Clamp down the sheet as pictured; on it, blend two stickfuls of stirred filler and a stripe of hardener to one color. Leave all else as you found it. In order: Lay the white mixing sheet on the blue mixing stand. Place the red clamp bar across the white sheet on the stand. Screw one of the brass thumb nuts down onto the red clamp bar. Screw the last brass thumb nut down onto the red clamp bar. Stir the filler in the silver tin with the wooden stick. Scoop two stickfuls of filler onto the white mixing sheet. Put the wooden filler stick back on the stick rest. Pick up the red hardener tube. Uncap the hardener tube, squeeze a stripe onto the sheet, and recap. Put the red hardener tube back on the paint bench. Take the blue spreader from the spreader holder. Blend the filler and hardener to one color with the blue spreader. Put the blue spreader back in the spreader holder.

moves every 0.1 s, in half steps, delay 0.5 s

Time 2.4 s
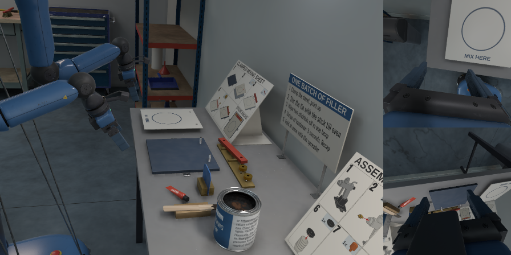C524 R453628501542586530461488591094e362590440 L448629616525595520515516403094e374590553

hold
B498497505
B493488517
B487478532
B482470543
B480466548
B481467546
B485474538
B491485524
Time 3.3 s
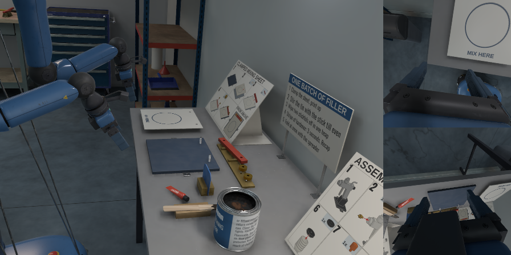C524 R452628502541586530459488590094e362590439 L444630616524595520517516403094e372590551

hold
hold
hold
hold
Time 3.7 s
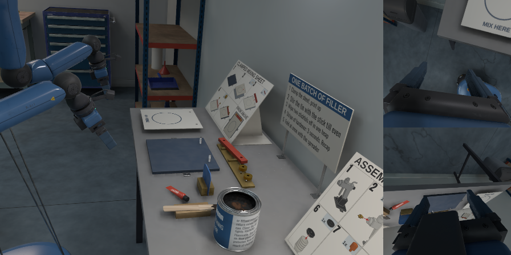C524 R439628501536586537445488583094e362590427 L414628613521595524532516407094e356590540

hold
hold
hold
hold
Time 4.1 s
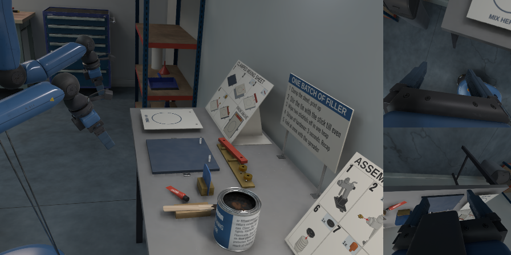C524 R439628502535586537443488581094e362590424 L411629613520595524535516408094e351590536

hold
hold
R509496499507516507460 L508496497509504499460
R521490496517536515460 L519492492519508497460
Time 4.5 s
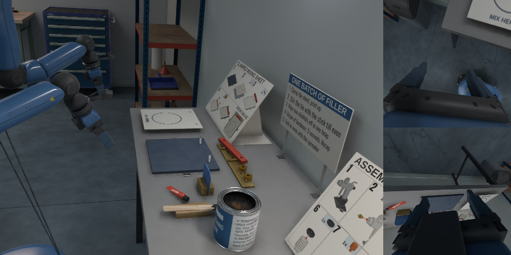C524 R438628501535586538443488581094e362590424 L410629613520595524535516408094e351590537

R533486495527554523460 L530490487529514493460
R543484493534570530500 L538490485536520493500
R549482494538576532500 L543490486539522491500
R550484496539576534467 L543490486539522491460
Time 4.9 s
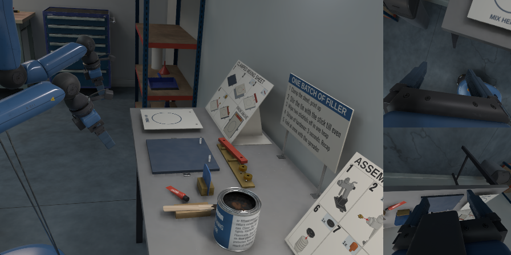C524 R439628502535586537445487582094e362590424 L411629613520595525534517408094e351590536

R548482497540576536500 L541490485538524492460
R547482495539576537500 L541492485538526492462
R549482494540576538500 L538492485537526490500
R552482495541576537500 L538492485537526490500
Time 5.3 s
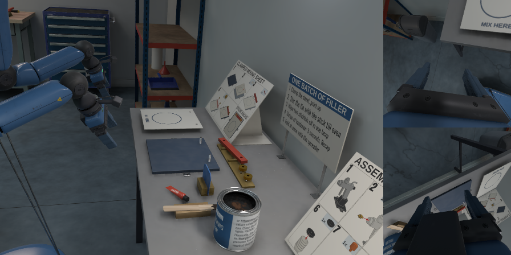C524 R447625501536584540491460591076e365590427 L418627610529585544524538411073e346590531

R552484495541574540500 L538494485537526490500
R550484496541572540500 L537496483537528490500
R550484496542572542500 L534498482535528491500
R549484494543572543500 L534498482535528491500
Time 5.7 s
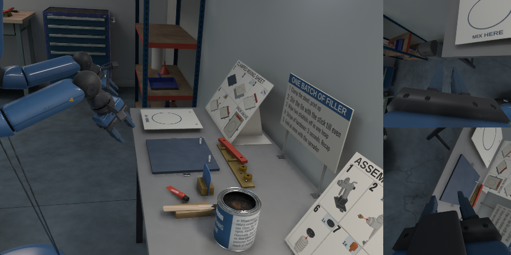C524 R457622500537582544545443569052e370590431 L426625608541570558513559420022e338589526

R551484493541572545500 L532498483534530490500
R552486495541570545500 L529500483534530490500
R550486496541570545500 L527504482534530490500
R549486494541570547500 L527506482532532491500
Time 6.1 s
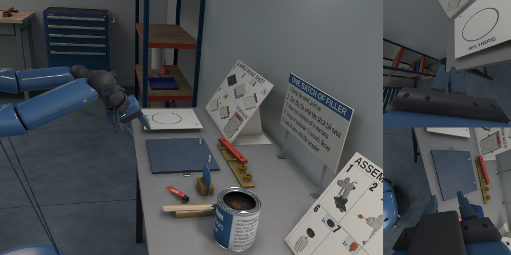C524 R468618499539579547586451512050e377590434 L434624604558549565503579438013e333588524

R551484493542568549500 L524508482531534492500
R552486495542568549500 L523514480528536491500
R550488496541566552500 L520518480525538491500
R549488494541566552500 L515518483523536492500
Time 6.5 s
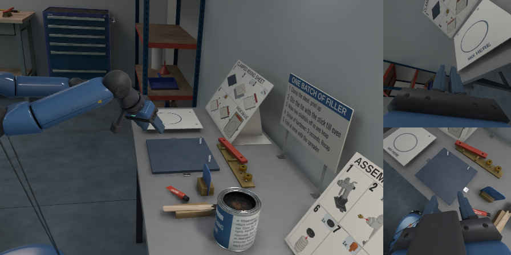C524 R479615498539576551587488452050e385588436 L441624601575528560497592461013e332588523

R549488494540566553500 L510518486518530495500
R549488494539566556500 L505512489512524497500
R549488494539564556500 L501506494
R549488494538564557500 L501500497502504499500
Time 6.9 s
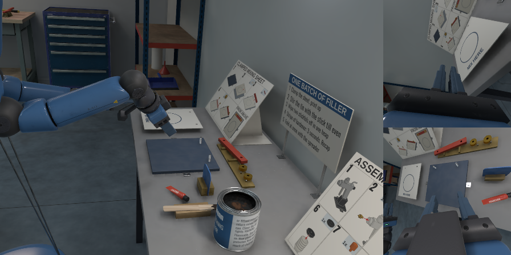C524 R492612496539574555539541417050e394585438 L447627596591508541497599487013e338589524

R549488494539564558500 L499498498
R548490492537562559500
R546492493534562562500
R547490495532562563500
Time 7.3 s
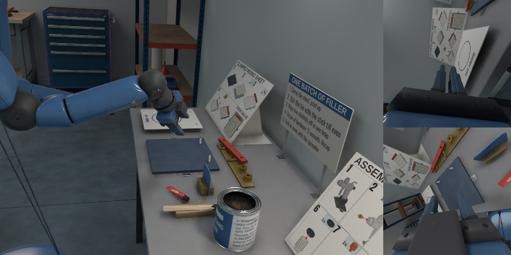C524 R502609496537573558483567427050e405581439 L449630594597501522499600499013e345590529

R544492495530560564500
R542492494528556563500
R533492495521546551500
R522494497514532536500
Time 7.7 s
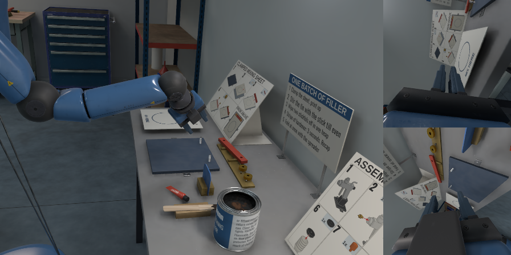C524 R513607494533571562427561469050e416575440 L449630593598500521500600500013e345590530

R509498499506516520500
hold
R500500500500500500500
hold
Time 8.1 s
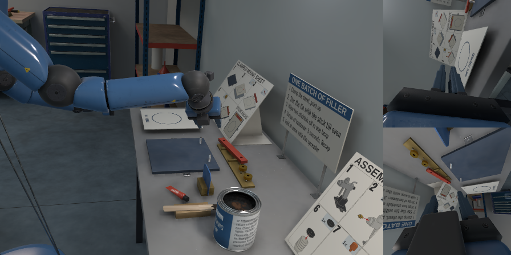C524 R524605493526572565404513524050e429564440 L449630593598500521500600500013e345590530

hold
L500500500
R497510499e497512499 L500510500e500510500
R497526499e497528499 L500526500e500526500
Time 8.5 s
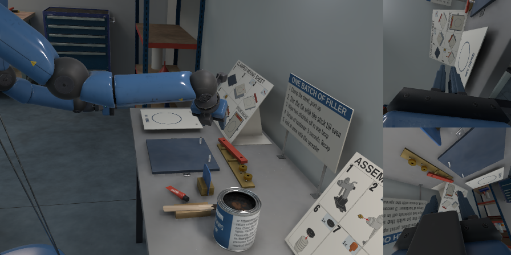C524 R526605493524572565406500534050e433560440 L449630593598500521500600500013e345590530

R500540500e500538500 L500540500e501538502
R503548501e500540500 L501548502e502542503
R501550502e500542500 L501548502e503542505
R500542500e500542500 L500542500e501540502
R499536498e500542500 L499538498e499540498
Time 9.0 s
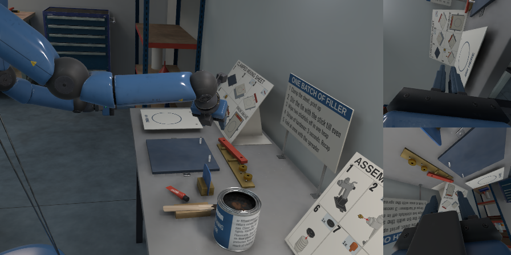C524 R526605493524572565406500534050e433560440 L449631593598500521500600500013e346591530

R499526498e499542498 L499528498e494540494
Re498526501 Le494524494
R500500500
hold
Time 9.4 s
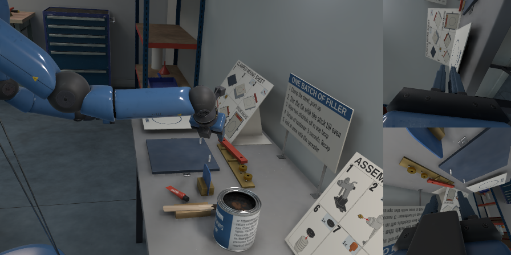C524 R526615493524572565406500534050e433569440 L449640593598500521500600500013e346600530

hold
hold
L518504505
L536506507
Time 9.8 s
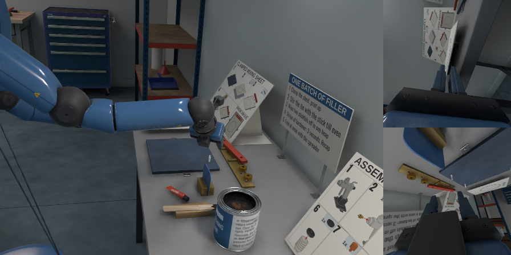C524 R526622493524572565406500534050e433577440 L449648593598500521500600500013e345608530

L542504508
L536502507
L533500507
L528498506
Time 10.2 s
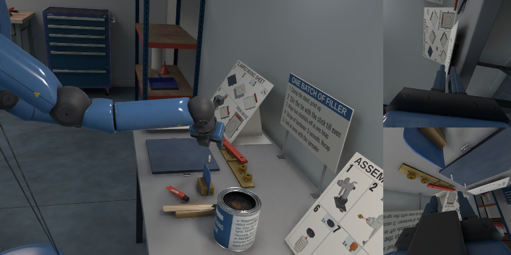C524 R526622493524572565406500534050e433577440 L449647593598500521500600500013e345607530

L517500503
hold
hold
hold
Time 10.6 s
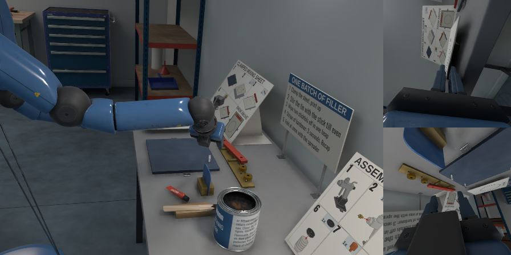C524 R526622493524572565406500534050e433577440 L457648595598500521500600500013e350608535

hold
hold
L499498498
hold
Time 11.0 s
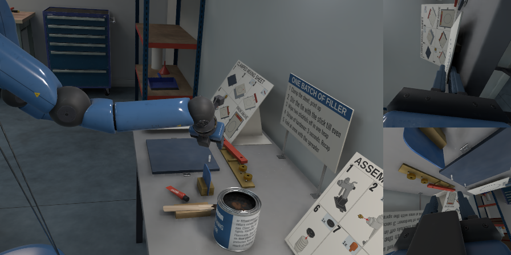C524 R526622493524572565406500534050e433577440 L461649596598500521500600500013e353608538

hold
hold
L498500501500500500487
hold
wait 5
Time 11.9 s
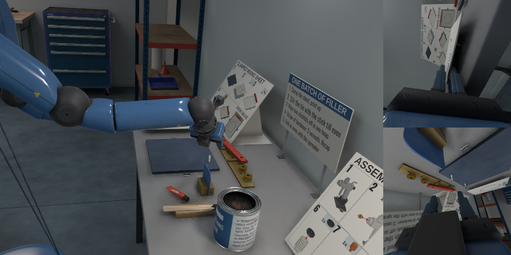C524 R526622493524572565406500534050e433577440 L461648596598500521500600500013e353608537

hold
L502480499501500494500
L502458499502500489500
L502448499503500486500
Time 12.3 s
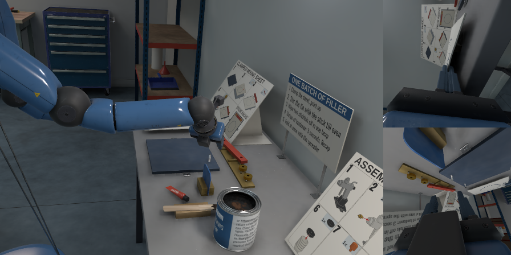C524 R526622493524572565406500534050e433577440 L461648596598500521500600500002e353608537

L503446501502500484500
L508446502502500482500
L512446504504500481500
L514448503506500479500
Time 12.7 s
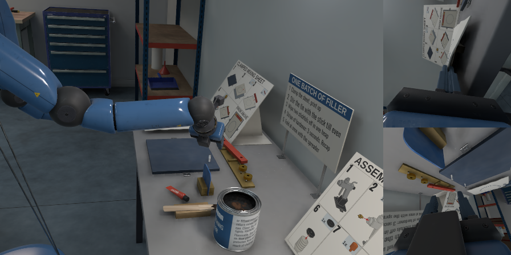C524 R526622493524572565406500534050e433577440 L461647596598498521502600500002e353608537

L516452502504500481500
L517458501503500483500
L521458498503500483500
L521460491503500483500
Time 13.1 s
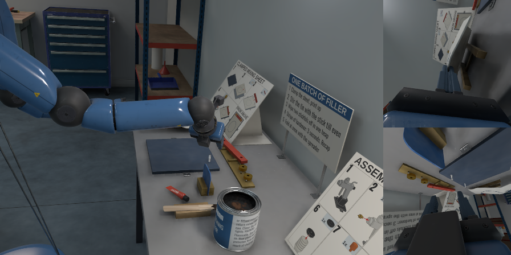C524 R526622493524572565406500534050e433577440 L462635596597487521513599502002e352608536

L518464483503500486500
L514470467502502489500
L510476453503502491500
L509480444503500493500
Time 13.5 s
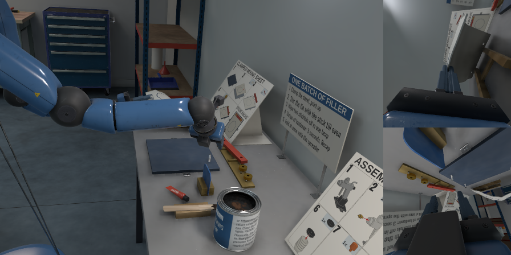C524 R526622493524572565406500534050e433577440 L466625597594472520527596505002e355607538

L509484437501500494500
L509490427
L514494419
L514498416
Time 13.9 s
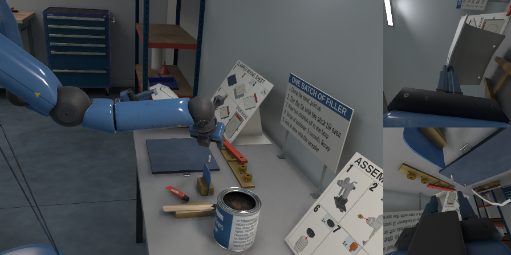C524 R526622493524572565406500534050e433577440 L470616591590461519538592508002e357607539

L515498414
L514498412
L514500412
L515500414
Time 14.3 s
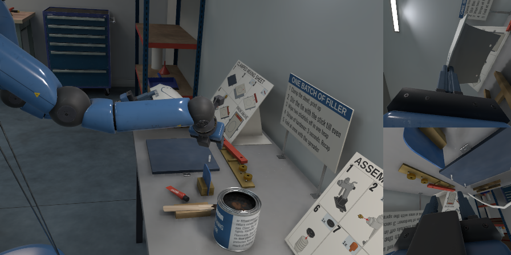C524 R526622493524572565406500534050e433577440 L472613579589458519541591509002e353608536

L515500414
L515500414
L516500415
L514506423
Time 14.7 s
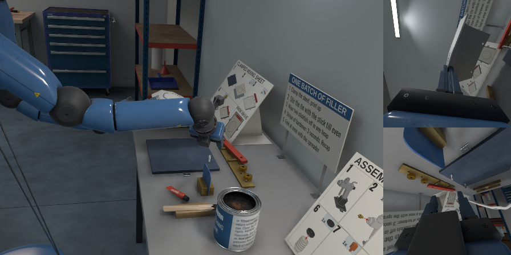C524 R526622493524572565406500534050e433577440 L476613559589458519541591508002e351608535

L510514436
L505520453
L502526470
L498528482
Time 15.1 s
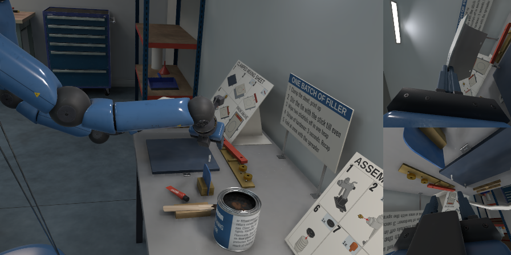C524 R526622493524572565406500534050e433577440 L479613540589458519541591508002e353608534

L492530488499500503500
L488528493
L486528497499500503500
L486528497498500504500
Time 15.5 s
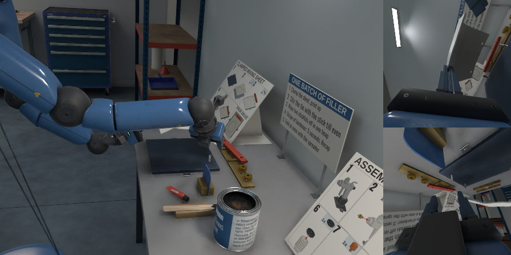C524 R526622493524572565406500534050e433577440 L481617525589458519541591509002e359607532

L486528497499500506500
L486526497
L486526497499500503500
L488528496498500504500
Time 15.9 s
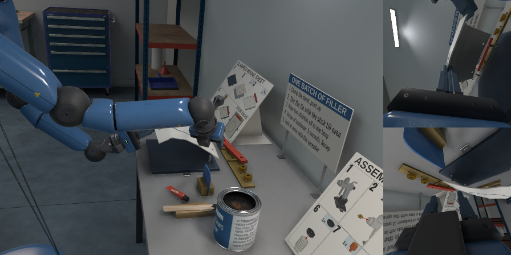C524 R526622493524572565406500534050e433577440 L480623523589459519540591508002e361607531

L488528496501500504500
L486526497501500504500
L487524499
L493514500498500501500
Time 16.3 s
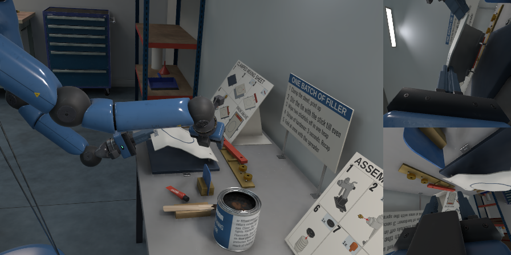C524 R526622493524572565406500534050e433577440 L477629522590462519537593508002e360607531

hold
hold
L501500502
L504502502
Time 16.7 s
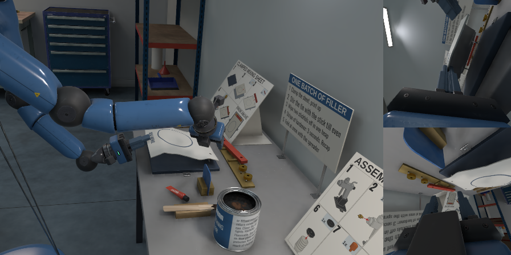C524 R526622493524572565406500534050e433577440 L474636522592465520534594508002e360607531

L504504502499500503500
L501504502
L500506500499500506500
L500506500498500508500
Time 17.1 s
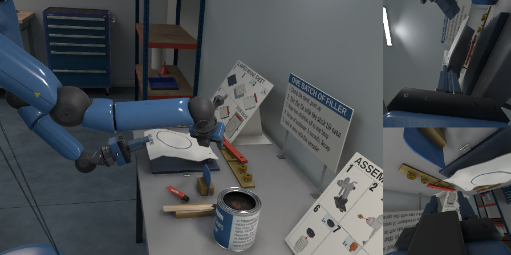C524 R526622493524572565406500534050e433577440 L473637522592466520534594507002e361607531

L497508499498500511500
L496512501499500513500
L494512499497500514500
L494512499497500514500
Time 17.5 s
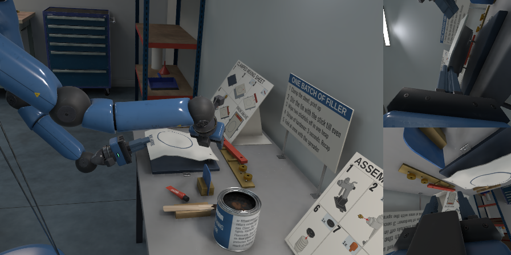C524 R526622493524572565406500534050e433577440 L474638522592467520532594507002e361607531

L494514499497500514500
L494514499497500514500
L494516499497502514500
L494518499497502514500
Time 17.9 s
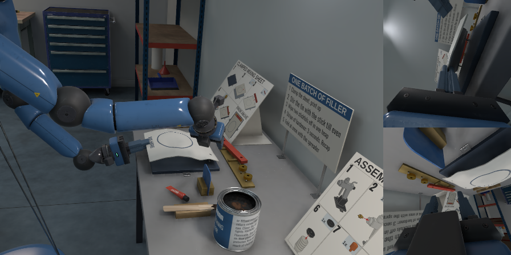C524 R526622493524572565406500534050e433577440 L473641522595476520523597505002e357607532

L497520499497500514500
L497520499497500514500
L496516498498500511500
L496512498497500507500
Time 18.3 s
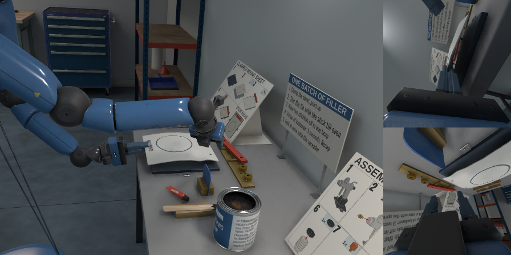C524 R526622493524572565406500534050e433577440 L472644522597487521513599503002e353608533

hold
hold
hold
L498500501501500502510
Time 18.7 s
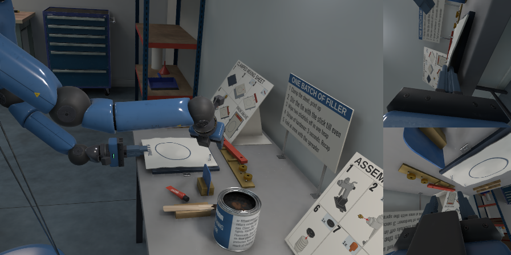C524 R526622493524572565406500534050e433577440 L472648522598498520502600500002e351608534

L498500501501500502509
hold
hold
L499498498
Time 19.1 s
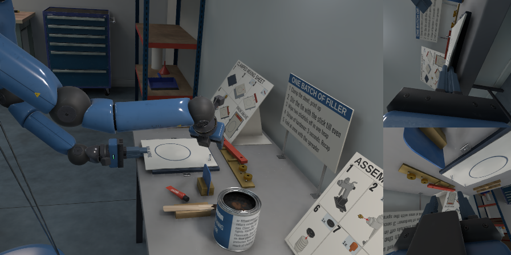C524 R526622493524572565406500534050e433577440 L471649521598500521500600499002e350608534

hold
hold
hold
L489500498
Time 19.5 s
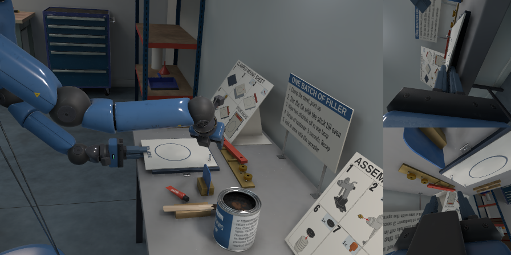C524 R526622493524572565406500534050e433577440 L471649522598500521500600500012e350608534

L470500494
L457500493
L451498492
L462498494
L483500497
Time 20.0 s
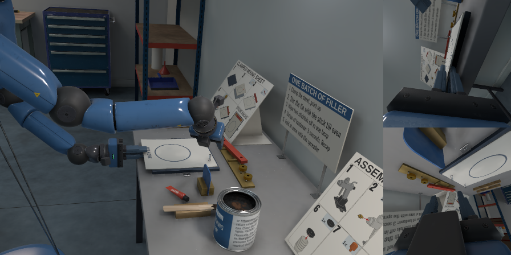C524 R526622493524572565406500534050e433577440 L471649521598500521500600500011e350608534

hold
hold
hold
hold
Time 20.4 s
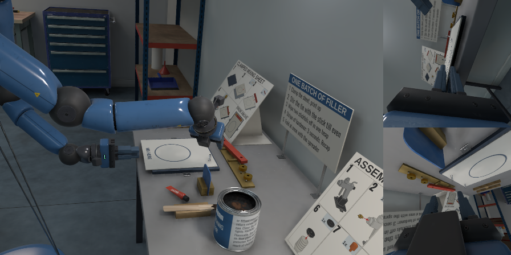C524 R526622493524572565406500534050e433577440 L463649520598501521499600500011e344607537

R486500504497494499500 L499492498493504500500
R473502506496488501500 L498486497485510503500
R467504508496486501500 L498480497476518507500
R465504509496484501500 L496474498469522508500
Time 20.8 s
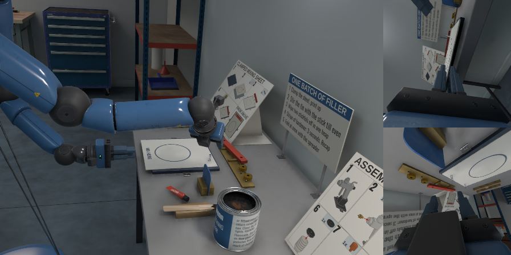C524 R526622493524572565406500534050e433577440 L461649519598500521500600500011e343607538

R463504510494482502500 L494470499467522508500
R462504508494482502500 L494468502466522510500
R462504508494482502500 L494468506466520513500
R462506508494482502500 L494470506465520516500
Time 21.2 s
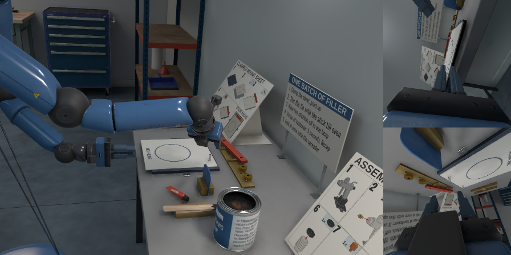C524 R524622493522573565405500531050e432578440 L461648519598502518499600496011e340607539

R465506509494484502500 L492470510465520516500
R465504509493484500500 L492470513466518518500
R464502507494482499500 L491472518468518521500
R464504507496482501500 L491474523469518523500
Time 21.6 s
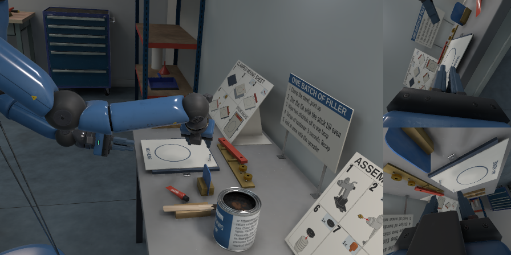C524 R515623495512576564402501517050e430580441 L460642519599511499489595471011e330605540

R467506508495484503500 L489474527469518523500
R473504506494488502500 L488476529469518525500
R483502504497492499500 L487480535473518528500
R494500502 L485484539477518530500
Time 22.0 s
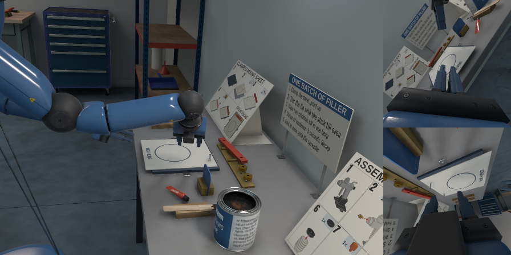C524 R508625497504579561400501506050e427582443 L458636521596519482474584452011e324604535

L484486542478520532500
L484488542480522532500
L485492543484522534500
L484494544485522536500
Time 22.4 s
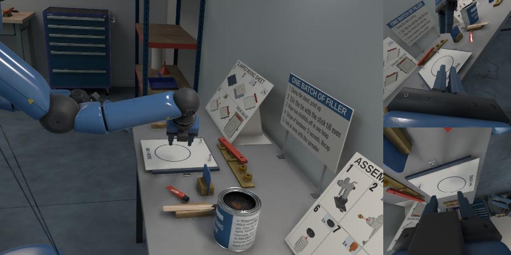C524 R500626498496582557400500493050e425584444 L456629527587530462451561437011e328605528

L484494542488522537500
L484496537489520534500
L487496530492516527500
L492498520496512519500
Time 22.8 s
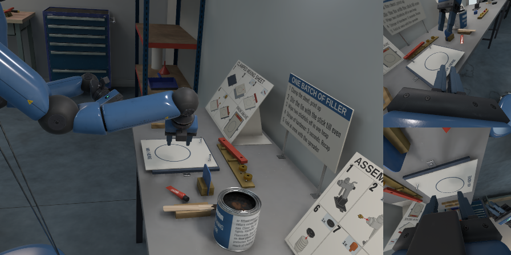C524 R499626499495582557400500491050e425584444 L452626537572541444431536437011e341607529

L497498509498508511500
hold
hold
hold
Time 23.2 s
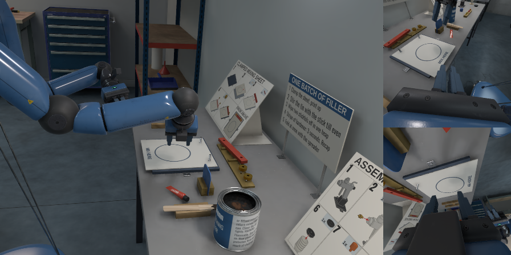C524 R499626499495582557400500491050e425584444 L449625545553550431417512446011e356607540

hold
hold
B502499501
B506498504
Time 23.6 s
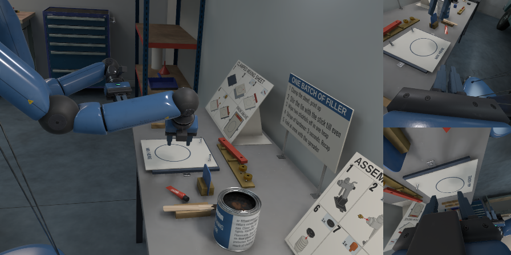C524 R499626499495582557400500491050e425584444 L447624549541553425412499452011e362606544

B511496507
B515495510
B519493512
B522492514
B525491516
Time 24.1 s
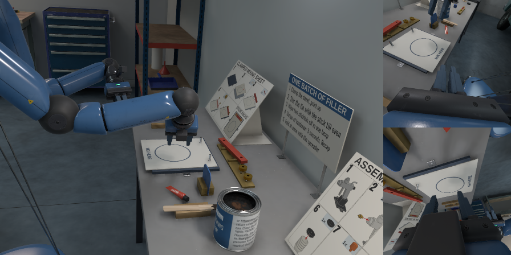C524 R499626499495582557400501491050e425584444 L448624549541553426412500452011e362606544

B528491518
B531490520
B533490521
B534489522
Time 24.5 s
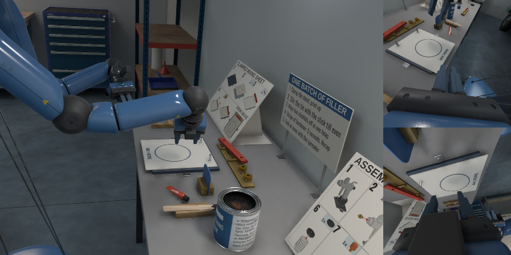C524 R506626503493582557401501487050e433584445 L453624552543553427414500449011e367606543

B534489523
B535488523
B534489522
B534489522
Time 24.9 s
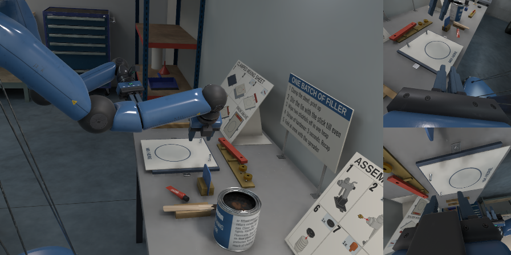C524 R518626510490582557402501482050e447584448 L462624556547553430417500444011e376606543

B532489521
B531490520
B528491518
B525492516
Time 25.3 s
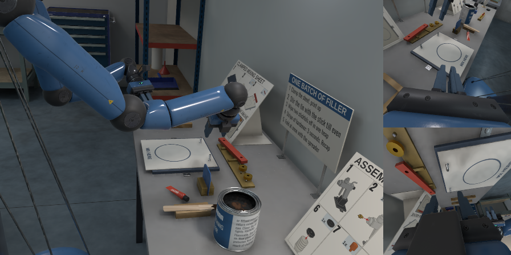C524 R532626521486582556403500475050e465584454 L472624562552553433421500438011e387606543

B522492514
B519493512
B515495510
B510497507
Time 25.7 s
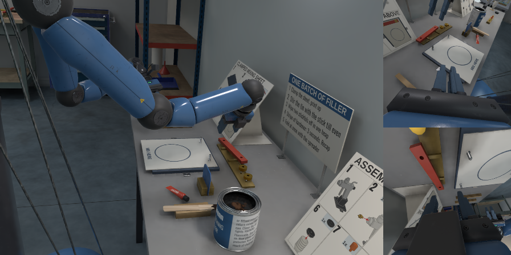C524 R543626531482582555405500469050e482584460 L482624568556553437425500433011e398606544

B506498504
hold
hold
hold
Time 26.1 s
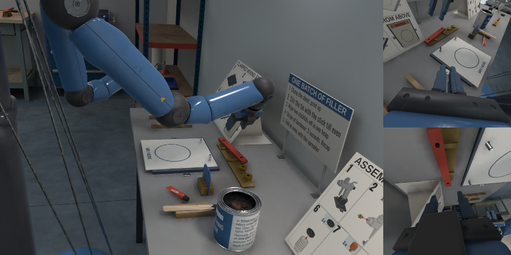C524 R551626537480582554406500465050e493584465 L487624572559553439428500430011e406606544

hold
hold
R500504500
R498516497
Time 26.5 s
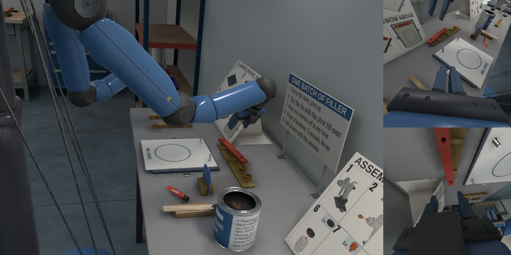C524 R553626539479582554407500464050e496584466 L489624574560553440429499430011e408606545

R492532491
R488550486
R488560486498500501500
R490556492
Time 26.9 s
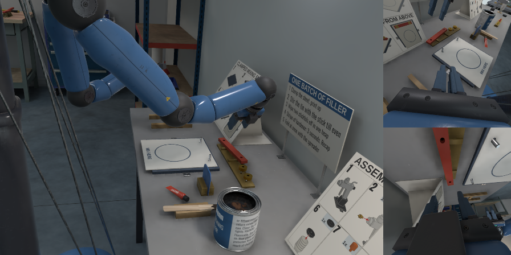C524 R552626539479582554407500464050e496584466 L488624574560553440429500430011e408606545

R493548500
R496538505
R497528507
R498516504
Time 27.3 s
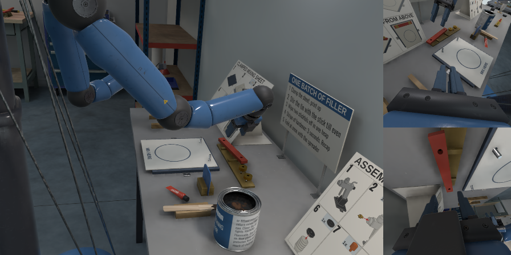C524 R550635537479582554407500464050e494586465 L488624574560553440429500430011e408606545

hold
hold
hold
hold
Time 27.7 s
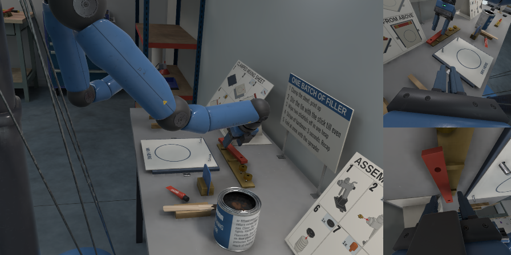C524 R549644537479582553407499464050e494587465 L489624574560553440429500430011e408606545

R500500500500500500460
R500500500500500500460
R500498500500500500460
R500498500500500500460
R500500500500500500473
hold
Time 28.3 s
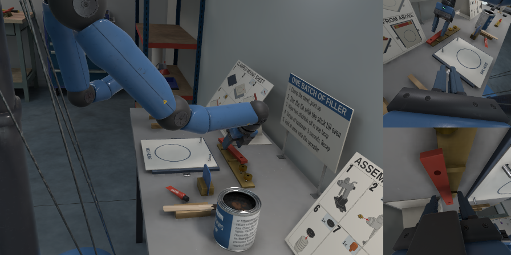C524 R549646538479582553407500464050e494586465 L489624574560553440429500430011e408606545

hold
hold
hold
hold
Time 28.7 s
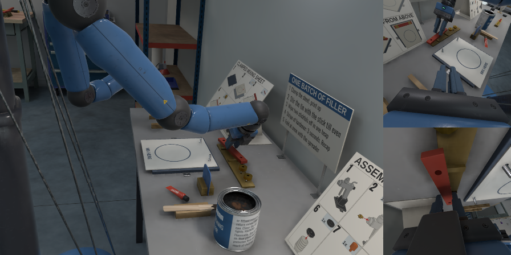C524 R549646538479582553407499464025e494586465 L489624574560553440429500430011e408606545

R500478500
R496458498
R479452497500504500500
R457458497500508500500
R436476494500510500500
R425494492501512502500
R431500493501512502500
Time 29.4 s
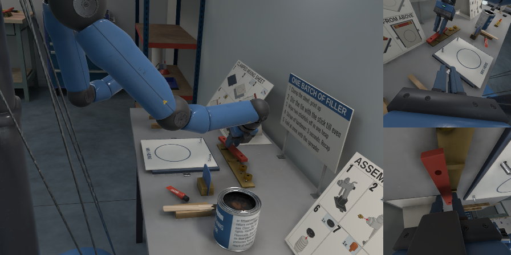C524 R549643538479582553407500464025e494587465 L489624574560553440429500430011e408606545

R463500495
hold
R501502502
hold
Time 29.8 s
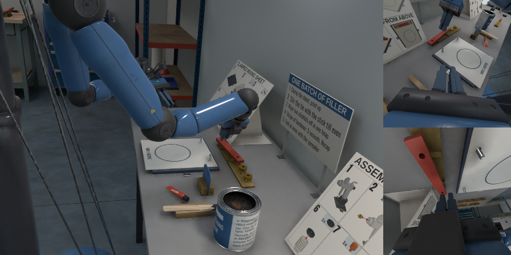C524 R539636536483582554405500470001e485594461 L489624574560553440429500430011e408606545

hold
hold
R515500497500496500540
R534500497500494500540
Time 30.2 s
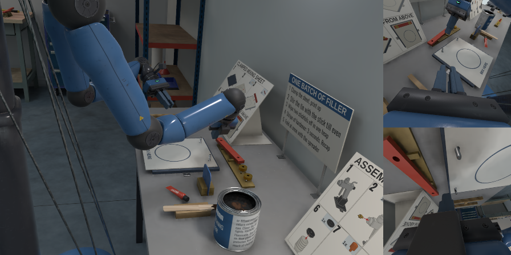C524 R532636536485582555403500474000e476599457 L488624574560553440429500430011e408606545

R550500496500490500540
R559502495500488500540
R554502495499490498530
R540500495499494498500
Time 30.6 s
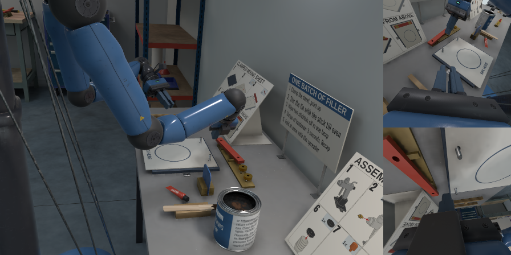C524 R532636536484582555404500473000e476599457 L488624574560553440429500430011e408606545

R519498497502496499500
hold
hold
R500500500
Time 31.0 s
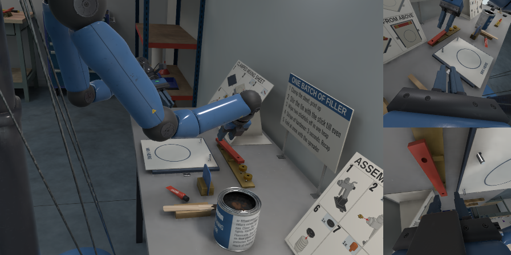C524 R543637535480582554406499466042e486593461 L489624574560553440429500430011e408606545

R501502502
R499514506
R497526507
R496532508
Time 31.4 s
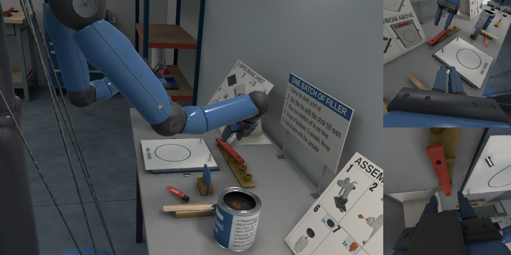C524 R547636534479582554407500464051e491590462 L489624574560553440429500430011e408606545

R497532509
R497532507
R499526506
R498514504
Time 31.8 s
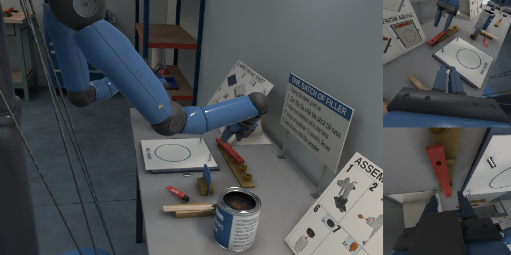C524 R547639535479582554407500464051e491590462 L489624574560553440429500430011e408606545

R498504501
hold
hold
R500498500500498500460
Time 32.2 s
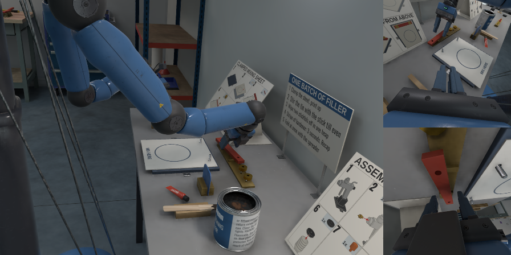C524 R546646537479582554407500464051e491589463 L489624574560553440429500430011e408606545

R500498500500498500460
R500500500500500500460
R500500500500500500460
R499500498500500500471
hold
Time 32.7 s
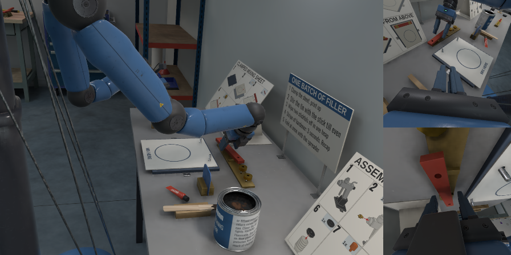C524 R546647537479582554407500464051e491589464 L489624574560553440429500430011e408606545

hold
hold
hold
hold
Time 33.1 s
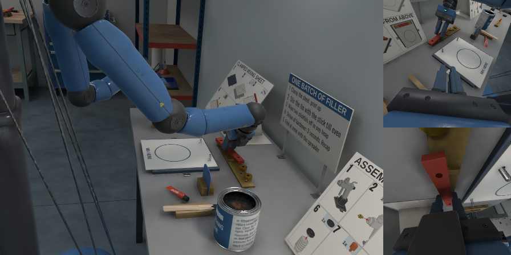C524 R546647537479582554407500463026e491589464 L489624574560553440429500430011e408606545

R500480500
R497460499
R483452499500504500500
R465456497500508500500
R443472494500510500500
R431490493500514500500
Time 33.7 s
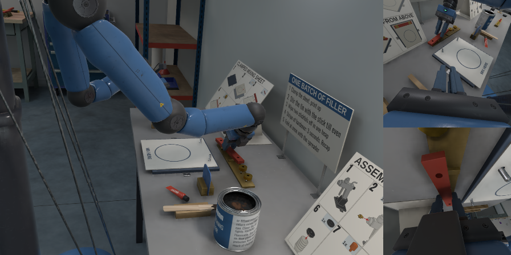C524 R546647537479582554407500463025e491589464 L489624574560553440429500430011e408606545

R426500494500516500500
R431502493501514502500
R451510494501508502500
R474516498500504500500
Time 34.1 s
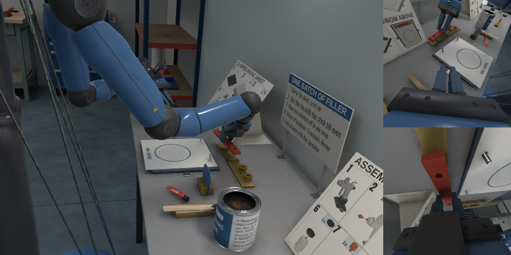C524 R543638537481582554406500466025e486592462 L489624574560553440429500430011e408606545

R490512499
hold
hold
R500498500
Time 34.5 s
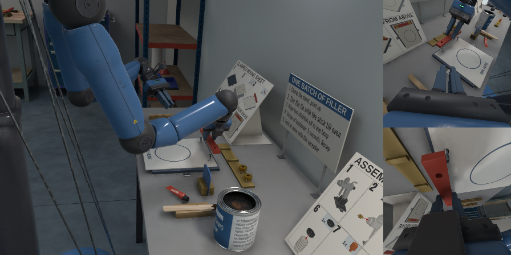C524 R527637535487582556403500477025e471601455 L488624574560553440429500430011e408606545

hold
R498502501501502502500
R499506503504502502500
R500508500
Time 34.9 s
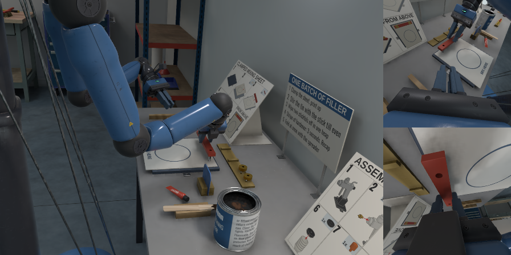C524 R524640535488582556402500479025e468602453 L489624574560553440429500430011e408606545

R502508499
R500508500
R498510501
R498510501
R498508501
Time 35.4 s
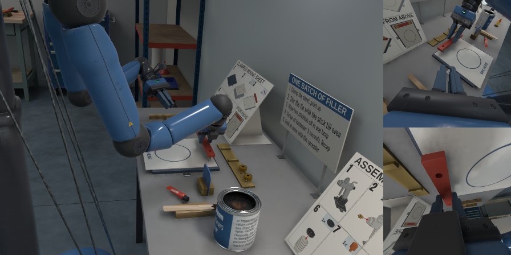C524 R524641535488581557402500479025e468603453 L489624574560553440429500430011e408606545

R500508500
R500510500
R500510500
R498508501
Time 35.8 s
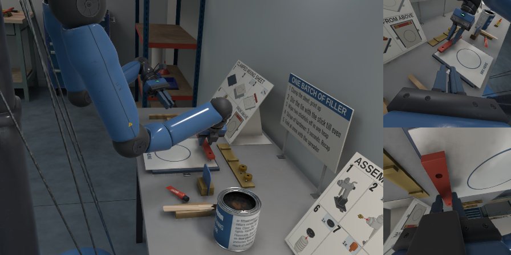C524 R524643535488581557402500479025e468603453 L489624573560553440429500430011e408606545

R498508501
R498508501
hold
hold
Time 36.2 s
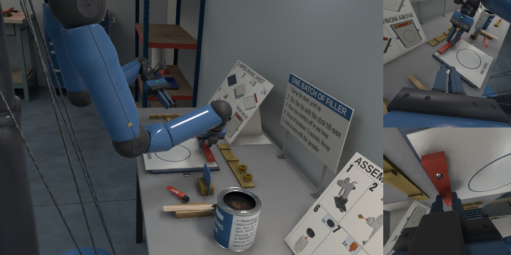C524 R524645535488581557402500480025e468603453 L489624574560553440429500430011e408606545

R500500500
hold
R498500501500500500518
R498500501
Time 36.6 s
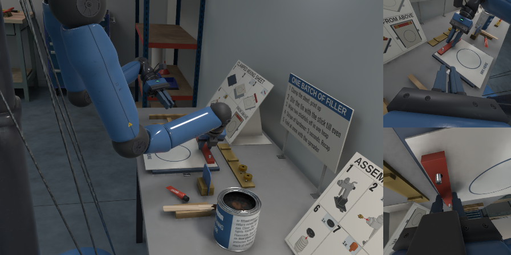C524 R524647535488581557402500479025e467603453 L489624573560553440429500430011e408606545

hold
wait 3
R502496499
R502482499
R501466497501496497500
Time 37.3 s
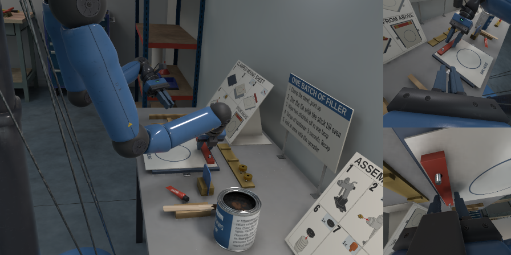C524 R524647535488581557402500479042e467603453 L489624574560553440429500430011e408606545

R509466489499472491500
R521474477498448482500
R530486468496430476500
R535498462494420473500
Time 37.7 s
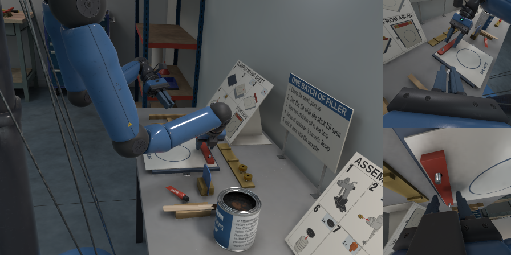C524 R524647535488581557402500479043e467603453 L489624574560553440429500430011e408606545

R537500461496416472500
R536502460496416472500
R536502460495416470500
R540500459495416470500
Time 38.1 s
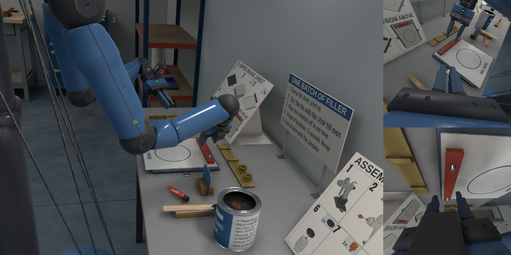C524 R526641533482582554409507460043e472601455 L488624574560553440429500430011e408606545

R541500461495416470500
R541502461495416470500
R541502461496418472500
R544500461496418472500
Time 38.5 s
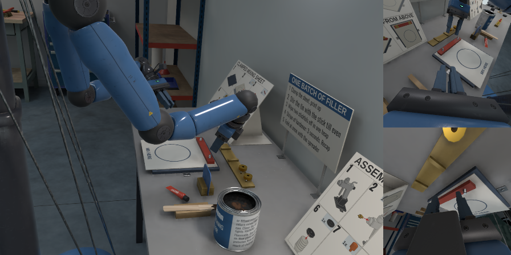C524 R534641524472589536453520414043e483595460 L489624574560553440429500430011e408606545

R544500461495416470500
R544498466496420472500
R534500472496436479500
R524500482496454483500
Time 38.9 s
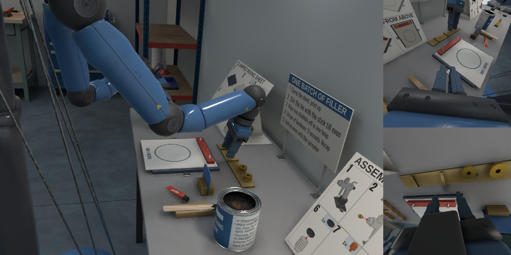C524 R544641514478597513527519406043e489590463 L489624574560553440429500430011e408606545

R512500490499476491500
hold
hold
R499498503499500498500
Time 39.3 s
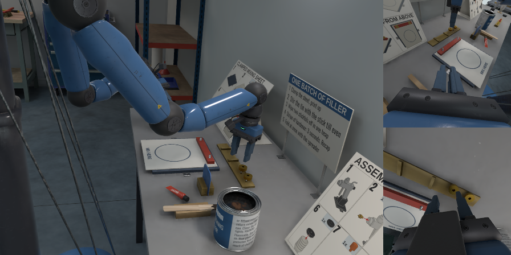C524 R554641506494600502578505438043e490590463 L489624574560553440429500430011e408606545

hold
R498500501500500500500
R499504498
R500518500
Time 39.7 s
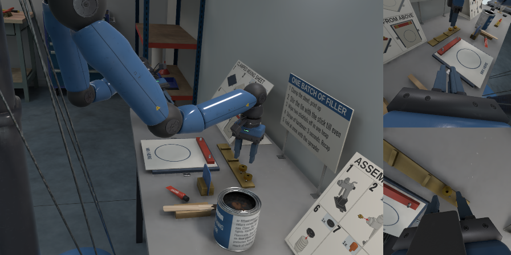C524 R556641504500600500587500451043e489591462 L489624574560553440429500430011e408606545

R501532502
R498536501
R498534501
R500520500
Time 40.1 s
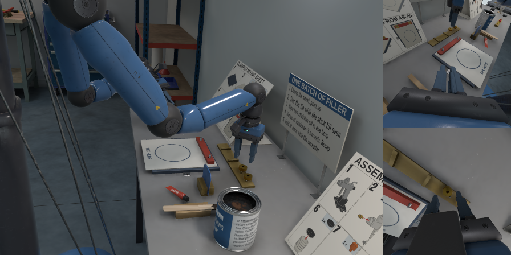C524 R556641505500600500587500451043e489591462 L489624574560553440429500430011e408606545

hold
hold
hold
R500500500500500500460
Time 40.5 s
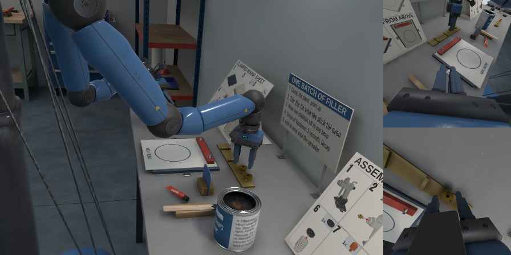C524 R556647505500600500587500451043e488591462 L489624574560553440429500430011e408606545

R500500500500500500460
R500500500500500500460
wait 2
R499498498500500500468
hold
R500500500
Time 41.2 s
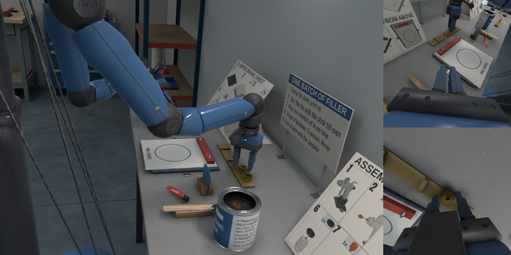C524 R556650505500600500587500451043e488591462 L489624574560553440429500430011e408606545

hold
hold
hold
hold
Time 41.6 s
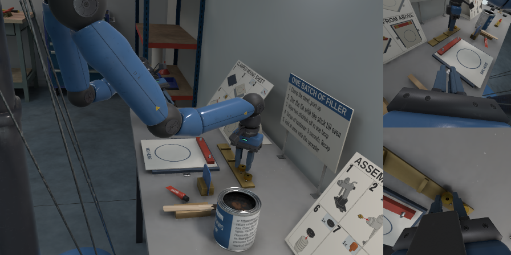C524 R556650505500600500587500451029e488591462 L489624574560553440429500430011e408606545

R498478501
R498456501500492500500
R494448506500462500500
R488452515500430500500
R477470530500416500500
R467490544500414500500
R461500550500412500500
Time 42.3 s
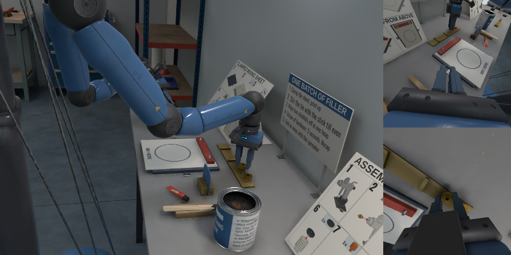C524 R556647505500600500588500452029e488591462 L489624574560553440429500430011e408606545

R459500551500412500500
R460500548500412500500
R460498548500412500500
R459498551500412500500
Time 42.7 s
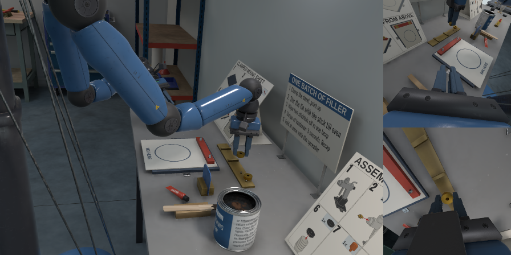C524 R552639510500600500600500502029e488591464 L489624573560553440429500430011e408606545

R459498554500412500500
R457500555501412502500
R455500556501412502500
R455498556500414500500
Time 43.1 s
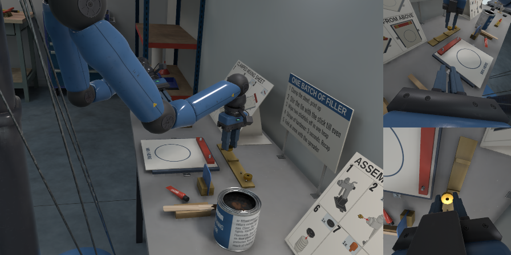C524 R543639521500600500576500565029e484591468 L489624574560553440429500430011e408606545

R454498557500414500500
R454498557502412499500
R456500553502416499500
R469508537500434500500
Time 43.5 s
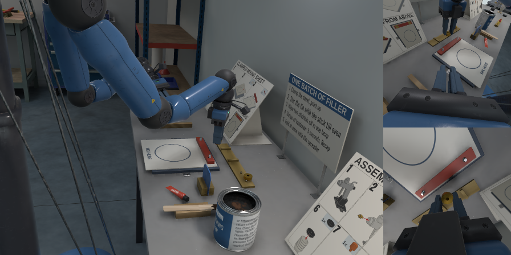C524 R534639533500600500519500598029e481590473 L489624574560553440429500430011e408606545

R484512520501454502500
R494508509501474502500
hold
hold
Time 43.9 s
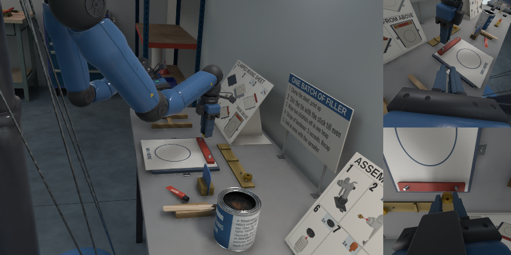C524 R525639544500600500461500592029e478588480 L489624574560553440429500430011e408606545

hold
R498506497
R498512497
R501516497
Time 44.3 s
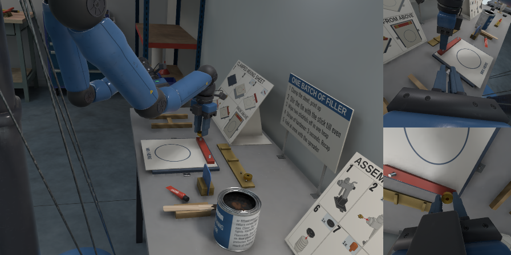C524 R520641550500600500430500571029e476587483 L489624574560553440429500430011e408606545

R501516497
R501518497
hold
hold
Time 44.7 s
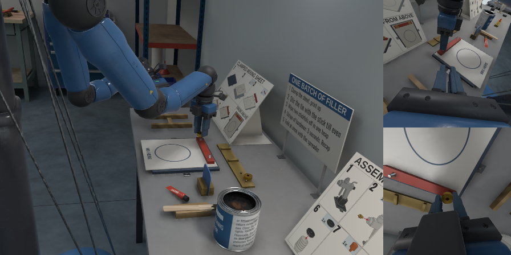C524 R520641549500600500429500571029e476587483 L489624574560553440429500430011e408606545

R502514499
R503510498
R503508501
hold
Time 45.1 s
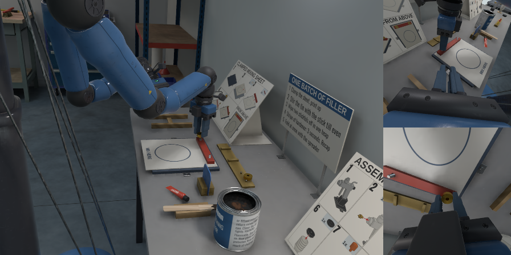C524 R520642549500600501430500571029e476587483 L488624573560553440429500430011e408606545

R500508500
R497508499
R494500499
hold
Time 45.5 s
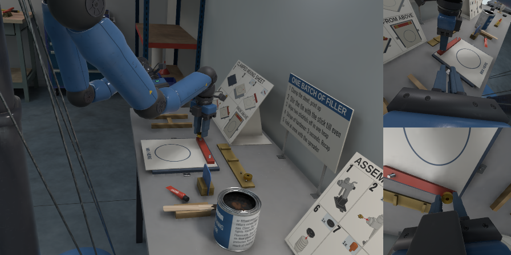C524 R520642549500600500429500571029e476587483 L488624573560553440429500430011e408606545

R495496496
R497498495
hold
R499498496
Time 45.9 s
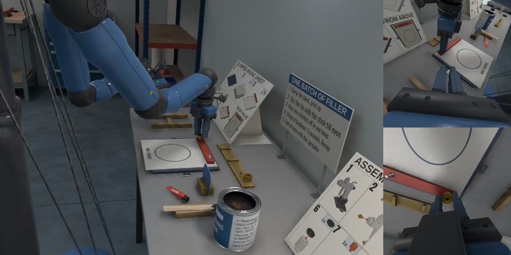C524 R521643549500600500430500571029e476587483 L489624574560553440429499430011e408607545

hold
R499500498
R499504498
R496506498
R496504498
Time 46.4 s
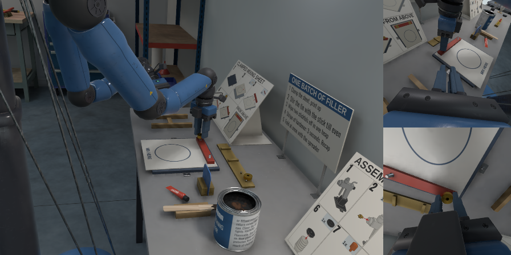C524 R521643549500600501430500571029e476587482 L489624574560553440429500430011e408606545

hold
R496500498
hold
R496500498500506500500
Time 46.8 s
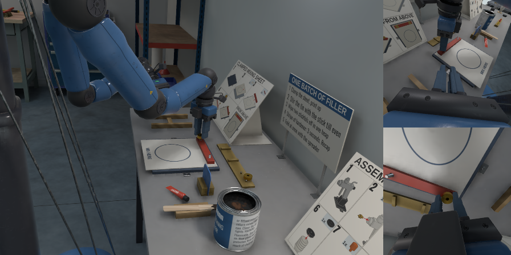C524 R521643549500600500430500571029e476587483 L489624574560553440429500430011e408606545

R499500498500544500500
R499500498498582501500
R499500498498600501500
R499500498500604500500
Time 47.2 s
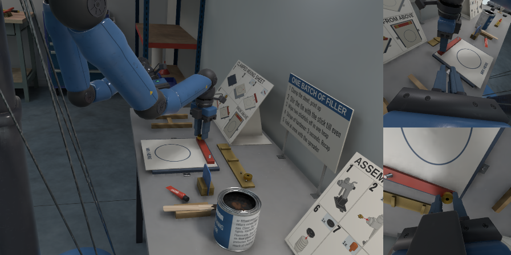C524 R521644549500600500430500571029e476587482 L489624574560553440429500430011e408606545

R499500498500602500500
R499500498500602500500
R499500498501602502500
R499500498501602502500
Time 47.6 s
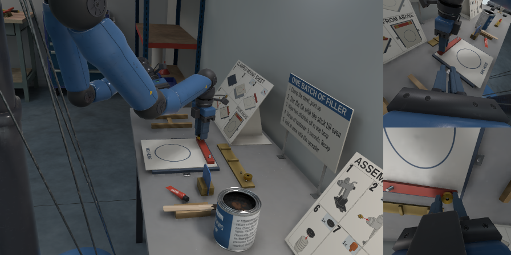C524 R521644549500600500456500590029e476587483 L489624574560553440429500430011e408606545

R499500498500604500500
R499500498500602500500
R499500498500602500500
R499500498500602500500
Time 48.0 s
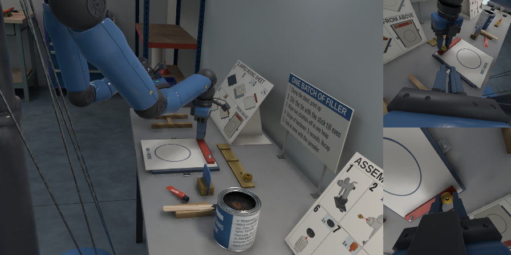C524 R521644549501600500533500595029e476587483 L489624574560553440429500430011e408606545

R498500497500602500500
R498500497500602500500
R498500497500604500500
R498500497500604500500
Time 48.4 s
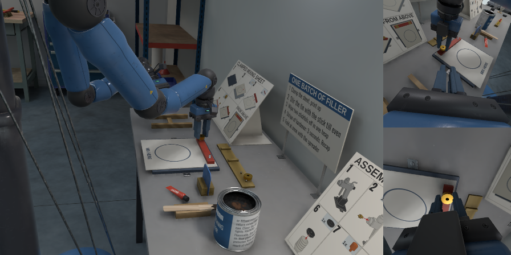C524 R521644549500600500590500544029e476587483 L489624574560553440429500430011e408606545

R498500497500602500500
R496500498500602500500
R496500498501602502500
R496500498501602502500
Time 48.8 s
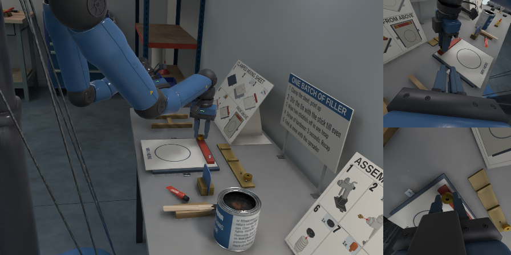C524 R521644549500600500595500468029e476587483 L489624574560553440429500430011e408606545

R496500498499602503500
R496500498499602503500
R497500499500602500500
R497500499500602500500
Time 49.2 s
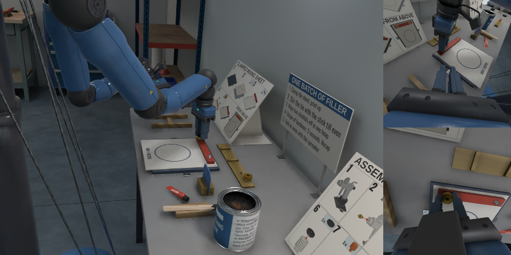C524 R521644549501600500552500415029e476587483 L489624574560553440429500430011e408606545

R497500499501602502500
R497500499501602502500
R497500499500602500500
R497500499500602500500
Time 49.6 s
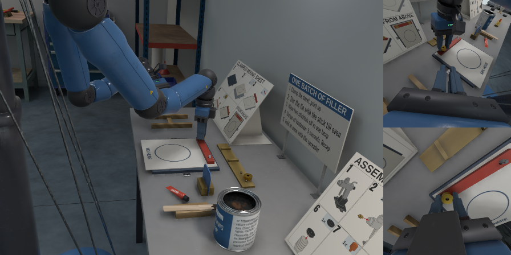C524 R521644549500600500468500405029e476587483 L489624574560553440429500430011e408606545

R497500499500602500500
R497500499500596500500
R497500499500560500500
R497500499500520500500
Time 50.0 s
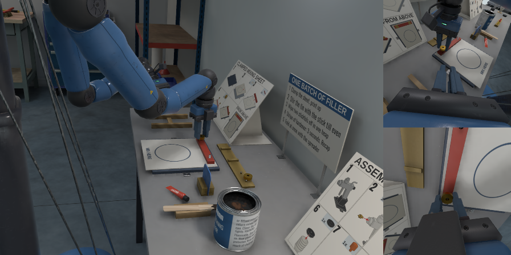C524 R521644549500600500415500447029e476587483 L489624574560553440429500430011e408606545

hold
hold
R498500501500494500510
R498500501500482500508
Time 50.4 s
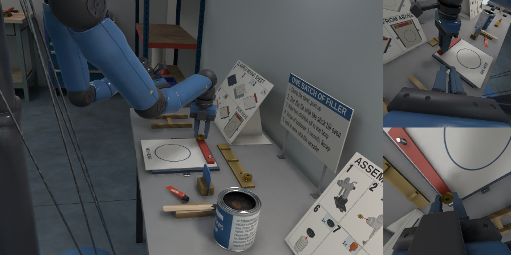C524 R521644549500600500402500522029e476587483 L489624574560553440429500430011e408606545

R498500501500444500500
R498500501500408500500
R500500500500392500500
R500500500500392500500
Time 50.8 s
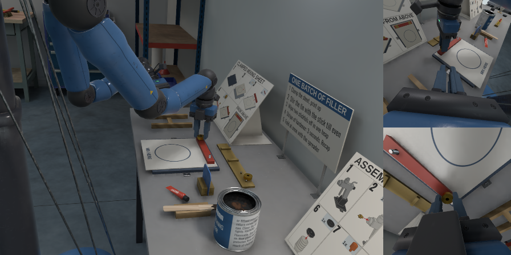C524 R521644549500600500408500539029e476587483 L489624574560553440429500430011e408606545

R500498500500392500500
R500498500500390500500
R500500500500390500500
R500500500500392500500
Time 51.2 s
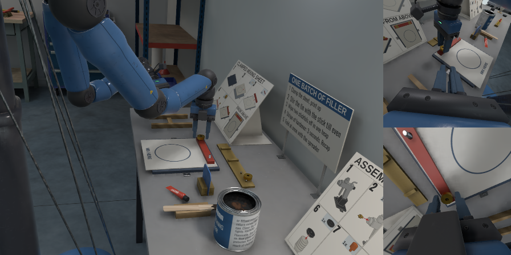C524 R520645549500600500400500500039e476587483 L489624574560553440429500430011e408606545

R500500500500392500500
R500498500500392500500
R500498500500390500500
R500500500500390500500
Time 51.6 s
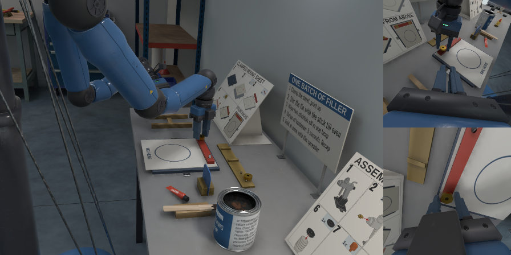C524 R520645549500600500433500426037e476587483 L489624574560553440429500430011e408606545

R499500498500392500500
R499500498500392500500
R500500500500390500500
R500500500500390500500
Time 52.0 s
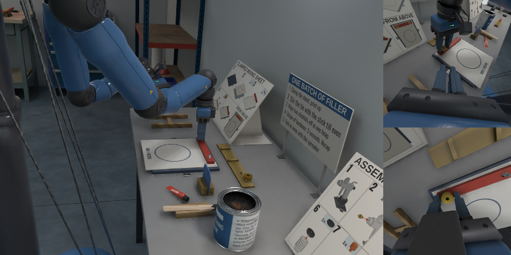C524 R521645549500600500510500400037e476587483 L489624574560553440429500430011e408606545

R500498500500390500500
R500498500500392500500
R500498500500392500500
R500500500499390498500
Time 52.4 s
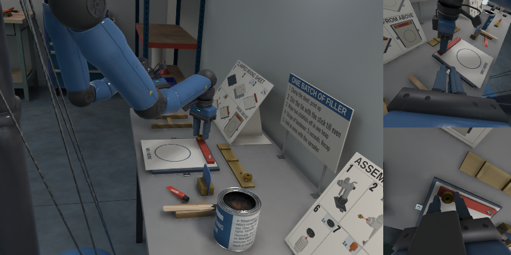C524 R520645549500600500580500440037e476587483 L489624574560553440429500430011e408606545

R500500500499390498500
R500500500500392500500
R500500500500392500500
R500500500500390500500
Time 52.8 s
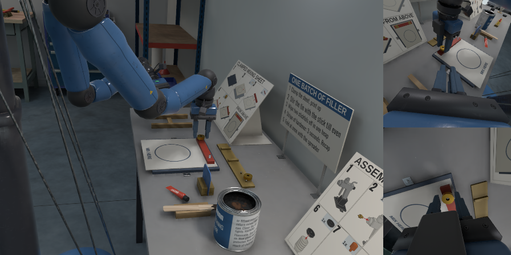C524 R521645549500600500598500520037e476587483 L489624574560553440429500430011e408606545

R499498498500390500500
R499498498500392500500
R500500500500392500500
R500500500500398500500
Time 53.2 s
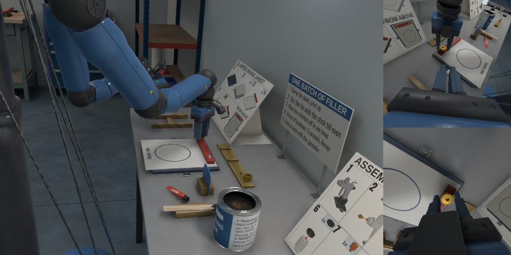C524 R521645549500600500551500586037e476587483 L489624574560553440429500430011e408606545

R500500500500438500500
R500500500500478500500
hold
hold
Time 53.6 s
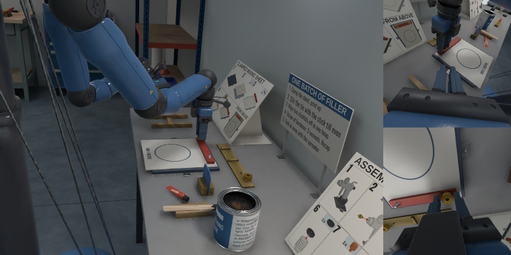C524 R521645549500600500480500598037e476587483 L489624574560553440429500430011e408606545

R499498498500510500464
R499498498500524500500
R500500500500556500500
R500500500500586500500
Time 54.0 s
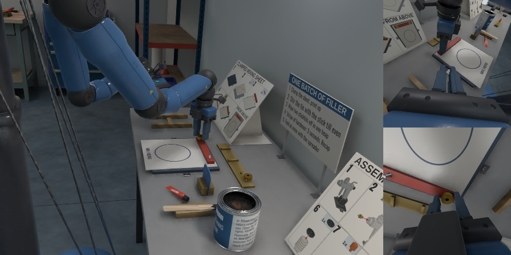C524 R521645549500600500429500570037e476587483 L489624574560553440429500430011e408606545

R500500500500598500500
R500500500500600500500
R500500500500602500500
R500500500500602500500
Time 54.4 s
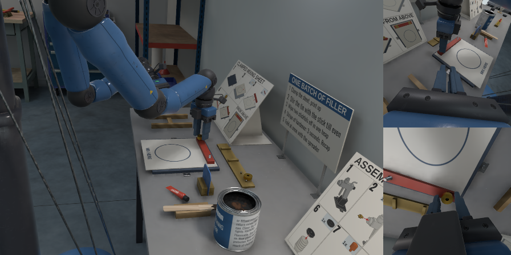C524 R521645549500600500435500576037e476587483 L489624574560553440429500430011e408606545

R500500500500600500500
R500500500500600500500
R499500498500602500500
R499500498500602500500
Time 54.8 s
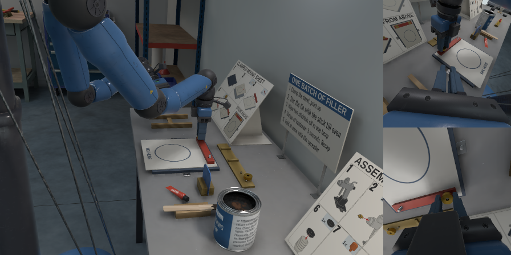C524 R521645549500600500490500600029e476587483 L489624574560553440429500430011e408606545

R499500498500600500500
R499500498500602500500
R499500498500602500500
R499500498500602500500
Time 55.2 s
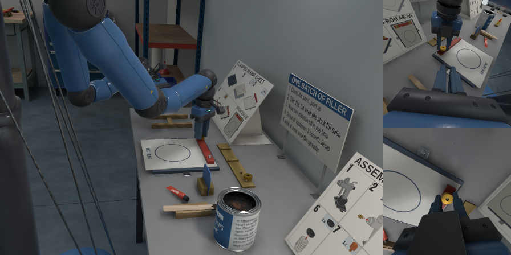C524 R521645549500600500570500572029e476587483 L489624574560553440429500430011e408606545

R499500498500600500500
R499500498500600500500
R497500499500602500500
R497500499500602500500
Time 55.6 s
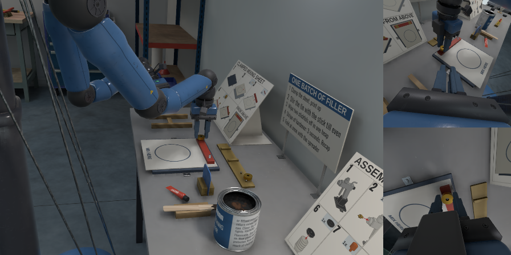C524 R521645550500600500600500502029e476587483 L489624574560553440429500430011e408606545

R497500499500600500500
R497500499500600500500
R497500499500602500500
R497500499500602500500
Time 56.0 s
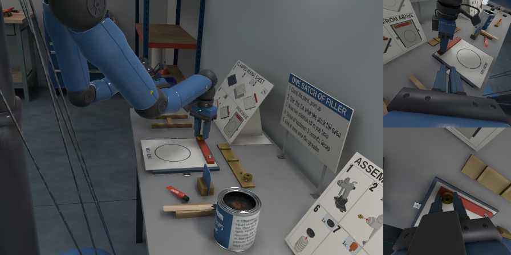C524 R521645549500600500579500439029e476587483 L489624574560553440429500430011e408606545

R497500499500600500500
R497500499500600500500
R497500499500602500500
R497500499500602500500
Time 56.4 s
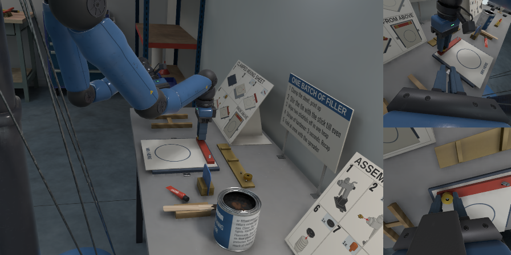C524 R521645549500600500504500400029e476587483 L489624574560553440429500430011e408606545

R498500501500600500500
R498500501500600500500
R498500501500602500500
R498500501500594500500
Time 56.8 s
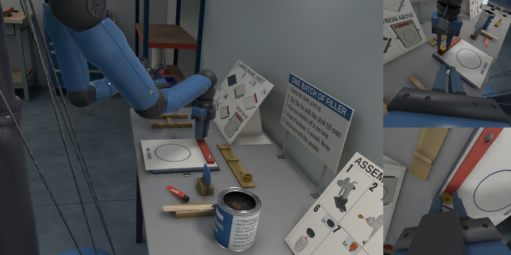C524 R521645549500600500440500420029e476587483 L489624574560553440429500430011e408606545

R498500501502558499500
R498500501502520499500
hold
hold
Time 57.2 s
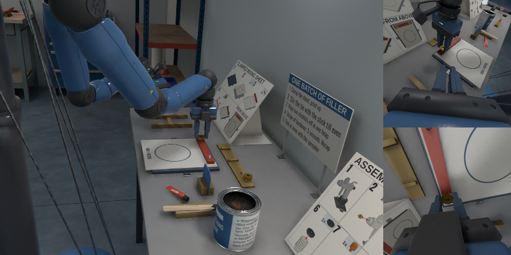C524 R521645549500600499400500494029e476587483 L489624573560553440429500430011e408606545

R498500501500494500510
R498500501500482500507
R498500501500444500500
R501500502500408500500
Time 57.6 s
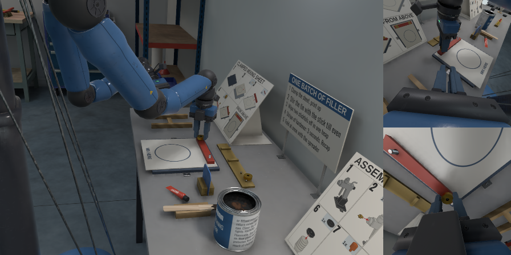C524 R521645549500600500408500539029e476587483 L489624574560553440429500430011e408606545

R501498502500394500500
R500498500500392500500
R499500498500390500500
R499500498500390500500
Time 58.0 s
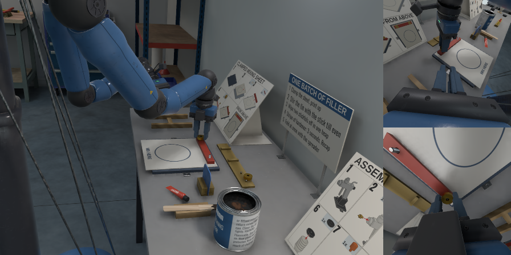C524 R521645549500600500406500534034e476587483 L489624574560553440429500430011e408606545

R500500500500392500500
R500498500500392500500
R500498500500390500500
R500500500500390500500
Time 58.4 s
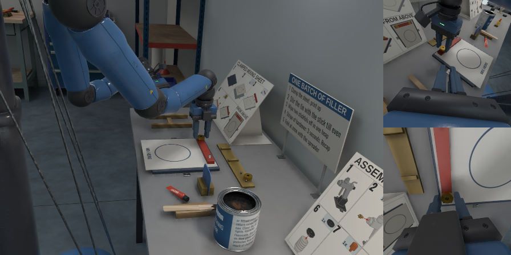C524 R521645550500600500405500470036e476587483 L488624574560553440429500430011e408606545

R500500500500390500500
R500500500500392500500
R500500500500392500500
R500498500500390500500
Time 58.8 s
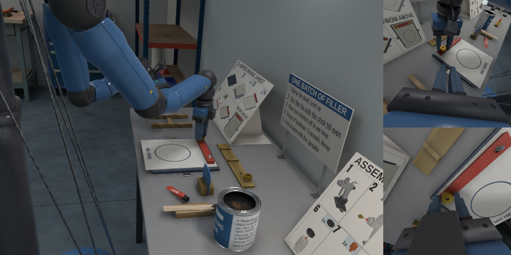C524 R521645549500600500468500405036e476587483 L489624574560553440429500430011e408606545

R499498498500390500500
R499500498500392500500
R500500500500392500500
R500498500500392500500
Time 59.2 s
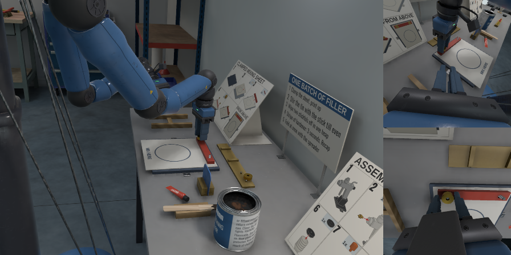C524 R521645550500600500549500413036e476587483 L489624574560553440429500430011e408606545

R500500500500390500500
R500500500500390500500
R500500500502390499500
R499500498502390499500
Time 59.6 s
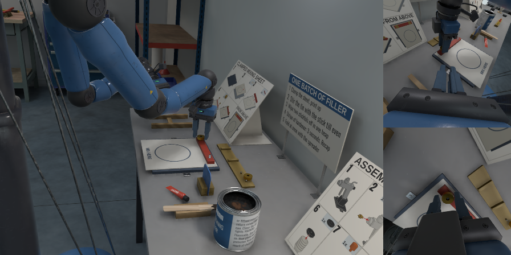C524 R520645549500600500598500479036e476587483 L489624574560553440429500430011e408606545

R499500498499392498500
R500498500499392498500
R500498500500392500500
R500500500500390500500
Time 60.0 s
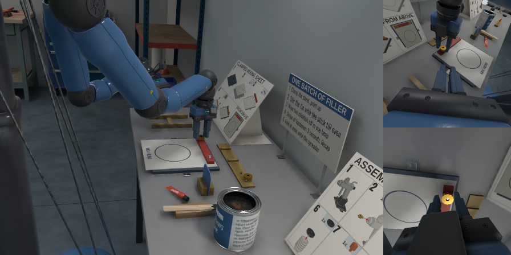C524 R521645550499600500581501558036e476586483 L489624574560553440429500430011e408606545

R500500500500390500500
R500500500500398500500
R500498500500438500500
R500498500500480500500
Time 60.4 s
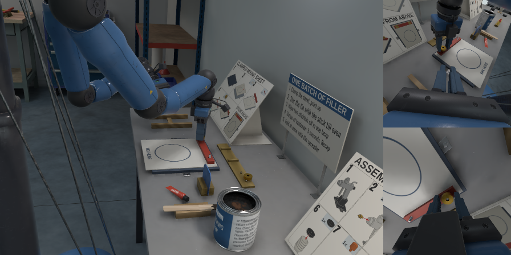C524 R521645549500600500512500599036e476587483 L489624574560553440429500430011e408606545

hold
R500500500500500500500
R500500500500502500464
R500500500500508500500
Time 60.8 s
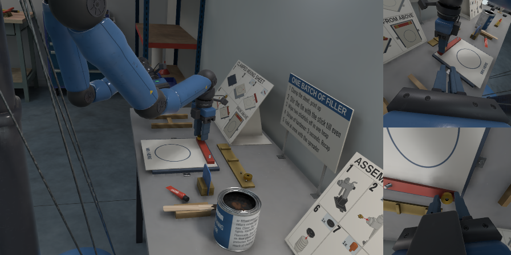C524 R521645549500600500435500576036e476587483 L489624574560553440429500430011e408606545

R499500498500522500500
R499500498500556500500
R498500501500586500500
R498500501500598500500
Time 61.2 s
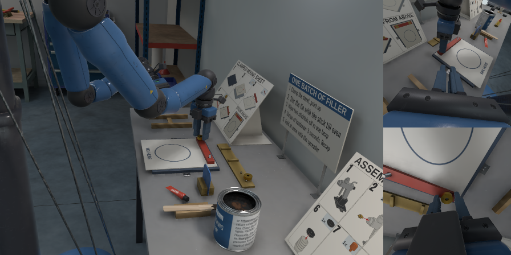C524 R521645549500600500429500570036e476587483 L489624574560553440429500430011e408606545

R498500501500600500500
R498500501500600500500
R498500501500600500500
R498500501500602500500
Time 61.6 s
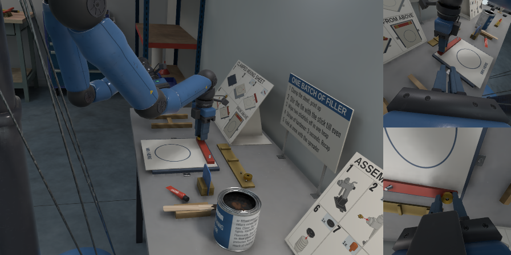C524 R521645549500600500454500589029e476587483 L489624574560553440429500430011e408606545

R498500501502602499500
R498500501502602499500
R498500501500600500500
R498500501500600500500
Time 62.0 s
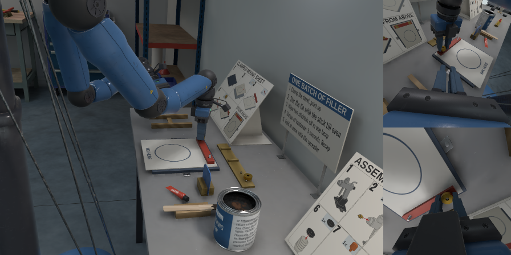C524 R521645549500600500528500596028e476587483 L489624573560553440429500430011e408606545

R498500501502602499500
R498500501502602499500
R498500501500602500500
R498500501500600500500
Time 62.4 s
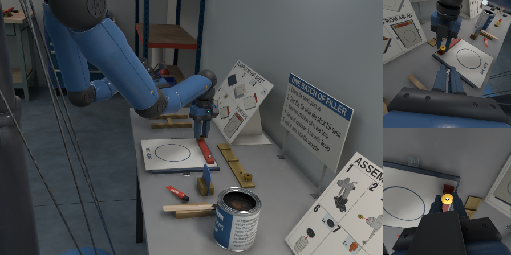C524 R521645549500600500587500549028e476587483 L489624574560553440429500430011e408606545

R498500501500600500500
R498500501500600500500
R498500501500602500500
R498500501500602500500
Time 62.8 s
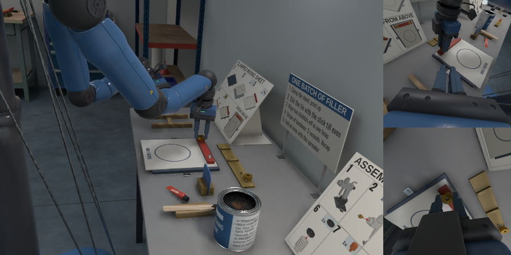C524 R521645549500600500596500473028e476587483 L489624574560553440429500430011e408606545

R498500501500600500500
R498500501500600500500
R498500501500602500500
R498500501500602500500
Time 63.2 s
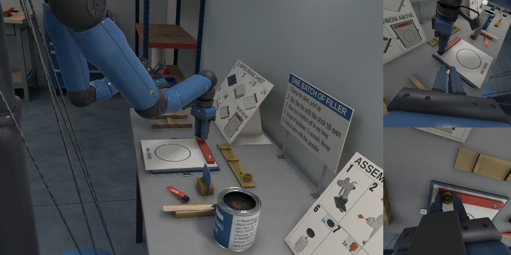C524 R521645549500600500559500419028e476587483 L489624573560553440429500430011e408606545

R498500501500602500500
R498500501500602500500
R498500501500600500500
R498500501500600500500
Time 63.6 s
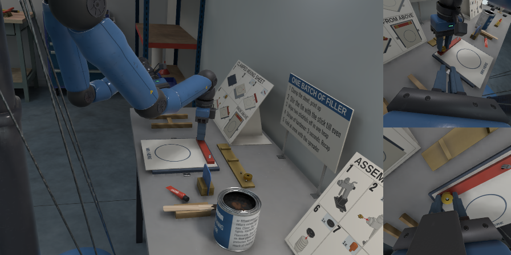C524 R521645549500600500475500403028e476587483 L489624573560553440429500430011e408606545

R498500501502600499500
R498500501502602499500
R498500501500594500500
R498500501500558500500
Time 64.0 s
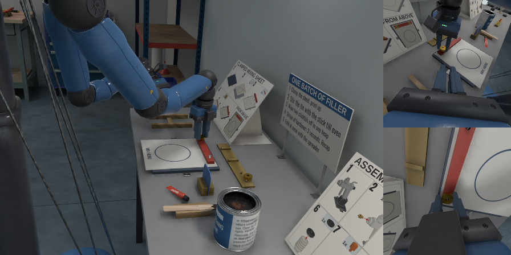C524 R521645549500600500414500448028e476586483 L489624573560553440429500430011e408606545

R498500501500520500500
hold
hold
R498500501500494500510
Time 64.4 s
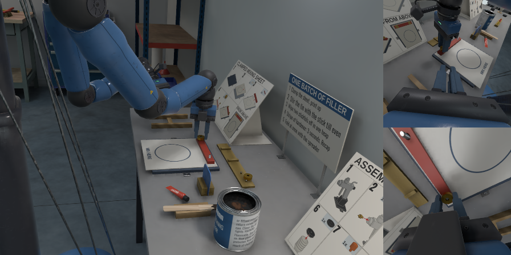C524 R521645549500600500403500522028e476587483 L489624574560553440429500430011e408606545

R498500501500482500508
R498500501500446500500
R498500501500408500500
R498500501500392500500
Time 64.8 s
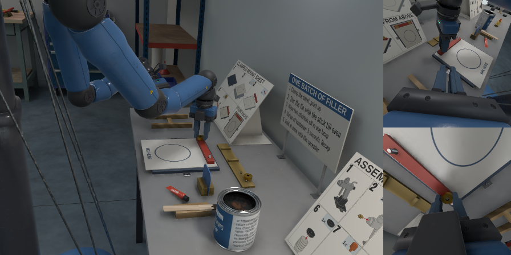C524 R521645549500600500408500539028e476587483 L489624573560553440429500430011e408606545

R500498500500392500500
R501498497500392500500
R501500497500392500500
R500500500500392500500
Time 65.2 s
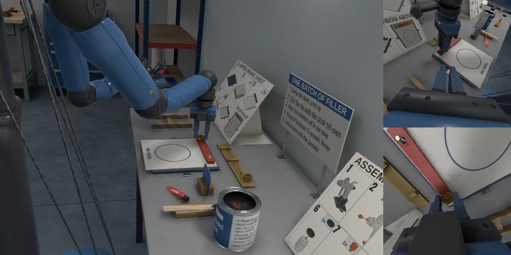C524 R521645549500600500401500511038e476587483 L489624574560553440429500430011e408606545

R500498500500392500500
R500498500500392500500
R500500500500394500500
R500500500500394500500
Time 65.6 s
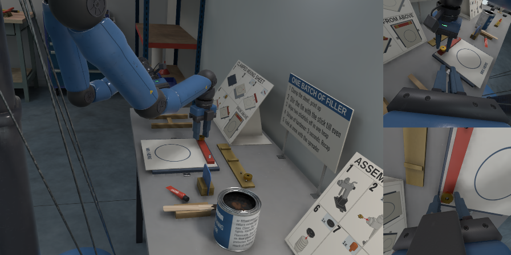C524 R521645549500600500425500434036e476587483 L488624574560553440429500430011e408606545

R500500500500392500500
R500500500500392500500
R500500500500392500500
R500498500500392500500
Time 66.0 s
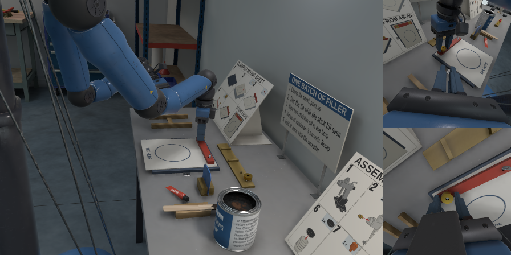C524 R521645549500600500498500400036e476587483 L489624574560553440429500430011e408606545

R499498498500392500500
R499500498500392500500
R500500500500392500500
R500498500500392500500
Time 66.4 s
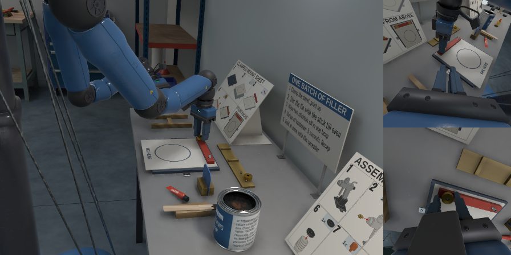C524 R521645549500600500564500424036e476587483 L489624574560553440429500430011e408606545

R500500500500392500500
R500500500500392500500
R500500500502400499500
R499500498502438499500
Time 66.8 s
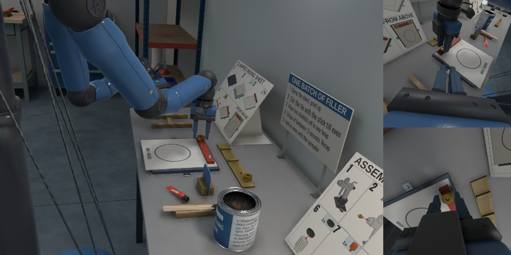C524 R521645549500600500600500496036e476587483 L489624574560553440429500430011e408606545

hold
R500498500
R500498500500500500500
hold
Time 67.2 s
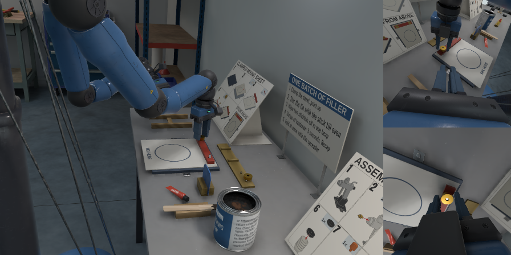C524 R521645550500600500564500577036e476586483 L489624574560553440429500430011e408606545

R500500500500502500464
R500500500500510500500
R500500500500520500500
R500498500500542500500
R500498500500564500500
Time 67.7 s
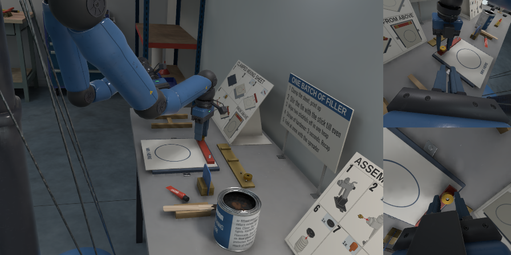C524 R521645549500600501549500587036e476587483 L489624574560553440429500430011e408606545

R500498500500572500500
R500498500500572500500
R500498500498572501500
R500498500498574501500
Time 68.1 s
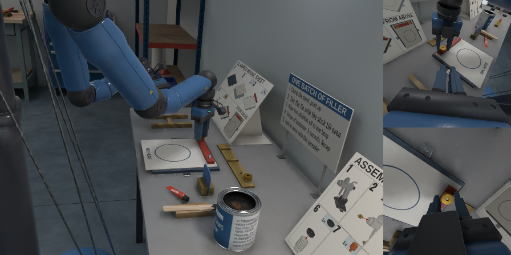C524 R521645549500600500556500583036e476587483 L489624574560553440429500430011e408606545

R499498498500574500500
R499498498500574500500
R499498498500574500500
R497498499500574500500
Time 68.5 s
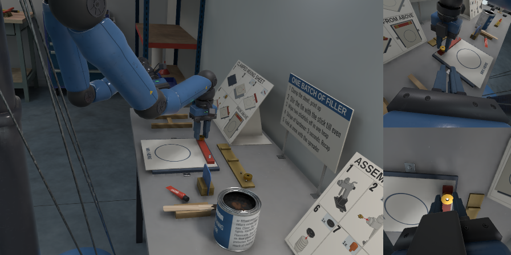C524 R521645549500600500592500538029e476587483 L489624574560553440429500430011e408606545

R497498499500572500500
R497498499500572500500
R497498499500574500500
R497498499500574500500
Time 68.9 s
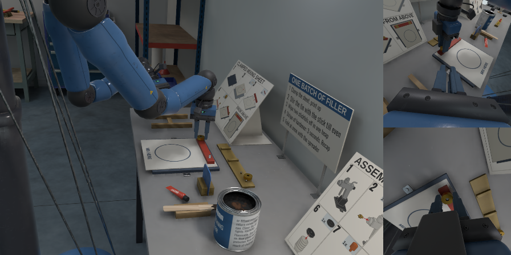C524 R521645549500600500598500482029e476587483 L489624574560553440429500430011e408606545

R497498499501574502500
R497498499501574502500
R498500501500574500500
R500500500500574500500
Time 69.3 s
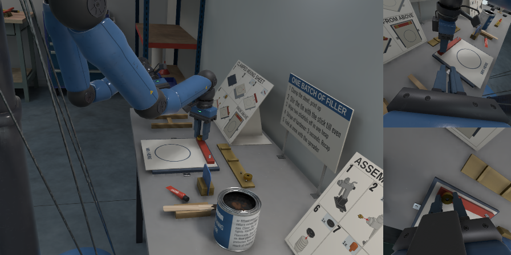C524 R521645549500600500574500433029e476587483 L489624574560553440429500430011e408606545

R500500500500574500500
R500500500500572500500
R500500500500554500500
R500500500500536500500
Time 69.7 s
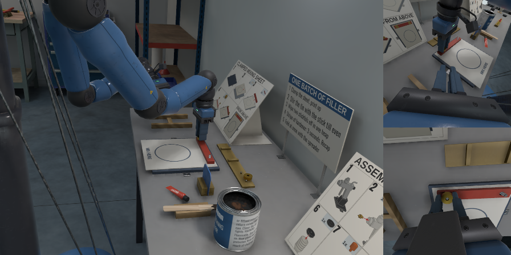C524 R521645549500600500533500406028e476587483 L489624574560553440429500430011e408606545

R500500500500530500500
R500498500500528500500
R500498500500528500500
R500498500500528500500
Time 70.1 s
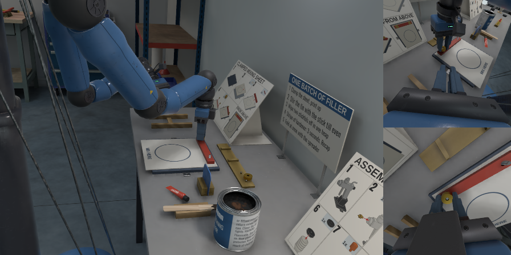C524 R521645549500600500475500403027e476587483 L488624574560553440429500430011e408606545

R500498500500528500500
R500500500500530500500
R500500500500530500500
R500500500500528500500
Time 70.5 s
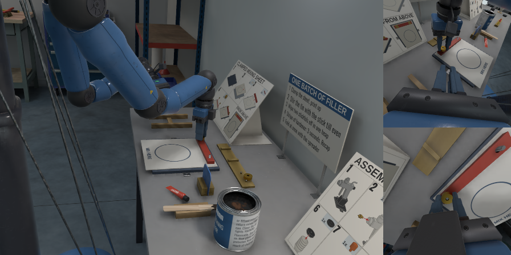C524 R521645549500600500457500410027e476587483 L489624574560553440429500430011e408606545

R500500500500498500500
hold
R500500500500496500500
hold
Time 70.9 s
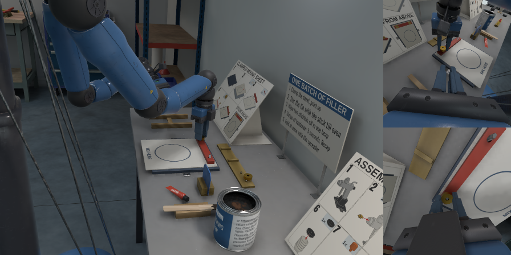C524 R521645549500600500440500420028e476587483 L489624574560553440429500430011e408606545

hold
R500500500500500500516
hold
hold
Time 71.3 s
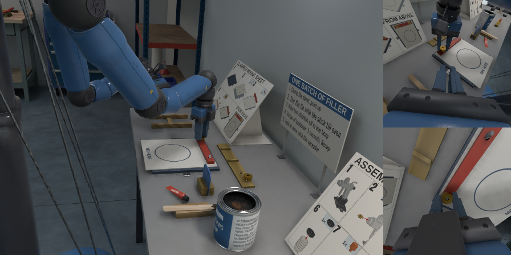C524 R521645549500600500439500421028e476587483 L489624574560553440429500430011e408606545

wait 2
R499486498
R499470498
R512466482500484500500
R528472455500460500500
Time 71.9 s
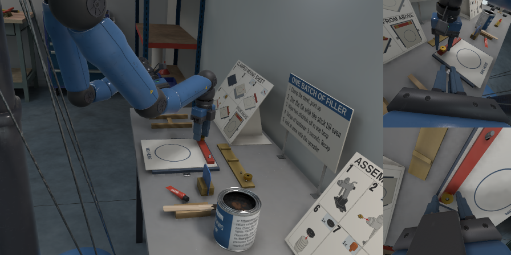C524 R521646549500600500439500421044e476587483 L489624574560553440429500430011e408606545

R543484431500442500500
R552496420500430500500
R555504416500424500500
R554506414500424500500
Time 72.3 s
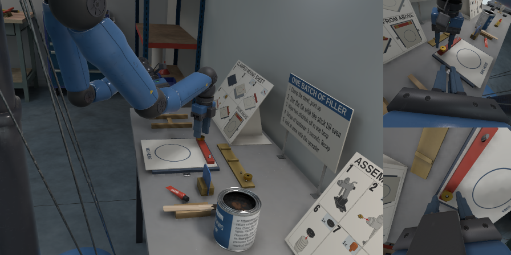C524 R521641549500600500441500420044e476587483 L489624574560553440429500430011e408606545

R554504414500424500500
R554504414497424499500
R554504414497424499500
R555504416500422500500
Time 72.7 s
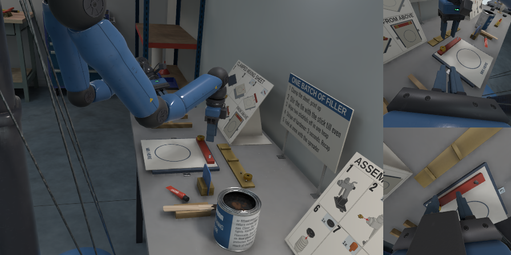C524 R531639534500600500483500401044e478590475 L489624574560553440429500430011e408606545

R555504416500424500500
R553504417499426498500
R545504430499436498500
R532502447500452500500
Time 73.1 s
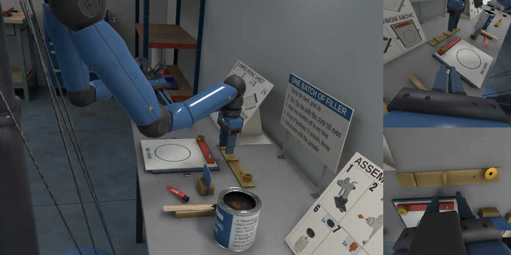C524 R543640515500600500540500408044e481594466 L488624574560553440429500430011e408606545

R519500471500472500500
R506500491499490498500
R500500500
hold
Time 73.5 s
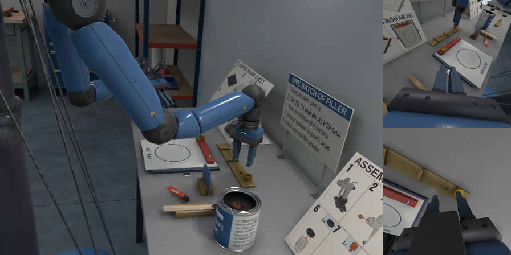C524 R555641496500600500583500444044e485594458 L489624574560553440429500430011e408606545

hold
R500512500
R501530497
R499538496
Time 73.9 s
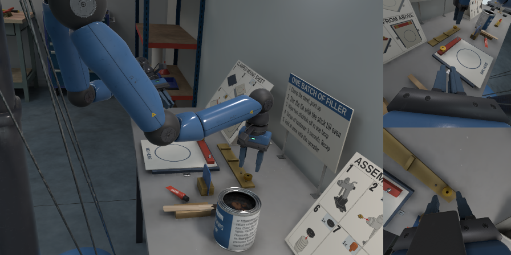C524 R559641491500600500592500460044e487594456 L489624574560553440429500430011e408606545

R501536497
R502524499
hold
R500500500
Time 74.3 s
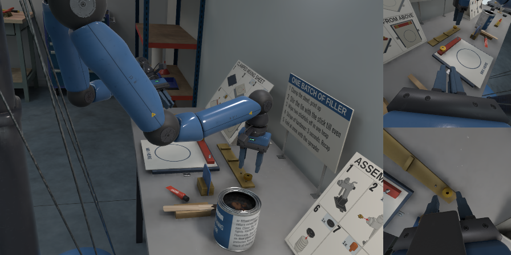C524 R559642491500600500591500460044e487594456 L489624574560553440429500430011e408606545

hold
R498500501500500500460
R500500500500500500460
R500498500500500500460
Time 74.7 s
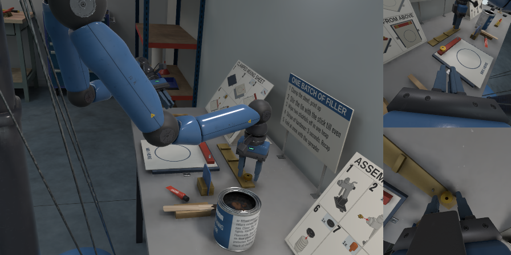C524 R559650490500600500591500459044e487594455 L489624574560553440429500430011e408606545

R500498500
R500500500500500500466
R499500498
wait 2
R500478500500498500500
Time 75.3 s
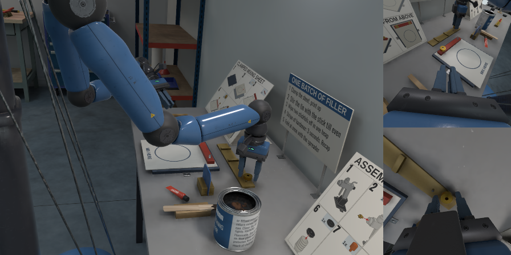C524 R559650490500600500591500459034e487594455 L489624574560553440429500430011e408606545

R498458501500492500500
R494448506500462500500
R486452512500430500500
R476470521500416500500
R466490528498412501500
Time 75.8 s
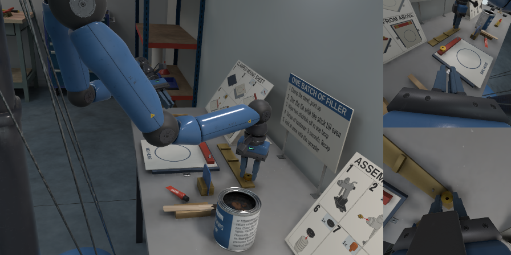C524 R559650490500600500591500459029e487594455 L489624574560553440429500430011e408606545

R461498531500410500500
R459500532500410500500
R462500533500412500500
R462500533500412500500
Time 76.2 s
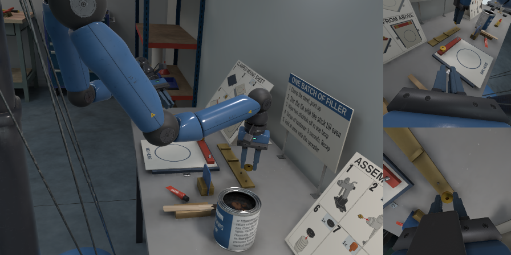C524 R557640491500600500599500487029e487594456 L489624574560553440429500430011e408606545

R459500532500412500500
R457498536500412500500
R457498536501412502500
R456500534501412502500
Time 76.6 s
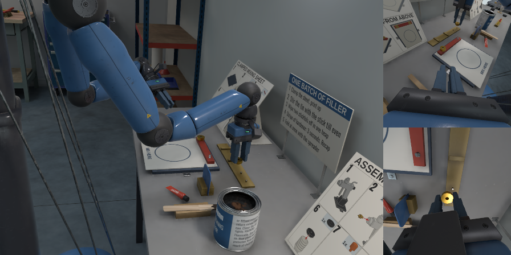C524 R549639498500600500585500553029e482596458 L489624574560553440429500430011e408606545

R457500536500412500500
R458500535500416500500
R469506525500432500500
R483512514500452500500
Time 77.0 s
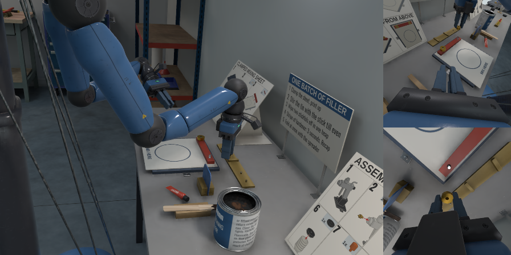C524 R541639504500600500541500591029e477598459 L489624574560553440429500430011e408606545

R493510504500474500500
hold
hold
hold
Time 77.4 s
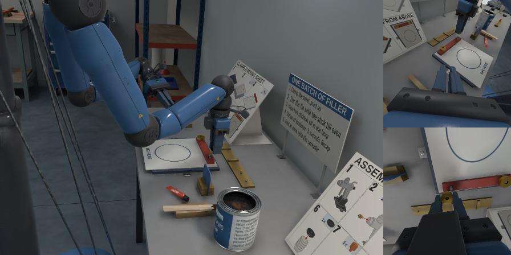C524 R532639513500600500475500597029e473599461 L489624574560553440429500430011e408606545

R500504500
R501510502
R502514499
R502512499
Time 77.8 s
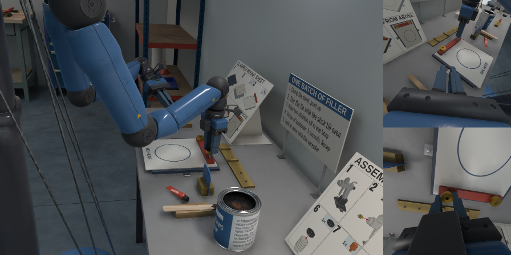C524 R528641515500600500447500584029e472599461 L489624574560553440429500430011e408606545

R500508500
hold
hold
R500498500500544500500
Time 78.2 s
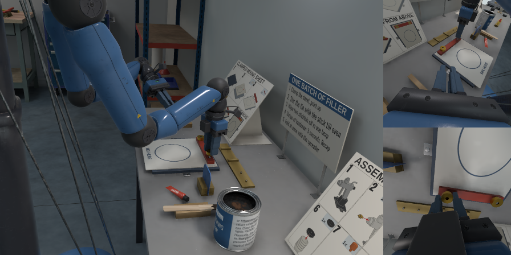C524 R528642515500600500447500585029e472599461 L489624574560553440429500430011e408606545

R500498500500588500500
R500500500500600500500
R500500500500602500500
R498498501500602500500
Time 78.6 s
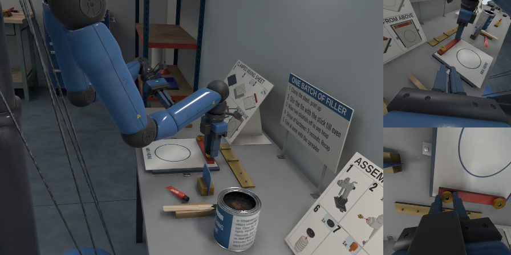C524 R528644515500600500447500585029e472599461 L488624574560553440429500430011e408606545

R499498503500602500500
R499498503500602500500
R499498503500602500500
R501498504500602500500
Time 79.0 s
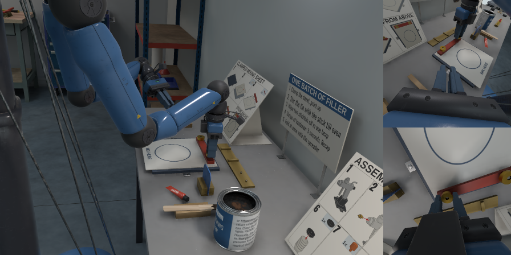C524 R528644515500600500506500600029e472599461 L489624573560553440429500430011e408606545

R501498504500602500500
R501500504502602499500
R502500503502602499500
R503500505500602500500
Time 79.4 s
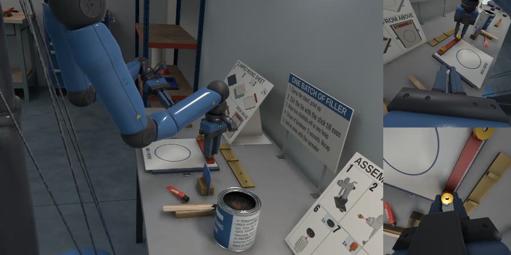C524 R528644515500600500575500566029e471599461 L489624573560553440429500430011e408606545

R503500505502602499500
R503500505502604499500
R503498505502604499500
R505498504502602499500
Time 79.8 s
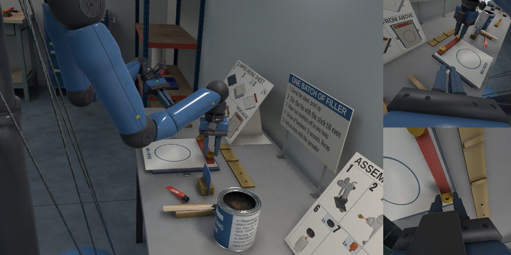C524 R528644515500600500600500494029e471599461 L488624573560553440429500430011e408606545

R505498504501602497500
R505500504501602497500
R507498503501602497500
R507498503501602497500
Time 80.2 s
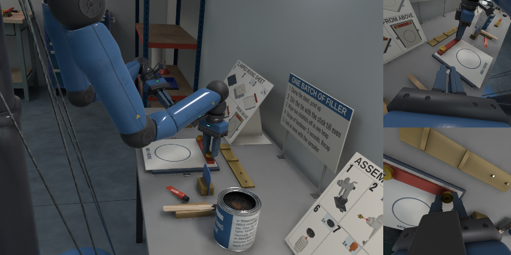C524 R528644515499600500566500425029e471599461 L488624573560553440429500430011e408606545

R506500501501604497500
R506498501499604498500
R506498501500602500500
R504498499501602497500
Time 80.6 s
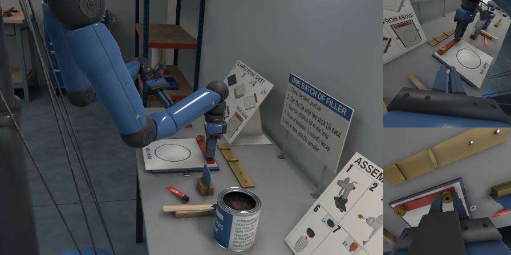C524 R528644515499600500504500400029e471599461 L488624574560553440429500430011e408606545

R504498499499602498500
R504498499500602500500
R504498499500602500500
R503498498499602498500
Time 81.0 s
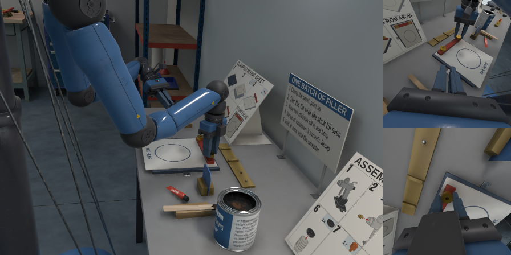C524 R528644515500600500425500434029e471599461 L488624574560553440429500430011e408606545

R502498499499596498500
R502498499500560500500
hold
hold
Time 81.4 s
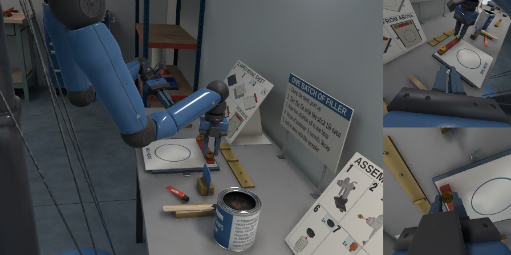C524 R528644515500600500400500496029e471599461 L488624574560553440429500430011e408606545

hold
R502500499500494500510
R500500500500482500507
R500500500500446500500
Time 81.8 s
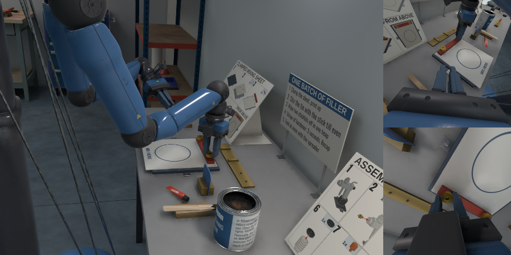C524 R528645515500600500418500557029e471599461 L489624574560553440429500430011e408606545

R499500498500410500500
R499500498500394500500
R500500500500392500500
R500498500500392500500
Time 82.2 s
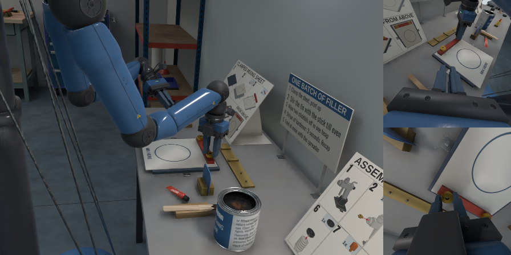C524 R528645515500600500417500556029e472599461 L488624574560553440429500430011e408606545

R500498500500392500500
R500500500500390500500
R500500500500390500500
R500500500500392500500
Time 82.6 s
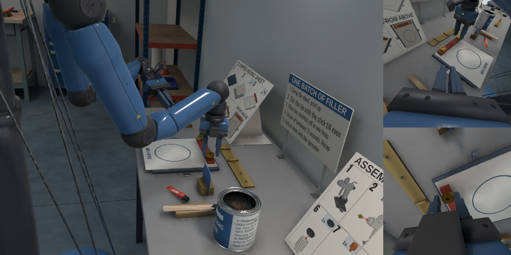C524 R528645515500600500400500490036e471599461 L489624574560553440429500430011e408606545

R499500498500392500500
R499500498500390500500
R500498500500390500500
R500498500500392500500
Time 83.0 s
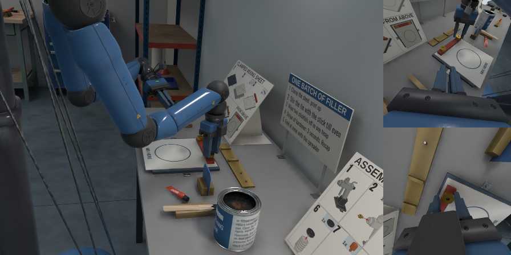C524 R528644515500600500440500420036e471599461 L489624574560553440429500430011e408606545

R500500500500392500500
R500500500500390500500
R500500500500390500500
R500498500500392500500
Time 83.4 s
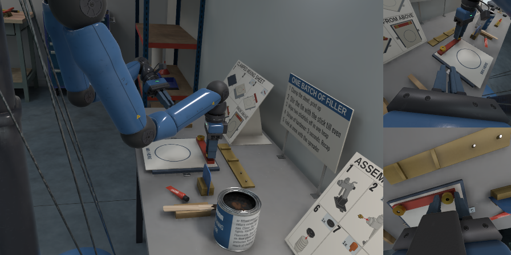C524 R528645515500600500520500402036e471599461 L489624574560553440429500430011e408606545

R500498500500392500500
R500500500500390500500
R500500500500390500500
R500500500500392500500
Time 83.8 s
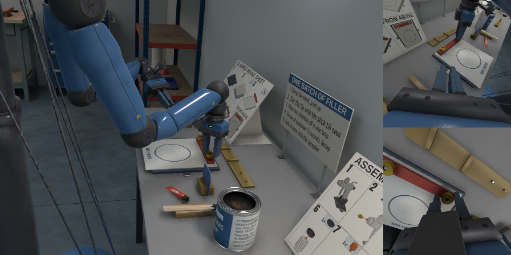C524 R528645515500600500580500440036e471599461 L489624574560553440429500430011e408606545

R499500498500392500500
R499500498500392500500
R500498500502390499500
R500498500502390499500
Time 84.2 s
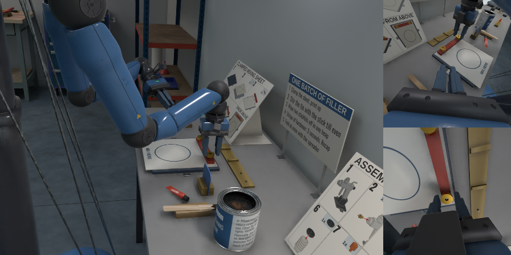C524 R528644515500600500598500519036e472599461 L489624574560553440429500430011e408606545

R500500500499390498500
R500500500499392498500
R498500501500398500500
R498500501500438500500
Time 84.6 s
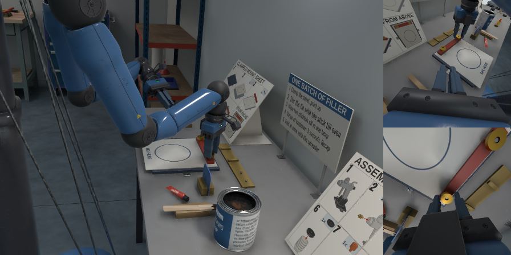C524 R528645515499600500552501585036e472599461 L489624574560553440429500430011e408606545

R500500500500480500500
hold
R500498500500500500500
R500498500500502500464
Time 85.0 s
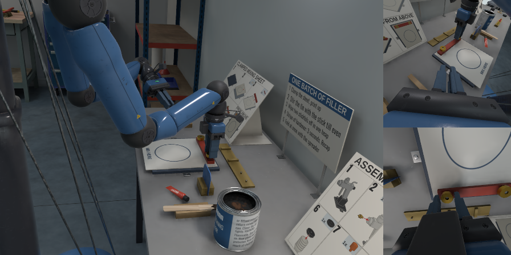C524 R528644515500600500471500596036e471599461 L489624574560553440429500430011e408606545

R500498500500508500500
R499500498500522500500
R499500498500554500500
R500500500500586500500
R498500501500598500500
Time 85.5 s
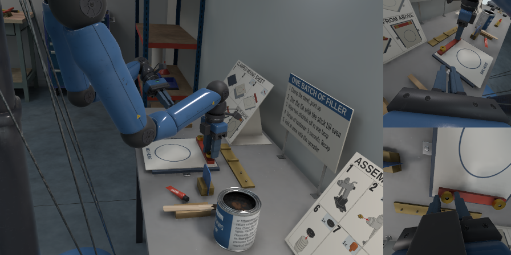C524 R528645515500600500446500584036e471599461 L489624574560553440429500430011e408606545

R498500501500602500500
R498500501500602500500
R498500501500596500500
R499500503502572499500
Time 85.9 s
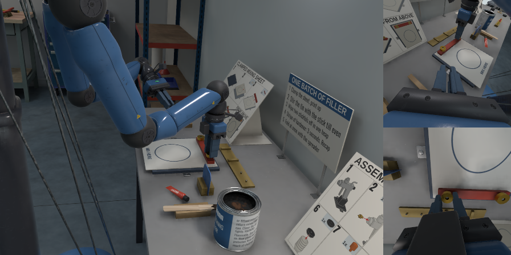C524 R528644515500600500465500594029e471599461 L489624574560553440429500430011e408606545

R499500503502546499500
R499500503501536502500
R499500503503534501500
R499500503502532499500
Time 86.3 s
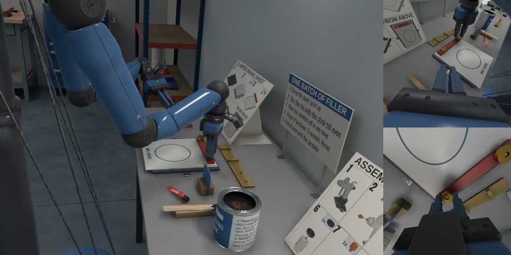C524 R528644515500600499540501592029e471599461 L489624573560553440429500430011e408606545

R501500504500536500500
R501500504500562500500
R501500504502588499500
R501500504502598499500
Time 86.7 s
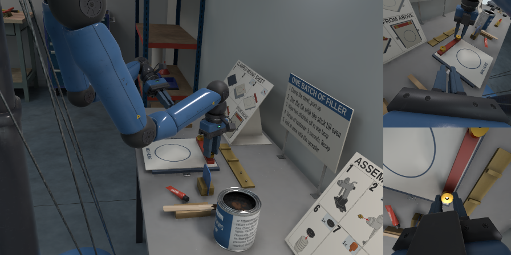C524 R528644515500600499575501566029e472599461 L489624573560553440429500430011e408606545

R501500504502600499500
R501500504502602499500
R503500505502602499500
R503500505502602499500
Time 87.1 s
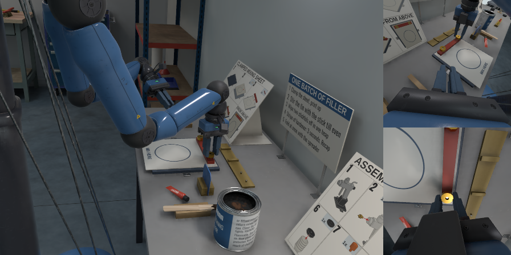C524 R528644515500600499593501536029e471599461 L488624573560553440429500430011e408606545

R503500505501600497500
R505500504499600498500
R505500504500602500500
R505500504501602497500
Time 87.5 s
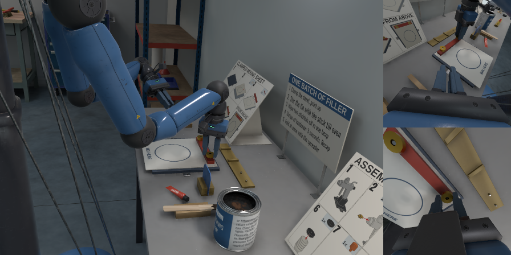C524 R528645515499600500592500462029e471600461 L488624573560553440429500430011e408606545

R504500502501602497500
R506500501499600498500
R506500501500600500500
R506500501500602500500
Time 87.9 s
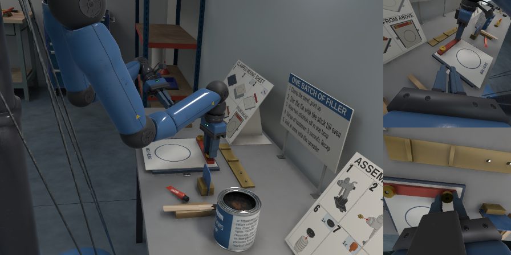C524 R528645515499600500539500408029e471599461 L488624573560553440429500430011e408606545

R504500499499598498500
R504500499499572498500
R504500499500546500500
R504500499500536500500
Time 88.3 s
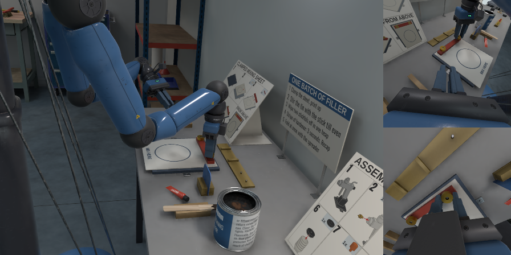C524 R528645515500600500473500404029e471600461 L488624574560553440429500430011e408606545

R503500498499534498500
R503500498499534498500
R503500498500534500500
R503500498500532500500
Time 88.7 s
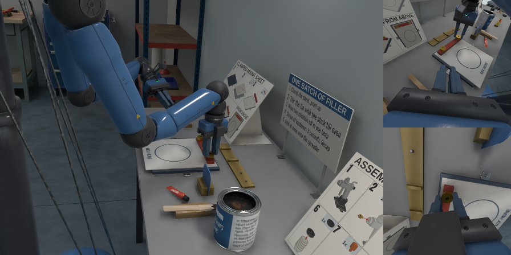C524 R528645515500600500413500450029e471599461 L488624574560553440429500430011e408606545

R502500499500532500500
R502500499500534500500
R502500499500534500500
R502500499500532500500
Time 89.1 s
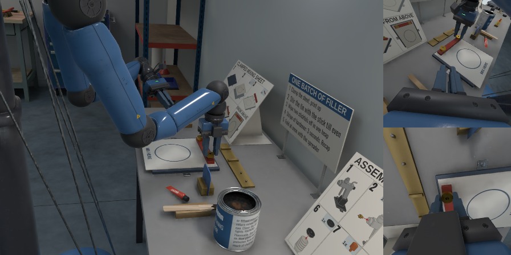C524 R528645515500600500403500476029e471599461 L488624574560553440429500430011e408606545

R502500499500538500500
R502500499500562500500
R502500499500580500500
R501500497500556500500
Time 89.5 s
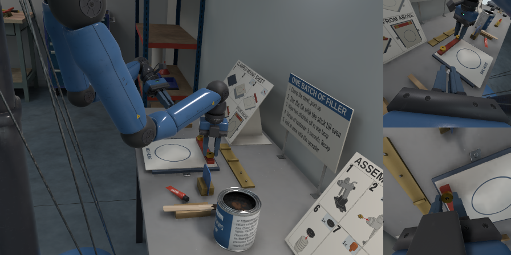C524 R528645515500600500400500501029e471599461 L488624574560553440429500430011e408606545

hold
hold
hold
R499500498500494500510
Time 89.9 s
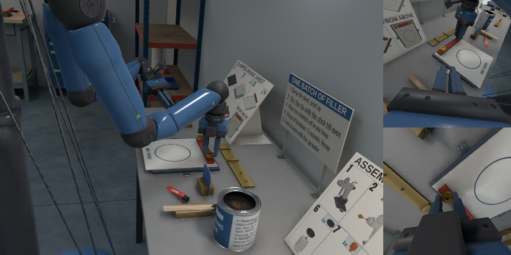C524 R528645515500600500407500536029e471599461 L488624574560553440429500430011e408606545

R499500498500482500508
R499500498500446500500
R500500500500410500500
R500500500500394500500
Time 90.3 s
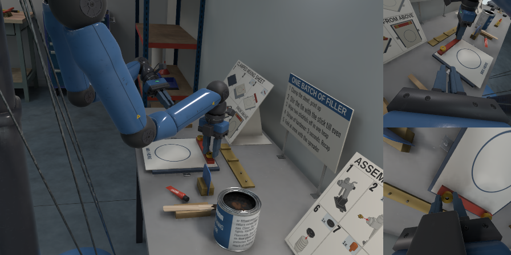C524 R528645515500600500418500558029e471599461 L489624574560553440429500430011e408606545

R500500500500390500500
R500500500500390500500
R500498500500392500500
R500498500500392500500
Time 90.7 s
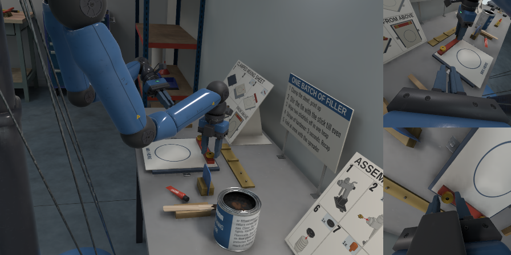C524 R528645515500600500408500540037e471600461 L489624574560553440429500430011e408606545

R500498500500390500500
R500500500500390500500
R500500500500390500500
R500500500500392500500
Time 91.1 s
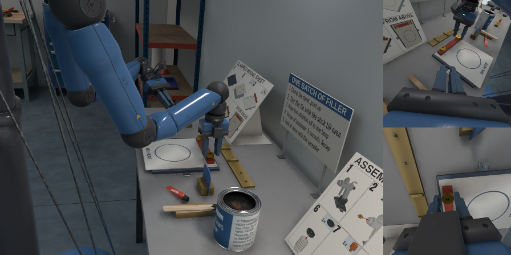C524 R528645515500600500408500460037e471599461 L489624574560553440429500430011e408606545

R500500500500392500500
R500500500500390500500
R500498500500390500500
R498498501500392500500
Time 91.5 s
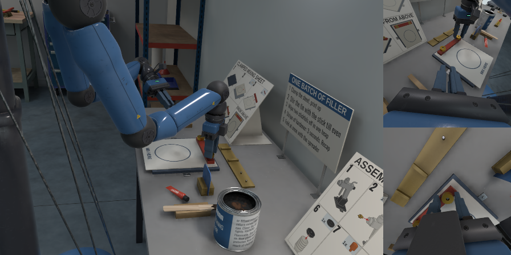C524 R528645515500600500468500405037e471599461 L489624574560553440429500430011e408606545

R498500501500392500500
R499500498500390500500
R499500498500390500500
R500500500500392500500
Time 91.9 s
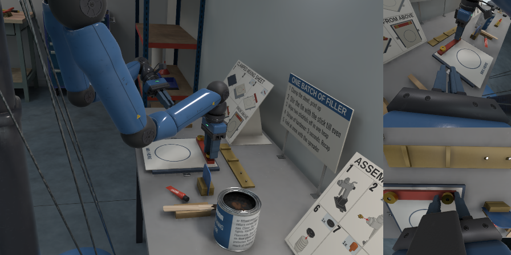C524 R528645515500600500549500413037e471599461 L489624574560553440429500430011e408606545

R500500500500392500500
R500498500500392500500
R500498500500390500500
R500500500500390500500
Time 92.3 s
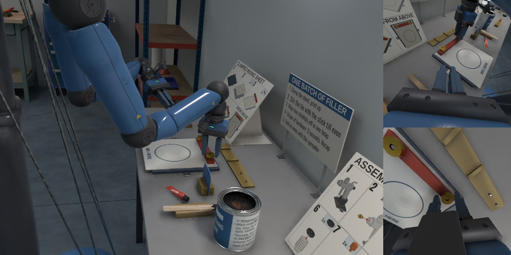C524 R528645515500600500598500478037e471599461 L489624574560553440429500430011e408606545

R500500500500392500500
R500500500500392500500
R500498500500390500500
R500498500502392499500
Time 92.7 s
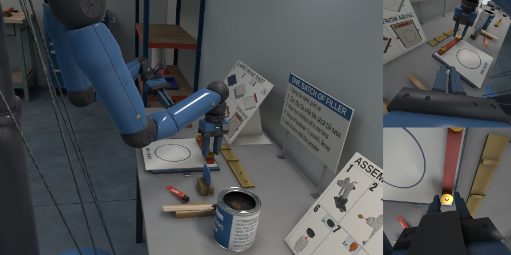C524 R528645515500600500582500557037e471599461 L489624574560553440429500430011e408606545

R500500500502400499500
R499500498500438500500
R499500498500478500500
R500500500500496500500
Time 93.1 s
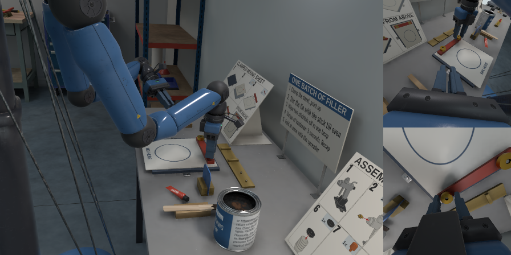C524 R528645515500600500512501599037e472599461 L489624574560553440429500430011e408606545

hold
R500498500500502500464
R500498500500510500500
R500500500500522500500
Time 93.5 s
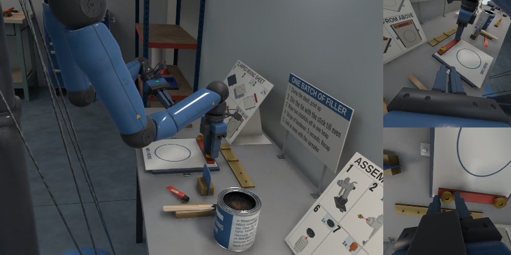C524 R528645515500600500447500585037e471599461 L489624574560553440429500430011e408606545

R500500500500554500500
R500500500500586500500
R498500501500598500500
R498500501500600500500
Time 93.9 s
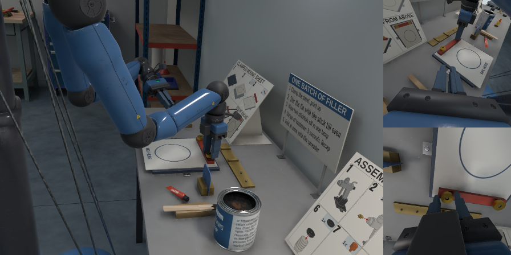C524 R528645515500600500446500584037e471599461 L489624574560553440429500430011e408606545

R498500501500602500500
R498500501500602500500
R499500503500602500500
R499500503500600500500
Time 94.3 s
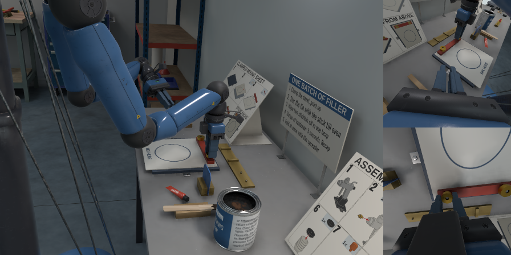C524 R528645515500600500483500599028e471599461 L489624574560553440429500430011e408606545

R499500503500600500500
R499500503500602500500
R501500504500602500500
R501500504500600500500
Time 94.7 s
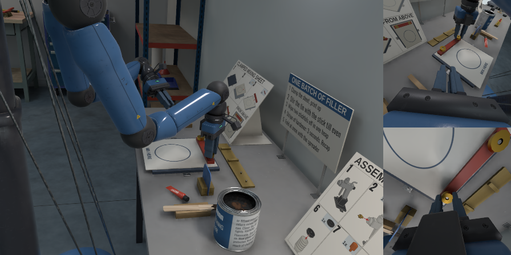C524 R528645515500600500557500582027e471599461 L489624573560553440429500430011e408606545

R502500503502600499500
R502500503502602499500
R502500503502602499500
R502500503502602499500
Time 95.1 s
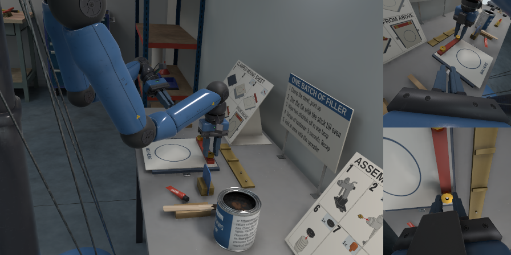C524 R528645515500600500598500519027e471600461 L488624573560553440429500430011e408606545

R502500503502602499500
R504500502502600499500
R504500502500600500500
R504500502499602498500
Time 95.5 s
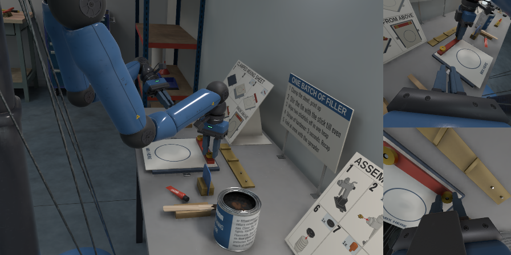C524 R528645515500600500588500453027e471600461 L488624573560553440429500430011e408606545

R504500502499602498500
R504500502499602498500
R504500499499602498500
R504500499499600498500
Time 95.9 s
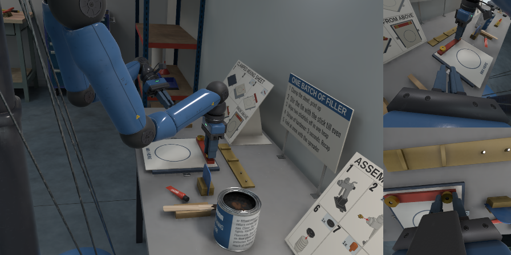C524 R528645515500600500530500405027e471600461 L488624574560553440429500430011e408606545

R504500499499600498500
R503500501500602500500
R502500499500602500500
R502500499500602500500
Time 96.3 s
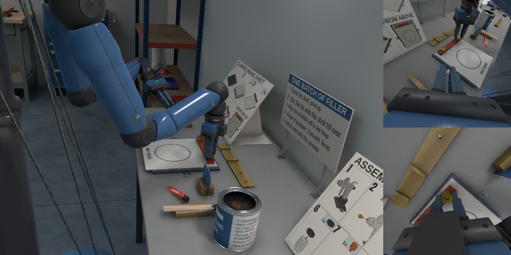C524 R528645515500600500455500411027e471600461 L488624574560553440429500430011e408606545

R502500499500602500500
R502500499500594500500
R502500499500558500500
R500500500500520500500
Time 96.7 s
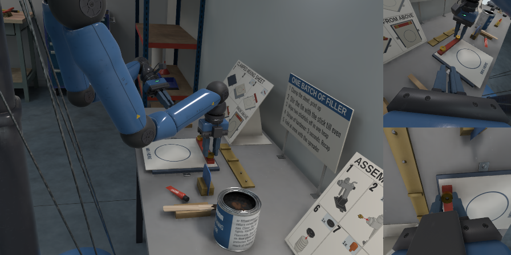C524 R528645515500600500403500477027e471599461 L488624574560553440429500430011e408606545

hold
hold
R499500498500494500510
R499500498500482500509
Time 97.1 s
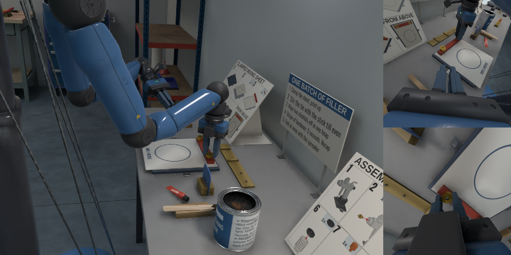C524 R528645515500600500414500550027e471599461 L489624574560553440429500430011e408606545

R499500498500446500500
R499500498500410500500
R500498500500396500500
R500498500500392500500
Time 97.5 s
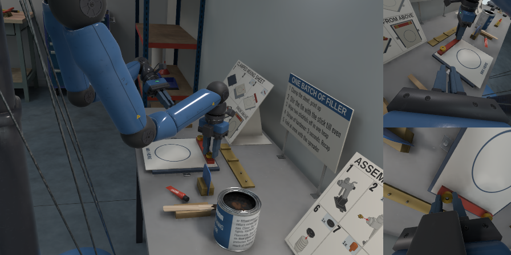C524 R528645515500600500419500558027e471599461 L489624574560553440429500430011e408606545

R500500500500392500500
R500500500500392500500
R500500500500392500500
R500498500500392500500
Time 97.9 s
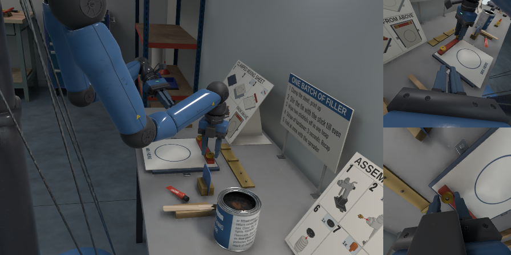C524 R528645515500600500402500522036e471600461 L489624574560553440429500430011e408606545

R500498500500392500500
R500500500500392500500
R500500500500392500500
R500500500500392500500
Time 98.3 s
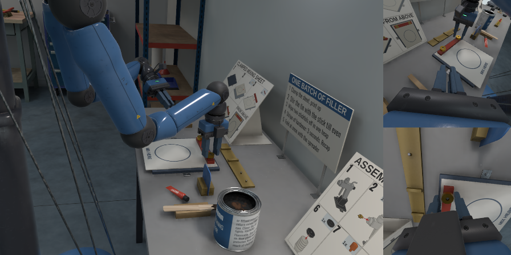C524 R528645515500600500418500443036e471599461 L489624574560553440429500430011e408606545

R500500500500392500500
R500500500500392500500
R500498500500392500500
R500498500500392500500
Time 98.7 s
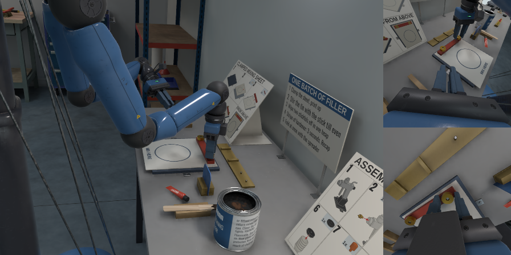C524 R528645515500600500486500401036e471599461 L489624574560553440429500430011e408606545

R500500500500392500500
R500500500500392500500
R500498500500392500500
R499498498500392500500
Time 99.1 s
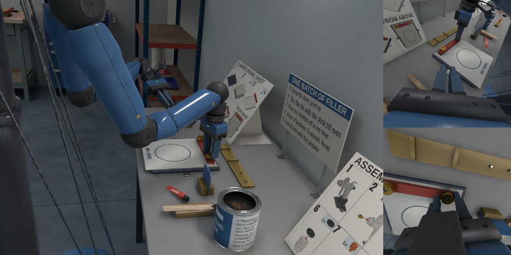C524 R528645515500600500564500423036e471599461 L489624574560553440429500430011e408606545

R499500498500392500500
R500500500500400500500
R500500500500438500500
hold
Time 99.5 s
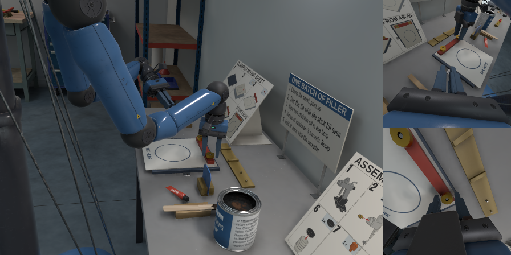C524 R528645515500600500599500485036e471599461 L489624574560553440429500430011e408606545

hold
hold
R500500500500508500464
R500500500500522500500
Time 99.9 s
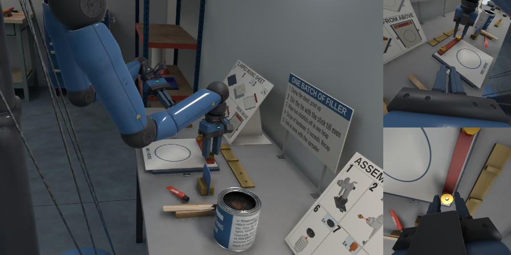C524 R528645515500600500573500569036e471599461 L489624574560553440429500430011e408606545

R500498500500544500500
R500498500500564500500
R500500500500572500500
R501500502502574499500
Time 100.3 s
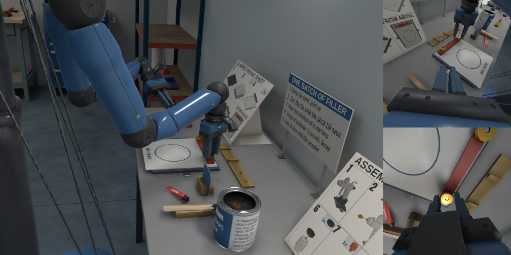C524 R528645515500600500566500575036e471599461 L489624574560553440429500430011e408606545

R501500502502572499500
R501500502499572498500
R501500502499574498500
R501500502502574499500
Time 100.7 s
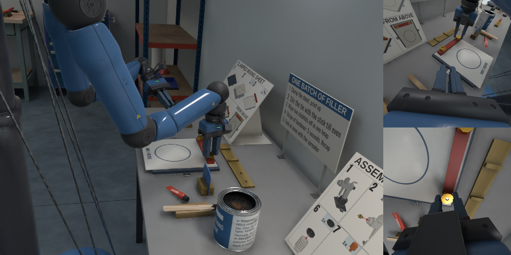C524 R528645515499600500582501557030e471599461 L489624574560553440429500430011e408606545

R501500502502572499500
R501500502500572500500
R501500502500574500500
R501500502500574500500
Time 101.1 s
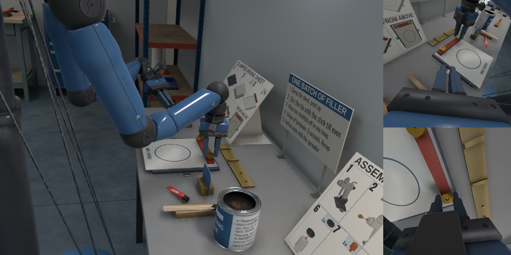C524 R528645515499600500600501497029e471599461 L488624573560553440429500430011e408606545

R501500502500574500500
R501500502499574498500
R501500502499574498500
R501500502502574499500
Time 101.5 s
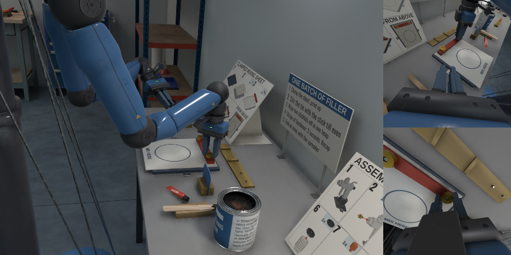C524 R528645515499600500583500444029e471600461 L488624573560553440429500430011e408606545

R501500502500576500500
R500500500500576500500
R498500501500574500500
R498500501500574500500
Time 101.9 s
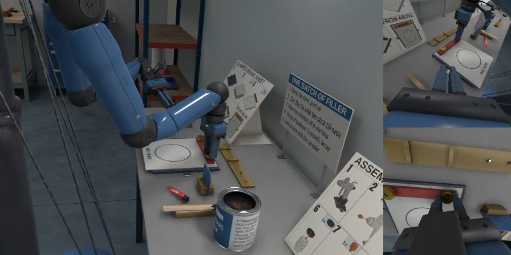C524 R528645515499600500540500408029e471599461 L488624573560553440429500430011e408606545

R498500501502576499500
R499500503502572499500
R499500503500554500500
R499500503500538500500
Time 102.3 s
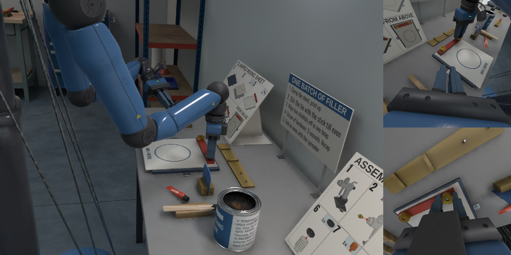C524 R528645515500600500484500401028e471599461 L489624573560553440429500430011e408606545

R499500503500530500500
R499500503502530499500
R501500502502530499500
R501500502500528500500
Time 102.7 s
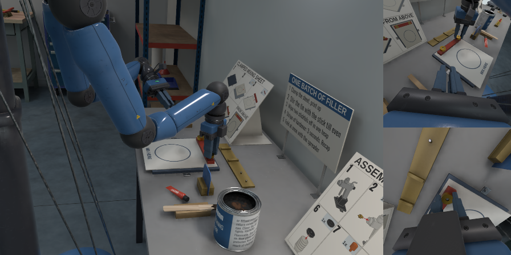C524 R528645515500600500440500420027e471600461 L489624573560553440429500430011e408606545

R503500501500528500500
R503500501500528500500
R501500502502528499500
R501500502502528499500
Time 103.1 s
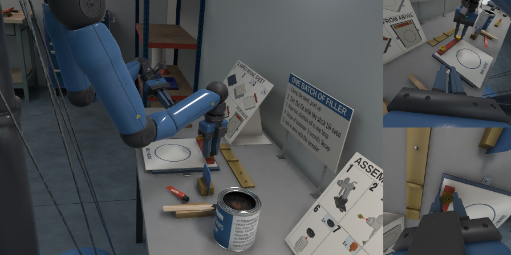C524 R528645515500600500420500440029e471600461 L488624574560553440429500430011e408606545

R501500502500526500500
R503500501500530500500
R502500499500548500500
R502498499502564499500
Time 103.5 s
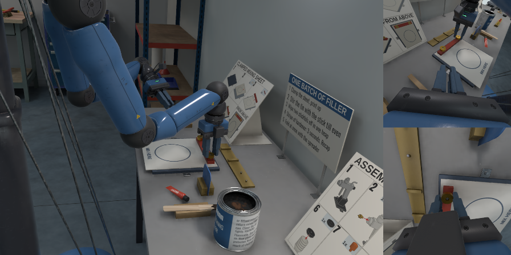C524 R528645515500600499410500456030e471599461 L488624574560553440429500430011e408606545

R501500502502572499500
R501500502500574500500
R502500499500578500500
R502500499500574500500
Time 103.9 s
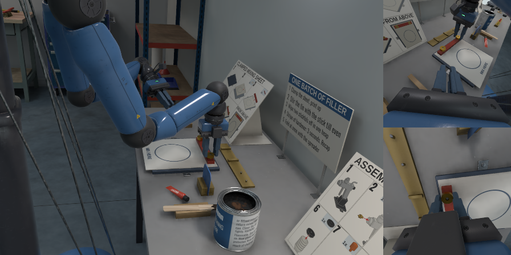C524 R528645515500600499404500473029e471599461 L488624574560553440429500430011e408606545

R500500500500548500500
hold
hold
hold
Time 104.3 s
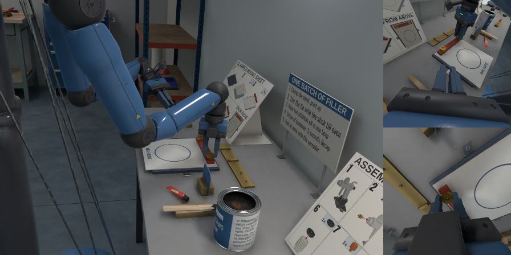C524 R528645515500600500403500526030e471599461 L488624574560553440429500430011e408606545

R500500500500496500510
R500500500500484500507
R500500500500448500500
R500498500500414500500
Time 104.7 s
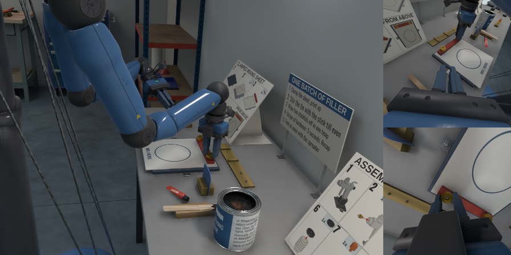C524 R528645515500600500418500557029e471599461 L489624574560553440429500430011e408606545

R500498500500400500500
R500500500500398500500
R500500500500398500500
R500498500500398500500
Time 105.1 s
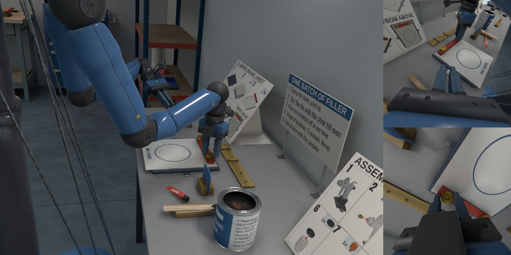C524 R528645515500600500413500549039e471599461 L489624574560553440429500430011e408606545

R500498500500398500500
R500500500500400500500
R500500500500400500500
R500500500500406500500
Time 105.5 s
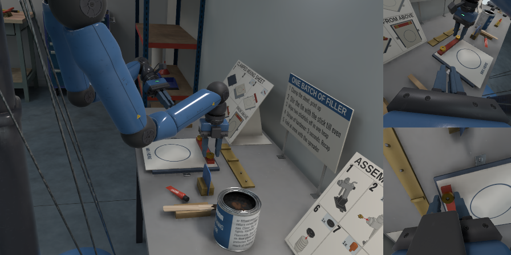C524 R528645515500600500403500476036e471599461 L489624574560553440429500430011e408606545

R499500498500440500500
hold
hold
hold
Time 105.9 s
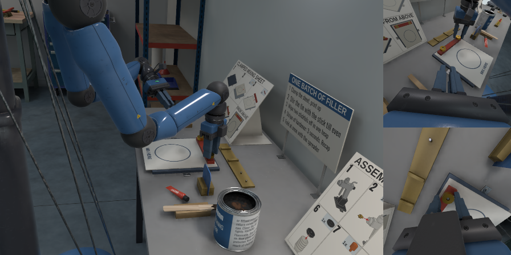C524 R528645515500600500448500415036e471599461 L489624574560553440429500430011e408606545

R500498500500500500464
hold
hold
R500500500
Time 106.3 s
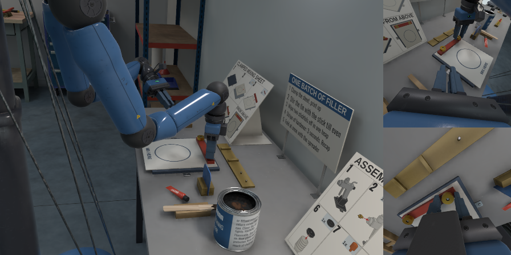C524 R528645515500600500481500402036e471599461 L489624574560553440429500430011e408606545

hold
hold
R501500502502506499500
R501500502502514499500
R499500503500534500500
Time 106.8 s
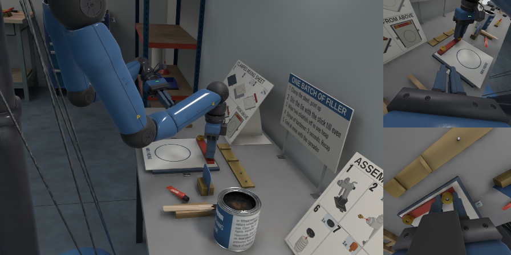C524 R528645515500600500481500402028e471599461 L489624573560553440429500430011e408606545

R499500503500558500500
R499500503502560499500
R499500503502544499500
R501500502500532500500
R501500502500528500500
R501500502502526499500
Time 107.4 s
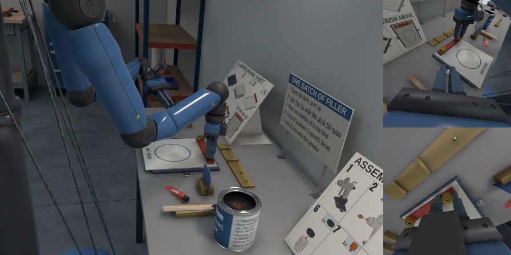C524 R528645515500600500476500403029e471599461 L489624573560553440429500430011e408606545

R499500503502526499500
R501500502502536499500
R501500502500554500500
R501500502500570500500
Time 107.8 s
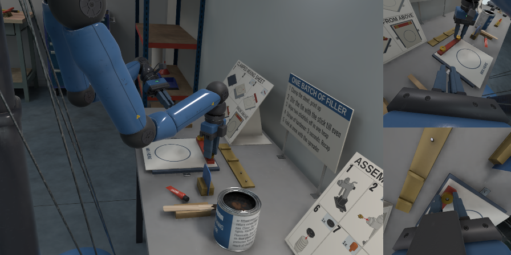C524 R528645515500600499441500419029e471599461 L488624573560553440429500430011e408606545

R502500503502578499500
R500500500500472500500
hold
hold
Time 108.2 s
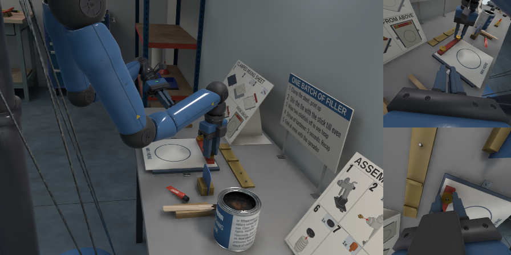C524 R528645515500600500425500434028e471600461 L488624573560553440429500430011e408606545

hold
hold
R502500499500500500510
R502500499500500500509
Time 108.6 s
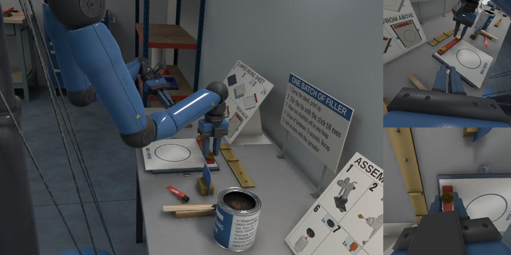C524 R528645515500600500407500463030e471599461 L488624574560553440429500430011e408606545

hold
hold
hold
hold
R498488501
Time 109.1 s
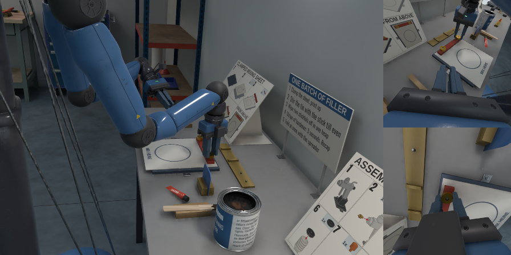C524 R528645515500600499418500443028e471600461 L488624574560553440429500430011e408606545

R498472501
R500456500501494497500
R502442499503484493500
R503438501507464486500
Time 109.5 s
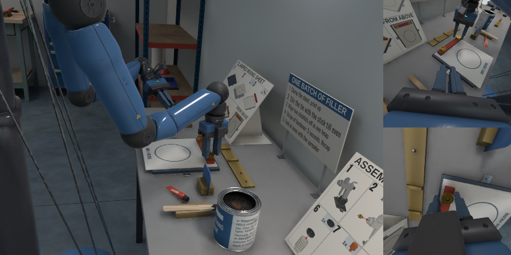C524 R528645515500600499418500443037e471599461 L489624574560553440429500430011e408606545

R504440502512436475500
R503444501511418466500
R502448499505412463500
R502454496497412463500
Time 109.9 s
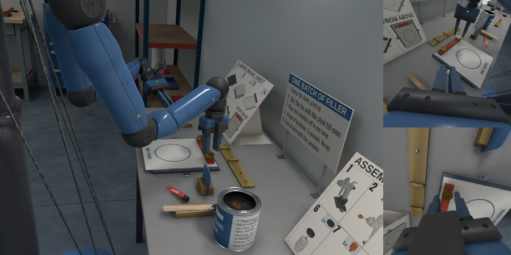C524 R528640515501600500419501441037e472599461 L489624574560553440429500430011e408606545

R500460493492412462500
R499466491486412461500
R496472491480414463500
R495478489475416462500
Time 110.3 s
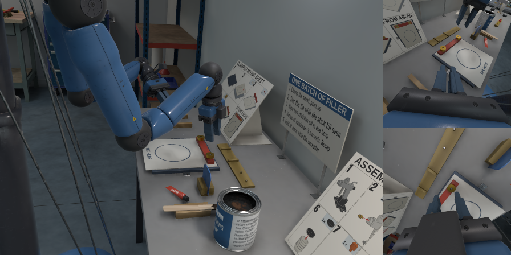C524 R529626515517598511453518413037e467602458 L489624574560553440429500430011e408606545

R494484487472418461500
R494488487469420461500
R493494486466420460500
R492498484462420460500
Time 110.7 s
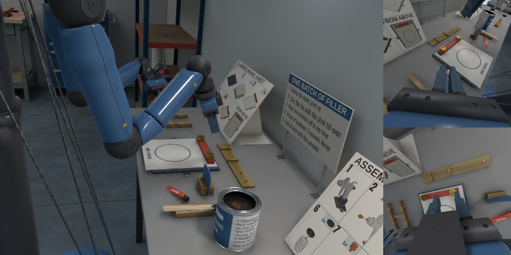C524 R529617514532592523524516404037e461604452 L489624574560553440429500430011e408606545

R493502483459422463500
R492506484457422464500
R492508484454424463500
R493510486454424463500
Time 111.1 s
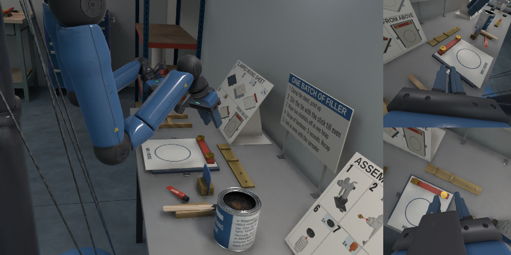C524 R528613512542586529576483437037e456606447 L489624574560553440429500430011e408606545

R493514486452424464500
R493516486451426465500
R492518488449426467500
R495518489449426467500
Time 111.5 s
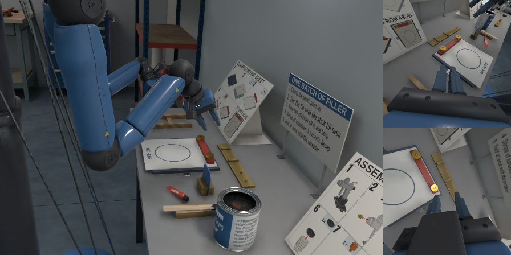C524 R526614508548582531586449500037e450607441 L489624574560553440429500430011e408606545

R496520491447426468500
R496520491447428468500
R496520493447428468500
R498518497452436472500
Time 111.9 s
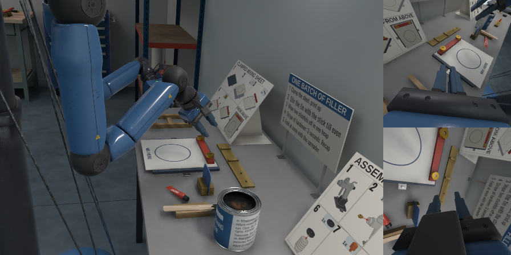C524 R524617505553579531551441563037e445608435 L489624574560553440429500430011e408606545

R499514498464452478500
R500508500478470486500
R500504500491486494500
hold
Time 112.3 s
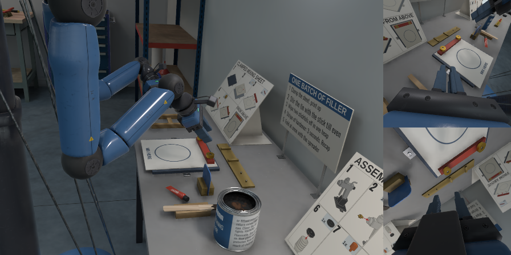C524 R523621502555578530493468595037e441608431 L489624574560553440429500430011e408606545

hold
B499500499
B493500491
R499498498 B482499476
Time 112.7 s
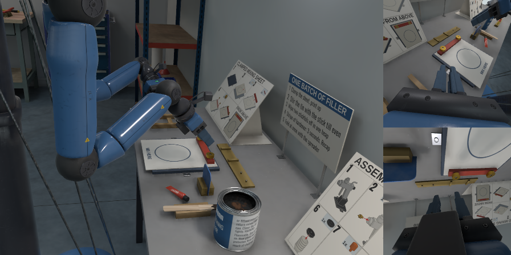C524 R523624502557577530456498590037e439607429 L489624574560553440429500430011e408606545

B470499459
B461500446
B455500438
B452500435
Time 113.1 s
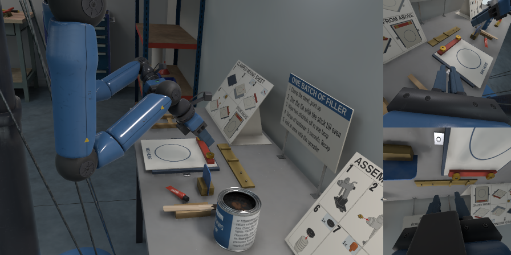C524 R523624502557577530453500588037e439607429 L489624573560553440429500430011e408606545

B454501438
B460501445
B470500456
B481500472
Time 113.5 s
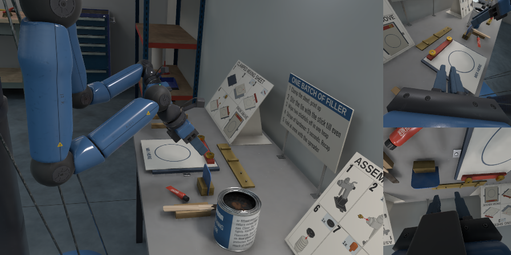C524 R518625487559577525461500592037e423607420 L490625562554553434423499436011e405606539

B493500488
hold
hold
hold
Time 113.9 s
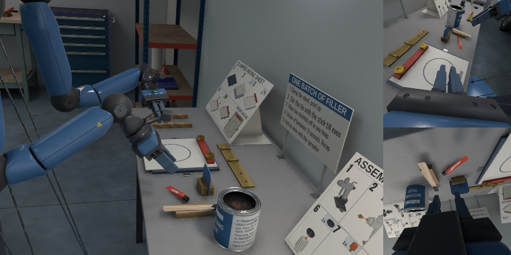C524 R495624454563576512482500598037e393607410 L483624532539553425411500454011e398606530

hold
hold
hold
hold
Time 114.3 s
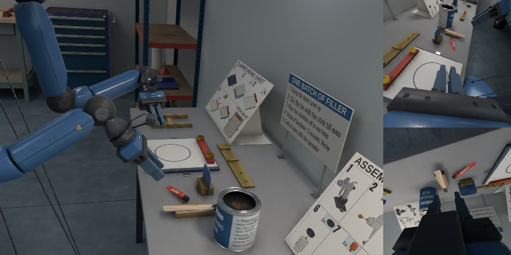C524 R489624447564576509487500599037e385607408 L482624526535553423409500459011e397606528

hold
hold
R502516496500500500496
R503534491
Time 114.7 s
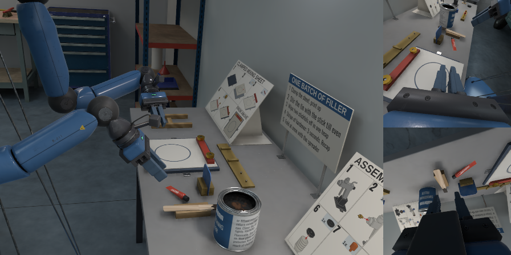C524 R490624447564576509487500599037e386607408 L483624526535553423409500459011e397606528

R506552487
R508566483
R509572482
R509568484500498500500
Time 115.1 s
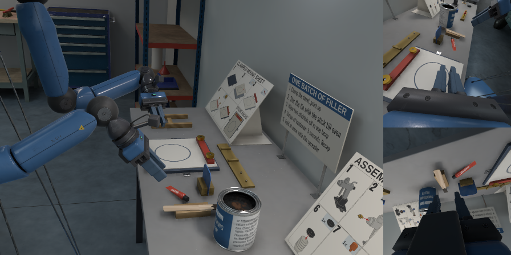C524 R490624447564577509487500599037e385607408 L483624526535553423409500459011e397606528

R511556491
R514542496
R516530499
R513522501
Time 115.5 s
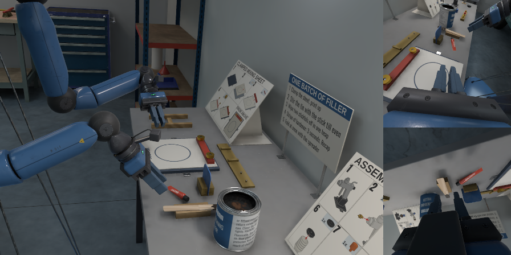C524 R491635444564577509487500599033e383607407 L482624526535553423409500459011e397606528

R508512502
hold
hold
hold
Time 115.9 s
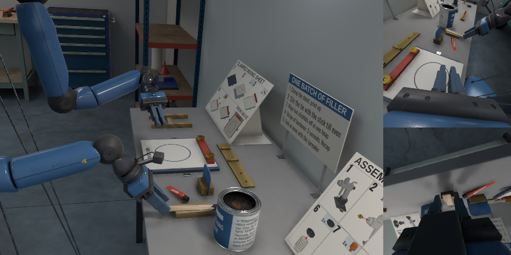C524 R494648442564577509486500599033e382607408 L482624526535553423409500459011e397606528

hold
R500500500500500500467
hold
hold
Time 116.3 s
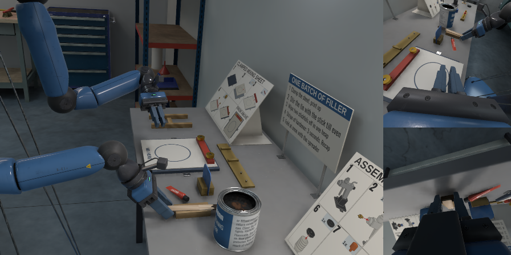C524 R496651442564577509486500599033e384607409 L483624526535553423409500459011e397606528

hold
hold
hold
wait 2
R500476500 L491502516506490498509
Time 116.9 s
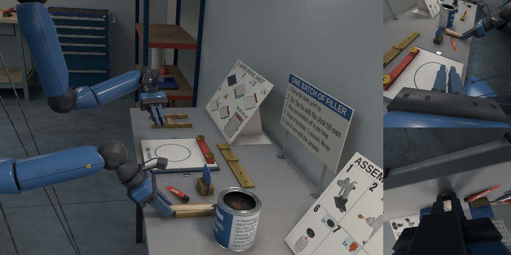C524 R496651442564577509486500599022e384607409 L483624526535553423409500459011e397606528

R500450500500502500500 L484510530513482498500
R509424499506508501500 L478534524519478504500
R521404498514514503500 L475560509524478511500
R532392498525524505500 L485570484519488514500
R541388497530532506500 L498566465512502514500
R547388495536540507500 L503554472505506511500
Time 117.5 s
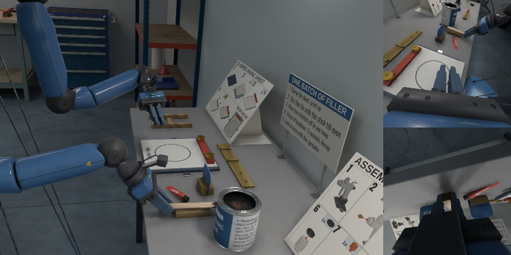C524 R496648442564577509486500599021e384607409 L481625529539555426411501454011e395607527

R549388494542544508500 L503538486
R549388491547550510500 L499530496501500502500
R547388488550554510500 L498524497
R546392486555558511500 L499516498
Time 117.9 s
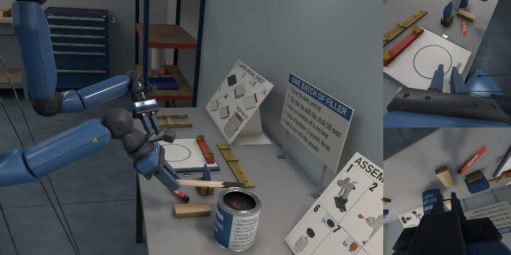C524 R501626442563577511501486599021e391608411 L477638528541568440416502445020e387608521

R547402484558560512500 L500510500
R546414482558560515500 L500506500
R542424480558560515500
R538436477558562515500
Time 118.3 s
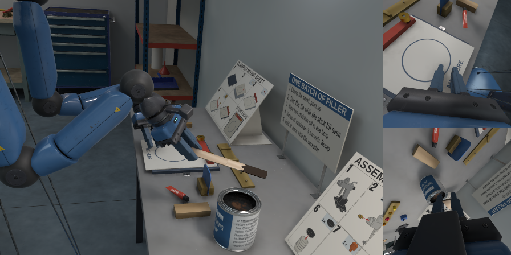C524 R511604441562577514531460586021e411606417 L478646525537571440415500447020e387608521

R534446475559562516500
R530458473559560516500
R526470473557560517500
R523480473558562519500
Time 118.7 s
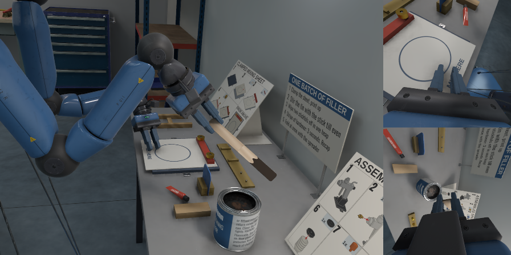C524 R521582437562576519566437540021e433598418 L478648525537571440415500447020e386608521

R521490470558560519500
R515500468555558518500
R511510469554556520500
R508514476542544516500
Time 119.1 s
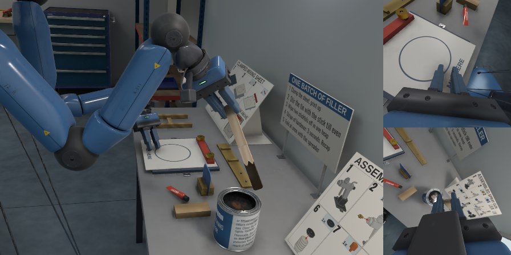C524 R529570432562575524578442477021e445591415 L478648525538571440415500447020e386608521

R503512483528530510500
R502506492515514504500
hold
hold
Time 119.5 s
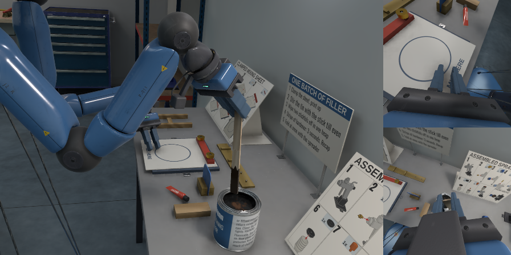C524 R533568424563573527557480421021e448589410 L478648525538571440415500447020e386608521

hold
R517502511502500496500
R535508520505500489500
R542526520506500487500
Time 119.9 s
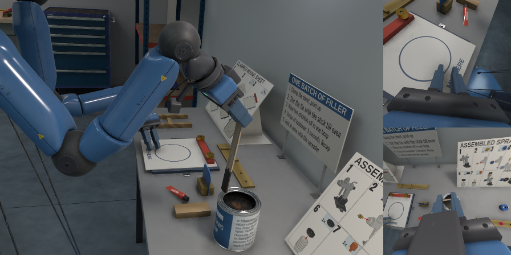C524 R534570421563572529542500409021e446590408 L478648525538571440415500447020e386608521

R538546518504500488500
R526558514503500493500
R512568507
R507570503
R505570504
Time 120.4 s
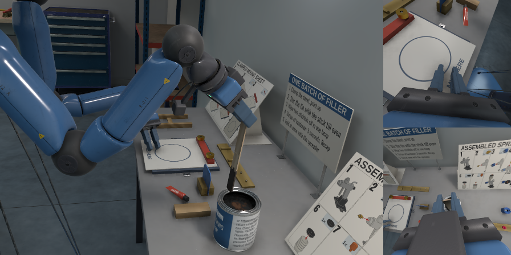C524 R537571422565570530542500409021e446590408 L478648525538571440415500447020e386608521

R504560502
R501548504
R487536516
R469528523
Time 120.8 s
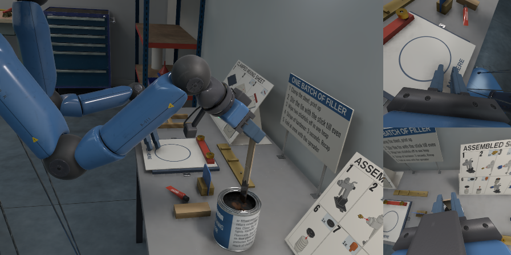C524 R544581426569565532542500409021e440594410 L478648525538571440415500447020e386608521

R459516503
R462504475
R485500455
R514500452
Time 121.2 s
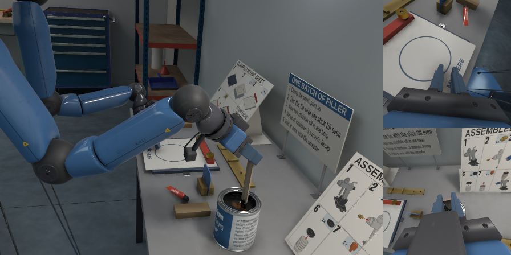C524 R545597427569565532542500409021e434597410 L478648525538571440415500447020e386608521

R539500472500500500500
R550500500
R539500530
R516498547
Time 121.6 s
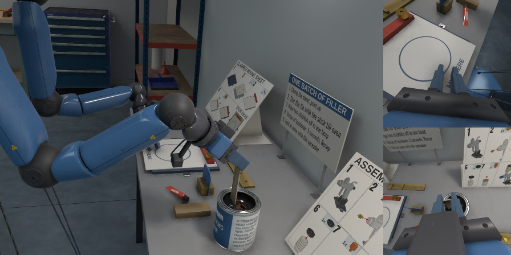C524 R537601427569565532542500409021e426601410 L478648525538571440415500447020e386608521

R485498543
R459498529
R451500502
R460500472
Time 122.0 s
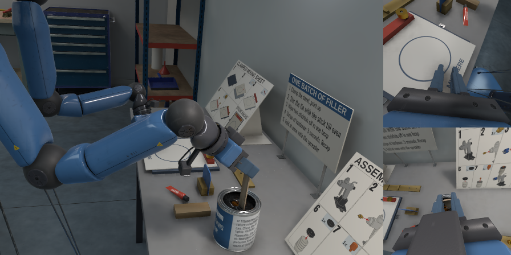C524 R543601420569565532542500409021e432598408 L478648525538571440415500447020e386608521

R487500456
R515500454
R539502472
R549500498
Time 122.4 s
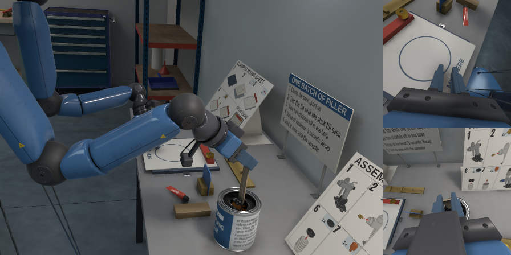C524 R542601429570564532542500409021e430599411 L478648525537571440415500447020e386608521

R538498528
R515498548
R485500546
R461500531
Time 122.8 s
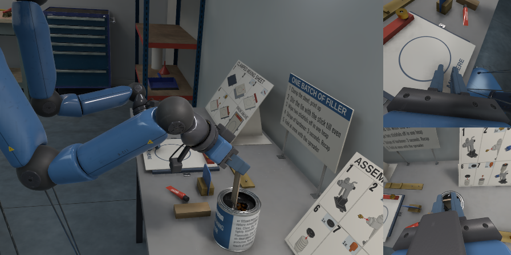C524 R538601421569564532542500409021e428600409 L478648525538571440415500447020e386608521

R452500500
R460500472
R486500454
R514500452
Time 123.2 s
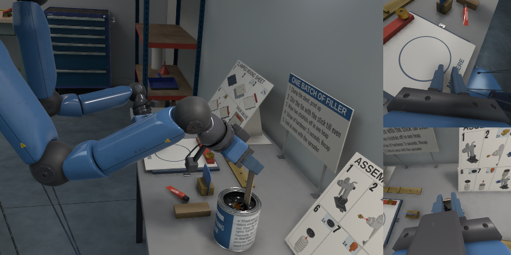C524 R546601426569565532542500409021e433598410 L478648525537571440415500447020e386608521

R540500474
R550500500
R539500530
R515500548
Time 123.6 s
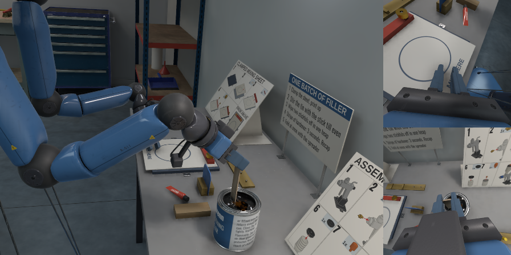C524 R537601427570564532542500409021e426601410 L478648525538571440415500447020e386608521

R484498544
R459498529
R452500500
R460500472
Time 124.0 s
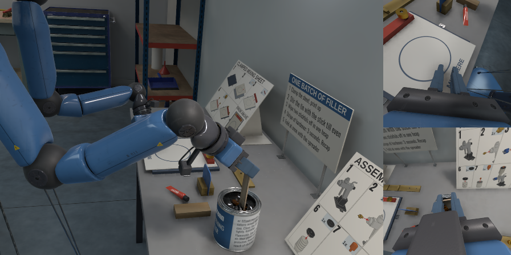C524 R543601420569565532542500409021e432598408 L478648525538571440415500447020e386608521

R487500456
R515500454
R539500472
R549500498
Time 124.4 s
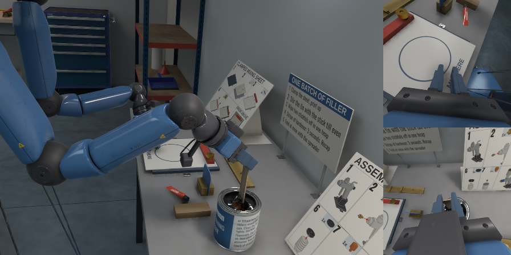C524 R543601429570564532542499409021e430600411 L478648525537571440415500447020e386608521

R538500528
R516500547
R487498545
R461498531
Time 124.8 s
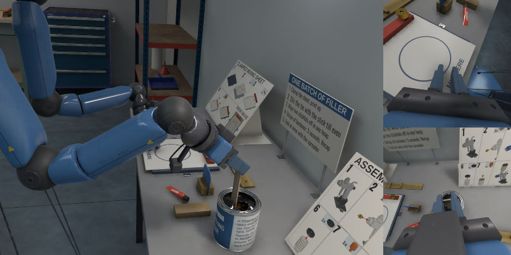C524 R538601423569564532542500409021e427600409 L478648525538571440415500447020e386608521

R451500502
R460500472
R486500454
R515500454
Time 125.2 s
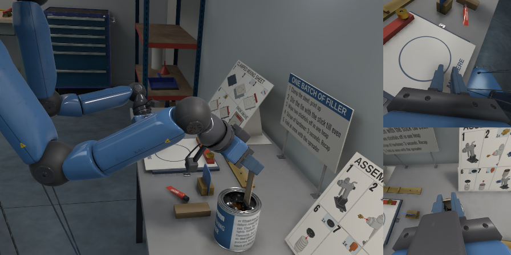C524 R546601426569565532542500409021e433598410 L478648525537571440415500447020e386608521

R540500474
R549500498
R538500528
R518500546
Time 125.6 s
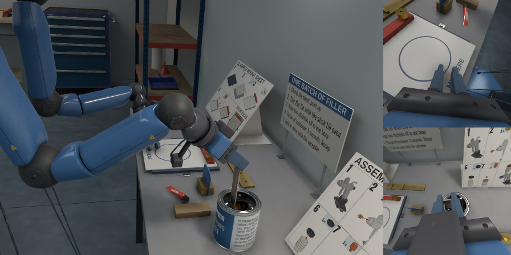C524 R537601427570564532542500409021e426601410 L478648525538571440415500447020e386608521

R507498532
R501498512
hold
hold
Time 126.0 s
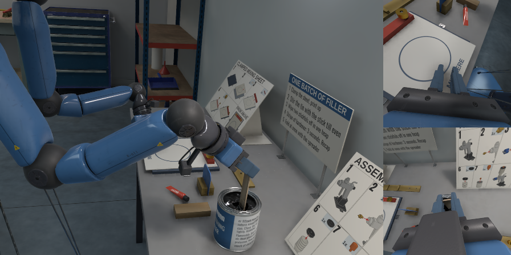C524 R544601421569565532542500409021e432598408 L478648525538571440415500447020e386608521

hold
R479500512
R457500521
R451500502
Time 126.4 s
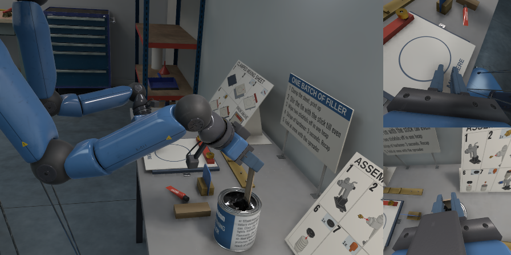C524 R547601427569565532542500409021e434598411 L478648525538571440415500447020e386608521

R461500473
R487500456
R516500451
R539500472
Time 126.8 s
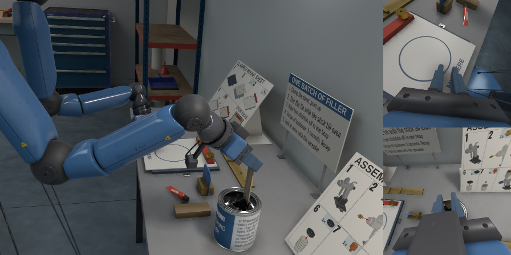C524 R546601427569564532542500409021e432598411 L478648525537571440415500447020e386608521

R549500498
R539500530
R519500547
R508498533
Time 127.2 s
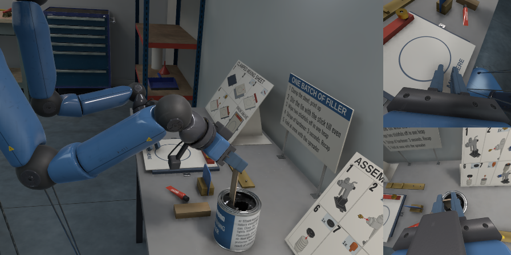C524 R537601424570564532542500409021e426601410 L478648525538571440415500447020e386608521

R499498510
R480500492
R462500482
R454500478
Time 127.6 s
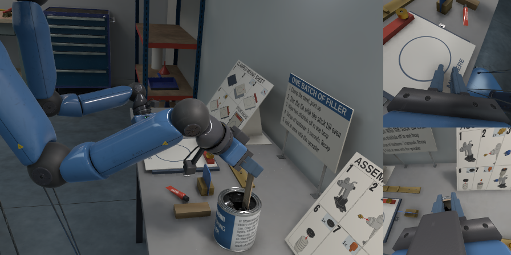C524 R546601423569565532542500409021e433598409 L478648525537571440415500447020e386608521

R455500479
R471500488
hold
R517500508
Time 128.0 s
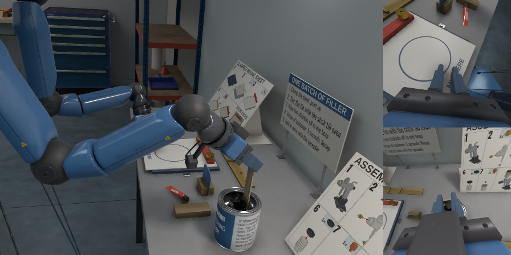C524 R546601427569564532542500409021e432598410 L478648525538571440415500447020e386608521

R540500517
R549500523
R546500522
R530498513
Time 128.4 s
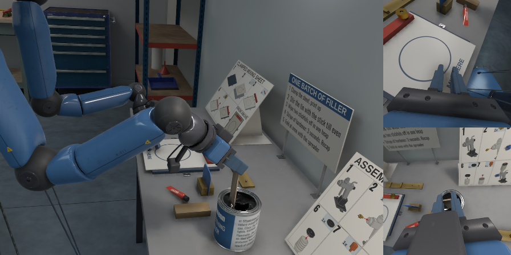C524 R536601422570564532542500409021e425601409 L478648525538571440415500447020e386608521

hold
R483490492
R460482483
R451478480
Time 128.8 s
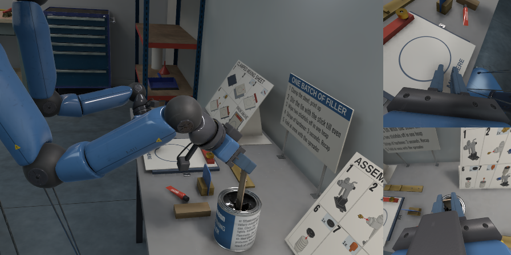C524 R543601426569565532542500409021e431599410 L478648525538571440415500447020e386608521

R453478483
R467486490
R485496496
R512500504
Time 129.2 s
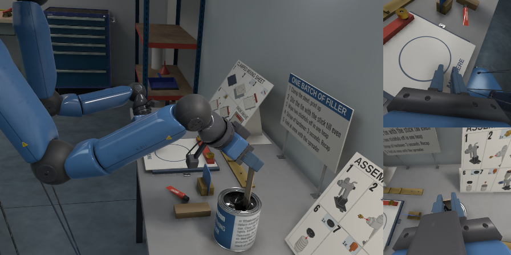C524 R545600427569564532542500409021e433598410 L478648525537571440415500447020e386608521

R534498511
R534484511
R519470507
R507450503
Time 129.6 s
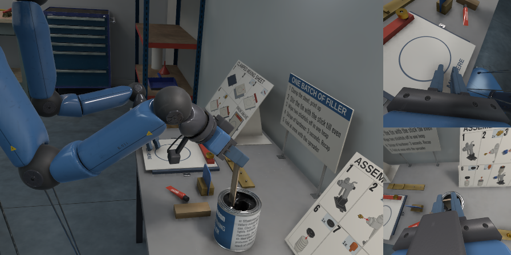C524 R536596423570564532542500409021e428600409 L478648525538571440415500447020e386608521

R503430501
R501424502
R500428500
R500442500
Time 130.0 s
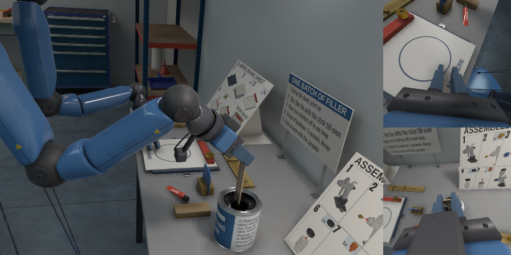C524 R541594425569565532542500409021e432598410 L478648525537571440415500447020e386608521

R500460500
R501478502
hold
hold
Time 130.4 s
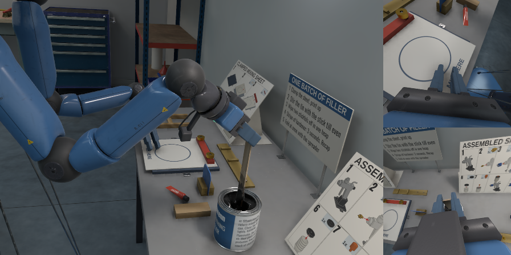C524 R542583425569564532542500409021e440594409 L478648525538571440415500447020e386608521

hold
hold
hold
R492494520
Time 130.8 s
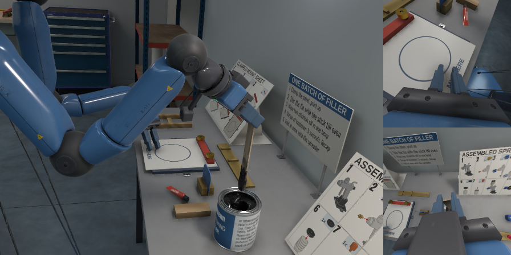C524 R541572425569565532542500409021e445591409 L478648525538571440415500447020e386608521

R483490543
R473492568500498500500
R466498590
R463504599500496500500
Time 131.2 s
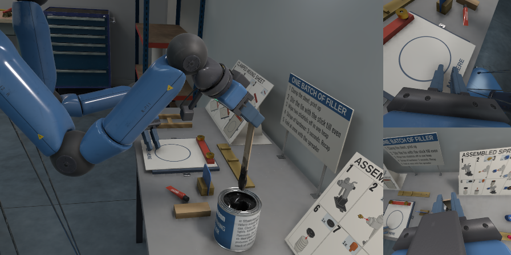C524 R542571425569564532542500409021e445591409 L478648525538571440415500447020e386608521

R461504600
R463504599500496500500
R461504598500494500500
R461504598
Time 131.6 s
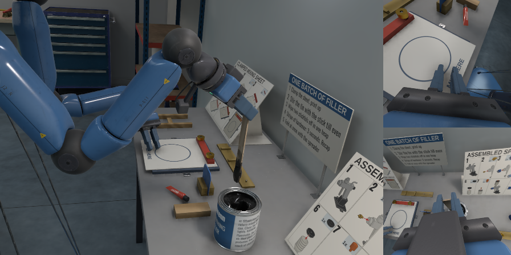C524 R538570434569564532542500409021e444591413 L478648525538571440415500447020e386608521

R463504599501496502500
R463504599
R463506599502496499500
R463508599502496499500
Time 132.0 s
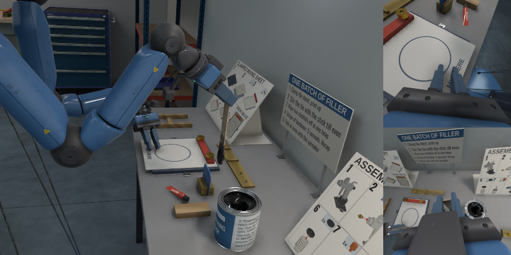C524 R529571456569564534544500410021e439594423 L478648525538571440415500447020e386608521

R461512598500496500500
R462522595500496500500
R464534591
R467548584500498500500
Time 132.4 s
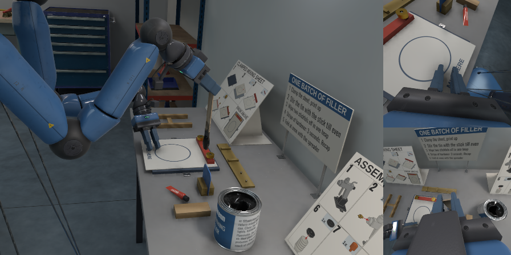C524 R522572475567565536547500412021e435594433 L478648525538571440415500447020e386608521

R471560579
R472570574
R472574566
R477570559
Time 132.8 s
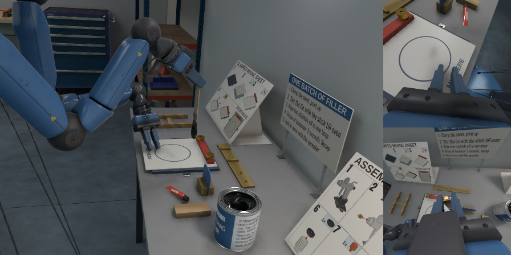C524 R512575499567564538549500413021e429594442 L478648525538571440415500447020e386608521

R482564548
R490550528
R495534511
R498524501
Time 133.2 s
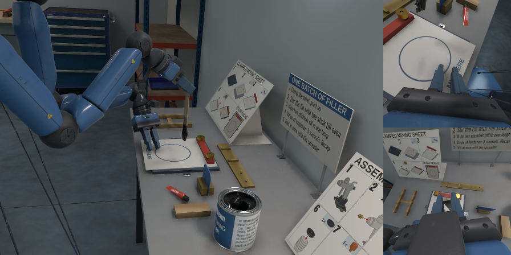C524 R505588517566564538550500413021e423595446 L478648525538571440415500447020e386608521

R497518499
R485510496
R477506494
R494506499
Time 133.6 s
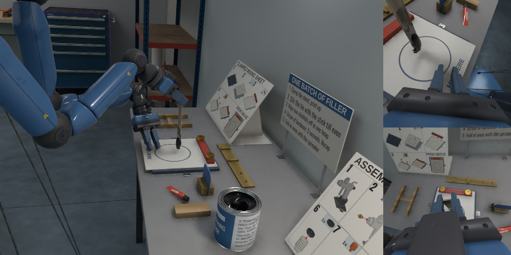C524 R501601528567564538550500413021e418596447 L478648525538571440415500447020e386608521

R519506504
R536506507
R535506506
R509506499
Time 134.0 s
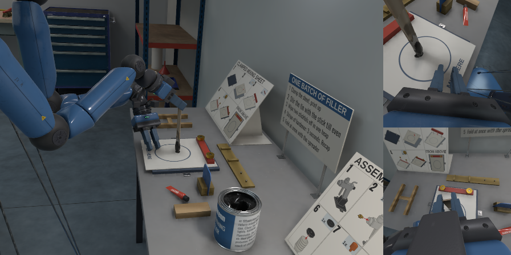C524 R500605528567563538550500413021e417598445 L478648525538571440415500447020e386608521

R479506494
R464506493
R467506493
R494506499
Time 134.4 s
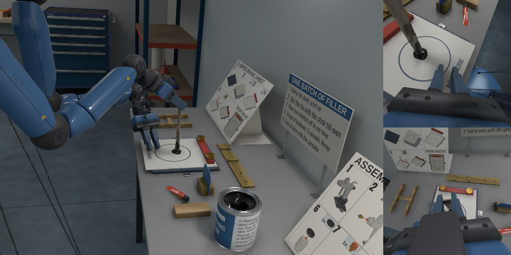C524 R501605528566564538550500413021e418597447 L477648525538571440415500447020e386608521

R522506505
R536506507
R535506506
R509506499
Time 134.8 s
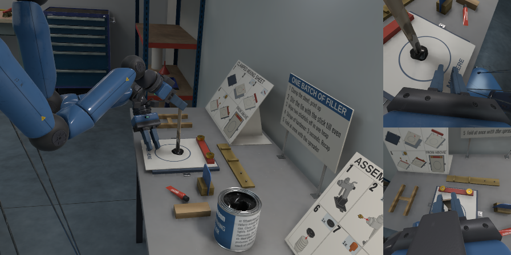C524 R501605528567563539550500413021e417598445 L478648525537571440415500447020e386608521

R479506494
R464506493
R467506493
R494506499
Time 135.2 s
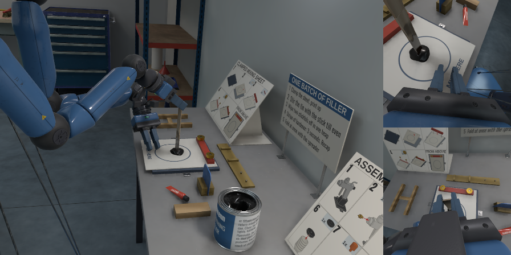C524 R502605529566564538550500413021e418597447 L477648525538571440415500447020e386608521

R519504504
R521486503
R510464501
R503450501
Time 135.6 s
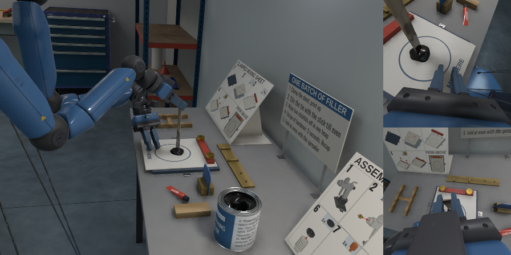C524 R501605528567563539550500413021e417598445 L478648525537571440415500447020e386608521

R500452500
R499472498
hold
hold
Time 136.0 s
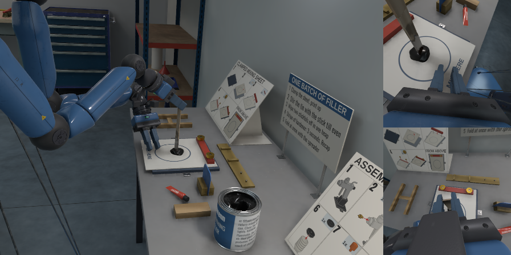C524 R500605528566564538550500413021e418597446 L477648525538571440415500447020e386608521

hold
hold
hold
hold
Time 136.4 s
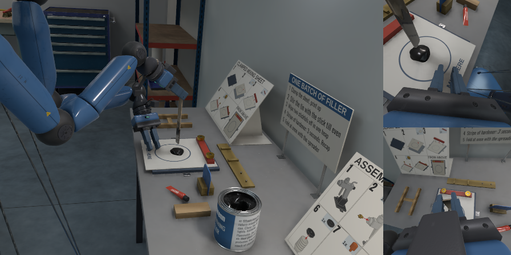C524 R501595528566564538550500413021e420595449 L478648525538571440415500447020e386608521

hold
hold
R506482487
R512460471
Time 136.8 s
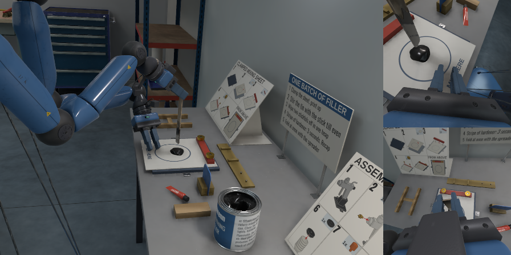C524 R501595528566564538550500413021e420595449 L478648525538571440415500447020e386608521

R519440456
R523426444
R525424433
R530432425
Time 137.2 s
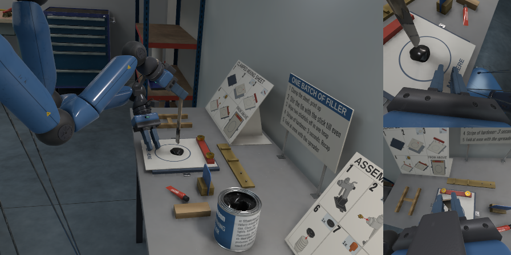C524 R501595528566564538550500413021e420595449 L478648525538571440415500447020e386608521

R533448416500502500500
R536460409
R540474404500504500500
R540486401
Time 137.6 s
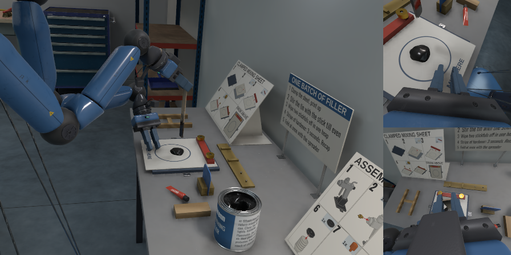C524 R505583519566564538550500413021e424594448 L478648525538571440415500447020e386608521

R539494402500504500500
R537494401
R539494400498504501500
R539494400
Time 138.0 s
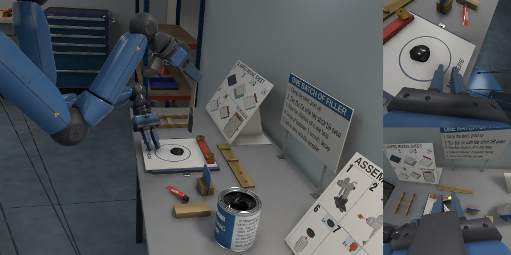C524 R512571500567564538550500413021e431592444 L478648525538571440415500447020e386608521

R540494401499504498500
R540494401499504498500
R537494401500504500500
R537492401500504500500
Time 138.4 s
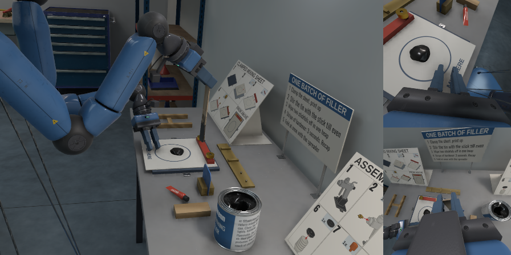C524 R519569481567564537548501412021e436593434 L478648525538571440415500447020e386608521

R539494400500504500500
R539498402500504500500
R534520417
R527548436500502500500
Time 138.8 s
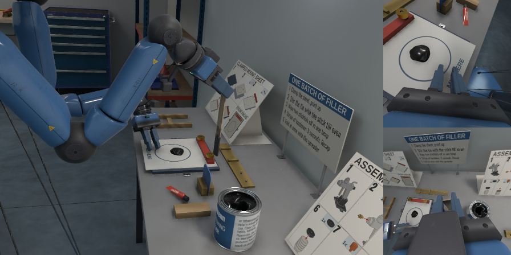C524 R529567456568564535545500411021e441592424 L478648525538571440415500447020e386608521

R518576466
R509594492
R505598504
R502588503
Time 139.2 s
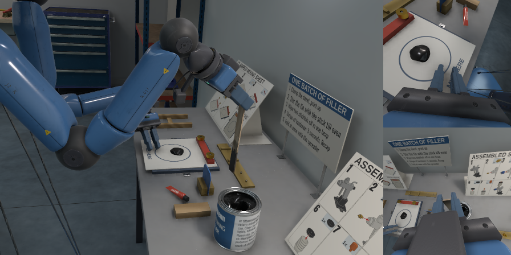C524 R538566434569564533543500410021e446590413 L478648525538571440415500447020e386608521

R492564498
R483536492
R487484494
R494436499
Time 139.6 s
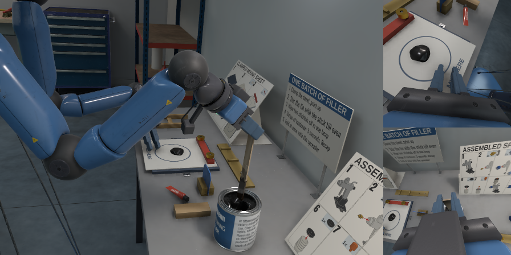C524 R543582425569564533542500409021e440594409 L478648525538571440415500447020e386608521

R501412502
R507408503
R507422503
R504442502
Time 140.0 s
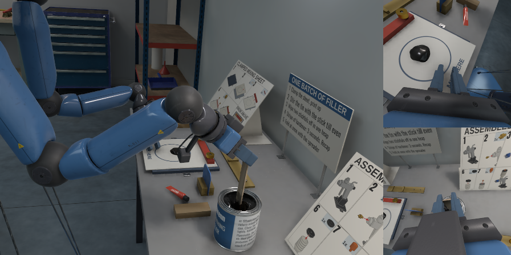C524 R541596425569564532542500409021e431599410 L478648525538571440415500447020e386608521

R501468502
hold
hold
hold
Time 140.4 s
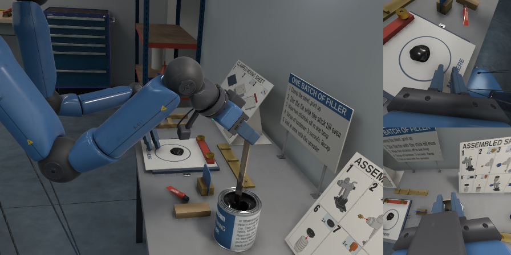C524 R541579425569564532542500409021e440594409 L478648525538571440415500447020e386608521

R502520499
R503542501
R503562501
R503578501
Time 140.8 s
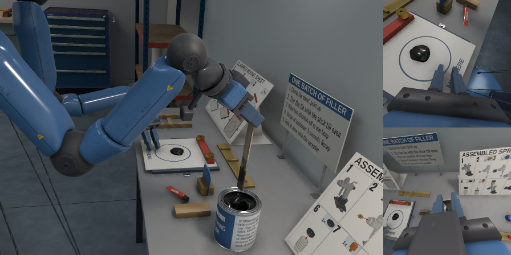C524 R541571425569564532542500409021e445591409 L478648525538571440415500447020e386608521

R503586501
R501582502
R501568502
R504548502
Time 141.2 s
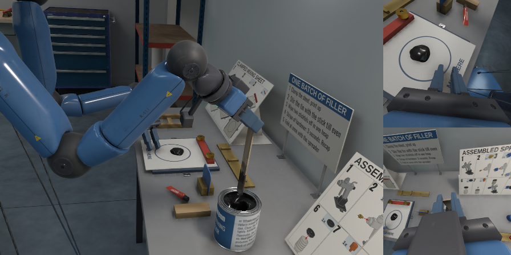C524 R542576425569564532542500409021e443592409 L478648525538571440415500447020e386608521

R516526506
R528512513
R525502512
hold
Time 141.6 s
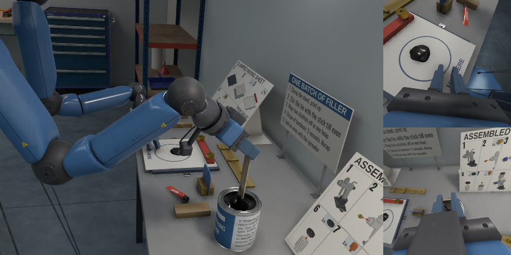C524 R542592425569564532542500409021e434598410 L478648525538571440415500447020e386608521

R484494491
R461488480
R448484479
R453482483
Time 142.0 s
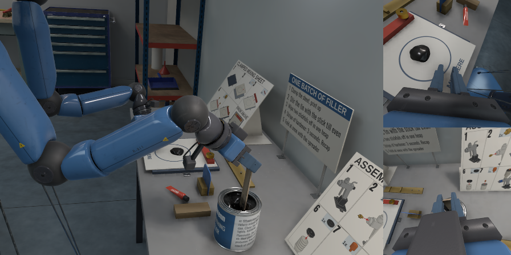C524 R545601426569564532542500409021e433598410 L478648525538571440415500447020e386608521

R467488490
R485498496
R515500504
R535498510
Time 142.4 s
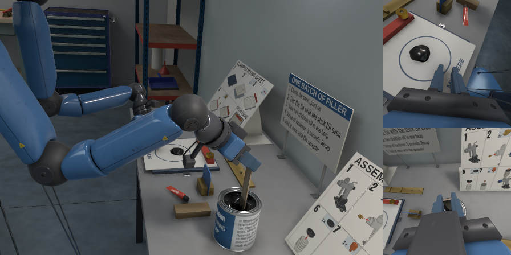C524 R543600425569564532542500409021e431599410 L478648525537571440415500447020e386608521

R531484511
R519468507
R507444503
R501426502
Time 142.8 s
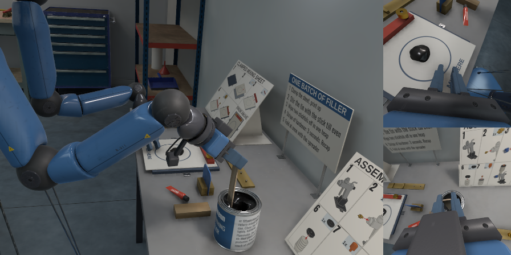C524 R536597423570564532542500409021e427601409 L478648525538571440415500447020e386608521

R501422502
R501424502
R500438500
R500456500
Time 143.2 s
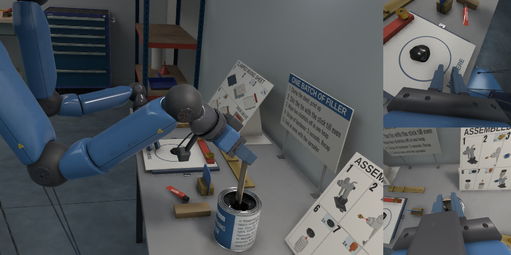C524 R542594425569564532542500409021e433598410 L478648525537571440415500447020e386608521

R502478499
R502494499
hold
hold
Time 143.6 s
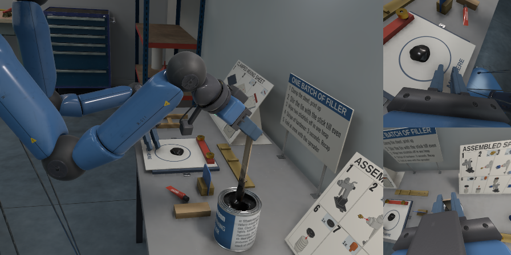C524 R542579425569564532542500409021e442593409 L478648525538571440415500447020e386608521

hold
hold
hold
hold
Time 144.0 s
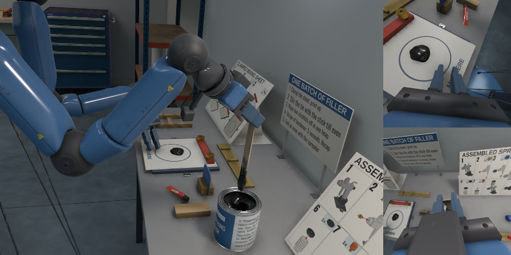C524 R542571425569564532542500409021e445591409 L478648525538571440415500447020e386608521

R492494520
R482488545
R473492571
R466498590500498500500
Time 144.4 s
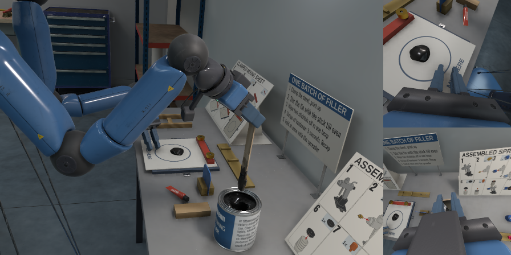C524 R542571425569564532542500409021e445591409 L478648525538571440415500447020e386608521

R461504598500496500500
R460506599500494500500
R461504598
R463504599500496500500
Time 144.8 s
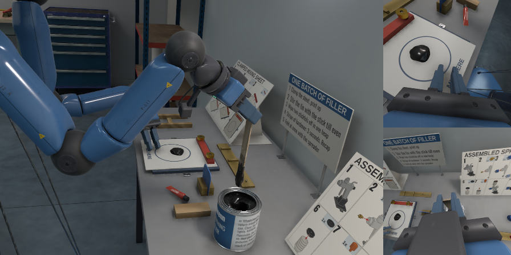C524 R540570429569564532542500409021e445591411 L478648525538571440415500447020e386608521

R463504599500496500500
R463504599500496500500
R461504598500496500500
R461506598501496502500
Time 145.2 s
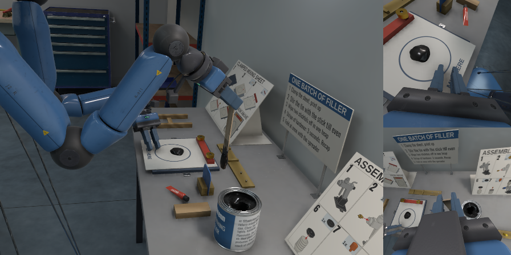C524 R533570448569564533544500410021e440593421 L478648525538571440415500447020e386608521

R461508598501496502500
R463510596500496500500
R465520595
R465534593502496499500
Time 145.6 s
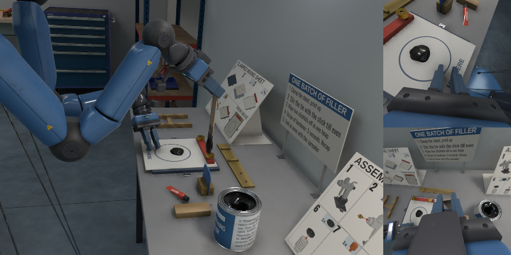C524 R523572472568564535546499411021e436594431 L478648525538571440415500447020e386608521

R465550585
R468560579
R471568572
R474574565
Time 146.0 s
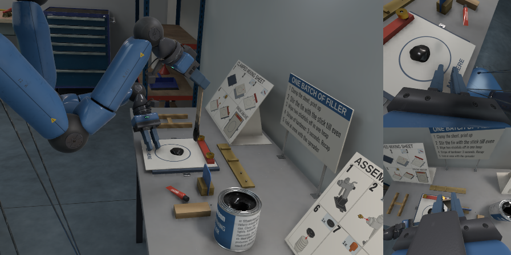C524 R514573494567565537549500413021e431594440 L478648525538571440415500447020e386608521

R477572559
R480564549
R488550529
R495534511
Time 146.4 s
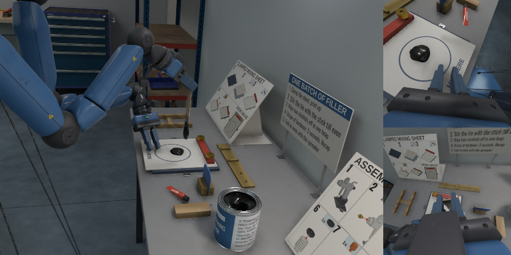C524 R507584513567564538550500413021e424595445 L478648525538571440415500447020e386608521

R498524501
R497518499
R486510497
R477506494
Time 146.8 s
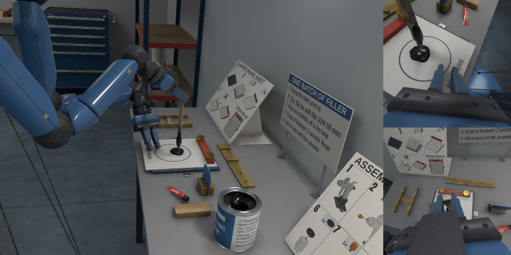C524 R502599527567564538550500413021e419596447 L478648525538571440415500447020e386608521

R493506497
R519506504
R536506507
R535506506498500501500
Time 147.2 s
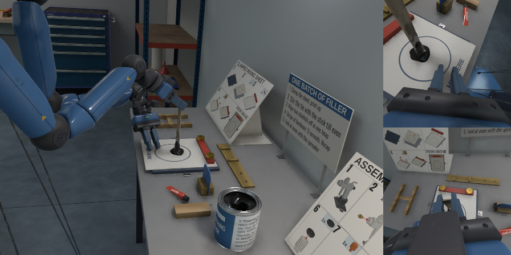C524 R501605528567564539550500413021e417597446 L478648525538571440415500447020e386608521

R509506499
R479506494
R466506492
R467506493
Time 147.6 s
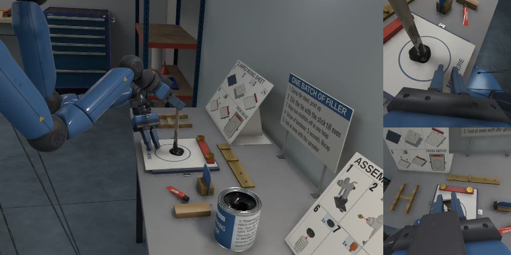C524 R499605528567564539550500414021e417597446 L477648525538571440415500447020e386608521

R494506499
R522506505
R536506507
R533506507
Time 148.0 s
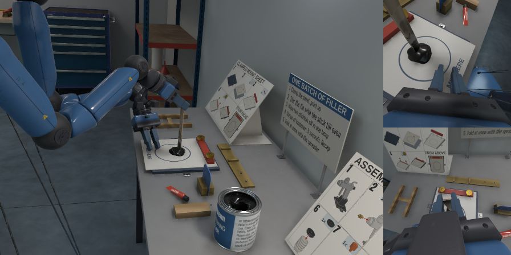C524 R502605528567563539550500413021e418597446 L478648525537571440415500447020e386608521

R509506499
R481506493
R466506492
R467506493
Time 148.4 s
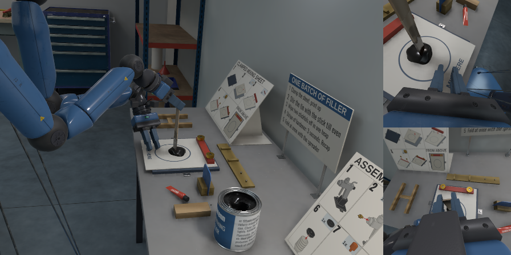C524 R500605528566564538550500413021e417597446 L477648525538571440415500447020e386608521

R493506497
R517504503
R519486504
R511464502
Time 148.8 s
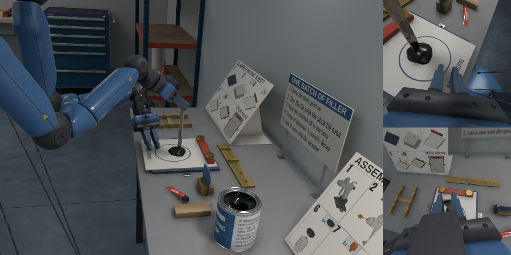C524 R502605528567563539550500413021e418597446 L478648525537571440415500447020e386608521

R503450501
R500452500
R500472500
hold
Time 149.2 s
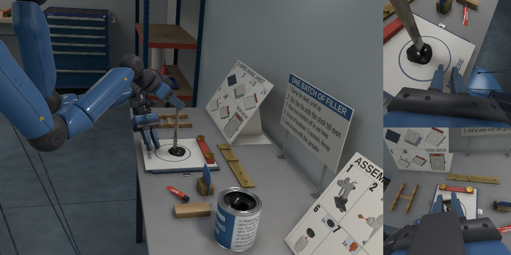C524 R500605528566564538550500413021e417597446 L477648525538571440415500447020e386608521

hold
hold
hold
hold
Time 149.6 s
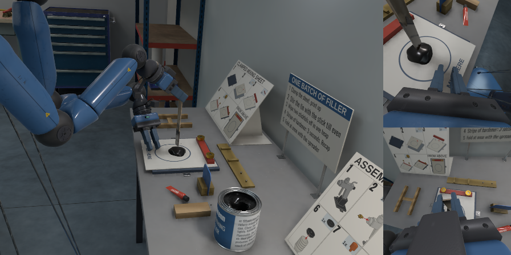C524 R501596528566564538550500414021e420595449 L478648525538571440415500447020e386608521

hold
hold
hold
hold
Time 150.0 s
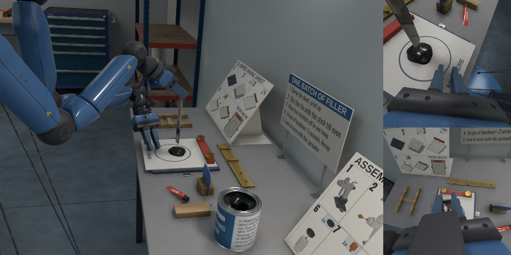C524 R501595528566564538550500414021e420595449 L478648525537571440415500447020e386608521

hold
hold
hold
R506490484489492495500
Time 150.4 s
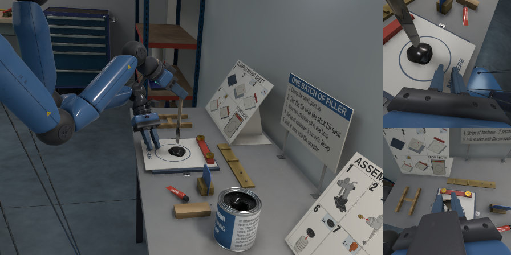C524 R501595528566564538550500413021e420595449 L478648525538571440415500447020e386608521

R513480465475480488500
R519472442459468482500
R523468422446460476500
R522472414439454476500
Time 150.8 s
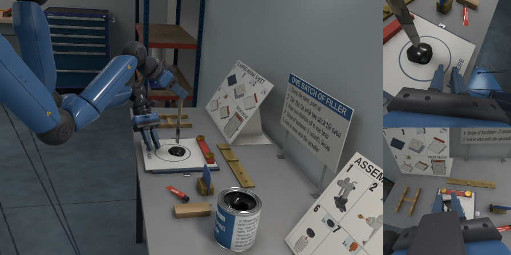C524 R501595528566564538550500413021e420595449 L478648525538571440415500447020e386608521

R520484410436450475500
R516496408436450475500
R509506408435448478500
R504518408435448481500
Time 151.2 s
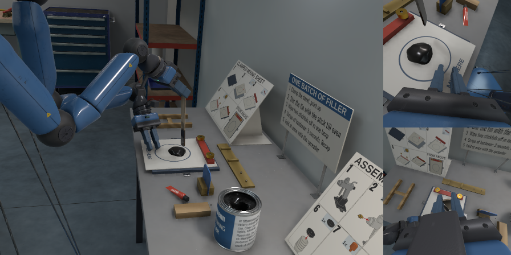C524 R503591521566565536561480423021e421595447 L478648525538571440415500447020e386608521

R500532409435448481500
R495544410436446483500
R491554410435444485500
R486566413435444485500
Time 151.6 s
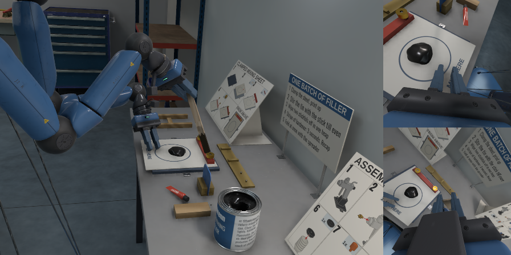C524 R508588501567568529574440469021e423597441 L478648525537571440415500447020e386608521

R481578414436444487500
R479588418440446489500
R475592423444448491500
R472596429447450492500
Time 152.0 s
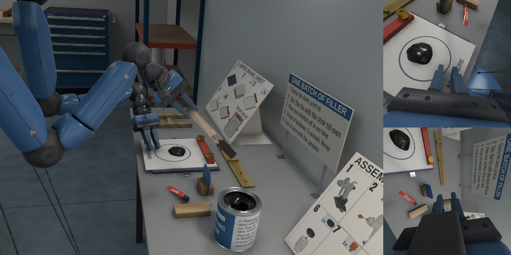C524 R508594480567571522564430532021e418602430 L478648525537571440415500447020e386608521

R474598436451454494500
R474598443455458497500
R475596452460462498500
R483586471474474498500
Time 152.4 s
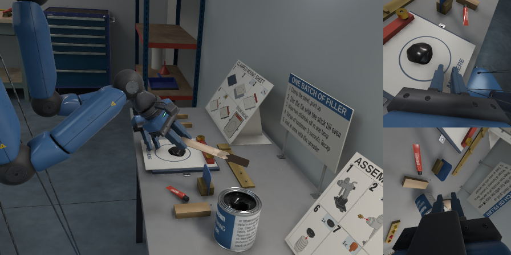C524 R504611461565574516533453582021e404607419 L478648525538571440415500447020e386608521

R491572487489488498500
R497552495
R499532498498500501500
R500514500
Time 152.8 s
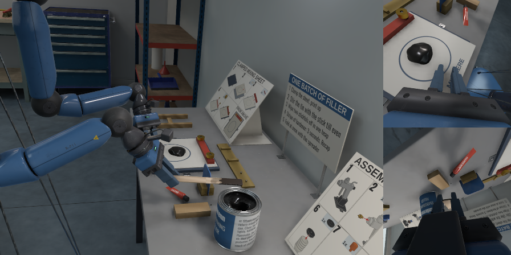C524 R499630448564576511502483599021e389608411 L478648525538571440415500447020e386608521

R501504502500500500500
hold
hold
hold
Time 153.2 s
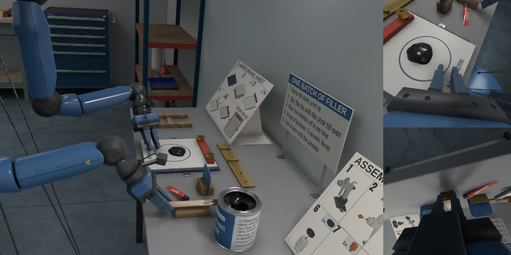C524 R496648442564576509486500599021e384607409 L478648525538571440415500447020e386608521

hold
hold
R500498500500500500513
hold
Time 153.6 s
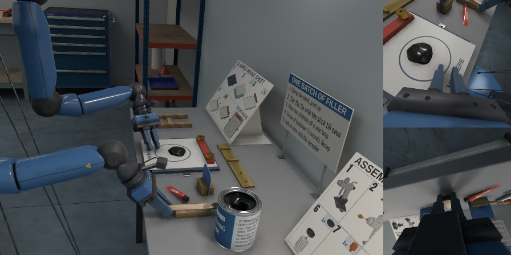C524 R496651442564577509486500599021e384607409 L478648525538571440415500447020e386608521

hold
hold
hold
hold
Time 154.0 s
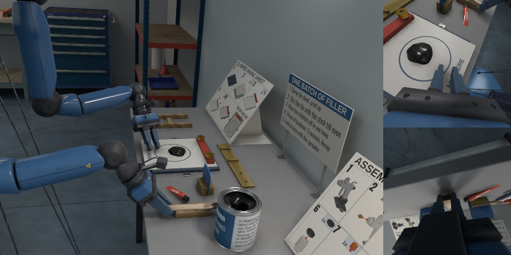C524 R496651442564577509486500599021e384607409 L478648525538571440415500447020e386608521

hold
hold
R500498500
R497480499
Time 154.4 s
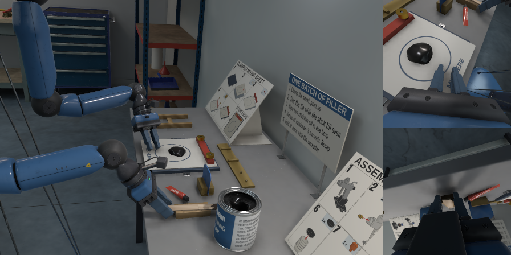C524 R496651442564577509486500599034e384607409 L478648525538571440415500447020e386608521

R492460498503502501500
R493448500516520502500
R494446502534542504500
R499458506549560508500
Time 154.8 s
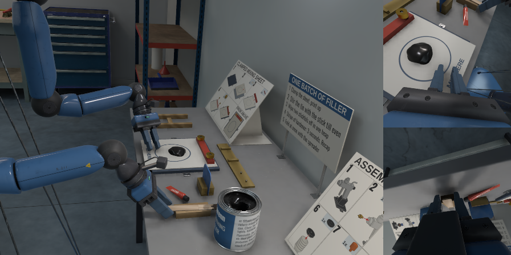C524 R496651442564577509486500599034e384607409 L478648525538571440415500447020e386608521

R504472509557570510500
R509478513560574511500
R508482516561576512500
R510484519561576512500
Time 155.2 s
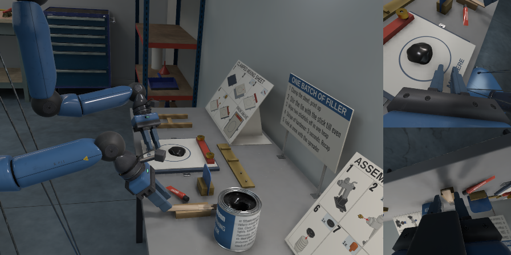C524 R495644442564577509492495600034e383607408 L478648525538571440415500447020e386608521

R511488524559576514500
R512492526558578515500
R513494527558578515500
R513496527556578516500
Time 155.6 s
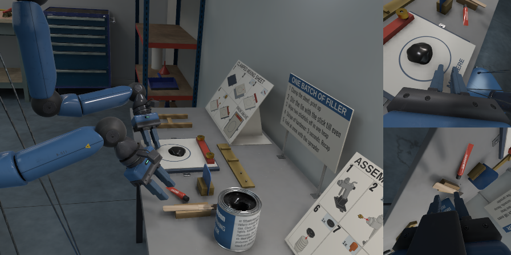C524 R495636444563578508542458580034e386607409 L478648525538571440415500447020e386608521

R512496528556580516500
R512500528553582518500
R513502527550582517500
R513504527547584517500
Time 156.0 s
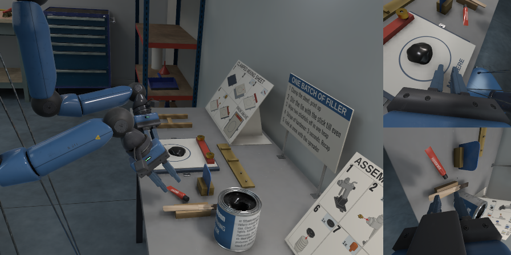C524 R497633449559580508578440519034e393608412 L478648525538571440415500447020e386608521

R510508527545584518500
R511508524543586517500
R510510522540588517500
R506512520537588516500
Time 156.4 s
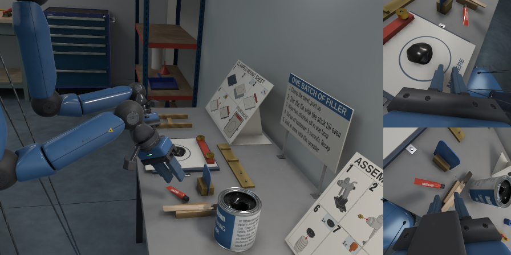C524 R500633455554584508574457447034e400607416 L478648525538571440415500447020e386608521

R505512516534590516500
R504514509532592515500
R502516506526590514500
R499512506519574511500
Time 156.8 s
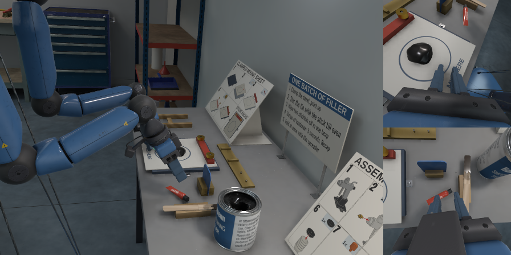C524 R502634460547588505534487407034e409606421 L478648525538571440415500447020e386608521

R499508503514554507500
R500506500508530504500
hold
hold
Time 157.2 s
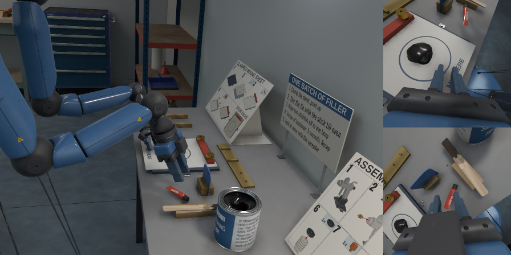C524 R504637465537593499458515410034e416603426 L478648525538571440415500447020e386608521

R497516499497500507500
R494536499494500513500
R494546499492500517500
R494550499491500518500
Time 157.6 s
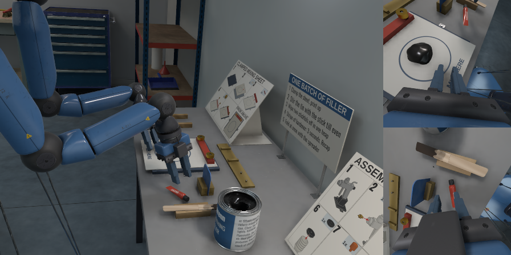C524 R504640465529596495424520438034e420602428 L478648525538571440415500447020e386608521

R497542499492500517500
R497530499494500513500
R499516498497500507500
hold
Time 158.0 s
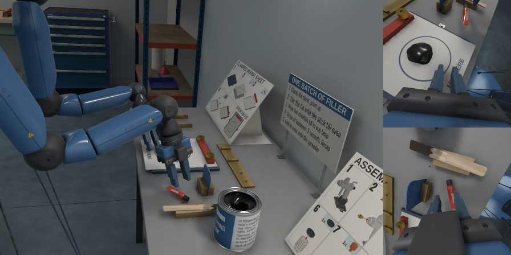C524 R503643465524597493423515438034e421601429 L478648525538571440415500447020e386608521

hold
hold
R500500500500500500466
hold
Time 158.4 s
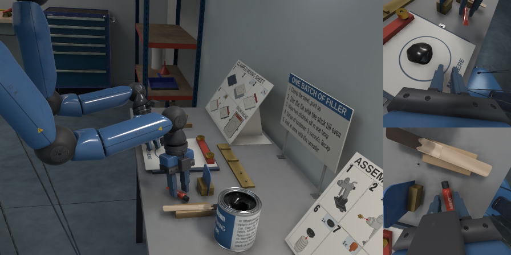C524 R502653465512598487422501438034e427598432 L478648525538571440415500447020e386608521

hold
hold
hold
hold
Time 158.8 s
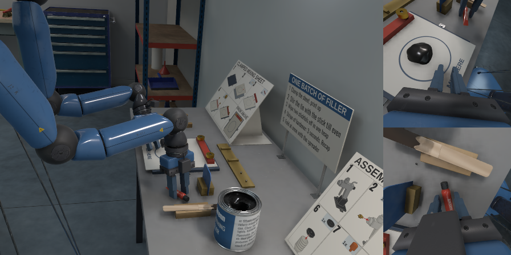C524 R502653465511599487422500438034e427598432 L478648525538571440415500447020e386608521

hold
hold
R501480502503500493500 L502478499502502499514
R504458502507496486500 L502458496504508492500
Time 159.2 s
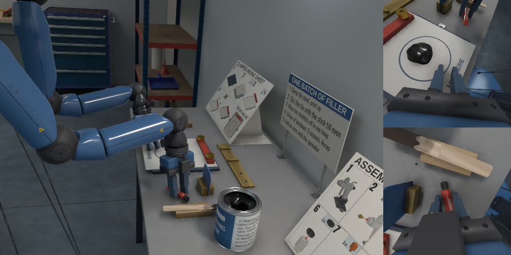C524 R502654465511599487422500438030e427598432 L478648525538571440415500447020e386608521

R504442502511474483500 L504450481515530471500
R503436505512448482500 L507454464526554449500
R501440504509428484500 L510458457531564439500
R501448504503418486500 L510462457532564436500
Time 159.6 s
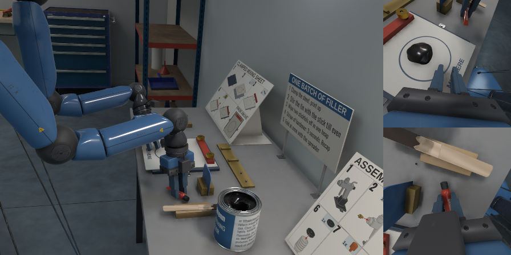C524 R502654465511599487422500438020e427598432 L478648525538571440415500447020e386608521

R501456504500414486500 L510466457532564436500
R498460504498412482500 L510466460532564436500
R497462502496412479500 L510466460533562435500
R497464502492414477500 L508468461532562433500
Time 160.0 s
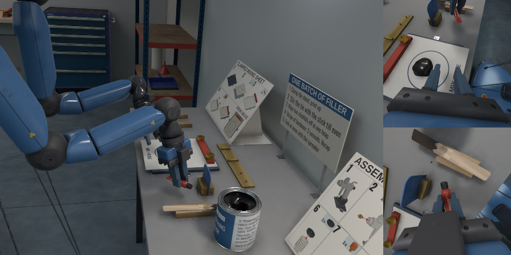C524 R503644465522597495432512428020e421601428 L479640522539570440409517462034e386608520

R494466502491414472500 L508470461534562432500
R491472501490416471500 L509470463534560432500
R492476498489416469500 L509472463534560432500
R492478498490418466500 L510474465533560430500
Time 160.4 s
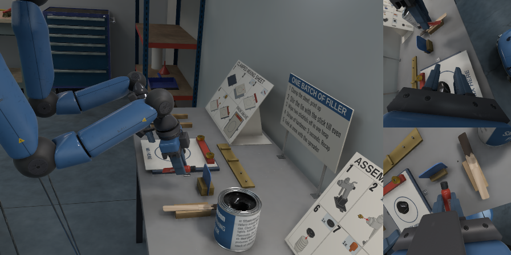C524 R503631466530594518498519402020e417603424 L481631512541565437429567523034e384608519

R489480498490418463500 L508476466533558430500
R488484496489420462500 L507476467533556430500
R487486494490422459500 L508478468534556427500
R487490494490426459500 L508480468532554426500
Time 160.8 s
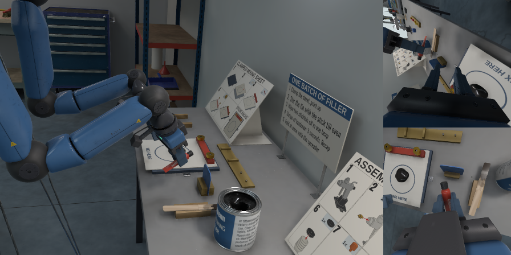C524 R502624467532589533561507421020e415604421 L483624503543560433489577563034e384608519

R488494496492442467500 L508482468532554426500
R492496498495460477500 L506484470532552426500
R496500498497478488500 L508486473534550425500
L508488473534550425500
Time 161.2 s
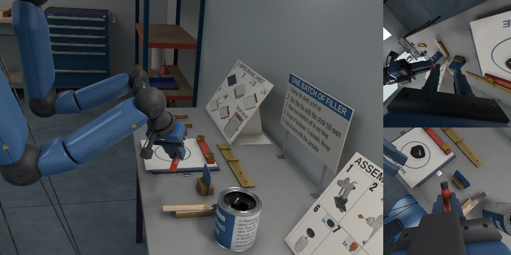C524 R499620466531583546594480473020e412605418 L485618495543555429555547569034e385608519

R498500501 L507490474533550423500
R498498501500500500500 L507492474532548421500
L506494477532546421500
R500500500 L507494478532544421500
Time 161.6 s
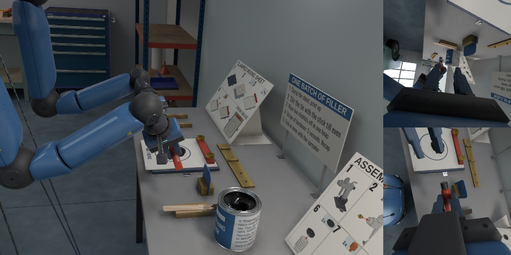C524 R497618465528578555588456516020e410606416 L487614488543549424590488543034e386608520

L506498479531544420500
L505500482530542422500
L506500487525532436500
L503502491518522455500
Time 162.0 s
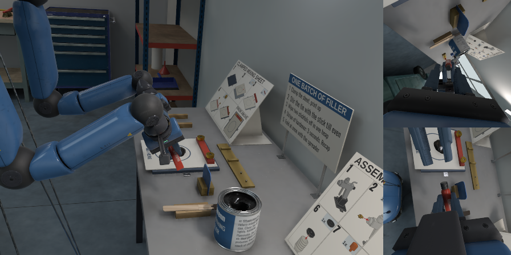C524 R497618465528578556587455520020e410606416 L489612482541545421573432500034e389608520

L501502494511512476500
hold
hold
L504504488
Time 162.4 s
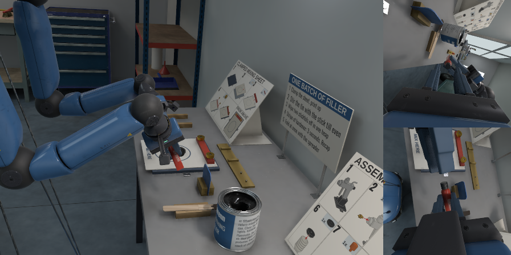C524 R497618465528578556587455520020e410606416 L490612478539540417517408463034e390608520

L511510476
L512512475
L509510477
L506506487
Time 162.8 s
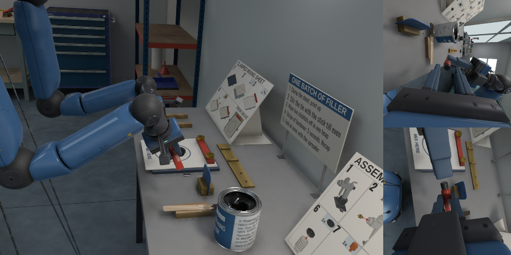C524 R497618465528578556587455520020e410606416 L491612476539539417493411455034e391607520

hold
hold
hold
L500498500
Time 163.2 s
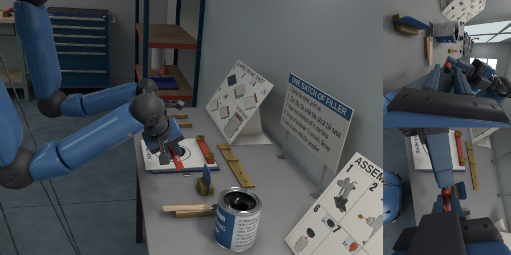C524 R497618465528578556587455520020e410606416 L493614472539539417493411455034e392607519

L500498500500500500466
hold
hold
L500500500
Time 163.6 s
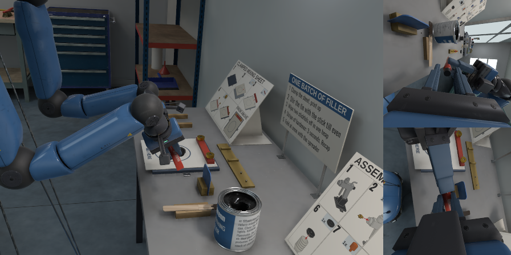C524 R497618465528578556587455520020e410606416 L494615471539539417493411455034e392607519

hold
hold
hold
hold
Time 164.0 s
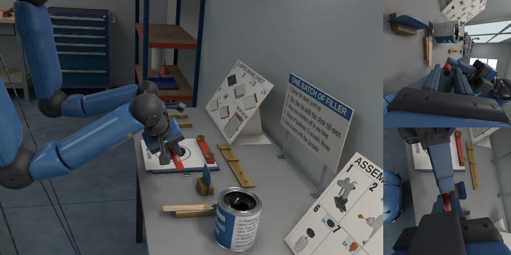C524 R497618465528578556587455520020e410606416 L494615471539539417493411455034e392607519

R500498500501502494500 L500500500483482535500
R500498500505504489500 L500498500465466571500
R500498500507504488500 L500498500460460584500
R500498500505506489500 L500500500461460586500
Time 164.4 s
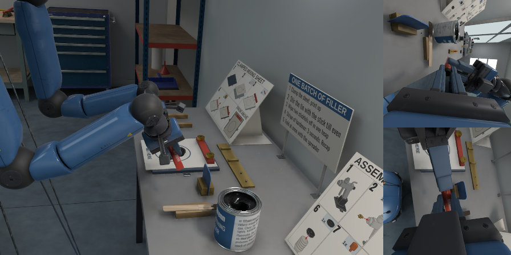C524 R497618465528578556587455520020e410606416 L494615471539539417493411455014e392607519

R497500499505506489500 L500500500461460586500
R500498500505504489500 L500500500460460584500
R500498500505504489500 L500500500460460584500
R500498500505504489500 L500500500461460586500
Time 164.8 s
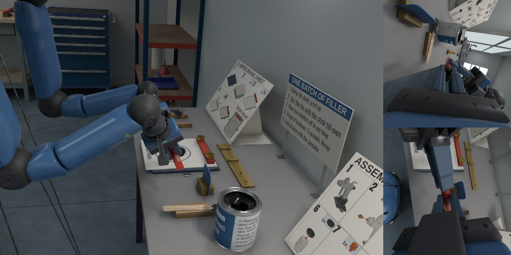C524 R497618465530577556586453518020e407606415 L494615471539539417514408464014e392607519

R500498500505506489500 L500500500461460586500
R500498500505506489500 L500500500461460586500
R497500499507504488500 L498500501461460586500
R500498500507504488500 L500500500460460584500
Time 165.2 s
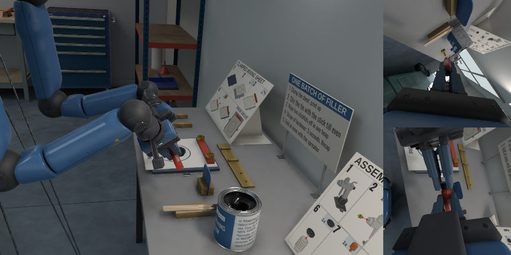C524 R497618465540571558582444512020e402607414 L494615471539539417579439509014e392607519

R500498500505506489500 L500500500460460584500
R499498498505504489500 L500500500461460586500
R499498498505504489500 L500500500461460586500
R500498500505506489500 L500500500460460584500
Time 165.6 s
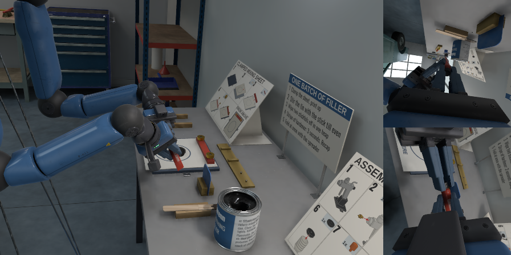C524 R497618465548565559577437507020e396608413 L494615471539539417589506545014e392607519

R498498501505504489500 L498500501460460584500
R500498500504504488500 L500500500461460586500
R500498500507506488500 L500500500461460586500
R500498500507504488500 L500500500461460586500
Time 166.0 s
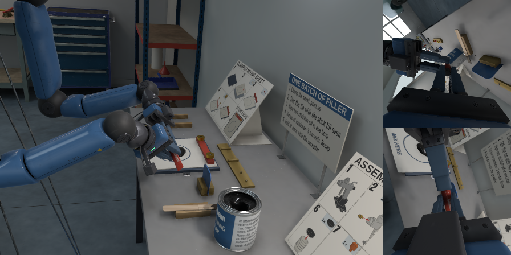C524 R497618465555558559572430501020e391608411 L494615471539539417548569555014e392607519

R500498500505504489500 L500500500460460584500
R500498500505506489500 L500500500460460584500
R498498501505504489500 L500500500461460586500
R498498501505504489500 L500500500461460586500
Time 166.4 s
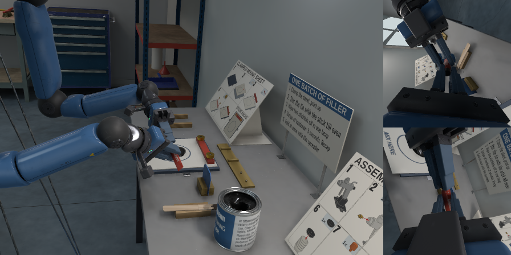C524 R497618465561552559567426497020e386607410 L493615471539539417487592537014e392607519

R500498500505504489500 L500500500461460586500
R500498500507504488500 L500500500461460586500
R499498498507506488500 L499500498460460584500
R497498499505506489500 L499500498460460584500
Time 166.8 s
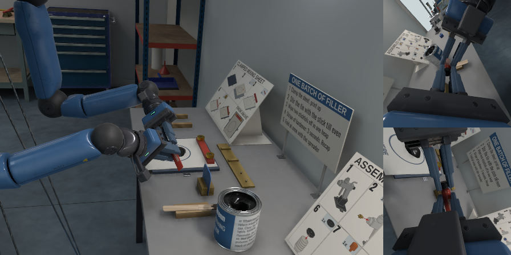C524 R497618465569543558559420490020e382607409 L494615471539539417422562492014e392607519

R498498501505504489500 L498500501461460586500
R500498500505504489500 L500500500464462579500
R500500500 L502500499479476548500
L500500500492492517500
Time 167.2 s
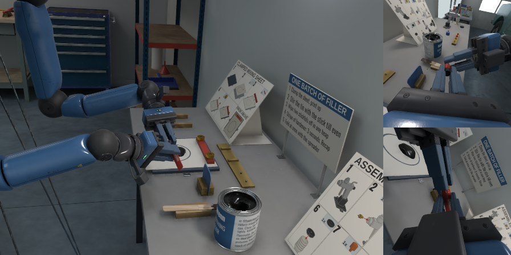C524 R497618465573536557553416486020e378607407 L494615471539539416409504460014e393607519

hold
hold
R500498500500500500509 L497496507502500499509
L492492517
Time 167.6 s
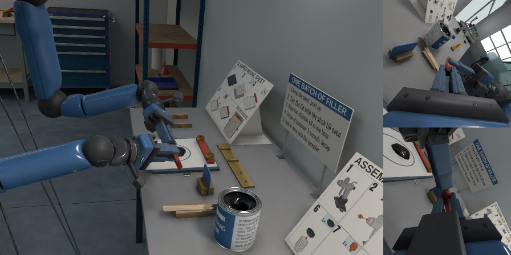C524 R497618465579527555544412480020e376606406 L493615471539539417450433445014e392607519

L485486532
L479484548
L474492573
R499502503 L470500589
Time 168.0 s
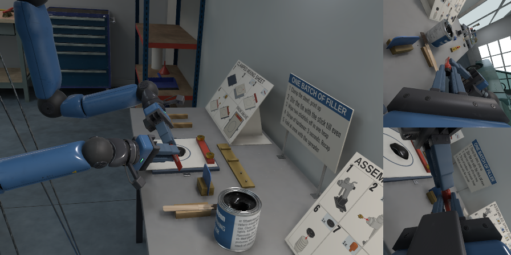C524 R497618465579526555543412479020e376606406 L493615471539539417457428446014e392607519

R500508519499500503500 L470506596
R504514538499498506500 L471506594
R509522557497498509500 L476504576
R510530570496498512500 L483504554
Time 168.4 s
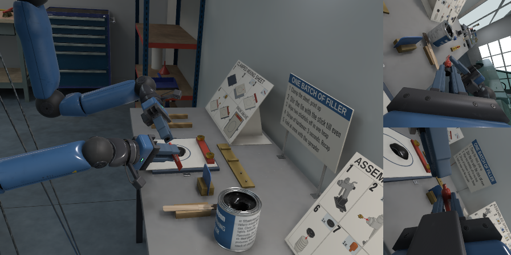C524 R497618465579526555543412479020e376606406 L490612478540539417457428445015e390608520

R509530575497496514500 L492504527
R506530575497496514500 L497502507
R506530575496496512500
R506530575496496512500 L500498500
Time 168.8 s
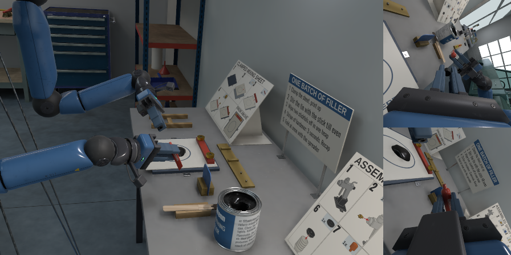C524 R497619468579527555544413480021e378606406 L484612496540539417457428446015e387608520

R508530577497496514500
R509530575497496514500
R509530575496496512500
R507528572496496512500
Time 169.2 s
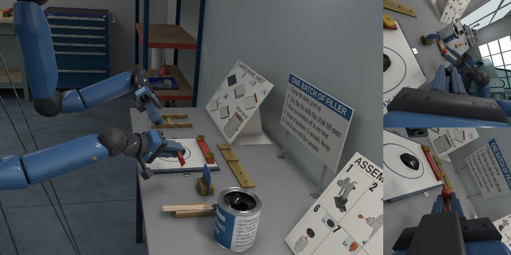C524 R500626486574537556554417483021e389608410 L481613506539539417457428446015e388608521

R505524559497498509500
R503518544498498508500
R501508523
L499498496497502499509
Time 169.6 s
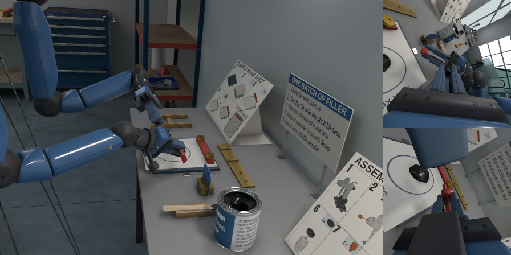C524 R501632501569544557561422486021e400607418 L481613506539539417457428446015e388608521

R501498502 L498500494
hold
hold
hold
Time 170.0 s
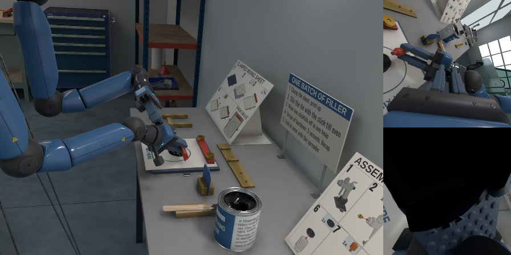C524 R503639516564551558568427490021e408605427 L481613506540540417457428445015e388608521

L493492514500500500506
L485486536
L477478563
L473474578
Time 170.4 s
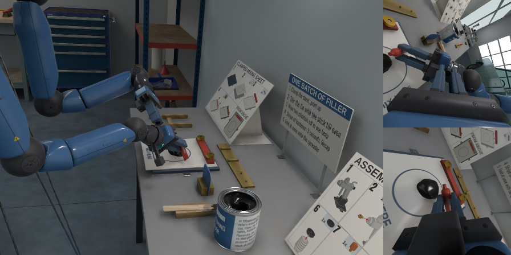C524 R503639517563551559568428490021e408605427 L481613506539539417457428446015e388608521

L474476570
L481484551
L490490525
hold
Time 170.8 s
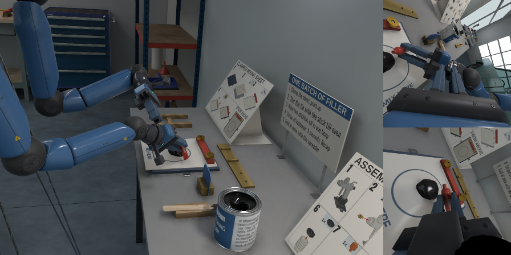C524 R503639517563552557568428490021e409605428 L480612510540539417457428446015e389608522

hold
hold
R504496499473478477492
R510494501447458453500
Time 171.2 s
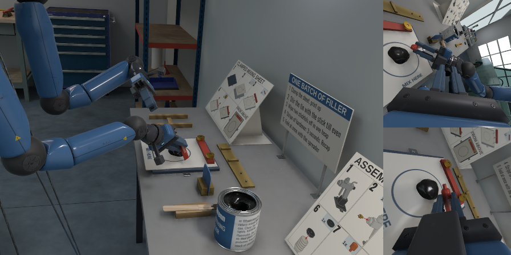C524 R503639517563552557568427490021e408605428 L474607525540539417457428446015e392607526

R512494507440452446500
R510496512440452446500
R505496516445454450500
R503500515450460457500
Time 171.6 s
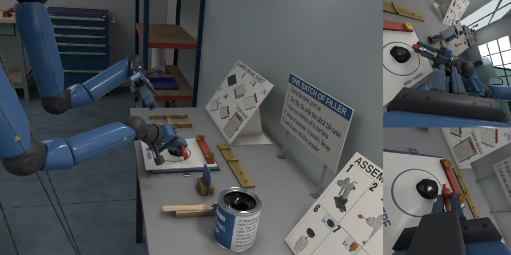C524 R503639517564552557568427490021e408605428 L474607526539539417457428446015e392607526

R502500513463470467500
R501500512476480478500
R498500508488490489500
hold
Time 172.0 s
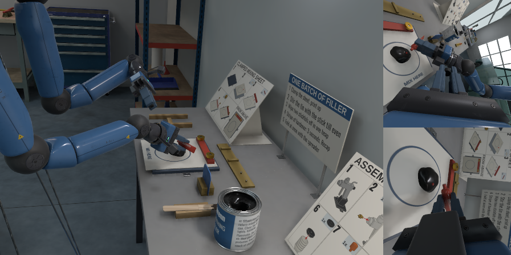C524 R505638518564552557531415543020e410604429 L474607526539539417457428446015e392607526

R498500504
R498500504
R498498504
R499498506
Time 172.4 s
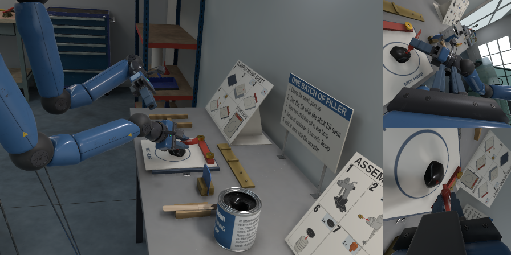C524 R506638521563552557499427568020e412603431 L474607526539539417457428446015e392607526

hold
R499500503
R498500504
R498500504
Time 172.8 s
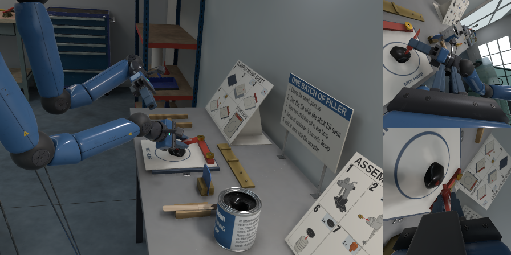C524 R506638522564552557494429570020e412603432 L474607526539539417457428446015e392607526

R498500504
hold
R501498504
R501498504
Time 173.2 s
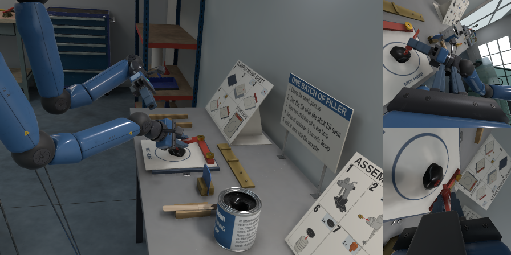C524 R506638523564552557495429570020e412603432 L474607526539539417457428446015e392607526

R499500503
R498500504
R499498506
R499498503501500502500
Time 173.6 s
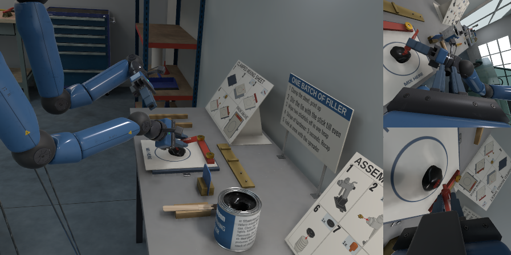C524 R505638524563552557495429570020e412603433 L474607526539539417457428446015e392607526

R498498501508506509500
R499496498518516517500
R497498495532526527500
R496500493544536538500
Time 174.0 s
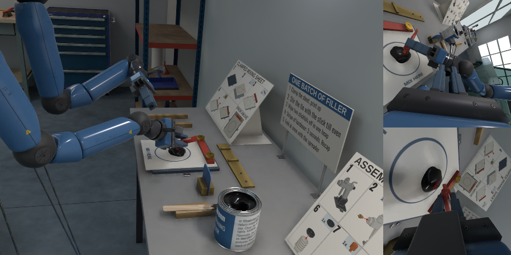C524 R505638525563552557495429570020e413603434 L474607526539539417457428446015e392607526

R493500493553544547500
R488500493557548553500
R485504496560548554500
R484506498556544549500
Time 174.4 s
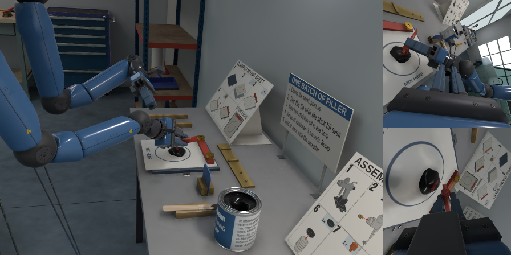C524 R505638526563552557501426567020e413603434 L474607526539539417457428446015e392607526

R490506499535528532500
hold
hold
R500498500500500500500
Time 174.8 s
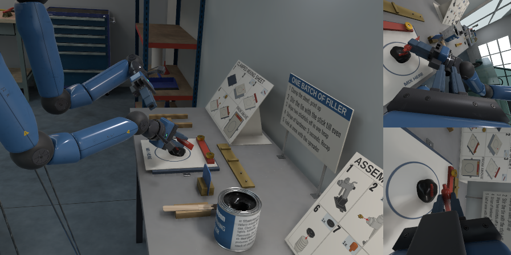C524 R503638524564552557547415525020e411603432 L474607526539539417457428446015e392607526

R499498496500500500507
R497492478501502497500
R497484456503502493500
R496476436503502491500
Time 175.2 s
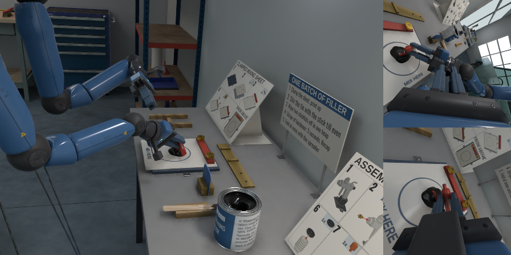C524 R501639524563552557568427491020e410604431 L474606526539539417457428446015e392607526

R495470420504502488500 L499500496
R494468415503504486500 L507502478
R494468415503504486500 L515502457
R495470417504504488500 L520504436
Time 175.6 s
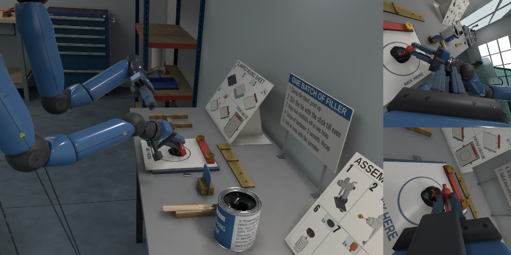C524 R501638522564552557568427490020e409604430 L474607526539539417457428446015e392607526

R494470415504504488500 L525506421
R494468415504504488500 L527506417
R494468415504504488500 L526506416
R495468417504504485500 L526506416
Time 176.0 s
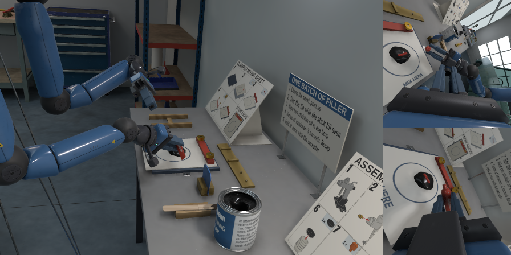C524 R500632505569545557561422487020e400607419 L475607524539539417457428446015e392607525

R495470420503504486500 L527506417
R495474431502502489500 L527508417
R496482447502502492500 L526508420
R500490471 L525510429
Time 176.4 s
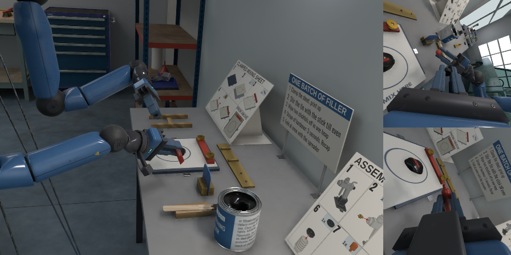C524 R499626486574537556553417484020e388608409 L480608508539539417457428446015e389608522

L523512441
R500500500 L519512456
L515512468
L508508483
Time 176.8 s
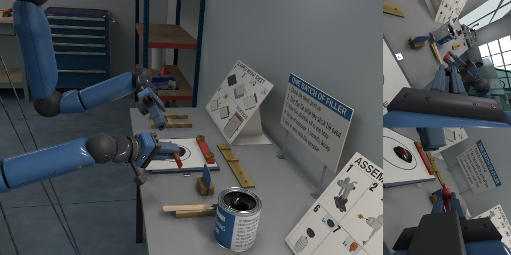C524 R497619469578528556545413480020e378606406 L486610489539539417457428446015e388608520

R500498500502500499500 L501502494
hold
R498500501
hold
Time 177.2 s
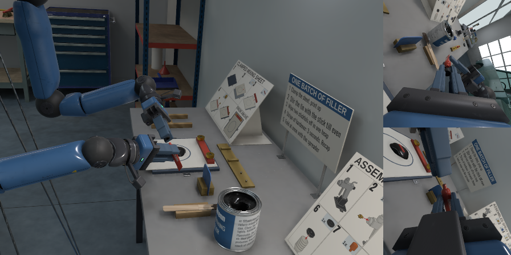C524 R497618465579526555543412480020e375606406 L491612477539539417457428446015e391607520

R500500500
hold
L501500502
hold
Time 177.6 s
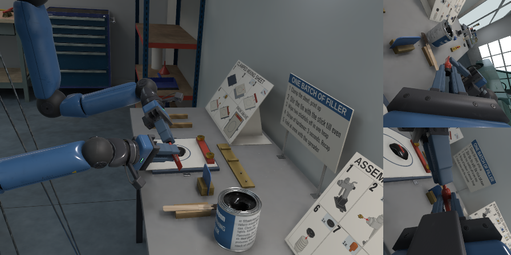C524 R497618465579525555543412479020e375606406 L492613473539539417457428446015e391607520

hold
hold
L499500496
L500500493
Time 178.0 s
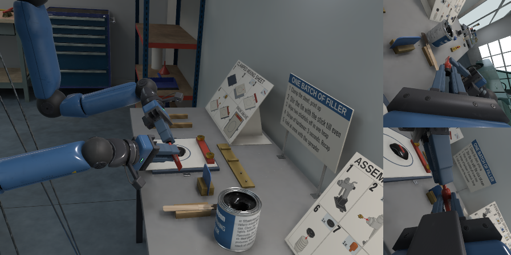C524 R497618465579525555543412479020e375606406 L492613473539539417457428446015e391607520

L500502493
L501502494
L503502493
L503502493
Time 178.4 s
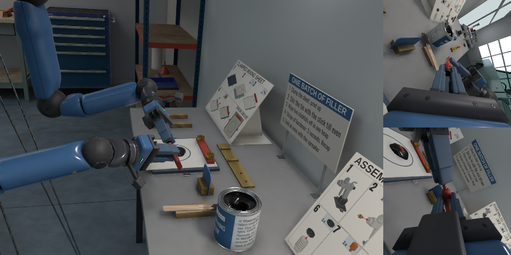C524 R497618465579525555543412479020e375606406 L493614474539539417457428446015e391607520

hold
hold
L500500500
hold
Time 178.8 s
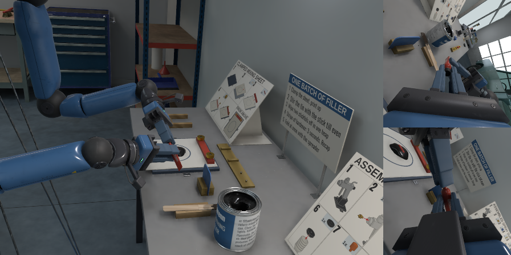C524 R497618465579525555543412479020e375606406 L493614472539539417457428446015e391607519

R500500500500500500504 L499500498500500500504
L502500496
L503502493
hold
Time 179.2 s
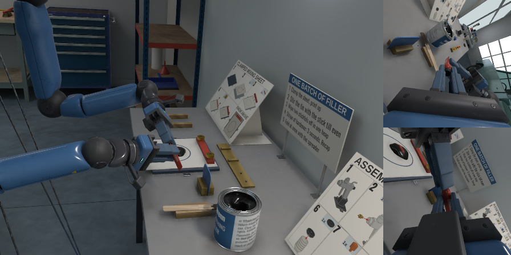C524 R497618465579525555543412479020e375606406 L493614471539539417457428446015e392607519

R499498503498498501500 L501500497501504494500
R499498503498496504500 L501500497517518465500
R499498503496496508500 L501500497534532432500
R499498503495494511500 L501500497539538417500
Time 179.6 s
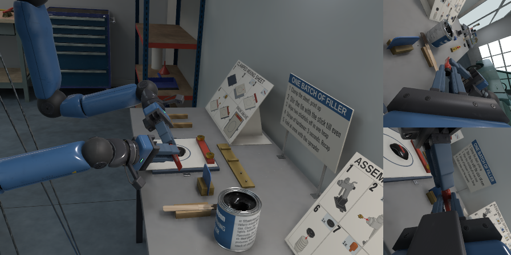C524 R497618465579525555543412479020e375606406 L493614471539539417457428446015e392607519

R499500503495494511500 L501500497539540414500
R499500503495494511500 L501500497541542413500
R499500503495494511500 L501500497542542415500
R499500503495496511500 L501500497542540415500
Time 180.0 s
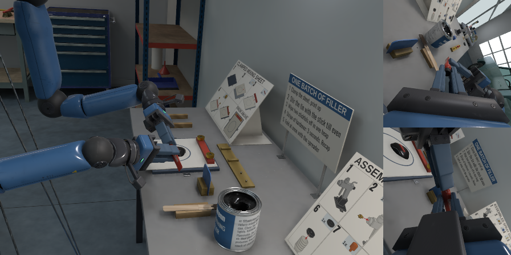C524 R497618465579527555544412480020e376606406 L493615471539539416451432446015e392607519

R499498503495496511500 L501500497541540413500
R499498503493494512500 L501500497541542413500
R499500503493494512500 L501500497539542414500
R499500503495494511500 L501500497539540414500
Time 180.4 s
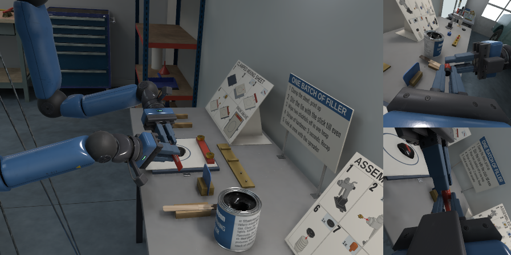C524 R497618465574536557552416485020e378607407 L493615471539539417409501458015e392607519

R499500503496496512500 L501500497541540413500
R498498501496496512500 L501500497541540413500
R498498501495494511500 L501498497541540413500
R499498503495494511500 L501500497541540413500
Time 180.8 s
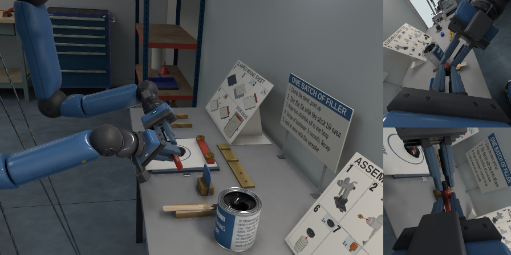C524 R497618465568544558559420491020e382607409 L493615471539539417425566496015e392607519

R498500501495496511500 L501500497541540413500
R498498501495496511500 L502500499541542413500
R499498503496494512500 L500498500541542413500
R499498503496494512500 L500500500541540413500
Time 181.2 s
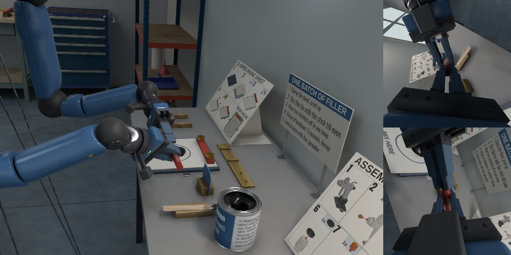C524 R497618465562552559566425496020e386607410 L494615471539539417484592536015e392607519

R498500501495494511500 L501500497539540414500
R498500501497496509500 L501500497539540414500
R498498501498496511500 L501498497539540414500
R498498501496494512500 L499500498541540413500
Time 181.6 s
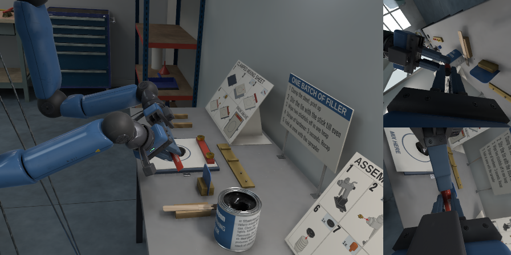C524 R497618465555559559572431502020e391608411 L494615471539539417553564555015e392607519

R499498503495494511500 L502500499541540413500
R499500503495494511500 L502500499540540416500
R498498501496494512500 L499500498540540416500
R498498501496494512500 L499500498539540414500
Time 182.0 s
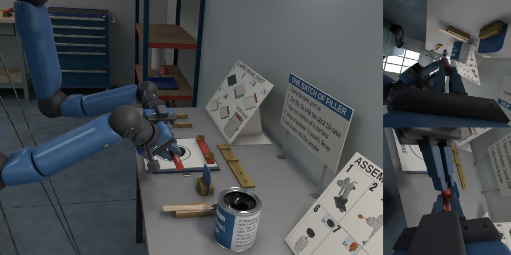C524 R497618465549565558577436507020e396608413 L494615471539539417589508545015e392607519

R498500501495494511500 L499500498540540416500
R498500501497494509500 L499500498540540416500
R500498500497496509500 L501500497536538421500
L502500499523524451500
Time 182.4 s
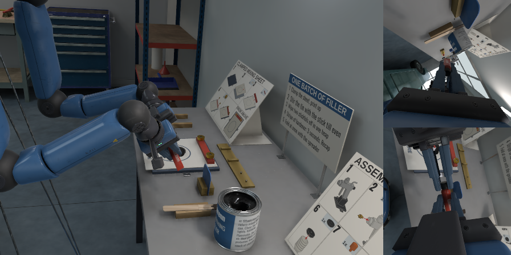C524 R497618465540572557582444513020e402607414 L494615471540539417575434505015e392607519

R499498503499498503500 L500500500509508482500
L500500500502502496500
L499500498
L499500498500500500515
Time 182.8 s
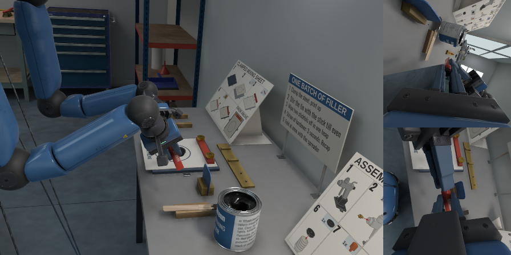C524 R497618465532576556585451518020e408606415 L494615471540539417524408468015e392607519

hold
hold
hold
hold
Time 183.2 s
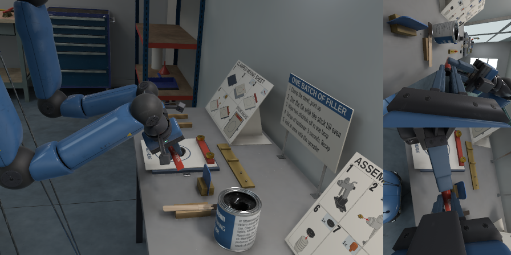C524 R497618465529578556587454520020e409606416 L494615471539539417491411454015e392607519

hold
hold
hold
L499498503
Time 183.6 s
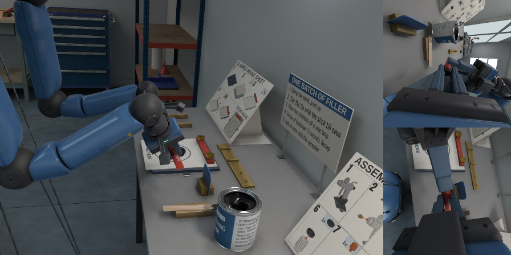C524 R497618465528578556587454520020e410606416 L494615471539539417491411455018e392607519

L492492517
R500500500499504503500 L484486534498498504500
R503504501502516511500 L483490550491484523500
R507508503504534521500 L482498560483470543500
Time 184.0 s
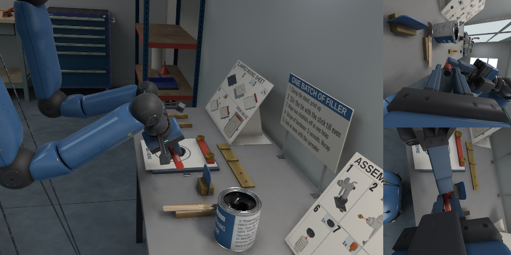C524 R497618465528578556587455520020e410606416 L494615470539539417491411455030e392607519

R511512505505556533500 L483506562477462556500
R513514506508572541500 L486512559473456564500
R512518504509580542500 L490512557470454563500
R511522502509584542500 L489514553468454564500
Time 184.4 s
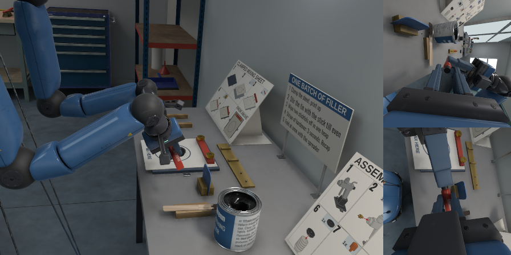C524 R497618465528578555587455519020e410606416 L492613474539539417492411455030e391607520

R511524502509586539500 L490514550467454563500
R508526502510588537500 L490514547466452561500
R507528500508588533500 L490514547466452561500
R507528500507590529500 L491514544465452559500
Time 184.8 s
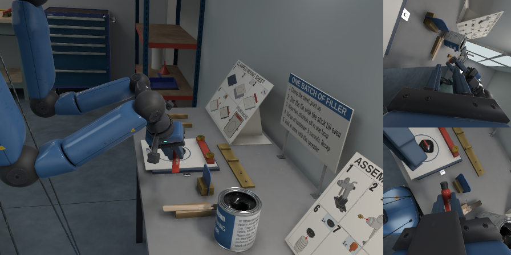C524 R499620466529582549596473488020e412605418 L489614486545542421532410471030e385608519

R507530500506592527500 L492514542462452559500
R504534499505592523500 L490514540462452559500
R503536498503592519500 L491516537461452557500
R502538496503594515500 L492516534461452557500
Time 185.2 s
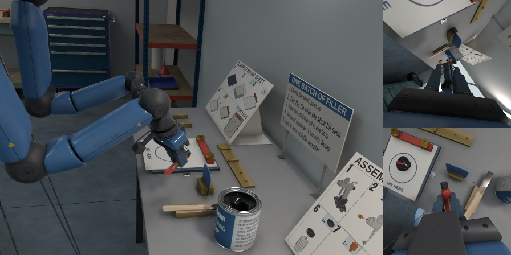C524 R501627467530589533565506425020e415604420 L486617499552546428578439517030e381608518

R501540494499594510500 L492516534461452557500
R498542494497588509500 L492516532460450555500
R496550493491564516500 L493518529460450555500
R494556494487536520500 L493518526458450556500
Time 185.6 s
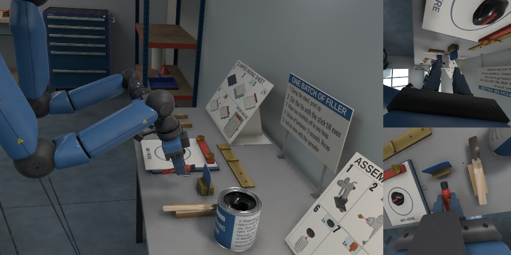C524 R503634467528594516499517401020e418603424 L484620509555551434581487558030e379608517

R495546496489516517500 L495518525457450555500
R497528499496504508500 L493518522459450554500
R497512499 L493518519460450555500
R499502498 L494518516460450555500
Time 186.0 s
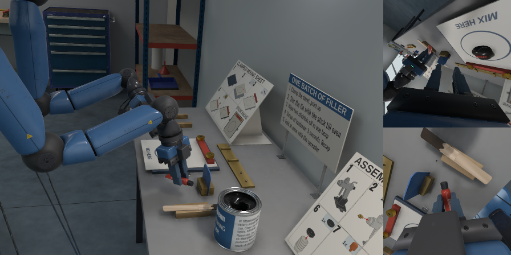C524 R503643465524597497434514426020e421601428 L482624516556556439548538579030e379608517

L494518513459450554500
R500500500 L496520512462450554500
L497520509462450554500
L496520508460450555500
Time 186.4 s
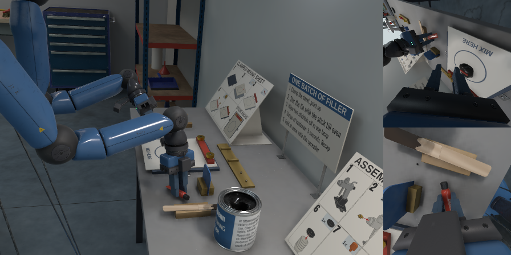C524 R502653465511598486422500438020e427598432 L481628522555560441494572569030e380608517

L495522503461448557500
L496522501464448558500
L497522499465450556500
L498522497465450556500
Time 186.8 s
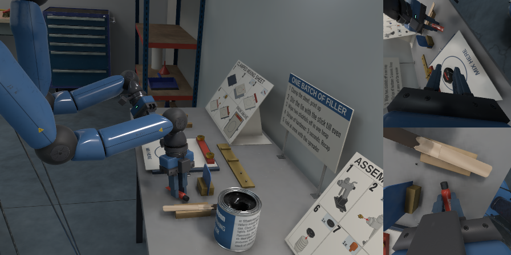C524 R502653465511598487422501437020e427598432 L479633525551564443442575532030e382608518

L498524497471456550500
L498528497479466540500
L499530498488482522500
L499530498
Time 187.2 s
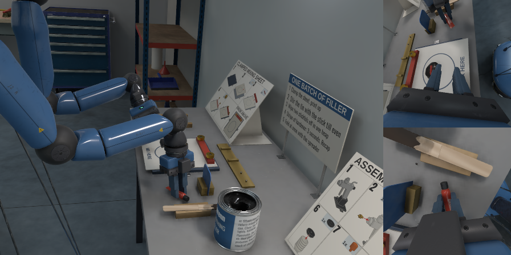C524 R502653465511598487422501437020e427598432 L478638526545568442412545484030e384608519

L499522498
L499514498500500500500
L500506500
hold
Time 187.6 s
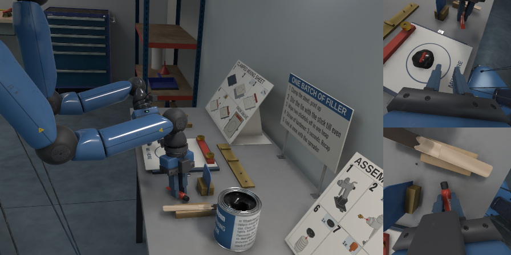C524 R502653465511598487422500437020e427598432 L478643525538571440414503449030e387608521

hold
R501500502500500500516
hold
hold
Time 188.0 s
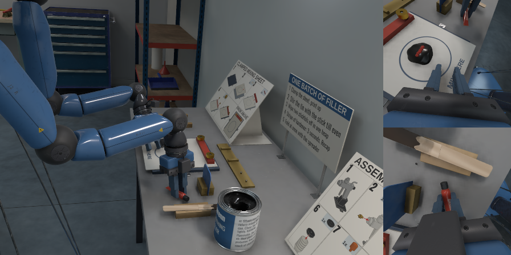C524 R502653465511598487422500437020e427598432 L478648525537571440415500447030e387608521

hold
hold
hold
hold
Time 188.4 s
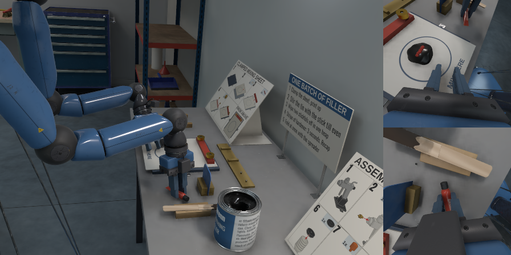C524 R502653465511598487422501437020e427598432 L478648525537570440415500447030e387608521

hold
R500496500
R503482501503500493500
R504462502508500487500
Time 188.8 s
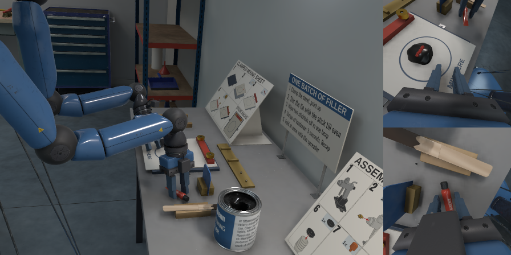C524 R502653465511598487422501437036e427598432 L478648525538570440415500447030e387608521

R508440504519504482500
R514422507530510480500
R527418511540514488500
R542422513548516500500
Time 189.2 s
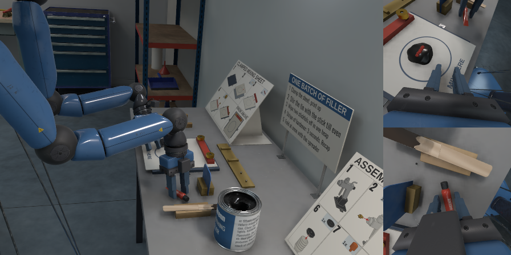C524 R502653465511598487422501437036e427598432 L478648525538570440415500447030e387608521

R563436511550520515500
R572456510549520527500
R566480509545518540500
R553498508540516550500
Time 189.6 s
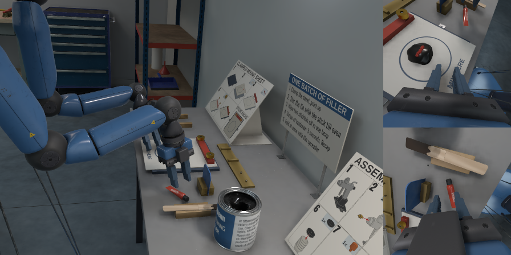C524 R503643465522598497422516440036e422601428 L478648525538570440415500447030e387608521

R533506507532514548500
R513508506523510538500
R502508503513506523500
hold
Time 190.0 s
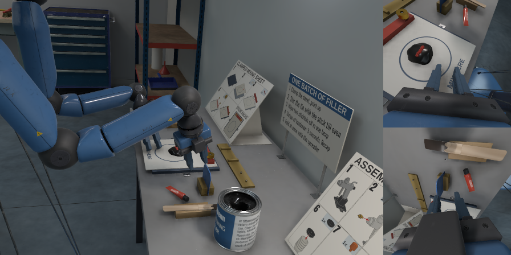C524 R516626468517593533412529464036e434596425 L478648525538570440415500447030e387608521

hold
R500500500500500500500
hold
hold
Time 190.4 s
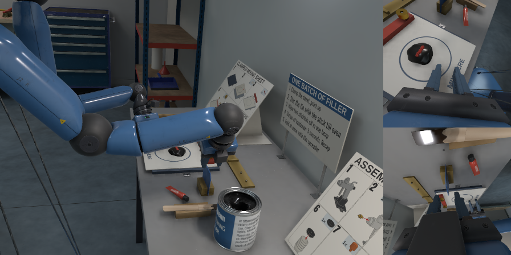C524 R524627469493585553403506477036e451585423 L478648525537570440415500447030e387608521

R498514508
R495532518
R495544522
R496548519
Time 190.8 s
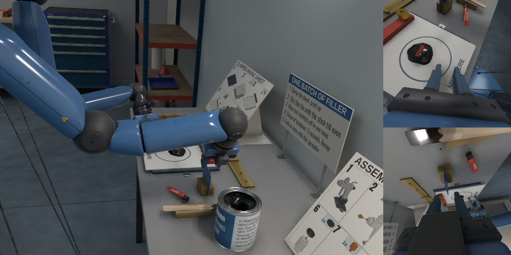C524 R524627470488582556402500479036e452584423 L478648525538570440415500447030e387608521

R498546516
R498540511
R499524506
R501510502
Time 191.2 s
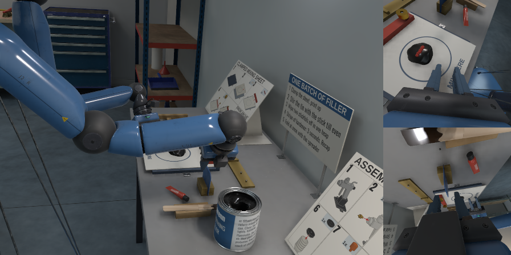C524 R523631471488582556402500479036e452584423 L478648525538570440415500447030e387608521

hold
hold
R500498500500500500464
hold
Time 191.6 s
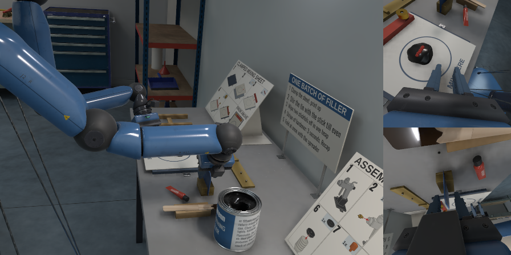C524 R523641475488582556402500479036e452584425 L478648525538570440415500447030e387608521

hold
hold
hold
hold
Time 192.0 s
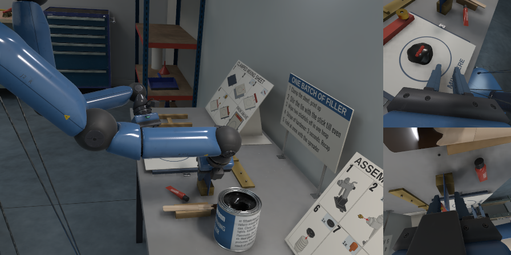C524 R523642475488582556402500479036e452584425 L478648525538570440415500447030e387608521

hold
hold
hold
hold
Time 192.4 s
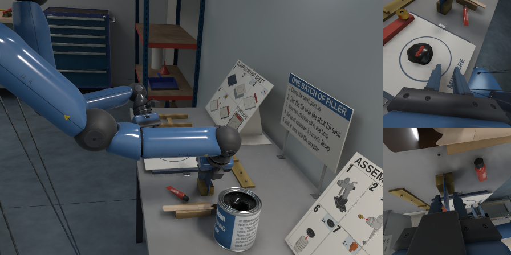C524 R523642475488582556402500479023e452584425 L478648525538570440415500447030e387608521

R501484502
R501466502
R501450502
R501442504
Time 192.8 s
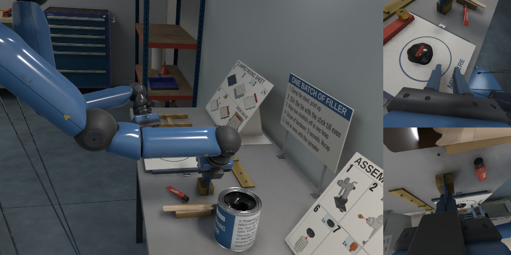C524 R523642475488582556402500479006e452584425 L478648525538570440415500447030e387608521

R492448524
R481458551
R475478574
R470494589
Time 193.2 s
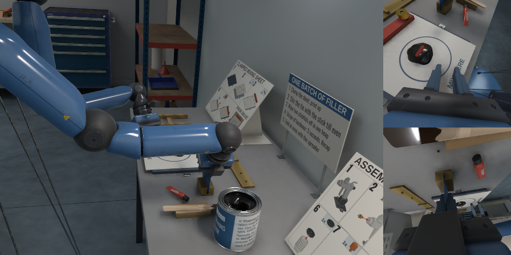C524 R523638475488582556402500479006e452584425 L478648525538570440415500447030e387608521

R468502593
R470504592
R470504592
R470502592
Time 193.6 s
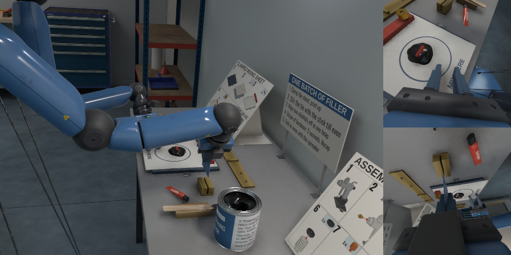C524 R521628479488582556402501479006e451585427 L478648525538570440415500447030e387608521

R469504590
R473510585
R478526568
R483540547
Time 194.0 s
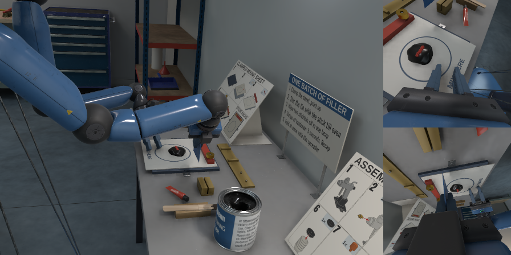C524 R514627501488582556402500479006e448584436 L478648525538570440415500447030e387608521

R488546529
R492544517
R496534508
R497524502
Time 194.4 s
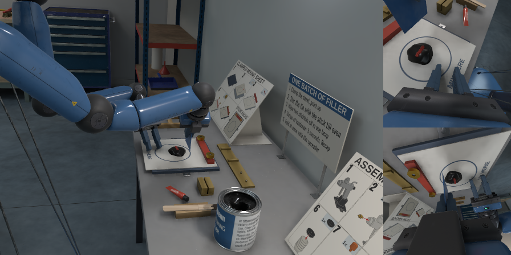C524 R507627518488582556402500479006e446582446 L478648525538570440415500447030e387608521

R497512499
hold
R499508498
hold
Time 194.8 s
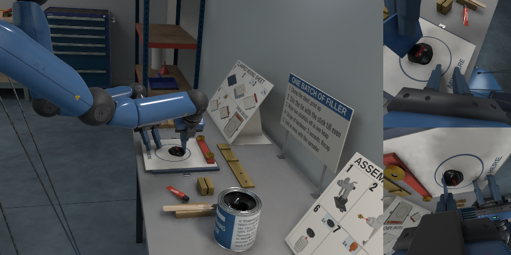C524 R504636528488582556402500479006e446579450 L478648525538570440415500447030e387608521

R496508498
R482508495
R466508492
R455508489
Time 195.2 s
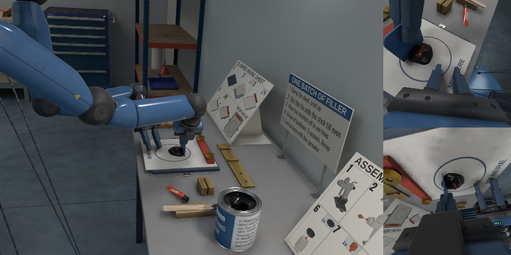C524 R503640529489582557402501479006e446579450 L478648525538570440415500447030e387608521

R457506490
R489506498
R525506505
R544508509
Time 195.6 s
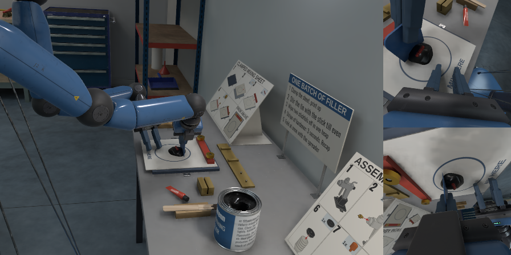C524 R502640529489582557402501479006e444581449 L478648525538570440415500447030e387608521

R542508508
R507508500
R473506492
R455506489
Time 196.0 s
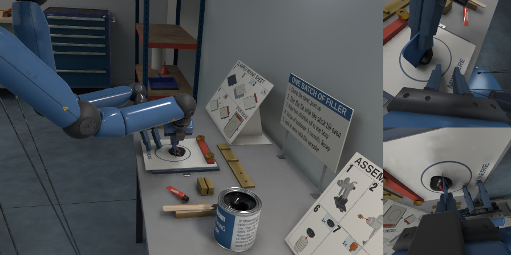C524 R496640527489582557402501479006e439587446 L478648525538570440415500447029e387608521

R457506490
R489506498
R525506505
R544506509
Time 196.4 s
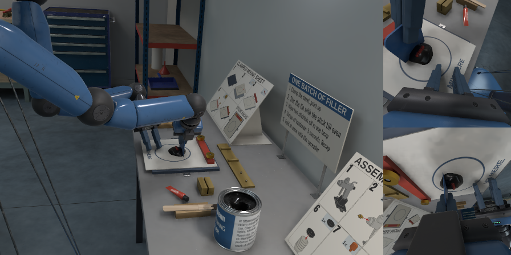C524 R502640529488582557402500479006e445581449 L478648525538570440415500447029e387608521

R542506508
R507506500
R473506492
R456506488
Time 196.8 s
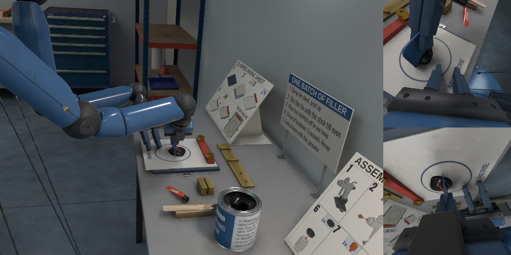C524 R496640527489582557402501479006e439587446 L478648525538570440415500447029e387608521

R458506492
R490506499
R523506506
R542506508
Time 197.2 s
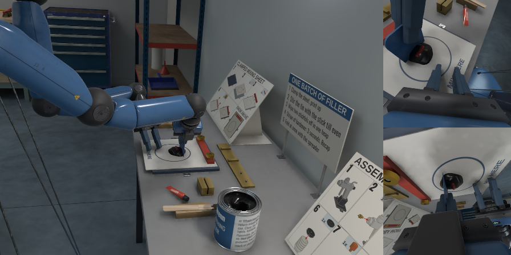C524 R502640529488582557402500479006e445581449 L478648525537570440415500447029e387608521

R540506507
R510506501
R474506493
R455506489
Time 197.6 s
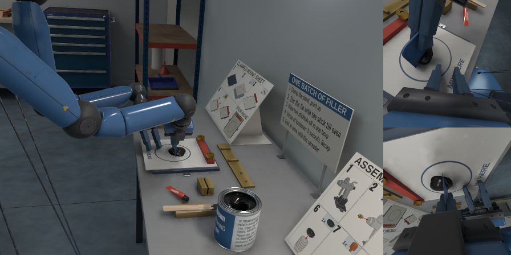C524 R496640527489582557402501479006e439587446 L478648525538570440415500447029e387608521

R457506490
R490506499
R523506506
R542506508
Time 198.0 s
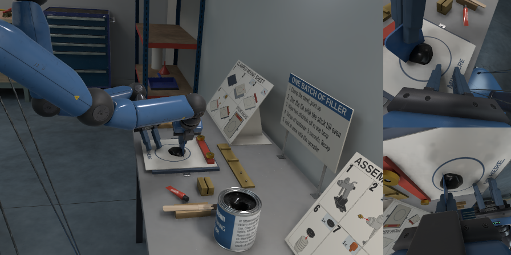C524 R502640529488582556402500479006e445581449 L478648525538570440415500447029e387608521

R542506508
R510506501
R476506492
R455506489
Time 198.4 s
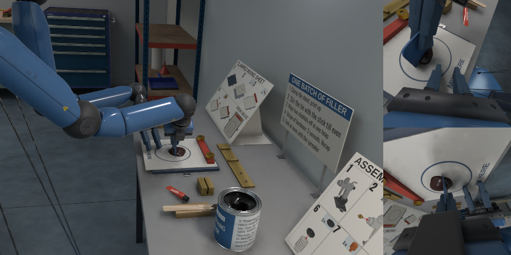C524 R495640527489582557402501479006e439587446 L478648525538570440415500447029e387608521

R456506491
R489506498
R525506505
R544506509
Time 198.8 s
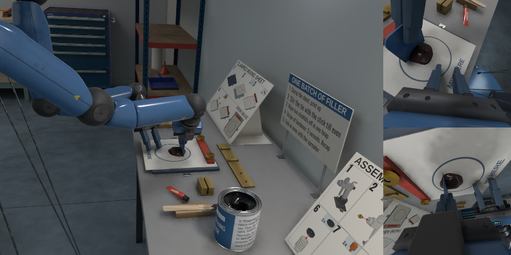C524 R502640529488582557402500479006e445581449 L478648525537570440415500447029e387608521

R540506510
R507506500
R474506493
R455506489
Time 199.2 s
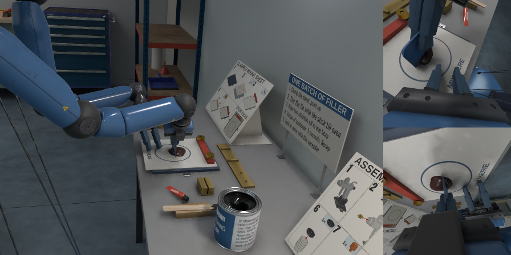C524 R496640527489582557402501479006e439587446 L478648525538570440415500447029e387608521

R457506490
R490506499
R524506508
R543506510
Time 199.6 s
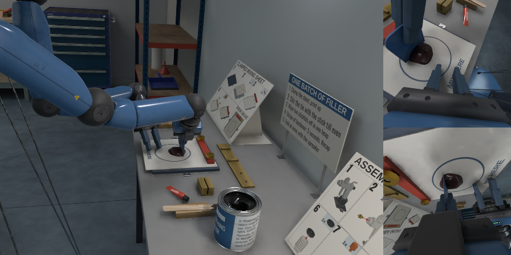C524 R502640529488582556402500479006e445581449 L478648525538570440415500447030e387608521

R540506507
R509506499
R474506493
R456506491
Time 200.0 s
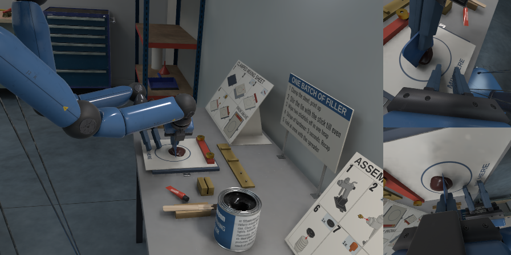C524 R496640527489582557402501479006e439587446 L478648525538570440415500447029e387608521

R457506490
R489506498
R523506506
R543506510
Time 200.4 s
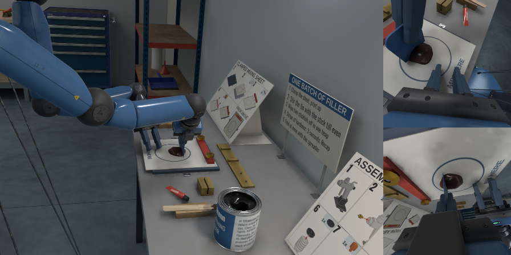C524 R502640528488582556402500479006e445581449 L478648525537570440415500447030e387608521

R540506510
R508506502
R474506493
R455506489
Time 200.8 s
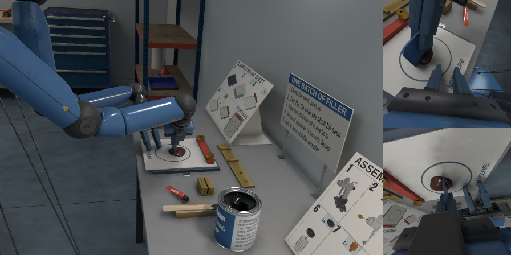C524 R496640527489582556402501479006e439587446 L478648525538570440415500447029e387608521

R455506489
R471506495
hold
hold
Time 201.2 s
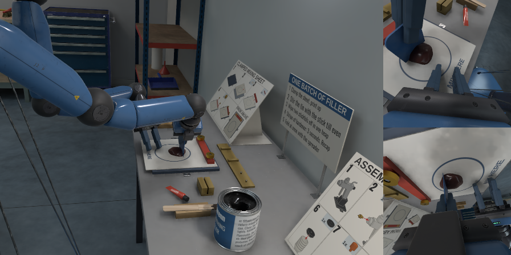C524 R502640529488582556402500479006e445581449 L478648525537570440415500447029e387608521

hold
hold
R517506503
R536506507
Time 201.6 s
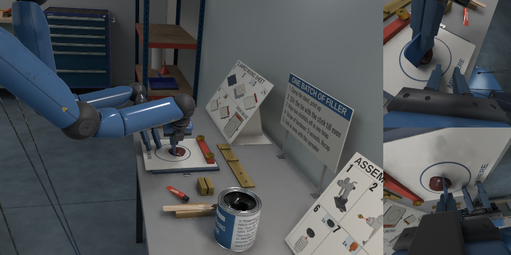C524 R494640527489582557402501479006e437588446 L478648525538570440415500447029e387608521

R544506509
R539506508
R508506502
R476506492
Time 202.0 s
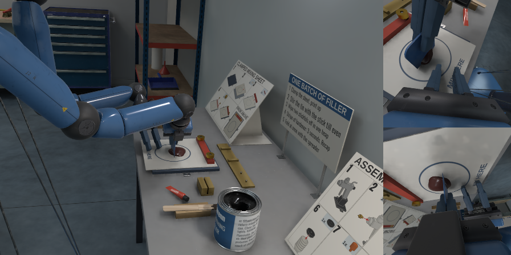C524 R494640527488582556402501479006e437588446 L478648525538570440415500447029e387608521

R457506490
R457506493
R487504499
R523504506
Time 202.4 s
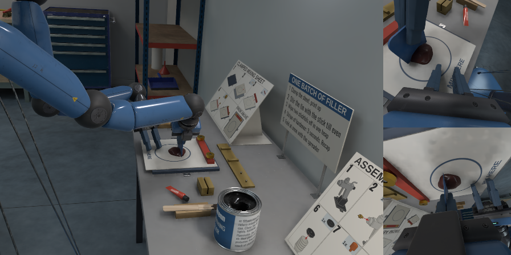C524 R501640528488582556402500479006e445580450 L478648525538570440415500447029e387608521

R544506509
R542506508
R508506502
R474504493
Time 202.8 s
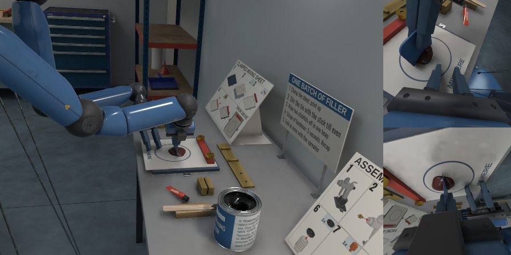C524 R496640527489582557402501479006e438587446 L478648525538570440415500447029e387608521

R455504489
R458504492
R490504499
R523504506
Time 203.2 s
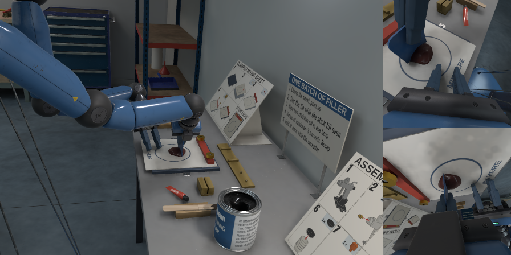C524 R502640529488582556402500479006e445580450 L478648525538570440415500447029e387608521

R543504510
R540506510
R508506502
R474504493
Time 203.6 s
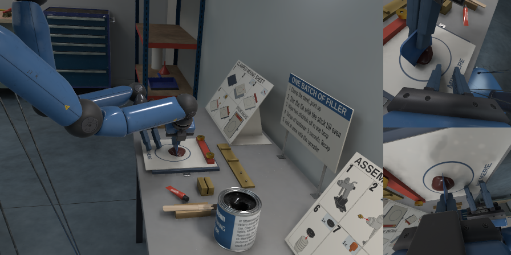C524 R496640527489582556402501479006e438587446 L478648525538570440415500447029e387608521

R455504489
R458504492
R490504499
R523504506
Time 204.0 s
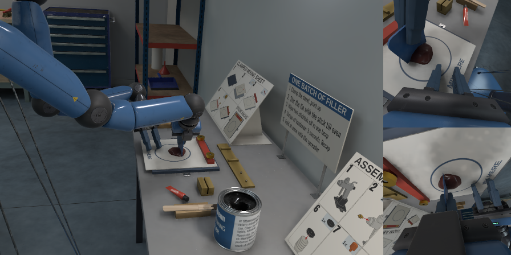C524 R501640528488582556402500479006e445580450 L478648525538570440415500447029e387608521

R543504510
R540504510
R507504500
R474504493
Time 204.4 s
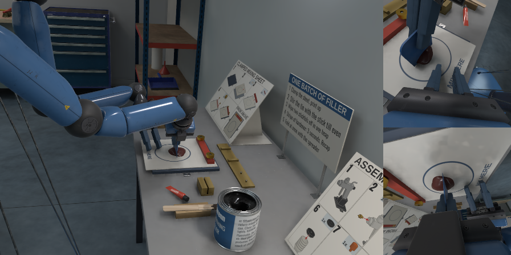C524 R496640527489582557402501479006e438587446 L478648525537570440415500447029e387608521

R456504491
R457504493
R490504499
R523504506
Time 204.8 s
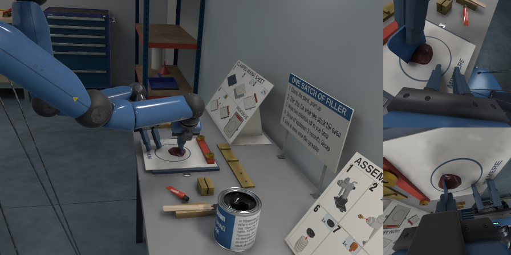C524 R502640529488582556402500479006e445580450 L478648525538570440415500447029e387608521

R543504510
R540504510
R508504502
R474504493
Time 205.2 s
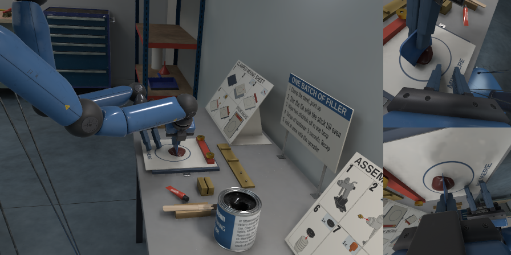C524 R496640527489582556402501479006e438587446 L478648525538570440415500447029e387608521

R455504489
R457504490
R490504499
R524504508
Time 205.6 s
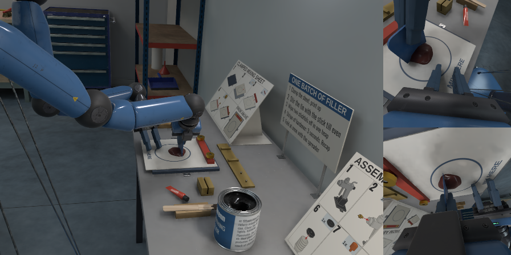C524 R502640529488582556402500479006e445580450 L478648525538570440415500447029e387608521

R543504510
R540504510
R508504502
R474504493
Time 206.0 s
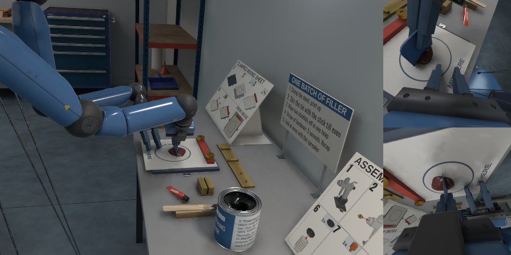C524 R496640527489582556402501479006e438587446 L478648525538570440415500447029e387608521

R455504489
R456504491
R490504499
R524504508
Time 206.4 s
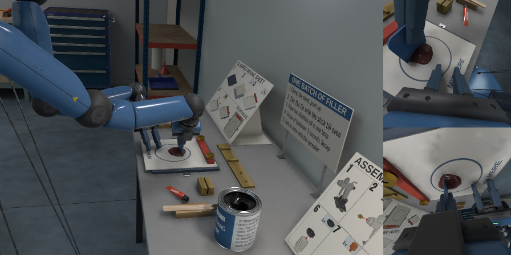C524 R502640529488582556402500479006e445580450 L478648525538570440415500447029e387608521

R543504510
R539504508
R507504500
R474504493
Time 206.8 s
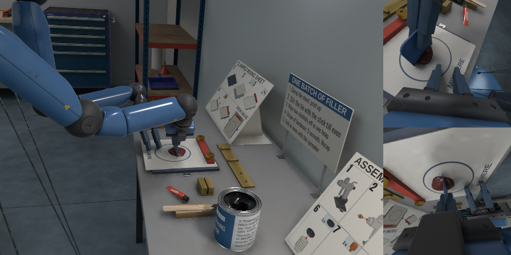C524 R497640527489582556402501479006e438587446 L478648525537570440415500447029e387608521

R456504491
R457504493
R488504501
R524504508
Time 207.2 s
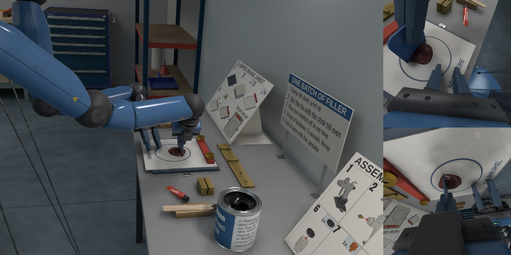C524 R502640529488582556402500479006e445580450 L478648525538570440415500447030e387608521

R543504510
R544504509
R527504504
R510504501
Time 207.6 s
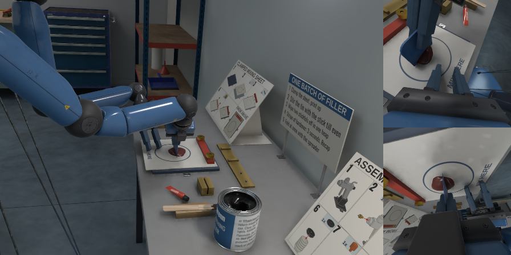C524 R496640527489582557402501479006e438587446 L478648525537570440415500447029e387608521

hold
hold
R482504495
R463504491
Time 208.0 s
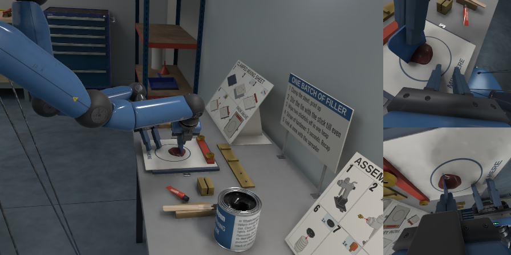C524 R502640529488582556402500479006e446580450 L478648525538570440415500447029e387608521

R453504490
R458504494
R491504501
R524504508
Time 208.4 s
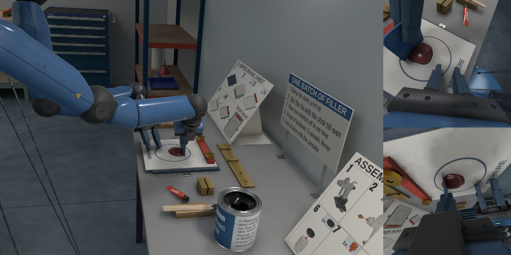C524 R504640529488582556402500479006e447579450 L478648525538570440415500447029e387608521

R543504510
R544502509
R527490504
R510474501
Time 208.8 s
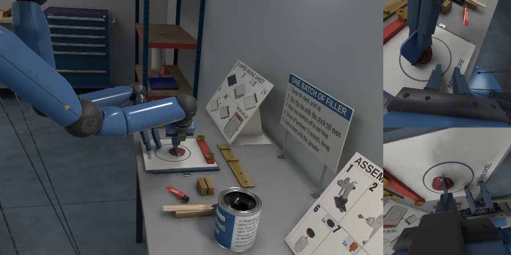C524 R496640527489582557402501479006e438587446 L478648525537570440415500447029e387608521

R503464501
R501466502
R499480503
hold
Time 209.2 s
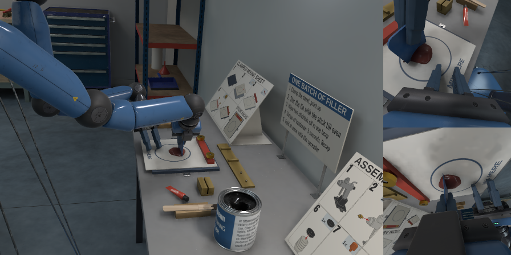C524 R502640529488582556402500479006e446580450 L478648525538570440415500447029e387608521

R500500500
R502500499
hold
hold
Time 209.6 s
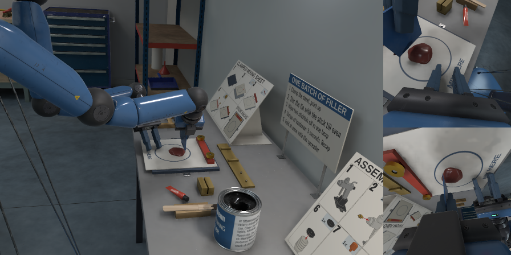C524 R504634529488582556402501479006e446580450 L478648525537570440415500447029e387608521

R502478496 L501482502
R506460487 L498460508502500496500
R517470453 L491444530503500483500
R527488417 L481442551502500474500
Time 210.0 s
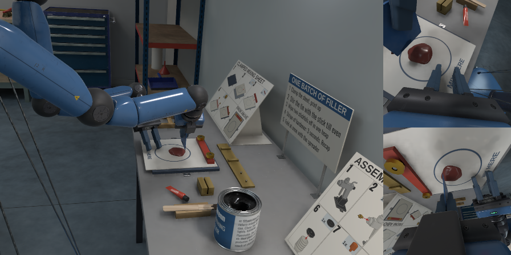C524 R503633529488582556402500479006e445580450 L478648525537570440415500447029e387608521

R532496400 L481452551502500474500
R534498399 L487468538503500479500
R536500399 L494486521
R536502399 L500496507501500497500
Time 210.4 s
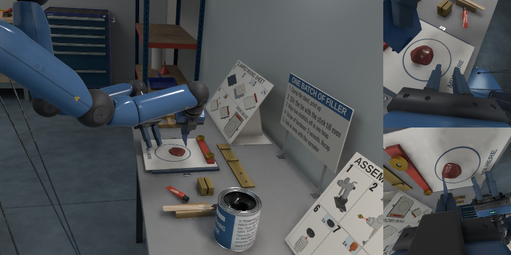C524 R504630528488582556402501479006e445581449 L478646526538571440415500447030e387608521

R535502400
R534502403
R531510412
R523522430
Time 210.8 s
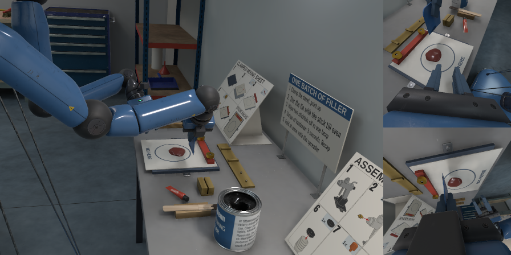C524 R511627507488582557402501479006e447584439 L474634536551564442417518447030e384608519

R512534461
R504536488
R500524500
hold
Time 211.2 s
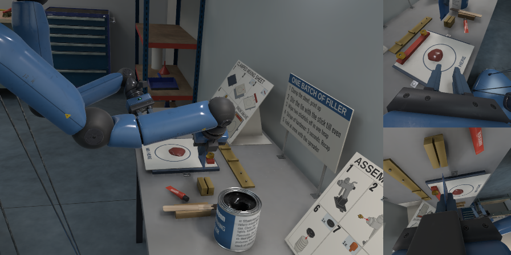C524 R519627485488582557402500479006e450585429 L474633537551563442417519447030e384608519

R500500500
hold
R500500500
R500504500
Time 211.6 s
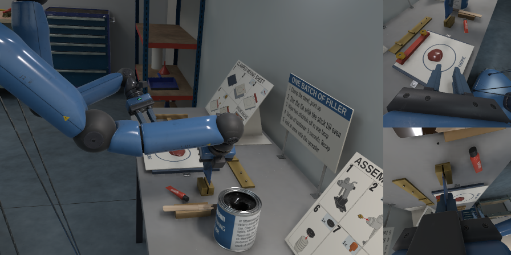C524 R523634475488582557402500479006e452584425 L474633537551563442417519447030e384608519

R498508501
R498510501
R500510500
R500510500
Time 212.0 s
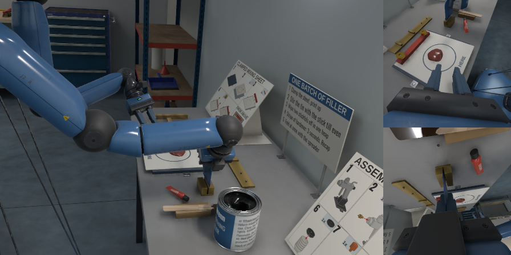C524 R523635475488582556402500479006e452584425 L474633537551563442417519447030e384608519

R499514498
R500500500
hold
hold
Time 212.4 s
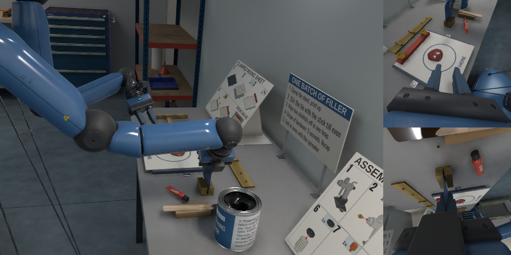C524 R523636475488582556402500479006e452584425 L474633537551563442417519447030e384608519

hold
R497500499
hold
R497502499
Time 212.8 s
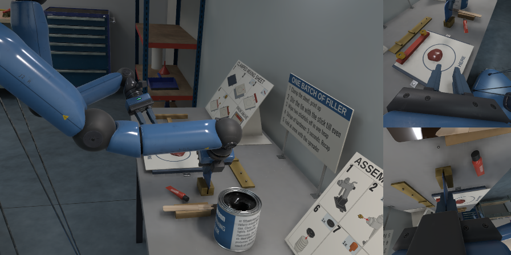C524 R523636475488582556402501479006e452584425 L474633537552563442417519447030e384608519

R496504498
R493504497
R493506497
hold
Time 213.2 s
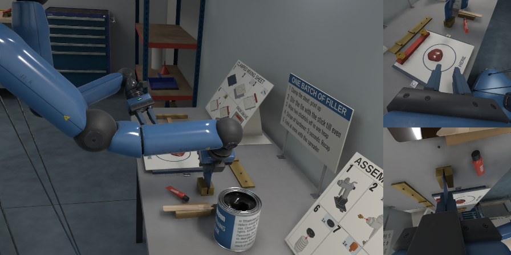C524 R523636475488582556402500479006e452584425 L474633537551563442417519447030e384608519

R496498498498500501500
R494498499
hold
hold
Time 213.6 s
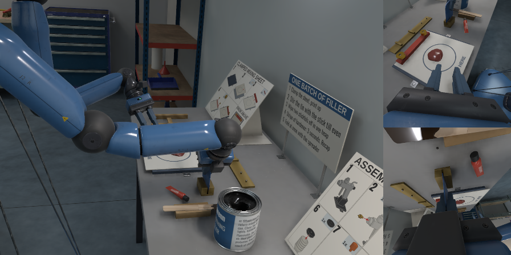C524 R522637475488582556402501479006e451585425 L474633537551563442417519447030e384608519

hold
R497502499
R497508499
R497510499
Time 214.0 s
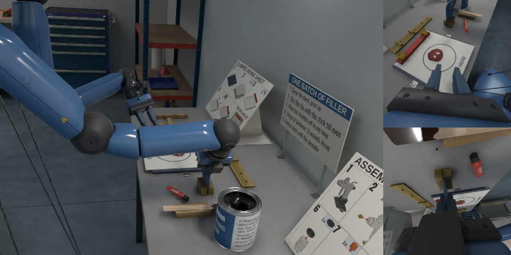C524 R522637475489582556402501479006e450586425 L474633537551563442417519447030e384608519

R498510501
R498510501
R497510499
R497510499
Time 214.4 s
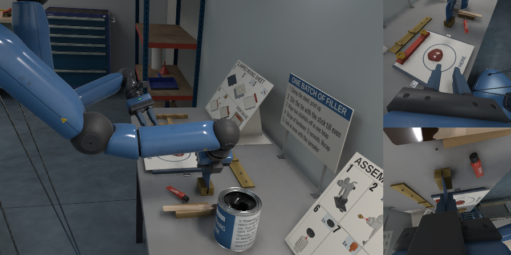C524 R522637475489582556402501479006e450586425 L474633537551563442417519447030e384608519

R497510499
R497506499
hold
hold
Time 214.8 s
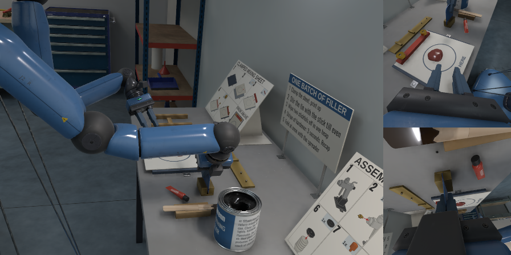C524 R522640475489582556402501479006e451585425 L474633537551563442417519447030e384608519

R497500499501500502530
hold
hold
hold
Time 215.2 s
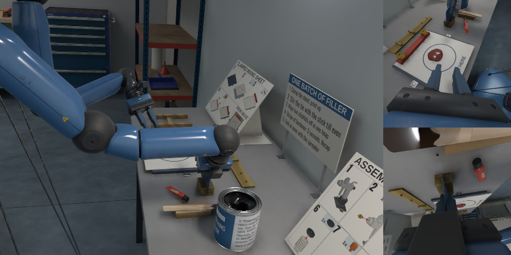C524 R522642475489582556402501479006e451585425 L474633537551563442417519447030e384608519

hold
hold
hold
hold
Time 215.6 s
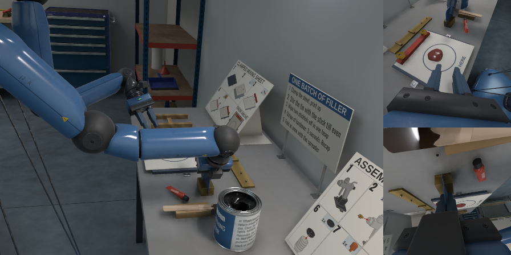C524 R522642475489582556402501479006e451585425 L474633537551563442417519447030e384608519

hold
hold
hold
R499484496
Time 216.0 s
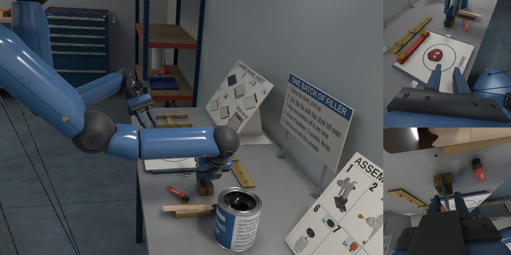C524 R522642475488582556402500479036e451585425 L474633537551563442417519447030e384608519

R502464492
R504442485502500496500
R507424478503500491500
R506428479504500488500
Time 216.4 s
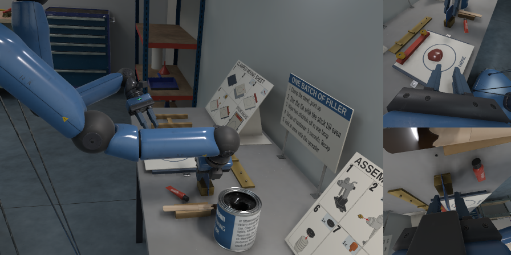C524 R522642475488582556402500479036e451585425 L474633537551563442417519447030e384608519

R503446486504500488500
R503470493504500492500
hold
R500500500
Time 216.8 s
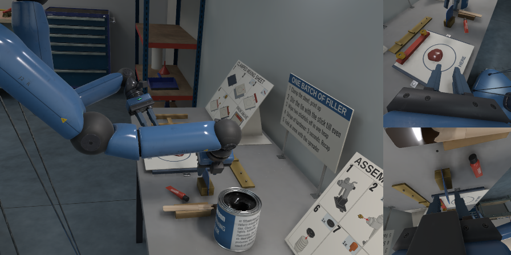C524 R522634473489582557402502479036e450586424 L474633537551563442417519447030e384608519

hold
hold
hold
hold
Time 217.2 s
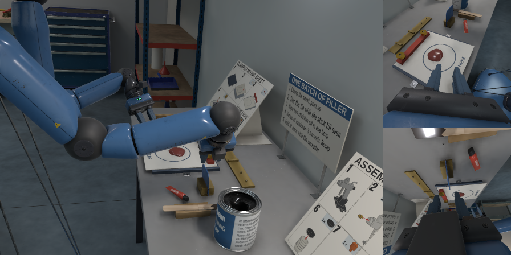C524 R523623470496581559403510480036e448588421 L474633537551563442417519447030e384608519

R500500500
hold
hold
hold
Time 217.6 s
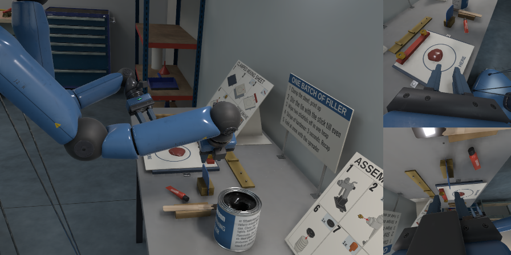C524 R523622470496580560403510480036e448588421 L474633537551563442417519447030e384608519

hold
hold
hold
hold
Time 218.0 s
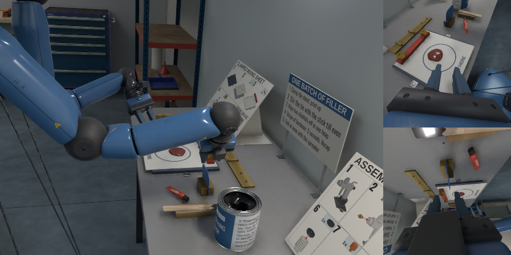C524 R523622469496580560403510480036e448588421 L474633537551563442417519447030e384608519

hold
hold
hold
hold
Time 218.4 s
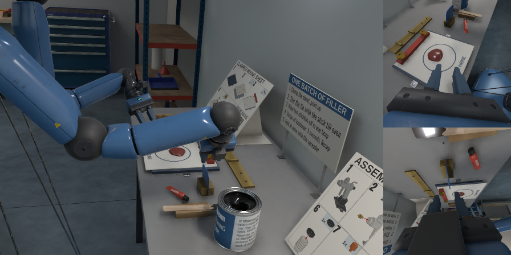C524 R523622469496580560403510480036e448588421 L474633537551563442417519447030e384608519

hold
hold
hold
hold
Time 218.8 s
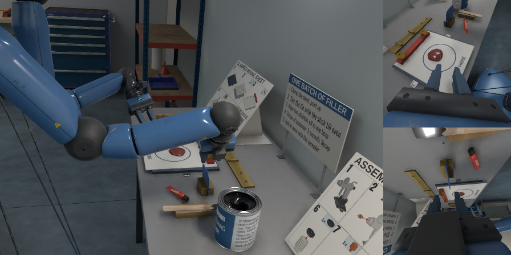C524 R523622469496580560403510480036e448588421 L474633537551563442417519447030e384608519

done
